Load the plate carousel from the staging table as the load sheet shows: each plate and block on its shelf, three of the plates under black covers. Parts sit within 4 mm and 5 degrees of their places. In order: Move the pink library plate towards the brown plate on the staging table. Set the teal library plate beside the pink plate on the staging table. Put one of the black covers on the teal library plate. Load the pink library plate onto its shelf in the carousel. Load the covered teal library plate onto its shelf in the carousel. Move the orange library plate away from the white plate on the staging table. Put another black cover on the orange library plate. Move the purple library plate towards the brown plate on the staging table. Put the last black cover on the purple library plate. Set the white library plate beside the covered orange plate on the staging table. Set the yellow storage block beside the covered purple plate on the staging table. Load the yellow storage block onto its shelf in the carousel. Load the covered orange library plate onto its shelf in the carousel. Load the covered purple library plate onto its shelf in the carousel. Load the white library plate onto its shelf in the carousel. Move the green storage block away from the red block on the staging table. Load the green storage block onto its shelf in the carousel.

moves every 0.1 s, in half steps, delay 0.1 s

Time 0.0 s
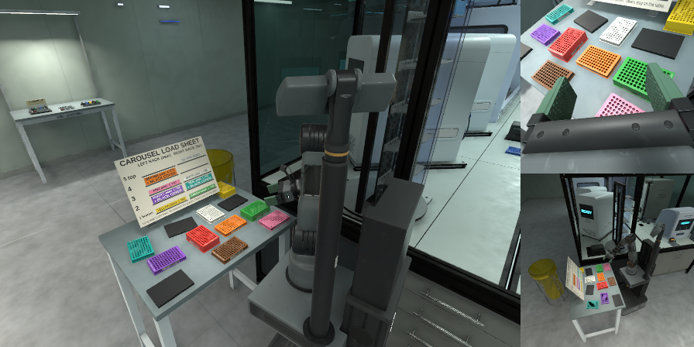C527 R502655503406532514515500599094e539572444

hold
R500496500
R500486500e500486500
R500472500e501472502
R500462500e500462500
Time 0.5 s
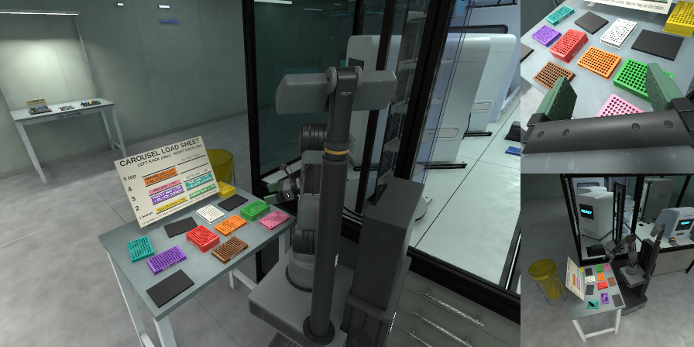C527 R502652503406532514515500599094e539571444

R500452500e499458492
R500450500e499458492
R500460500e499460498
R500462500e501460502
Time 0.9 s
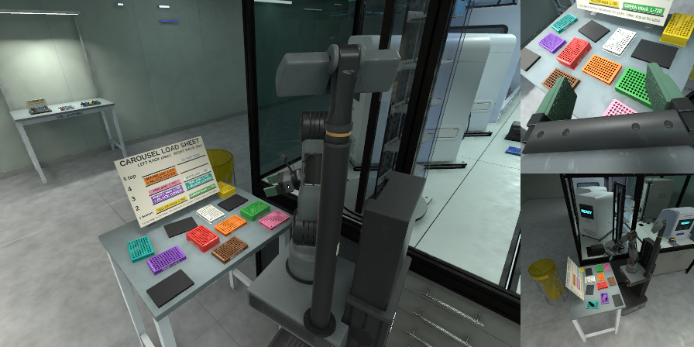C527 R502642503406532514515500599094e539562443

R500458500e500458500
R500458500e500458500
R500460500e501460502
R500460500e501460502
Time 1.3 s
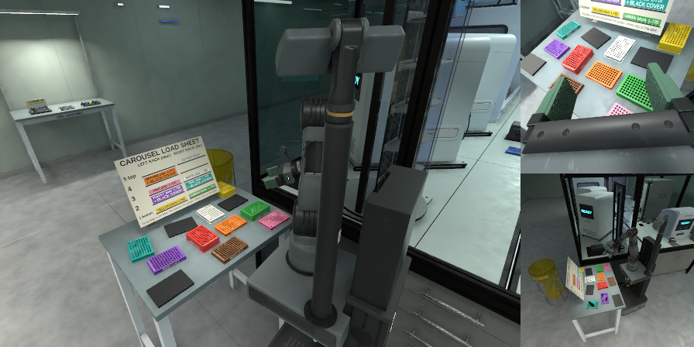C527 R502632503406532514515500599094e539550443

R500460500e501460502
R500460500e501460502
R500460500e500460500
R500464500e500462504
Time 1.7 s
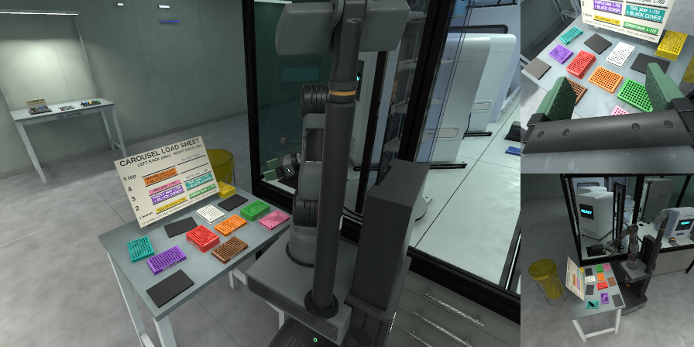C527 R502624503406532514515500599094e539543443

R500476500e503466514
hold
hold
hold
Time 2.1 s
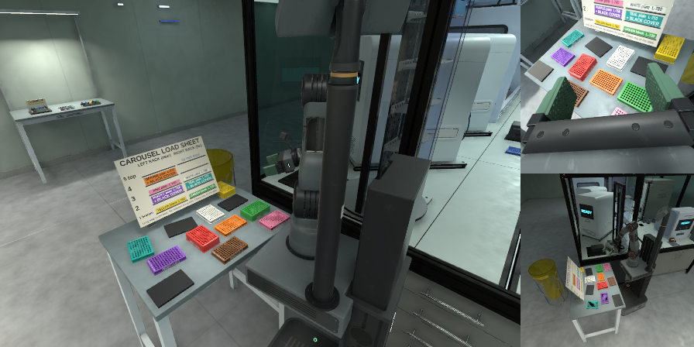C527 R502620503406532514515500599094e539536445

hold
hold
R497508493505484496500
R492518481511466491500
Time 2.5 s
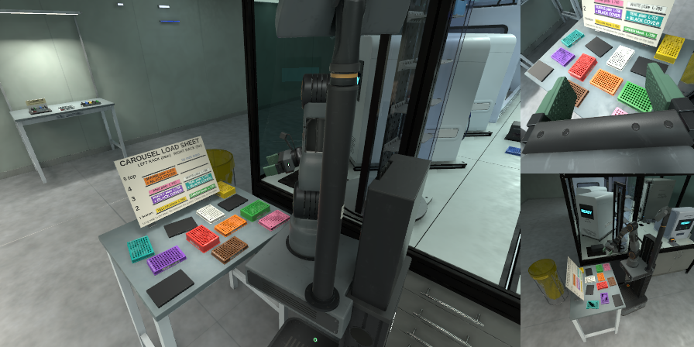C527 R502620503406532513513499599094e539537444

R491530473517446489500
R495538465520430485500
R500544463524422484500
R505544465524420486500
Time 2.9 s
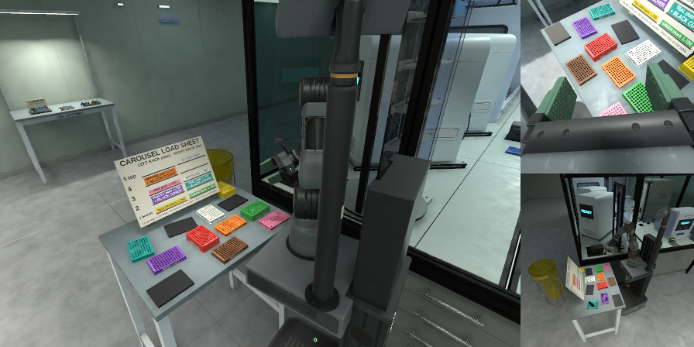C527 R500627496412542476468486594094e539540453

R511546469523416487500
R518546475521416487500
R524544484520416490500
R526544489518416491500
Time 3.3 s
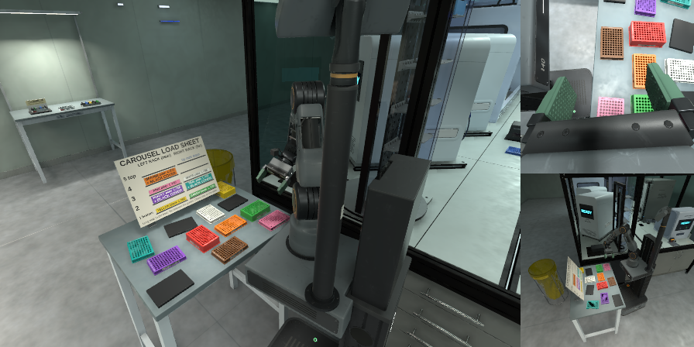C527 R504639490452559435413478545094e532546466

R528544495516416491500
R530542501514414492500
R531540507511414491500
R531540513511414491500
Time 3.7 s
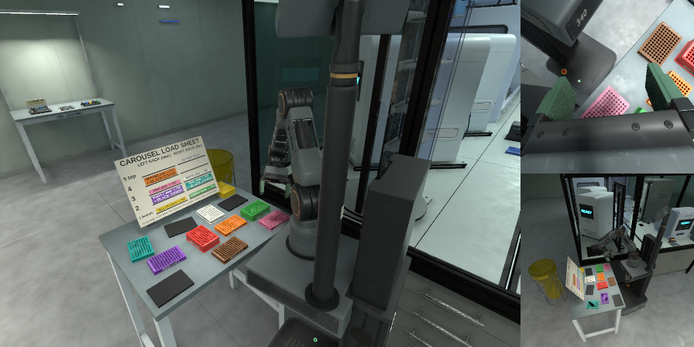C527 R510647489496567426403481488094e526550471

R528538521511416491500
R526538526510414492500
R522538532508412493500
R518536538509414494500
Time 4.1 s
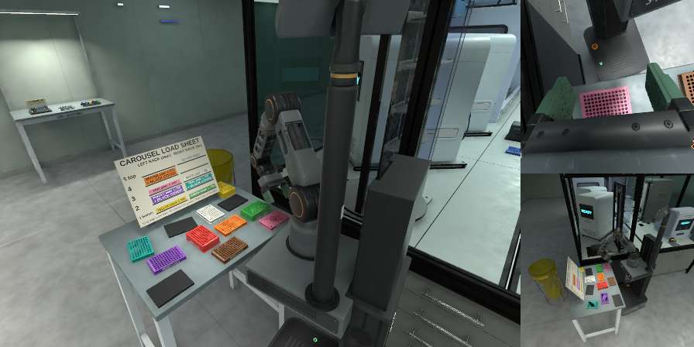C527 R516656495545571446431490429094e516554473

R511534543509416496500
R505534545509414496500
R497536546509412496500
R492536549507412497500
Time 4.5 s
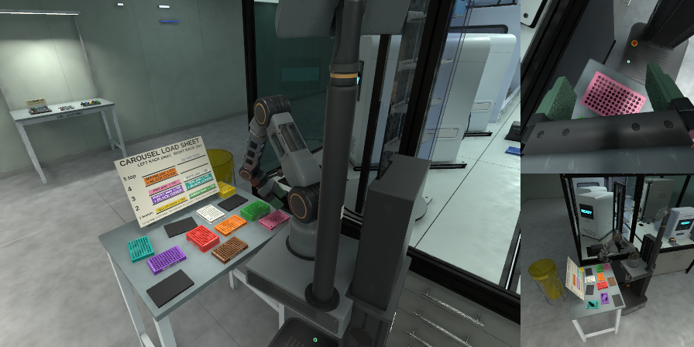C527 R518664504570571490489497401094e507556472

R486532545506420500500
R483528537503428501500
R485522528502444499500
R489514515502464499500
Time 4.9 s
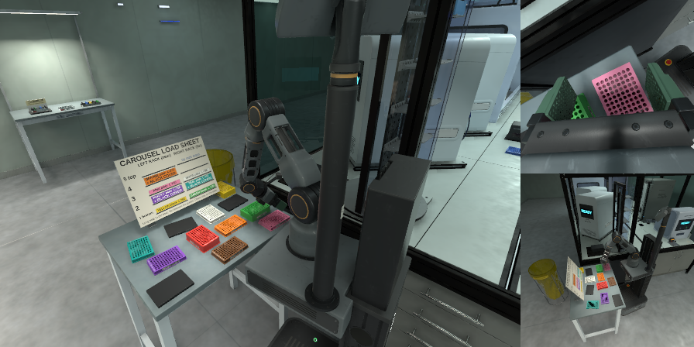C527 R514671514564569533547499412094e503558470

R494506507501484502500
hold
hold
R502500499500500500500
hold
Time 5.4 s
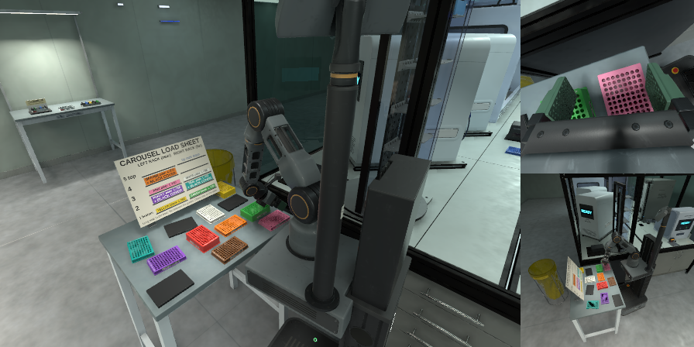C527 R513672515559569541557500418094e502558470

B497500505
B491500519
B483499536
R499498498 B478499545
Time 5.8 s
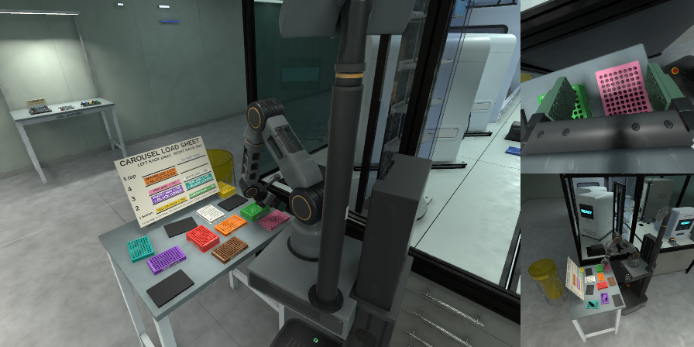C527 R511672513558570543560500420094e502558468

R499500498 B479499541
B486500527
hold
R499500503
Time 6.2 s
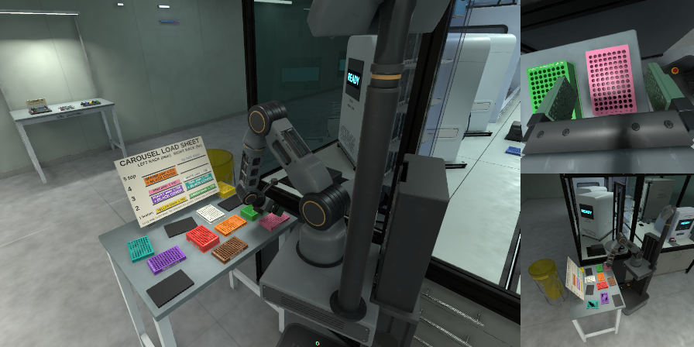C527 R508672504553569549568500426094e503558458

hold
hold
hold
hold
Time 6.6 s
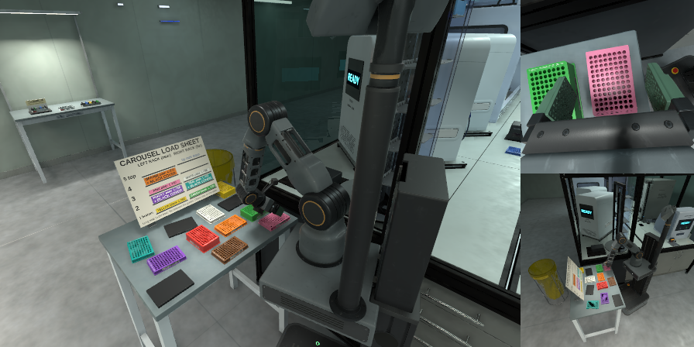C527 R508672504553569548567500426094e503558458

R511520511
R519538520
R515546520
R507546508
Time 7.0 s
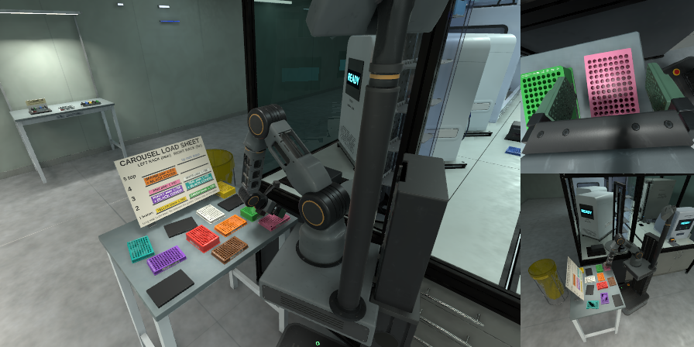C527 R511679508553569548567500426094e502563463

R503540501
R500532500
R500518500
hold
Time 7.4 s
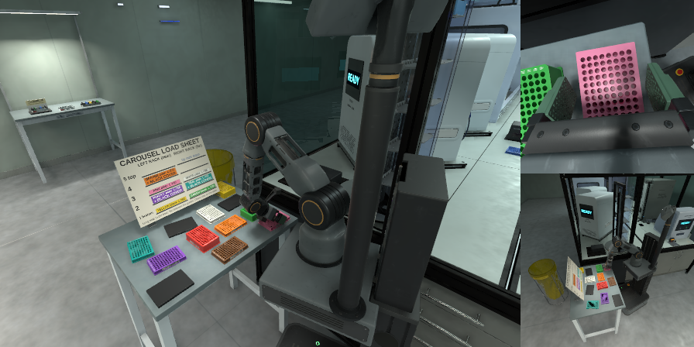C527 R511686508553569548567500426094e500569467

hold
R500500500500500500477
hold
hold
hold
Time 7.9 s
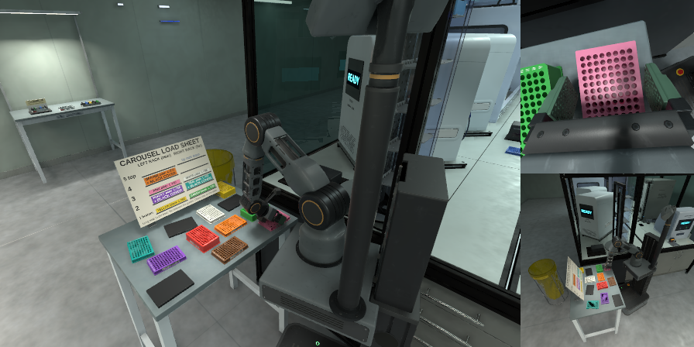C527 R511686508553569548567500426085e500569467

hold
hold
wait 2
R500472500
R497446493
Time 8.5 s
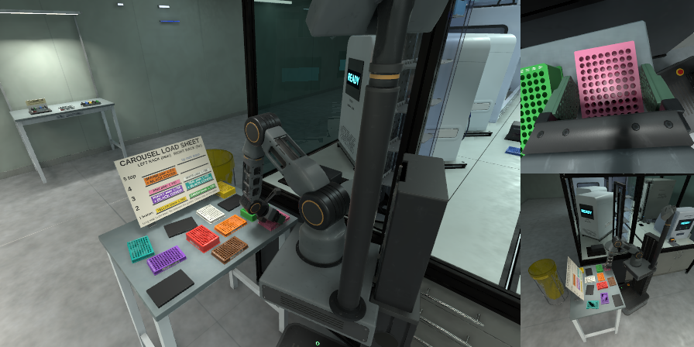C527 R511685508553569548567500426080e500569467

R485446458
R472462421500498500500
R464488400500496500500
R465512398
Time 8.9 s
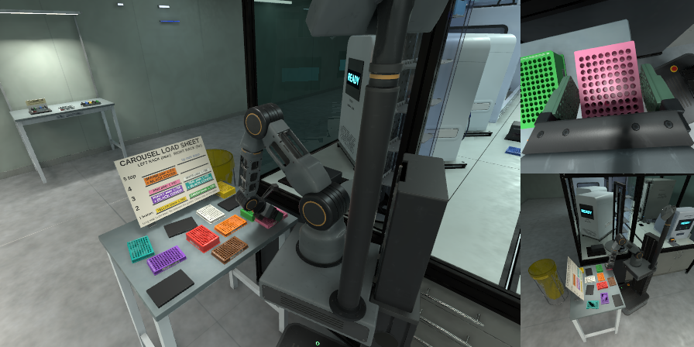C527 R506675493552570550569501427080e498559453

R473526422499498498500
R485528452
R495518478
R500508494
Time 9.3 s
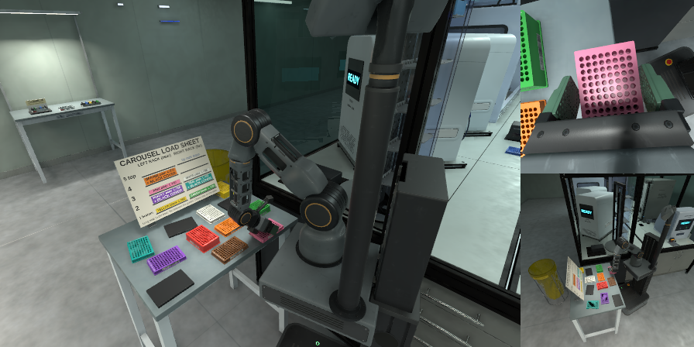C527 R502680481552569550569500428080e491562448

hold
hold
R500512500498498501500
R499524498
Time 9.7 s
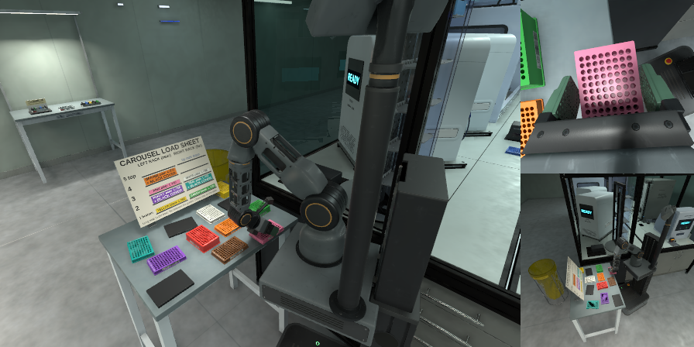C527 R502681481552569550570500428080e490562448

R499526498
R498520501500500500514
R500510500
R500504500
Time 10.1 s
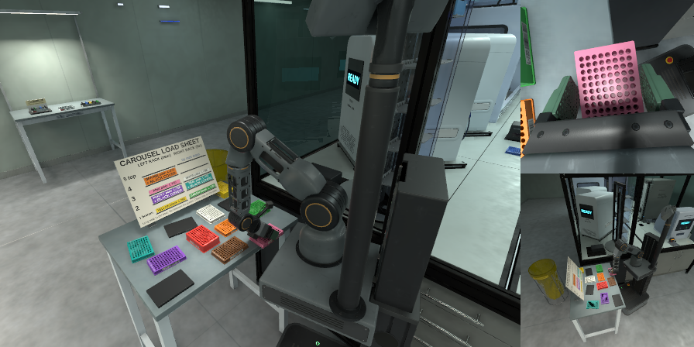C527 R502686481552570550570499429080e488567449

hold
hold
hold
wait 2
R500476500
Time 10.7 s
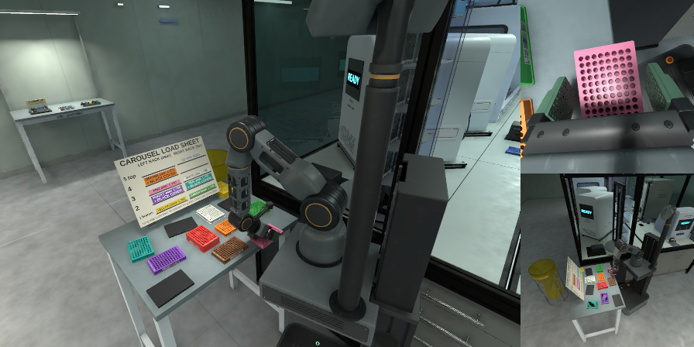C527 R502686481552570550570499429094e487567449

R491452499500498500500
R454448499500486500500
R414456496502474499500
R387470494503468501500
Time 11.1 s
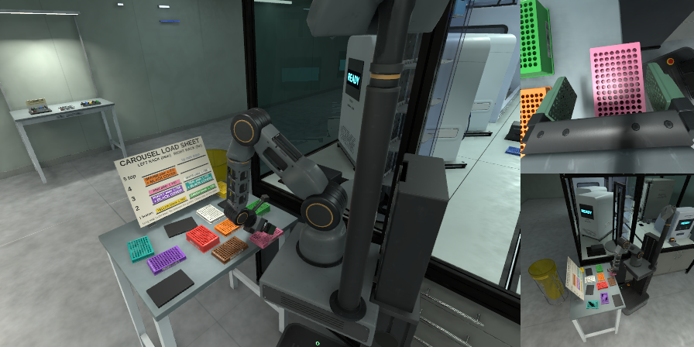C527 R495677480548570553575499434094e491560445

R374480493503464501500
R371488492502462499500
R371492490502460499500
R370492488503460501500
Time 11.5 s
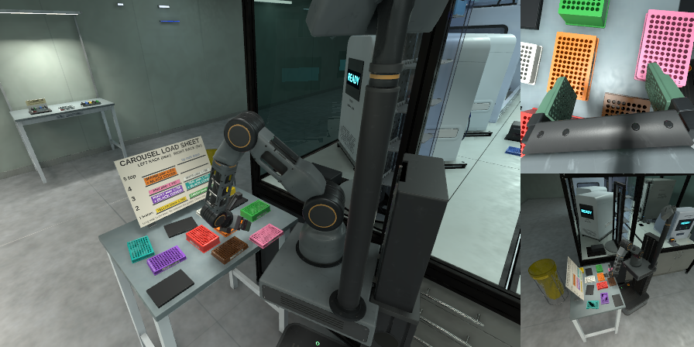C527 R467673478531569566590500457094e487561436

R369494486503462501500
R370498483504462500500
R370498482504460500500
R370498482503460501500
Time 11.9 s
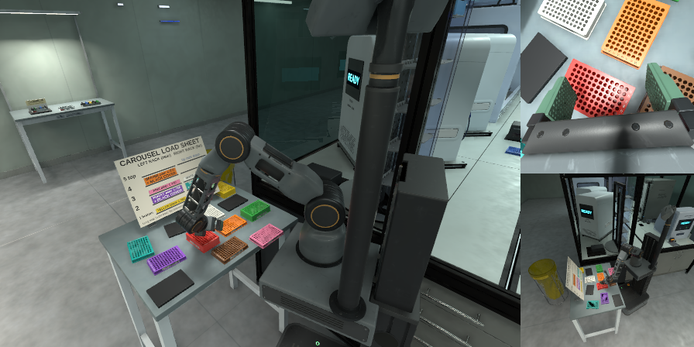C527 R438671474511567574599501485094e481566430

R369496480503460501500
R371496479505460502500
R368496478505460502500
R369498475505460502500
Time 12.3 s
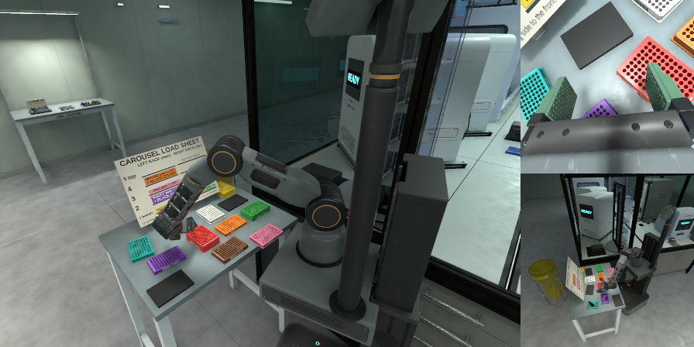C527 R409670469488564575599501515094e474575426

R372500476507460501500
R379504478507460501500
R391508482505464502500
R420512489505474502500
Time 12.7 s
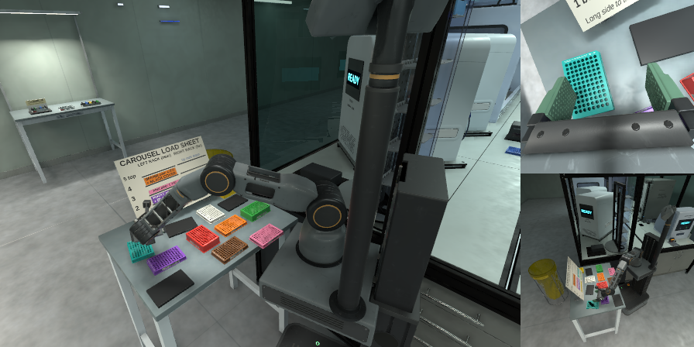C527 R379671463464561571589500546094e467592423

R448514495503484503500
R476510499501490502500
hold
hold
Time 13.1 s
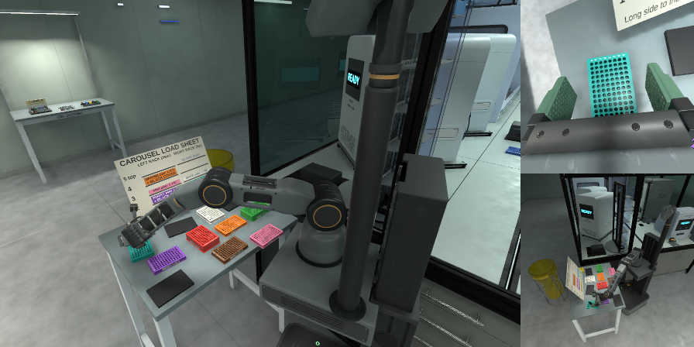C527 R372672462458559568585500553094e466598423

hold
hold
hold
R494516507
R489534511
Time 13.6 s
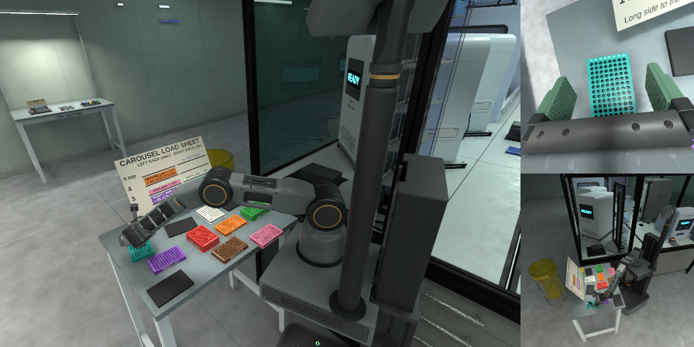C527 R372673462457559568585500553094e466598423

R489548511
R489550511501500502500
R494542507
R498528501
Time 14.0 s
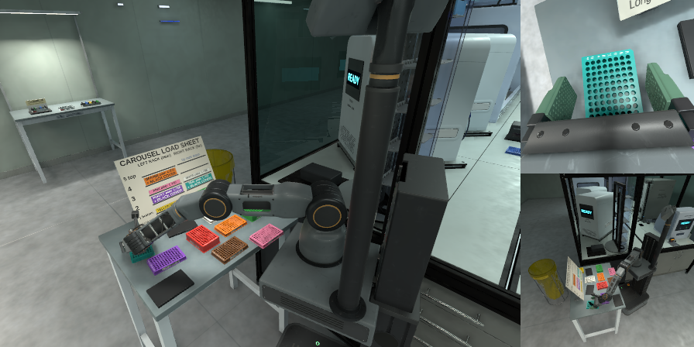C527 R370683465457559569585500553094e465609424

R499514498
hold
hold
R500500500500500500477
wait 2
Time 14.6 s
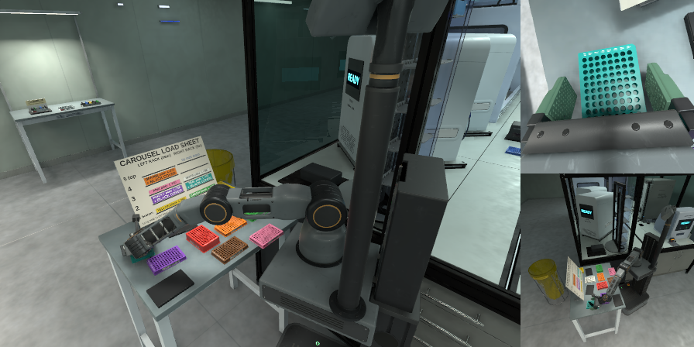C527 R370686465457559569585500553094e464614424

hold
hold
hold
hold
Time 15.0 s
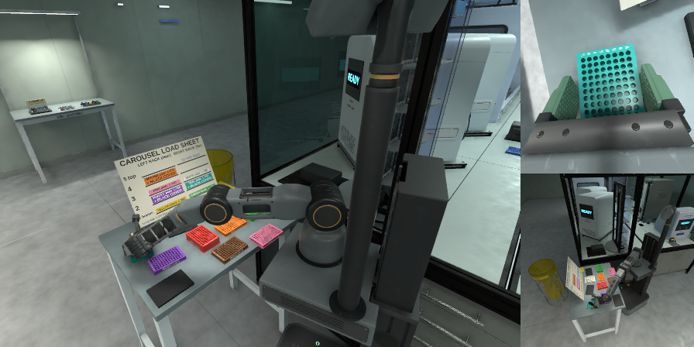C527 R370686465457559569585500553081e464614424

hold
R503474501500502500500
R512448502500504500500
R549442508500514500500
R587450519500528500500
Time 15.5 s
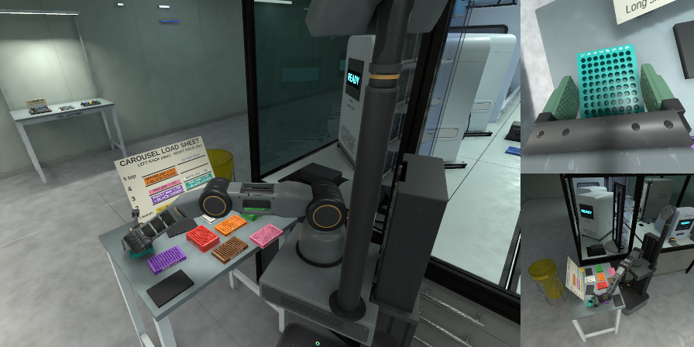C527 R372679465459559570586500550081e465607424

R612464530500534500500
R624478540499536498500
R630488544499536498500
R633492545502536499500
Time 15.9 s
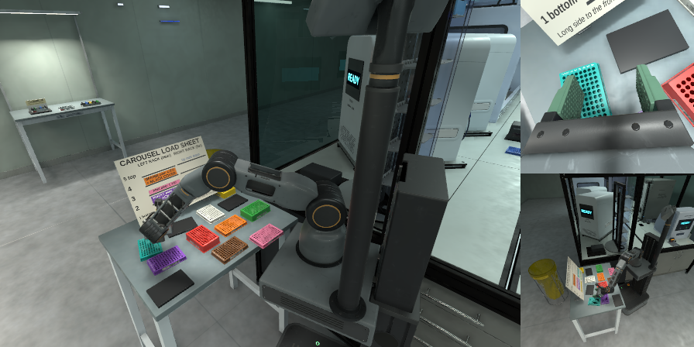C527 R397672472477559577596501528071e469586426

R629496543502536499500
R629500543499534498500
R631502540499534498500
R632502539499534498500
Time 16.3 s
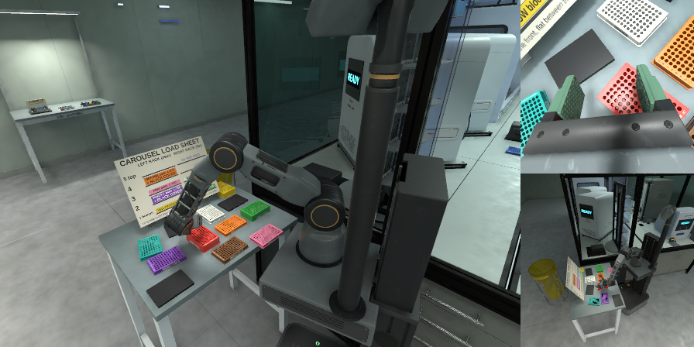C527 R429671483500559581600500500071e477572432

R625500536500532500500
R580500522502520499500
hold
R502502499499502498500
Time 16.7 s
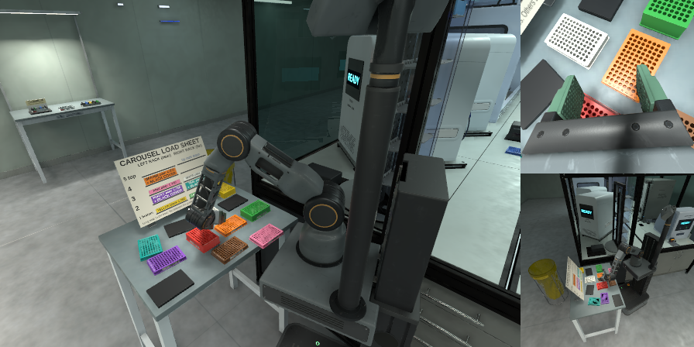C527 R446671488511558580599501485071e481568436

hold
hold
R475500491500494500523
R444498479500484500500
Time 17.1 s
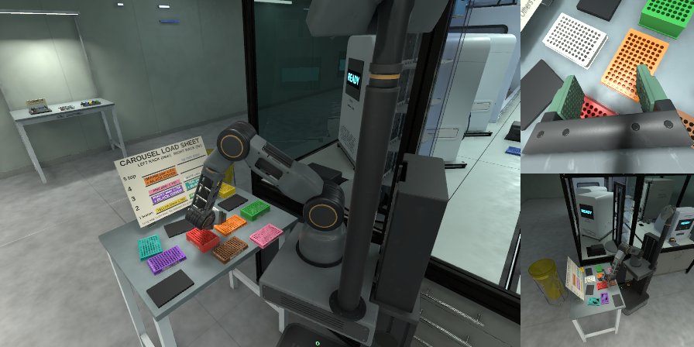C527 R446671487512559580599500485071e481568436

R414498468497476499500
R391498460497472499500
R381496456497468499500
R375496452497464499500
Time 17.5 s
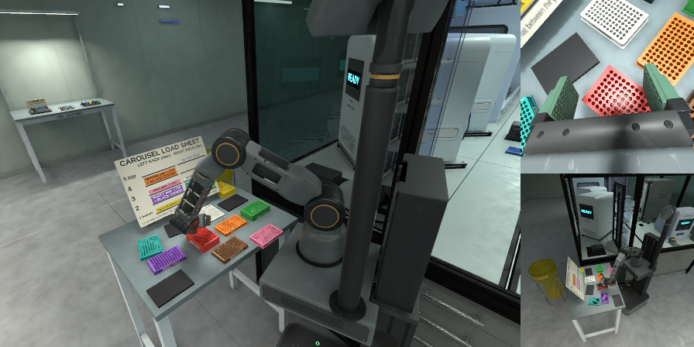C527 R425670480497560580600499504092e477571431

R371496449498464501500
R373498448501464502500
R379504452501464502500
R392508457499468503500
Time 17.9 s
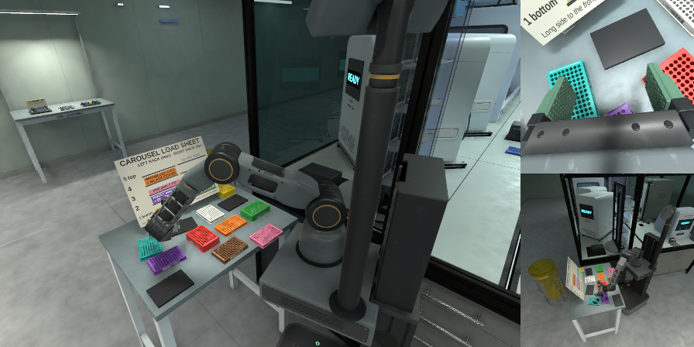C527 R394670467474560575594499534094e470583424

R422512471499476503500
R448514484501484502500
R474510493
hold
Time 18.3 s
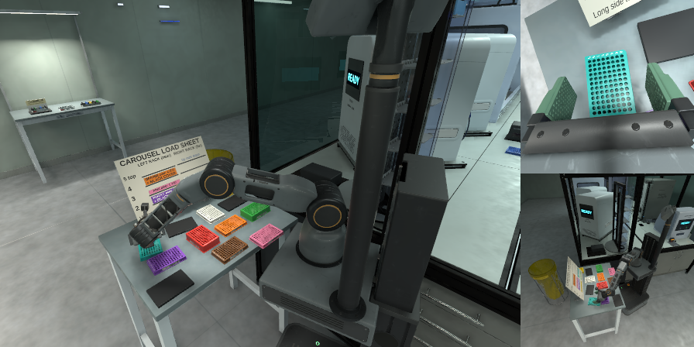C527 R382673462464560572589500545094e467591423

hold
hold
R495516509
R490532517
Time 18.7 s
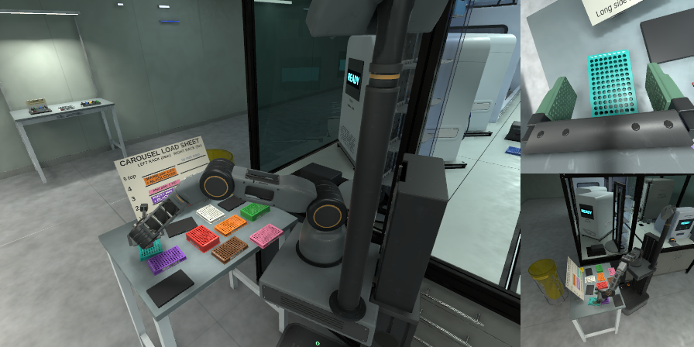C527 R382673463464560572589500545094e467591423

R489544520497498499500
R490546517
R494540511500500500500
R497530503
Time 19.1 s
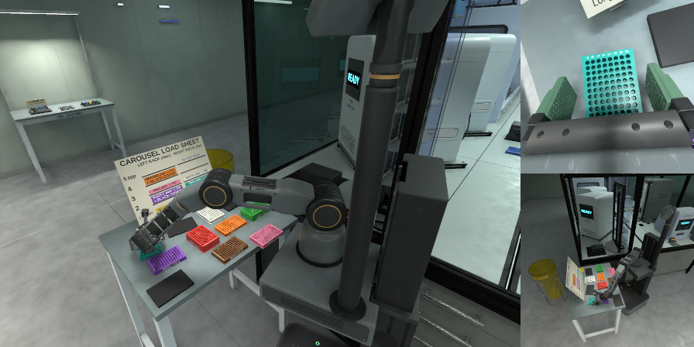C527 R379683466464561571589500546094e466600425

R500514500
hold
hold
R500500500500500500477
hold
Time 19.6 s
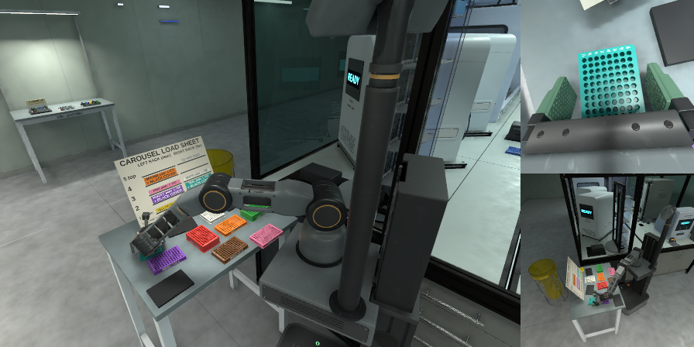C527 R379685467464561571589500545094e465604425

hold
hold
hold
hold
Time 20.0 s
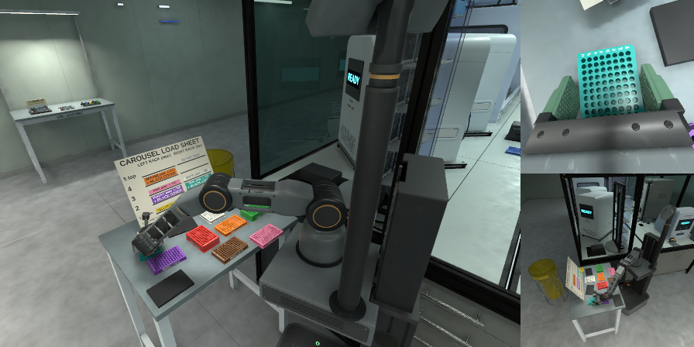C527 R379685467464560571589500545080e465604425

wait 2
R503474501
R514448503500504500500
R552442518500516500500
R593452533500526500500
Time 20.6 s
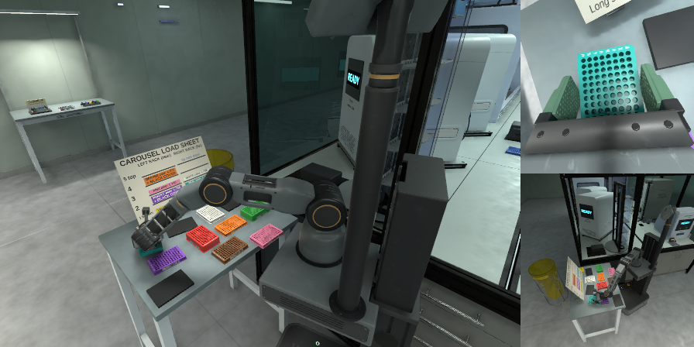C527 R382678467465560572590500543080e466598425

R619462543500532500500
R630476544500536500500
R631488542500536500500
R632494544501536497500
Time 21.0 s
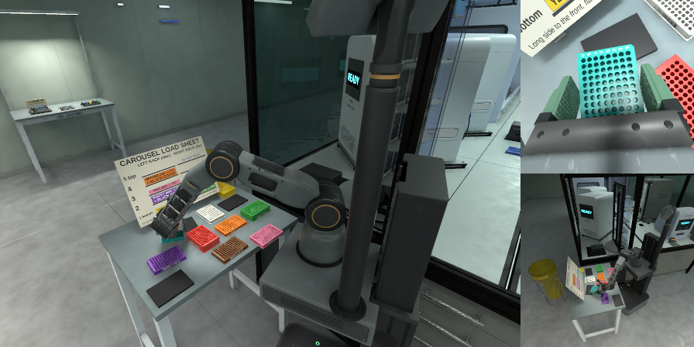C527 R408671476483561578598501521080e472580428

R636498542501534497500
R637502540500534500500
R636502538500534500500
R633500537499534498500
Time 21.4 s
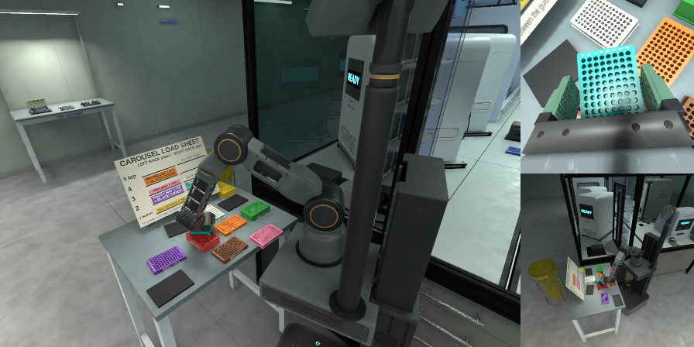C527 R437671485503561579600501496080e479569433

R635500536499534498500
R636500533502534499500
R636500531502534499500
R633500530500532500500
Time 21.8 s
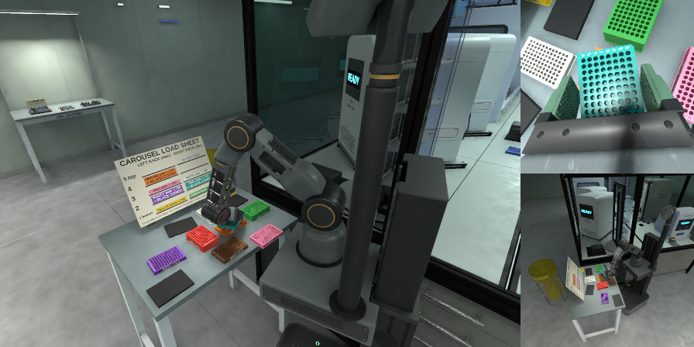C527 R467671493523560576596501471080e486563441

R635502530499532498500
R638504526499534498500
R635508525500534500500
R633514524500532500500
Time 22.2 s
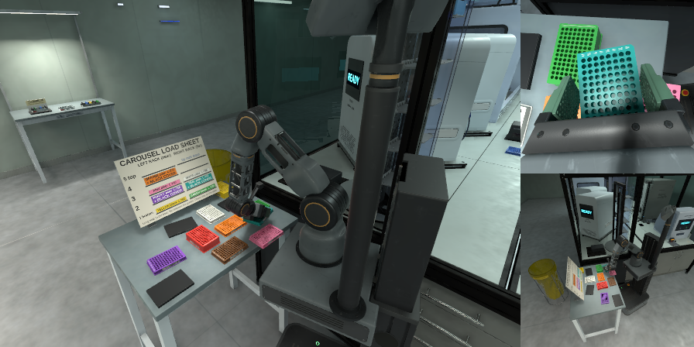C527 R496671499541561568586500449080e495559450

R625522521502530499500
R610530516502526499500
R580532511499520498500
R548528506499512498500
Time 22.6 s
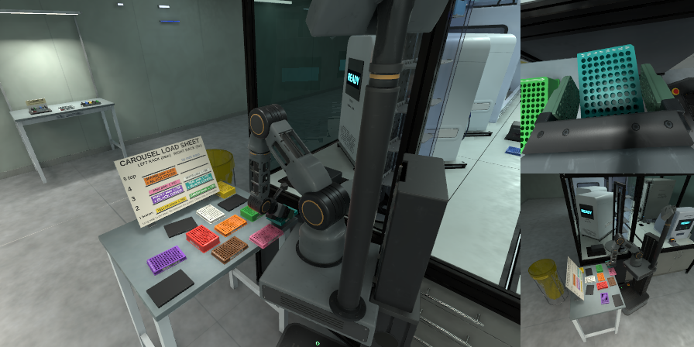C527 R522677504554561558573500432080e504562463

R523516504500506500500
hold
hold
hold
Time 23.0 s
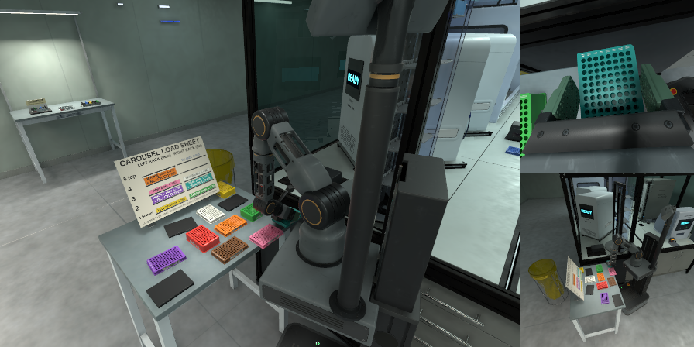C527 R527679504556561556570500429080e505565467

R502516499501500497500
R506528498
R504528500
R502522499500500500514
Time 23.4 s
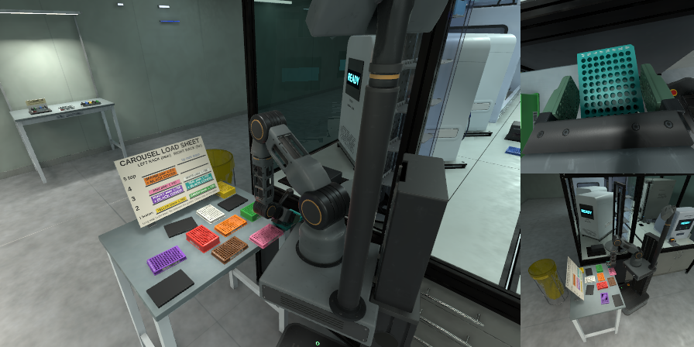C527 R527683504557560556570500429080e504568469

R500514500
R498504501
hold
hold
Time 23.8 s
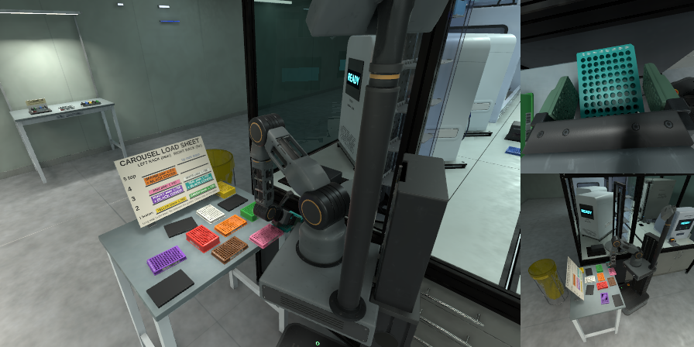C527 R527686504557560556570500429094e503571471

hold
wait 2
R500476500
R495452504501502502460
R468444522507504512460
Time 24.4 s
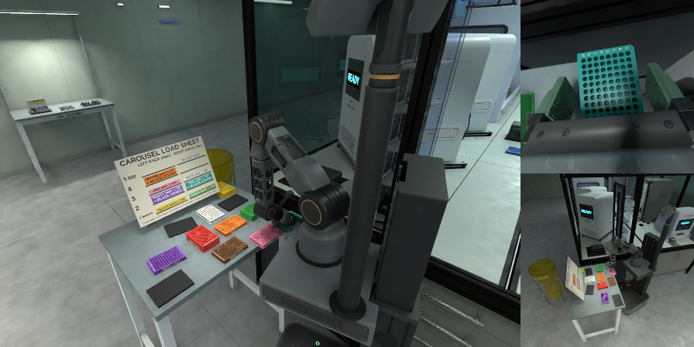C527 R527682504557560556570500429094e505566468

R437448543513506523460
R414456559517508532500
R403466565519508537460
R400472567518510540460
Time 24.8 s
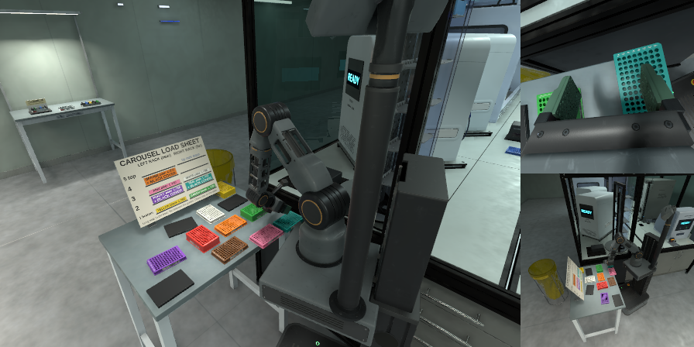C527 R515672513550563559566517427076e506560463

R396476568518510540460
R396480568518508540460
R394484569517508543460
R394490569515510543460
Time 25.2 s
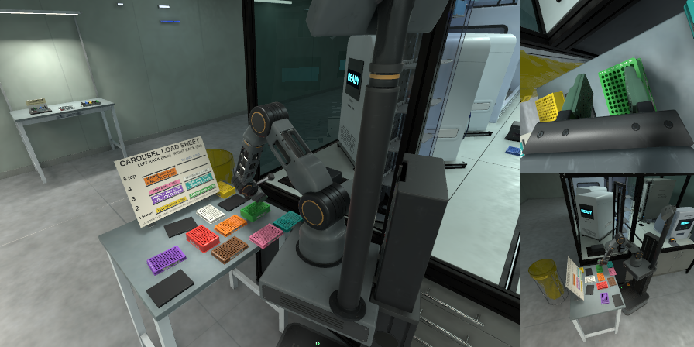C527 R492667527534567565550545426040e504560462

R392496570516510545500
R390502570516508545500
R396508568514508544500
R404514567513508542500
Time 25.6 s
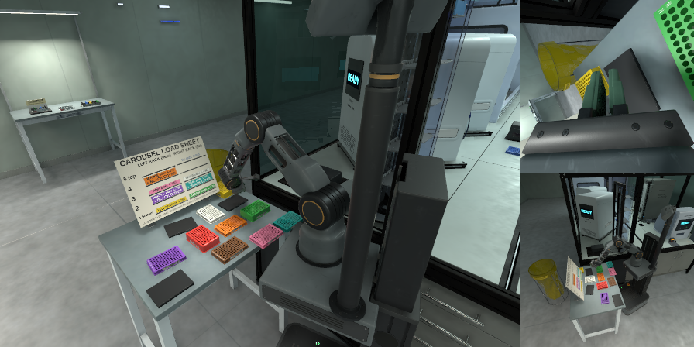C527 R468665543517568571526567430004e499568465

R417518562511506537500
R443520545509504527500
R467518531505502517500
R484510515
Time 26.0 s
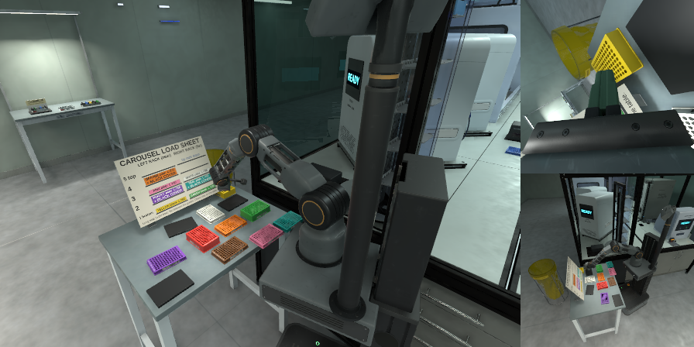C527 R449669556502565576501576435000e493583471

R496504506501500502500
R500502500
hold
R501504502
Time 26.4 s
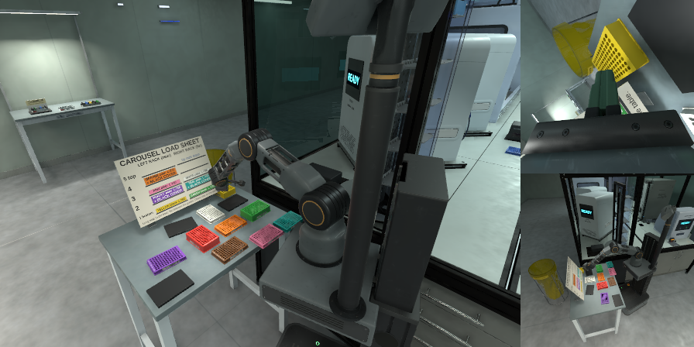C527 R448670557501565576499576435000e493584471

R500516511
R498530522
R499540535
R499542541
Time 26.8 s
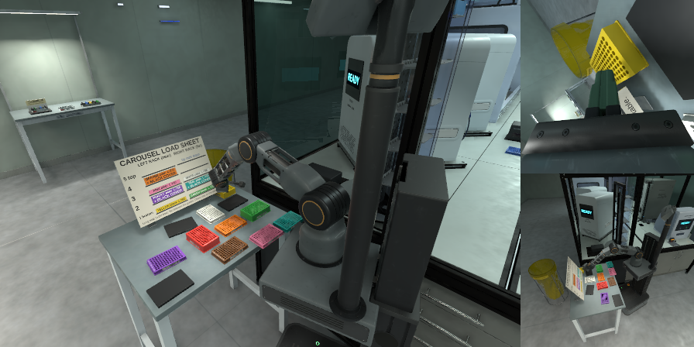C527 R448673560501565576500576435000e492588473

R501530539
R500516532
R499510524
R499512513
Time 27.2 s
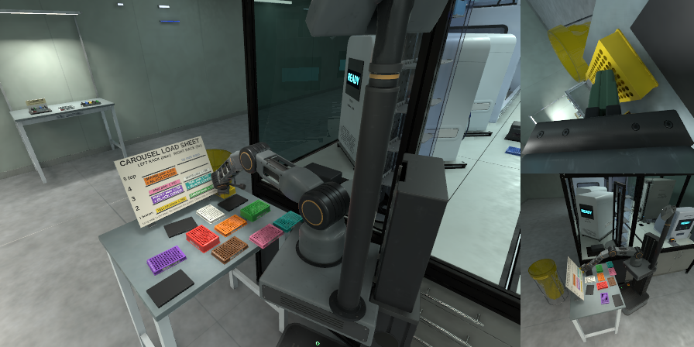C527 R448680569501565576500576435000e493601477

R500508506
hold
hold
R516506508
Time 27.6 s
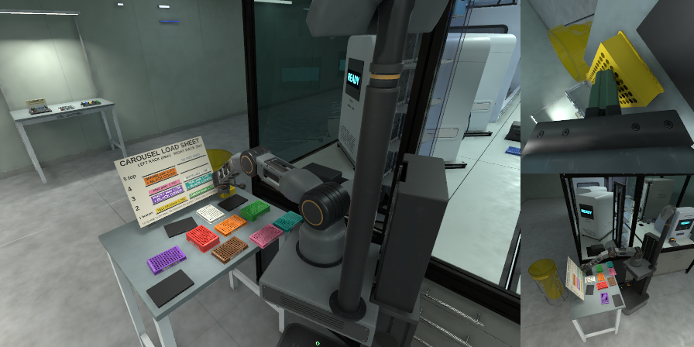C527 R448681570501564577499577436000e493602478

R530506516
R535506518
R532506515
R521506509
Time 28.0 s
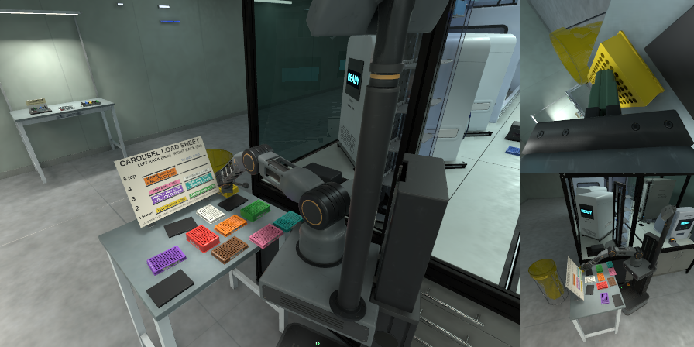C527 R452681573500564577499577436000e495601479

hold
hold
R502506499
R501502497
R503482490
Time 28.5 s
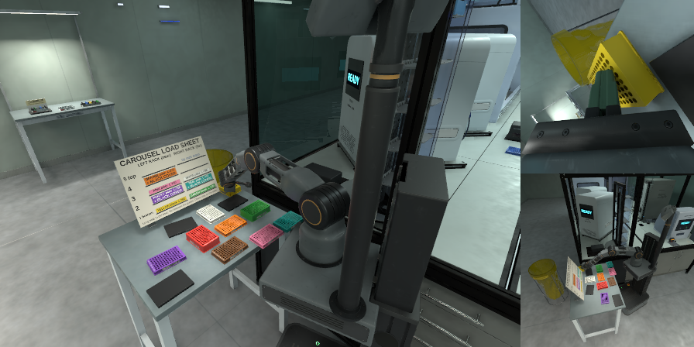C527 R455681574500564577499577436000e496601480

R502458478499500498540
R502438456497498486540
R504438436492494469540
R504460429485488446540
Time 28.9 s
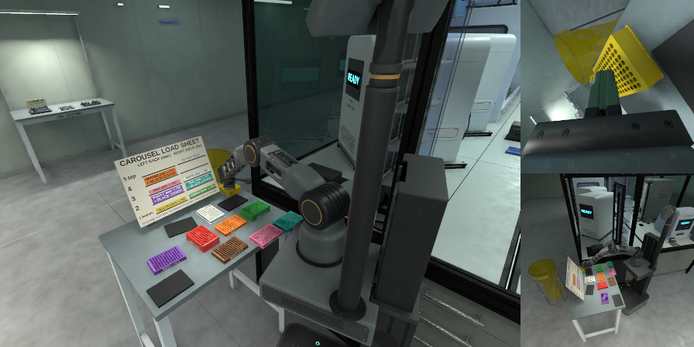C527 R455673569503565576503576435003e496590477

R507488432477484427540
R507506437470480421540
R506510439466480421540
R503512445466480425540
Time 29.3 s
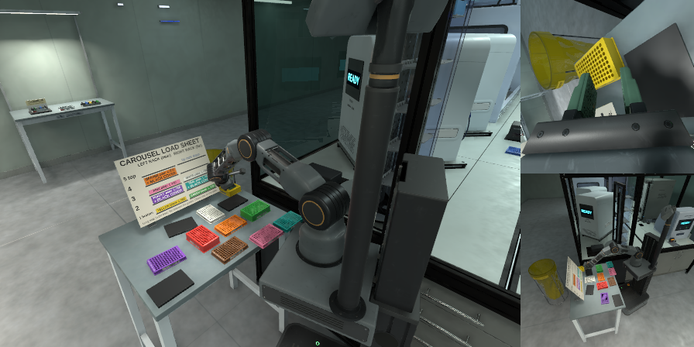C527 R456668554527569568544553428039e492585471

R498518458467480436540
R498522473472484451537
R500522485481490469500
R501514493491494484500
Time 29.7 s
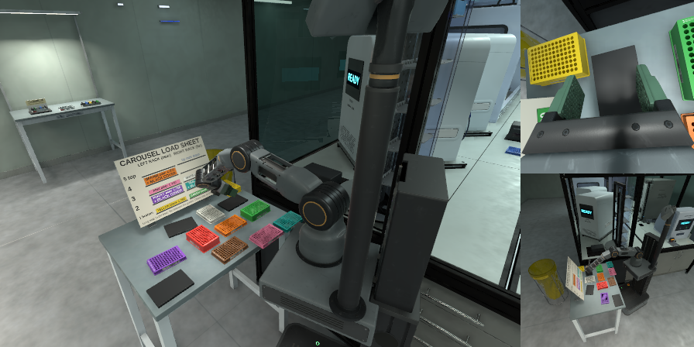C527 R457672544552564557571504430079e485596468

hold
hold
hold
R510516515
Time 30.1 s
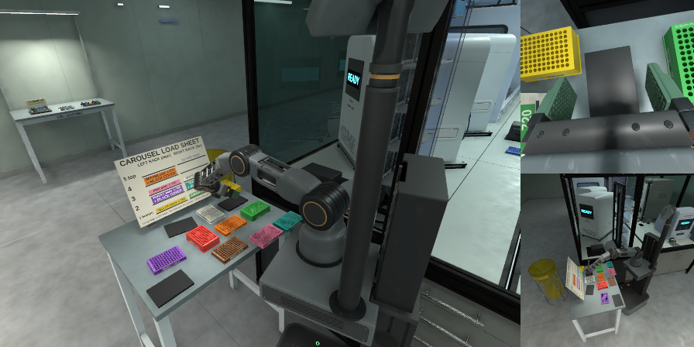C527 R457674544554563556573500431094e485597468

R519534527
R515544522
R506542509
R500538500
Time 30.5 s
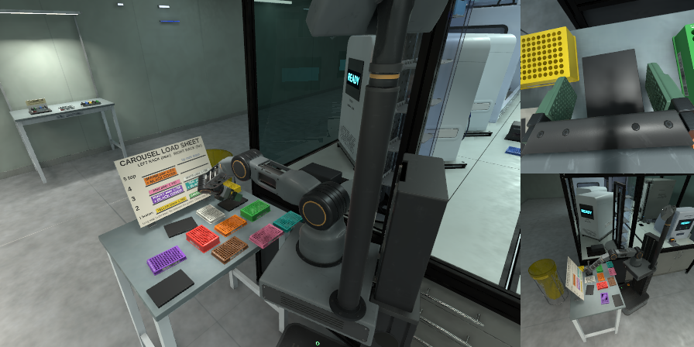C527 R460681548554563556572500431094e486603471

R500530500
R500518500
hold
hold
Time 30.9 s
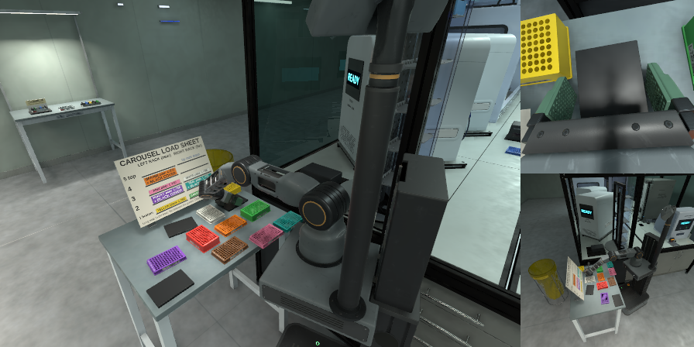C527 R460687548554563556572500431094e485609471

R500498500501500502485
hold
R500500500
hold
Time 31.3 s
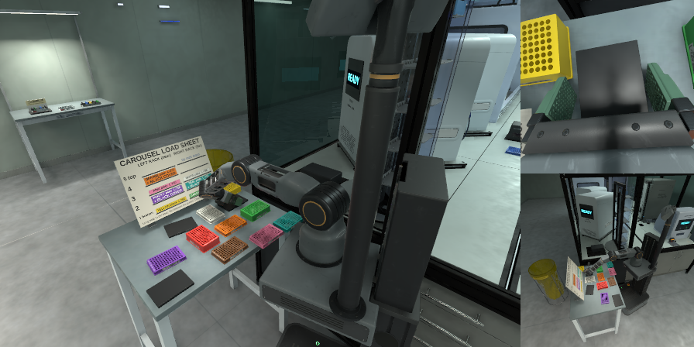C527 R460686548553563556572501431092e485608471

hold
hold
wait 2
R500474500
R503448497
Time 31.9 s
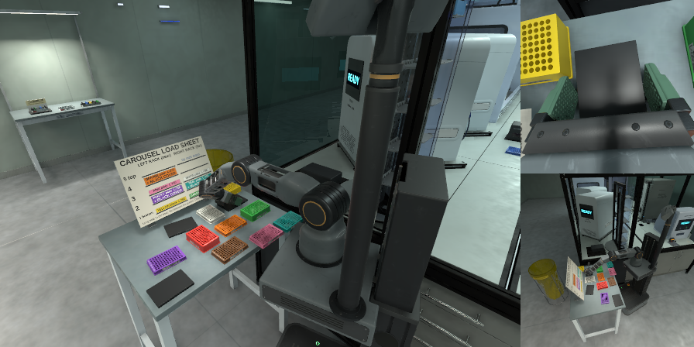C527 R460685548553563556573500431088e485606471

R520436481500502500500
R543446461499504498500
R562460445500506500500
R578476432
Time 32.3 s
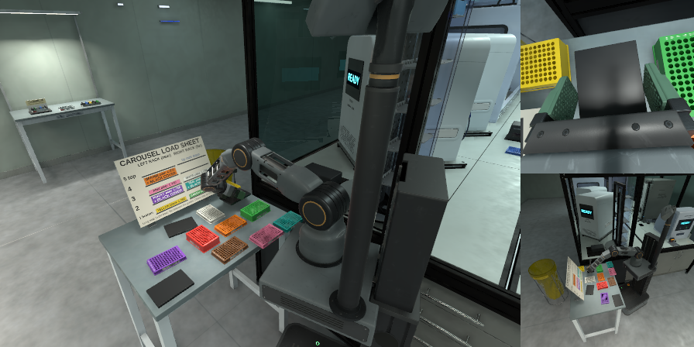C527 R466674542554563556572501430088e487592469

R593486419499504498500
R598492413
R600496412
R603500413500502500500
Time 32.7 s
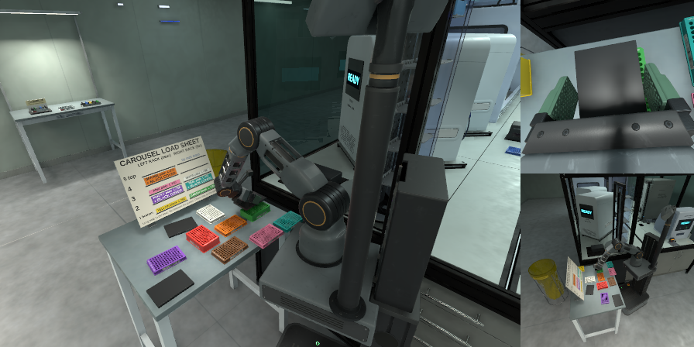C527 R486671524555563555570501429088e494572464

R599508419
R591514431
R568518451
R544516471
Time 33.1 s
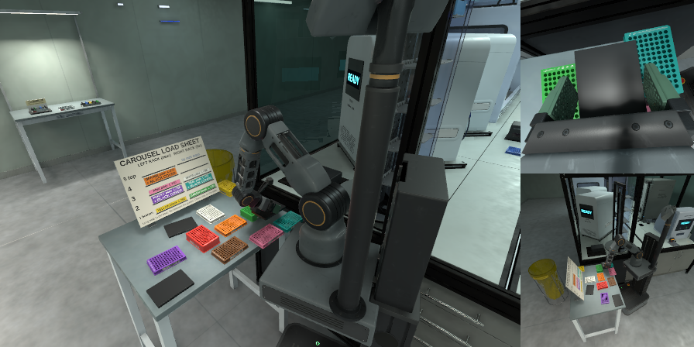C527 R507673508555563555570501429088e500562460

R523512487
hold
R502500499
hold
R504500500
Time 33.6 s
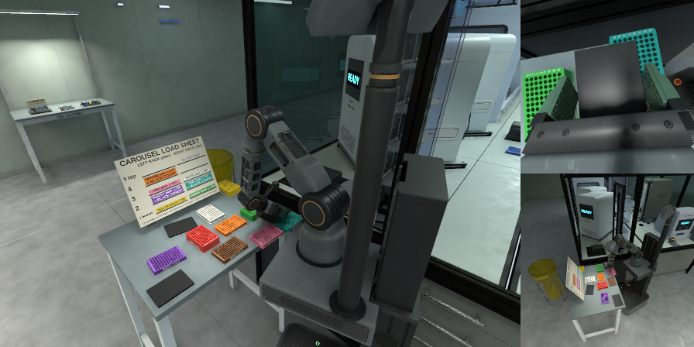C527 R511675505556563554570500428088e501562460

R523502499
R549504498
R566506497498498501500
R570512497
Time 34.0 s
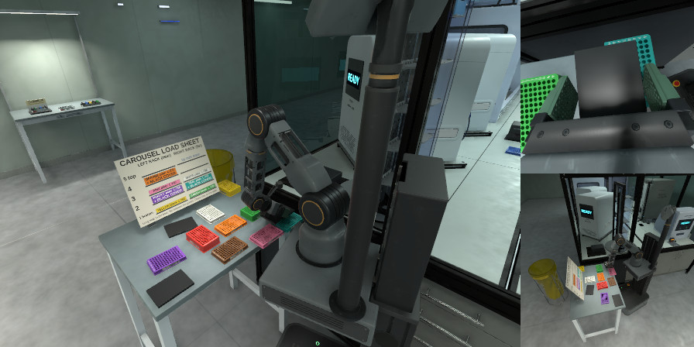C527 R517675505556563554570500428088e503561462

R547522498
R519532499
R504532498
R499526498
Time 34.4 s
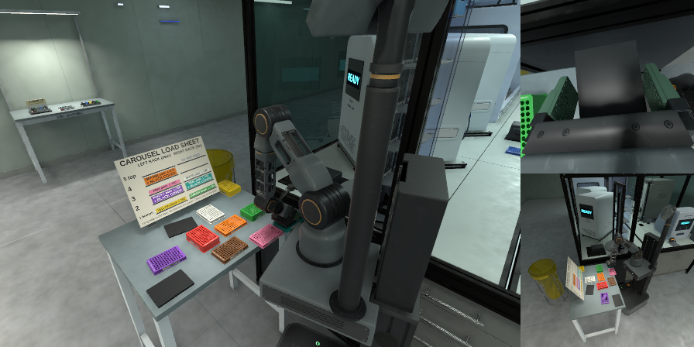C527 R527680505555563554570500429088e507564468

R500520500
R498516501
R500508500
hold
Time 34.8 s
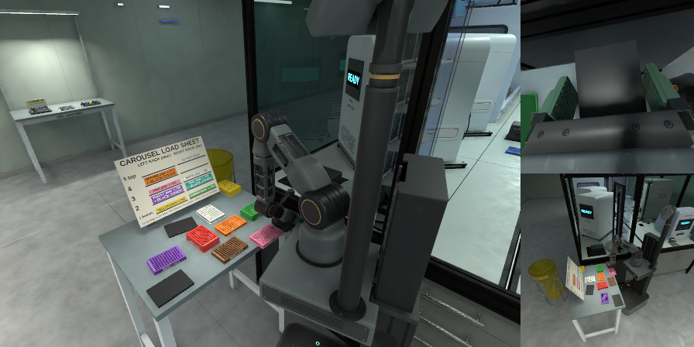C527 R527684505555563555570500429088e505568470

hold
R500500500500500500500
hold
hold
hold
R500500500500500500514
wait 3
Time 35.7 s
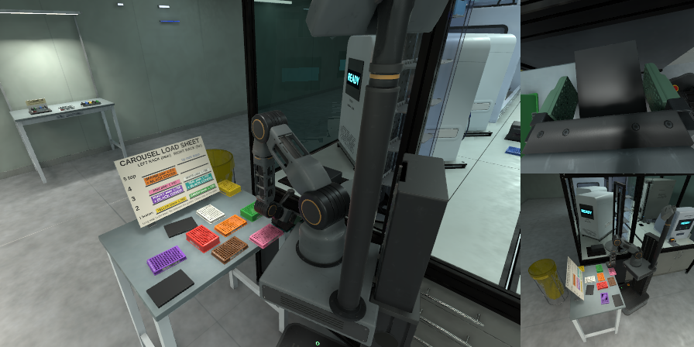C527 R527684505555563555570501429088e505568470

hold
hold
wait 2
R500482500498500501460
R494460500498500501460
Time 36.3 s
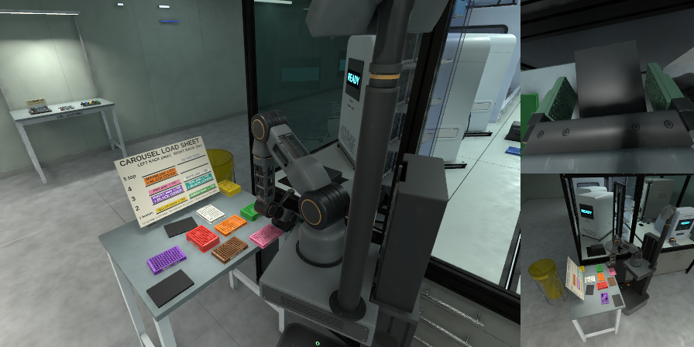C527 R527684505555563555570501429094e505568470

R473442507496498506460
R445434514494496513500
R423434518491494521500
R411438521489490526460
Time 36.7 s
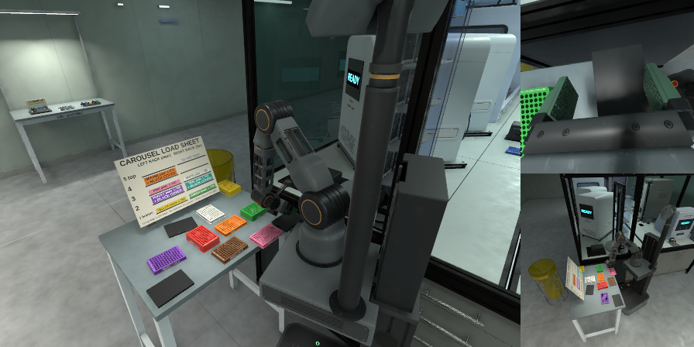C527 R520673506551568554571502430085e509557462

R401444521488486533460
R393452519485482543465
R390460516485474554500
R390466512486468562500
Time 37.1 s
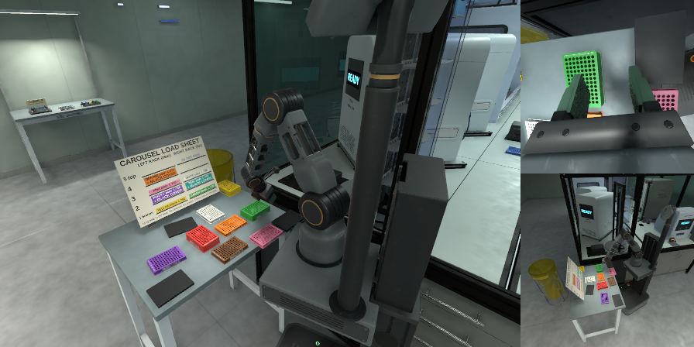C527 R499660510526583550576514437049e515547451

R399474506489466563500
R405484500492466561500
R407494488493466563500
R408500475491466564500
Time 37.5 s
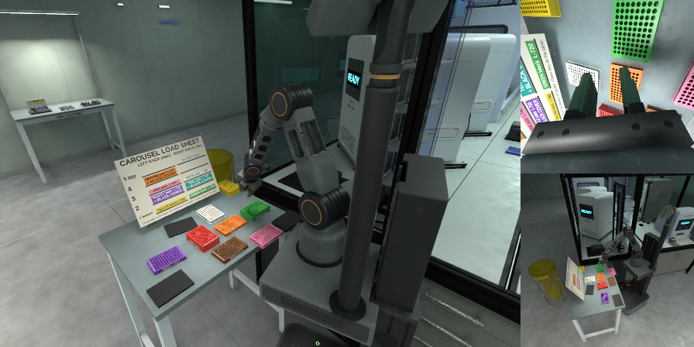C527 R473654511468585542575550456032e520544449

R410506465497470562500
R411510462505480561500
R419514464515496554500
R428516467521510547500
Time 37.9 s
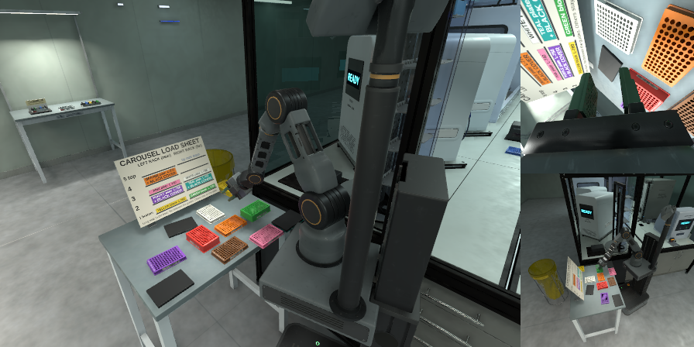C527 R456654505430564532556577468032e516549454

R436516465528522543500
R442514468531530539500
R447512465534534536500
R453510463535536533500
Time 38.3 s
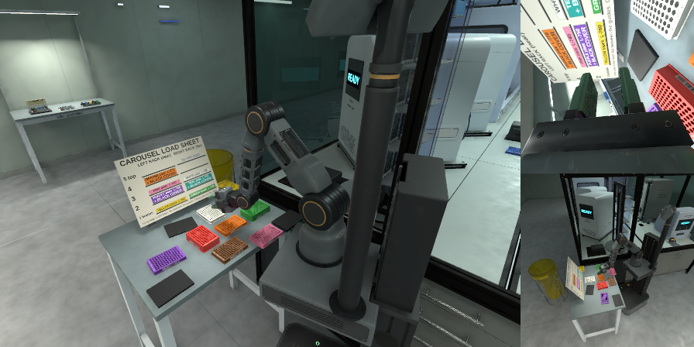C527 R441657498421530553523595481032e499560456

R467508466528532526500
R481506473520522518500
R490504487510512509500
hold
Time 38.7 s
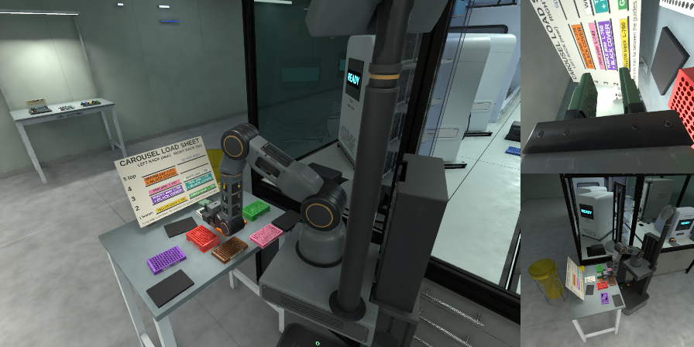C527 R433658491432502573502600499032e482573447

hold
hold
hold
B494500497
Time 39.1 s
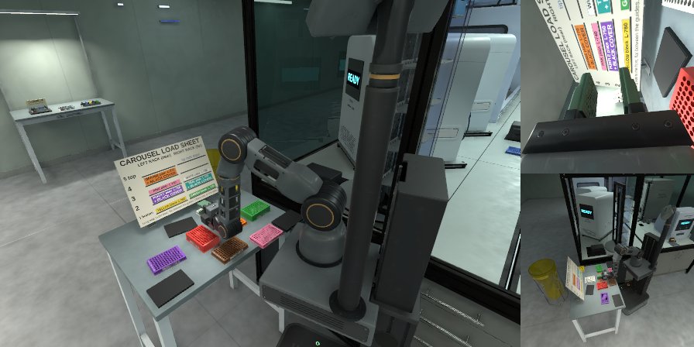C527 R433658490433500575500600500032e480574447

B485500492
R504498498501500502500 B474500490
B464500488
B456500485
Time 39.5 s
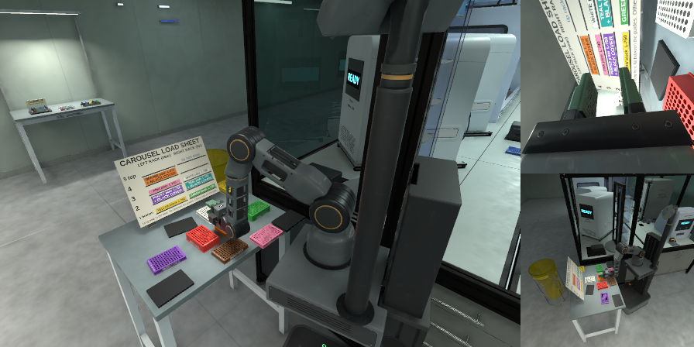C527 R443659491436500577500600500032e487575446

B449500479
R503498501 B442501474
B438501471
B435501470
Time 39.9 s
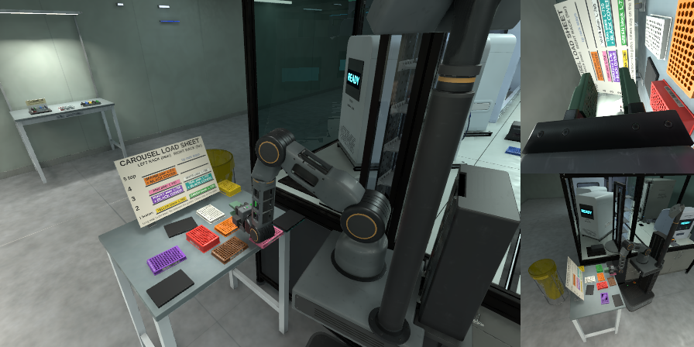C527 R470658487442500582500600500032e509575439

B435501469
B436501467
B438501468
B443501472
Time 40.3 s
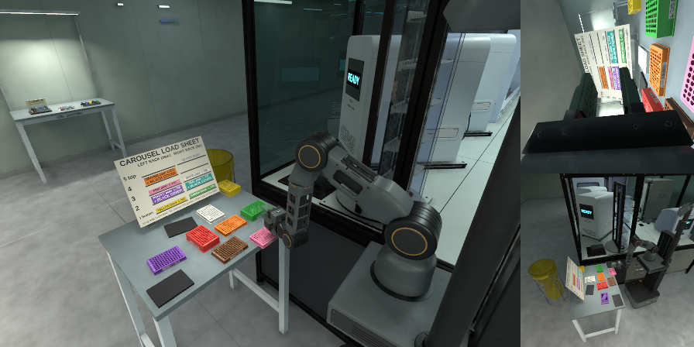C527 R503658480450500587500600500032e537575429

B448501474
B457501478
B465500483
R497502499 B476500489
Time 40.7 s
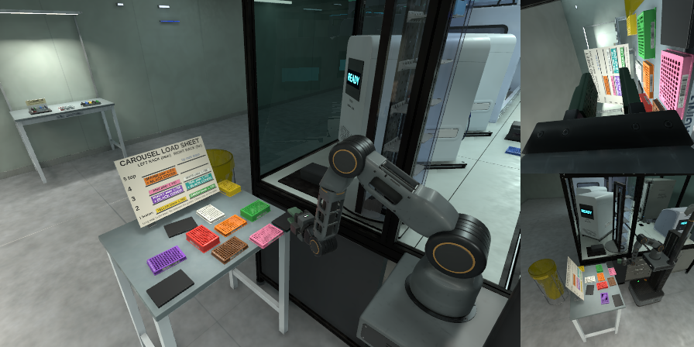C527 R528658472457500590500600500032e561575417

B486500492
hold
hold
hold
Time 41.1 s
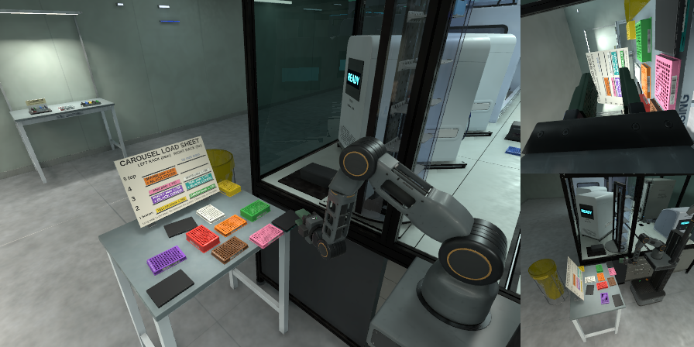C527 R532658470458500591500600500032e564575414

hold
R486510497500498500500 B500500500
R470522495500496500500
R460534492500496500500
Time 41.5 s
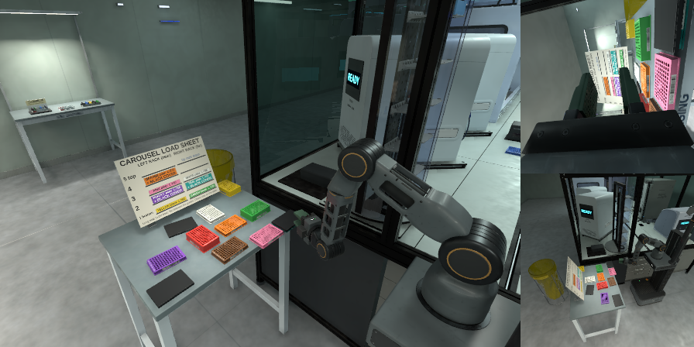C527 R530660470457500591500600500032e563576414

R458538491500496500500
R465532495
R478522498500498500500
R489512500
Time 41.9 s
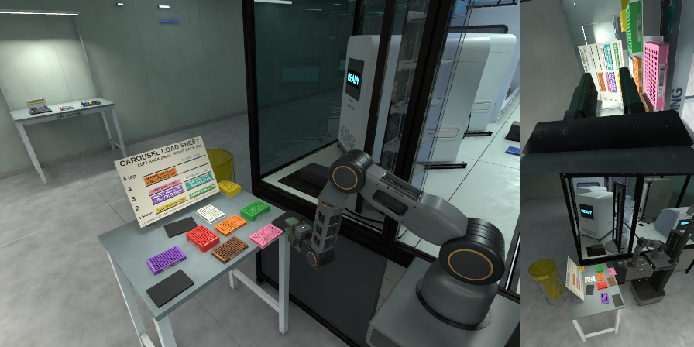C527 R521667468456500590500600500032e558583413

hold
hold
hold
R494524500
R486552502
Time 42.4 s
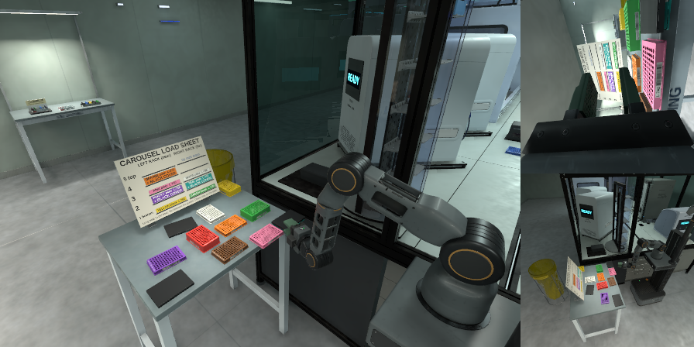C527 R521668468455500589500600500032e557585413

R477578503
R472586505
R464564519
R459536532497500499500
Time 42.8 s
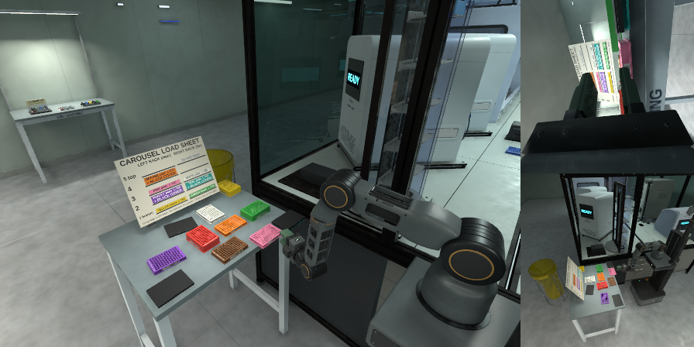C527 R516684469455499589500600501032e553600414

R464514534
R473502528
R485498517
hold
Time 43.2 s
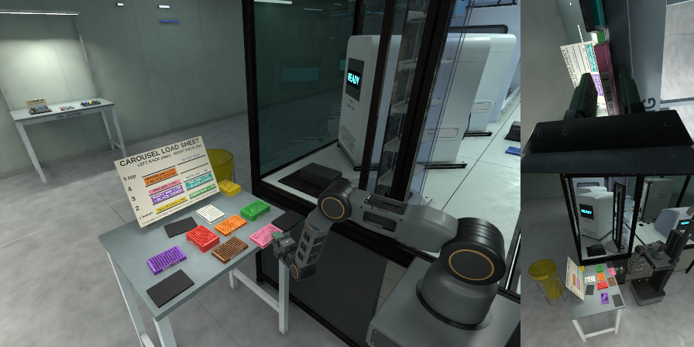C527 R508688476455500589500600500032e552607415

hold
R500500500500500500475
R500500500
hold
hold
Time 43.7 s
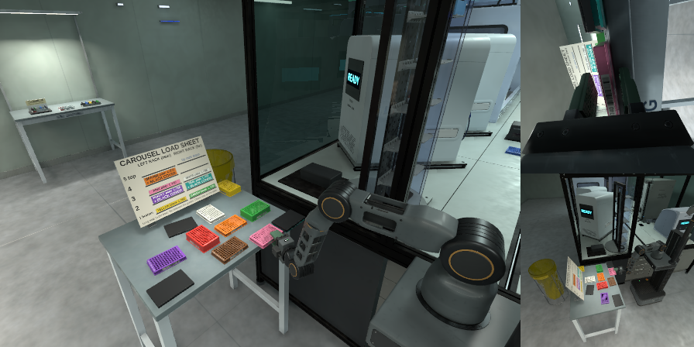C527 R507688477455500589500600500029e552608415

hold
hold
hold
hold
R506476493
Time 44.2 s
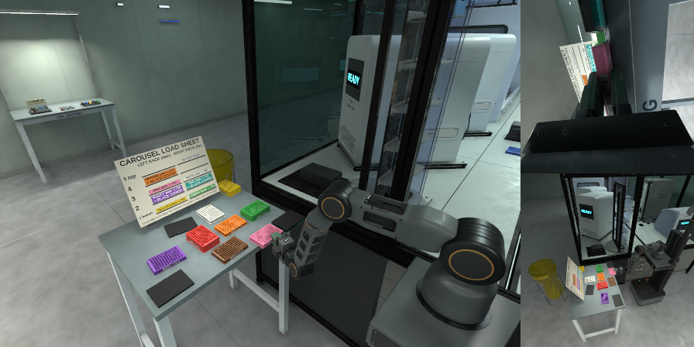C527 R507688476455501589500600499014e552608415

R518452486500496500500
R543438474500482500500
R569436463500468500500
R588440456501456502500
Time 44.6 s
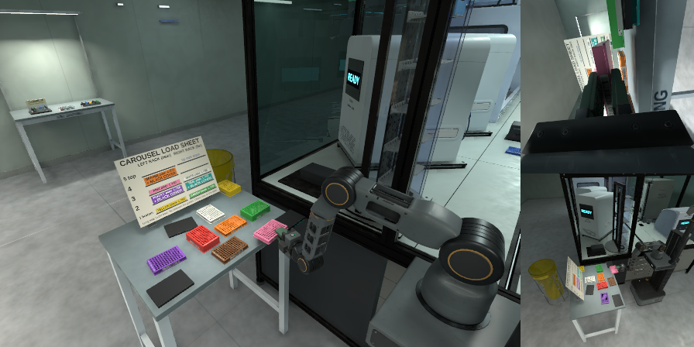C527 R514678472447501585501600499014e555597416

R596448448501450502500
R597454446501452502500
R594458445501454502500
R591460444501456502500
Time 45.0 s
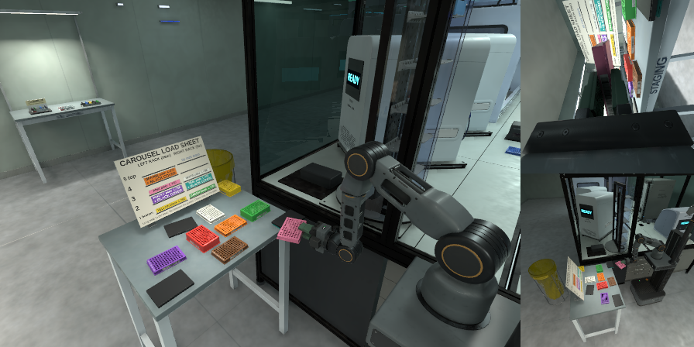C527 R535667461421501562501600499014e573582427

R595458442501458502500
R596458439501458502500
R599460436501458502500
R600460433501460502500
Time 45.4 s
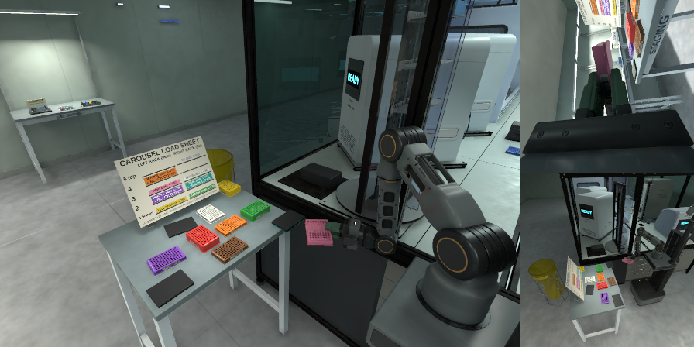C527 R556658448406501534500600500014e599574435

R601462431501464502500
R603462430500466500500
R605462434500468500500
R606462438500476500500
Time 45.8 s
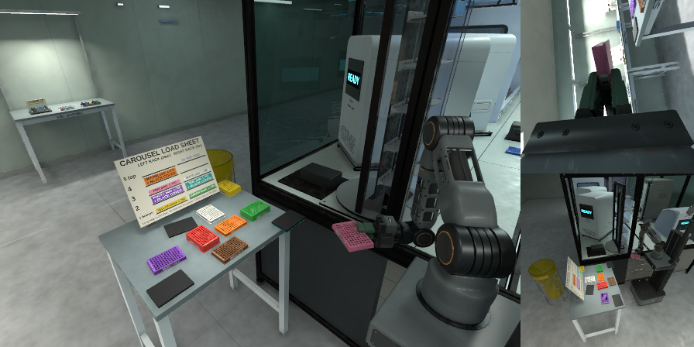C527 R579649433400500509500600500014e626565430

R607458446500484500500
R606446470501498502500
R604436495501510502500
R601426515500518500500
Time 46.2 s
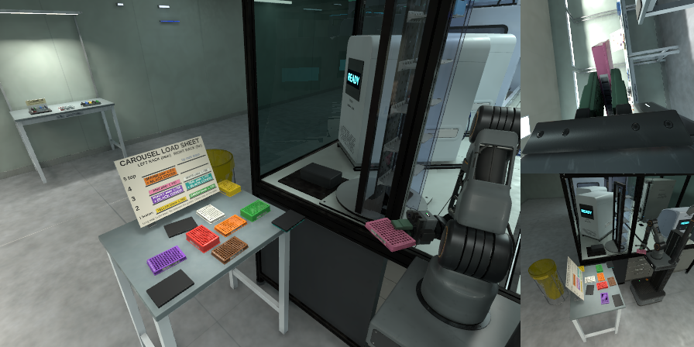C527 R603639425400500503500600500014e644556414

R599420527498524501500
R595418533499528503500
R594418535501530502500
R592416536500530500500
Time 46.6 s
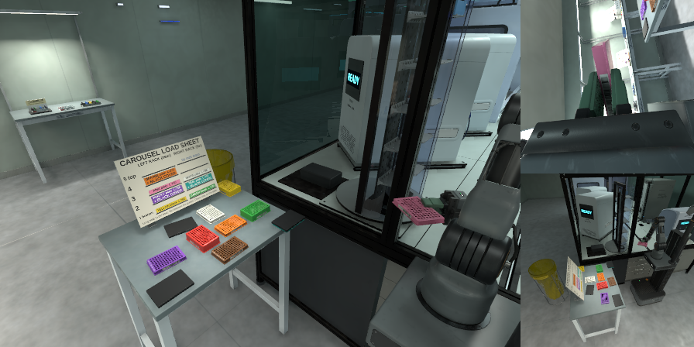C527 R627619431403500525500600500014e644544393

R591414539500530500500
R588414546501532502500
R585414554501534502500
R579412563501536502500
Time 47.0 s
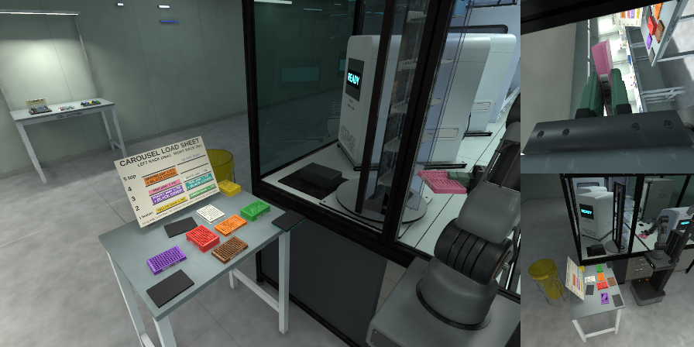C527 R644602440410500544500600499014e641540386

R574410571501538502500
R570412577502538499500
R566412579502538499500
R565410581501540502500
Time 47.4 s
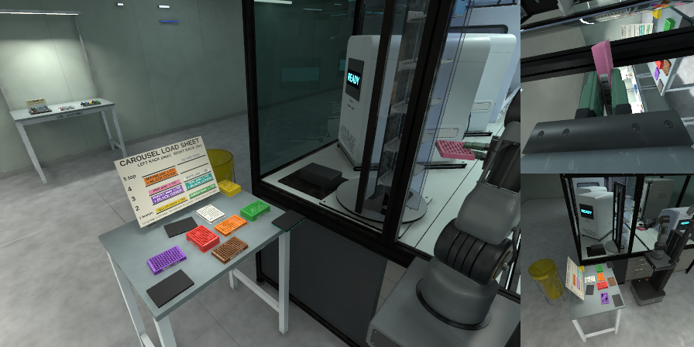C527 R661581458427500569500600500014e636538382

R563410582501540502500
R555418577500538500500
R545426573502534499500
R528446558503526501500
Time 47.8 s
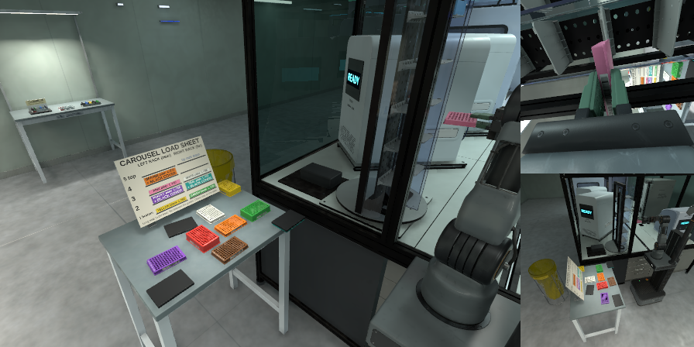C527 R672565473446500584500600500014e634538382

R513466542501516502500
R505482524500508500500
hold
hold
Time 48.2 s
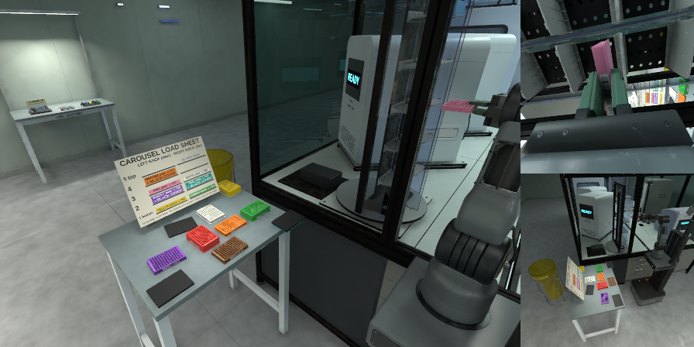C527 R674558480454500589500600500014e633538383

hold
R483498518500502500500
R463496537
R447500551
R443506557
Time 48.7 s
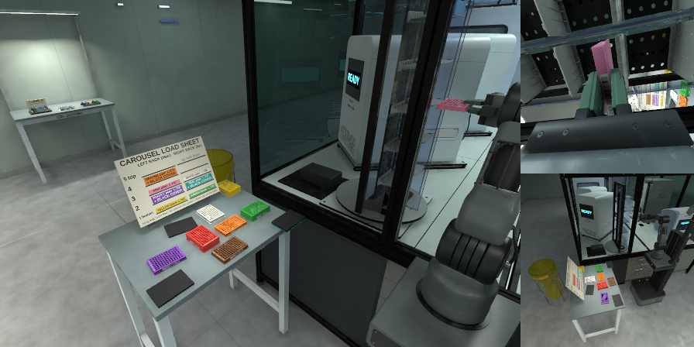C527 R669558486455500589500600500014e631537384

R440510561
R442510560
R454510547
R468508532
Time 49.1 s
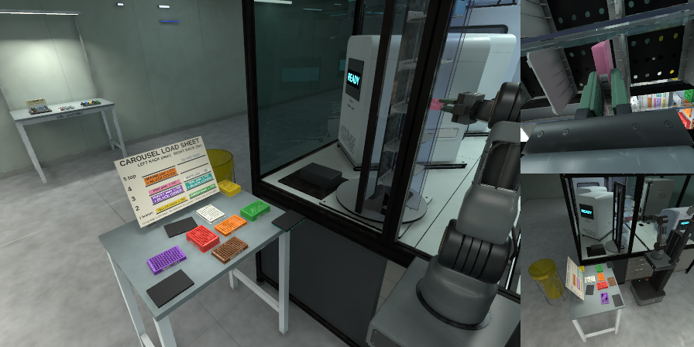C527 R656560499455500589500600500014e629538388

R484504515
R495502504
hold
hold
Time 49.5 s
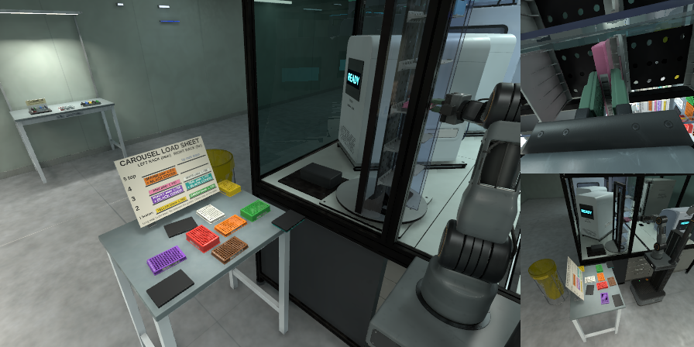C527 R653561502455500590500600500014e629538389

R501506502
R499510503499500498500
R499512503497500497500
R500510500497500497500
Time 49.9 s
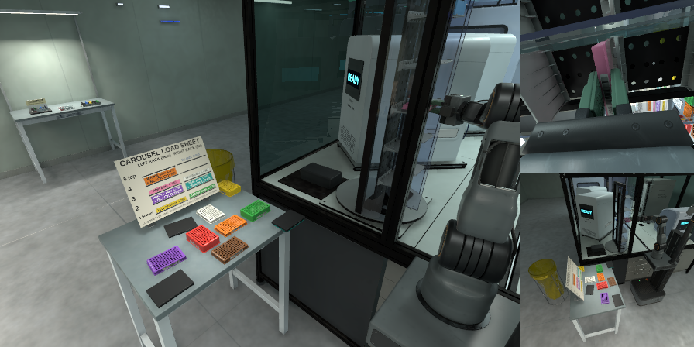C527 R653563502455501590501600499014e629538390

hold
hold
R500500500499500498515
R500500500499500498513
hold
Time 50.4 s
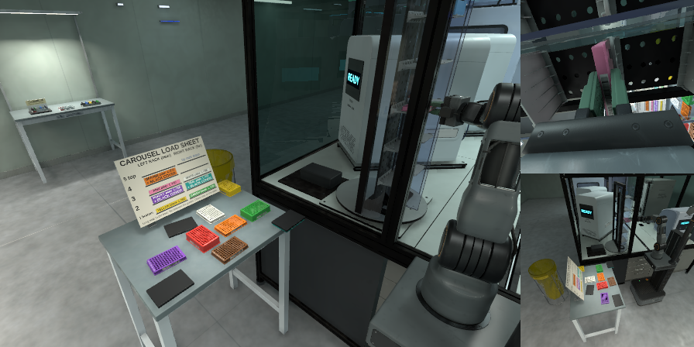C527 R653563502456502590502600498014e629538389

hold
hold
hold
R501500497
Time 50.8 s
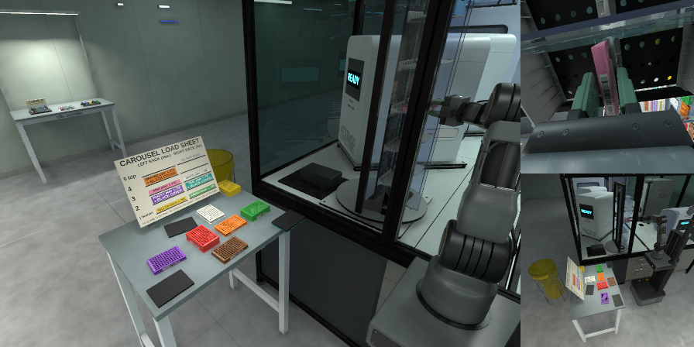C527 R653563502456503590502600498027e629538389

R511500489
R520500479
R524498475
R521494478501500502500
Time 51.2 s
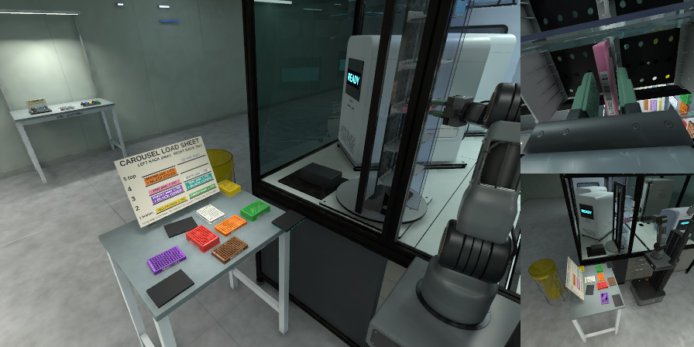C527 R656563499456503590502600498027e630538388

R511484489504500505500
R501478497504500505500
R490482508503500503500
R484492515
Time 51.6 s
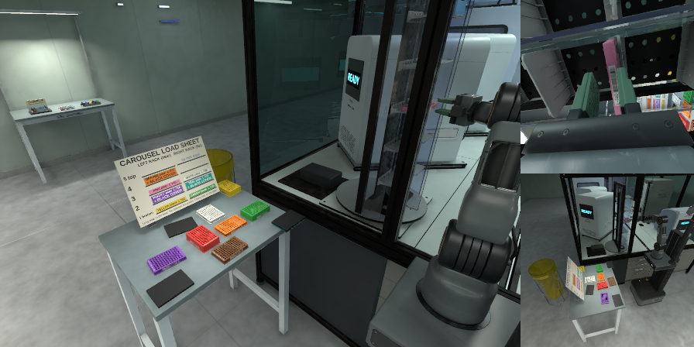C527 R658560497456500590500600500027e630538387

R483498518
R485498517
R485500517
R484500515
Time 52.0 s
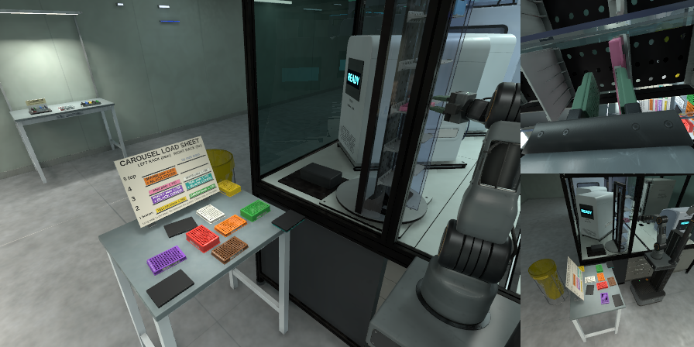C527 R655559500456499590499600501027e629538388

R487500512
R492500507
hold
R499500503
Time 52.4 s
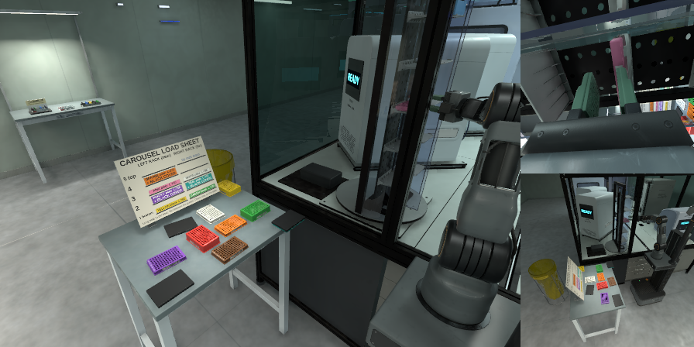C527 R652559503456499590499600501027e629538389

hold
hold
R516502481
R528510458498498501508
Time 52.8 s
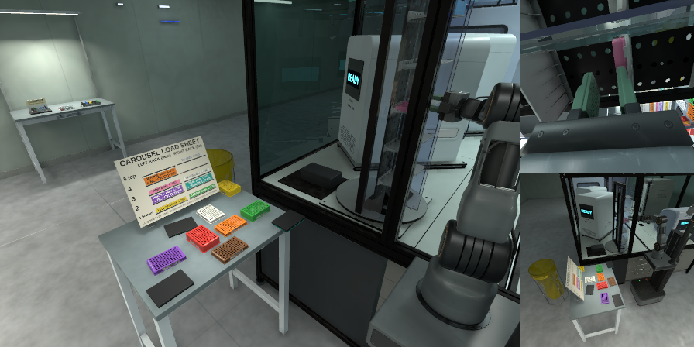C527 R652559503455499590499600501027e629538389

R519536436494490507500
R500564425490484513500
R477584421485480517500
R462594423483476518500
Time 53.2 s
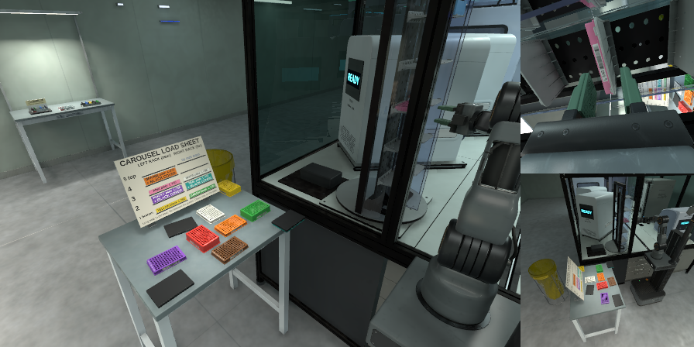C527 R655569488449501586493600495035e629537386

R455598426484474519500
R450598425482474520500
R448596426482476520500
R446596425484476519500
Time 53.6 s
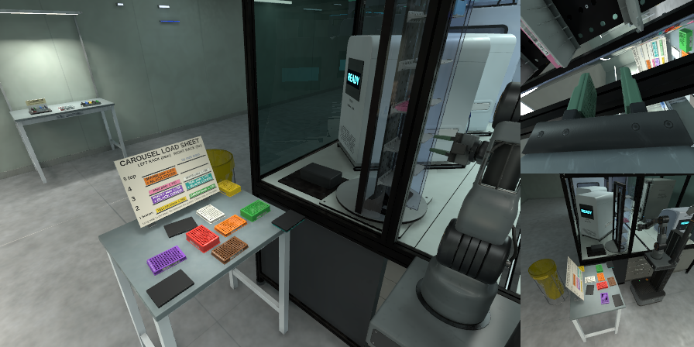C527 R645591471434502575481596480035e631538385

R443592428484474519500
R439592430482474520500
R437592430482476520500
R432590435480478521500
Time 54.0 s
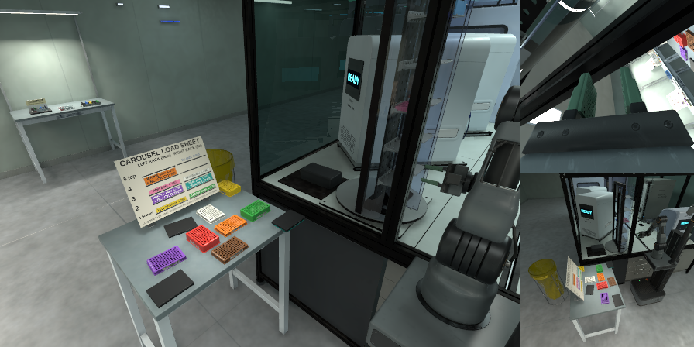C527 R633611455421500562471589464035e637540390

R425590448480478521500
R418590462480478519500
R410588476479480517500
R407582488478482515500
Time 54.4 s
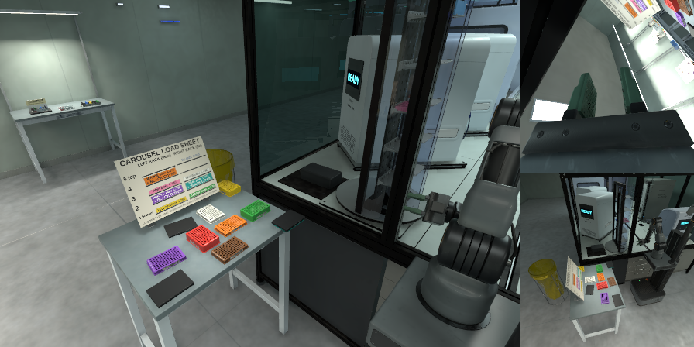C527 R616631445413495549465577446035e646549403

R400578499481488512500
R396570510485496506500
R396556531495504493500
R398546552508514482500
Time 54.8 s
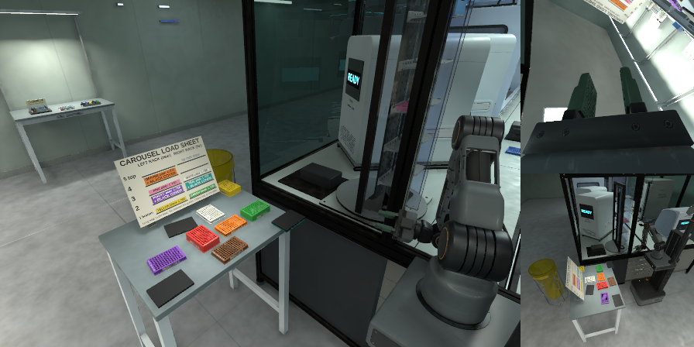C527 R590649447411495545464568436035e636566428

R404538571520522475500
R408532582528528467500
R412528592531534464500
R417526594535536464500
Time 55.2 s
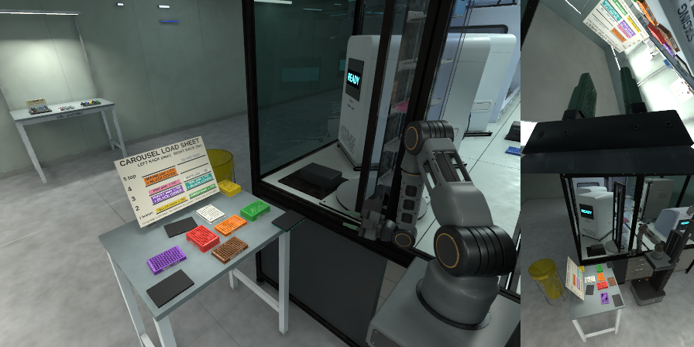C527 R569657465421504561471585457035e609570434

R421526599539540463500
R427526601538540461500
R431526595534538462500
R439524585528536469500
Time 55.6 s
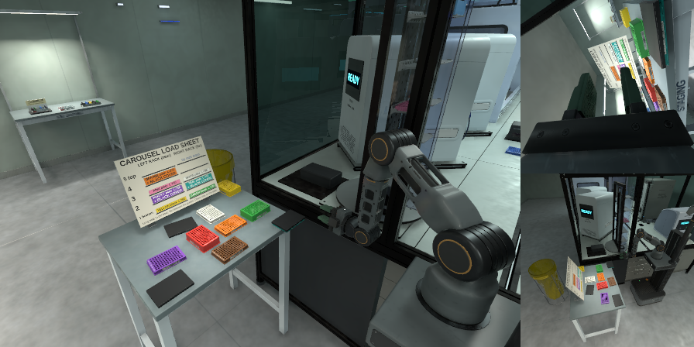C527 R552663485442503581489599489035e587577433

R456522561521526478500
R471518535512516487500
R486510519
hold
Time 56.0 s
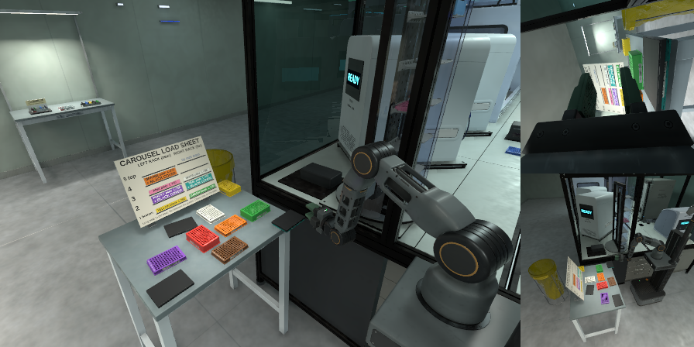C527 R545667494453500588500600500035e579584432

hold
hold
hold
R495522498502502499500
R490550496
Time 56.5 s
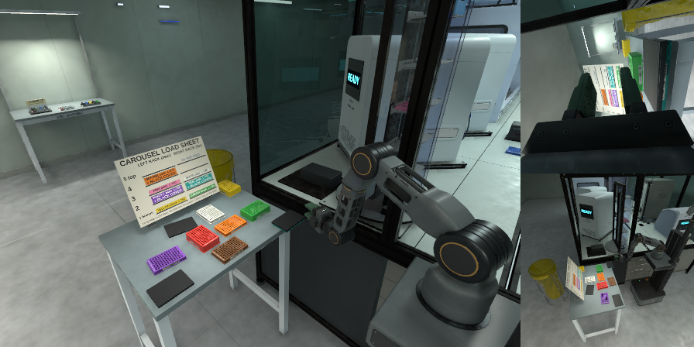C527 R545669494454500589500600500035e578587433

R483576496500502500500
R480586499499504498500
R468568513
R461540527
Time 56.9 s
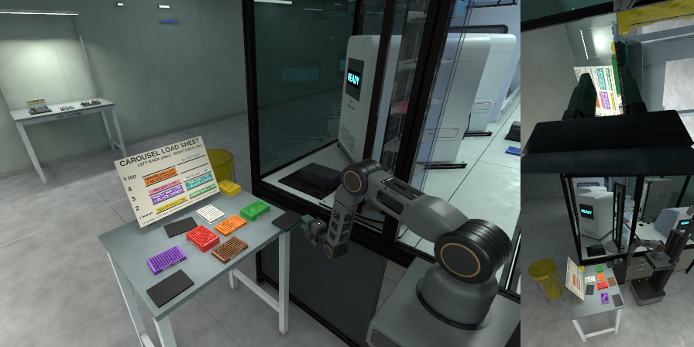C527 R541684494456500590501600500035e574599434

R464518529
R472504526500500500477
R483498518
R494498507
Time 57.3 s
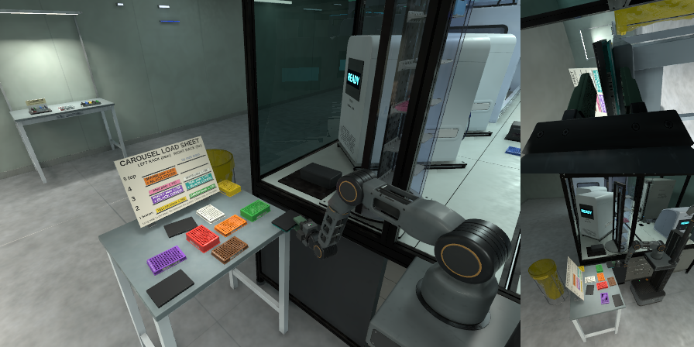C527 R533688501456500590500600501031e571607433

R499500503
hold
hold
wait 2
R500498500500500500506
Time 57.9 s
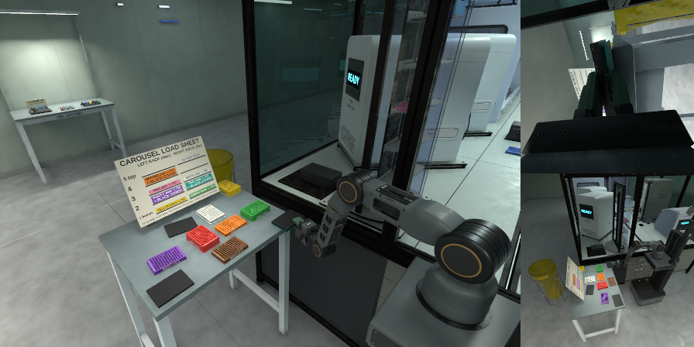C527 R533688501456500590501600500016e571607433

hold
hold
R500500500
R503486497
R511464489
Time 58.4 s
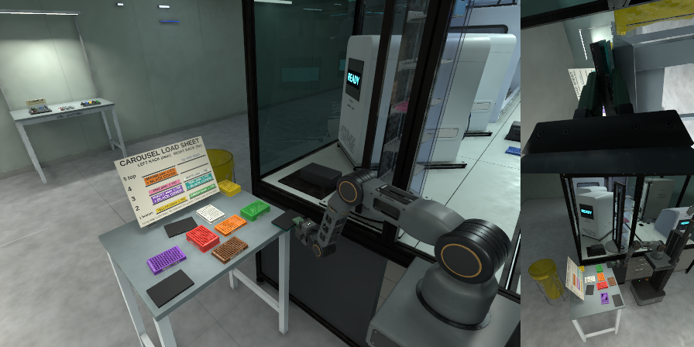C527 R533688501456500590501600500016e571607433

R524442469500490500500
R539430443500474500500
R553430423501460502500
R563436410501452502500
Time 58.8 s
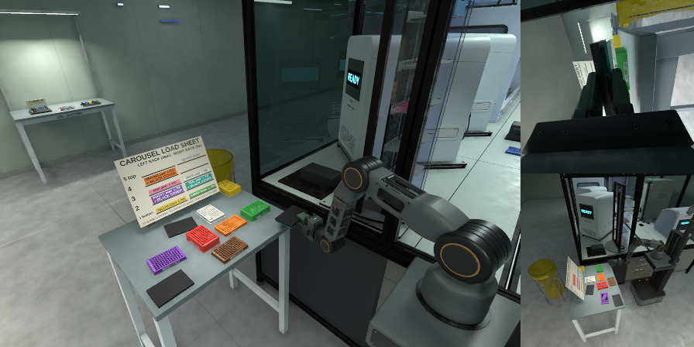C527 R538677494448501585501600500016e575594434

R564442403501450502500
R565444398501450502500
R568446395501452502500
R568450395501452502500
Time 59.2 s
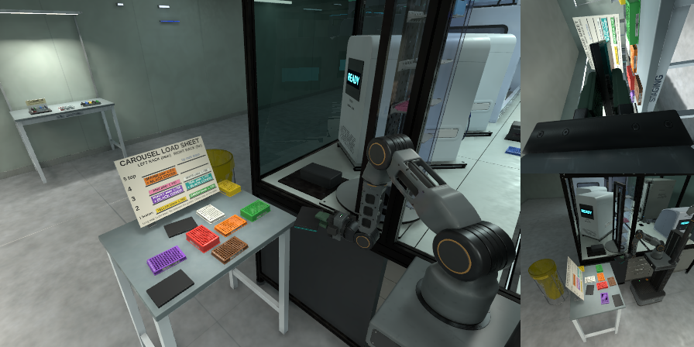C527 R553663473421500561501600500016e594578436

R569454394501452502500
R574458395501454502500
R578466395501456502500
R583474397500460500500
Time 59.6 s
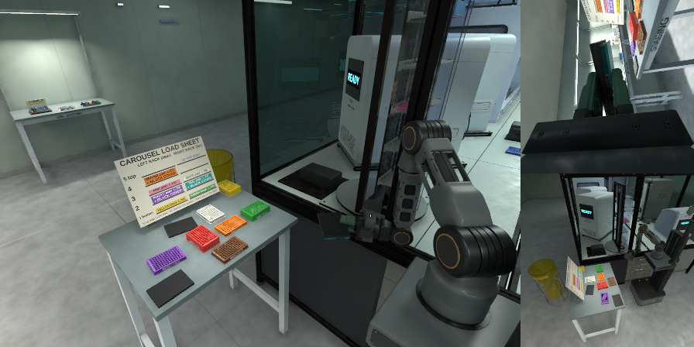C527 R569653450405500531500600501016e616568433

R590476403500464500500
R597478413501472502500
R608476437
R618472472498500501500
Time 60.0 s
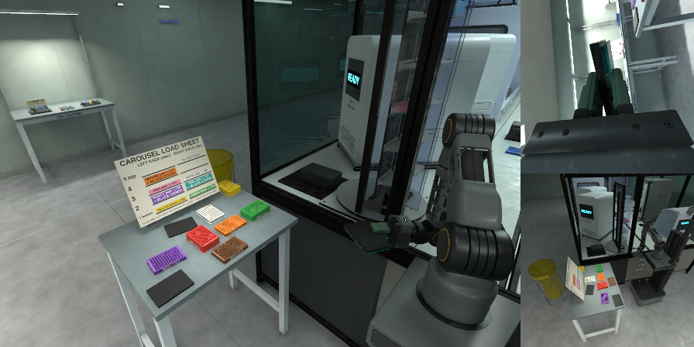C527 R589647429400500506500600501016e638562424

R620468503500510500500
R623462526500518500500
R621460537500522500500
R619460543500524500500
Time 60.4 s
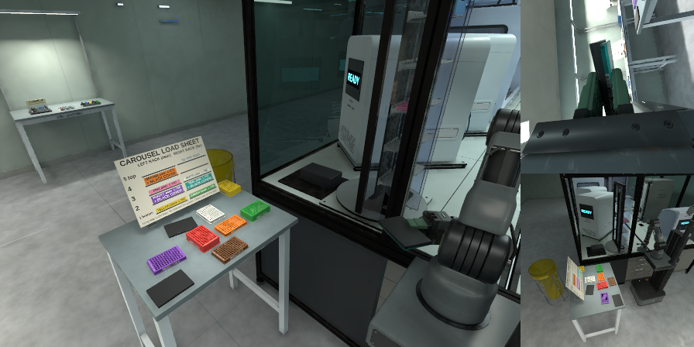C527 R616640428401500513500600501016e653557408

R616458548500524500500
R616456552501526502500
R614454562501528502500
R607454573500530500500
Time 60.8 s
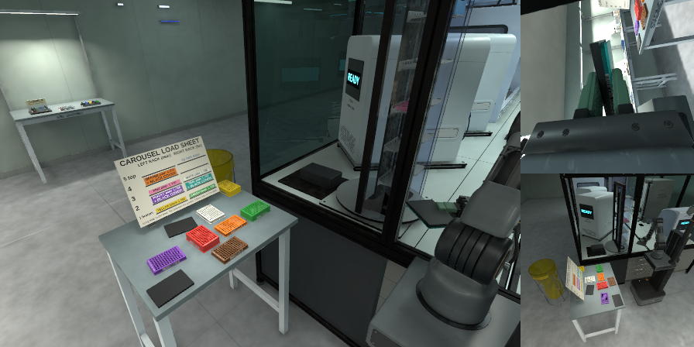C527 R642631438405500531500600501016e658555400

R600452582500532500500
R598452588501534502500
R598452592501536502500
R596450593500536500500
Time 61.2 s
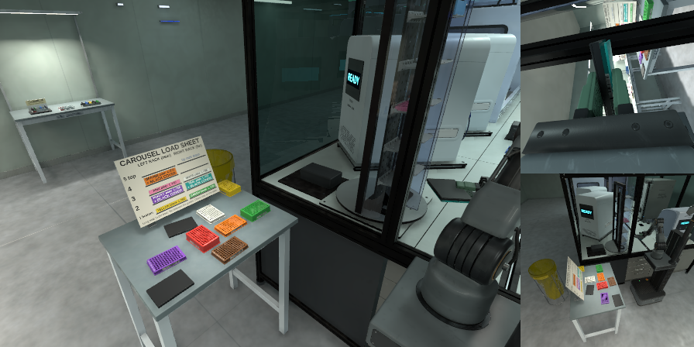C527 R664620455414500551500600501016e660556398

R591450592500536500500
R592450594501536502500
R588450596501534502500
R586448601500534500500
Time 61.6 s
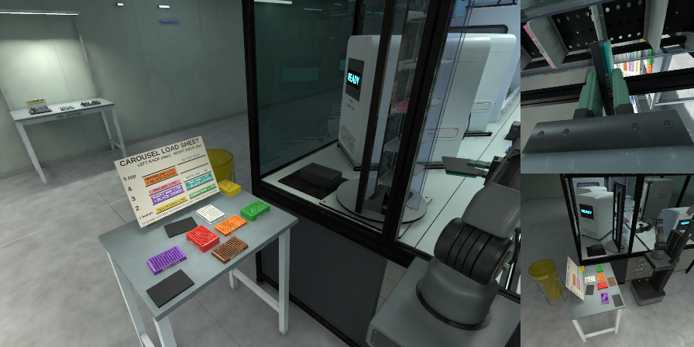C527 R687608478432500573500600500016e663560402

R577450600500534500500
R565456597503532501500
R547462584503528501500
R524476564500518500500
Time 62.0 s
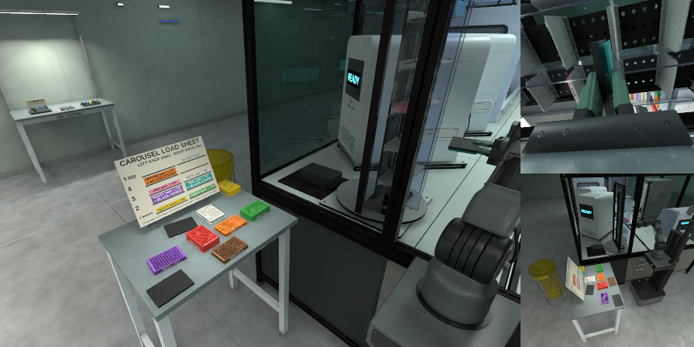C527 R701599497448499586500600501016e665565406

R509486539500510500500
R503494518
hold
hold
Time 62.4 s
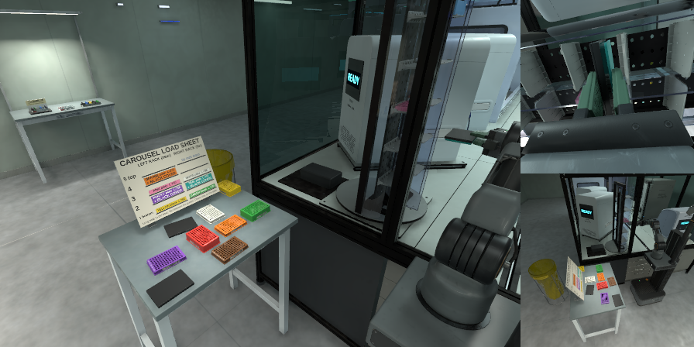C527 R704595506456499590500600501016e664567409

hold
R483502522
R463504543
R448508558500498500500
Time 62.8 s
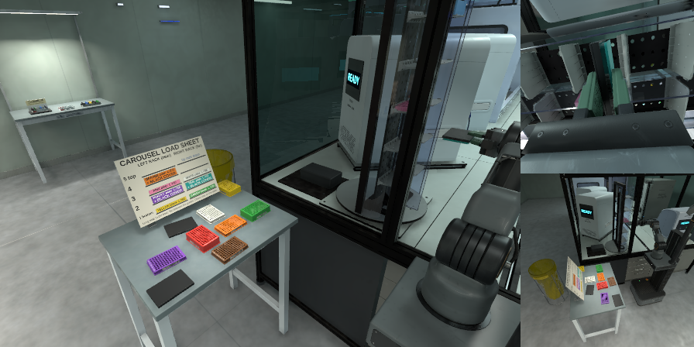C527 R701595509456499590500600501016e664567410

R439508563
R436508565
R438508564
R451510550
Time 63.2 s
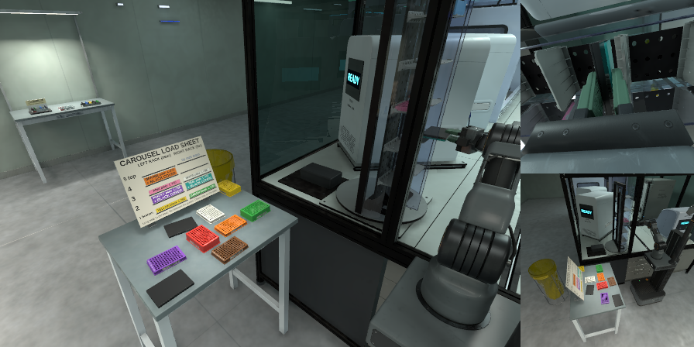C527 R688597523455499589500600501016e659569417

R465510536
R481504516
hold
hold
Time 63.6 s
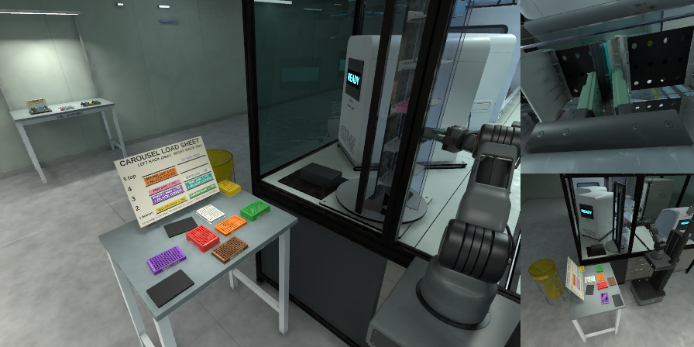C527 R681599530455499589500600501016e655570421

hold
hold
R498506501498500501500
R498510501497500499500
R498512501497500497500
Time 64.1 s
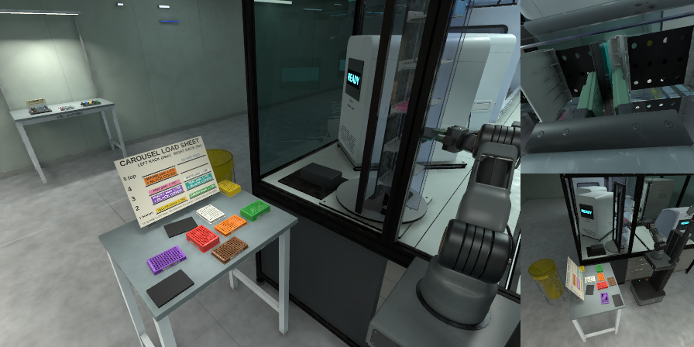C527 R681599530455500589500600500016e655570421

R500510500496500495500
R500506500
hold
hold
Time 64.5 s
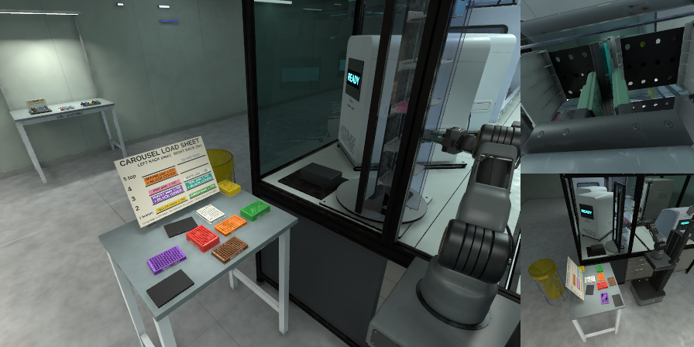C527 R681601530455503589502600498016e655571421

R500500500500500500515
R500500500500500500513
hold
hold
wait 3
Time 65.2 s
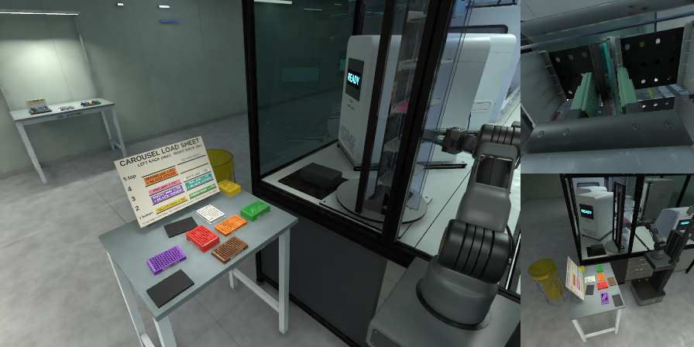C527 R681602530455503589502600498029e655571421

hold
R506500493
R517500482
R524498475
R524492475501500502500
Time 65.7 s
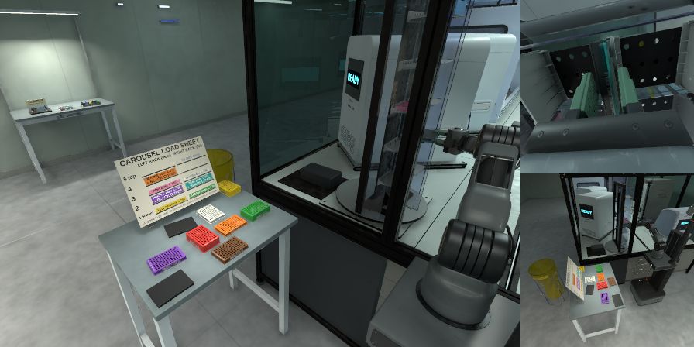C527 R683602528455503589502600498029e656570420

R517484482503500503500
R506476493503500503500
R495478504503500503500
R486488514
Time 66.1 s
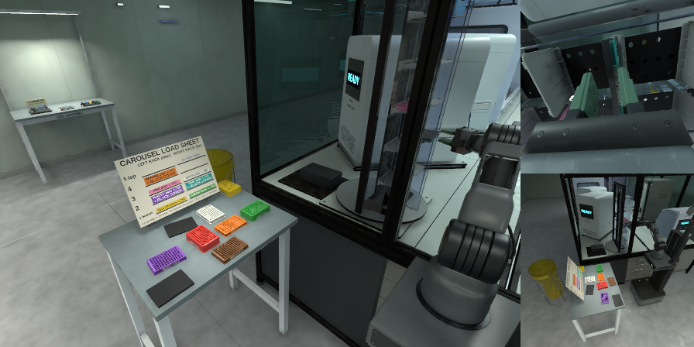C527 R687598524455501590500600499029e657569418

R482496518
R482500518
R483498518
R485500517
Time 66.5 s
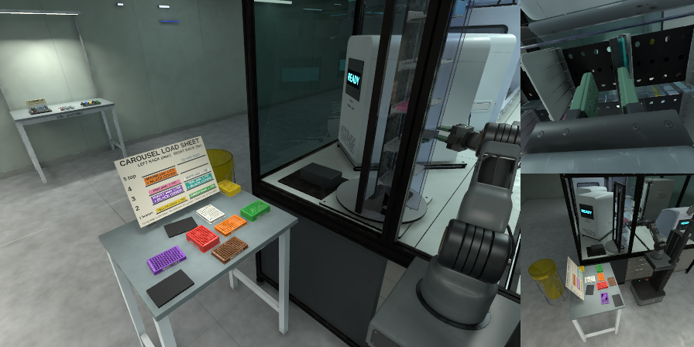C527 R683597528455499589499600500029e656569420

R489500511
R492500507
hold
hold
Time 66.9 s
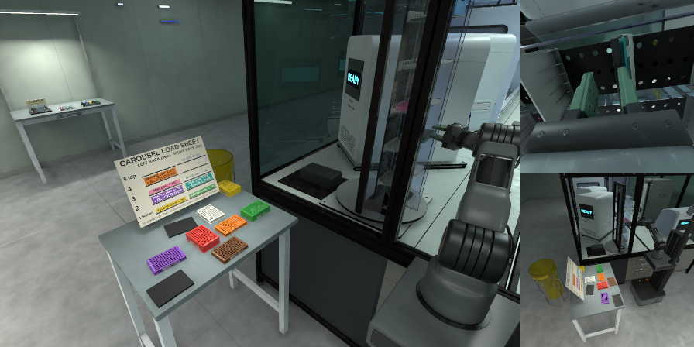C527 R680597530455499589499600500029e655570421

hold
R515500483
R529502465498502501540
R532510446488514503540
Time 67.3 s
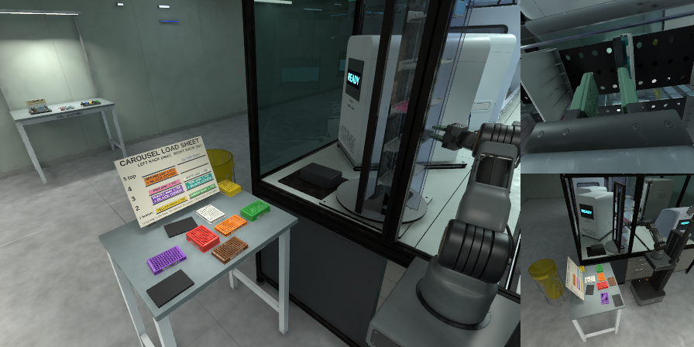C527 R681597529455499589499600500029e655569420

R522518437476526505540
R505526431467536505540
R492532428461544505540
R478538420455552507540
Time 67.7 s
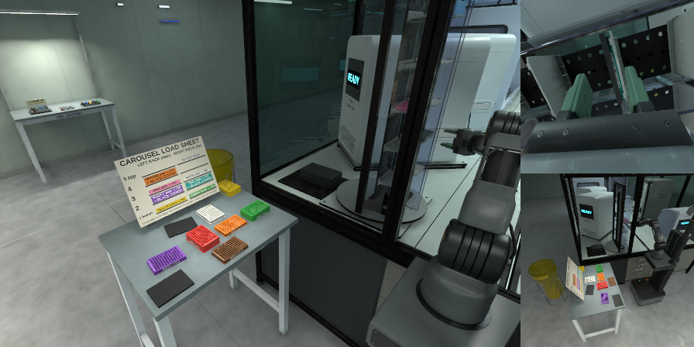C527 R686602514476516596494598482054e647552406

R469540413454556508535
R461540408453554506500
R455540404455554505500
R451538401458554504500
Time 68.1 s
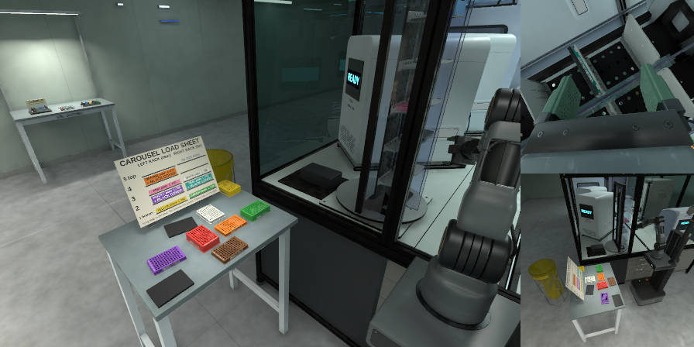C527 R679610495513548587475586456090e630539390

R446538399462554502500
R445538395466556501500
R443538391471556497500
R440538390475556493500
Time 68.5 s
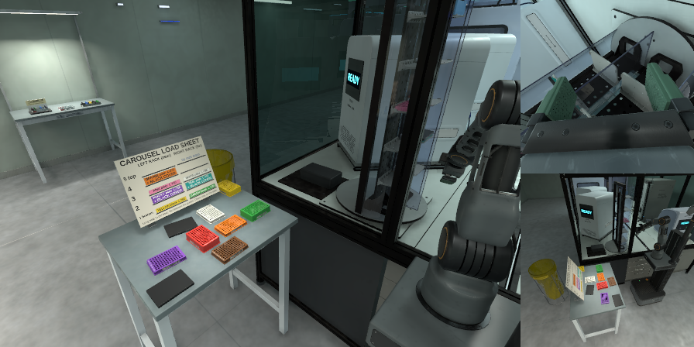C527 R668618472543568559454573450094e618535376

R439540393477556490500
R436540396477558490500
R430542401475558493500
R420544409474556495500
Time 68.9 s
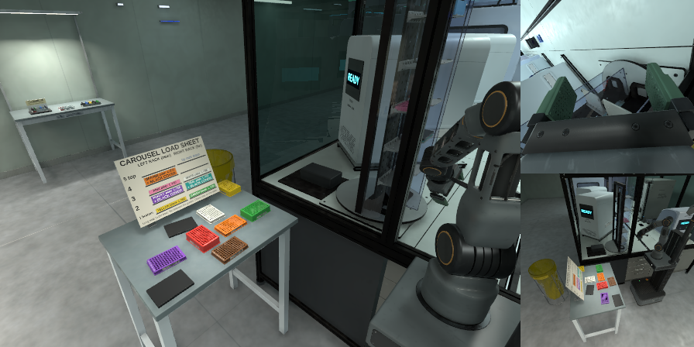C527 R654626448565572523438568461094e615534373

R411544419473554498500
R399544437473552502500
R390542456474548506500
R380544471475546508500
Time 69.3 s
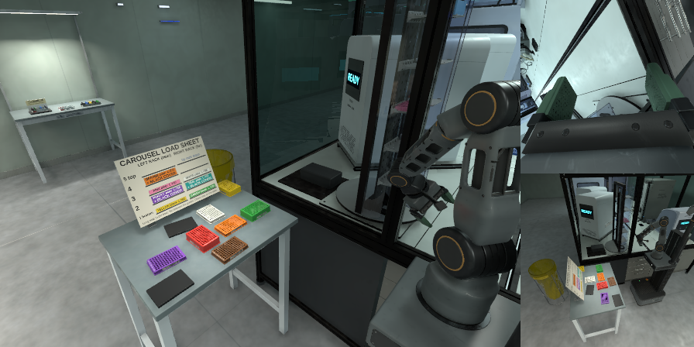C527 R636635433568572487428564473094e613536383

R377544483475544512500
R374542493479542517500
R374540497482542520500
R370540499483542522500
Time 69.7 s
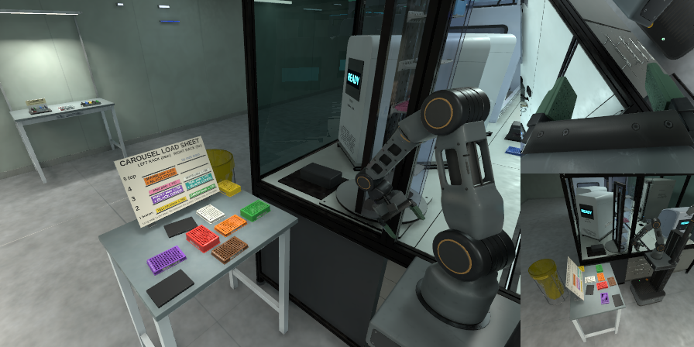C527 R610644428553572454417554489094e603542401

R370542503486542523500
R369540508490540523500
R368540510493540525500
R370538514495540526500
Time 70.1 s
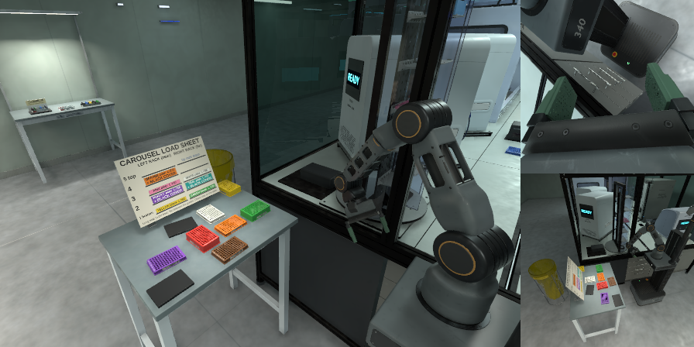C527 R582653428524572434409540510094e594551412

R370538516498540527500
R370538520502540525500
R372538524503538524500
R369538527505538524500
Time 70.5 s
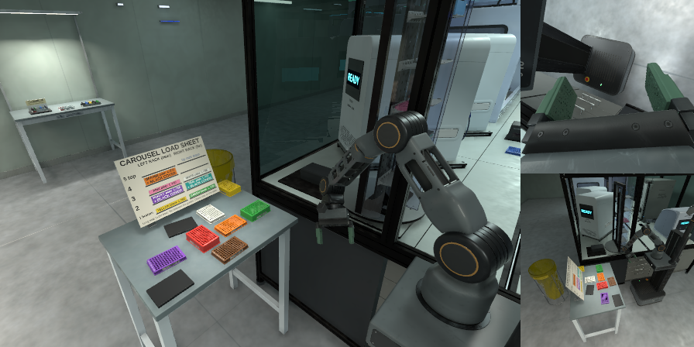C527 R554661431491571431410524536094e586560418

R371536528507538523500
R379534527508538520500
R395530528509534518500
R422522521508524514500
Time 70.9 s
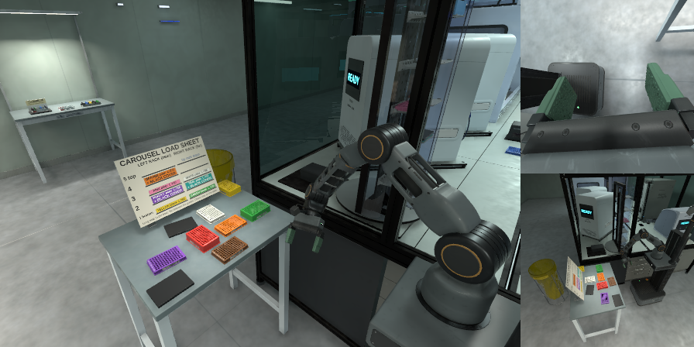C527 R524670437459570442422507563094e576570422

R448514515506516509500
R473506509504510505500
R491502504
hold
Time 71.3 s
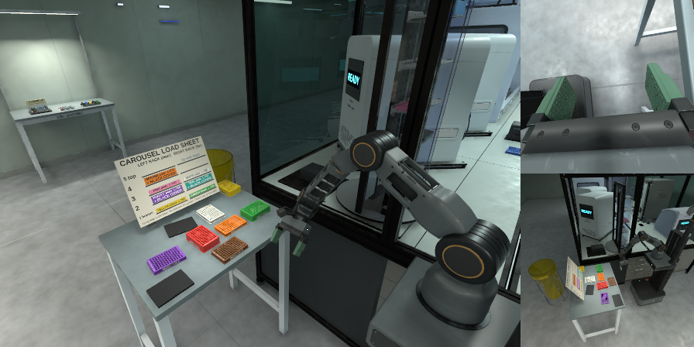C527 R514672439449570449429500571094e574572422

hold
B503500500
B510500500
B521500500
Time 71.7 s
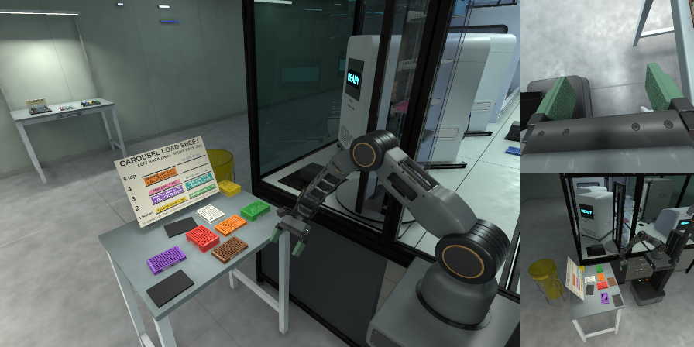C527 R514672439449570449429500571094e573572422

B533500500
B543500500
B550500500
B557500500
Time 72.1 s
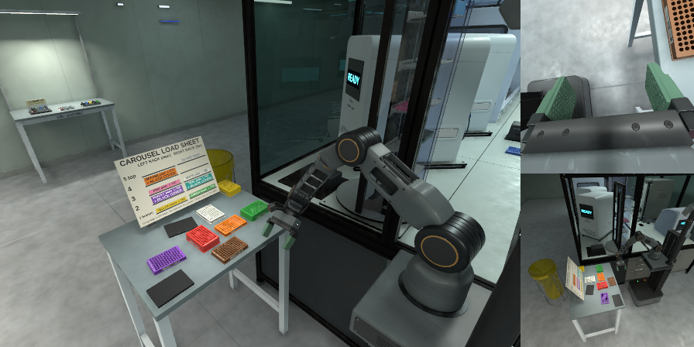C527 R504672449449570449430500571094e564572432

B562500500
B563500500
R500500500 B564500500
B563500500
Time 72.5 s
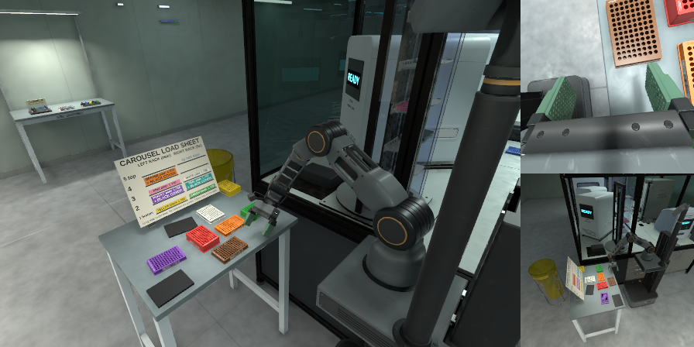C527 R483672471449570449430500571094e540572456

B558500500
B553500500
B545500500
B536500500
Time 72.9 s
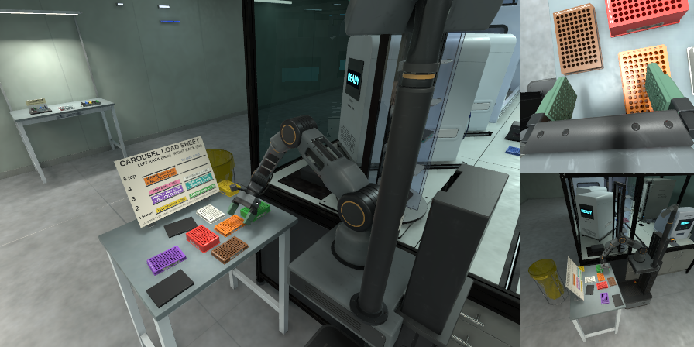C527 R467672487449570449430500571094e527572469

B526500500
B513500500
hold
hold
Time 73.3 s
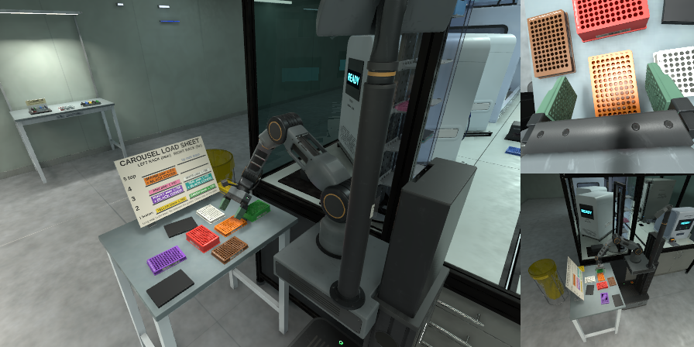C527 R459673496449570449429500571094e519572478

hold
hold
R485516489
R469534478
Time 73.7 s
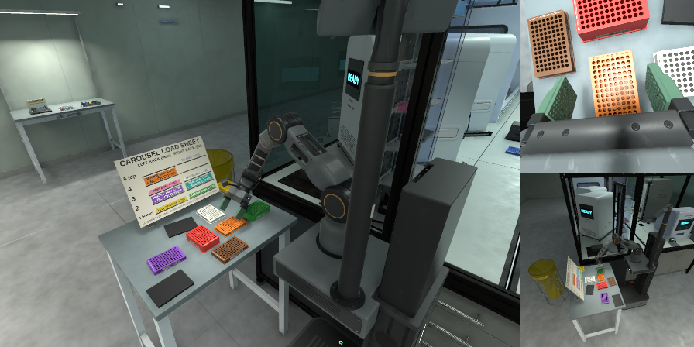C527 R459673496449570449430500571094e518573478

R472548479
R485548489
R495540498
R500532500
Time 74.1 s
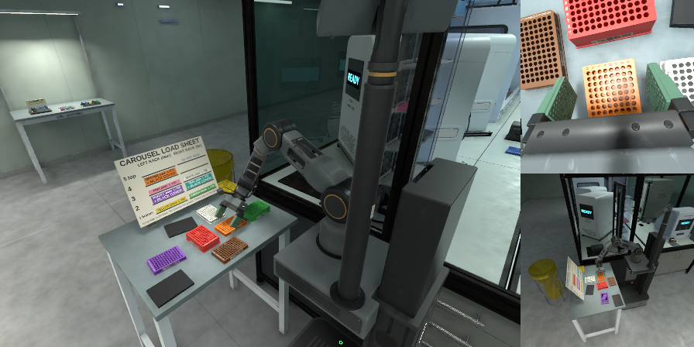C527 R454681492449570449429500571094e514579478

R500518500
R500506500
hold
R500500500500500500477
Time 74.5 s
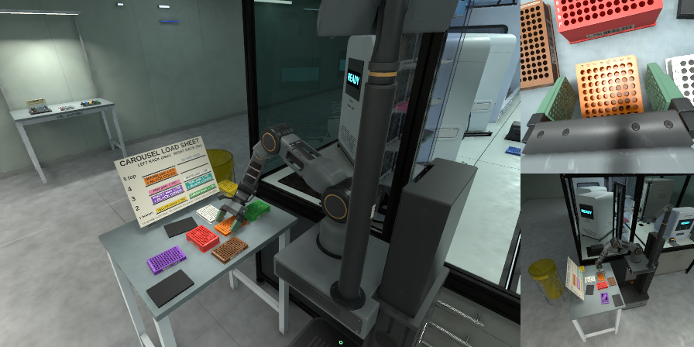C527 R454686492449570449429500571094e513582479

hold
hold
hold
hold
hold
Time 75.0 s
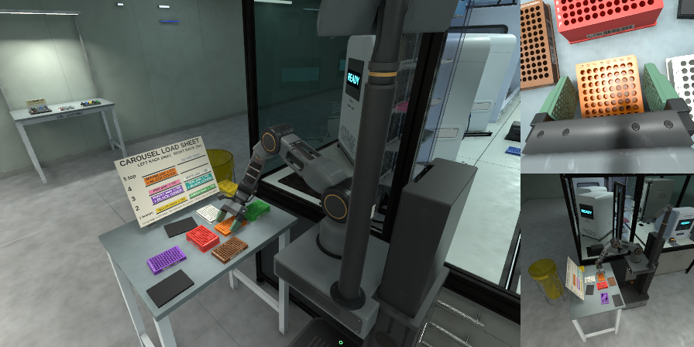C527 R454686492449570449429500571083e513583479

hold
hold
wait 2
R500478500
R504456498
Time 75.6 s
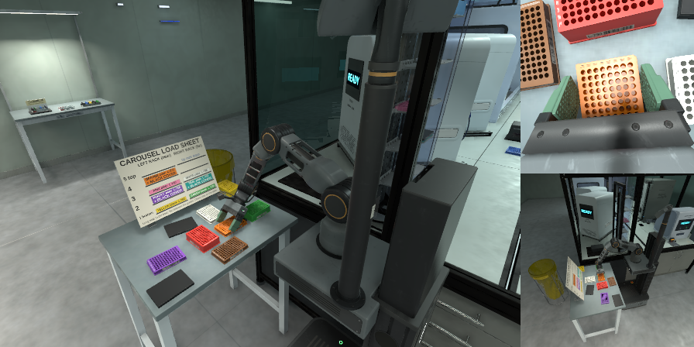C527 R454686492449570449429500571080e513583479

R520442485
R538442472
R564456455
R584478442
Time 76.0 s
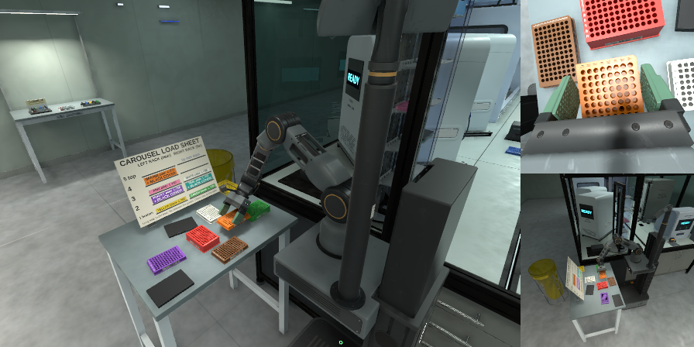C527 R460673488449570450430499571080e517571476

R596498438
R596512439
R586522446500500500500
R572530454
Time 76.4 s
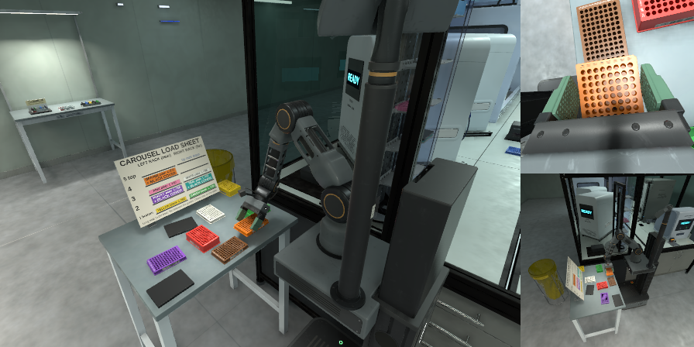C527 R480674475448570450430499571080e525561472

R549530467
R529526482497502499500
R514514492
R503504497500500500500
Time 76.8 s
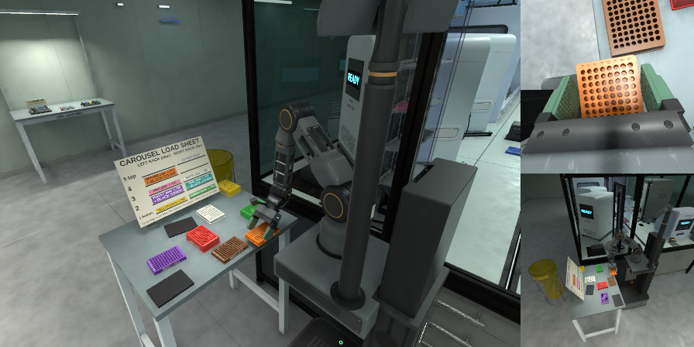C527 R490680469448569450431500572080e528562475

hold
R500500500
R501502502
R502514504502500499500
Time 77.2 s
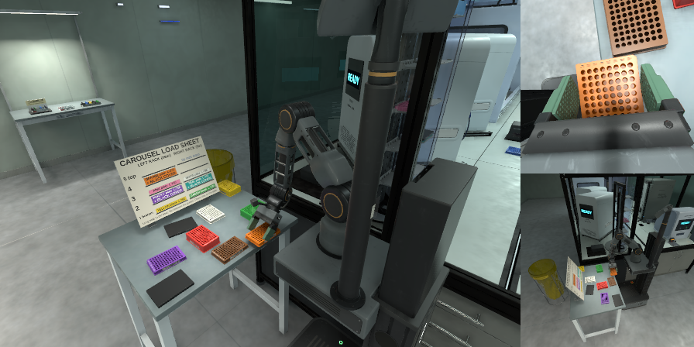C527 R490680469448569450431500572080e528563476

R502526506503500497500
R502528504
R501522502502500499514
R500512500
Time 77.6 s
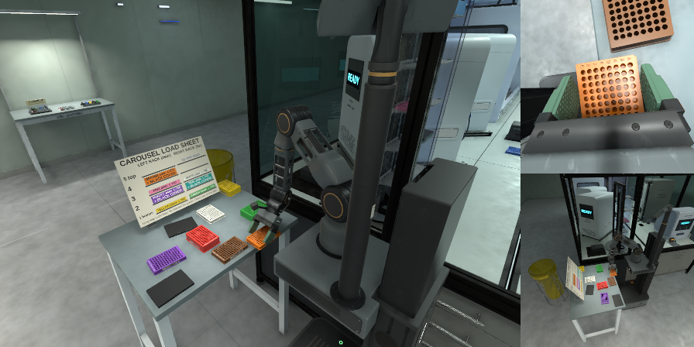C527 R491685469449571451430500572080e526566478

R500504500
hold
hold
hold
R497474499
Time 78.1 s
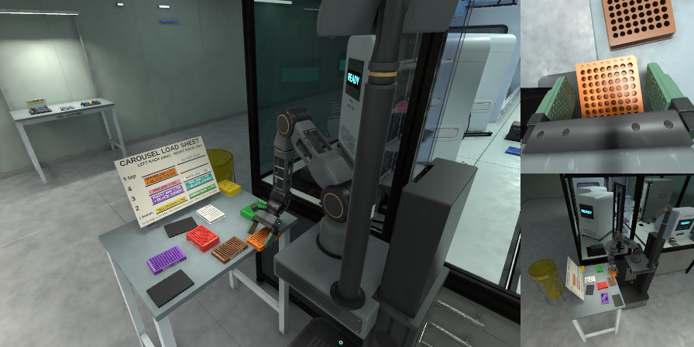C527 R491686469449571451430500572094e526567479

R491448493
R458448472497498499500
R421460448
R398474434497496499500
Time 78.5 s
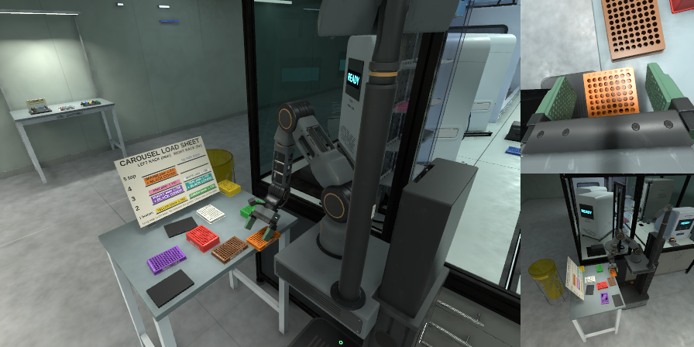C527 R486678467450571450430500572094e526561472

R393482427497496499500
R392488425
R392490425499500498500
R390492426500500500500
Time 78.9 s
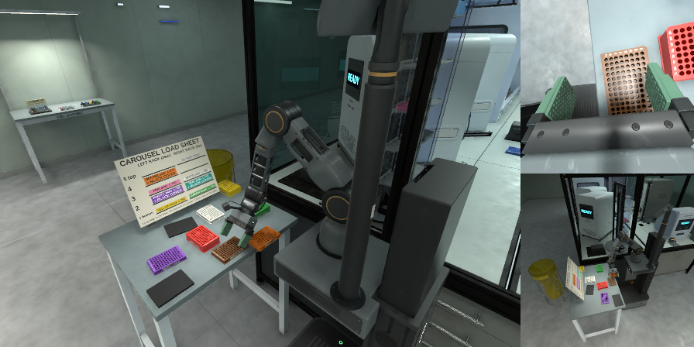C527 R460673449452571448428503570094e511559455

R389494424
R390494421501502502500
R394496424502504504500
R400500428
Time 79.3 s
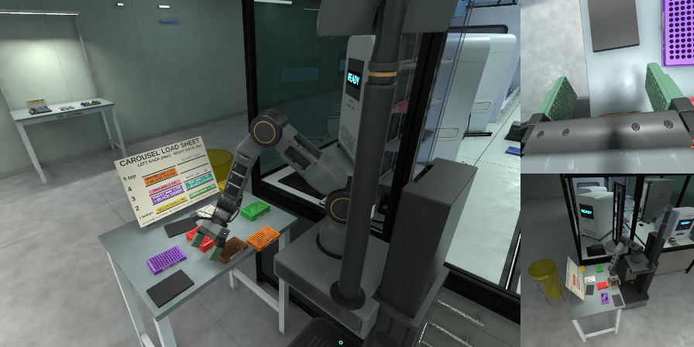C527 R439672433452571448428502570094e504562445

R408506434500502504500
R432510450
R457512468502502504500
R479510485
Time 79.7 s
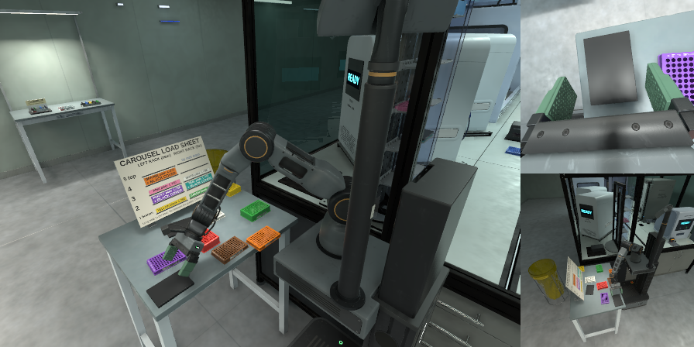C527 R419673418449570449429500571094e495571435

hold
hold
hold
hold
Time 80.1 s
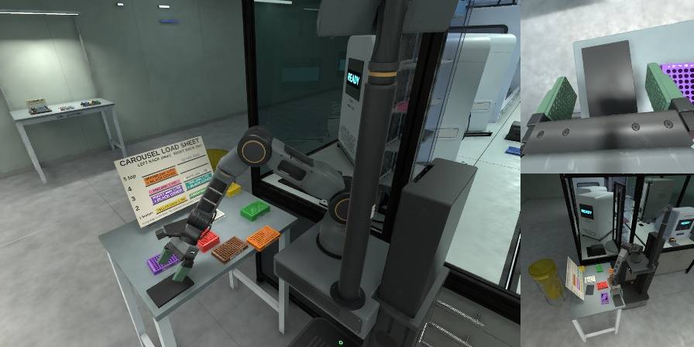C527 R417674416448569450430499571094e494571434

R493514492
R487530484
R485544478500502500500
R485548480
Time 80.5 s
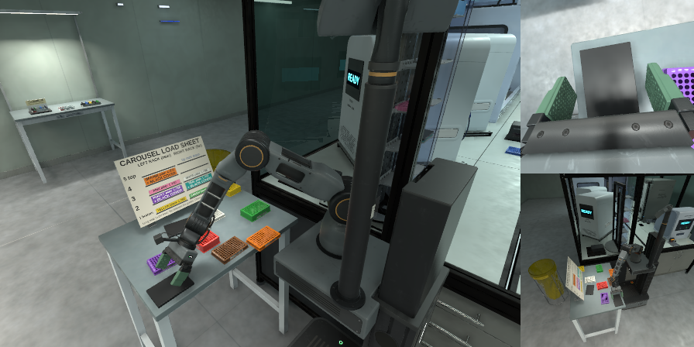C527 R415678414448570450430499571094e493574433

R491540489
R498528496
R503516501
hold
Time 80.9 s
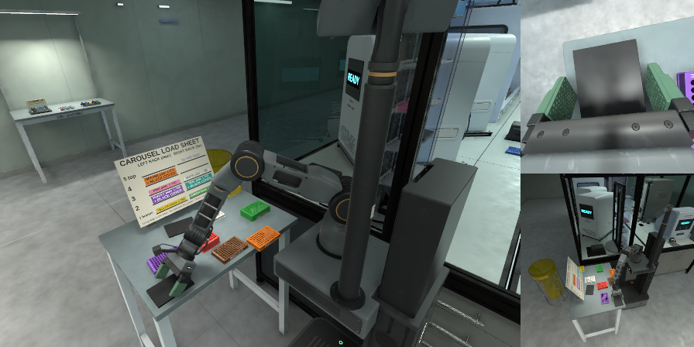C527 R414686412448570450430500572094e489581432

hold
R500500500500500500485
hold
hold
hold
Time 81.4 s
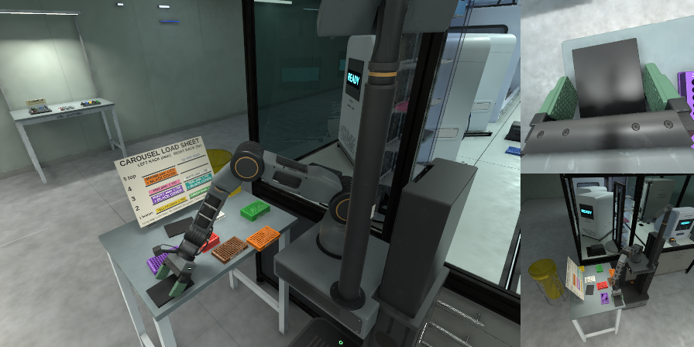C527 R414687412448570450430499572089e489582432

hold
hold
R501474502
R507452508
R531446535500498500500
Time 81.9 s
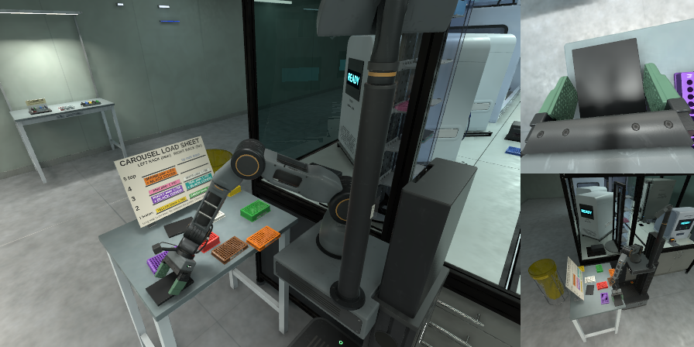C527 R414683412448569450431499572088e489580432

R555452562499494498500
R573462578499494498500
R583474587500496500500
R586486590500496500500
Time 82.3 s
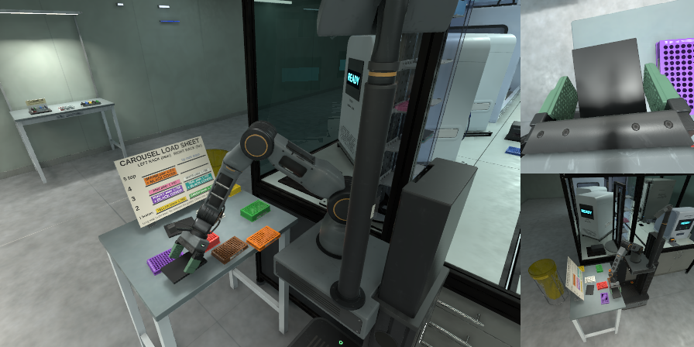C527 R429673429450570449428499570088e499566442

R587494592499496498500
R586498590
R587500588500498500500
R590502589
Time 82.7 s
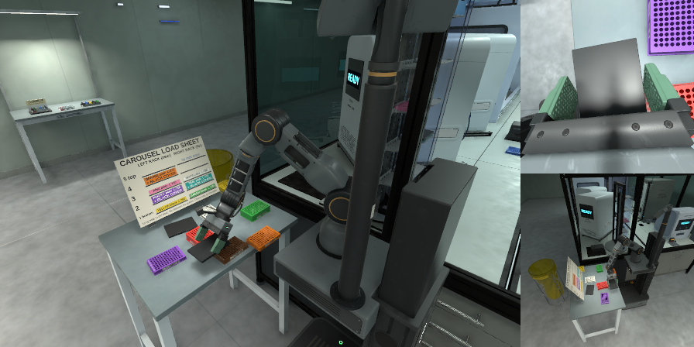C527 R448672449451570448427500568088e508562455

R590502589
R589504587499502498500
R591504586
R592504584500502500500
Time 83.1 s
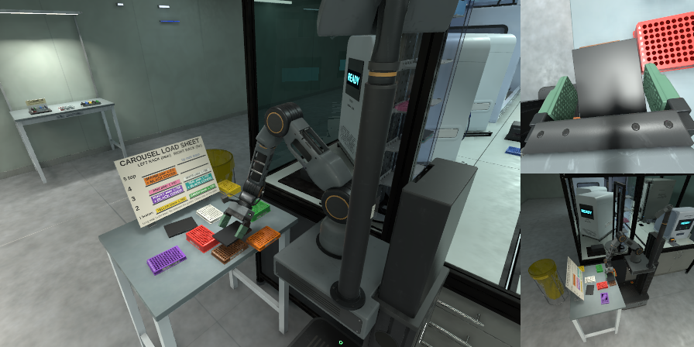C527 R465672466450569448428500569088e517561464

R594506583
R588508572500504500500
R581510562
R564510541499502498500
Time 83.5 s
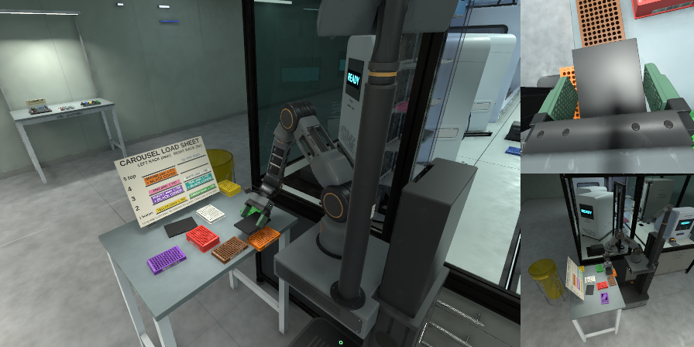C527 R485673483448569449430499571088e529562475

R545510521499502498500
R522506506
R507502501
hold
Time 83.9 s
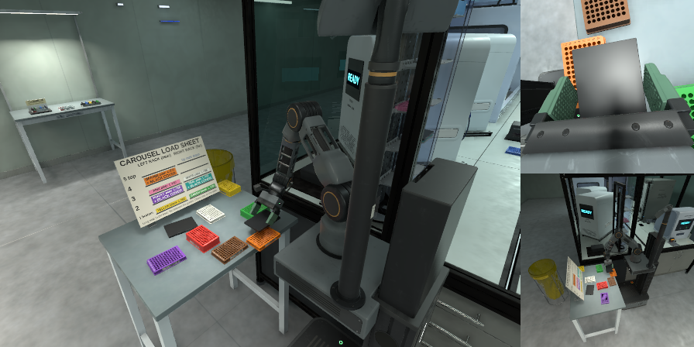C527 R493675487448569450430500572088e535563480

hold
R501502476
R502504452
R500506435
R502510435
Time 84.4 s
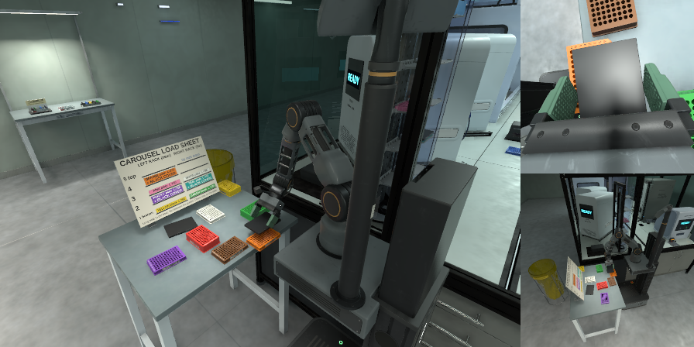C527 R494675482448569450430500572088e534562478

R502522456501502502500
R500530485
R500530500500500500500
R501526502
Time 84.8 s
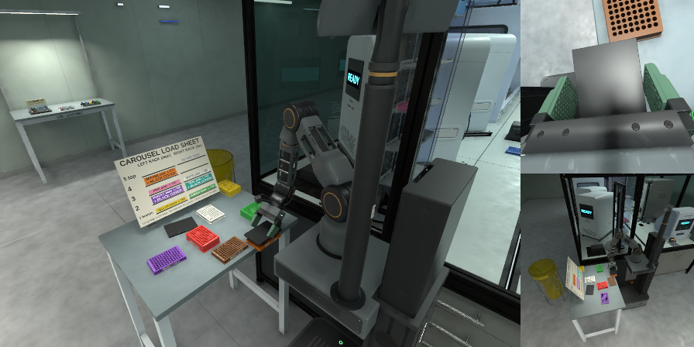C527 R494680473447569450431499572088e531563478

R500520500
R500514500
R500508500
hold
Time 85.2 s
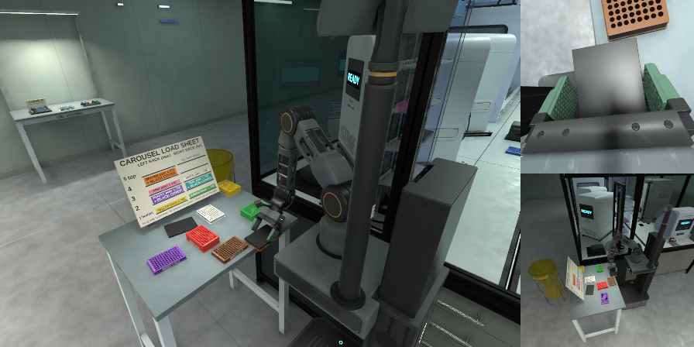C527 R494685473448569450431499572088e530567481

R500500500
hold
R500500500500500500514
hold
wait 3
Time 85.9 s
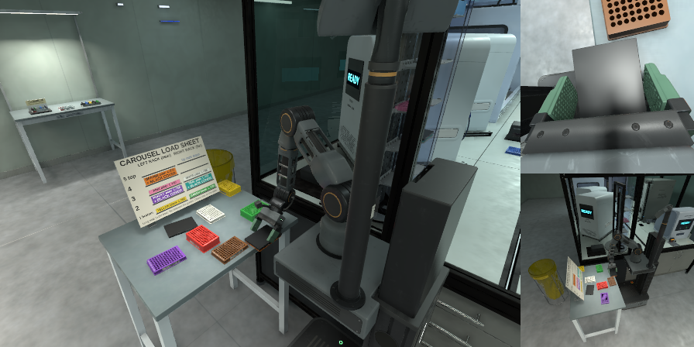C527 R494685473448570451431499572091e529567481

hold
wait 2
R496474500
R484450498
R445448488498500501500
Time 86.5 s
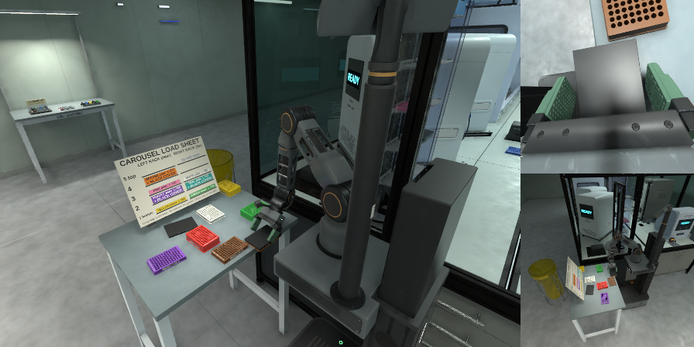C527 R493683473448570451431499572094e530565479

R402460477496500500500
R379474473496500500500
R372482472494500502500
R371486470495502504500
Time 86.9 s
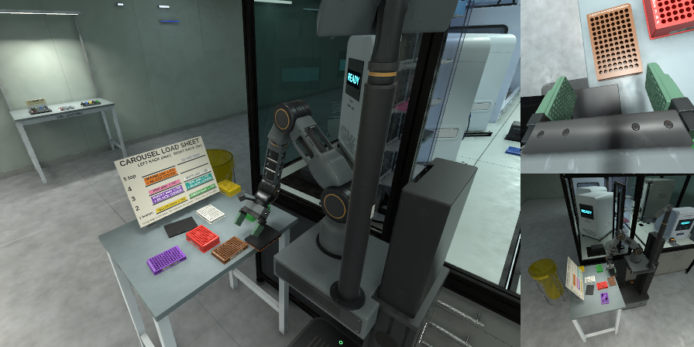C527 R475674468448569449431501572094e522561469

R371490468497504503500
R368492467498504505500
R368492467498504505500
R368494467498506505500
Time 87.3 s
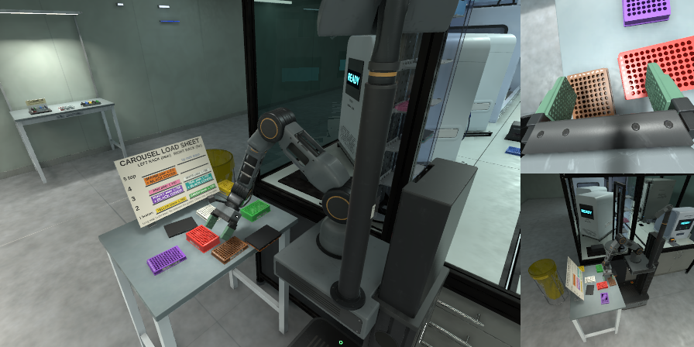C527 R442671460445565448432502573094e507567459

R372496466498506505500
R376502466498506505500
R390508469500506504500
R417512475500506504500
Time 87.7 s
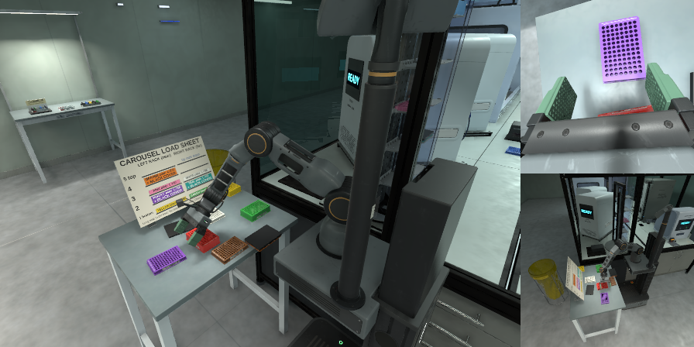C527 R415670452442563449435501576094e496578453

R448514484500504504500
R475508493
hold
R499500503
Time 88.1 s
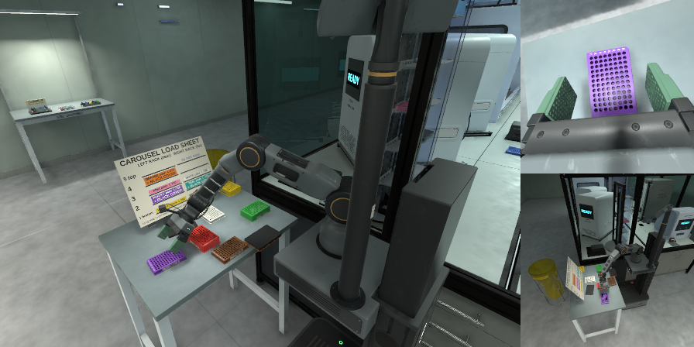C527 R405672448440562450436500577094e493583451

hold
R498504501
R493516492
R485530484
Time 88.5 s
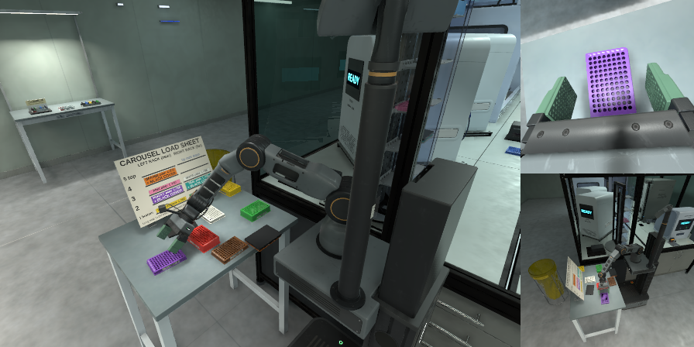C527 R405673449439562450436500577094e493583451

R484544481500502500500
R484550483
R490544491
R497530497
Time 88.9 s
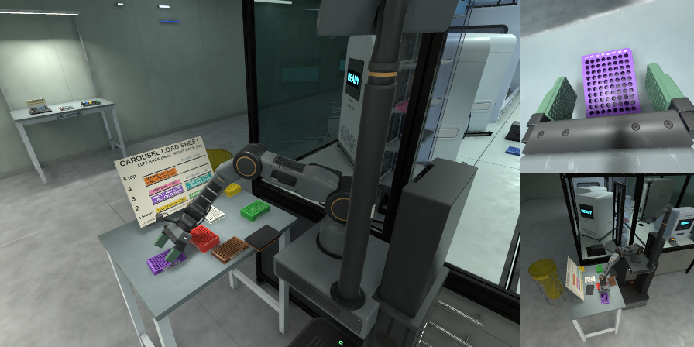C527 R401681445439562450437500577094e489591450

R502514499
hold
hold
R498500501500500500477
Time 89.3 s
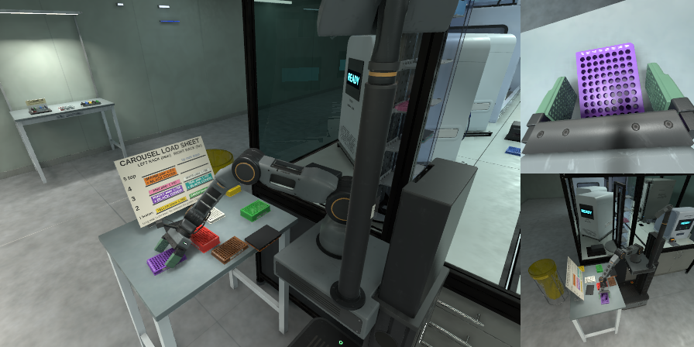C527 R401686444439562450437500577094e488594450

hold
hold
hold
hold
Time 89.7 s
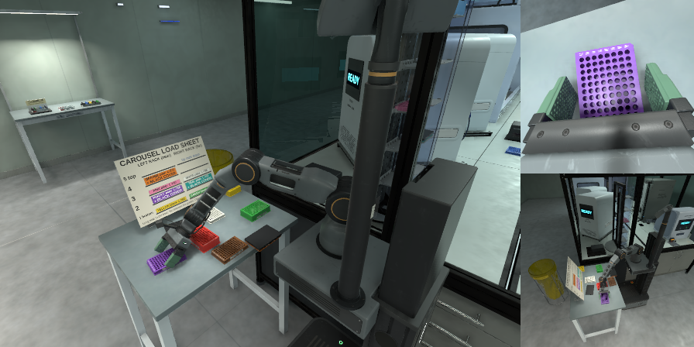C527 R401686444439562450437500577087e488595450

hold
hold
hold
R502478499
R507456497
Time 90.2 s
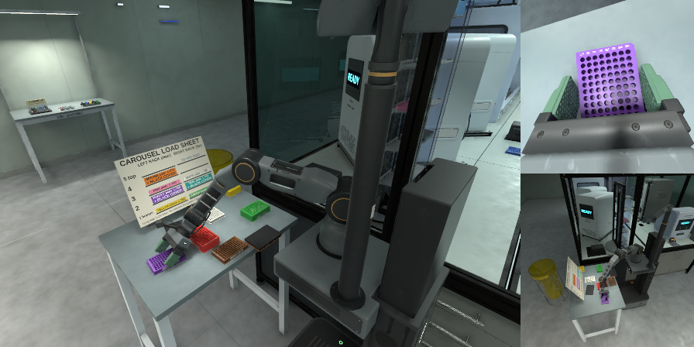C527 R401686444439562450437500577080e488595450

R533450480500498500500
R563458464500494500500
R584472453500492500500
R597486446500492500500
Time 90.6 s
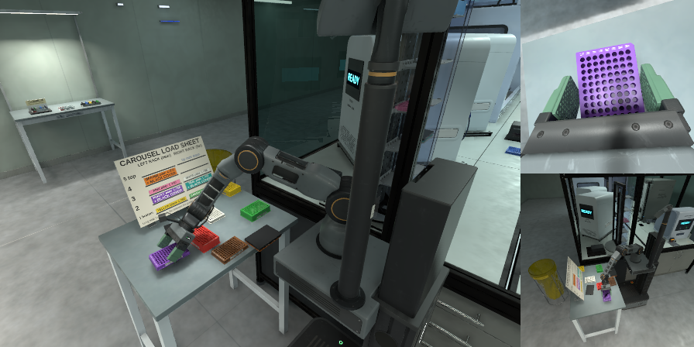C527 R408676440439561450436499577080e492582448

R603498445500494500500
R604506447500494500500
R594512455499494498500
R579518466499494498500
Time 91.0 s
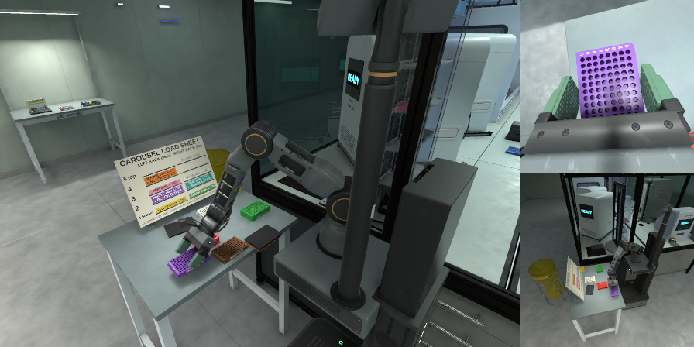C527 R432675428442562447432499573080e499568443

R559522474
R537520485
R519512492
hold
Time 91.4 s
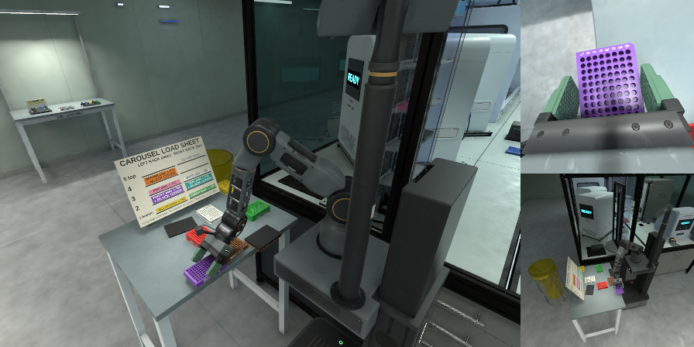C527 R443679423443562446431499572080e499568443

hold
hold
R500516500
R498530501
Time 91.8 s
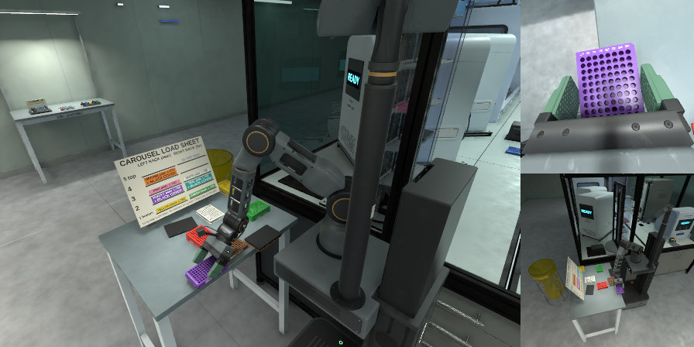C527 R444681423443562446430499572080e498569443

R498530501
R501522502500500500514
R503512501
hold
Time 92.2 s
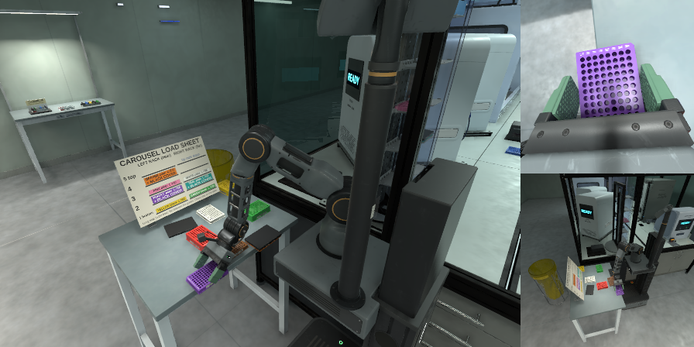C527 R444686423443562445430500572080e495573444

hold
hold
R500500500
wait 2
R498476501
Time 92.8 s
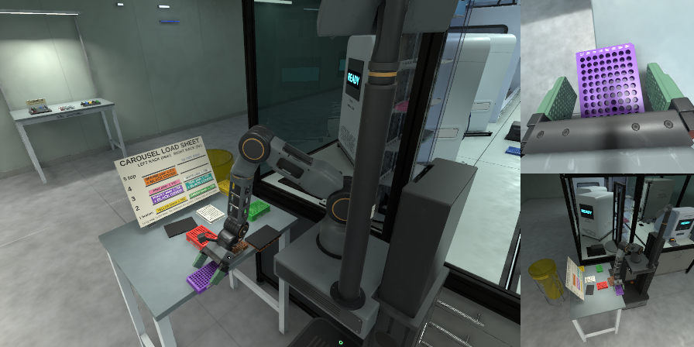C527 R444686423443562446430500572094e495573444

R495452509
R480446541501502502500
R459454575499506503500
R447468599499506503500
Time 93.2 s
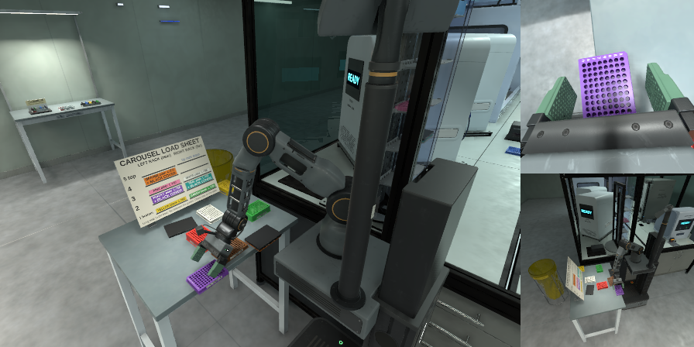C527 R440677429442561446431499573094e501567447

R443478609498506501500
R442486612498508501500
R444490611499510503500
R443492616498510501500
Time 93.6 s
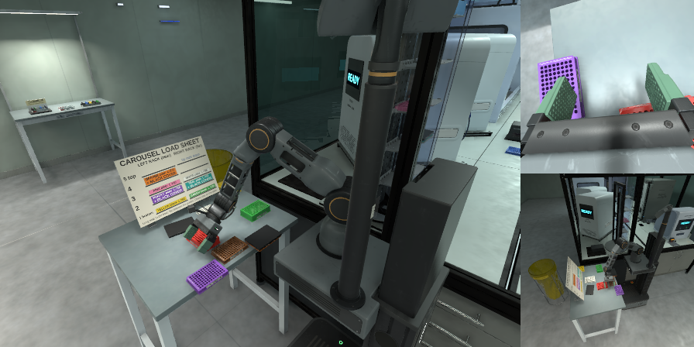C527 R428672453439560449435499576094e501573458

R444494618498510501500
R446496617500510500500
R445498615500512500500
R450502606502512499500
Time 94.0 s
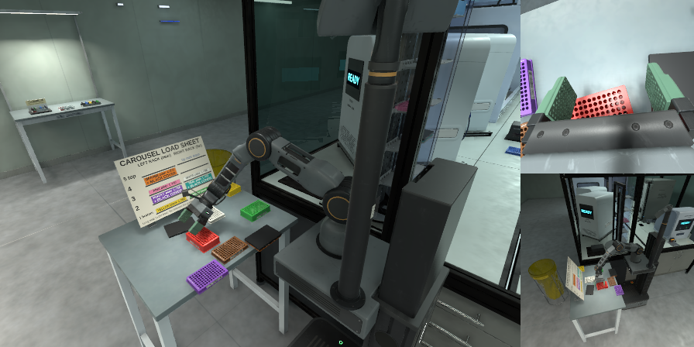C527 R415671479435560453441500581094e500587468

R456508593502512499500
R464512571501510502500
R474514543501508502500
R486508519
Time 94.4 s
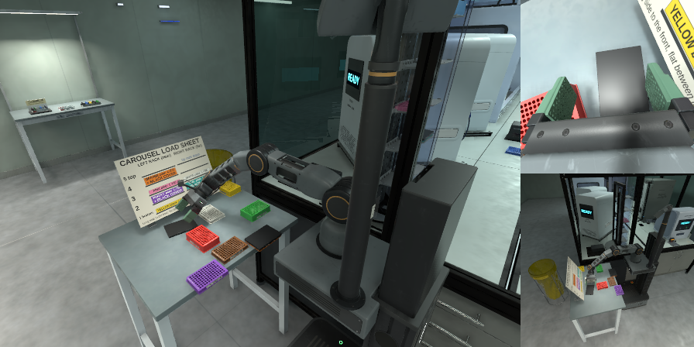C527 R407672497432560457447500585094e499600473

hold
hold
hold
hold
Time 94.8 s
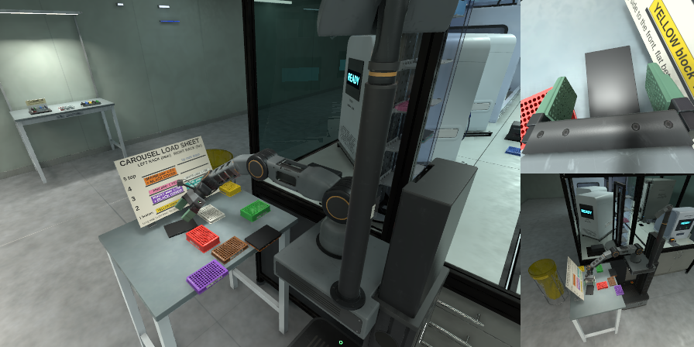C527 R406673499431560459449500586094e499604473

hold
hold
R497500499
hold
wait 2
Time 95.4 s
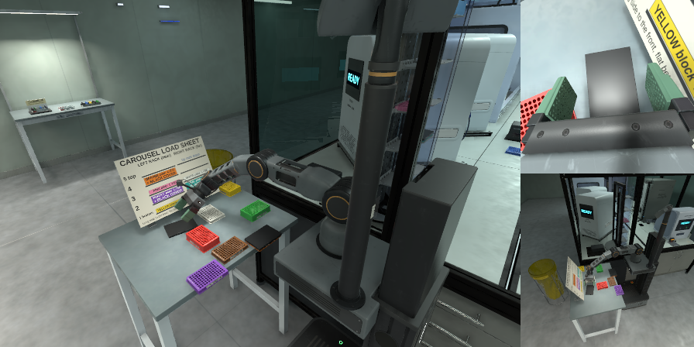C527 R405673499431560459448500586094e499604473

R491514495
R485530489
R482544488
R483548490
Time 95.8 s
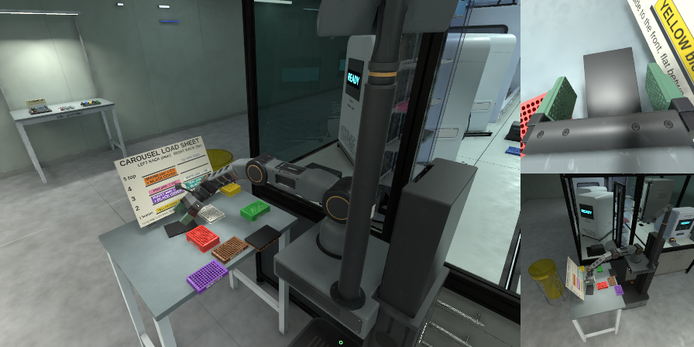C527 R403679497431560459448500586094e498611472

R488542492
R497530497
R500514500
R501504502
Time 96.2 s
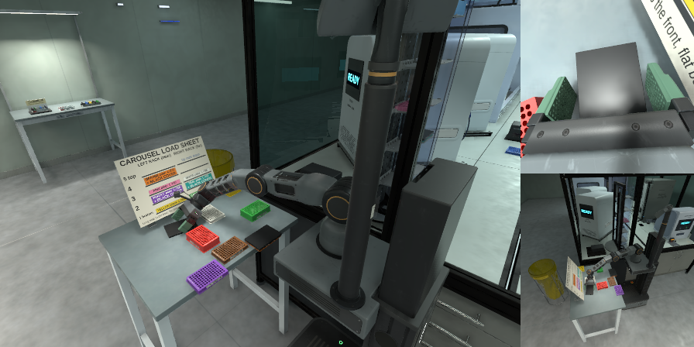C527 R401686496431560459448500586094e497620471

hold
R502500499502500499485
hold
hold
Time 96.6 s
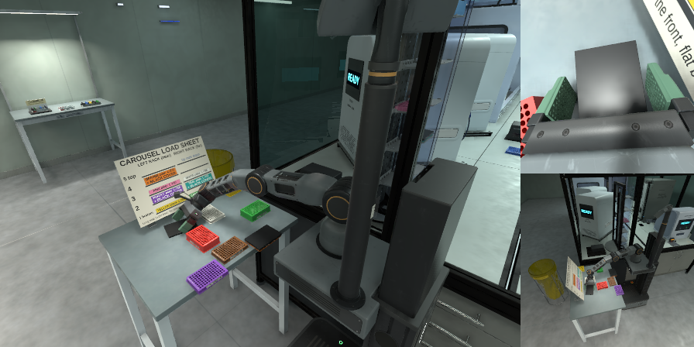C527 R401686496431560459448499586094e497619471

hold
hold
hold
hold
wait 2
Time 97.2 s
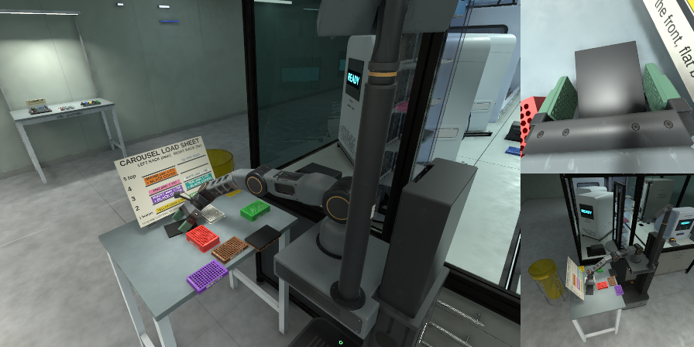C527 R401686496431560459448499586089e497619471

hold
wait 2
R500478500
R501452497
R512436482500496500500
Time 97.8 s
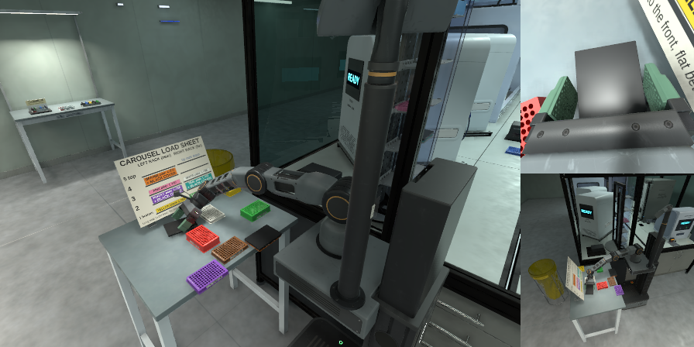C527 R401681496431560459449499586088e497613471

R525438462500492500500
R539452443499488498500
R552470427497486499500
R563486416498486501500
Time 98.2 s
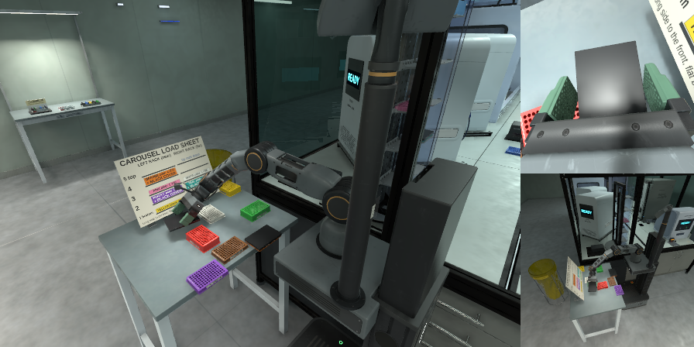C527 R408671486434560455444499583088e498595469

R571494409500486500500
R576498405499488498500
R577500402499488498500
R576504400500488500500
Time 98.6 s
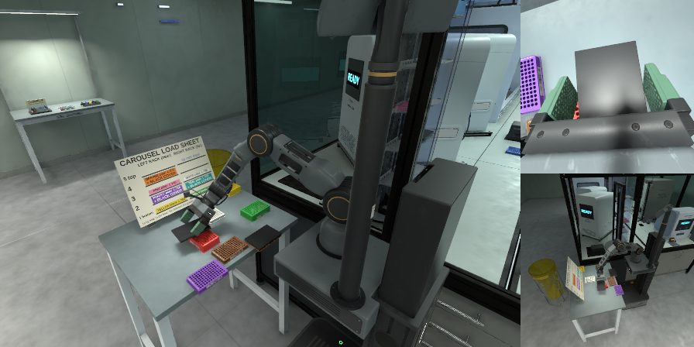C527 R423670467438560450437499577088e502577463

R574506401498490501500
R566512408497492499500
R556518419499492498500
R538520439500494500500
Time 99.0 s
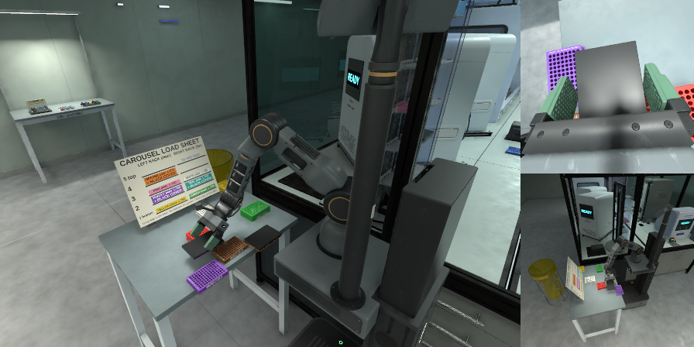C527 R439671446441560446432500573088e504567455

R523516461500496500500
R512508482
hold
R500500500
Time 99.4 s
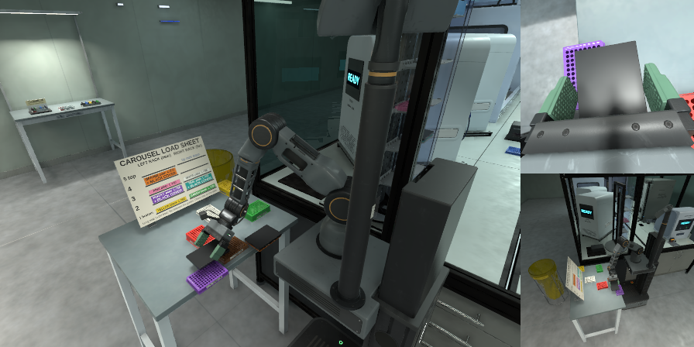C527 R443674439443560445430500571088e503566452

hold
R500500496
R501502476
R500504452
R502506435
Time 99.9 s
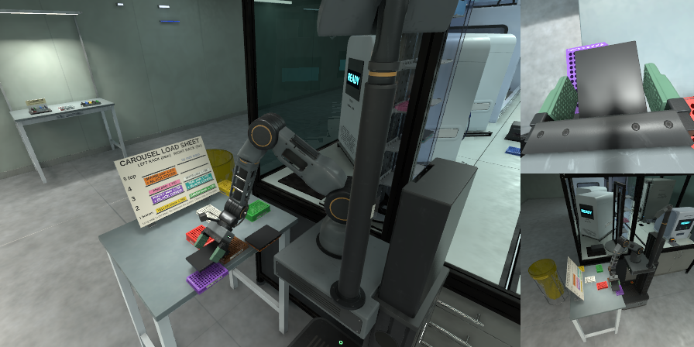C527 R443675435443560445430500572088e503566451

R502510430
R503520454
R501530482498498501500
R499532498
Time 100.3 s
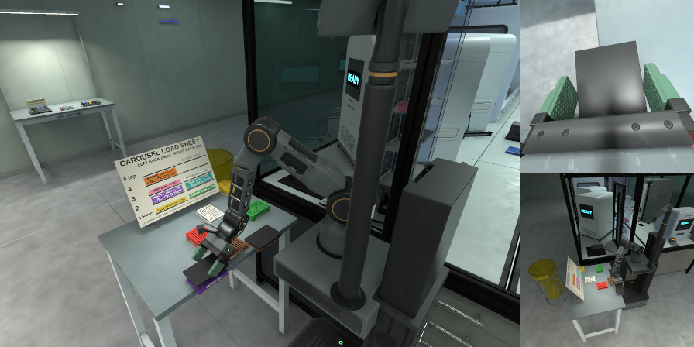C527 R444678423443560444430500571088e500567443

R501528502500500500500
R500520500
R500514500
R500508500
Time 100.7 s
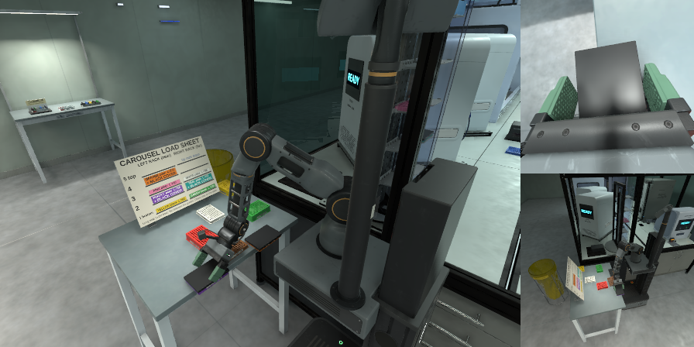C527 R444684423443560444430500571088e496572444

hold
hold
R500502500500500500514
hold
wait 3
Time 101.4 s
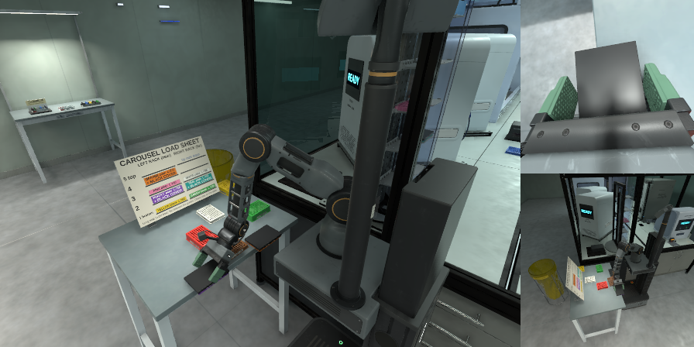C527 R444684423443560444430499571091e496573444

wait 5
R503500501
hold
hold
hold
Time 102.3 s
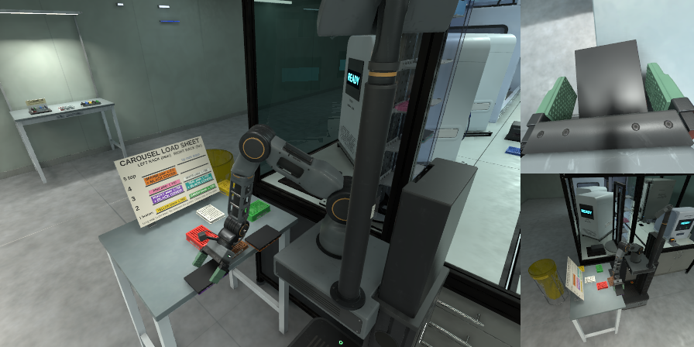C527 R444685424443560444430499571094e496573445

R500474500500498500500
R503452501500494500500
R513452506503472501500
R524464512506448504500
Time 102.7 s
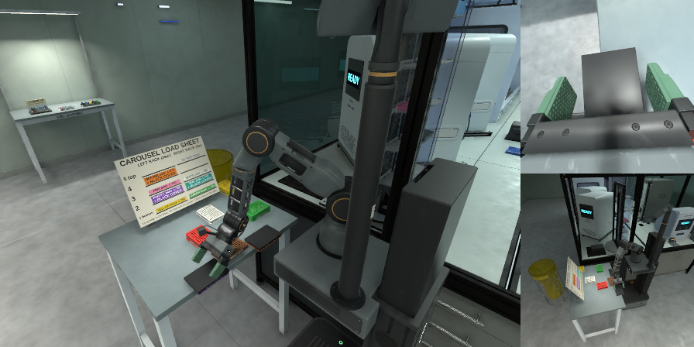C527 R445678424446560442426499568094e499568444

R532478521508434503500
R538490525510428503500
R541498531510422503500
R544502538511418500500
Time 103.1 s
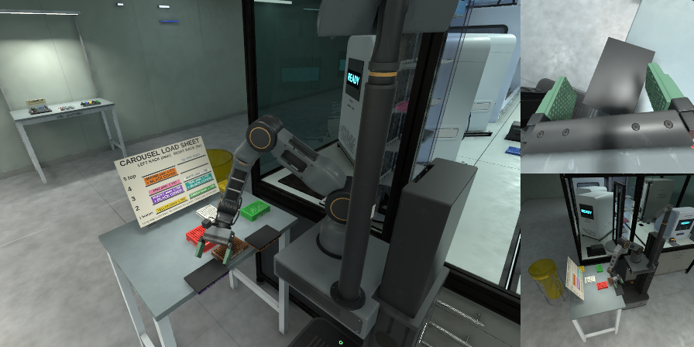C527 R453674429484564425401493515094e501568450

R545502547510416498500
R545500553510414498500
R543500558510414498500
R539500564511414495500
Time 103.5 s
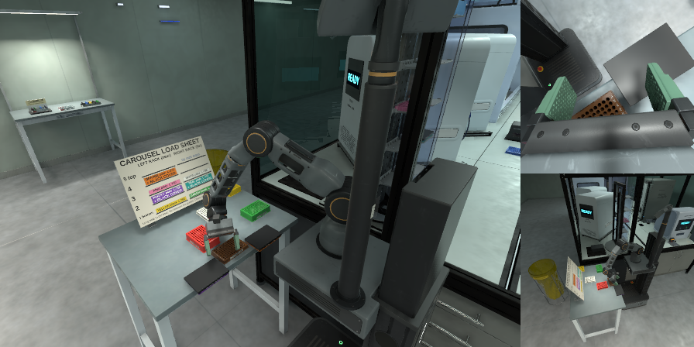C527 R462674439525570433409494460094e499572452

R534500568510414494500
R527498573510414494500
R521498578511416495500
R513498581511416495500
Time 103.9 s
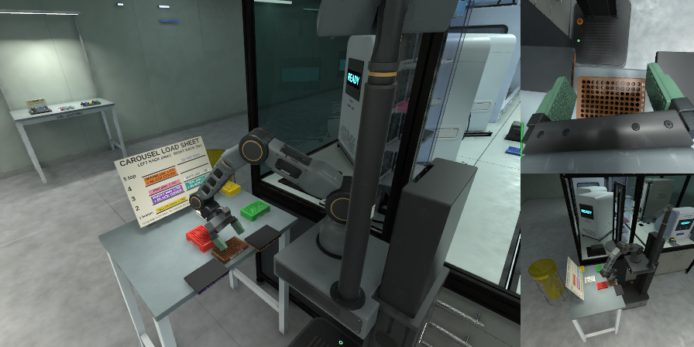C527 R468673454561572467451502413094e495577450

R503498583511412495500
R493498585512414497500
R483498587513414499500
R476498585511414500500
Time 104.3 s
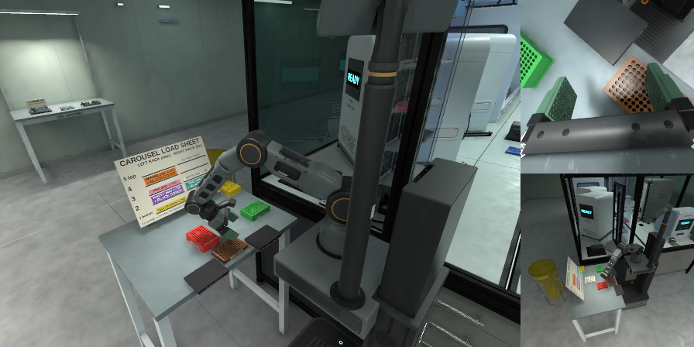C527 R468673475566572523521512403094e493578446

R469498584510412498500
R463496580510414498500
R457494576510414498500
R453494571509414496500
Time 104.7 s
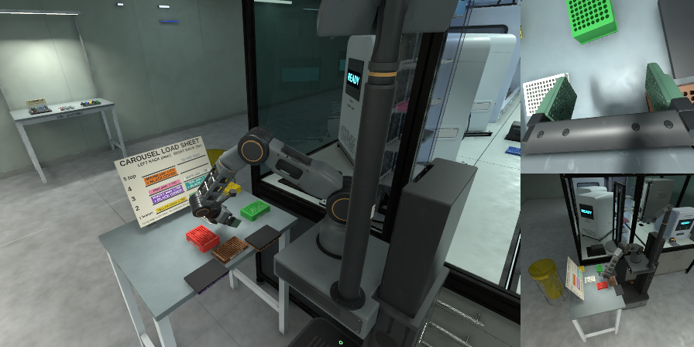C527 R460672493537568564576517437094e495574445

R449496566509414494500
R449496561508414493500
R451494554507418491500
R452494547507420491500
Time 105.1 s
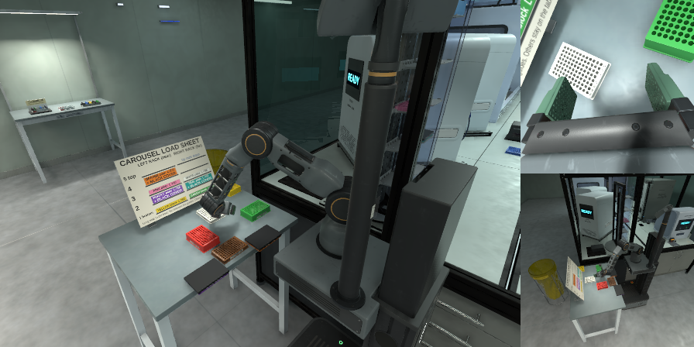C527 R449670507494562578599514496094e499571450

R454496540507424491500
R458498534505430491500
R463502530504436490500
R466506527506442489500
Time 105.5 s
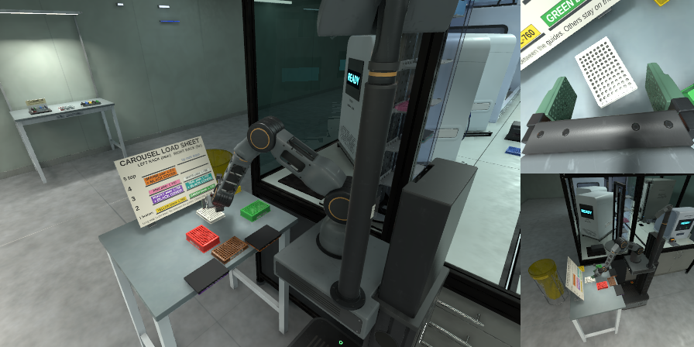C527 R440670514462560570590507542094e502570455

R472514522505454491500
R481518516503468492500
R489512511500482496500
hold
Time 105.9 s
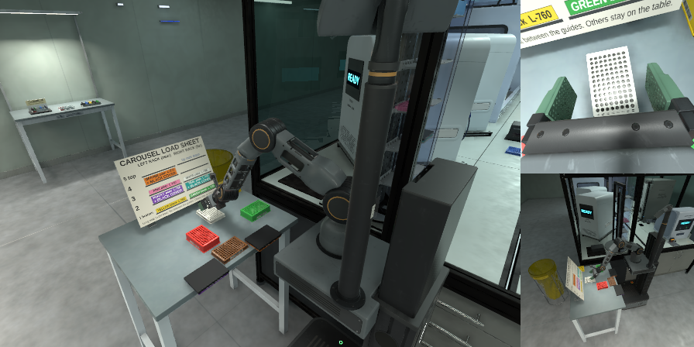C527 R435672519446562558573500568094e504573462

hold
hold
R491516506
R486532512
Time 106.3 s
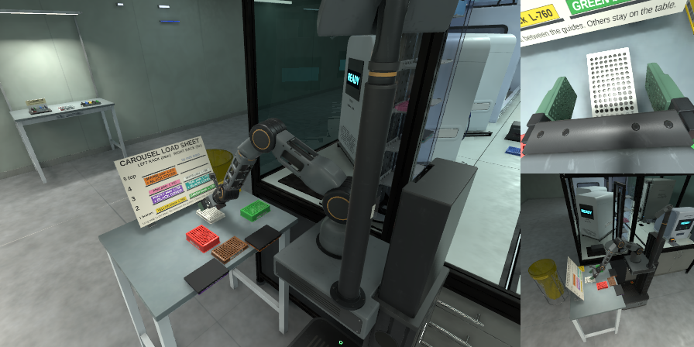C527 R434674520446562557573500569094e503575463

R483546516
R484550515502500499500
R490542508
R497530503
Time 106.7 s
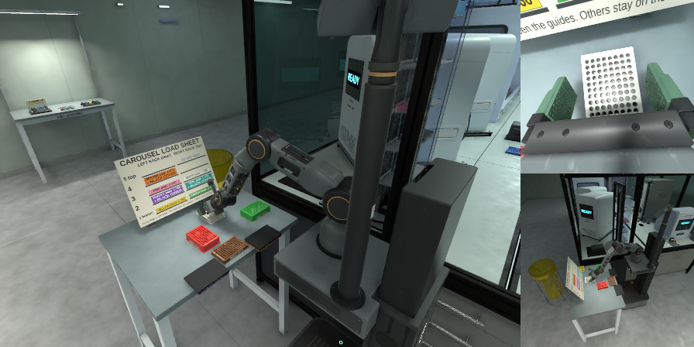C527 R431684523446562558573499569094e500584466

R500514500
hold
hold
R502500499500500500477
hold
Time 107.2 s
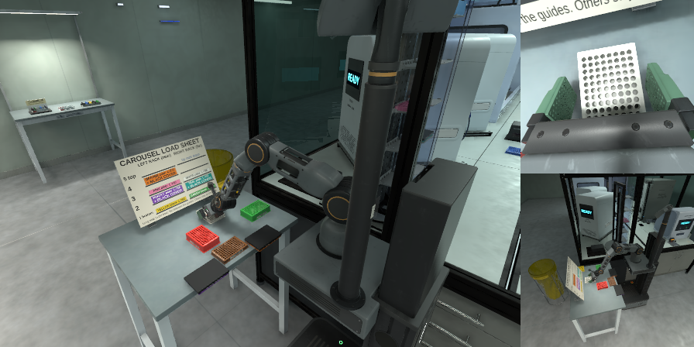C527 R431686522446561558573499569094e499586466

R500500500
hold
hold
hold
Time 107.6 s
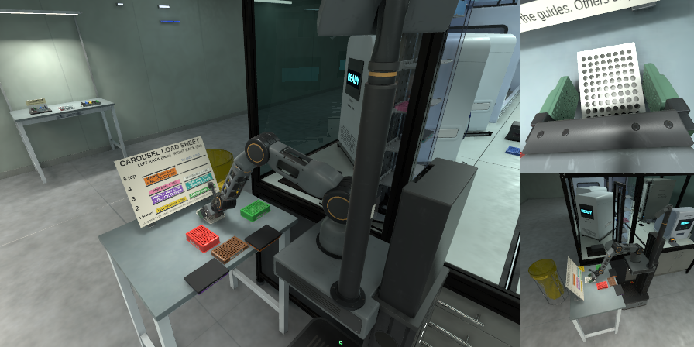C527 R431686523446561558573499568081e499586466

hold
hold
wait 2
R503476501
R511454500500504500500
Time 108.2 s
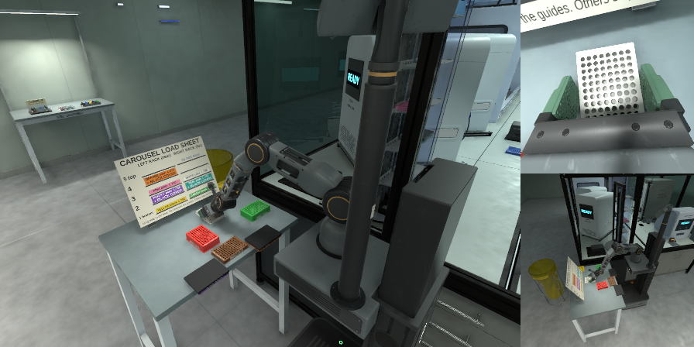C527 R431685522446561558573499569080e499586466

R544444497500520500500
R583448492500536500500
R608462489500548500500
R622474487500558500500
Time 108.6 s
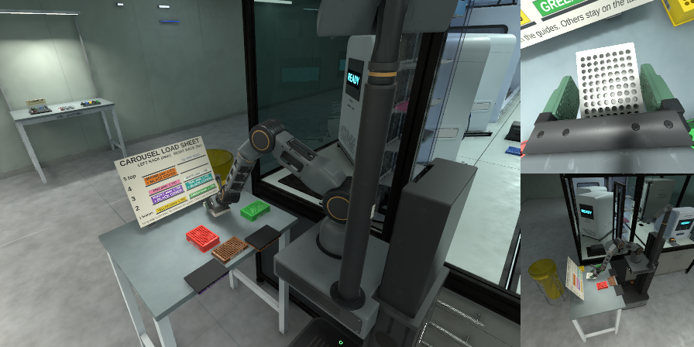C527 R447673521461561569587500549080e505571461

R627486483500560500500
R631492482501560497500
R632496479501562497500
R631498477499562498500
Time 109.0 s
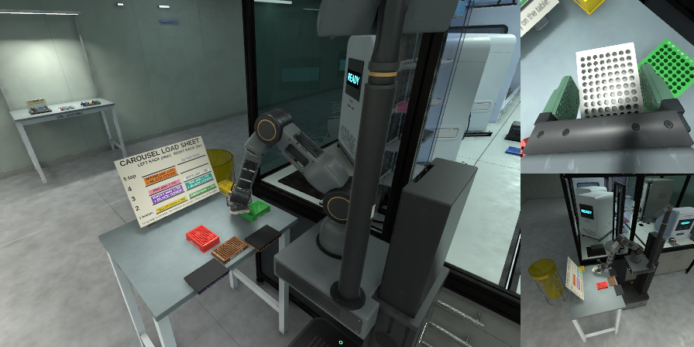C527 R472670518491561578599500512080e508564458

R631498473499560498500
R631502471500560500500
R627508468502562499500
R626516464501562497500
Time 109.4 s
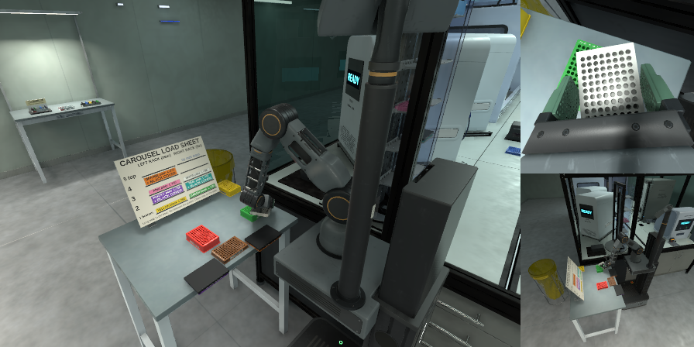C527 R500671512526562574594500467080e512560458

R611528466499556498500
R596538470500548500500
R566538477500534500500
R538528487499520498500
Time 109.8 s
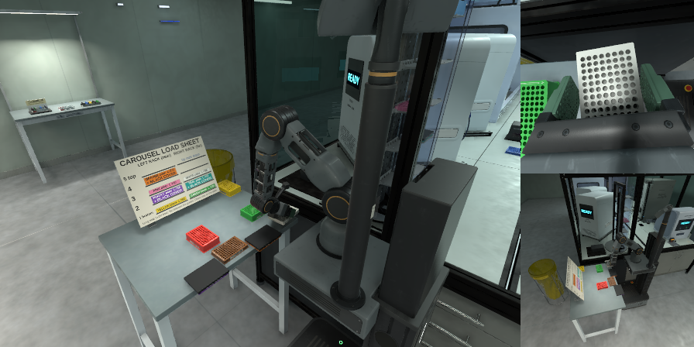C527 R523677505553561559575500433080e513563462

R519516492499510498500
hold
hold
hold
R498512505498500501500
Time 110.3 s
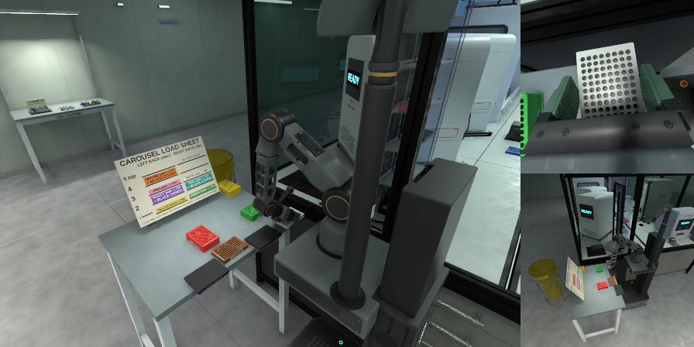C527 R527680504557561555570499429080e512566465

R499524507
R498526505
R499520503500500500514
R500512500
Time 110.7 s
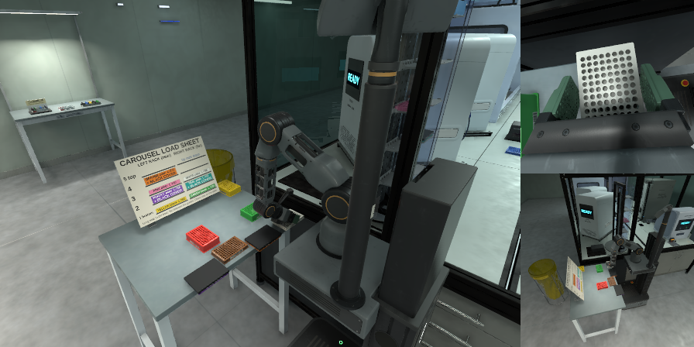C527 R526685505557562554570499429080e510571468

hold
hold
hold
hold
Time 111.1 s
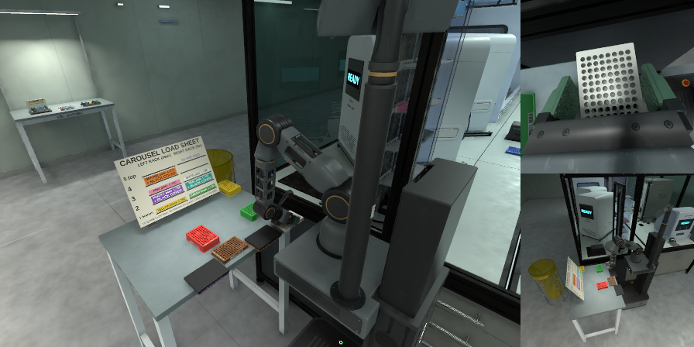C527 R526686505557562554570499428087e510571468

hold
hold
R500476500
R496452506498498501500
R473442530496488500500
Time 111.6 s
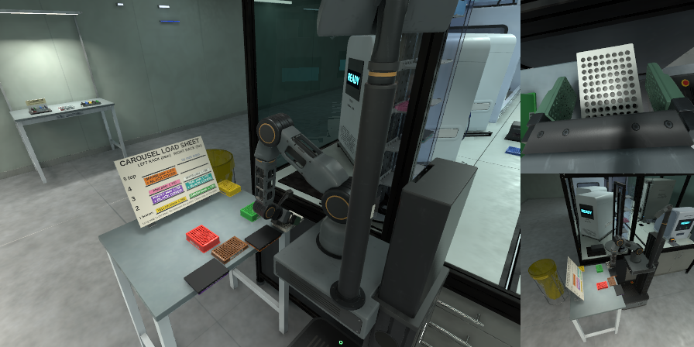C527 R526684505557562554570499428094e511569467

R449444555491478499500
R429454576488470498500
R421466586486464497500
R414476591486460497500
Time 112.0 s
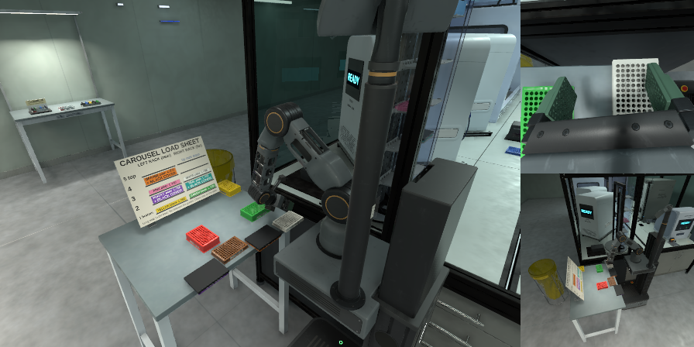C527 R516672515548565558580494440094e517561464

R414482591487458499500
R412486592487454499500
R410490592487452501500
R408494591488448503500
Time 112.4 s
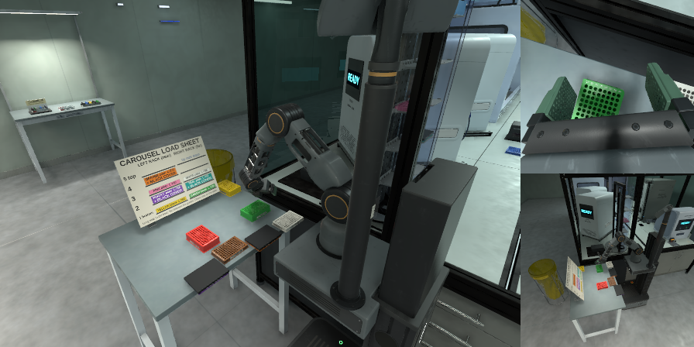C527 R497667536530571563594488470094e518563468

R407496590490442506500
R404498588494436511500
R406502583498432516500
R424504568504440516500
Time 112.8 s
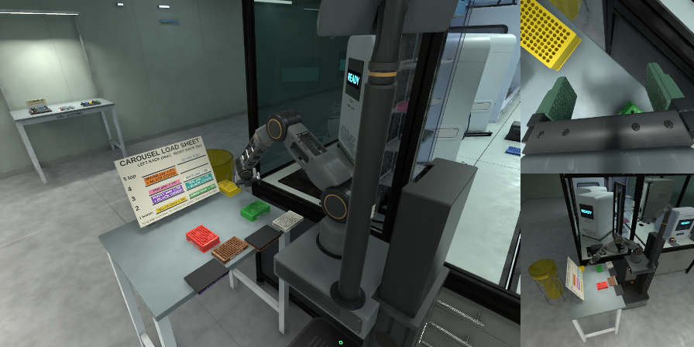C527 R473666558494577564598492519094e518573478

R448504547510456515500
R456504535510460515500
R455506533510462513500
R456512535512462513500
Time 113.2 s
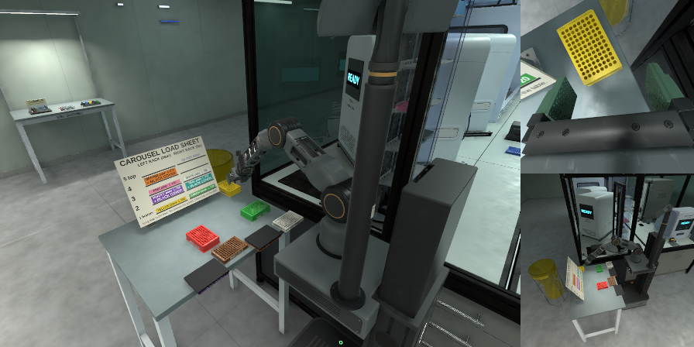C527 R463667567467571562587499549094e519579482

R459516532514464514500
R467518524512472513500
R477516518508482510500
R488510507504492505500
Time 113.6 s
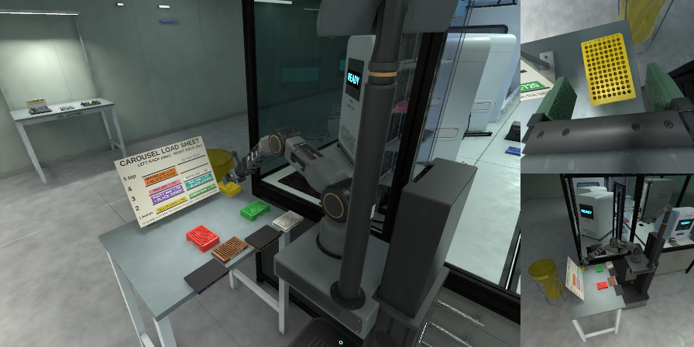C527 R454669574445562557572500569094e520589487

hold
R499502498501500502500
R502502499
hold
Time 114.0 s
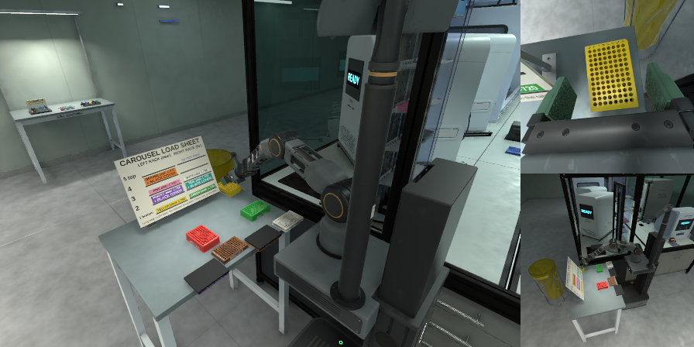C527 R452670575442559556569500572094e519592488

R498502501
R490516508
R484534513500498500500
R484544513
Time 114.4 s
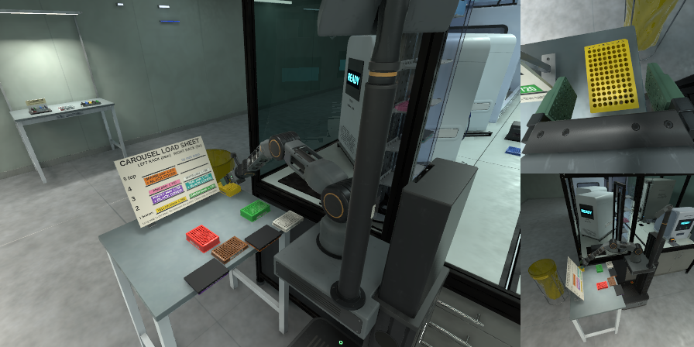C527 R452672575442559556570500572094e519594489

R487546512
R494540507
R497528503
R498514501
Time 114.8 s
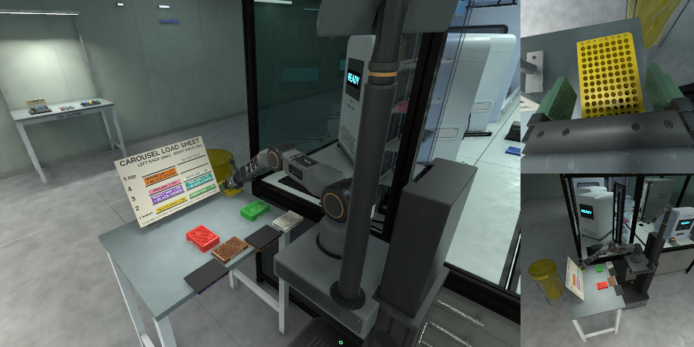C527 R449682577441559555569500573094e518605490

hold
hold
R500498500500500500477
hold
hold
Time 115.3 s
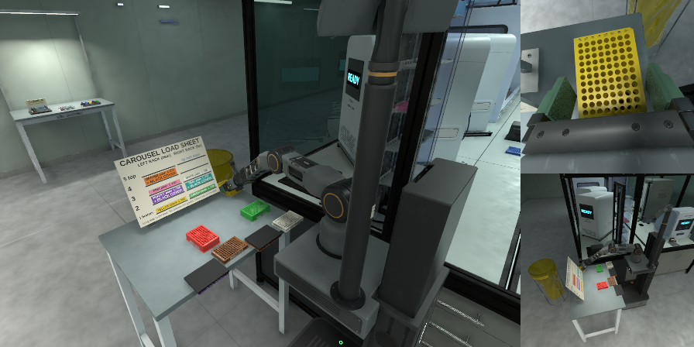C527 R449683577441559556569500573094e518607490

hold
hold
hold
hold
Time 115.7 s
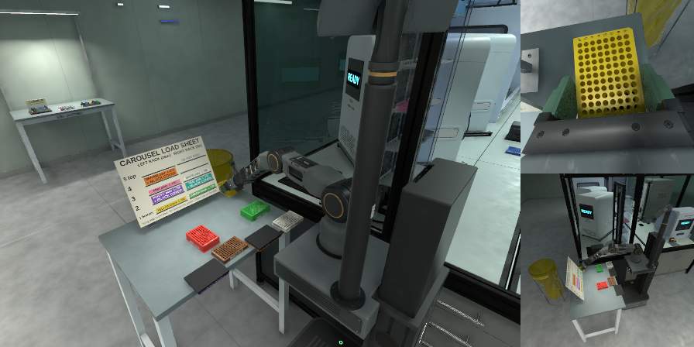C527 R449683577441559556569500573081e518607490

hold
R502474499
R510446498500498500500
R539432484500492500500
R568436466499484498500
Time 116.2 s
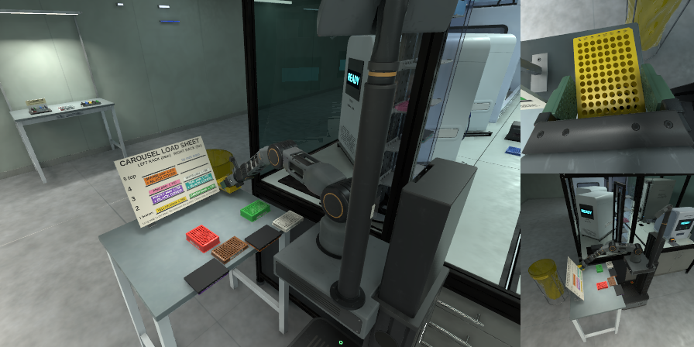C527 R451676577440559555568500574081e518602490

R577446441500480500500
R568460412500476500500
R531478386500470500500
R493492371498466501500
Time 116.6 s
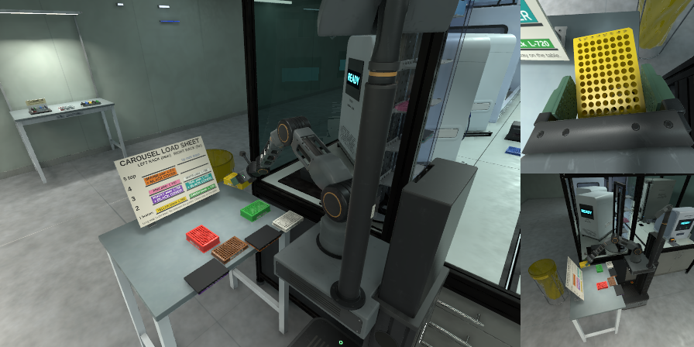C527 R466665562433559545555499583081e527578487

R467502366497464499500
R455504367499462498500
R452506371500464500500
R449508368498464501500
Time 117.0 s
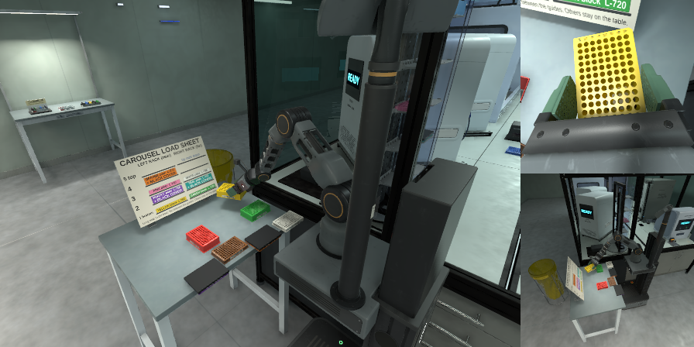C527 R457665530423559523528499596081e525566477

R449508369498466501500
R452506371500466500500
R455506367500464500500
R455506367498466501500
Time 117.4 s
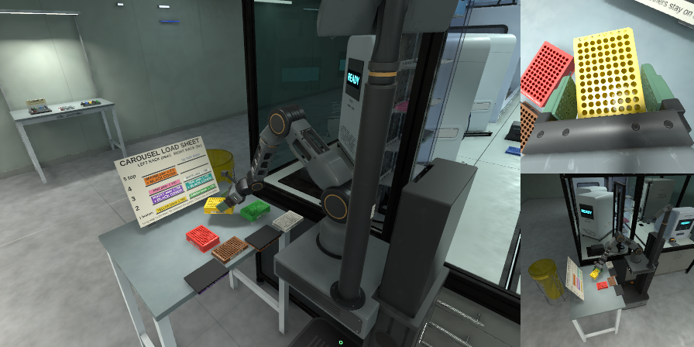C527 R448666505420559506506499600081e520564471

R457506368498466501500
R459506368498466501500
R461506367500466500500
R462506369500468500500
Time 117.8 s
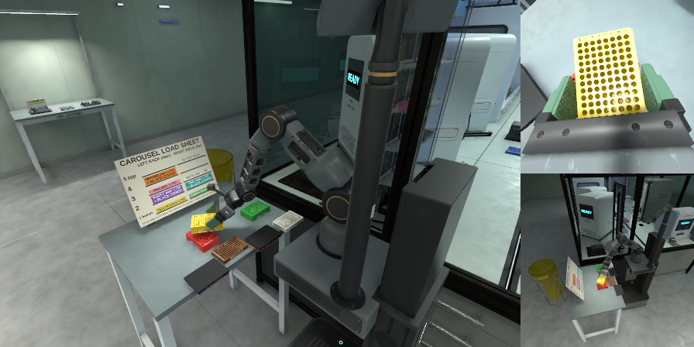C527 R439667475421559485481500598081e512563461

R464504368498468501500
R465506365498468501500
R468506368500468500500
R470506368500468500500
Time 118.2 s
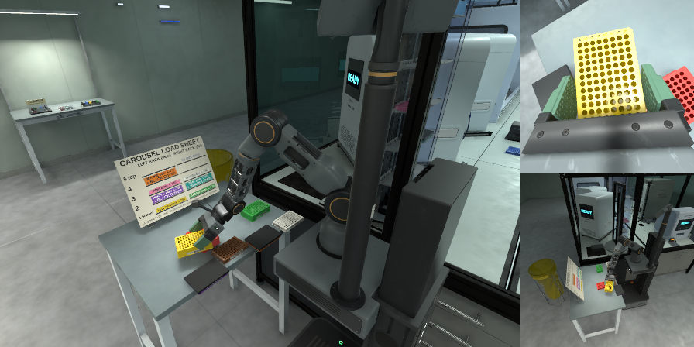C527 R431669446427559467458500591081e505563450

R470508368498468501500
R473510369498470501500
R476518378500472500500
R480524392500476500500
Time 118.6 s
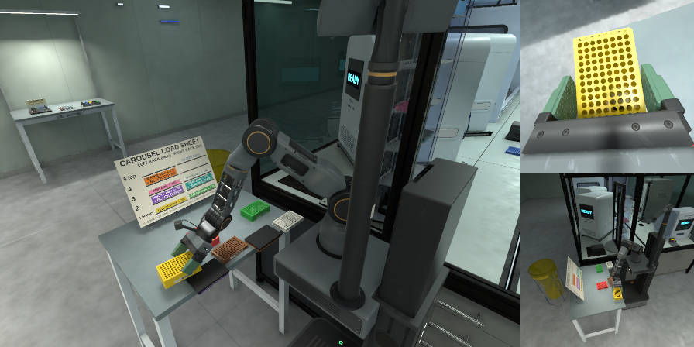C527 R425671417436559451439500579081e499566437

R486528422498482501500
R492528454498490501500
R498516479500496500500
hold
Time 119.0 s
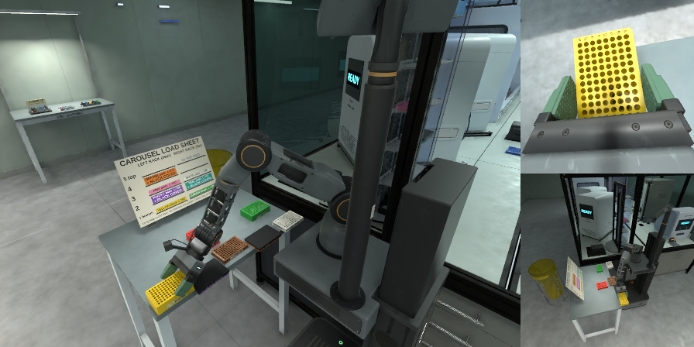C527 R423677402442559444430500572081e493572429

R500500500
hold
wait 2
R500516500501500502500
R498530501
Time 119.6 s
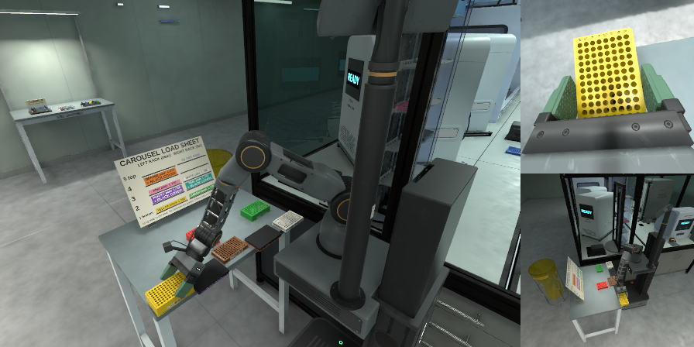C527 R422677402442559444430500571081e493573428

R498532501
R500524500500500500514
R502512499
hold
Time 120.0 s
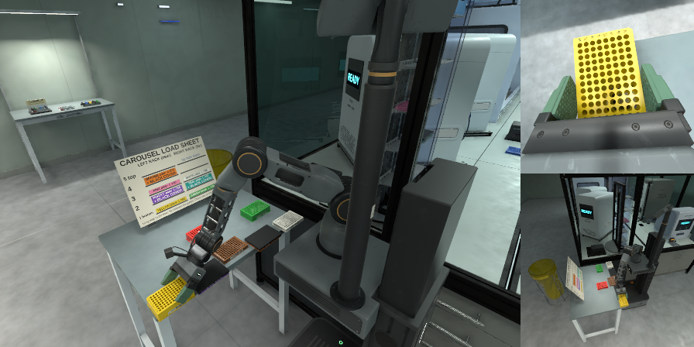C527 R422683402442559444430499571081e490578428

hold
hold
hold
hold
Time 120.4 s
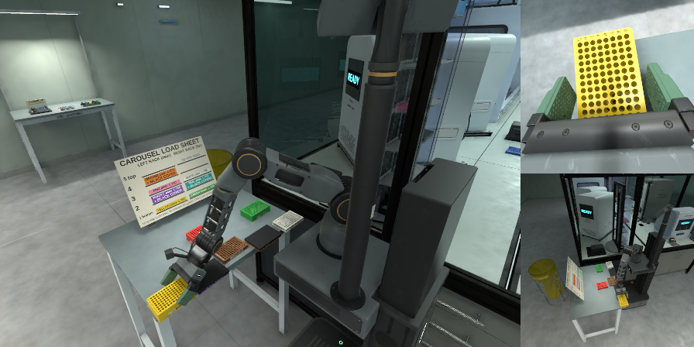C527 R422684402442559444430499571094e490578428

hold
R500476500
R500452500498502501460
R497438493488514503460
R494436485474528506460
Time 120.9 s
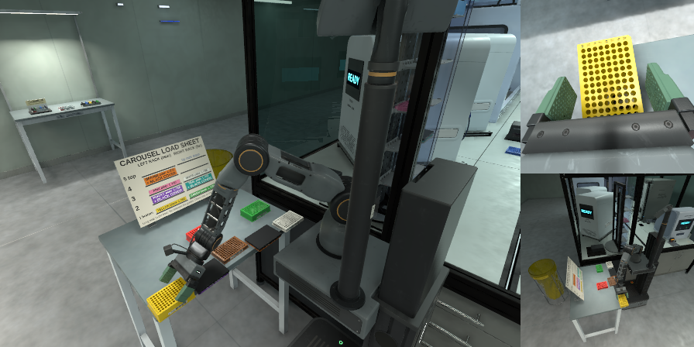C527 R422678402442559444431500572094e492574428

R492448480463542511460
R492464480458552513500
R492474481455556516500
R496480484456558518500
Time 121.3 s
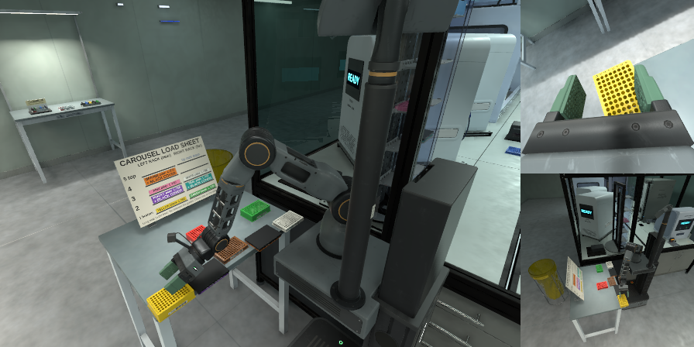C527 R421667398422540452454516587062e495569423

R500482489454562519500
R505480491453562521500
R513482495453562523500
R516484498453562523500
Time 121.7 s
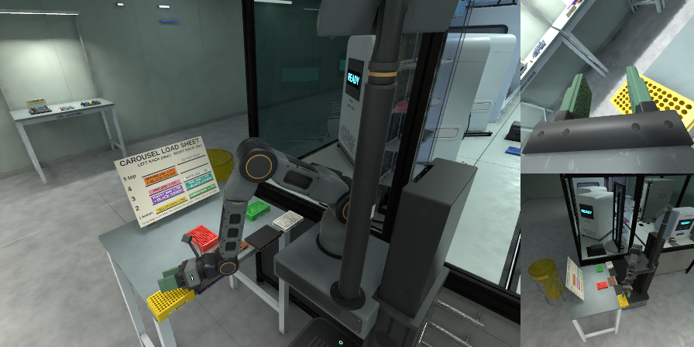C527 R421662395403516482491545589049e494573410

R523486497452562526500
R529488497453562528500
R535488497452564530500
R539490495453564532500
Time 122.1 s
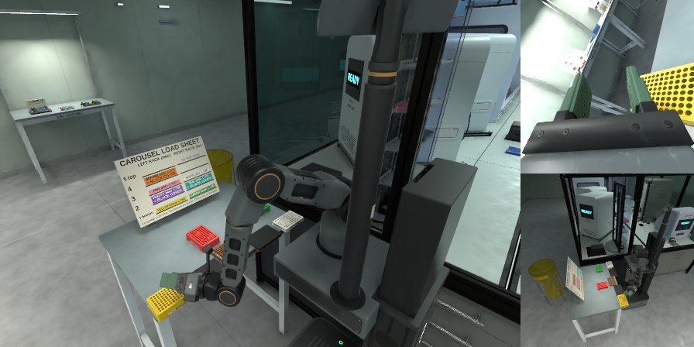C527 R426659395403499526516574565049e497578394

R545494493453564534500
R548500491454564536500
R546506490459560536500
R539512491466552533500
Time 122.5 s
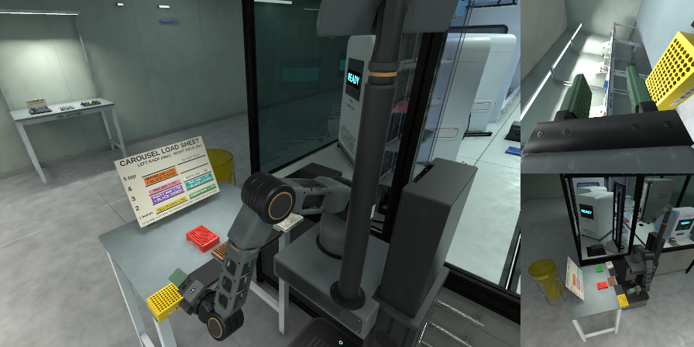C527 R436657394428494569516596525049e502584382

R527518493474540526500
R515520494483528516500
R506512498492514507500
R502504499
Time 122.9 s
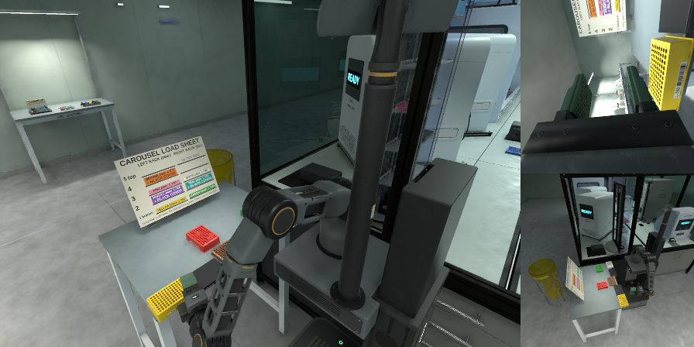C527 R442661392454500589502600501049e502590378

hold
hold
R496520500
R491544499498500501500
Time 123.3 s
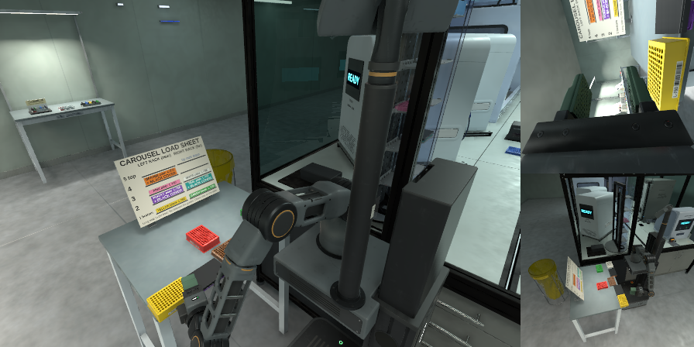C527 R442662392456500590501600501049e502591377

R485566500
R482580499
R479586502
R473578509
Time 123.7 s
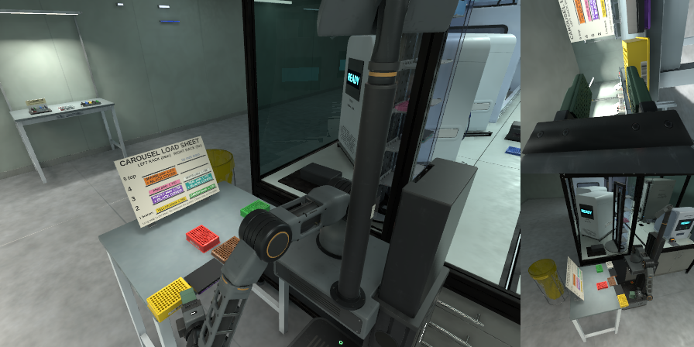C527 R438680392456500590500600500049e498610377

R468550522
R465518531
R470504532
R476502525
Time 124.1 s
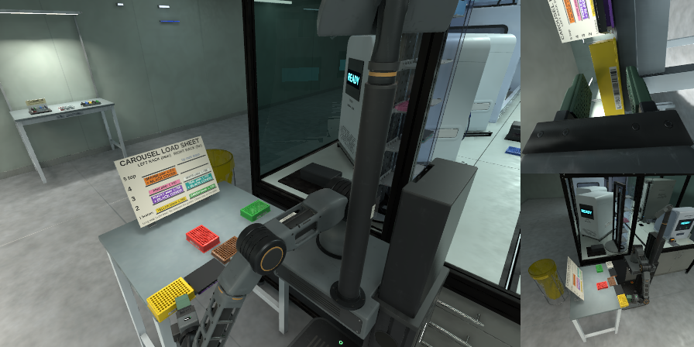C527 R432686397456500590500600500049e496618380

R487500512
R497498503
hold
R500500500500500500472
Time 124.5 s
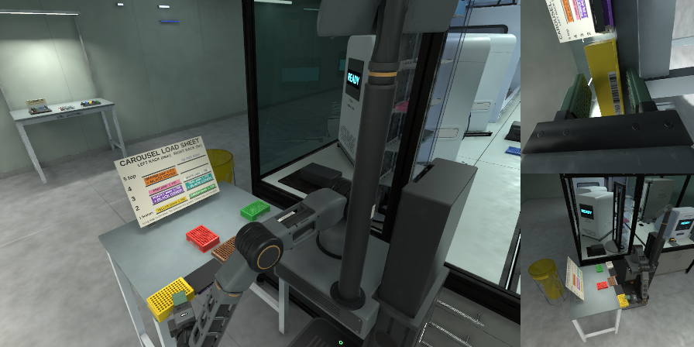C527 R430687399456500590500600500049e495618382

hold
hold
hold
hold
hold
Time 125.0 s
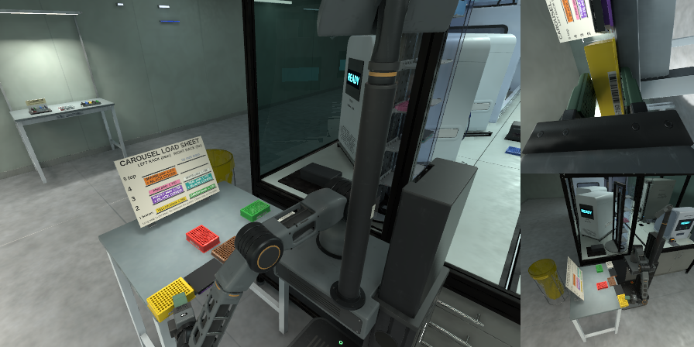C527 R430687399456500590500600500031e495619382

hold
hold
R505480496
R509458494
R503442507500502500500
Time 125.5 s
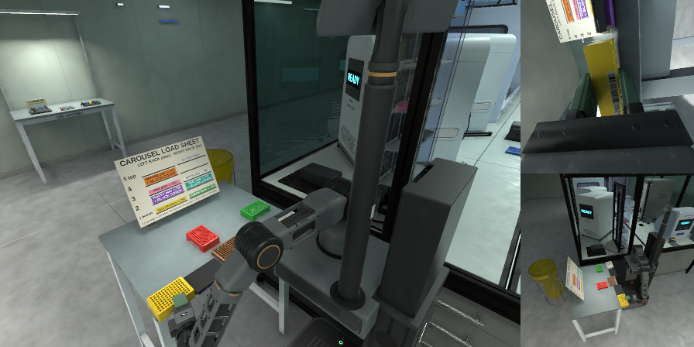C527 R430684398455500589500600500030e495613382

R496436523500506500500
R490450530
R491470525501504502500
R494486513501504502500
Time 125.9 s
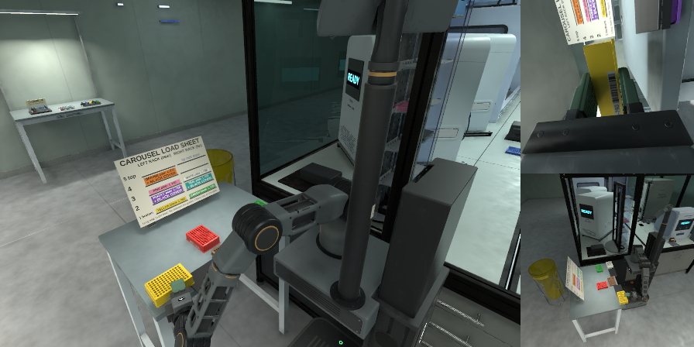C527 R429673402458501591501600499030e494604384

hold
hold
R501500502
hold
B494500500
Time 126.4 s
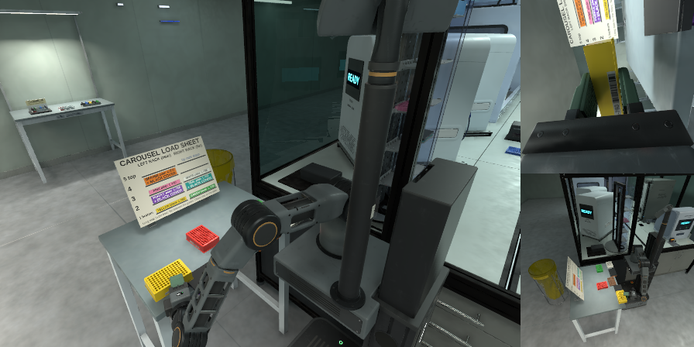C527 R429671404459500591500600500030e493603385

B484500501
B473500501
B462500502
B453500502
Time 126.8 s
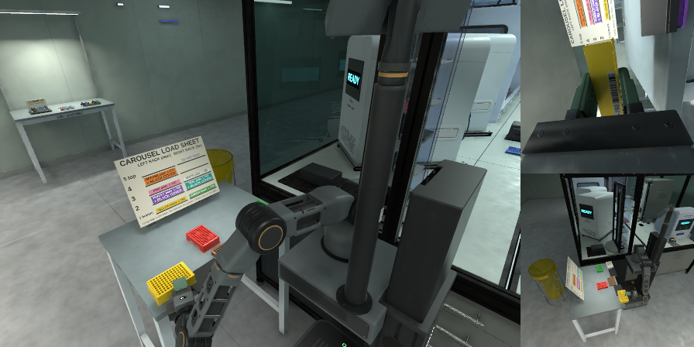C527 R435671398459500591500600500030e501603377

B446500502
B441500502
B438500502
B436500502
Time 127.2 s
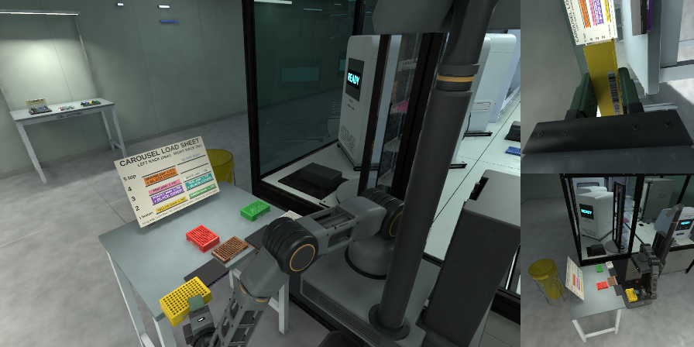C527 R452671379459500591500600500030e519603358

B436500502
B439500502
B445500502
B450500502
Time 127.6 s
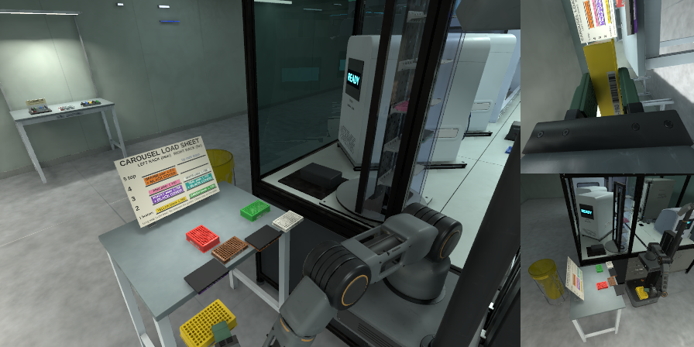C527 R472671359458500591500600500030e539603338

B460500502
B469500501
B480500500
hold
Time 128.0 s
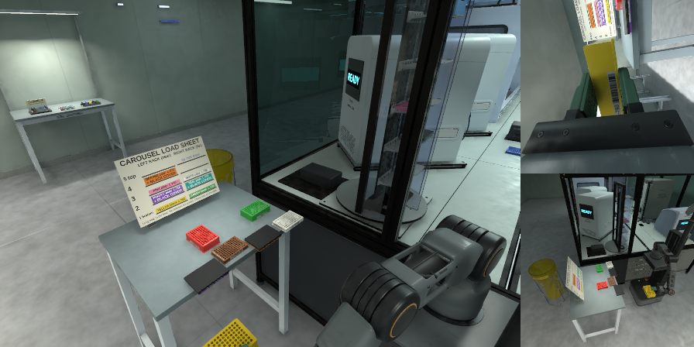C527 R483671347458500591500600500030e548603329

hold
hold
hold
hold
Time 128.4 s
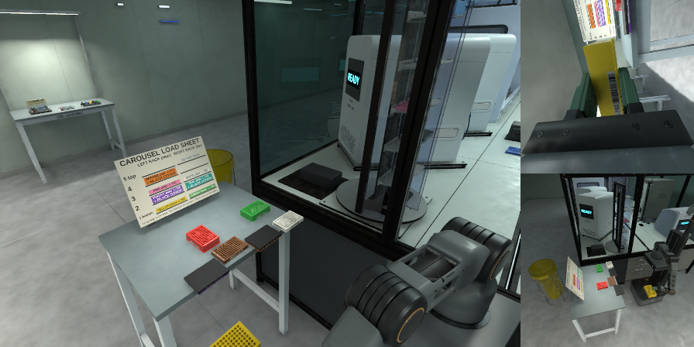C527 R484671346458500591500600500030e549603328

hold
R503498524500492500500
R508496553500482500500
R513492581500472500500
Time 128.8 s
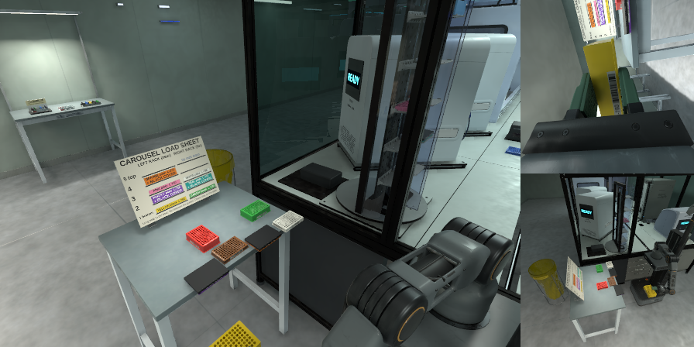C527 R484671348455500589500600500030e549601329

R521490599500464500500
R527486610500460500500
R531484615500458500500
R539484612500456500500
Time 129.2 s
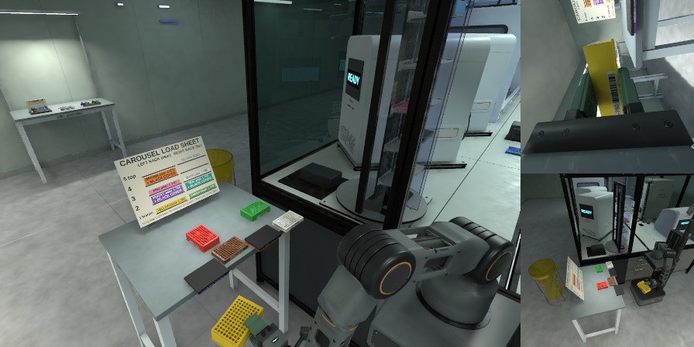C527 R488669369433500575500600500030e546588342

R545482605500456500500
R555482592500460500500
R563482580500462500500
R569480569500464500500
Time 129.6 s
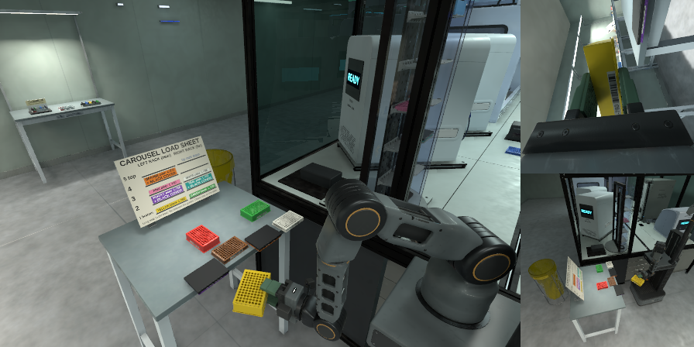C527 R498665393413500549500600500030e544580368

R575480562501468502500
R576480555501470502500
R576480549501472502500
R577480546501474502500
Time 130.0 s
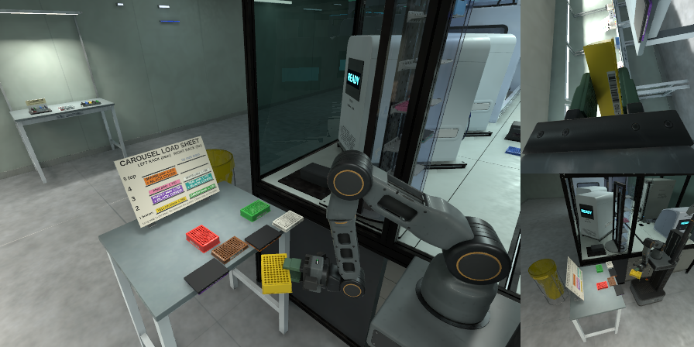C527 R516660409403501524500600499030e557575406

R577482546501476502500
R580482543501476502500
R586482543503476501500
R594480540502478499500
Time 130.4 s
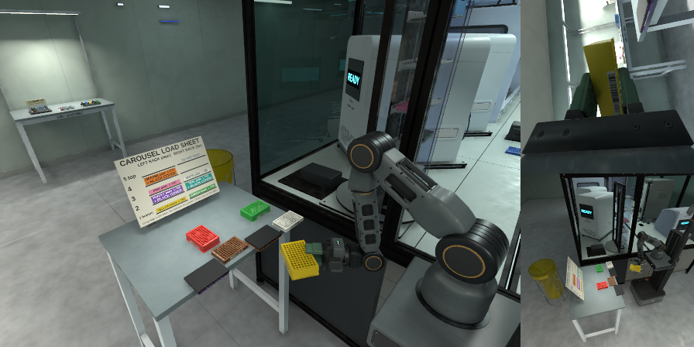C527 R532656417400500508500600499030e575572423

R602478539502480499500
R612478532503484501500
R619480523503488501500
R624480512
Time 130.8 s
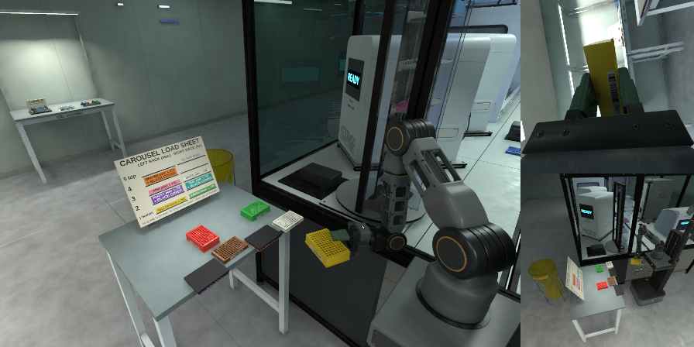C527 R559651426400499493499600499030e612566432

R626480503502500499500
R624480493500506500500
R623480489502512499500
R620480492502520499500
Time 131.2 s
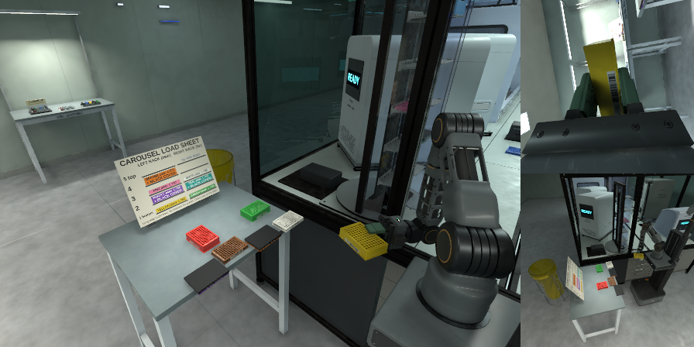C527 R587646425400499495499600499030e639561423

R621480501502528499500
R625482516502534499500
R625484531500536500500
R627486541500536500500
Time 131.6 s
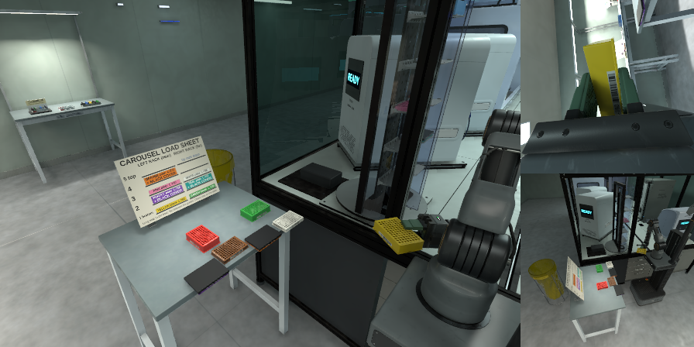C527 R611642425401500514500600499030e653558410

R629486547502538499500
R627486557502542499500
R620486568502544499500
R610486585502546499500
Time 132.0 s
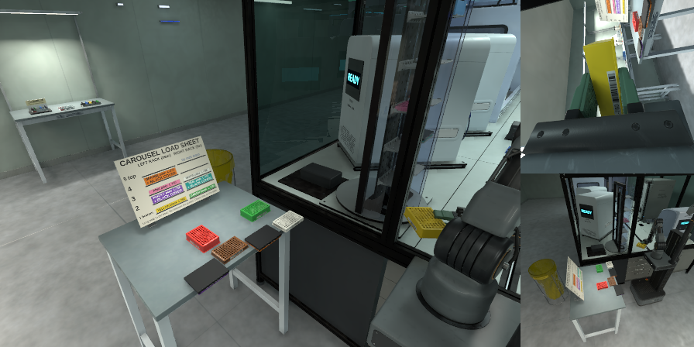C527 R639639435409500542499600499030e663558399

R600484602500548500500
R591484614499548498500
R585486614501548497500
R576486614502546499500
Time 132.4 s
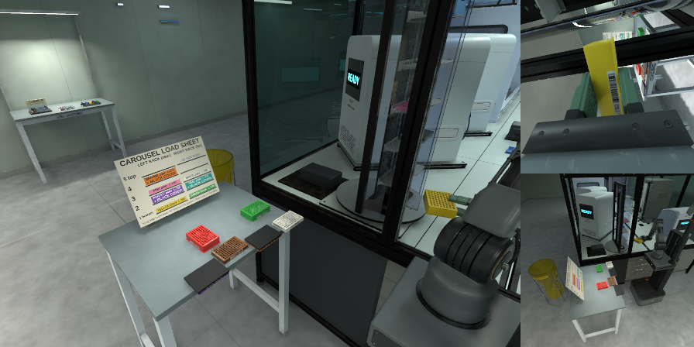C527 R663635458431500573499600499030e664560401

R562486606502542499500
R538490584502530499500
R518494560502520499500
R506498532
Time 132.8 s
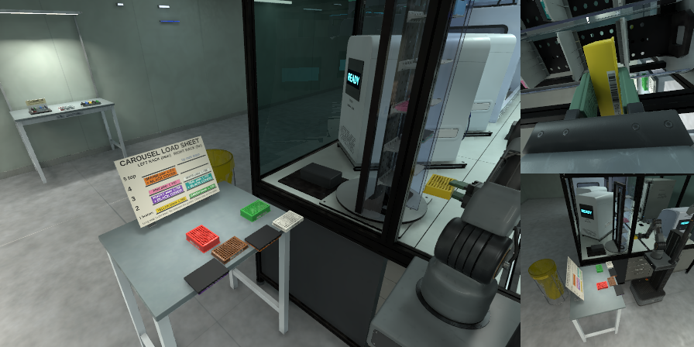C527 R674633476451499587499600500030e663561405

hold
hold
R502498504
R498498505500502500500
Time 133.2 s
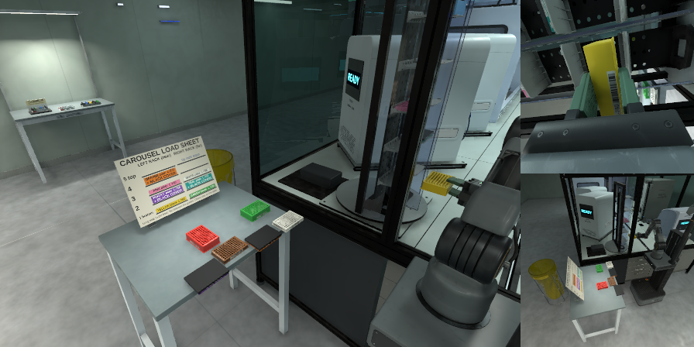C527 R675633480454499589499600500030e662561406

R480498519
R460498535499504498500
R447502550
R442506558
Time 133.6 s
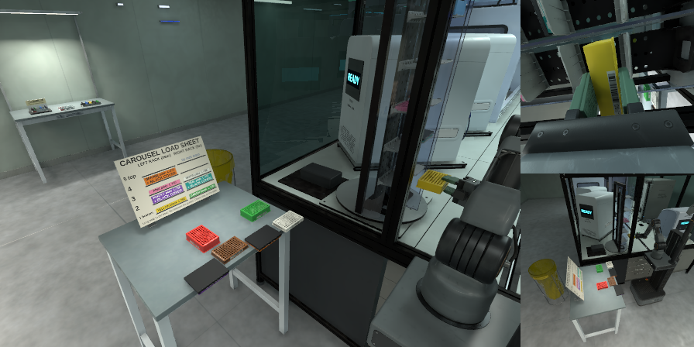C527 R671632484456500590500600500030e659561408

R440508561
R440510561
R453510549
R468508532
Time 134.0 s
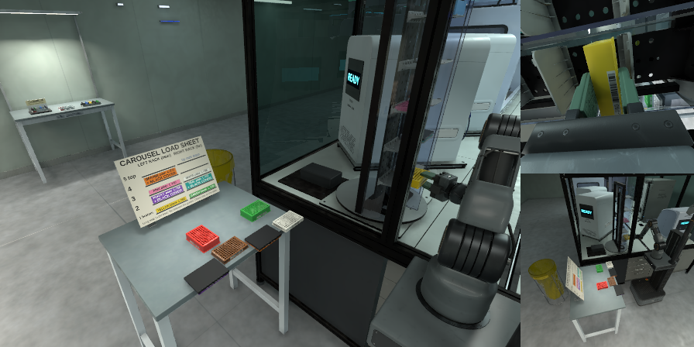C527 R657634497456500590500600500030e652562416

R485504517
R495502504
hold
hold
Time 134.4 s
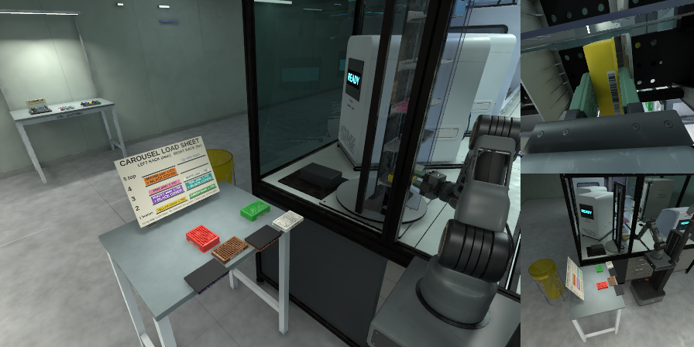C527 R653635502457500590500600500030e650563419

R499506498500498500500
R499510498
R500512500499498498500
R498510501496500495500
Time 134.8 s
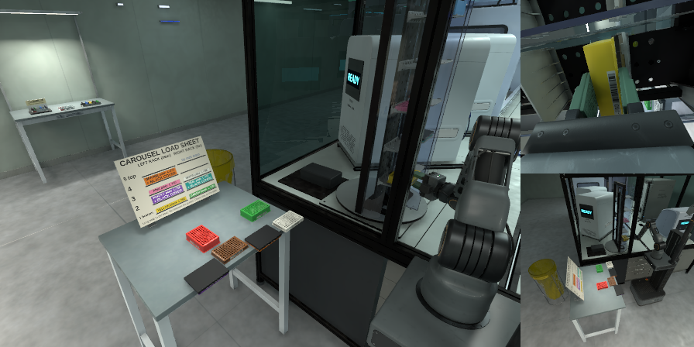C527 R653637502456500590500600500030e650564420

hold
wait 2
R500500500500500500515
R500500500500500500513
hold
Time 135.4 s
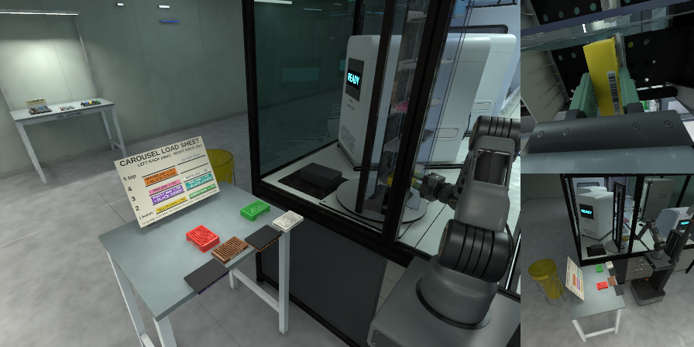C527 R653638502456503590502600498030e650564420

hold
hold
hold
R501500497
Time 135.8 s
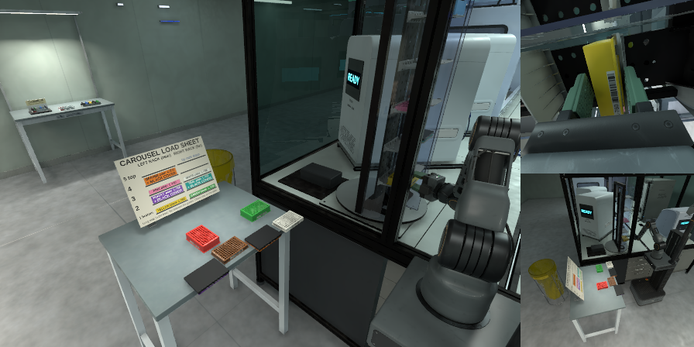C527 R653638502456503590502600498043e650564420

R511500489
R520500479
R524498475
R523494478503500501500
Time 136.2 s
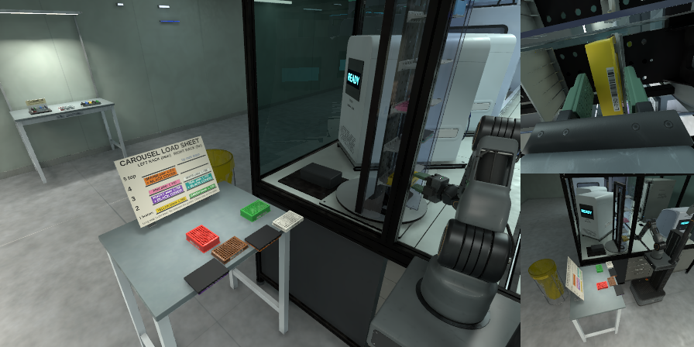C527 R656638499456503590502600498043e651564419

R514484488503500503500
R504478500504500505500
R493482509
R487492516
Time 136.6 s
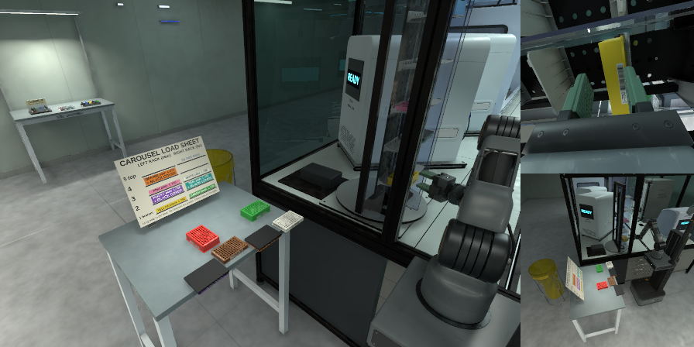C527 R658635497456499590499600500043e653563416

R483498518
R483500518
R485500517
R486500514
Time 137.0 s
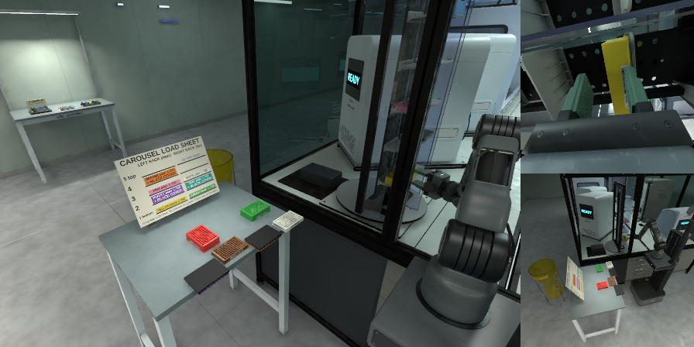C527 R654634501456499590499600500043e650563418

R487500512
R490500508
R495500504
hold
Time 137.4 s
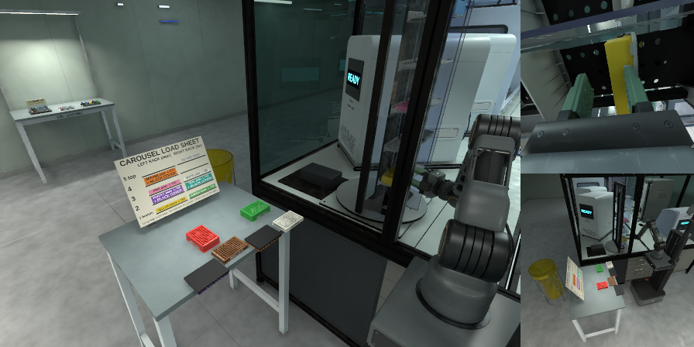C527 R652634503456499590499600500043e649563419

hold
R516500481
R528504456499498503491
R515514425494490507500
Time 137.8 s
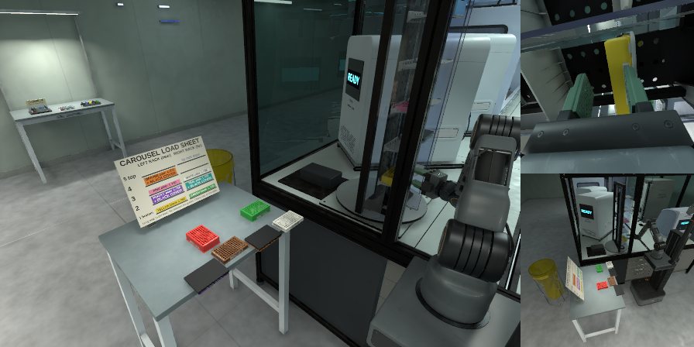C527 R654634500456499590499600500043e650563419

R491524402489484511500
R465532391486478514500
R446538388483474518500
R434538391482474518500
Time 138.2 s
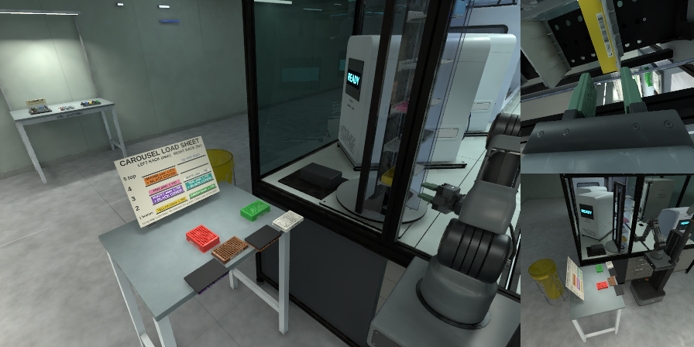C527 R649641475442503582489599489034e656561411

R427536394480474519500
R418534399480472521500
R411534409480472521500
R399534420478472520500
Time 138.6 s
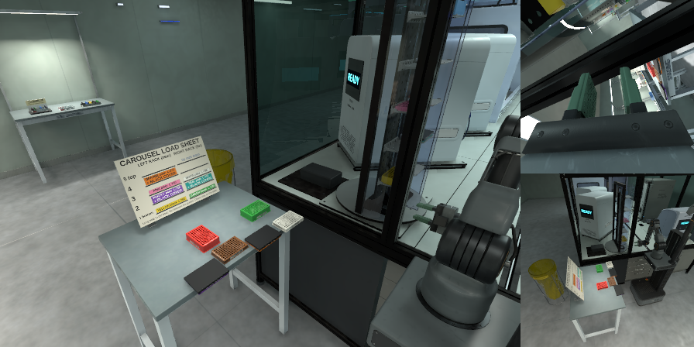C527 R634648455429504570479594473034e659562410

R390532437478472520500
R381532456475470519500
R375530475474472515500
R373526491478474509500
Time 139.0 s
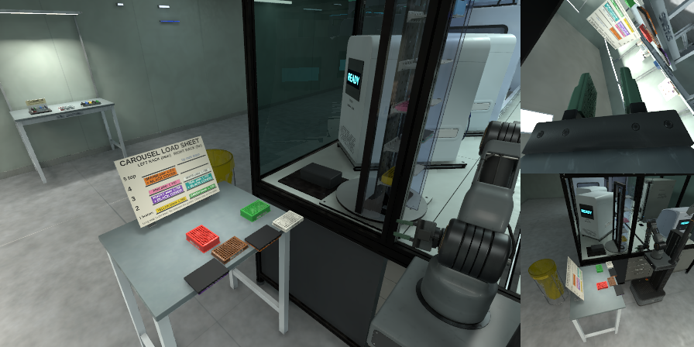C527 R610655443415504553474584452034e657567418

R375520505482478503500
R382510528493486492500
R386502548506494483500
R388502558515506479500
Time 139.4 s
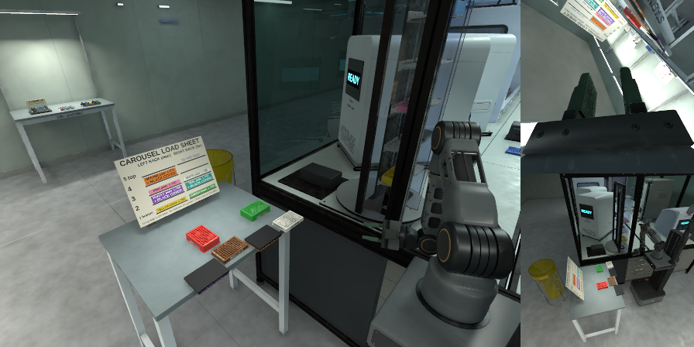C527 R579659448409511541484580443034e626568433

R391508557522516480500
R394510547527524482500
R397512538527528482500
R402512531527530482500
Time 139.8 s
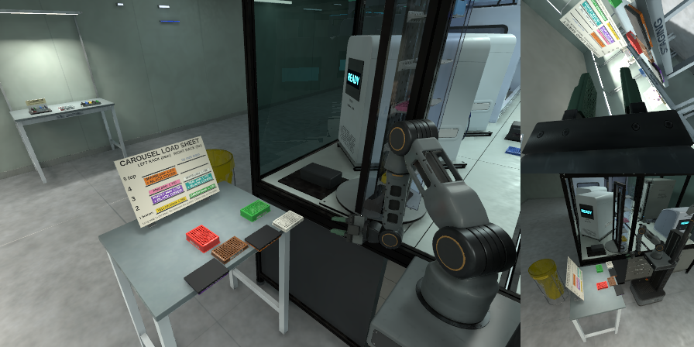C527 R559660458417514554488590458034e604568432

R405512528530534484500
R403512522530536484500
R400510519530536484500
R401512516528536484500
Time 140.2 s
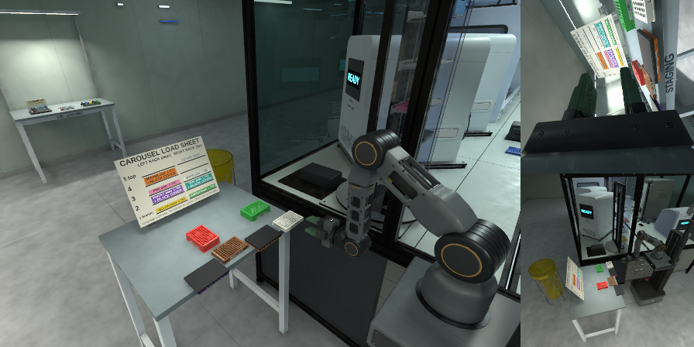C527 R534663464438507578493599485034e570575421

R408516513524536486500
R429518507517528489500
R453518502510516494500
R479510502506508498500
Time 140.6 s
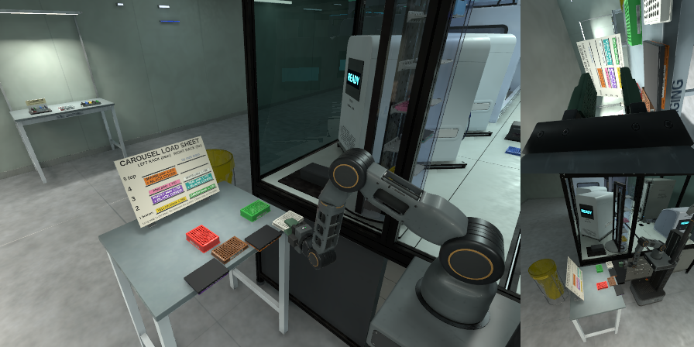C527 R520666466454501589499600499034e558582412

R492504501
R497500499
hold
R500504500
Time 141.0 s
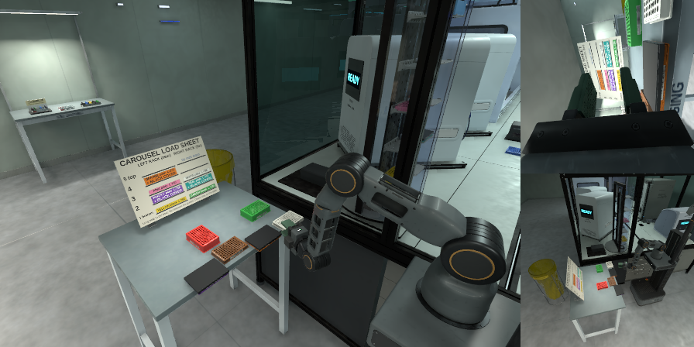C527 R518667466456499590500600500034e555584411

R494524500
R485548500
R478574498499498498500
R471588499
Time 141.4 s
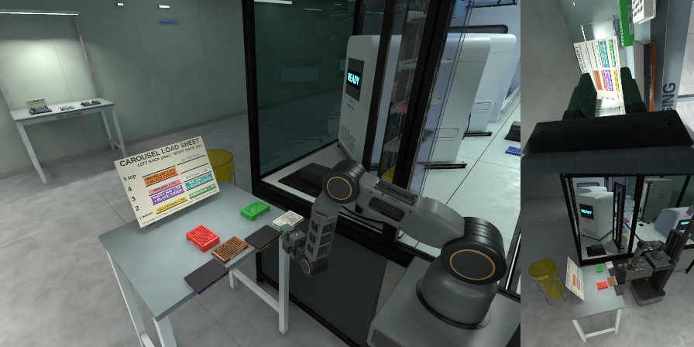C527 R515678466455500589500600500034e552594412

R462568513
R457540528
R463516532
R473504528500500500477
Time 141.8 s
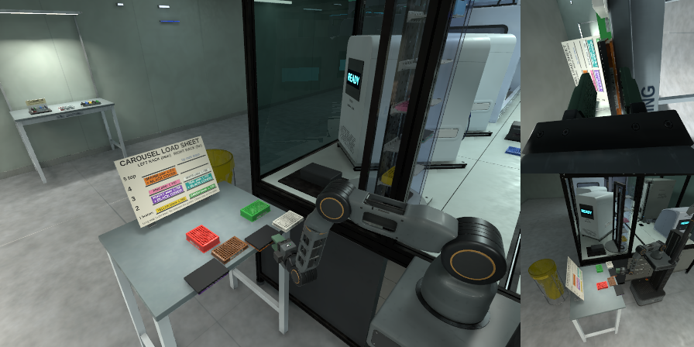C527 R508688470455500589500600500034e550605412

R483498518
R492498507
hold
hold
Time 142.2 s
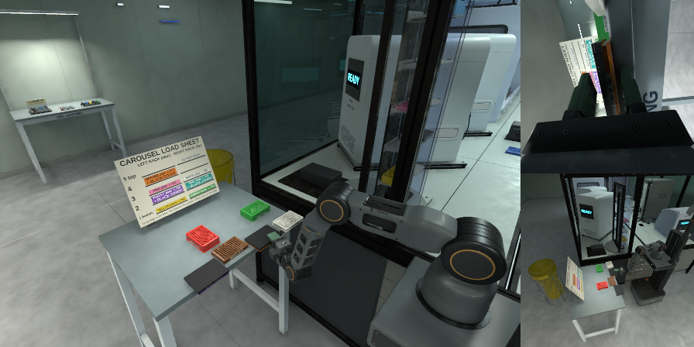C527 R504688473455500589500600500026e550608413

hold
hold
hold
hold
R507474495500500500506
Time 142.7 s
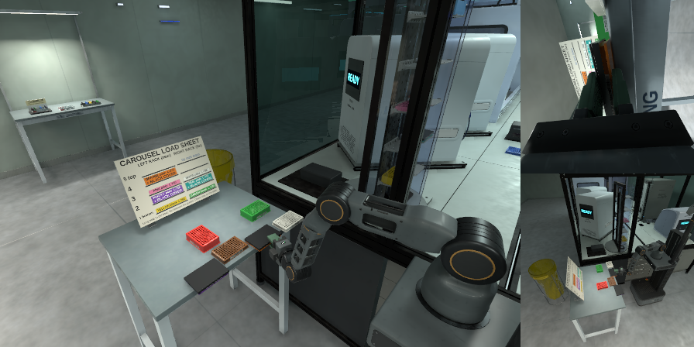C527 R504688473455500589500600500016e550607413

R517446489500496500500
R532420483500486500500
R547402483500478500500
R558390483501468502500
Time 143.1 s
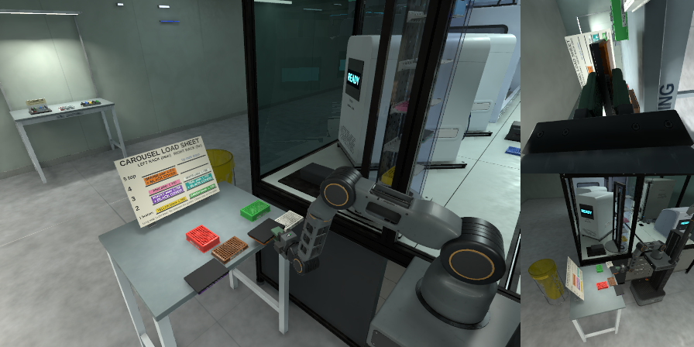C527 R509675470449501586501600500016e553595413

R565390480501462502500
R569392479500462500500
R572392475500460500500
R572396471501462502500
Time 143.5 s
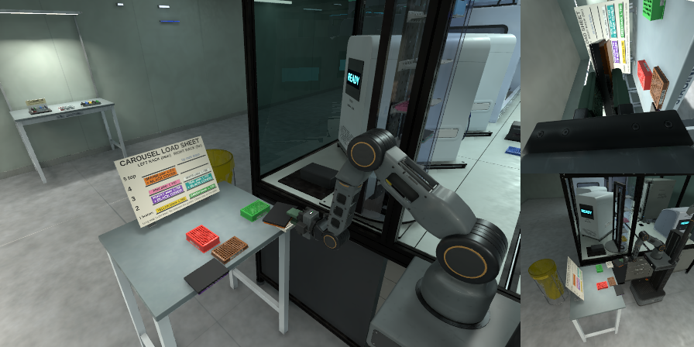C527 R524650465427501569501600500016e570570417

R574394470501462502500
R573394468501462502500
R575398467500464500500
R576400465500466500500
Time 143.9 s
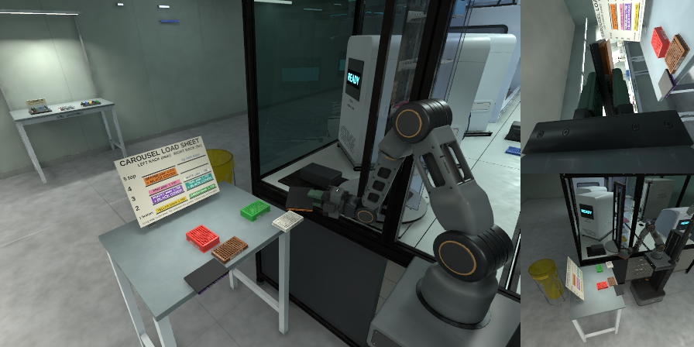C527 R540627459411500545500600500016e594550411

R577398462498468501500
R579398460498470501500
R576402458501472502500
R577406456501476502500
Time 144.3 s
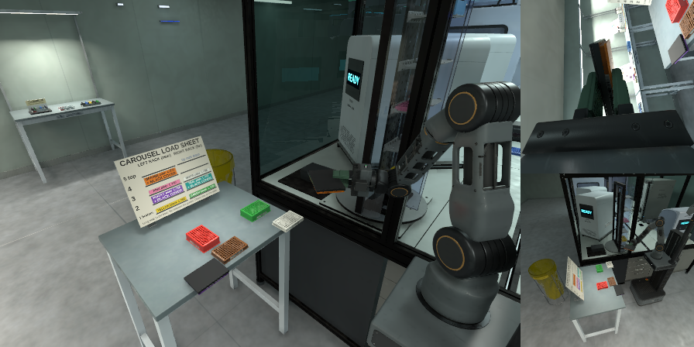C527 R560602449402500521500600500016e614536386

R579406451500480500500
R578408442500486500500
R577414441500490500500
R581420439499498503500
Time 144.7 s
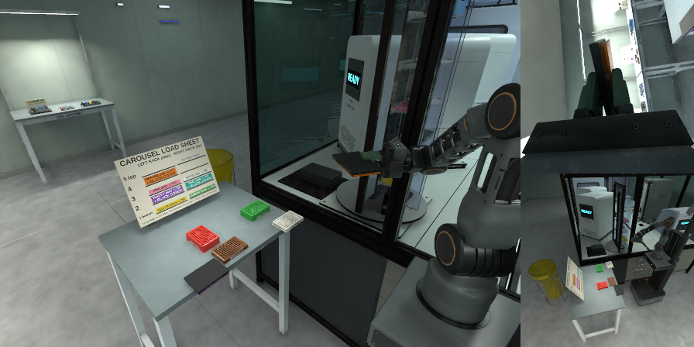C527 R578582437401501510501600500016e614534362

R588426445499506503500
R599436468500520500500
R611446496500534500500
R618448515501542502500
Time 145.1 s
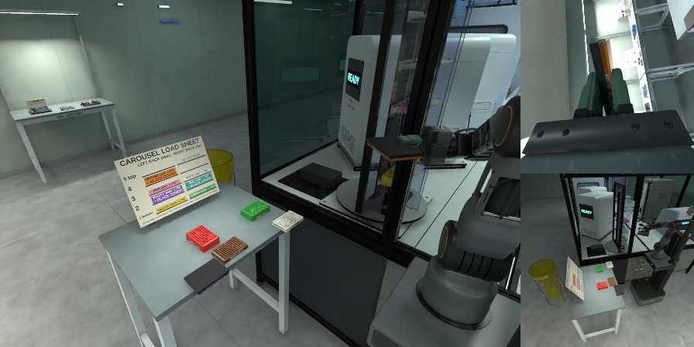C527 R597569429402500521501600500016e606537351

R623446521501548502500
R623442517501552502500
R624438512501550502500
R618436515500542500500
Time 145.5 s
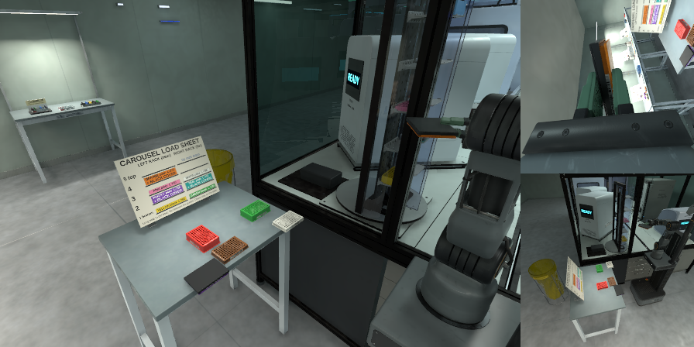C527 R624557432416500555500600501016e599537356

R616434526500536500500
R606434550501530502500
R597432573501526502500
R587434588501522502500
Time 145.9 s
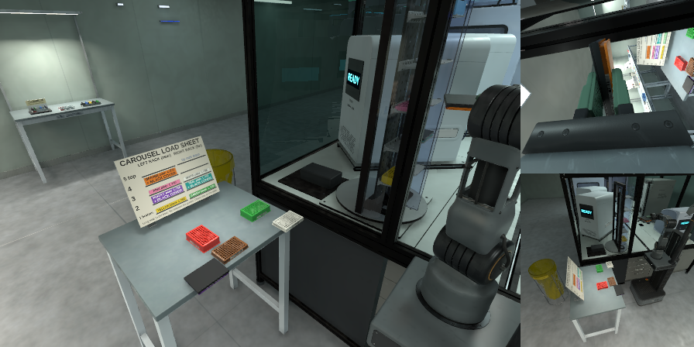C527 R648543440432500574500600500016e605535363

R581434593501522502500
R578436596503522501500
R572436598503522501500
R565440597501522502500
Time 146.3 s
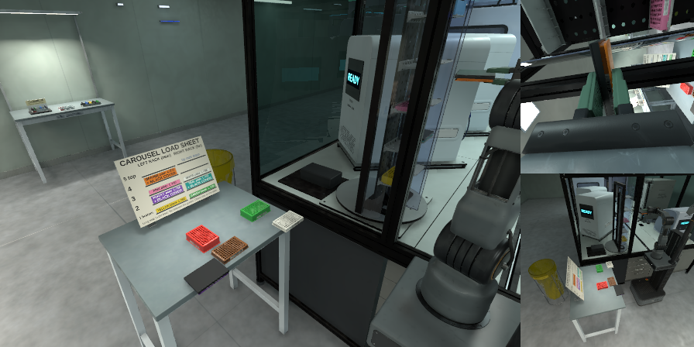C527 R665529461444500583500600500016e620534372

R552448591501520502500
R531462572503514501500
R516478550503510501500
R506488526
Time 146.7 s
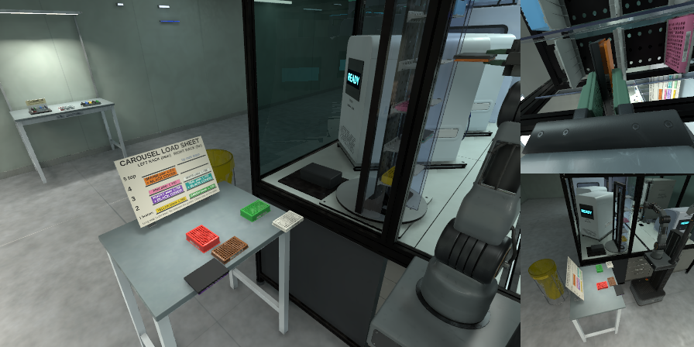C527 R674520479454500589500600500016e631537381

hold
R500498500500500500500
R500500500
hold
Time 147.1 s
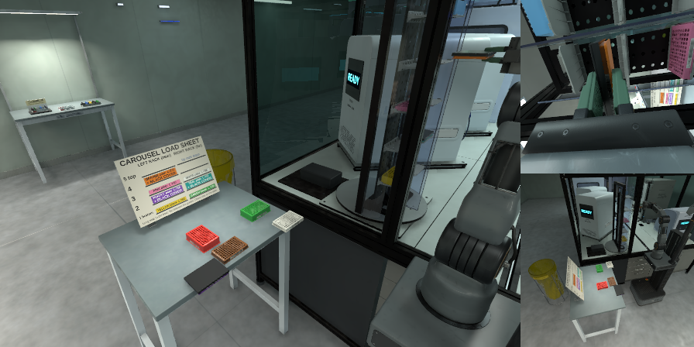C527 R674519480455500589500600500016e632537383

hold
R483502518
R463504537
R448506553
R443506557
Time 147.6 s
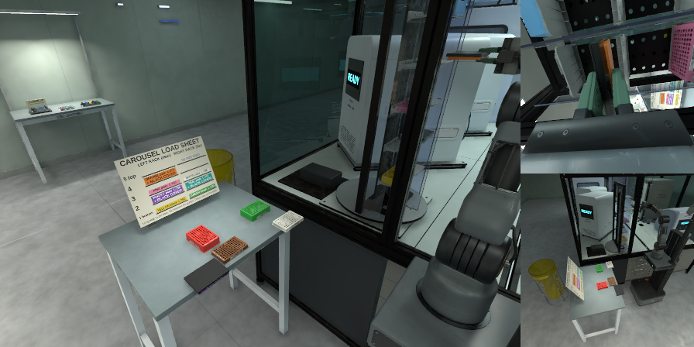C527 R670519485455500589500600500016e631537383

R442508558
R442508558
R452510547
R470510532
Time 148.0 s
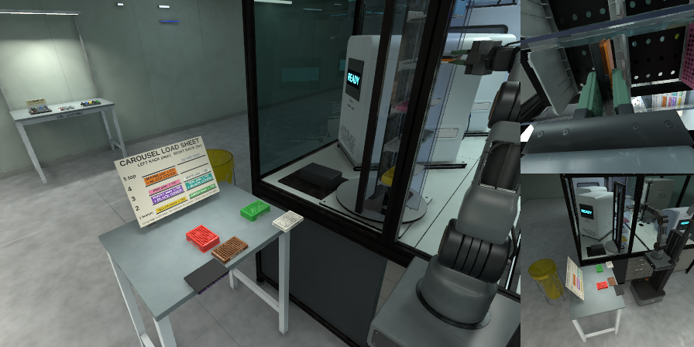C527 R657521498455499589500600500016e629537386

R484506515
hold
R500498500
hold
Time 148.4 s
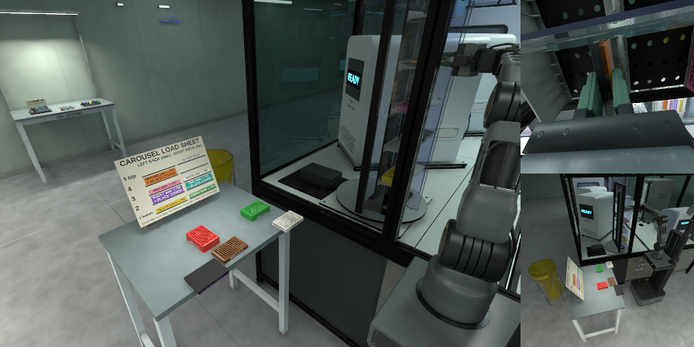C527 R653523502455499589500600500016e628538388

hold
hold
R499506498499498498500
R498510501497498499500
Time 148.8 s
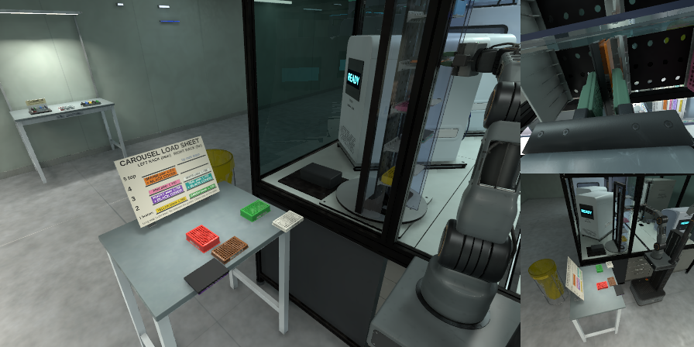C527 R653523502455500589500600500016e628538388

R498512501497500497500
R498510501497500497500
R499504498497500499500
hold
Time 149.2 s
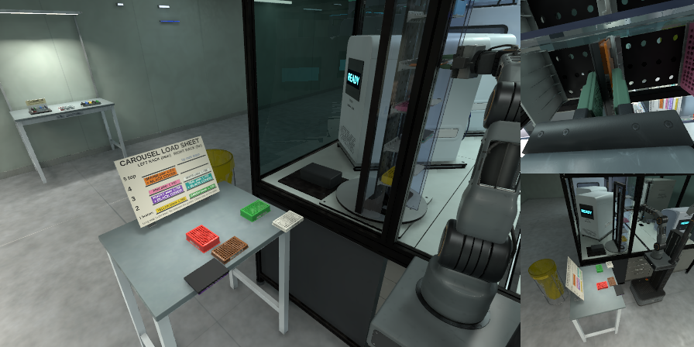C527 R652525502455503589501600498016e628538388

hold
R500500500500500500515
R500500500499500498513
hold
R500500500500500500500
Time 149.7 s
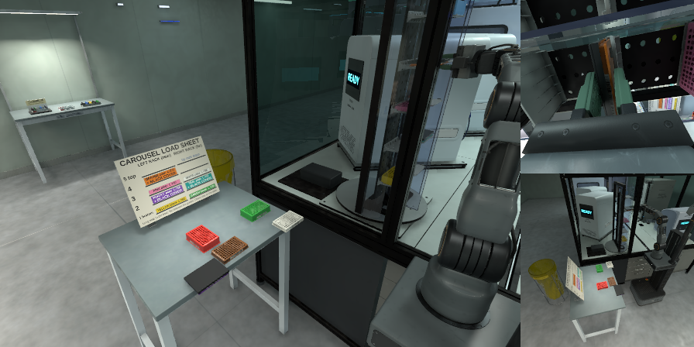C527 R653525502455503589502600497025e628538388

hold
hold
R507500495
R517500482
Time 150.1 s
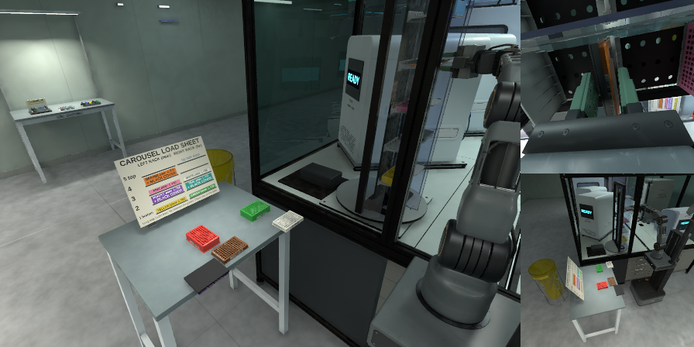C527 R653525502455503589502600497029e628538388

R524498475
R526492474503500501500
R517484482503500503500
R504476494503500503500
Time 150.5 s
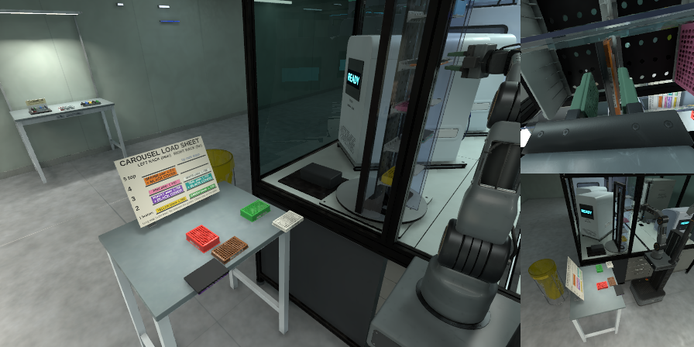C527 R658524497455502589501600499029e629537386

R493478505503500503500
R486490514
R484496519
R483498518
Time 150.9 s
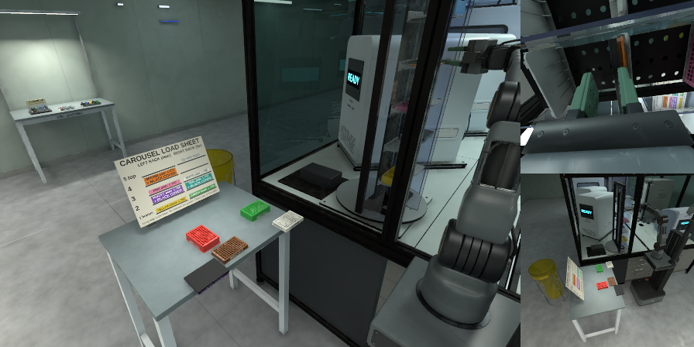C527 R656520498455500589500600500029e629537387

R484500515
R484500515
R488500513
R492500507
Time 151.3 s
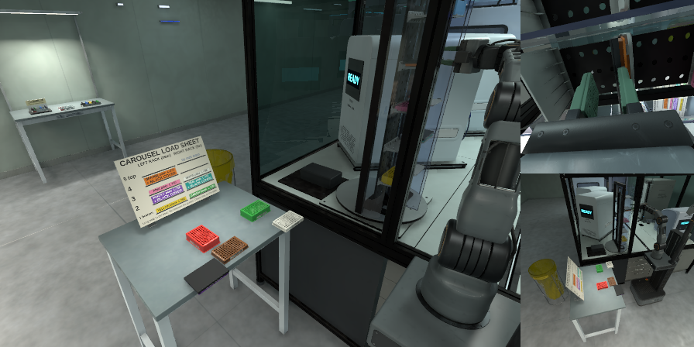C527 R653520502455500589500600500029e629538388

R495498504
R498498501
hold
hold
hold
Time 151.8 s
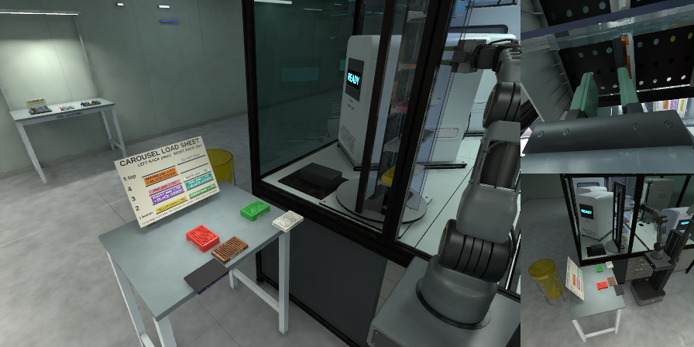C527 R652520503455500589500600500029e629538389

R516502481500500500506
R528506456499498503500
R516524427493490505500
R488544408488482507500
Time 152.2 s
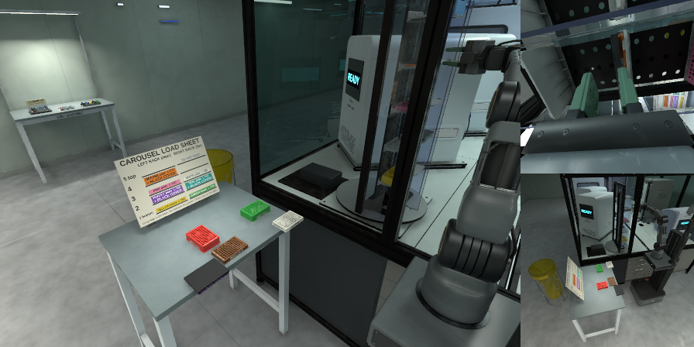C527 R656522493452501588498600498030e627537384

R463558398485478510500
R447564396481474512500
R441566401481472512500
R436568405481472512500
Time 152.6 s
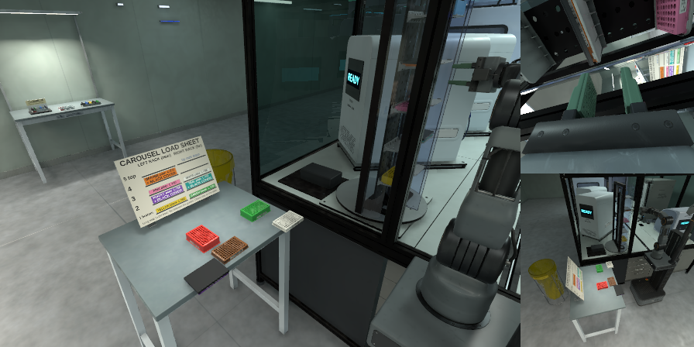C527 R646536471437506577491598485035e618534371

R428566408481472512500
R420566409482470514500
R414568416481470512500
R412566426481470512500
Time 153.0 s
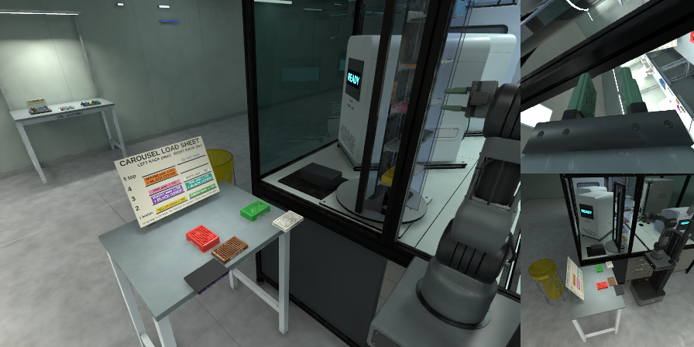C527 R629550451422508562486594470035e608535361

R402568440479470513500
R395568454479472511500
R390566463480472510500
R387566470482472509500
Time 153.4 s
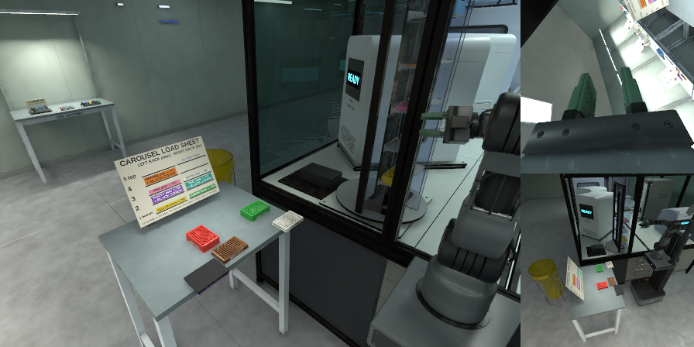C527 R610563441412508546485588455035e603536355

R386562486487474505500
R387558498492476501500
R387556513499480498500
R389554525506484498500
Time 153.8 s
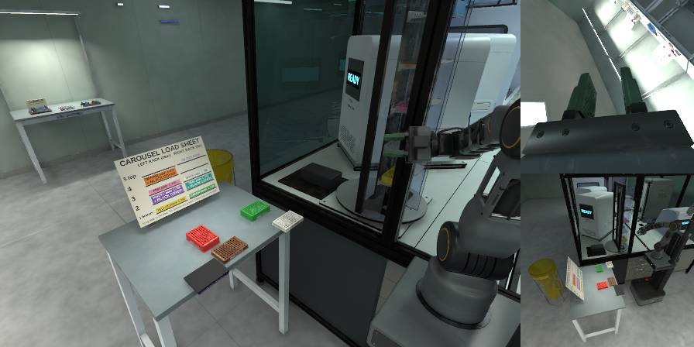C527 R584576439404508528491584446035e609537351

R388556528509488496500
R389560525512494497500
R389564519512498497500
R391566514512502497500
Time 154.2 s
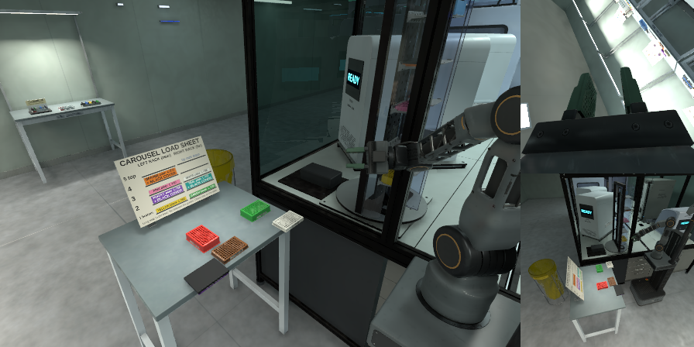C527 R560589445403507521496588452035e616534364

R391570508512508497500
R392572499512512497500
R397576490512516497500
R401578484512518497500
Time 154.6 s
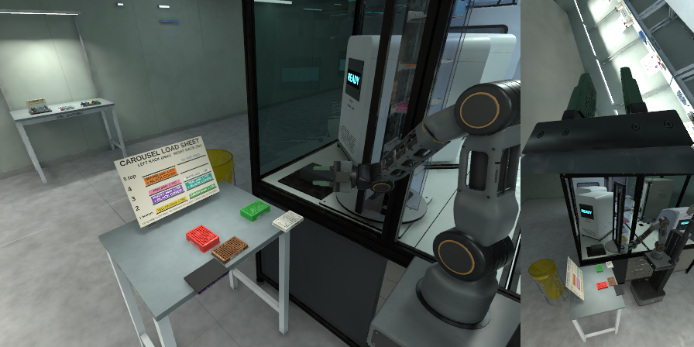C527 R536604446404506528494592461035e610535381

R404578476513522495500
R404580470514526492500
R405582467513528490500
R407582467513528490500
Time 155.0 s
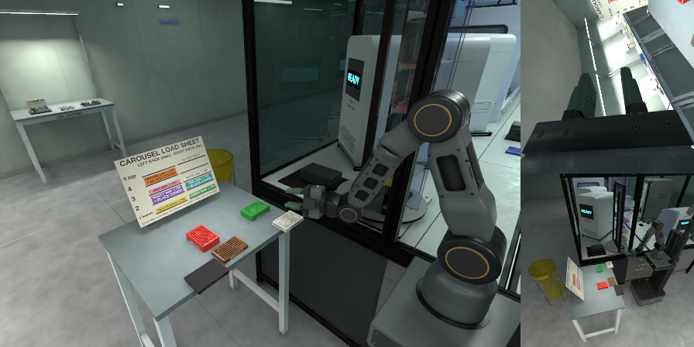C527 R512623440412506548491596472035e585544392

R408582464514530492500
R411580461514532492500
R411580456515532490500
R412580454515534490500
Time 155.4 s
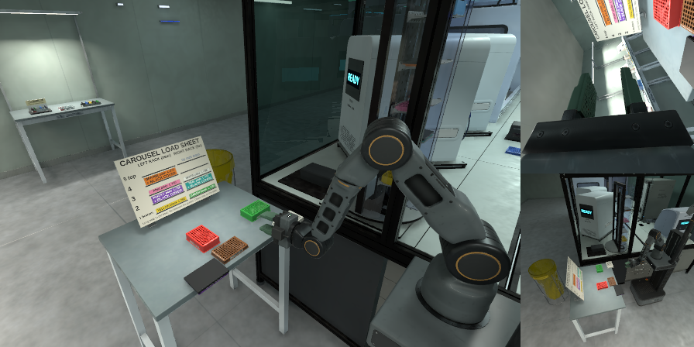C527 R492641431427504568492599485035e560560387

R413580451515534490500
R417580449513534490500
R425578453511530491500
R433572458510526492500
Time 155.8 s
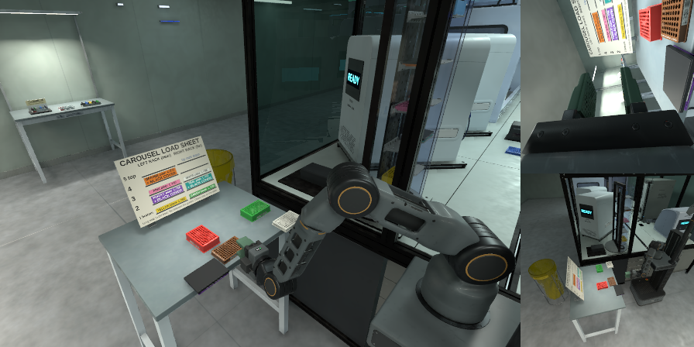C527 R474658421446501584497600497035e543583376

R452556472504518494500
R469542482503510497500
R485520491
hold
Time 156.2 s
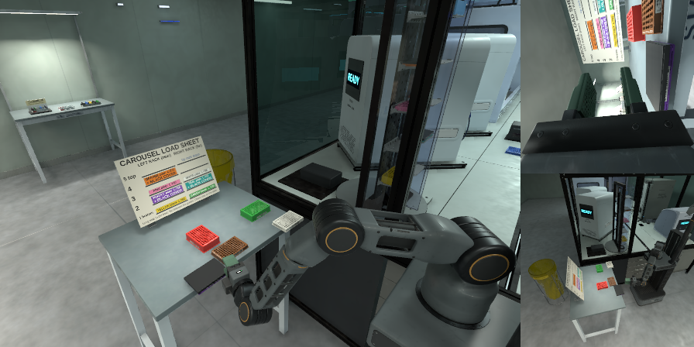C527 R467667417455499589500600501035e539596372

R499500498
hold
R497504499
R493524499
R488550496
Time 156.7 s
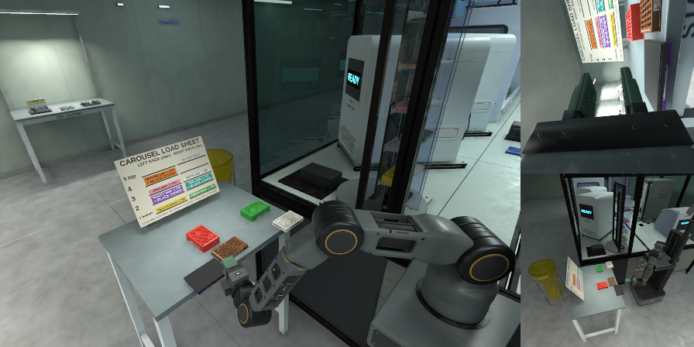C527 R467668417454499589500600500035e538600371

R481578495499502498500
R472590496
R466570512
R460544529
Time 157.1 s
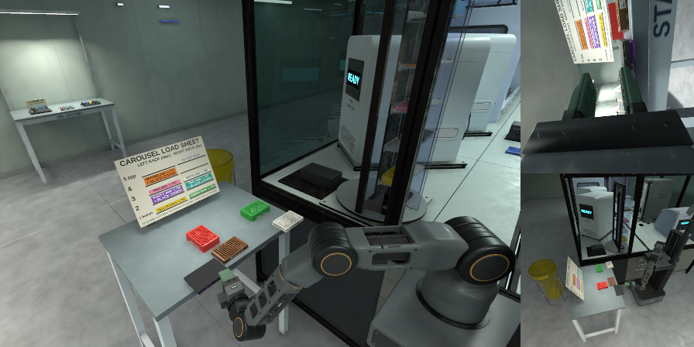C527 R462685416456500590500600500035e537620371

R462518535
R472504526498498501477
R483498516
R492498507
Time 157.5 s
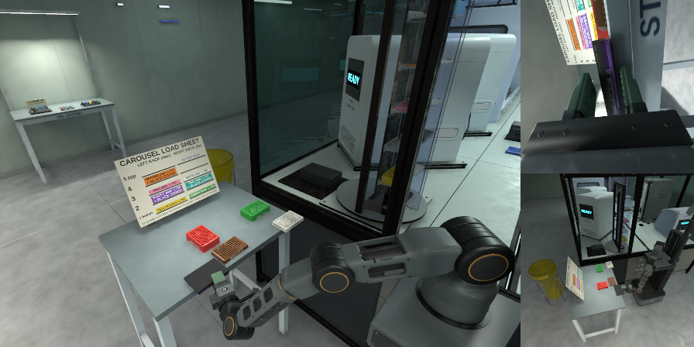C527 R455688422455500590500600500035e539629374

R497500503
hold
hold
hold
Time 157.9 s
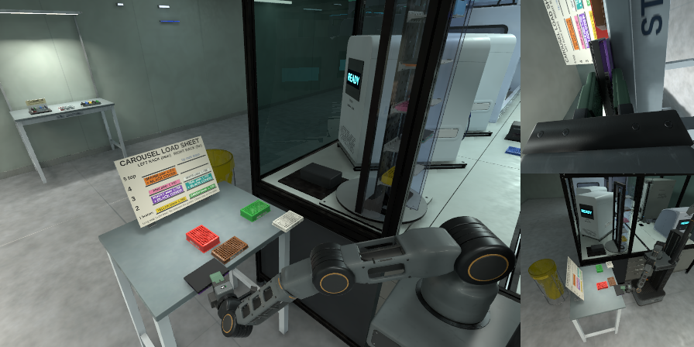C527 R454688423455501589500600499016e539630374

hold
R507476495500500500506
R516454491500498500500
R530448494500492500500
R545456504500486500500
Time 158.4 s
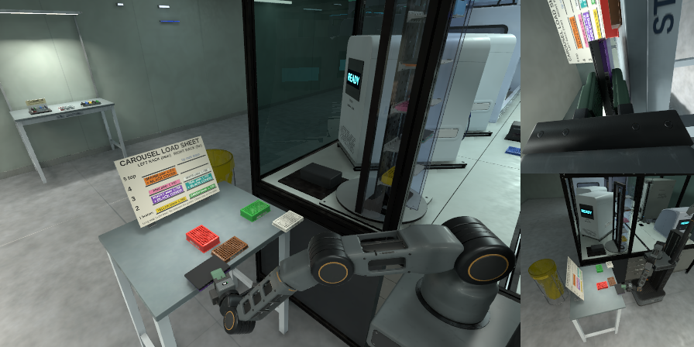C527 R456682422453501588500600499016e537622374

R560464515500480500500
R573470520501474502500
R584472522501468502500
R595472522500464500500
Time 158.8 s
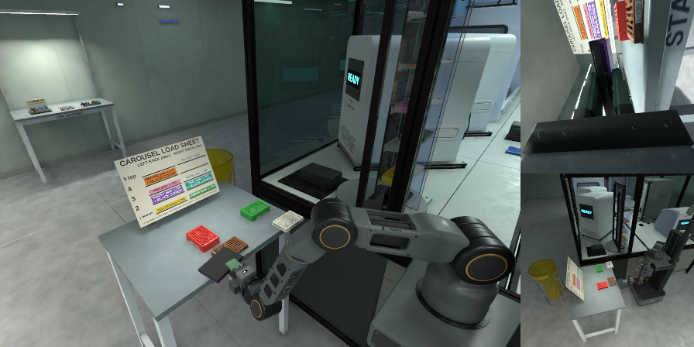C527 R473674425436500576500600500016e540596382

R608470521500462500500
R614468521500458500500
R620466518501458502500
R621464516499460503500
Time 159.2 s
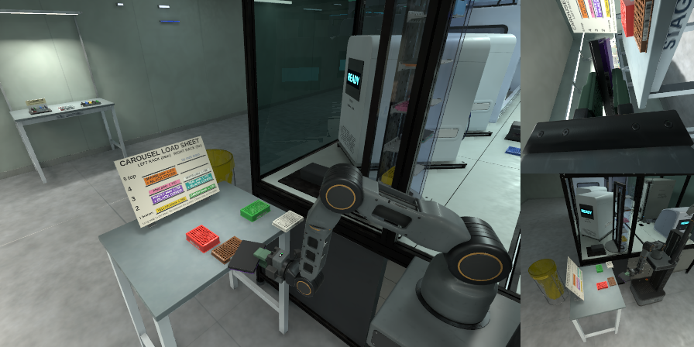C527 R494668429417501556501600500016e546585394

R620464510499460503500
R619464506499462503500
R621464505501466502500
R618466504501468502500
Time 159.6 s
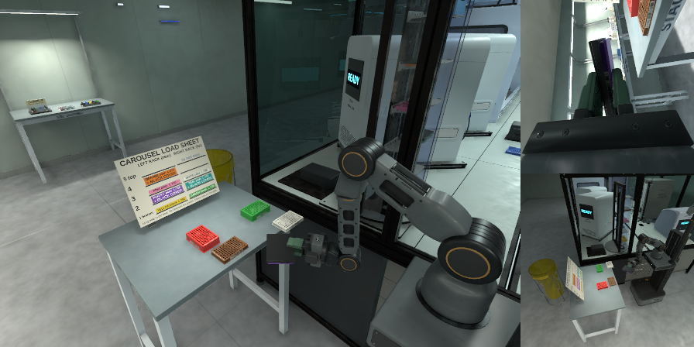C527 R524659432404501528501600500016e570574420

R618466499501470502500
R620466497501470502500
R619466495500472500500
R622468492500476500500
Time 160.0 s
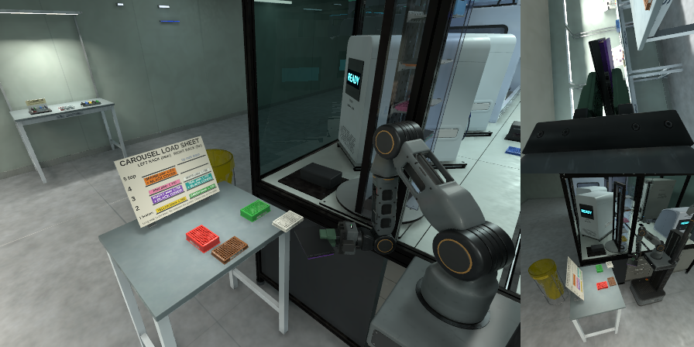C527 R547653431400500509500600500016e592568430

R625470484500480500500
R625470479501482502500
R623470474501486502500
R621472473500490500500
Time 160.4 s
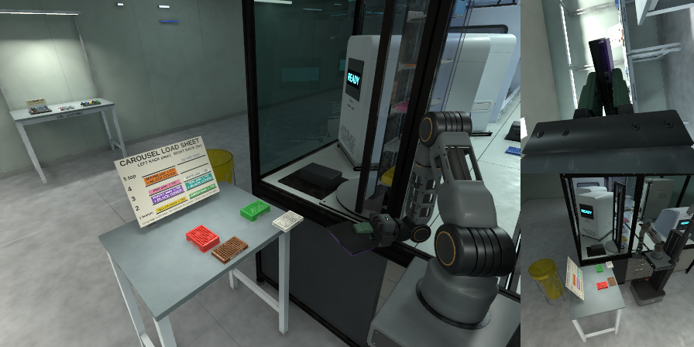C527 R575646428400500495500600500016e621561428

R622472472498498501500
R621468475498508501500
R619460495500520500500
R619454517500528500500
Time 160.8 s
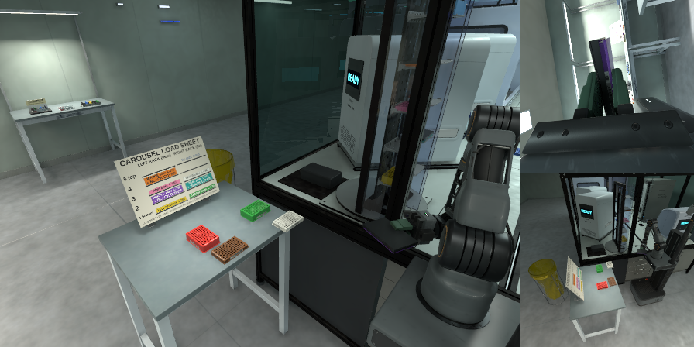C527 R605637423400500501500600500016e646554410

R617452533500534500500
R613448540501538502500
R615446544501540502500
R614444547500540500500
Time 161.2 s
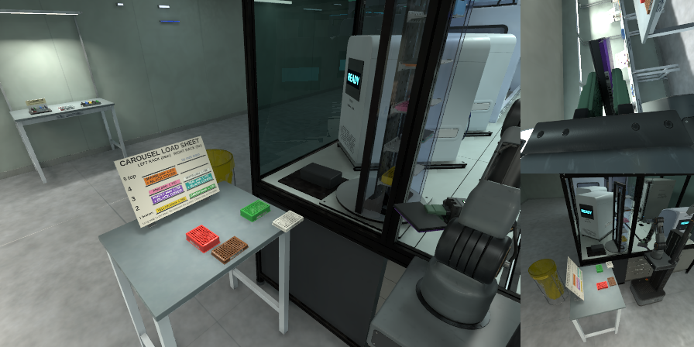C527 R628628430403500524500600500016e651549399

R609442557500542500500
R605442568501546502500
R596442582501548502500
R586442595500548500500
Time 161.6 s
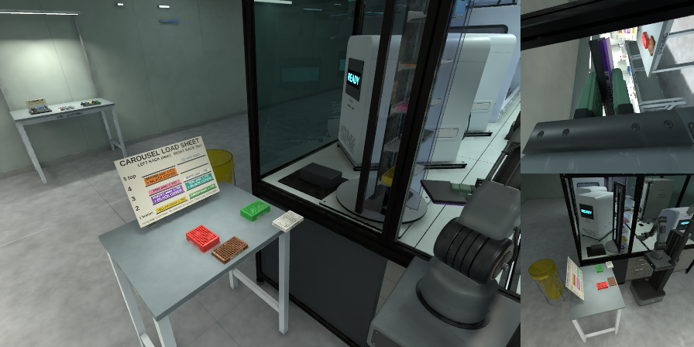C527 R651615443416500554500600500016e651546391

R580440601502548499500
R575442601502546499500
R568444600500544500500
R555450594501540502500
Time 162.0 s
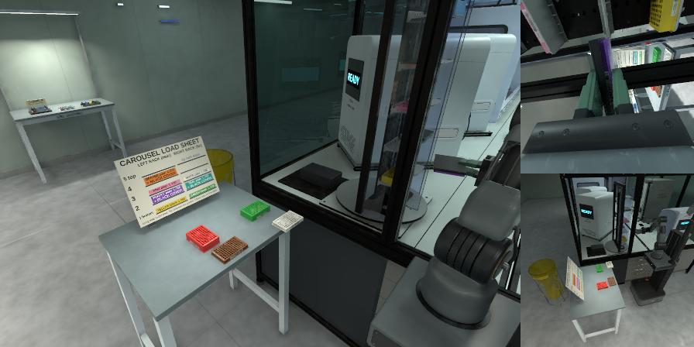C527 R668603465438500579500600500016e648544390

R534464575501532502500
R518476549500520500500
R508488525502510499500
hold
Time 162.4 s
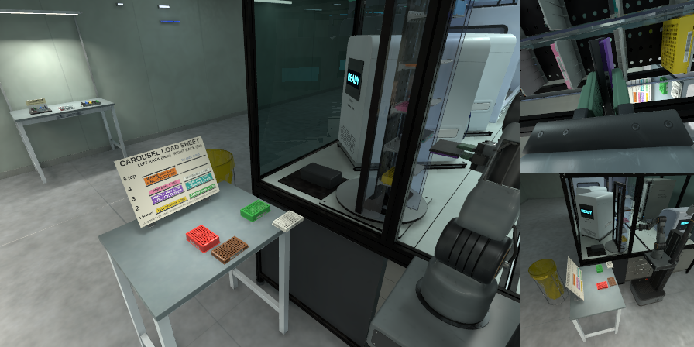C527 R674596479455500589500600500016e644543392

hold
hold
R484498519500502500500
R465500540
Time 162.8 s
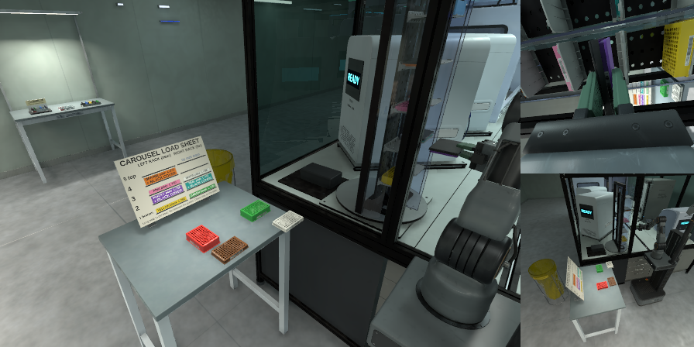C527 R674596480455499589500600501016e644544392

R449504555
R442506560
R440508561
R440508561
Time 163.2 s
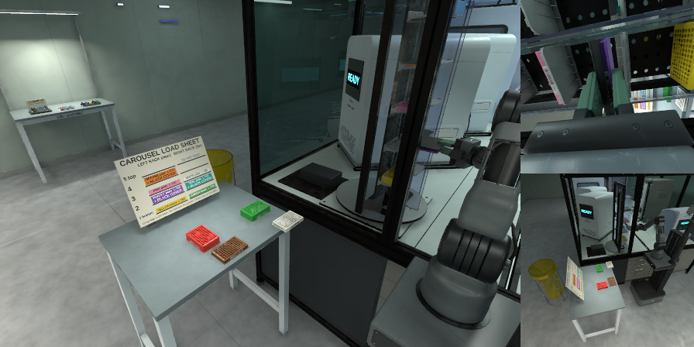C527 R662597492456499590500600500016e641544396

R453510549
R468510532
R483506516
hold
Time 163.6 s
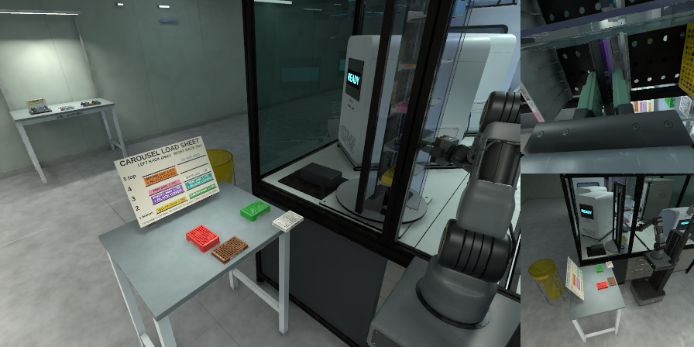C527 R653599501456499590500600500016e638545402

hold
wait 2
R500504500498500501500
R499510503497500499500
R499512503497500497500
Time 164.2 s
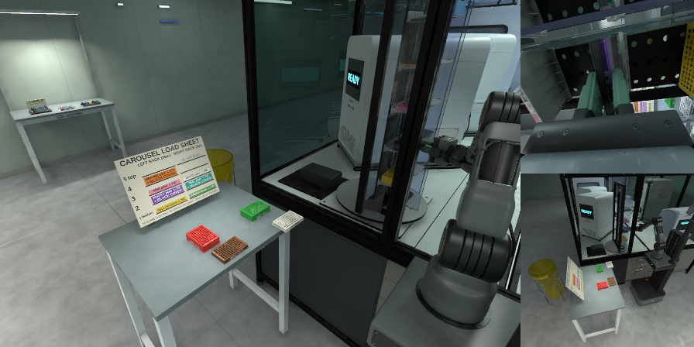C527 R653600501456500590500600499016e638545402

R498510501497500497500
hold
hold
hold
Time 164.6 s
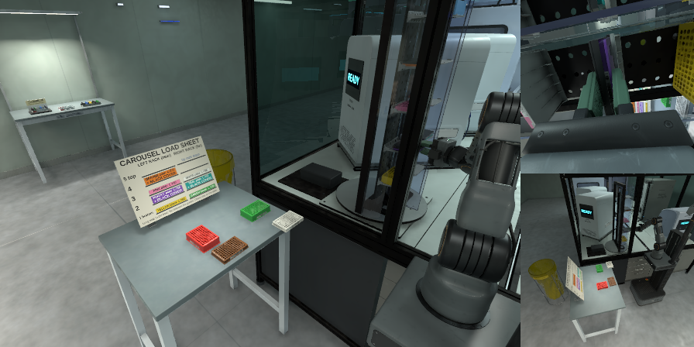C527 R652601502456503590501600498016e638545402

R500500500500500500515
R500500500500500500513
hold
hold
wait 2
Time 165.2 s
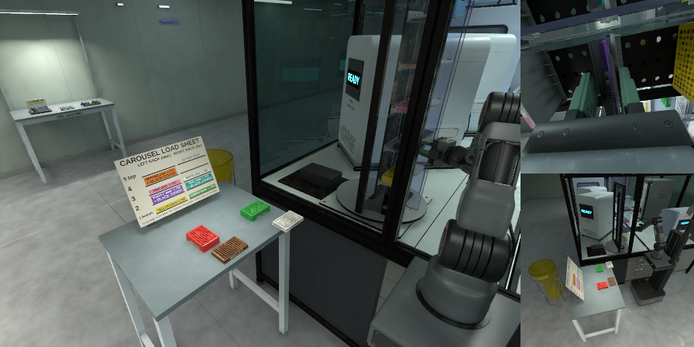C527 R652601502456503590501600498031e638545402

R506500493
R517500482
R524498475
R526492474
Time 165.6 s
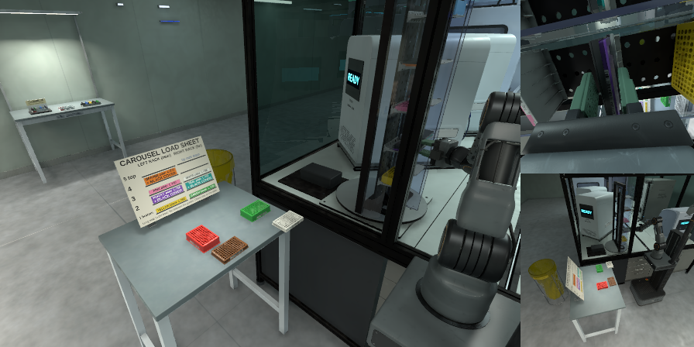C527 R654601500456503590501600498029e639545402

R517484484503500501500
R507476497504500505500
R499478509504500505500
R489488515
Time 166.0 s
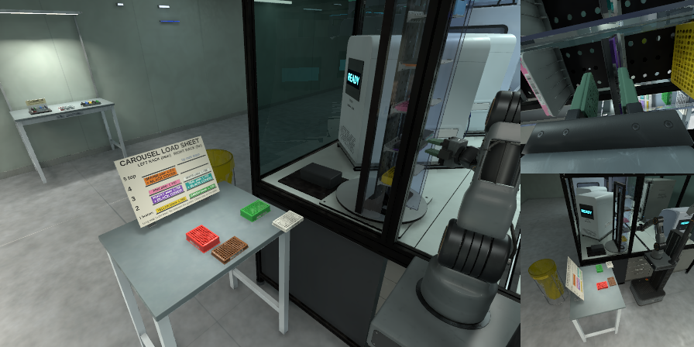C527 R658598496456501590500600499029e639544399

R483496518
R482498518
R483500518
R484500515
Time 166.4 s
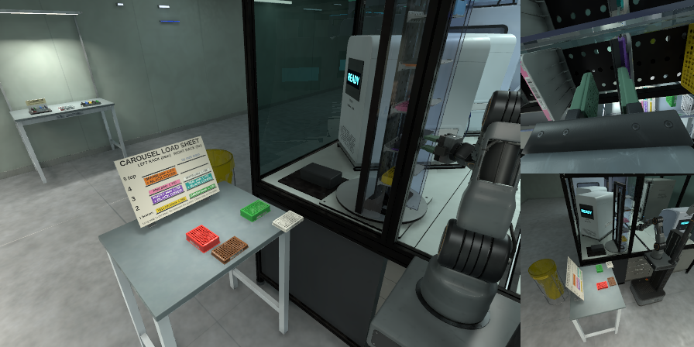C527 R655596500456499590499600500029e638544400

R489500511
R492500507
hold
R499500503
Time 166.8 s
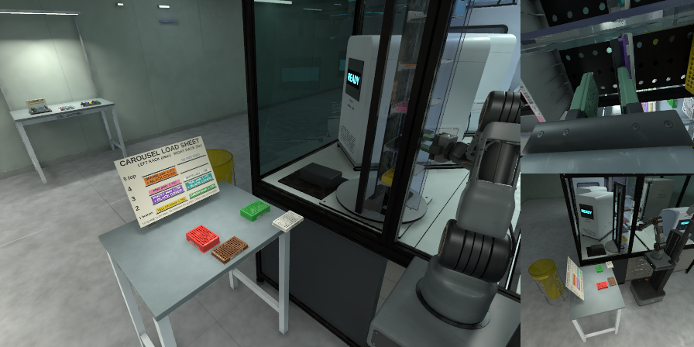C527 R652597503456499590499600500029e637545402

hold
hold
hold
R515502479500500500503
R529508454499498503500
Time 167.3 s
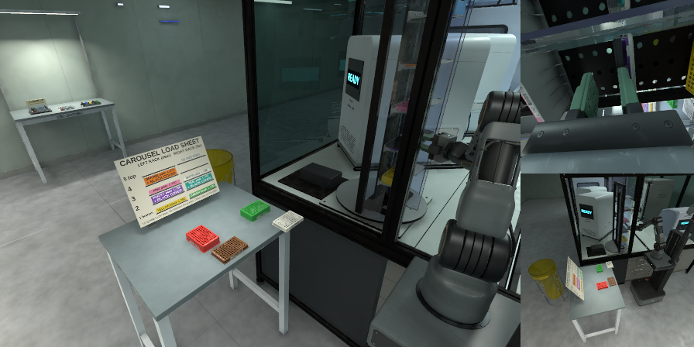C527 R652597503456499590499600500029e637545402

R514528428495490509500
R488552408489480515500
R466568399485476521500
R451574399481474523500
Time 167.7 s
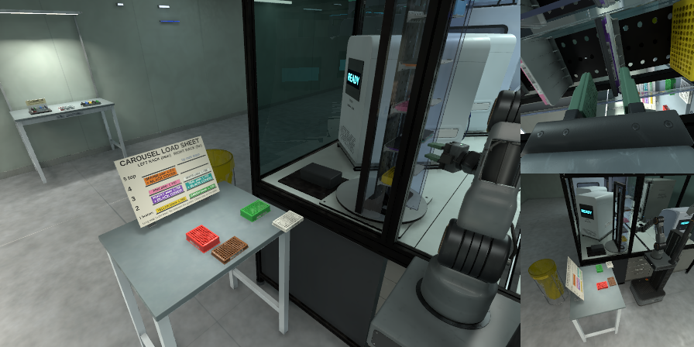C527 R655603488449500586493600496032e640544398

R441576401480472525500
R436574405482472525500
R430572407482472525500
R423570410480470525500
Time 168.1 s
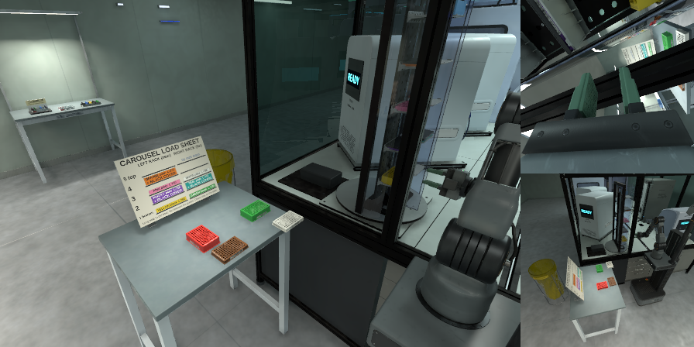C527 R641621463432501573476594477032e647547399

R416568420480470525500
R408570427478472526500
R399568448476472525500
R390568467474472521500
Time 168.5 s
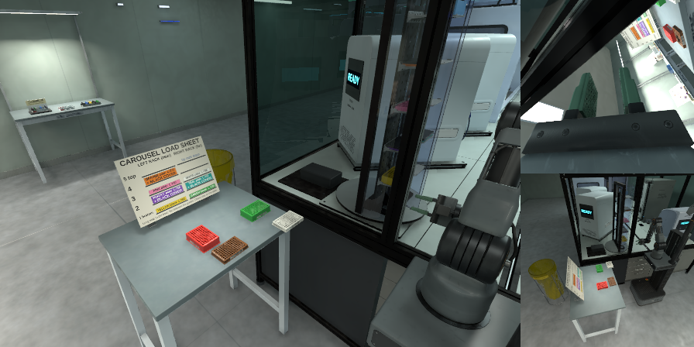C527 R622637447419496558465583457032e653556409

R381564483474476517500
R379558499479482511500
R381546520487492501500
R384534543497502488500
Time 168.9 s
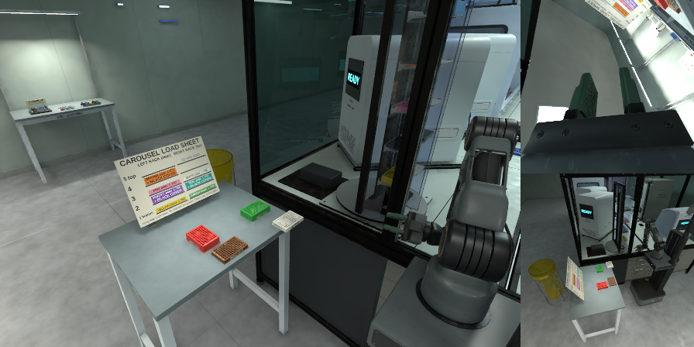C527 R596650445411495546465570438032e640568429

R393526565509512475500
R402522583520522468500
R408524593530530466500
R414528597535536464500
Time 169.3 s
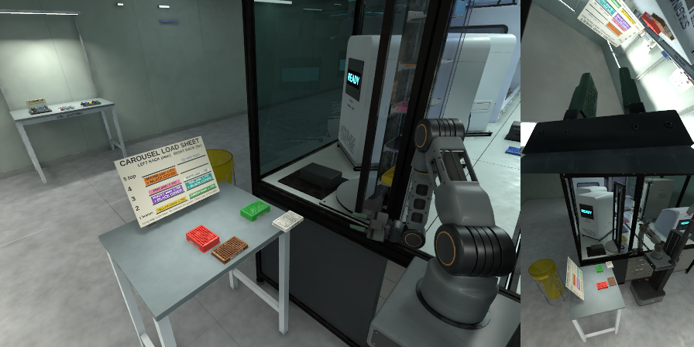C527 R576655458415505553471579446032e618567433

R422530601539542463500
R423530602541544462500
R427532597538542465500
R435532585534538467500
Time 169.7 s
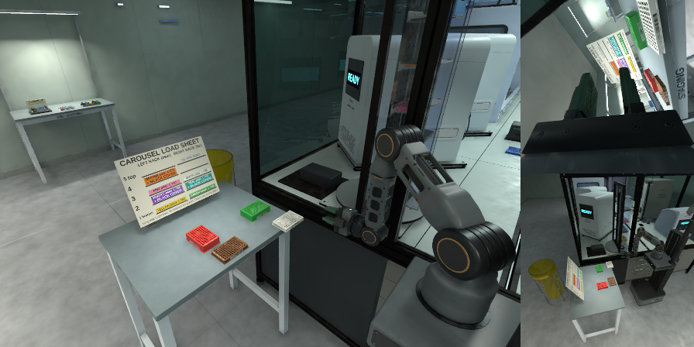C527 R555662482439505579486598483032e587577433

R452528558523528476500
R467522535514518486500
R483512518
hold
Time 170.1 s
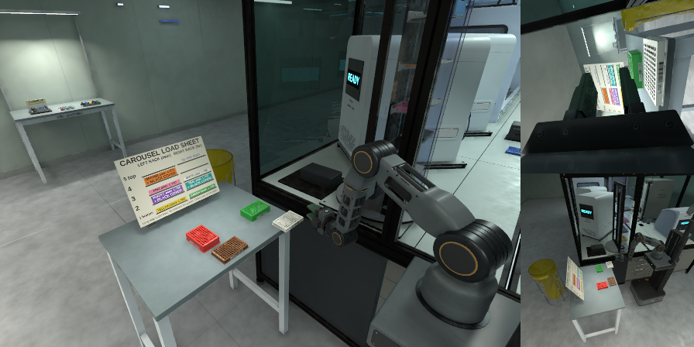C527 R546668493455500589500600500032e578585432

R500500500500502500500
hold
R498500501
R498504501
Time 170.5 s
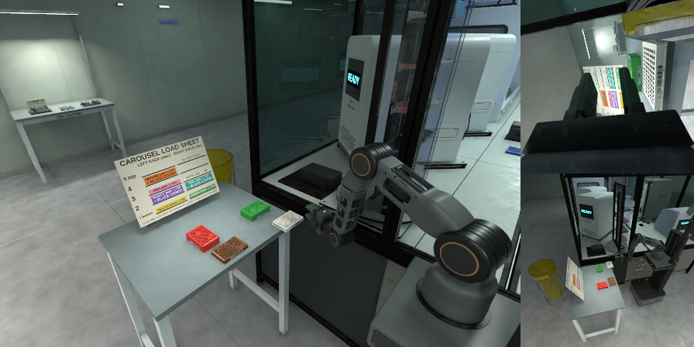C527 R546668493456500590500600500032e578585432

R494526500
R485550500
R477576501
R472588505
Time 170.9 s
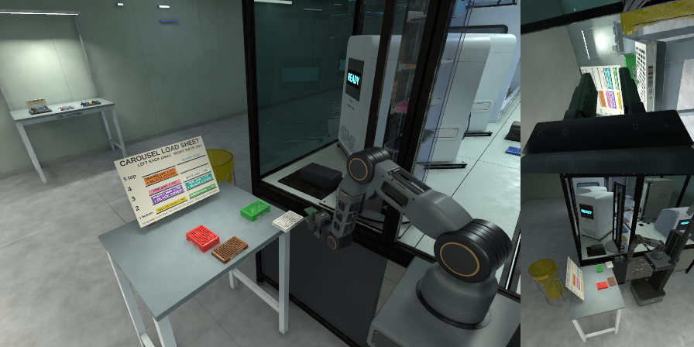C527 R544674494456500590500600500032e576590433

R464568517
R459536532
R462514535
R472504526
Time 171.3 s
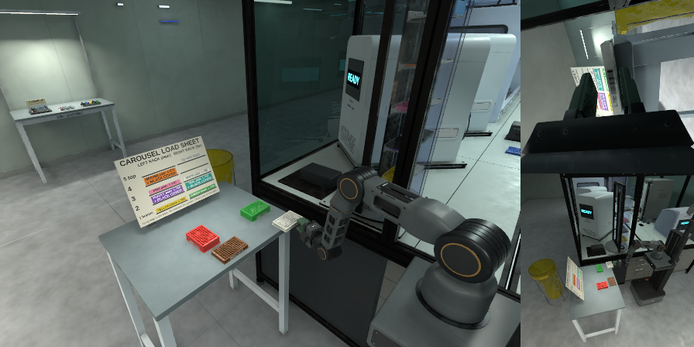C527 R536688497456500590500600500032e571606434

R484498515
hold
hold
R500500500500500500475
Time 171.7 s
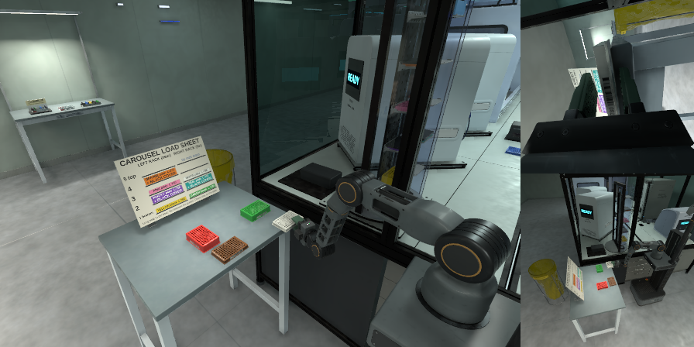C527 R532688501456500590500600500032e571608433

hold
hold
hold
hold
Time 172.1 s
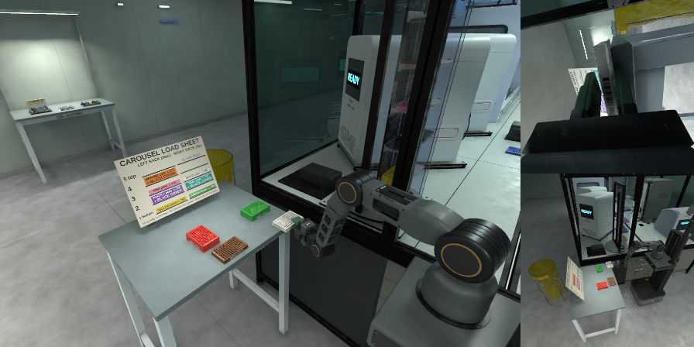C527 R532688501456500590500600500017e571608433

hold
hold
hold
R506476493
R515452483500496500500
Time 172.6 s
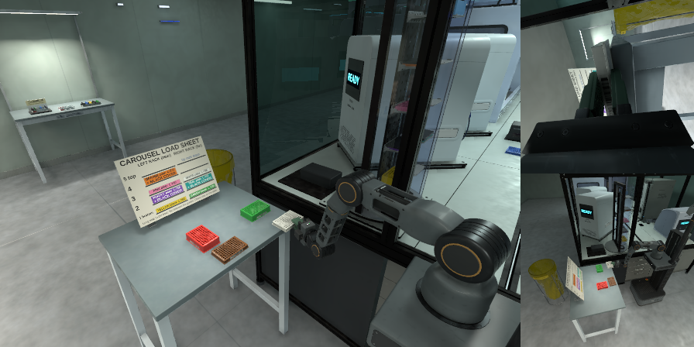C527 R533686501456500590500600500014e571606433

R532436461500484500500
R546434438500470500500
R556434421500458500500
R562438408501452502500
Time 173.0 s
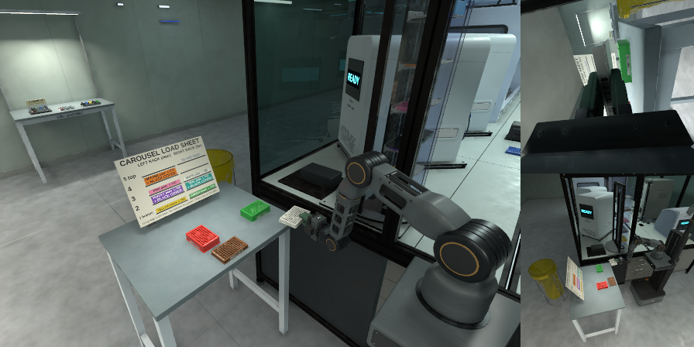C527 R542672488438501579501600499014e580588435

R562444404501450502500
R564448403501450502500
R565448400501452502500
R567450399501454502500
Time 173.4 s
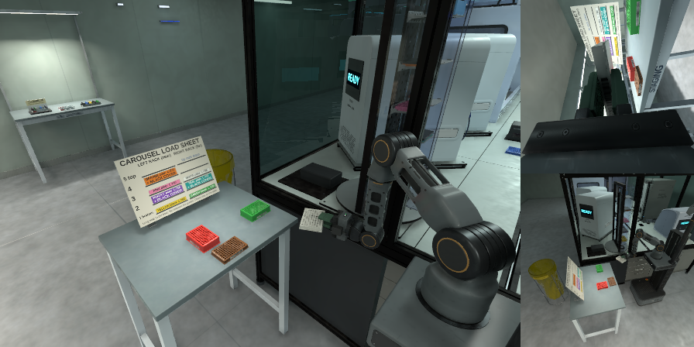C527 R557660467415501552501600500014e600575436

R571454398501454502500
R572460400501456502500
R576466400501458502500
R579470401501460502500
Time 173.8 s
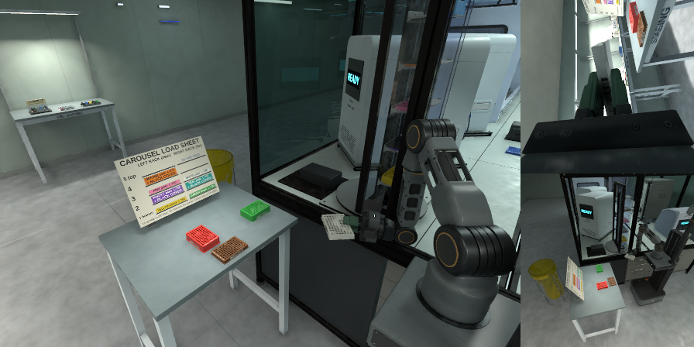C527 R571652447403500526500600500014e617568433

R585472405500462500500
R590472412500468500500
R598466432501480502500
R605460455
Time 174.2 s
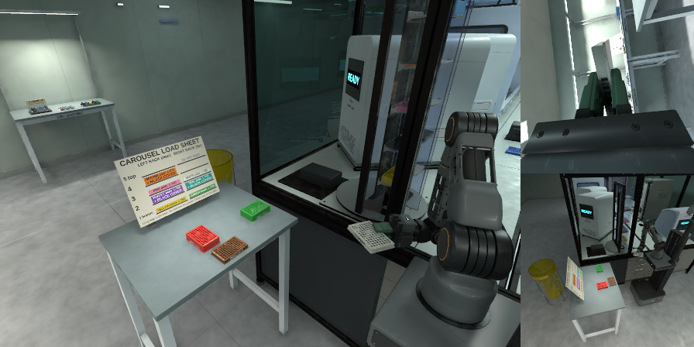C527 R593645426400500501500600500014e641560421

R607452487500504500500
R608444517500514500500
R606442533500518500500
R607440541500520500500
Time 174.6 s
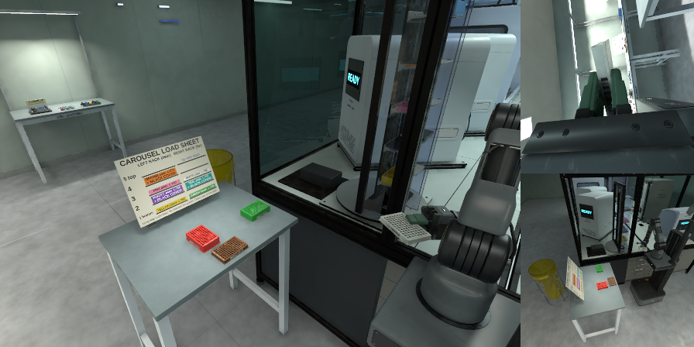C527 R614634427400500508500600500014e649553408

R604438544500522500500
R602436545501522502500
R600434550501524502500
R598434555500526500500
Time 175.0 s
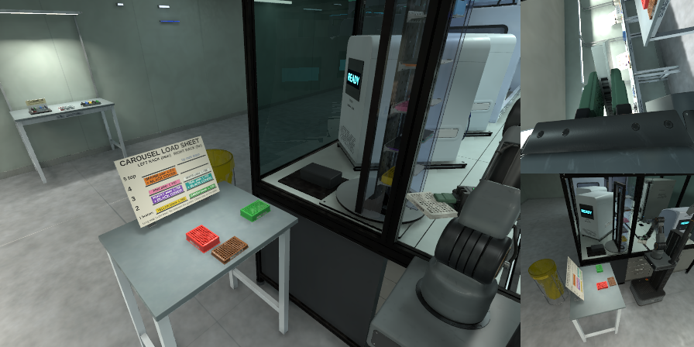C527 R640619438403500526500600500014e651548396

R595432563500526500500
R587432571501528502500
R584430578501530502500
R580430580500528500500
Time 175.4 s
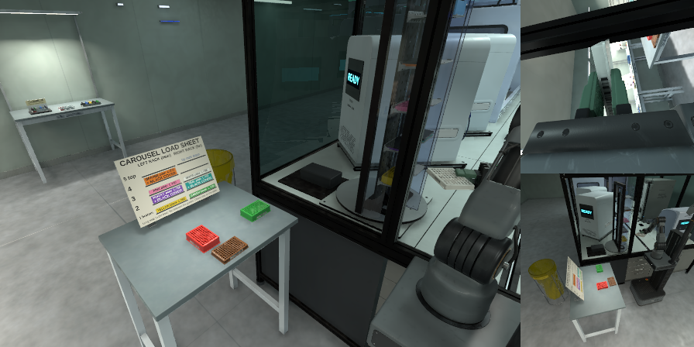C527 R659604453411500545500600500014e651547394

R579430582500528500500
R579430582503530501500
R579428582503530501500
R576426581500530500500
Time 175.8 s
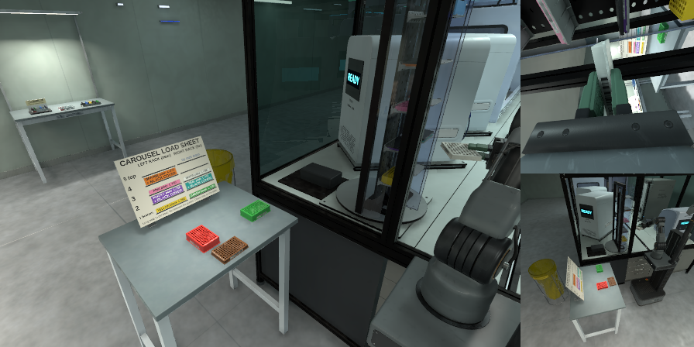C527 R676588470421500562500600500014e653549396

R576426581500530500500
R575424584501532502500
R574424587501532502500
R569426586503532501500
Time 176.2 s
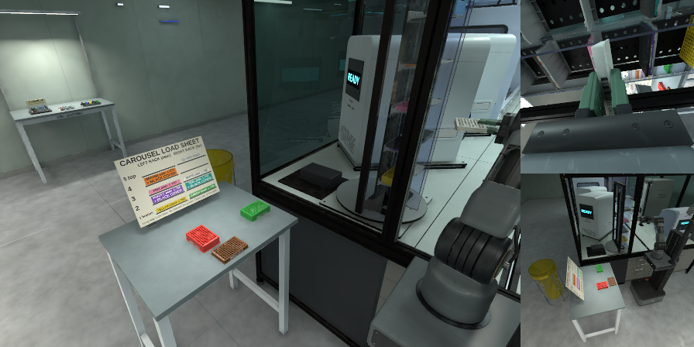C527 R690574486435500576500600500014e656552399

R560430584503530501500
R549438579502528499500
R528456564500522500500
R512472545501516502500
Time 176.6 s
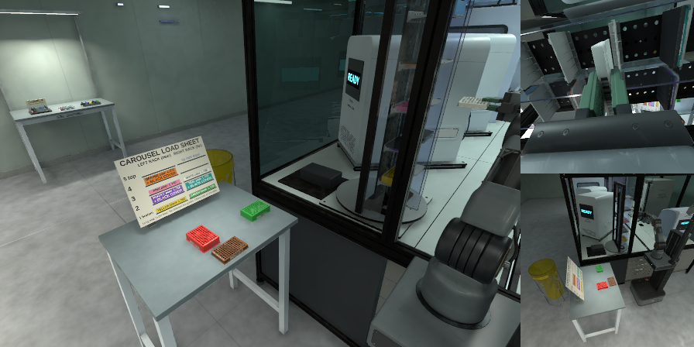C527 R702560504451500587500600500014e660559405

R503484523
hold
R503500501
hold
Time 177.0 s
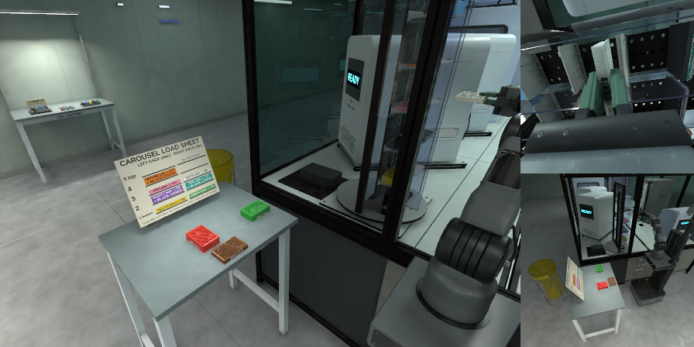C527 R702558508455499590499600500014e660561408

hold
R481500516
R460502535
R443506551
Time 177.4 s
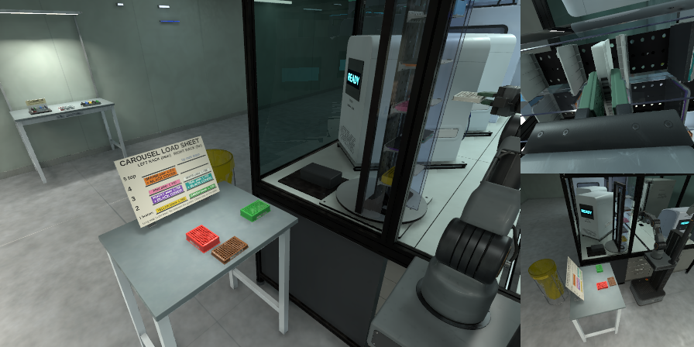C527 R700558510455499590499600500014e660561408

R440508559
R440508561
R442508560
R455508548
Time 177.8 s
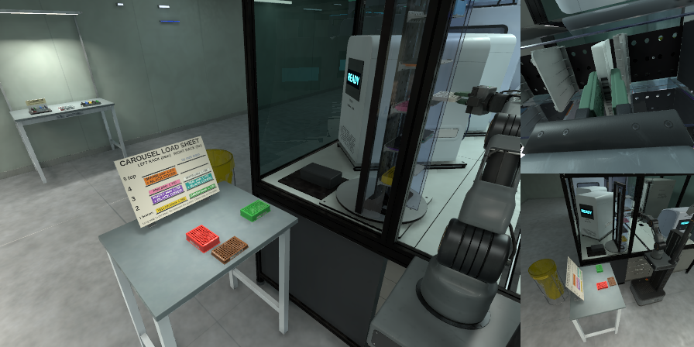C527 R687560524455499589499600500014e654561413

R468508532
R484506515
R493502505
hold
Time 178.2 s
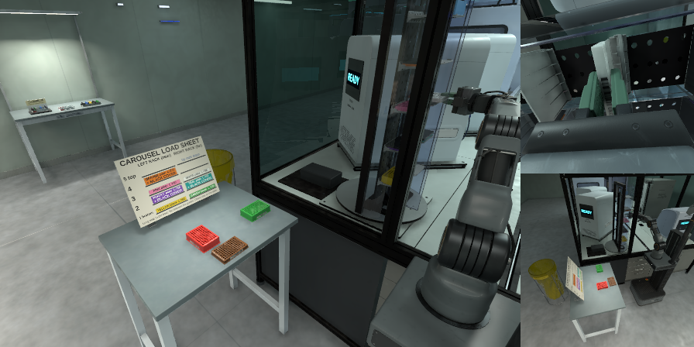C527 R680561530455499590499600500014e652562417

hold
R501504497499500498500
R501510497498500496500
R502512499496500495500
R500510500
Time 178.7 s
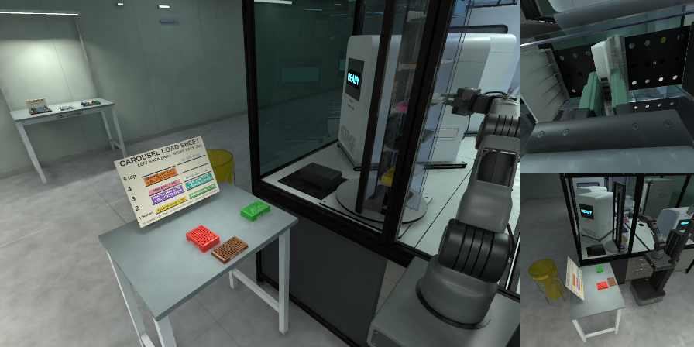C527 R681562529455501590501600500014e652562417

R500504500497500499500
hold
hold
R500500500500500500514
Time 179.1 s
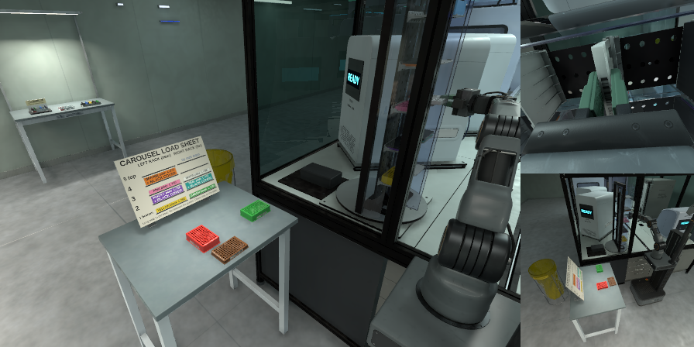C527 R681563530455503589502600497014e652562417

R500500500502500499513
hold
hold
hold
hold
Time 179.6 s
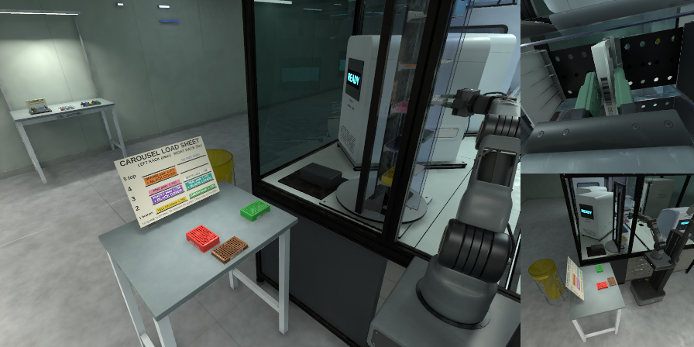C527 R681563530455503590502600498025e652562417

R501500497
R511500489
R520498479
R524496473
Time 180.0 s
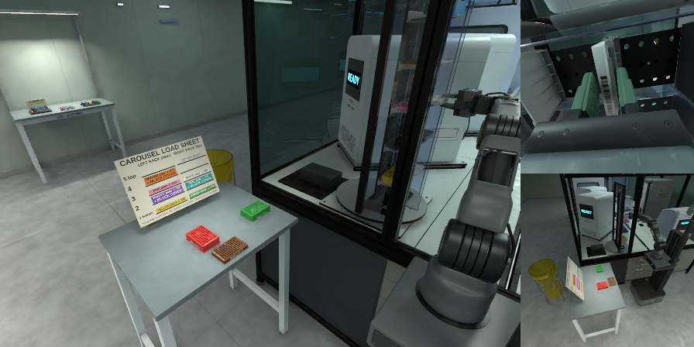C527 R683564527456503590502600498027e653562416

R523492476
R514486488502500504500
R502478499504500505500
R491484510503500503500
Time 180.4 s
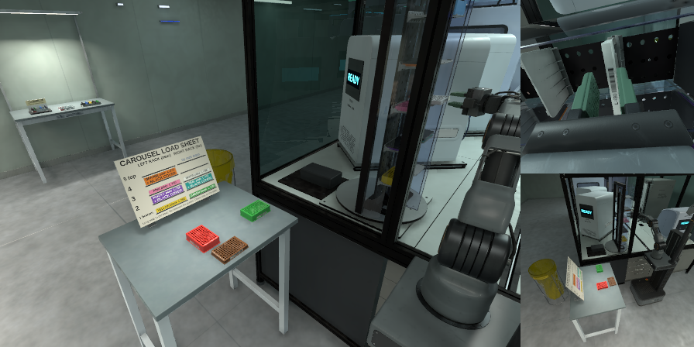C527 R686561524456501590501600499027e654561414

R484492515
R483498518
R483500518
R484500515
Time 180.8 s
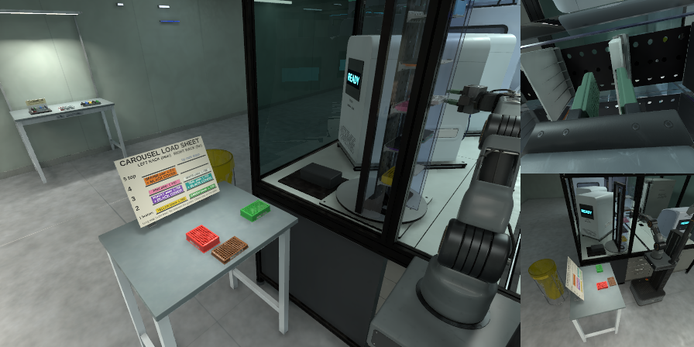C527 R683559527455500589500600500027e653562416

R486498514
R487498512
R490500508
R495500504
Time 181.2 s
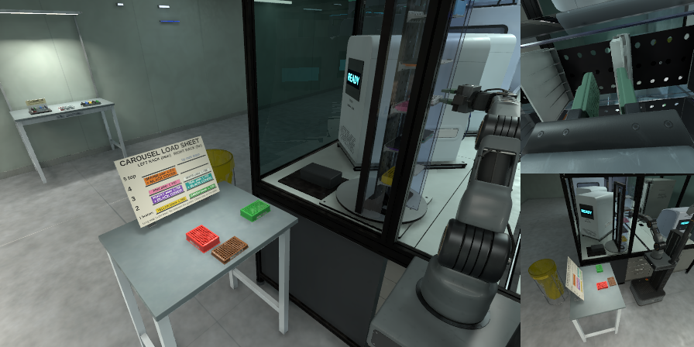C527 R680559530455500589500600500027e652562417

hold
hold
R516502485
R531504466500502500540
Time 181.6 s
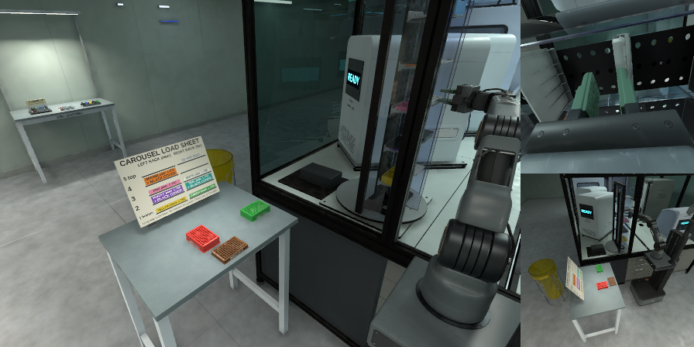C527 R681560529455500590500600500027e652562417

R534512450497510499540
R526520442494518496540
R513528441491526495540
R503534443491534493540
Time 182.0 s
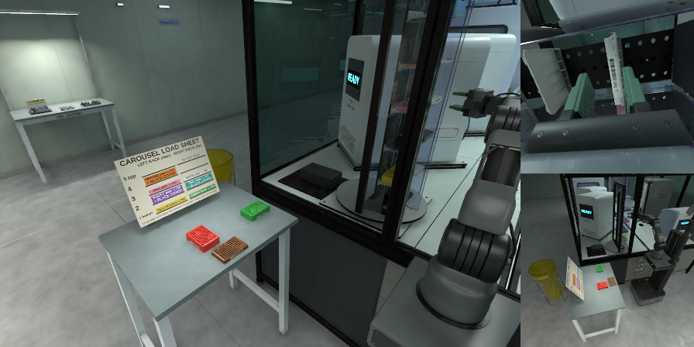C527 R687564517468504595502600497049e648552406

R492540438487538490540
R486544432482540488536
R476550425479542485500
R468554416473544481500
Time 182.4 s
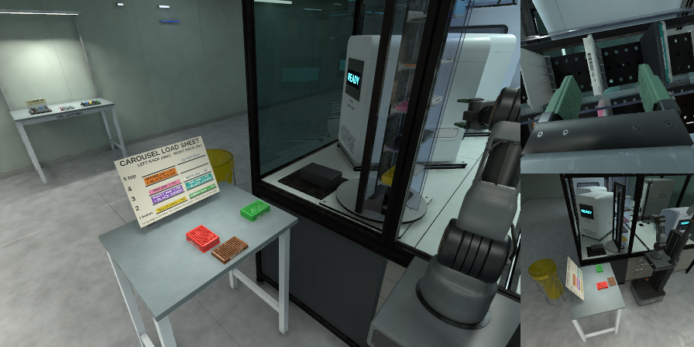C527 R685573502499516599508598484085e633539390

R455558410466542479500
R447558407461538479500
R444556409459534480500
R442554409458532482500
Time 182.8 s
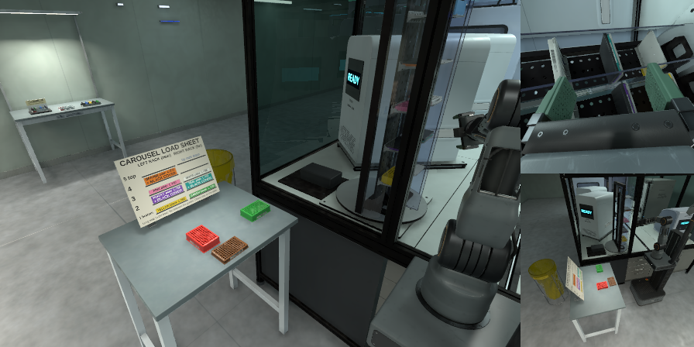C527 R674586482532539586514588455094e617534371

R439554402458530480500
R436554396457530479500
R435550397456530481500
R432546400454528486500
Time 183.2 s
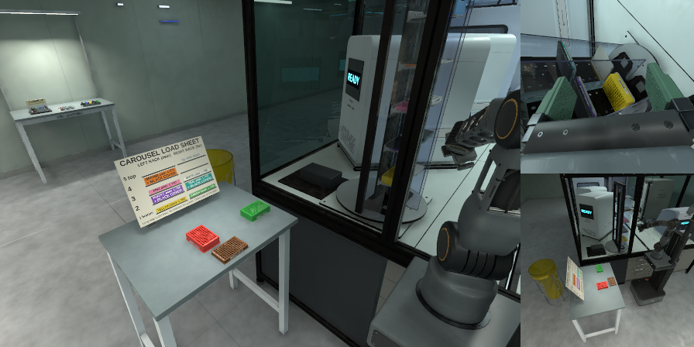C527 R662596462553555564512570430094e611535357

R422544409452524489500
R409540418452520494500
R398540434455514496500
R390544452460508497500
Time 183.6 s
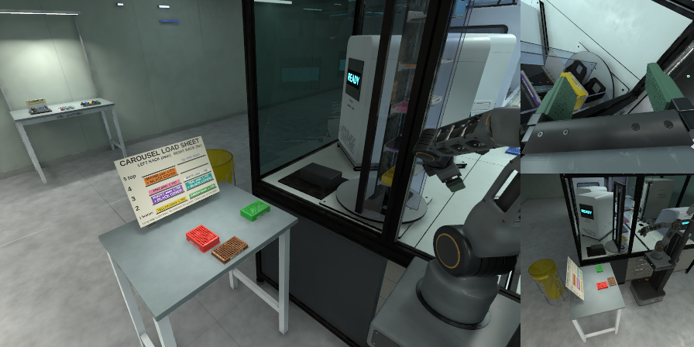C527 R643605442566568532503541409094e616537348

R384548480468498496500
R384550512476490495500
R390554542481484495500
R400554568485482495500
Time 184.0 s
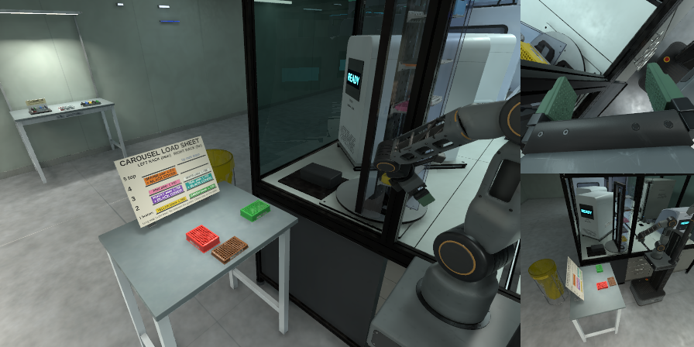C527 R618616439569570519508519402094e618534363

R409552584490480496500
R412552592494478496500
R415554595494478496500
R416554597494478496500
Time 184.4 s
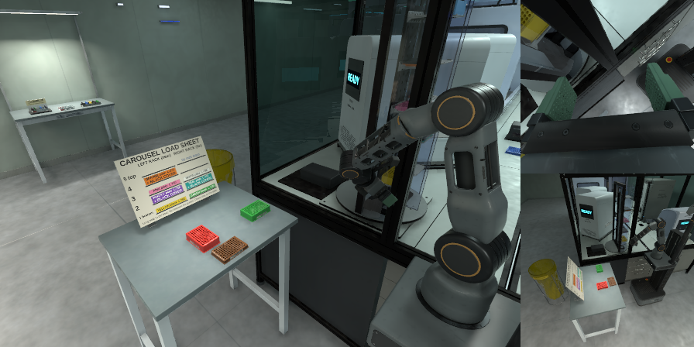C527 R599628456569568524523510403094e603538388

R415554599496478495500
R415556599498478494500
R419556598498478494500
R418556596498478494500
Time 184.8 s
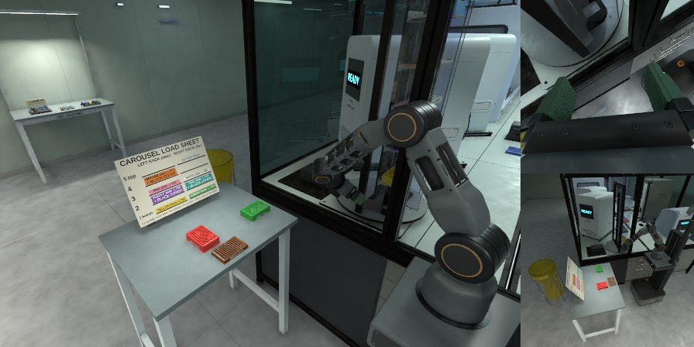C527 R581640477569566531538504408094e587550407

R422552590498478494500
R429548581500478496500
R444538564501482497500
R462524544502488499500
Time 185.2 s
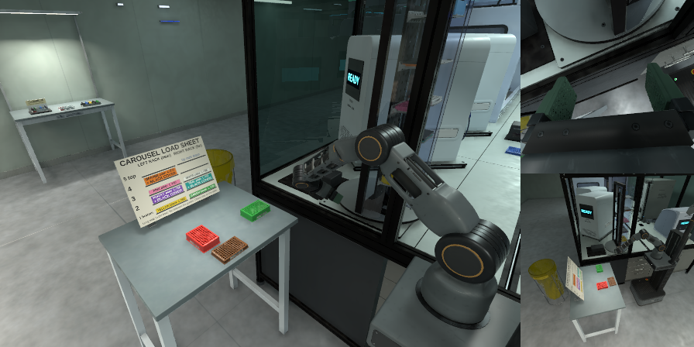C527 R566651495566563540552499414094e576567420

R479512522
hold
hold
hold
B503500503
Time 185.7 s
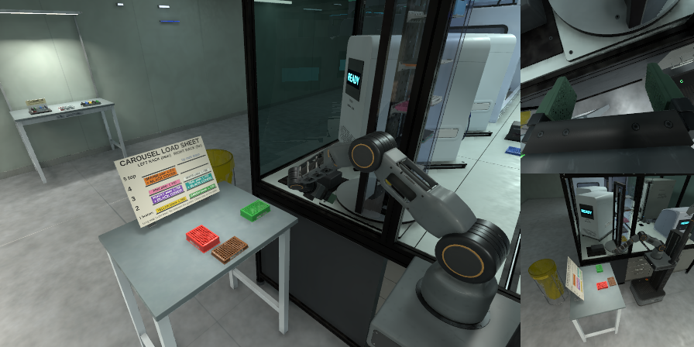C527 R562653499565563542555500416094e573573422

B513500511
B527501523
B541501534
R494502502 B550502541
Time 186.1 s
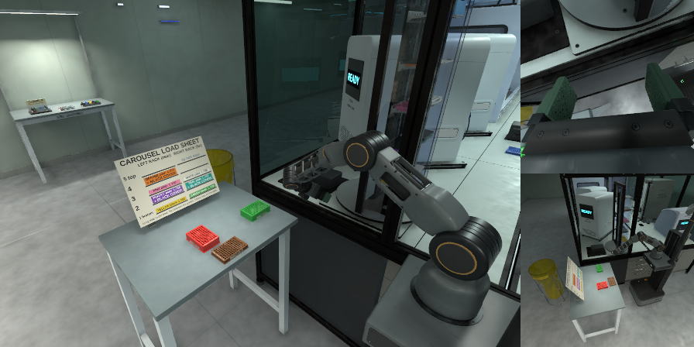C527 R554653500563563545558501418094e567573425

B556502546
R497500499 B558503548
R497500499500498500500 B557503546
B551502540
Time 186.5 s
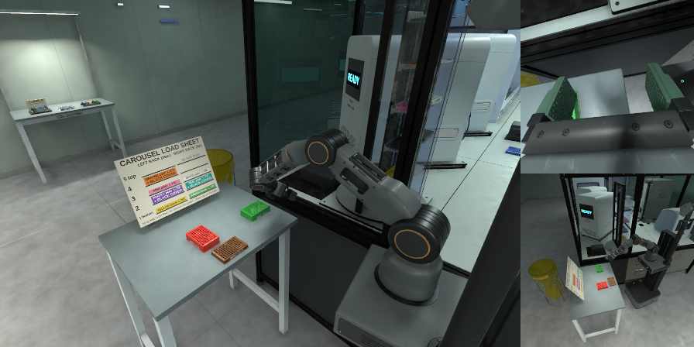C527 R511653505555563554570500428094e533573433

R502498499500500500500 B541501531
B529501522
R504498500 B515500512
R504498500
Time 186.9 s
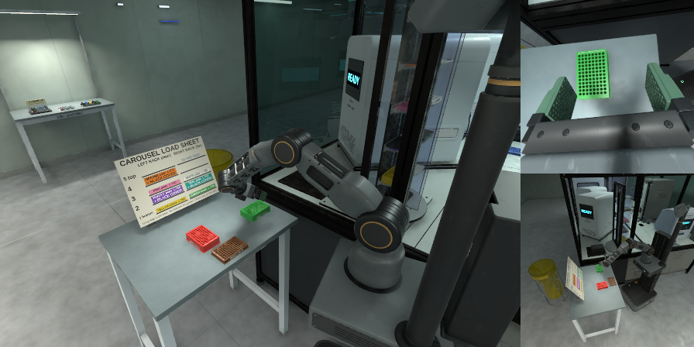C527 R487653505551563559576500435094e519573435

hold
hold
R498502501
hold
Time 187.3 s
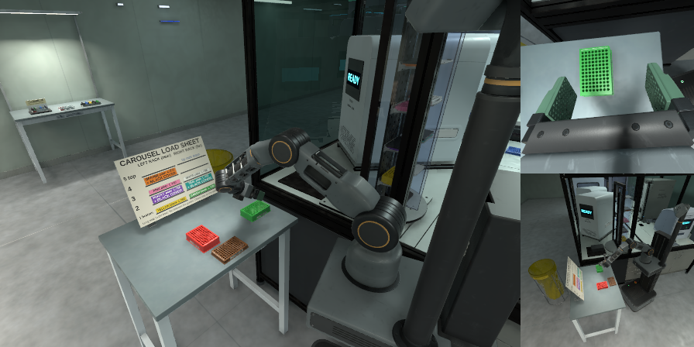C527 R486653505550563559576500435094e518573435

hold
hold
R500502504
R500516522500504500500
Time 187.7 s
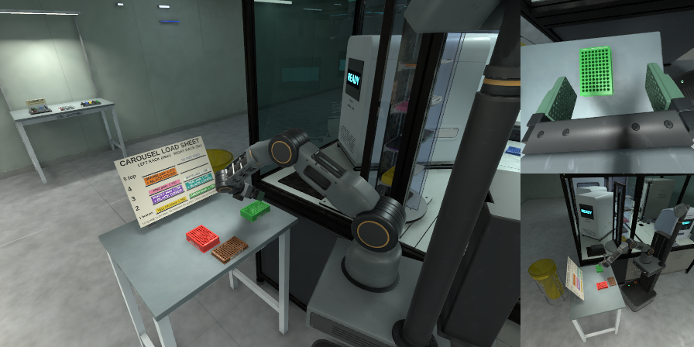C527 R486653505550563559576500435094e518573435

R499536541500506500500
R498556559500508500500
R502566568500508500500
R505560554500506500500
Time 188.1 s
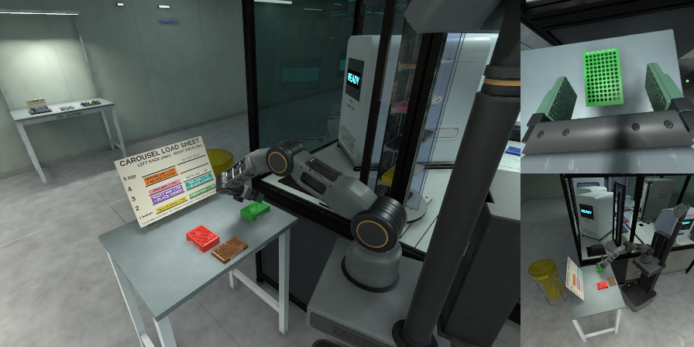C527 R486663515553563556573500431094e516584441

R505544533
R503522514
hold
hold
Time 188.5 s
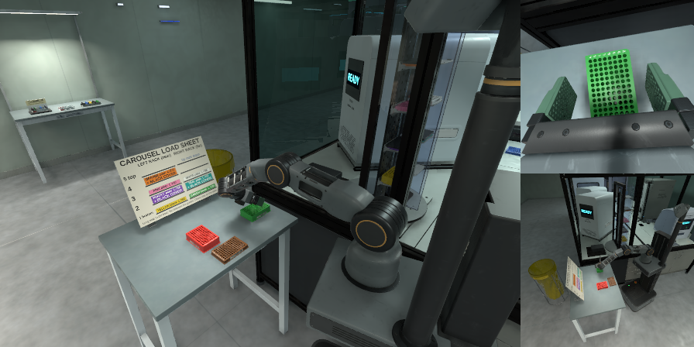C527 R487671522554563555571500430094e516597446

hold
R503518507
R508536514
R510548513
R506548510
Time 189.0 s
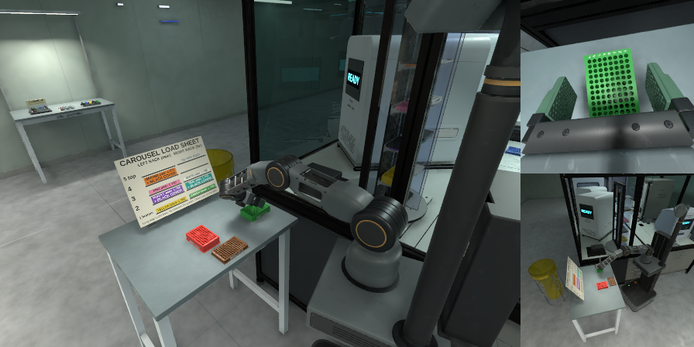C527 R488675523554563555571500430094e516600447

R502540506
R501530502
R500516500
hold
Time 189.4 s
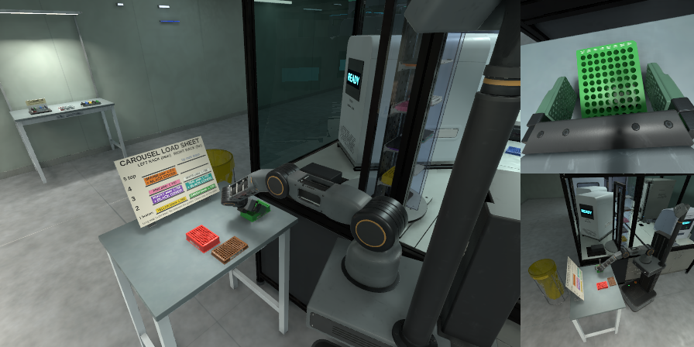C527 R489683525554563555571500430094e516608448

hold
R500498500500502500477
hold
hold
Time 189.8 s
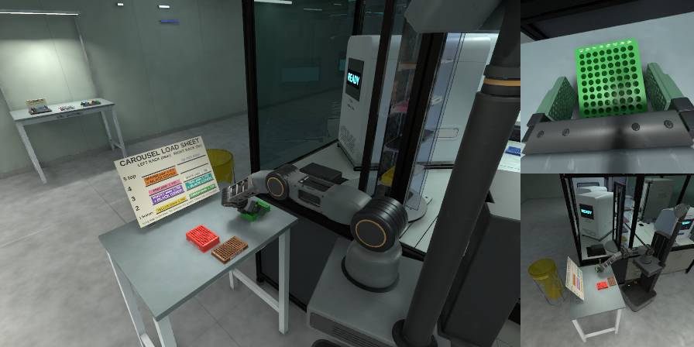C527 R489684525555563555571500430094e516609448

hold
hold
hold
hold
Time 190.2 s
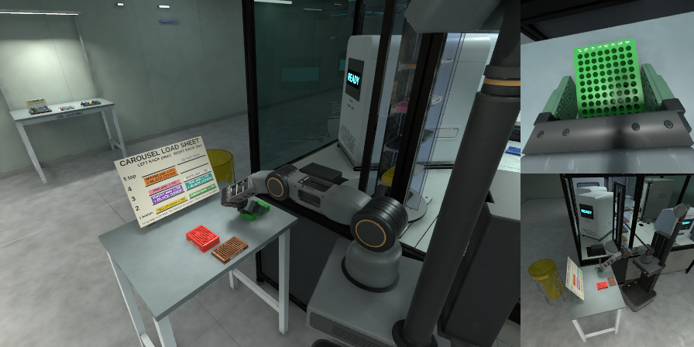C527 R489684525555563555571500429081e516609448

hold
R502480499
R506458498
R525452488
R548460474500502500500
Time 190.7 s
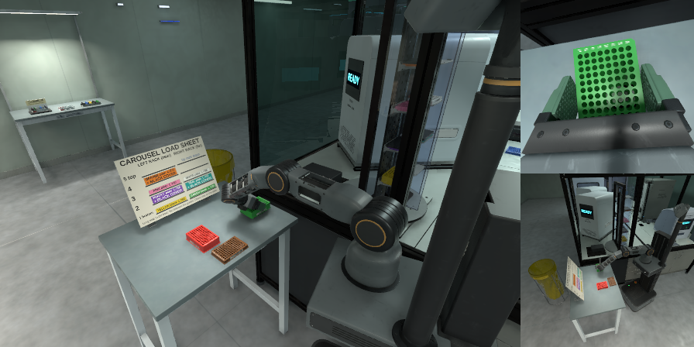C527 R490678524555563555571500429081e516604448

R567472464
R580488457
R588498451499502498500
R594504449
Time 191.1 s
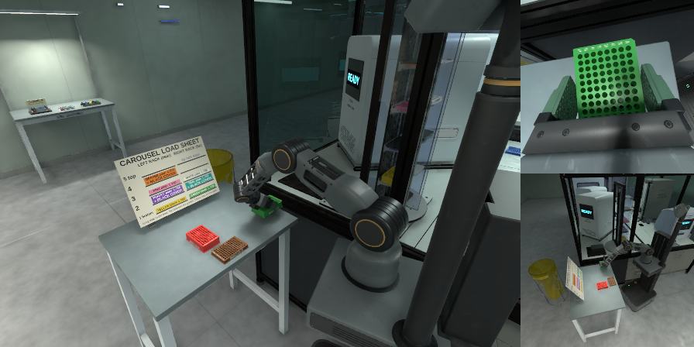C527 R508674515555563555570500429081e523581446

R588512451
R575518457
R553520470
R532518483
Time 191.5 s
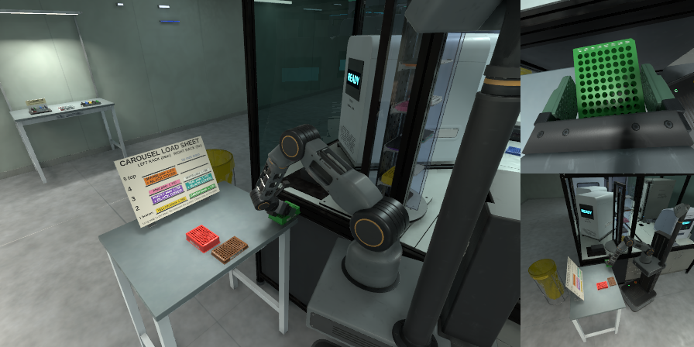C527 R524676506555563554570500429081e527574445

R516510491
hold
hold
hold
R499514498498500501500
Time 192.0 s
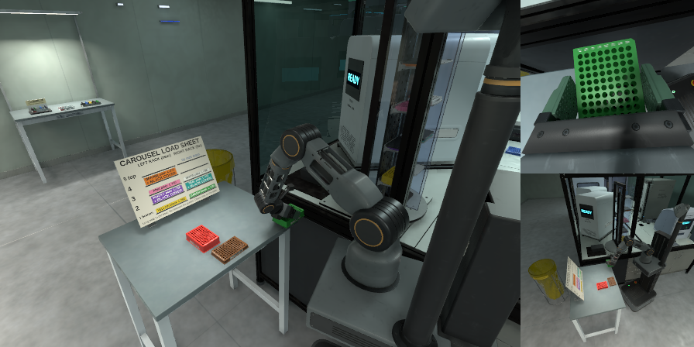C527 R527678505556563554570500428081e528573446

R499526498
R500526500
R500520500498500501514
hold
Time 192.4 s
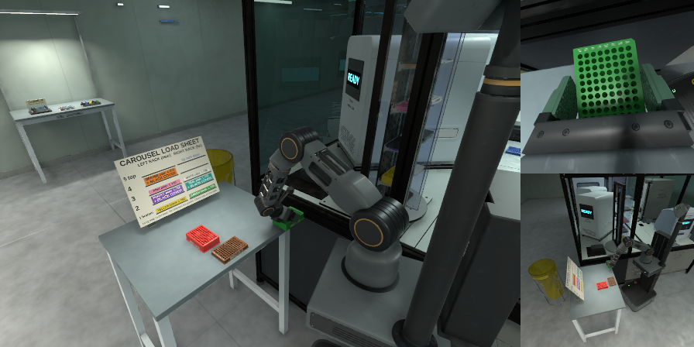C527 R527683505556564554570499428081e527577447

R499502498
hold
hold
hold
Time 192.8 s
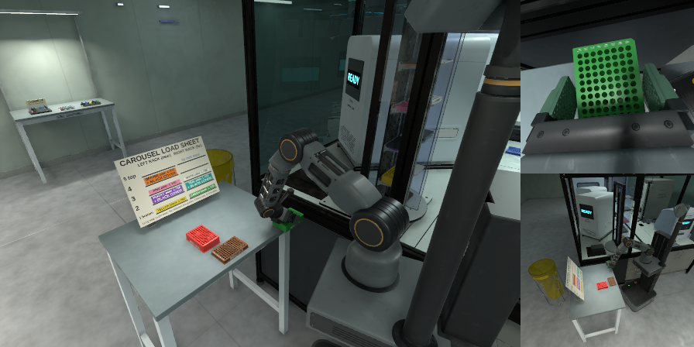C527 R526684504555564553570499428094e527577447

hold
hold
R500478500
R498456501501498502460
R483442507496496510460
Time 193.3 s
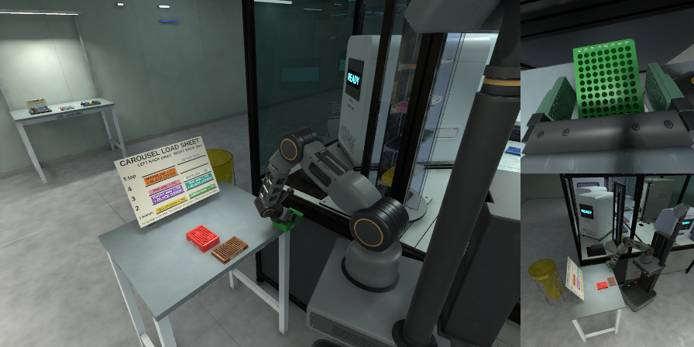C527 R526682504555564553570499428094e527576447

R462440513490492523460
R436450517485482543500
R411464519481474560461
R407476516483470565500
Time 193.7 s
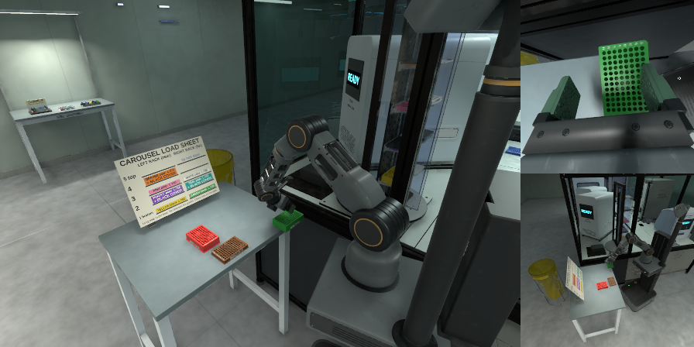C527 R518670507538576552575508434079e533564442

R413482514488468567500
R423486507494468565500
R431490500499468561500
R433496488501470562500
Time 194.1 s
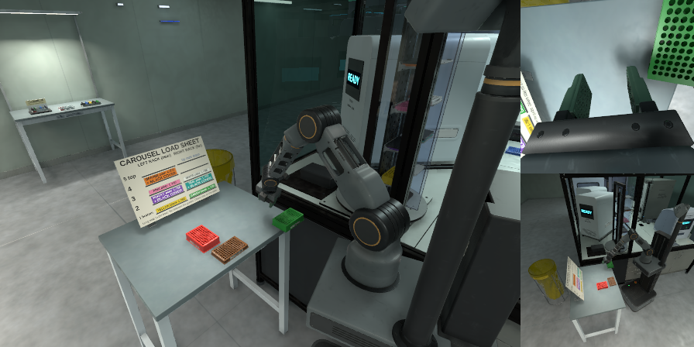C527 R499665509485587547577541450049e540558441

R431498474500470565500
R435498468507474564500
R436498465515484563500
R443496467527500560500
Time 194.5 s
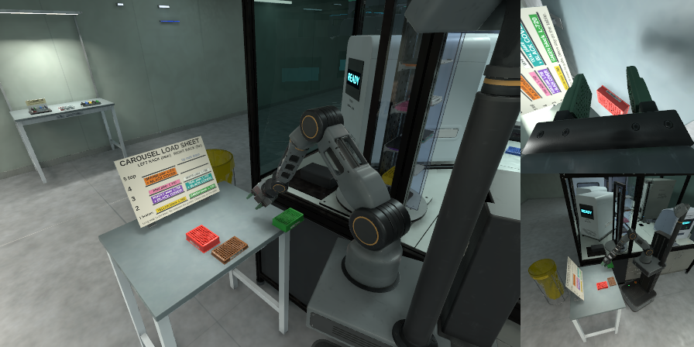C527 R482664504434562541554578469049e540562445

R450496466533514556500
R458496465535526550500
R467496466535530544500
R477498470531528533500
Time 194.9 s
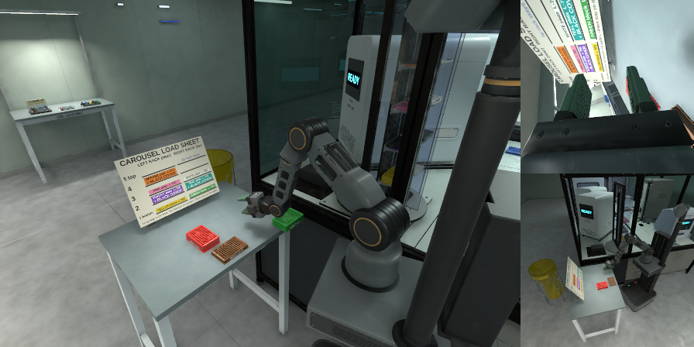C527 R473662498422525558519597485049e531570446

R487498479522520521500
R495500487512510513500
R498502494
hold
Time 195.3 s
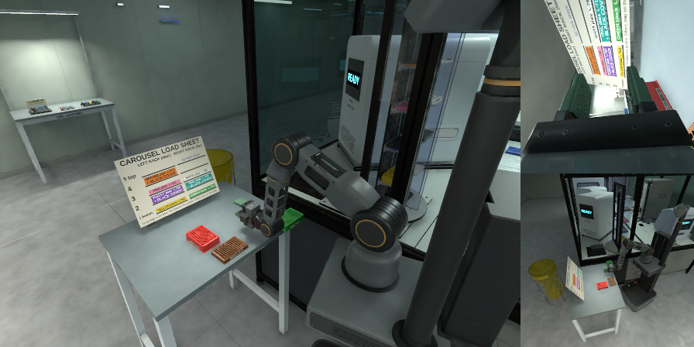C527 R470661493430500572500600500049e521579443

hold
hold
hold
B497500497
B487500487
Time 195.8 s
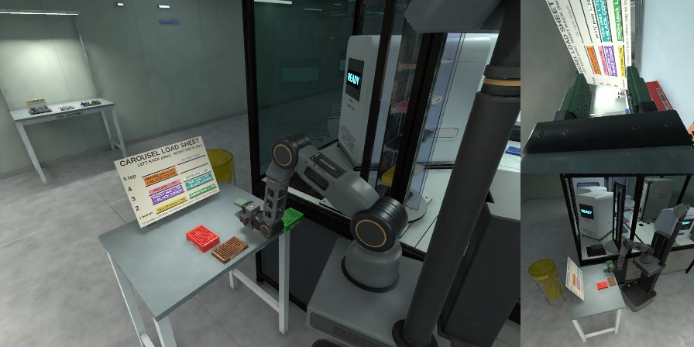C527 R470662493430500572500600500049e521579443

B472501473
R506498500 B459502459
B450502451
B444503448
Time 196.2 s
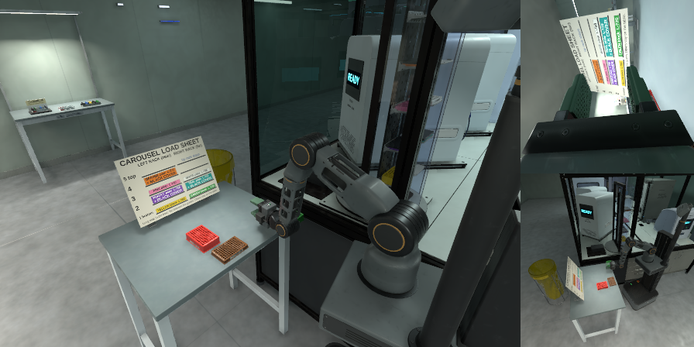C527 R492662496437500578500600500049e535579442

R500498500500502500500 B442503446
B444503448
B452503455
B461502464
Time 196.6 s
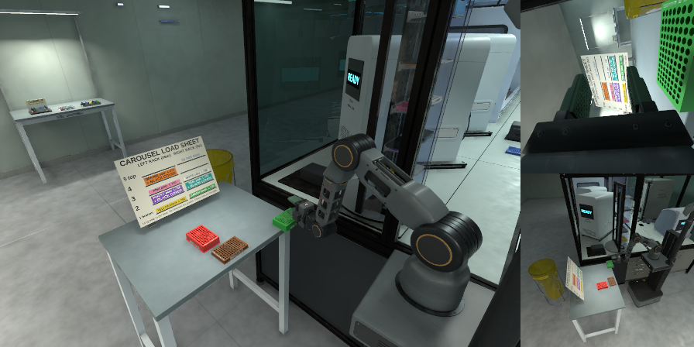C527 R531661496451500587500600500049e565579436

R498502501 B473501477
R497502499 B487501491
R494502500
R494502502
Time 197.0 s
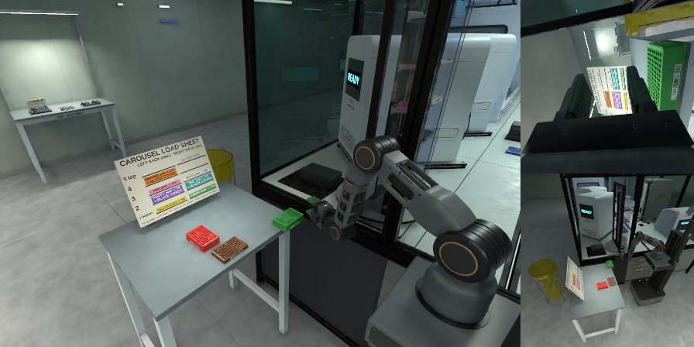C527 R546662494456500590500600500049e579579431

R500500500500498500500
hold
hold
hold
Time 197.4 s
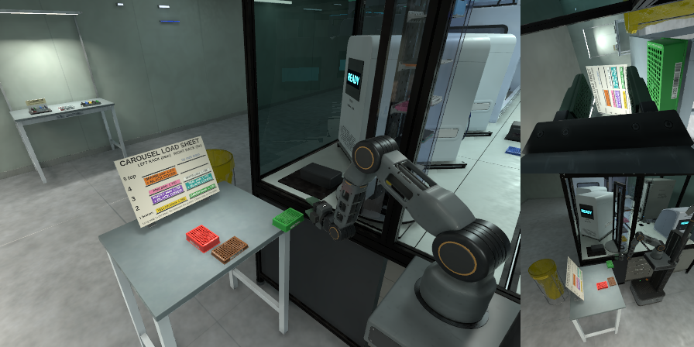C527 R545662494455500589500600500049e579579431

hold
R496520500 B500500500
R490544497
R486564497
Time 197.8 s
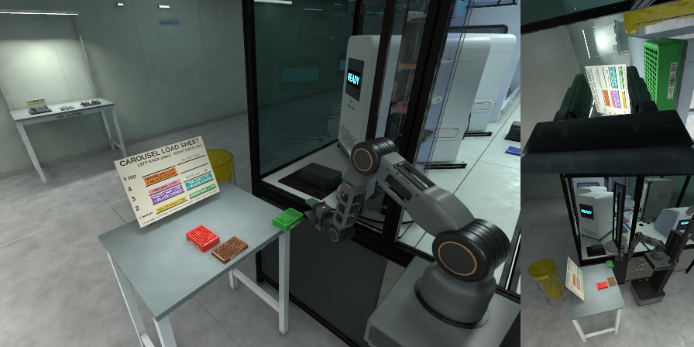C527 R544666494455500589500600500049e577584432

R481578497
R477584501500502500500
R473576507
R467548520
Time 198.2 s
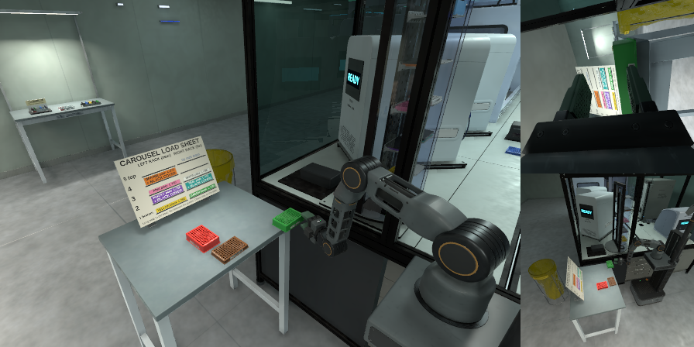C527 R540682494456500590500600500049e573596434

R467520531
R471504529
R477500522
R487498512
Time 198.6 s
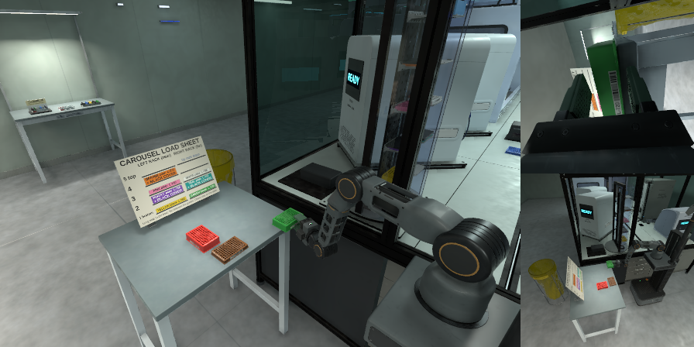C527 R533686500456500590500600500049e570605434

hold
R500500500
R500500500500500500472
hold
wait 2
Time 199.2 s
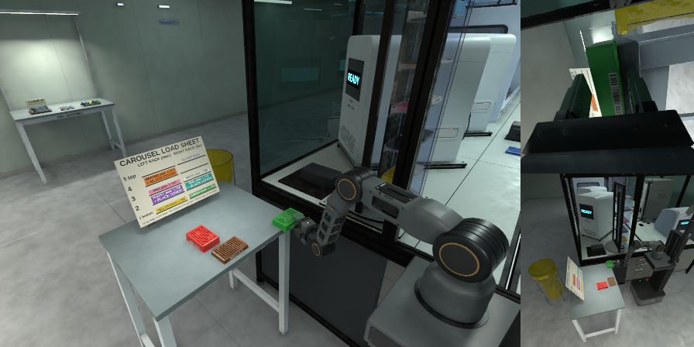C527 R532686501456500590500600500049e570605434

hold
hold
hold
hold
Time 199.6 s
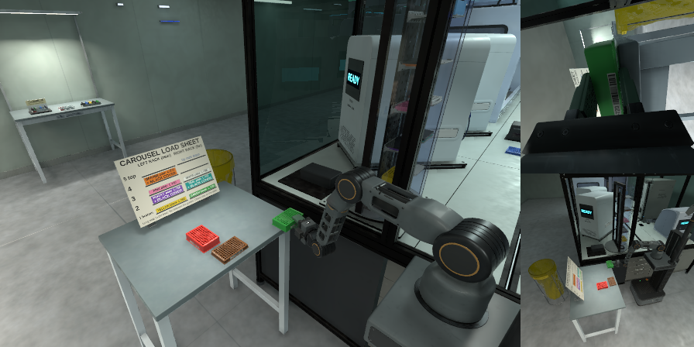C527 R532686501456500590500600500030e570605434

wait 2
R506476493
R515452483500496500500
R530436462500484500500
R546432438500472500500
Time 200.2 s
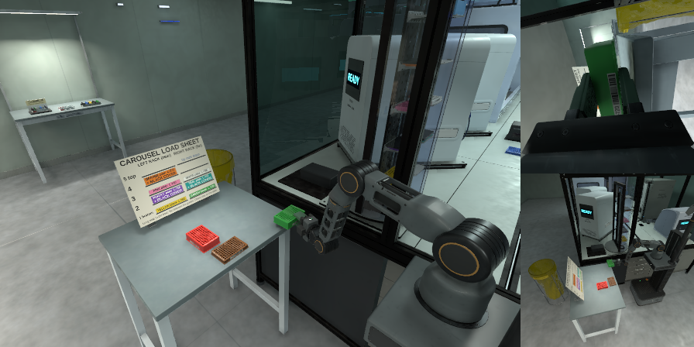C527 R536678496451501587500600499030e573595434

R558432420501462502500
R564440412501456502500
R566444406501452502500
R566446402501452502500
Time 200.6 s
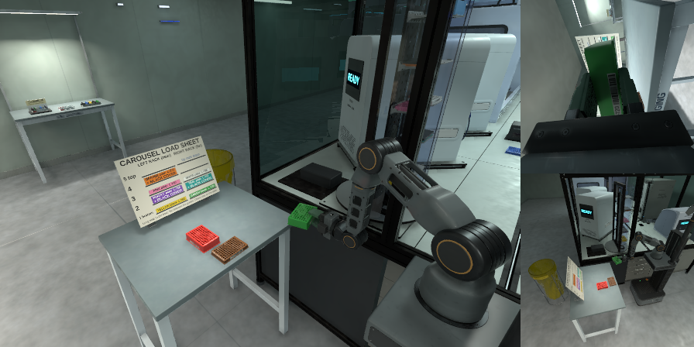C527 R548666480430501572501600499030e584582435

R567450399501454502500
R567452399501456502500
R569458399501458502500
R573468397501460502500
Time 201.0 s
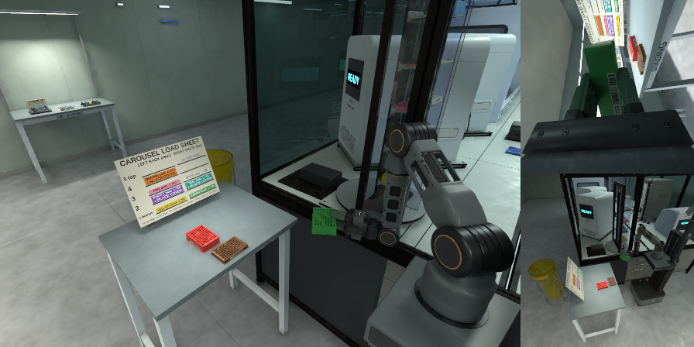C527 R565654456409501541501600499030e611568434

R578488399501466502500
R583508406501474502500
R593518426
R603520450501500502500
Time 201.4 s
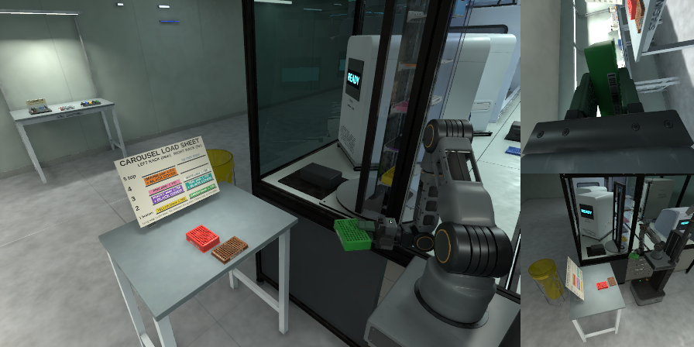C527 R581654438403500525500600500030e628568433

R612512478500510500500
R620502503500516500500
R623492517500516500500
R625488521500512500500
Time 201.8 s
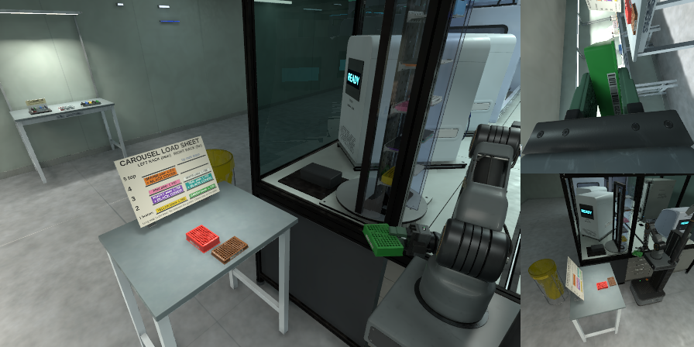C527 R606655434406500533500600500030e654571423

R626484512500506500500
R628482507500504500500
R624478512500508500500
R617476528500512500500
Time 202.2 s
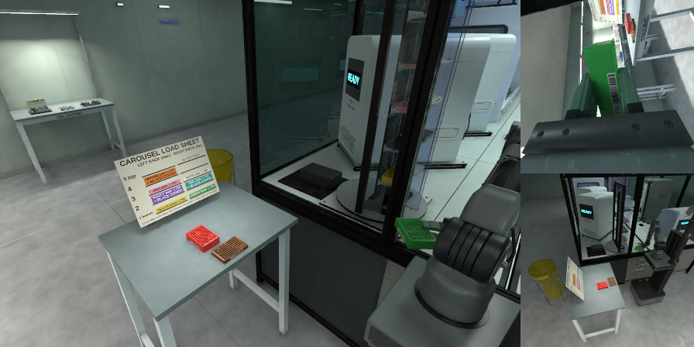C527 R634652437407500538500600500030e666568409

R610476553500518500500
R602478575501524502500
R597476590501528502500
R594476594500530500500
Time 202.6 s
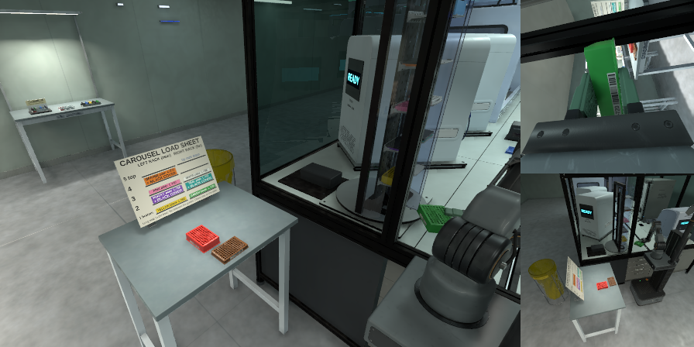C527 R660646453415500553500600500030e670570405

R590476595500530500500
R591474597500532500500
R591474597500532500500
R591474597500532500500
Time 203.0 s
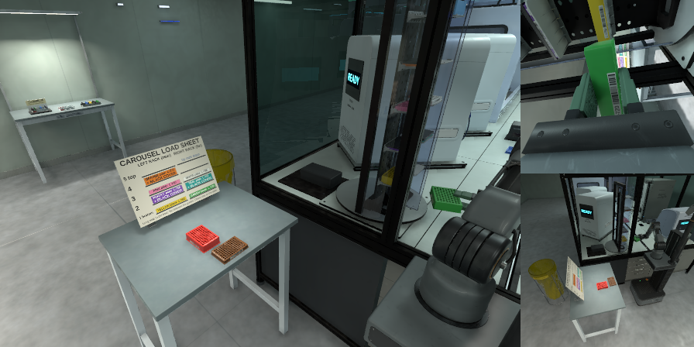C527 R677641471427500568500600500030e671573407

R588474600501532502500
R584474600501532502500
R575474599502532499500
R558478591502528499500
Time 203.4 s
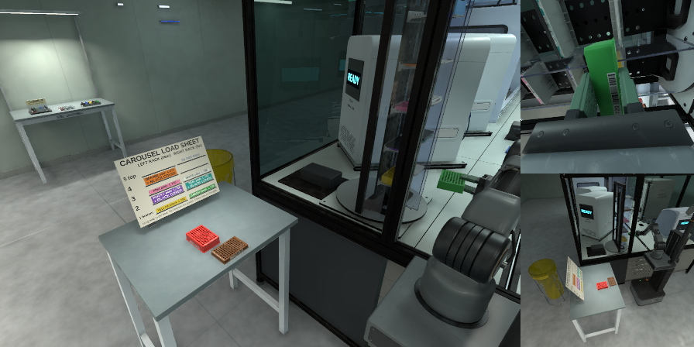C527 R696635492444500583499600500030e672579411

R536486572500520500500
R516492550500514500500
R506494526
hold
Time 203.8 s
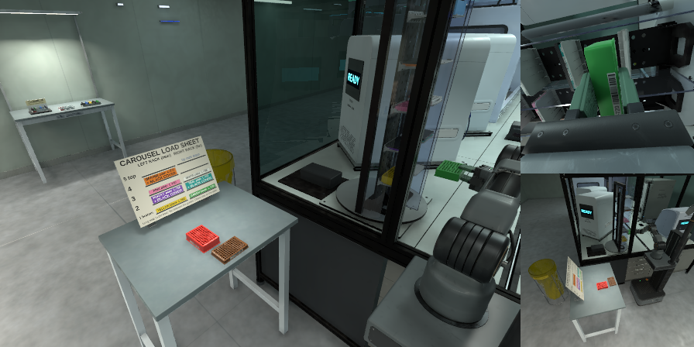C527 R702632506455499589500600501030e671584416

hold
hold
R486500523
R469502545501498502500
R452506558
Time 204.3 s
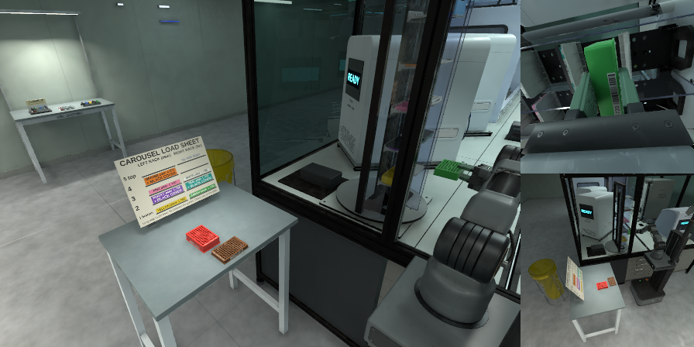C527 R701632508456499590500600501030e670585417

R442508560500500500500
R437508562
R439508562
R451510550
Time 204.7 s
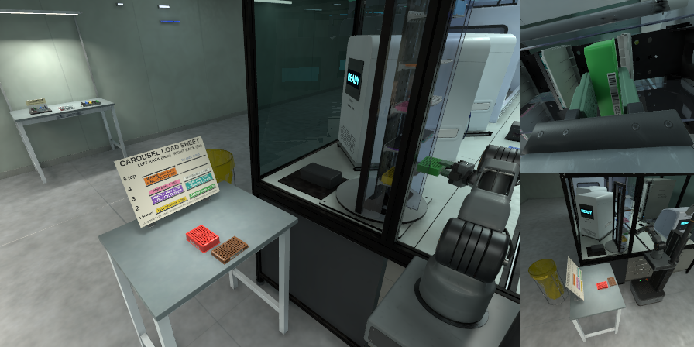C527 R687634524455499589499600501030e663588426

R466508533
R483504516
R495502504
hold
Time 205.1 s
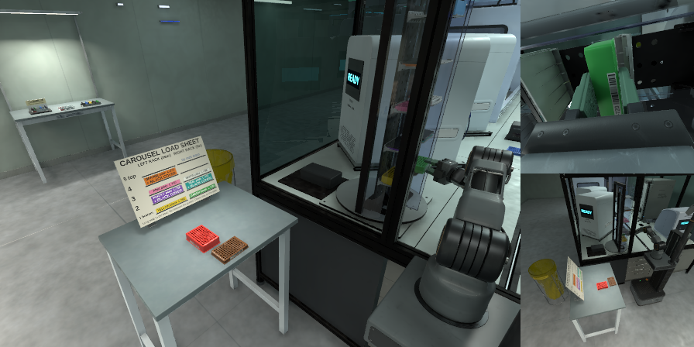C527 R681635530455499589499600501030e660589429

hold
R499506498499500498500
R499510498497500499500
R500512500497500497500
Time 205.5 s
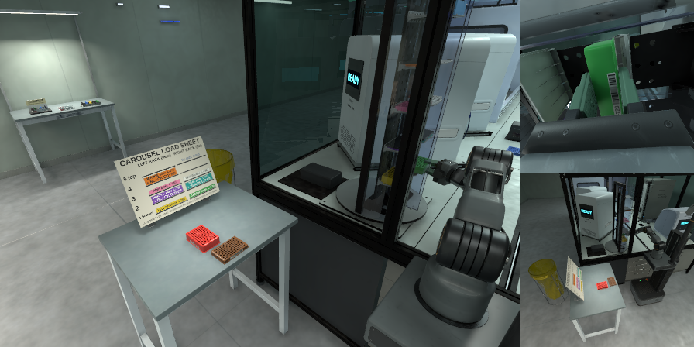C527 R681637530455500589500600500030e660589429

R498510501497500497500
R498504501497500499500
hold
hold
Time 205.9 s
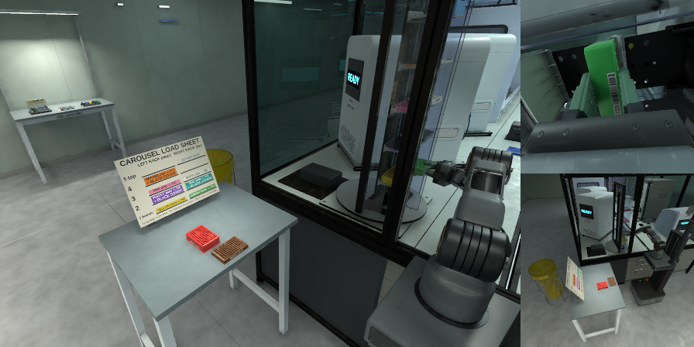C527 R681638530455502589501600498030e660590429

R500502500500500500514
R500502500500500500512
hold
hold
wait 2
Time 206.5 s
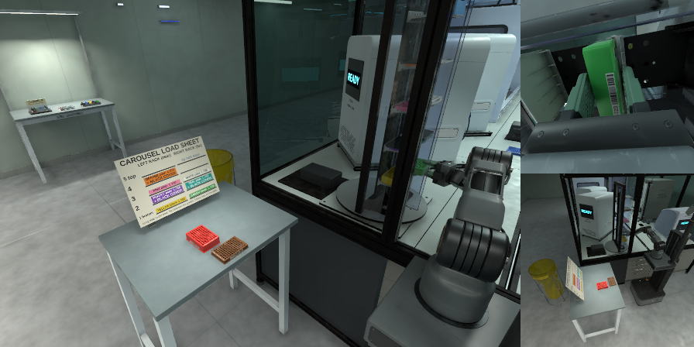C527 R681638530455502589501600498042e660590429

R506498493
R515498483
R523498476
R524496475
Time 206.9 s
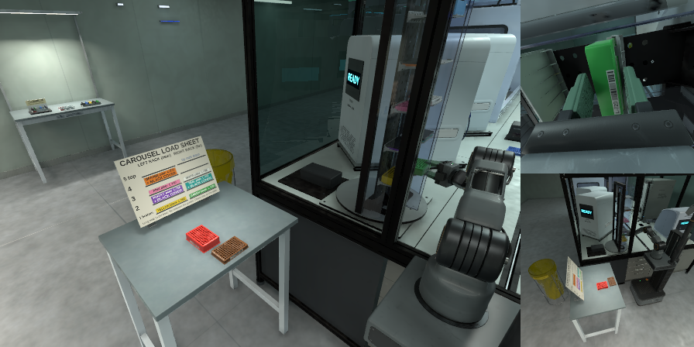C527 R683638528455502589501600498042e661589428

R518490482501500502500
R508480493504500505500
R499480503
R490488513503500501500
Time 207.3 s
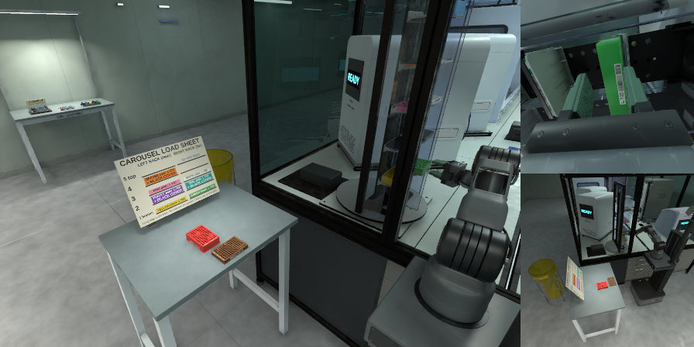C527 R686635524455500589499600500042e663588426

R485494517
R483498516
R483500516
R484500515
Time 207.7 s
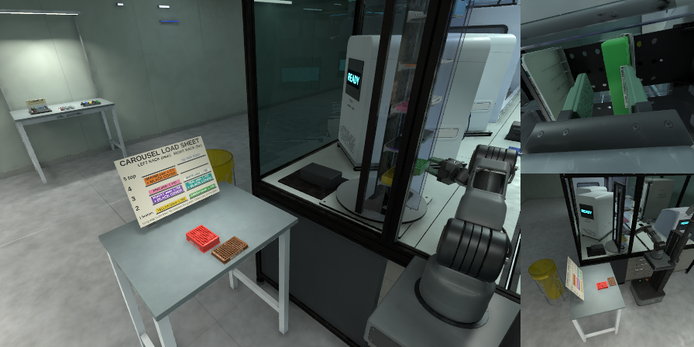C527 R682634528455499589499600500042e661588428

R488500513
R489498511
R492500507
hold
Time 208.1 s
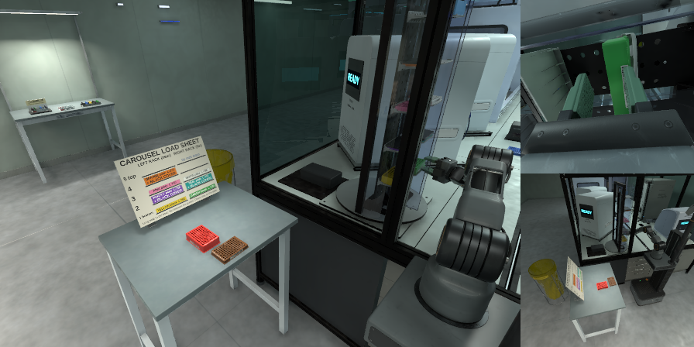C527 R680634531455499589499600501042e660588429

R500500500
hold
hold
R514500486
R528500469500500500540
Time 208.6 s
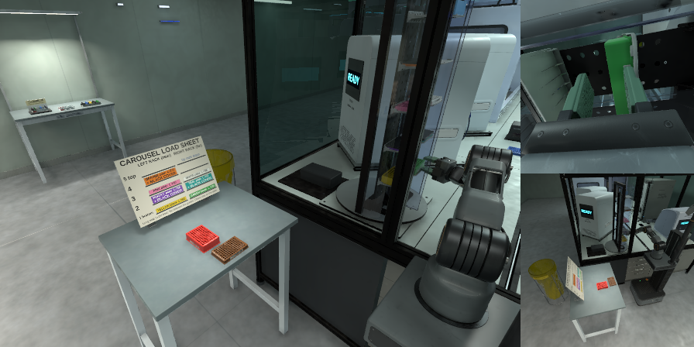C527 R680634530455499589499600500042e660588429

R546496453501500502540
R555492443501498502540
R556490441500498500540
R554488446500500500540
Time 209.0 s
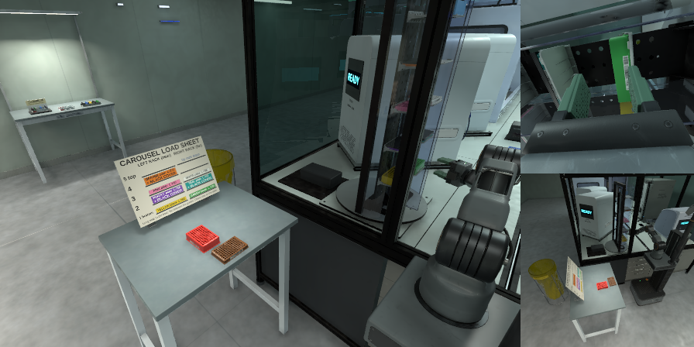C527 R693633518455499589499600501061e666586422

R540492460500500500533
R526496472
R512496487
R503498497
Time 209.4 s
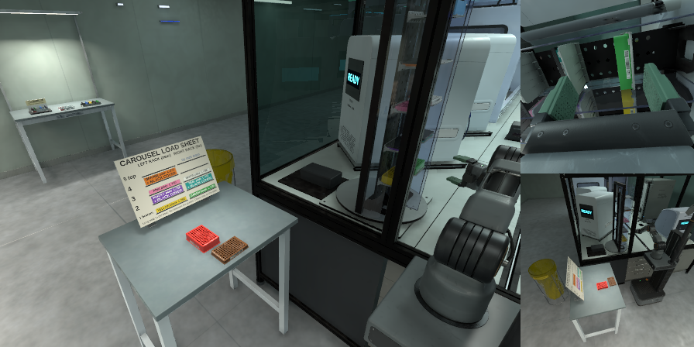C527 R699632511455499589499600501092e669585419

hold
hold
hold
hold
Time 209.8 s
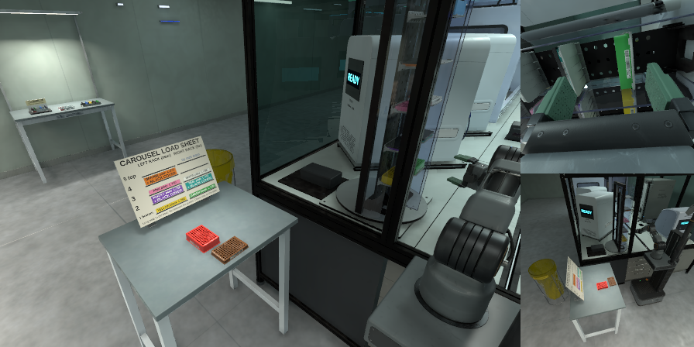C527 R699631511455499589499600501094e669585419

hold
hold
hold
hold
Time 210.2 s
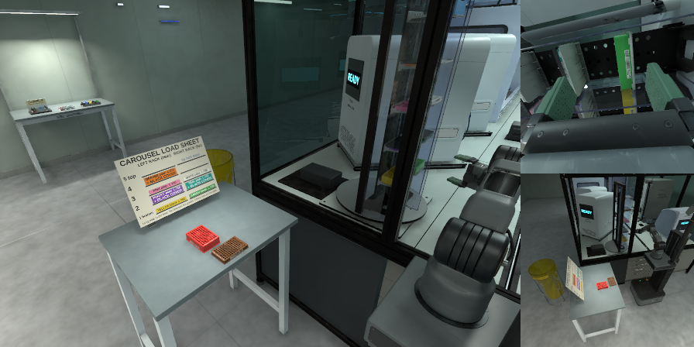C527 R699631511455499589499600501094e669585419

done
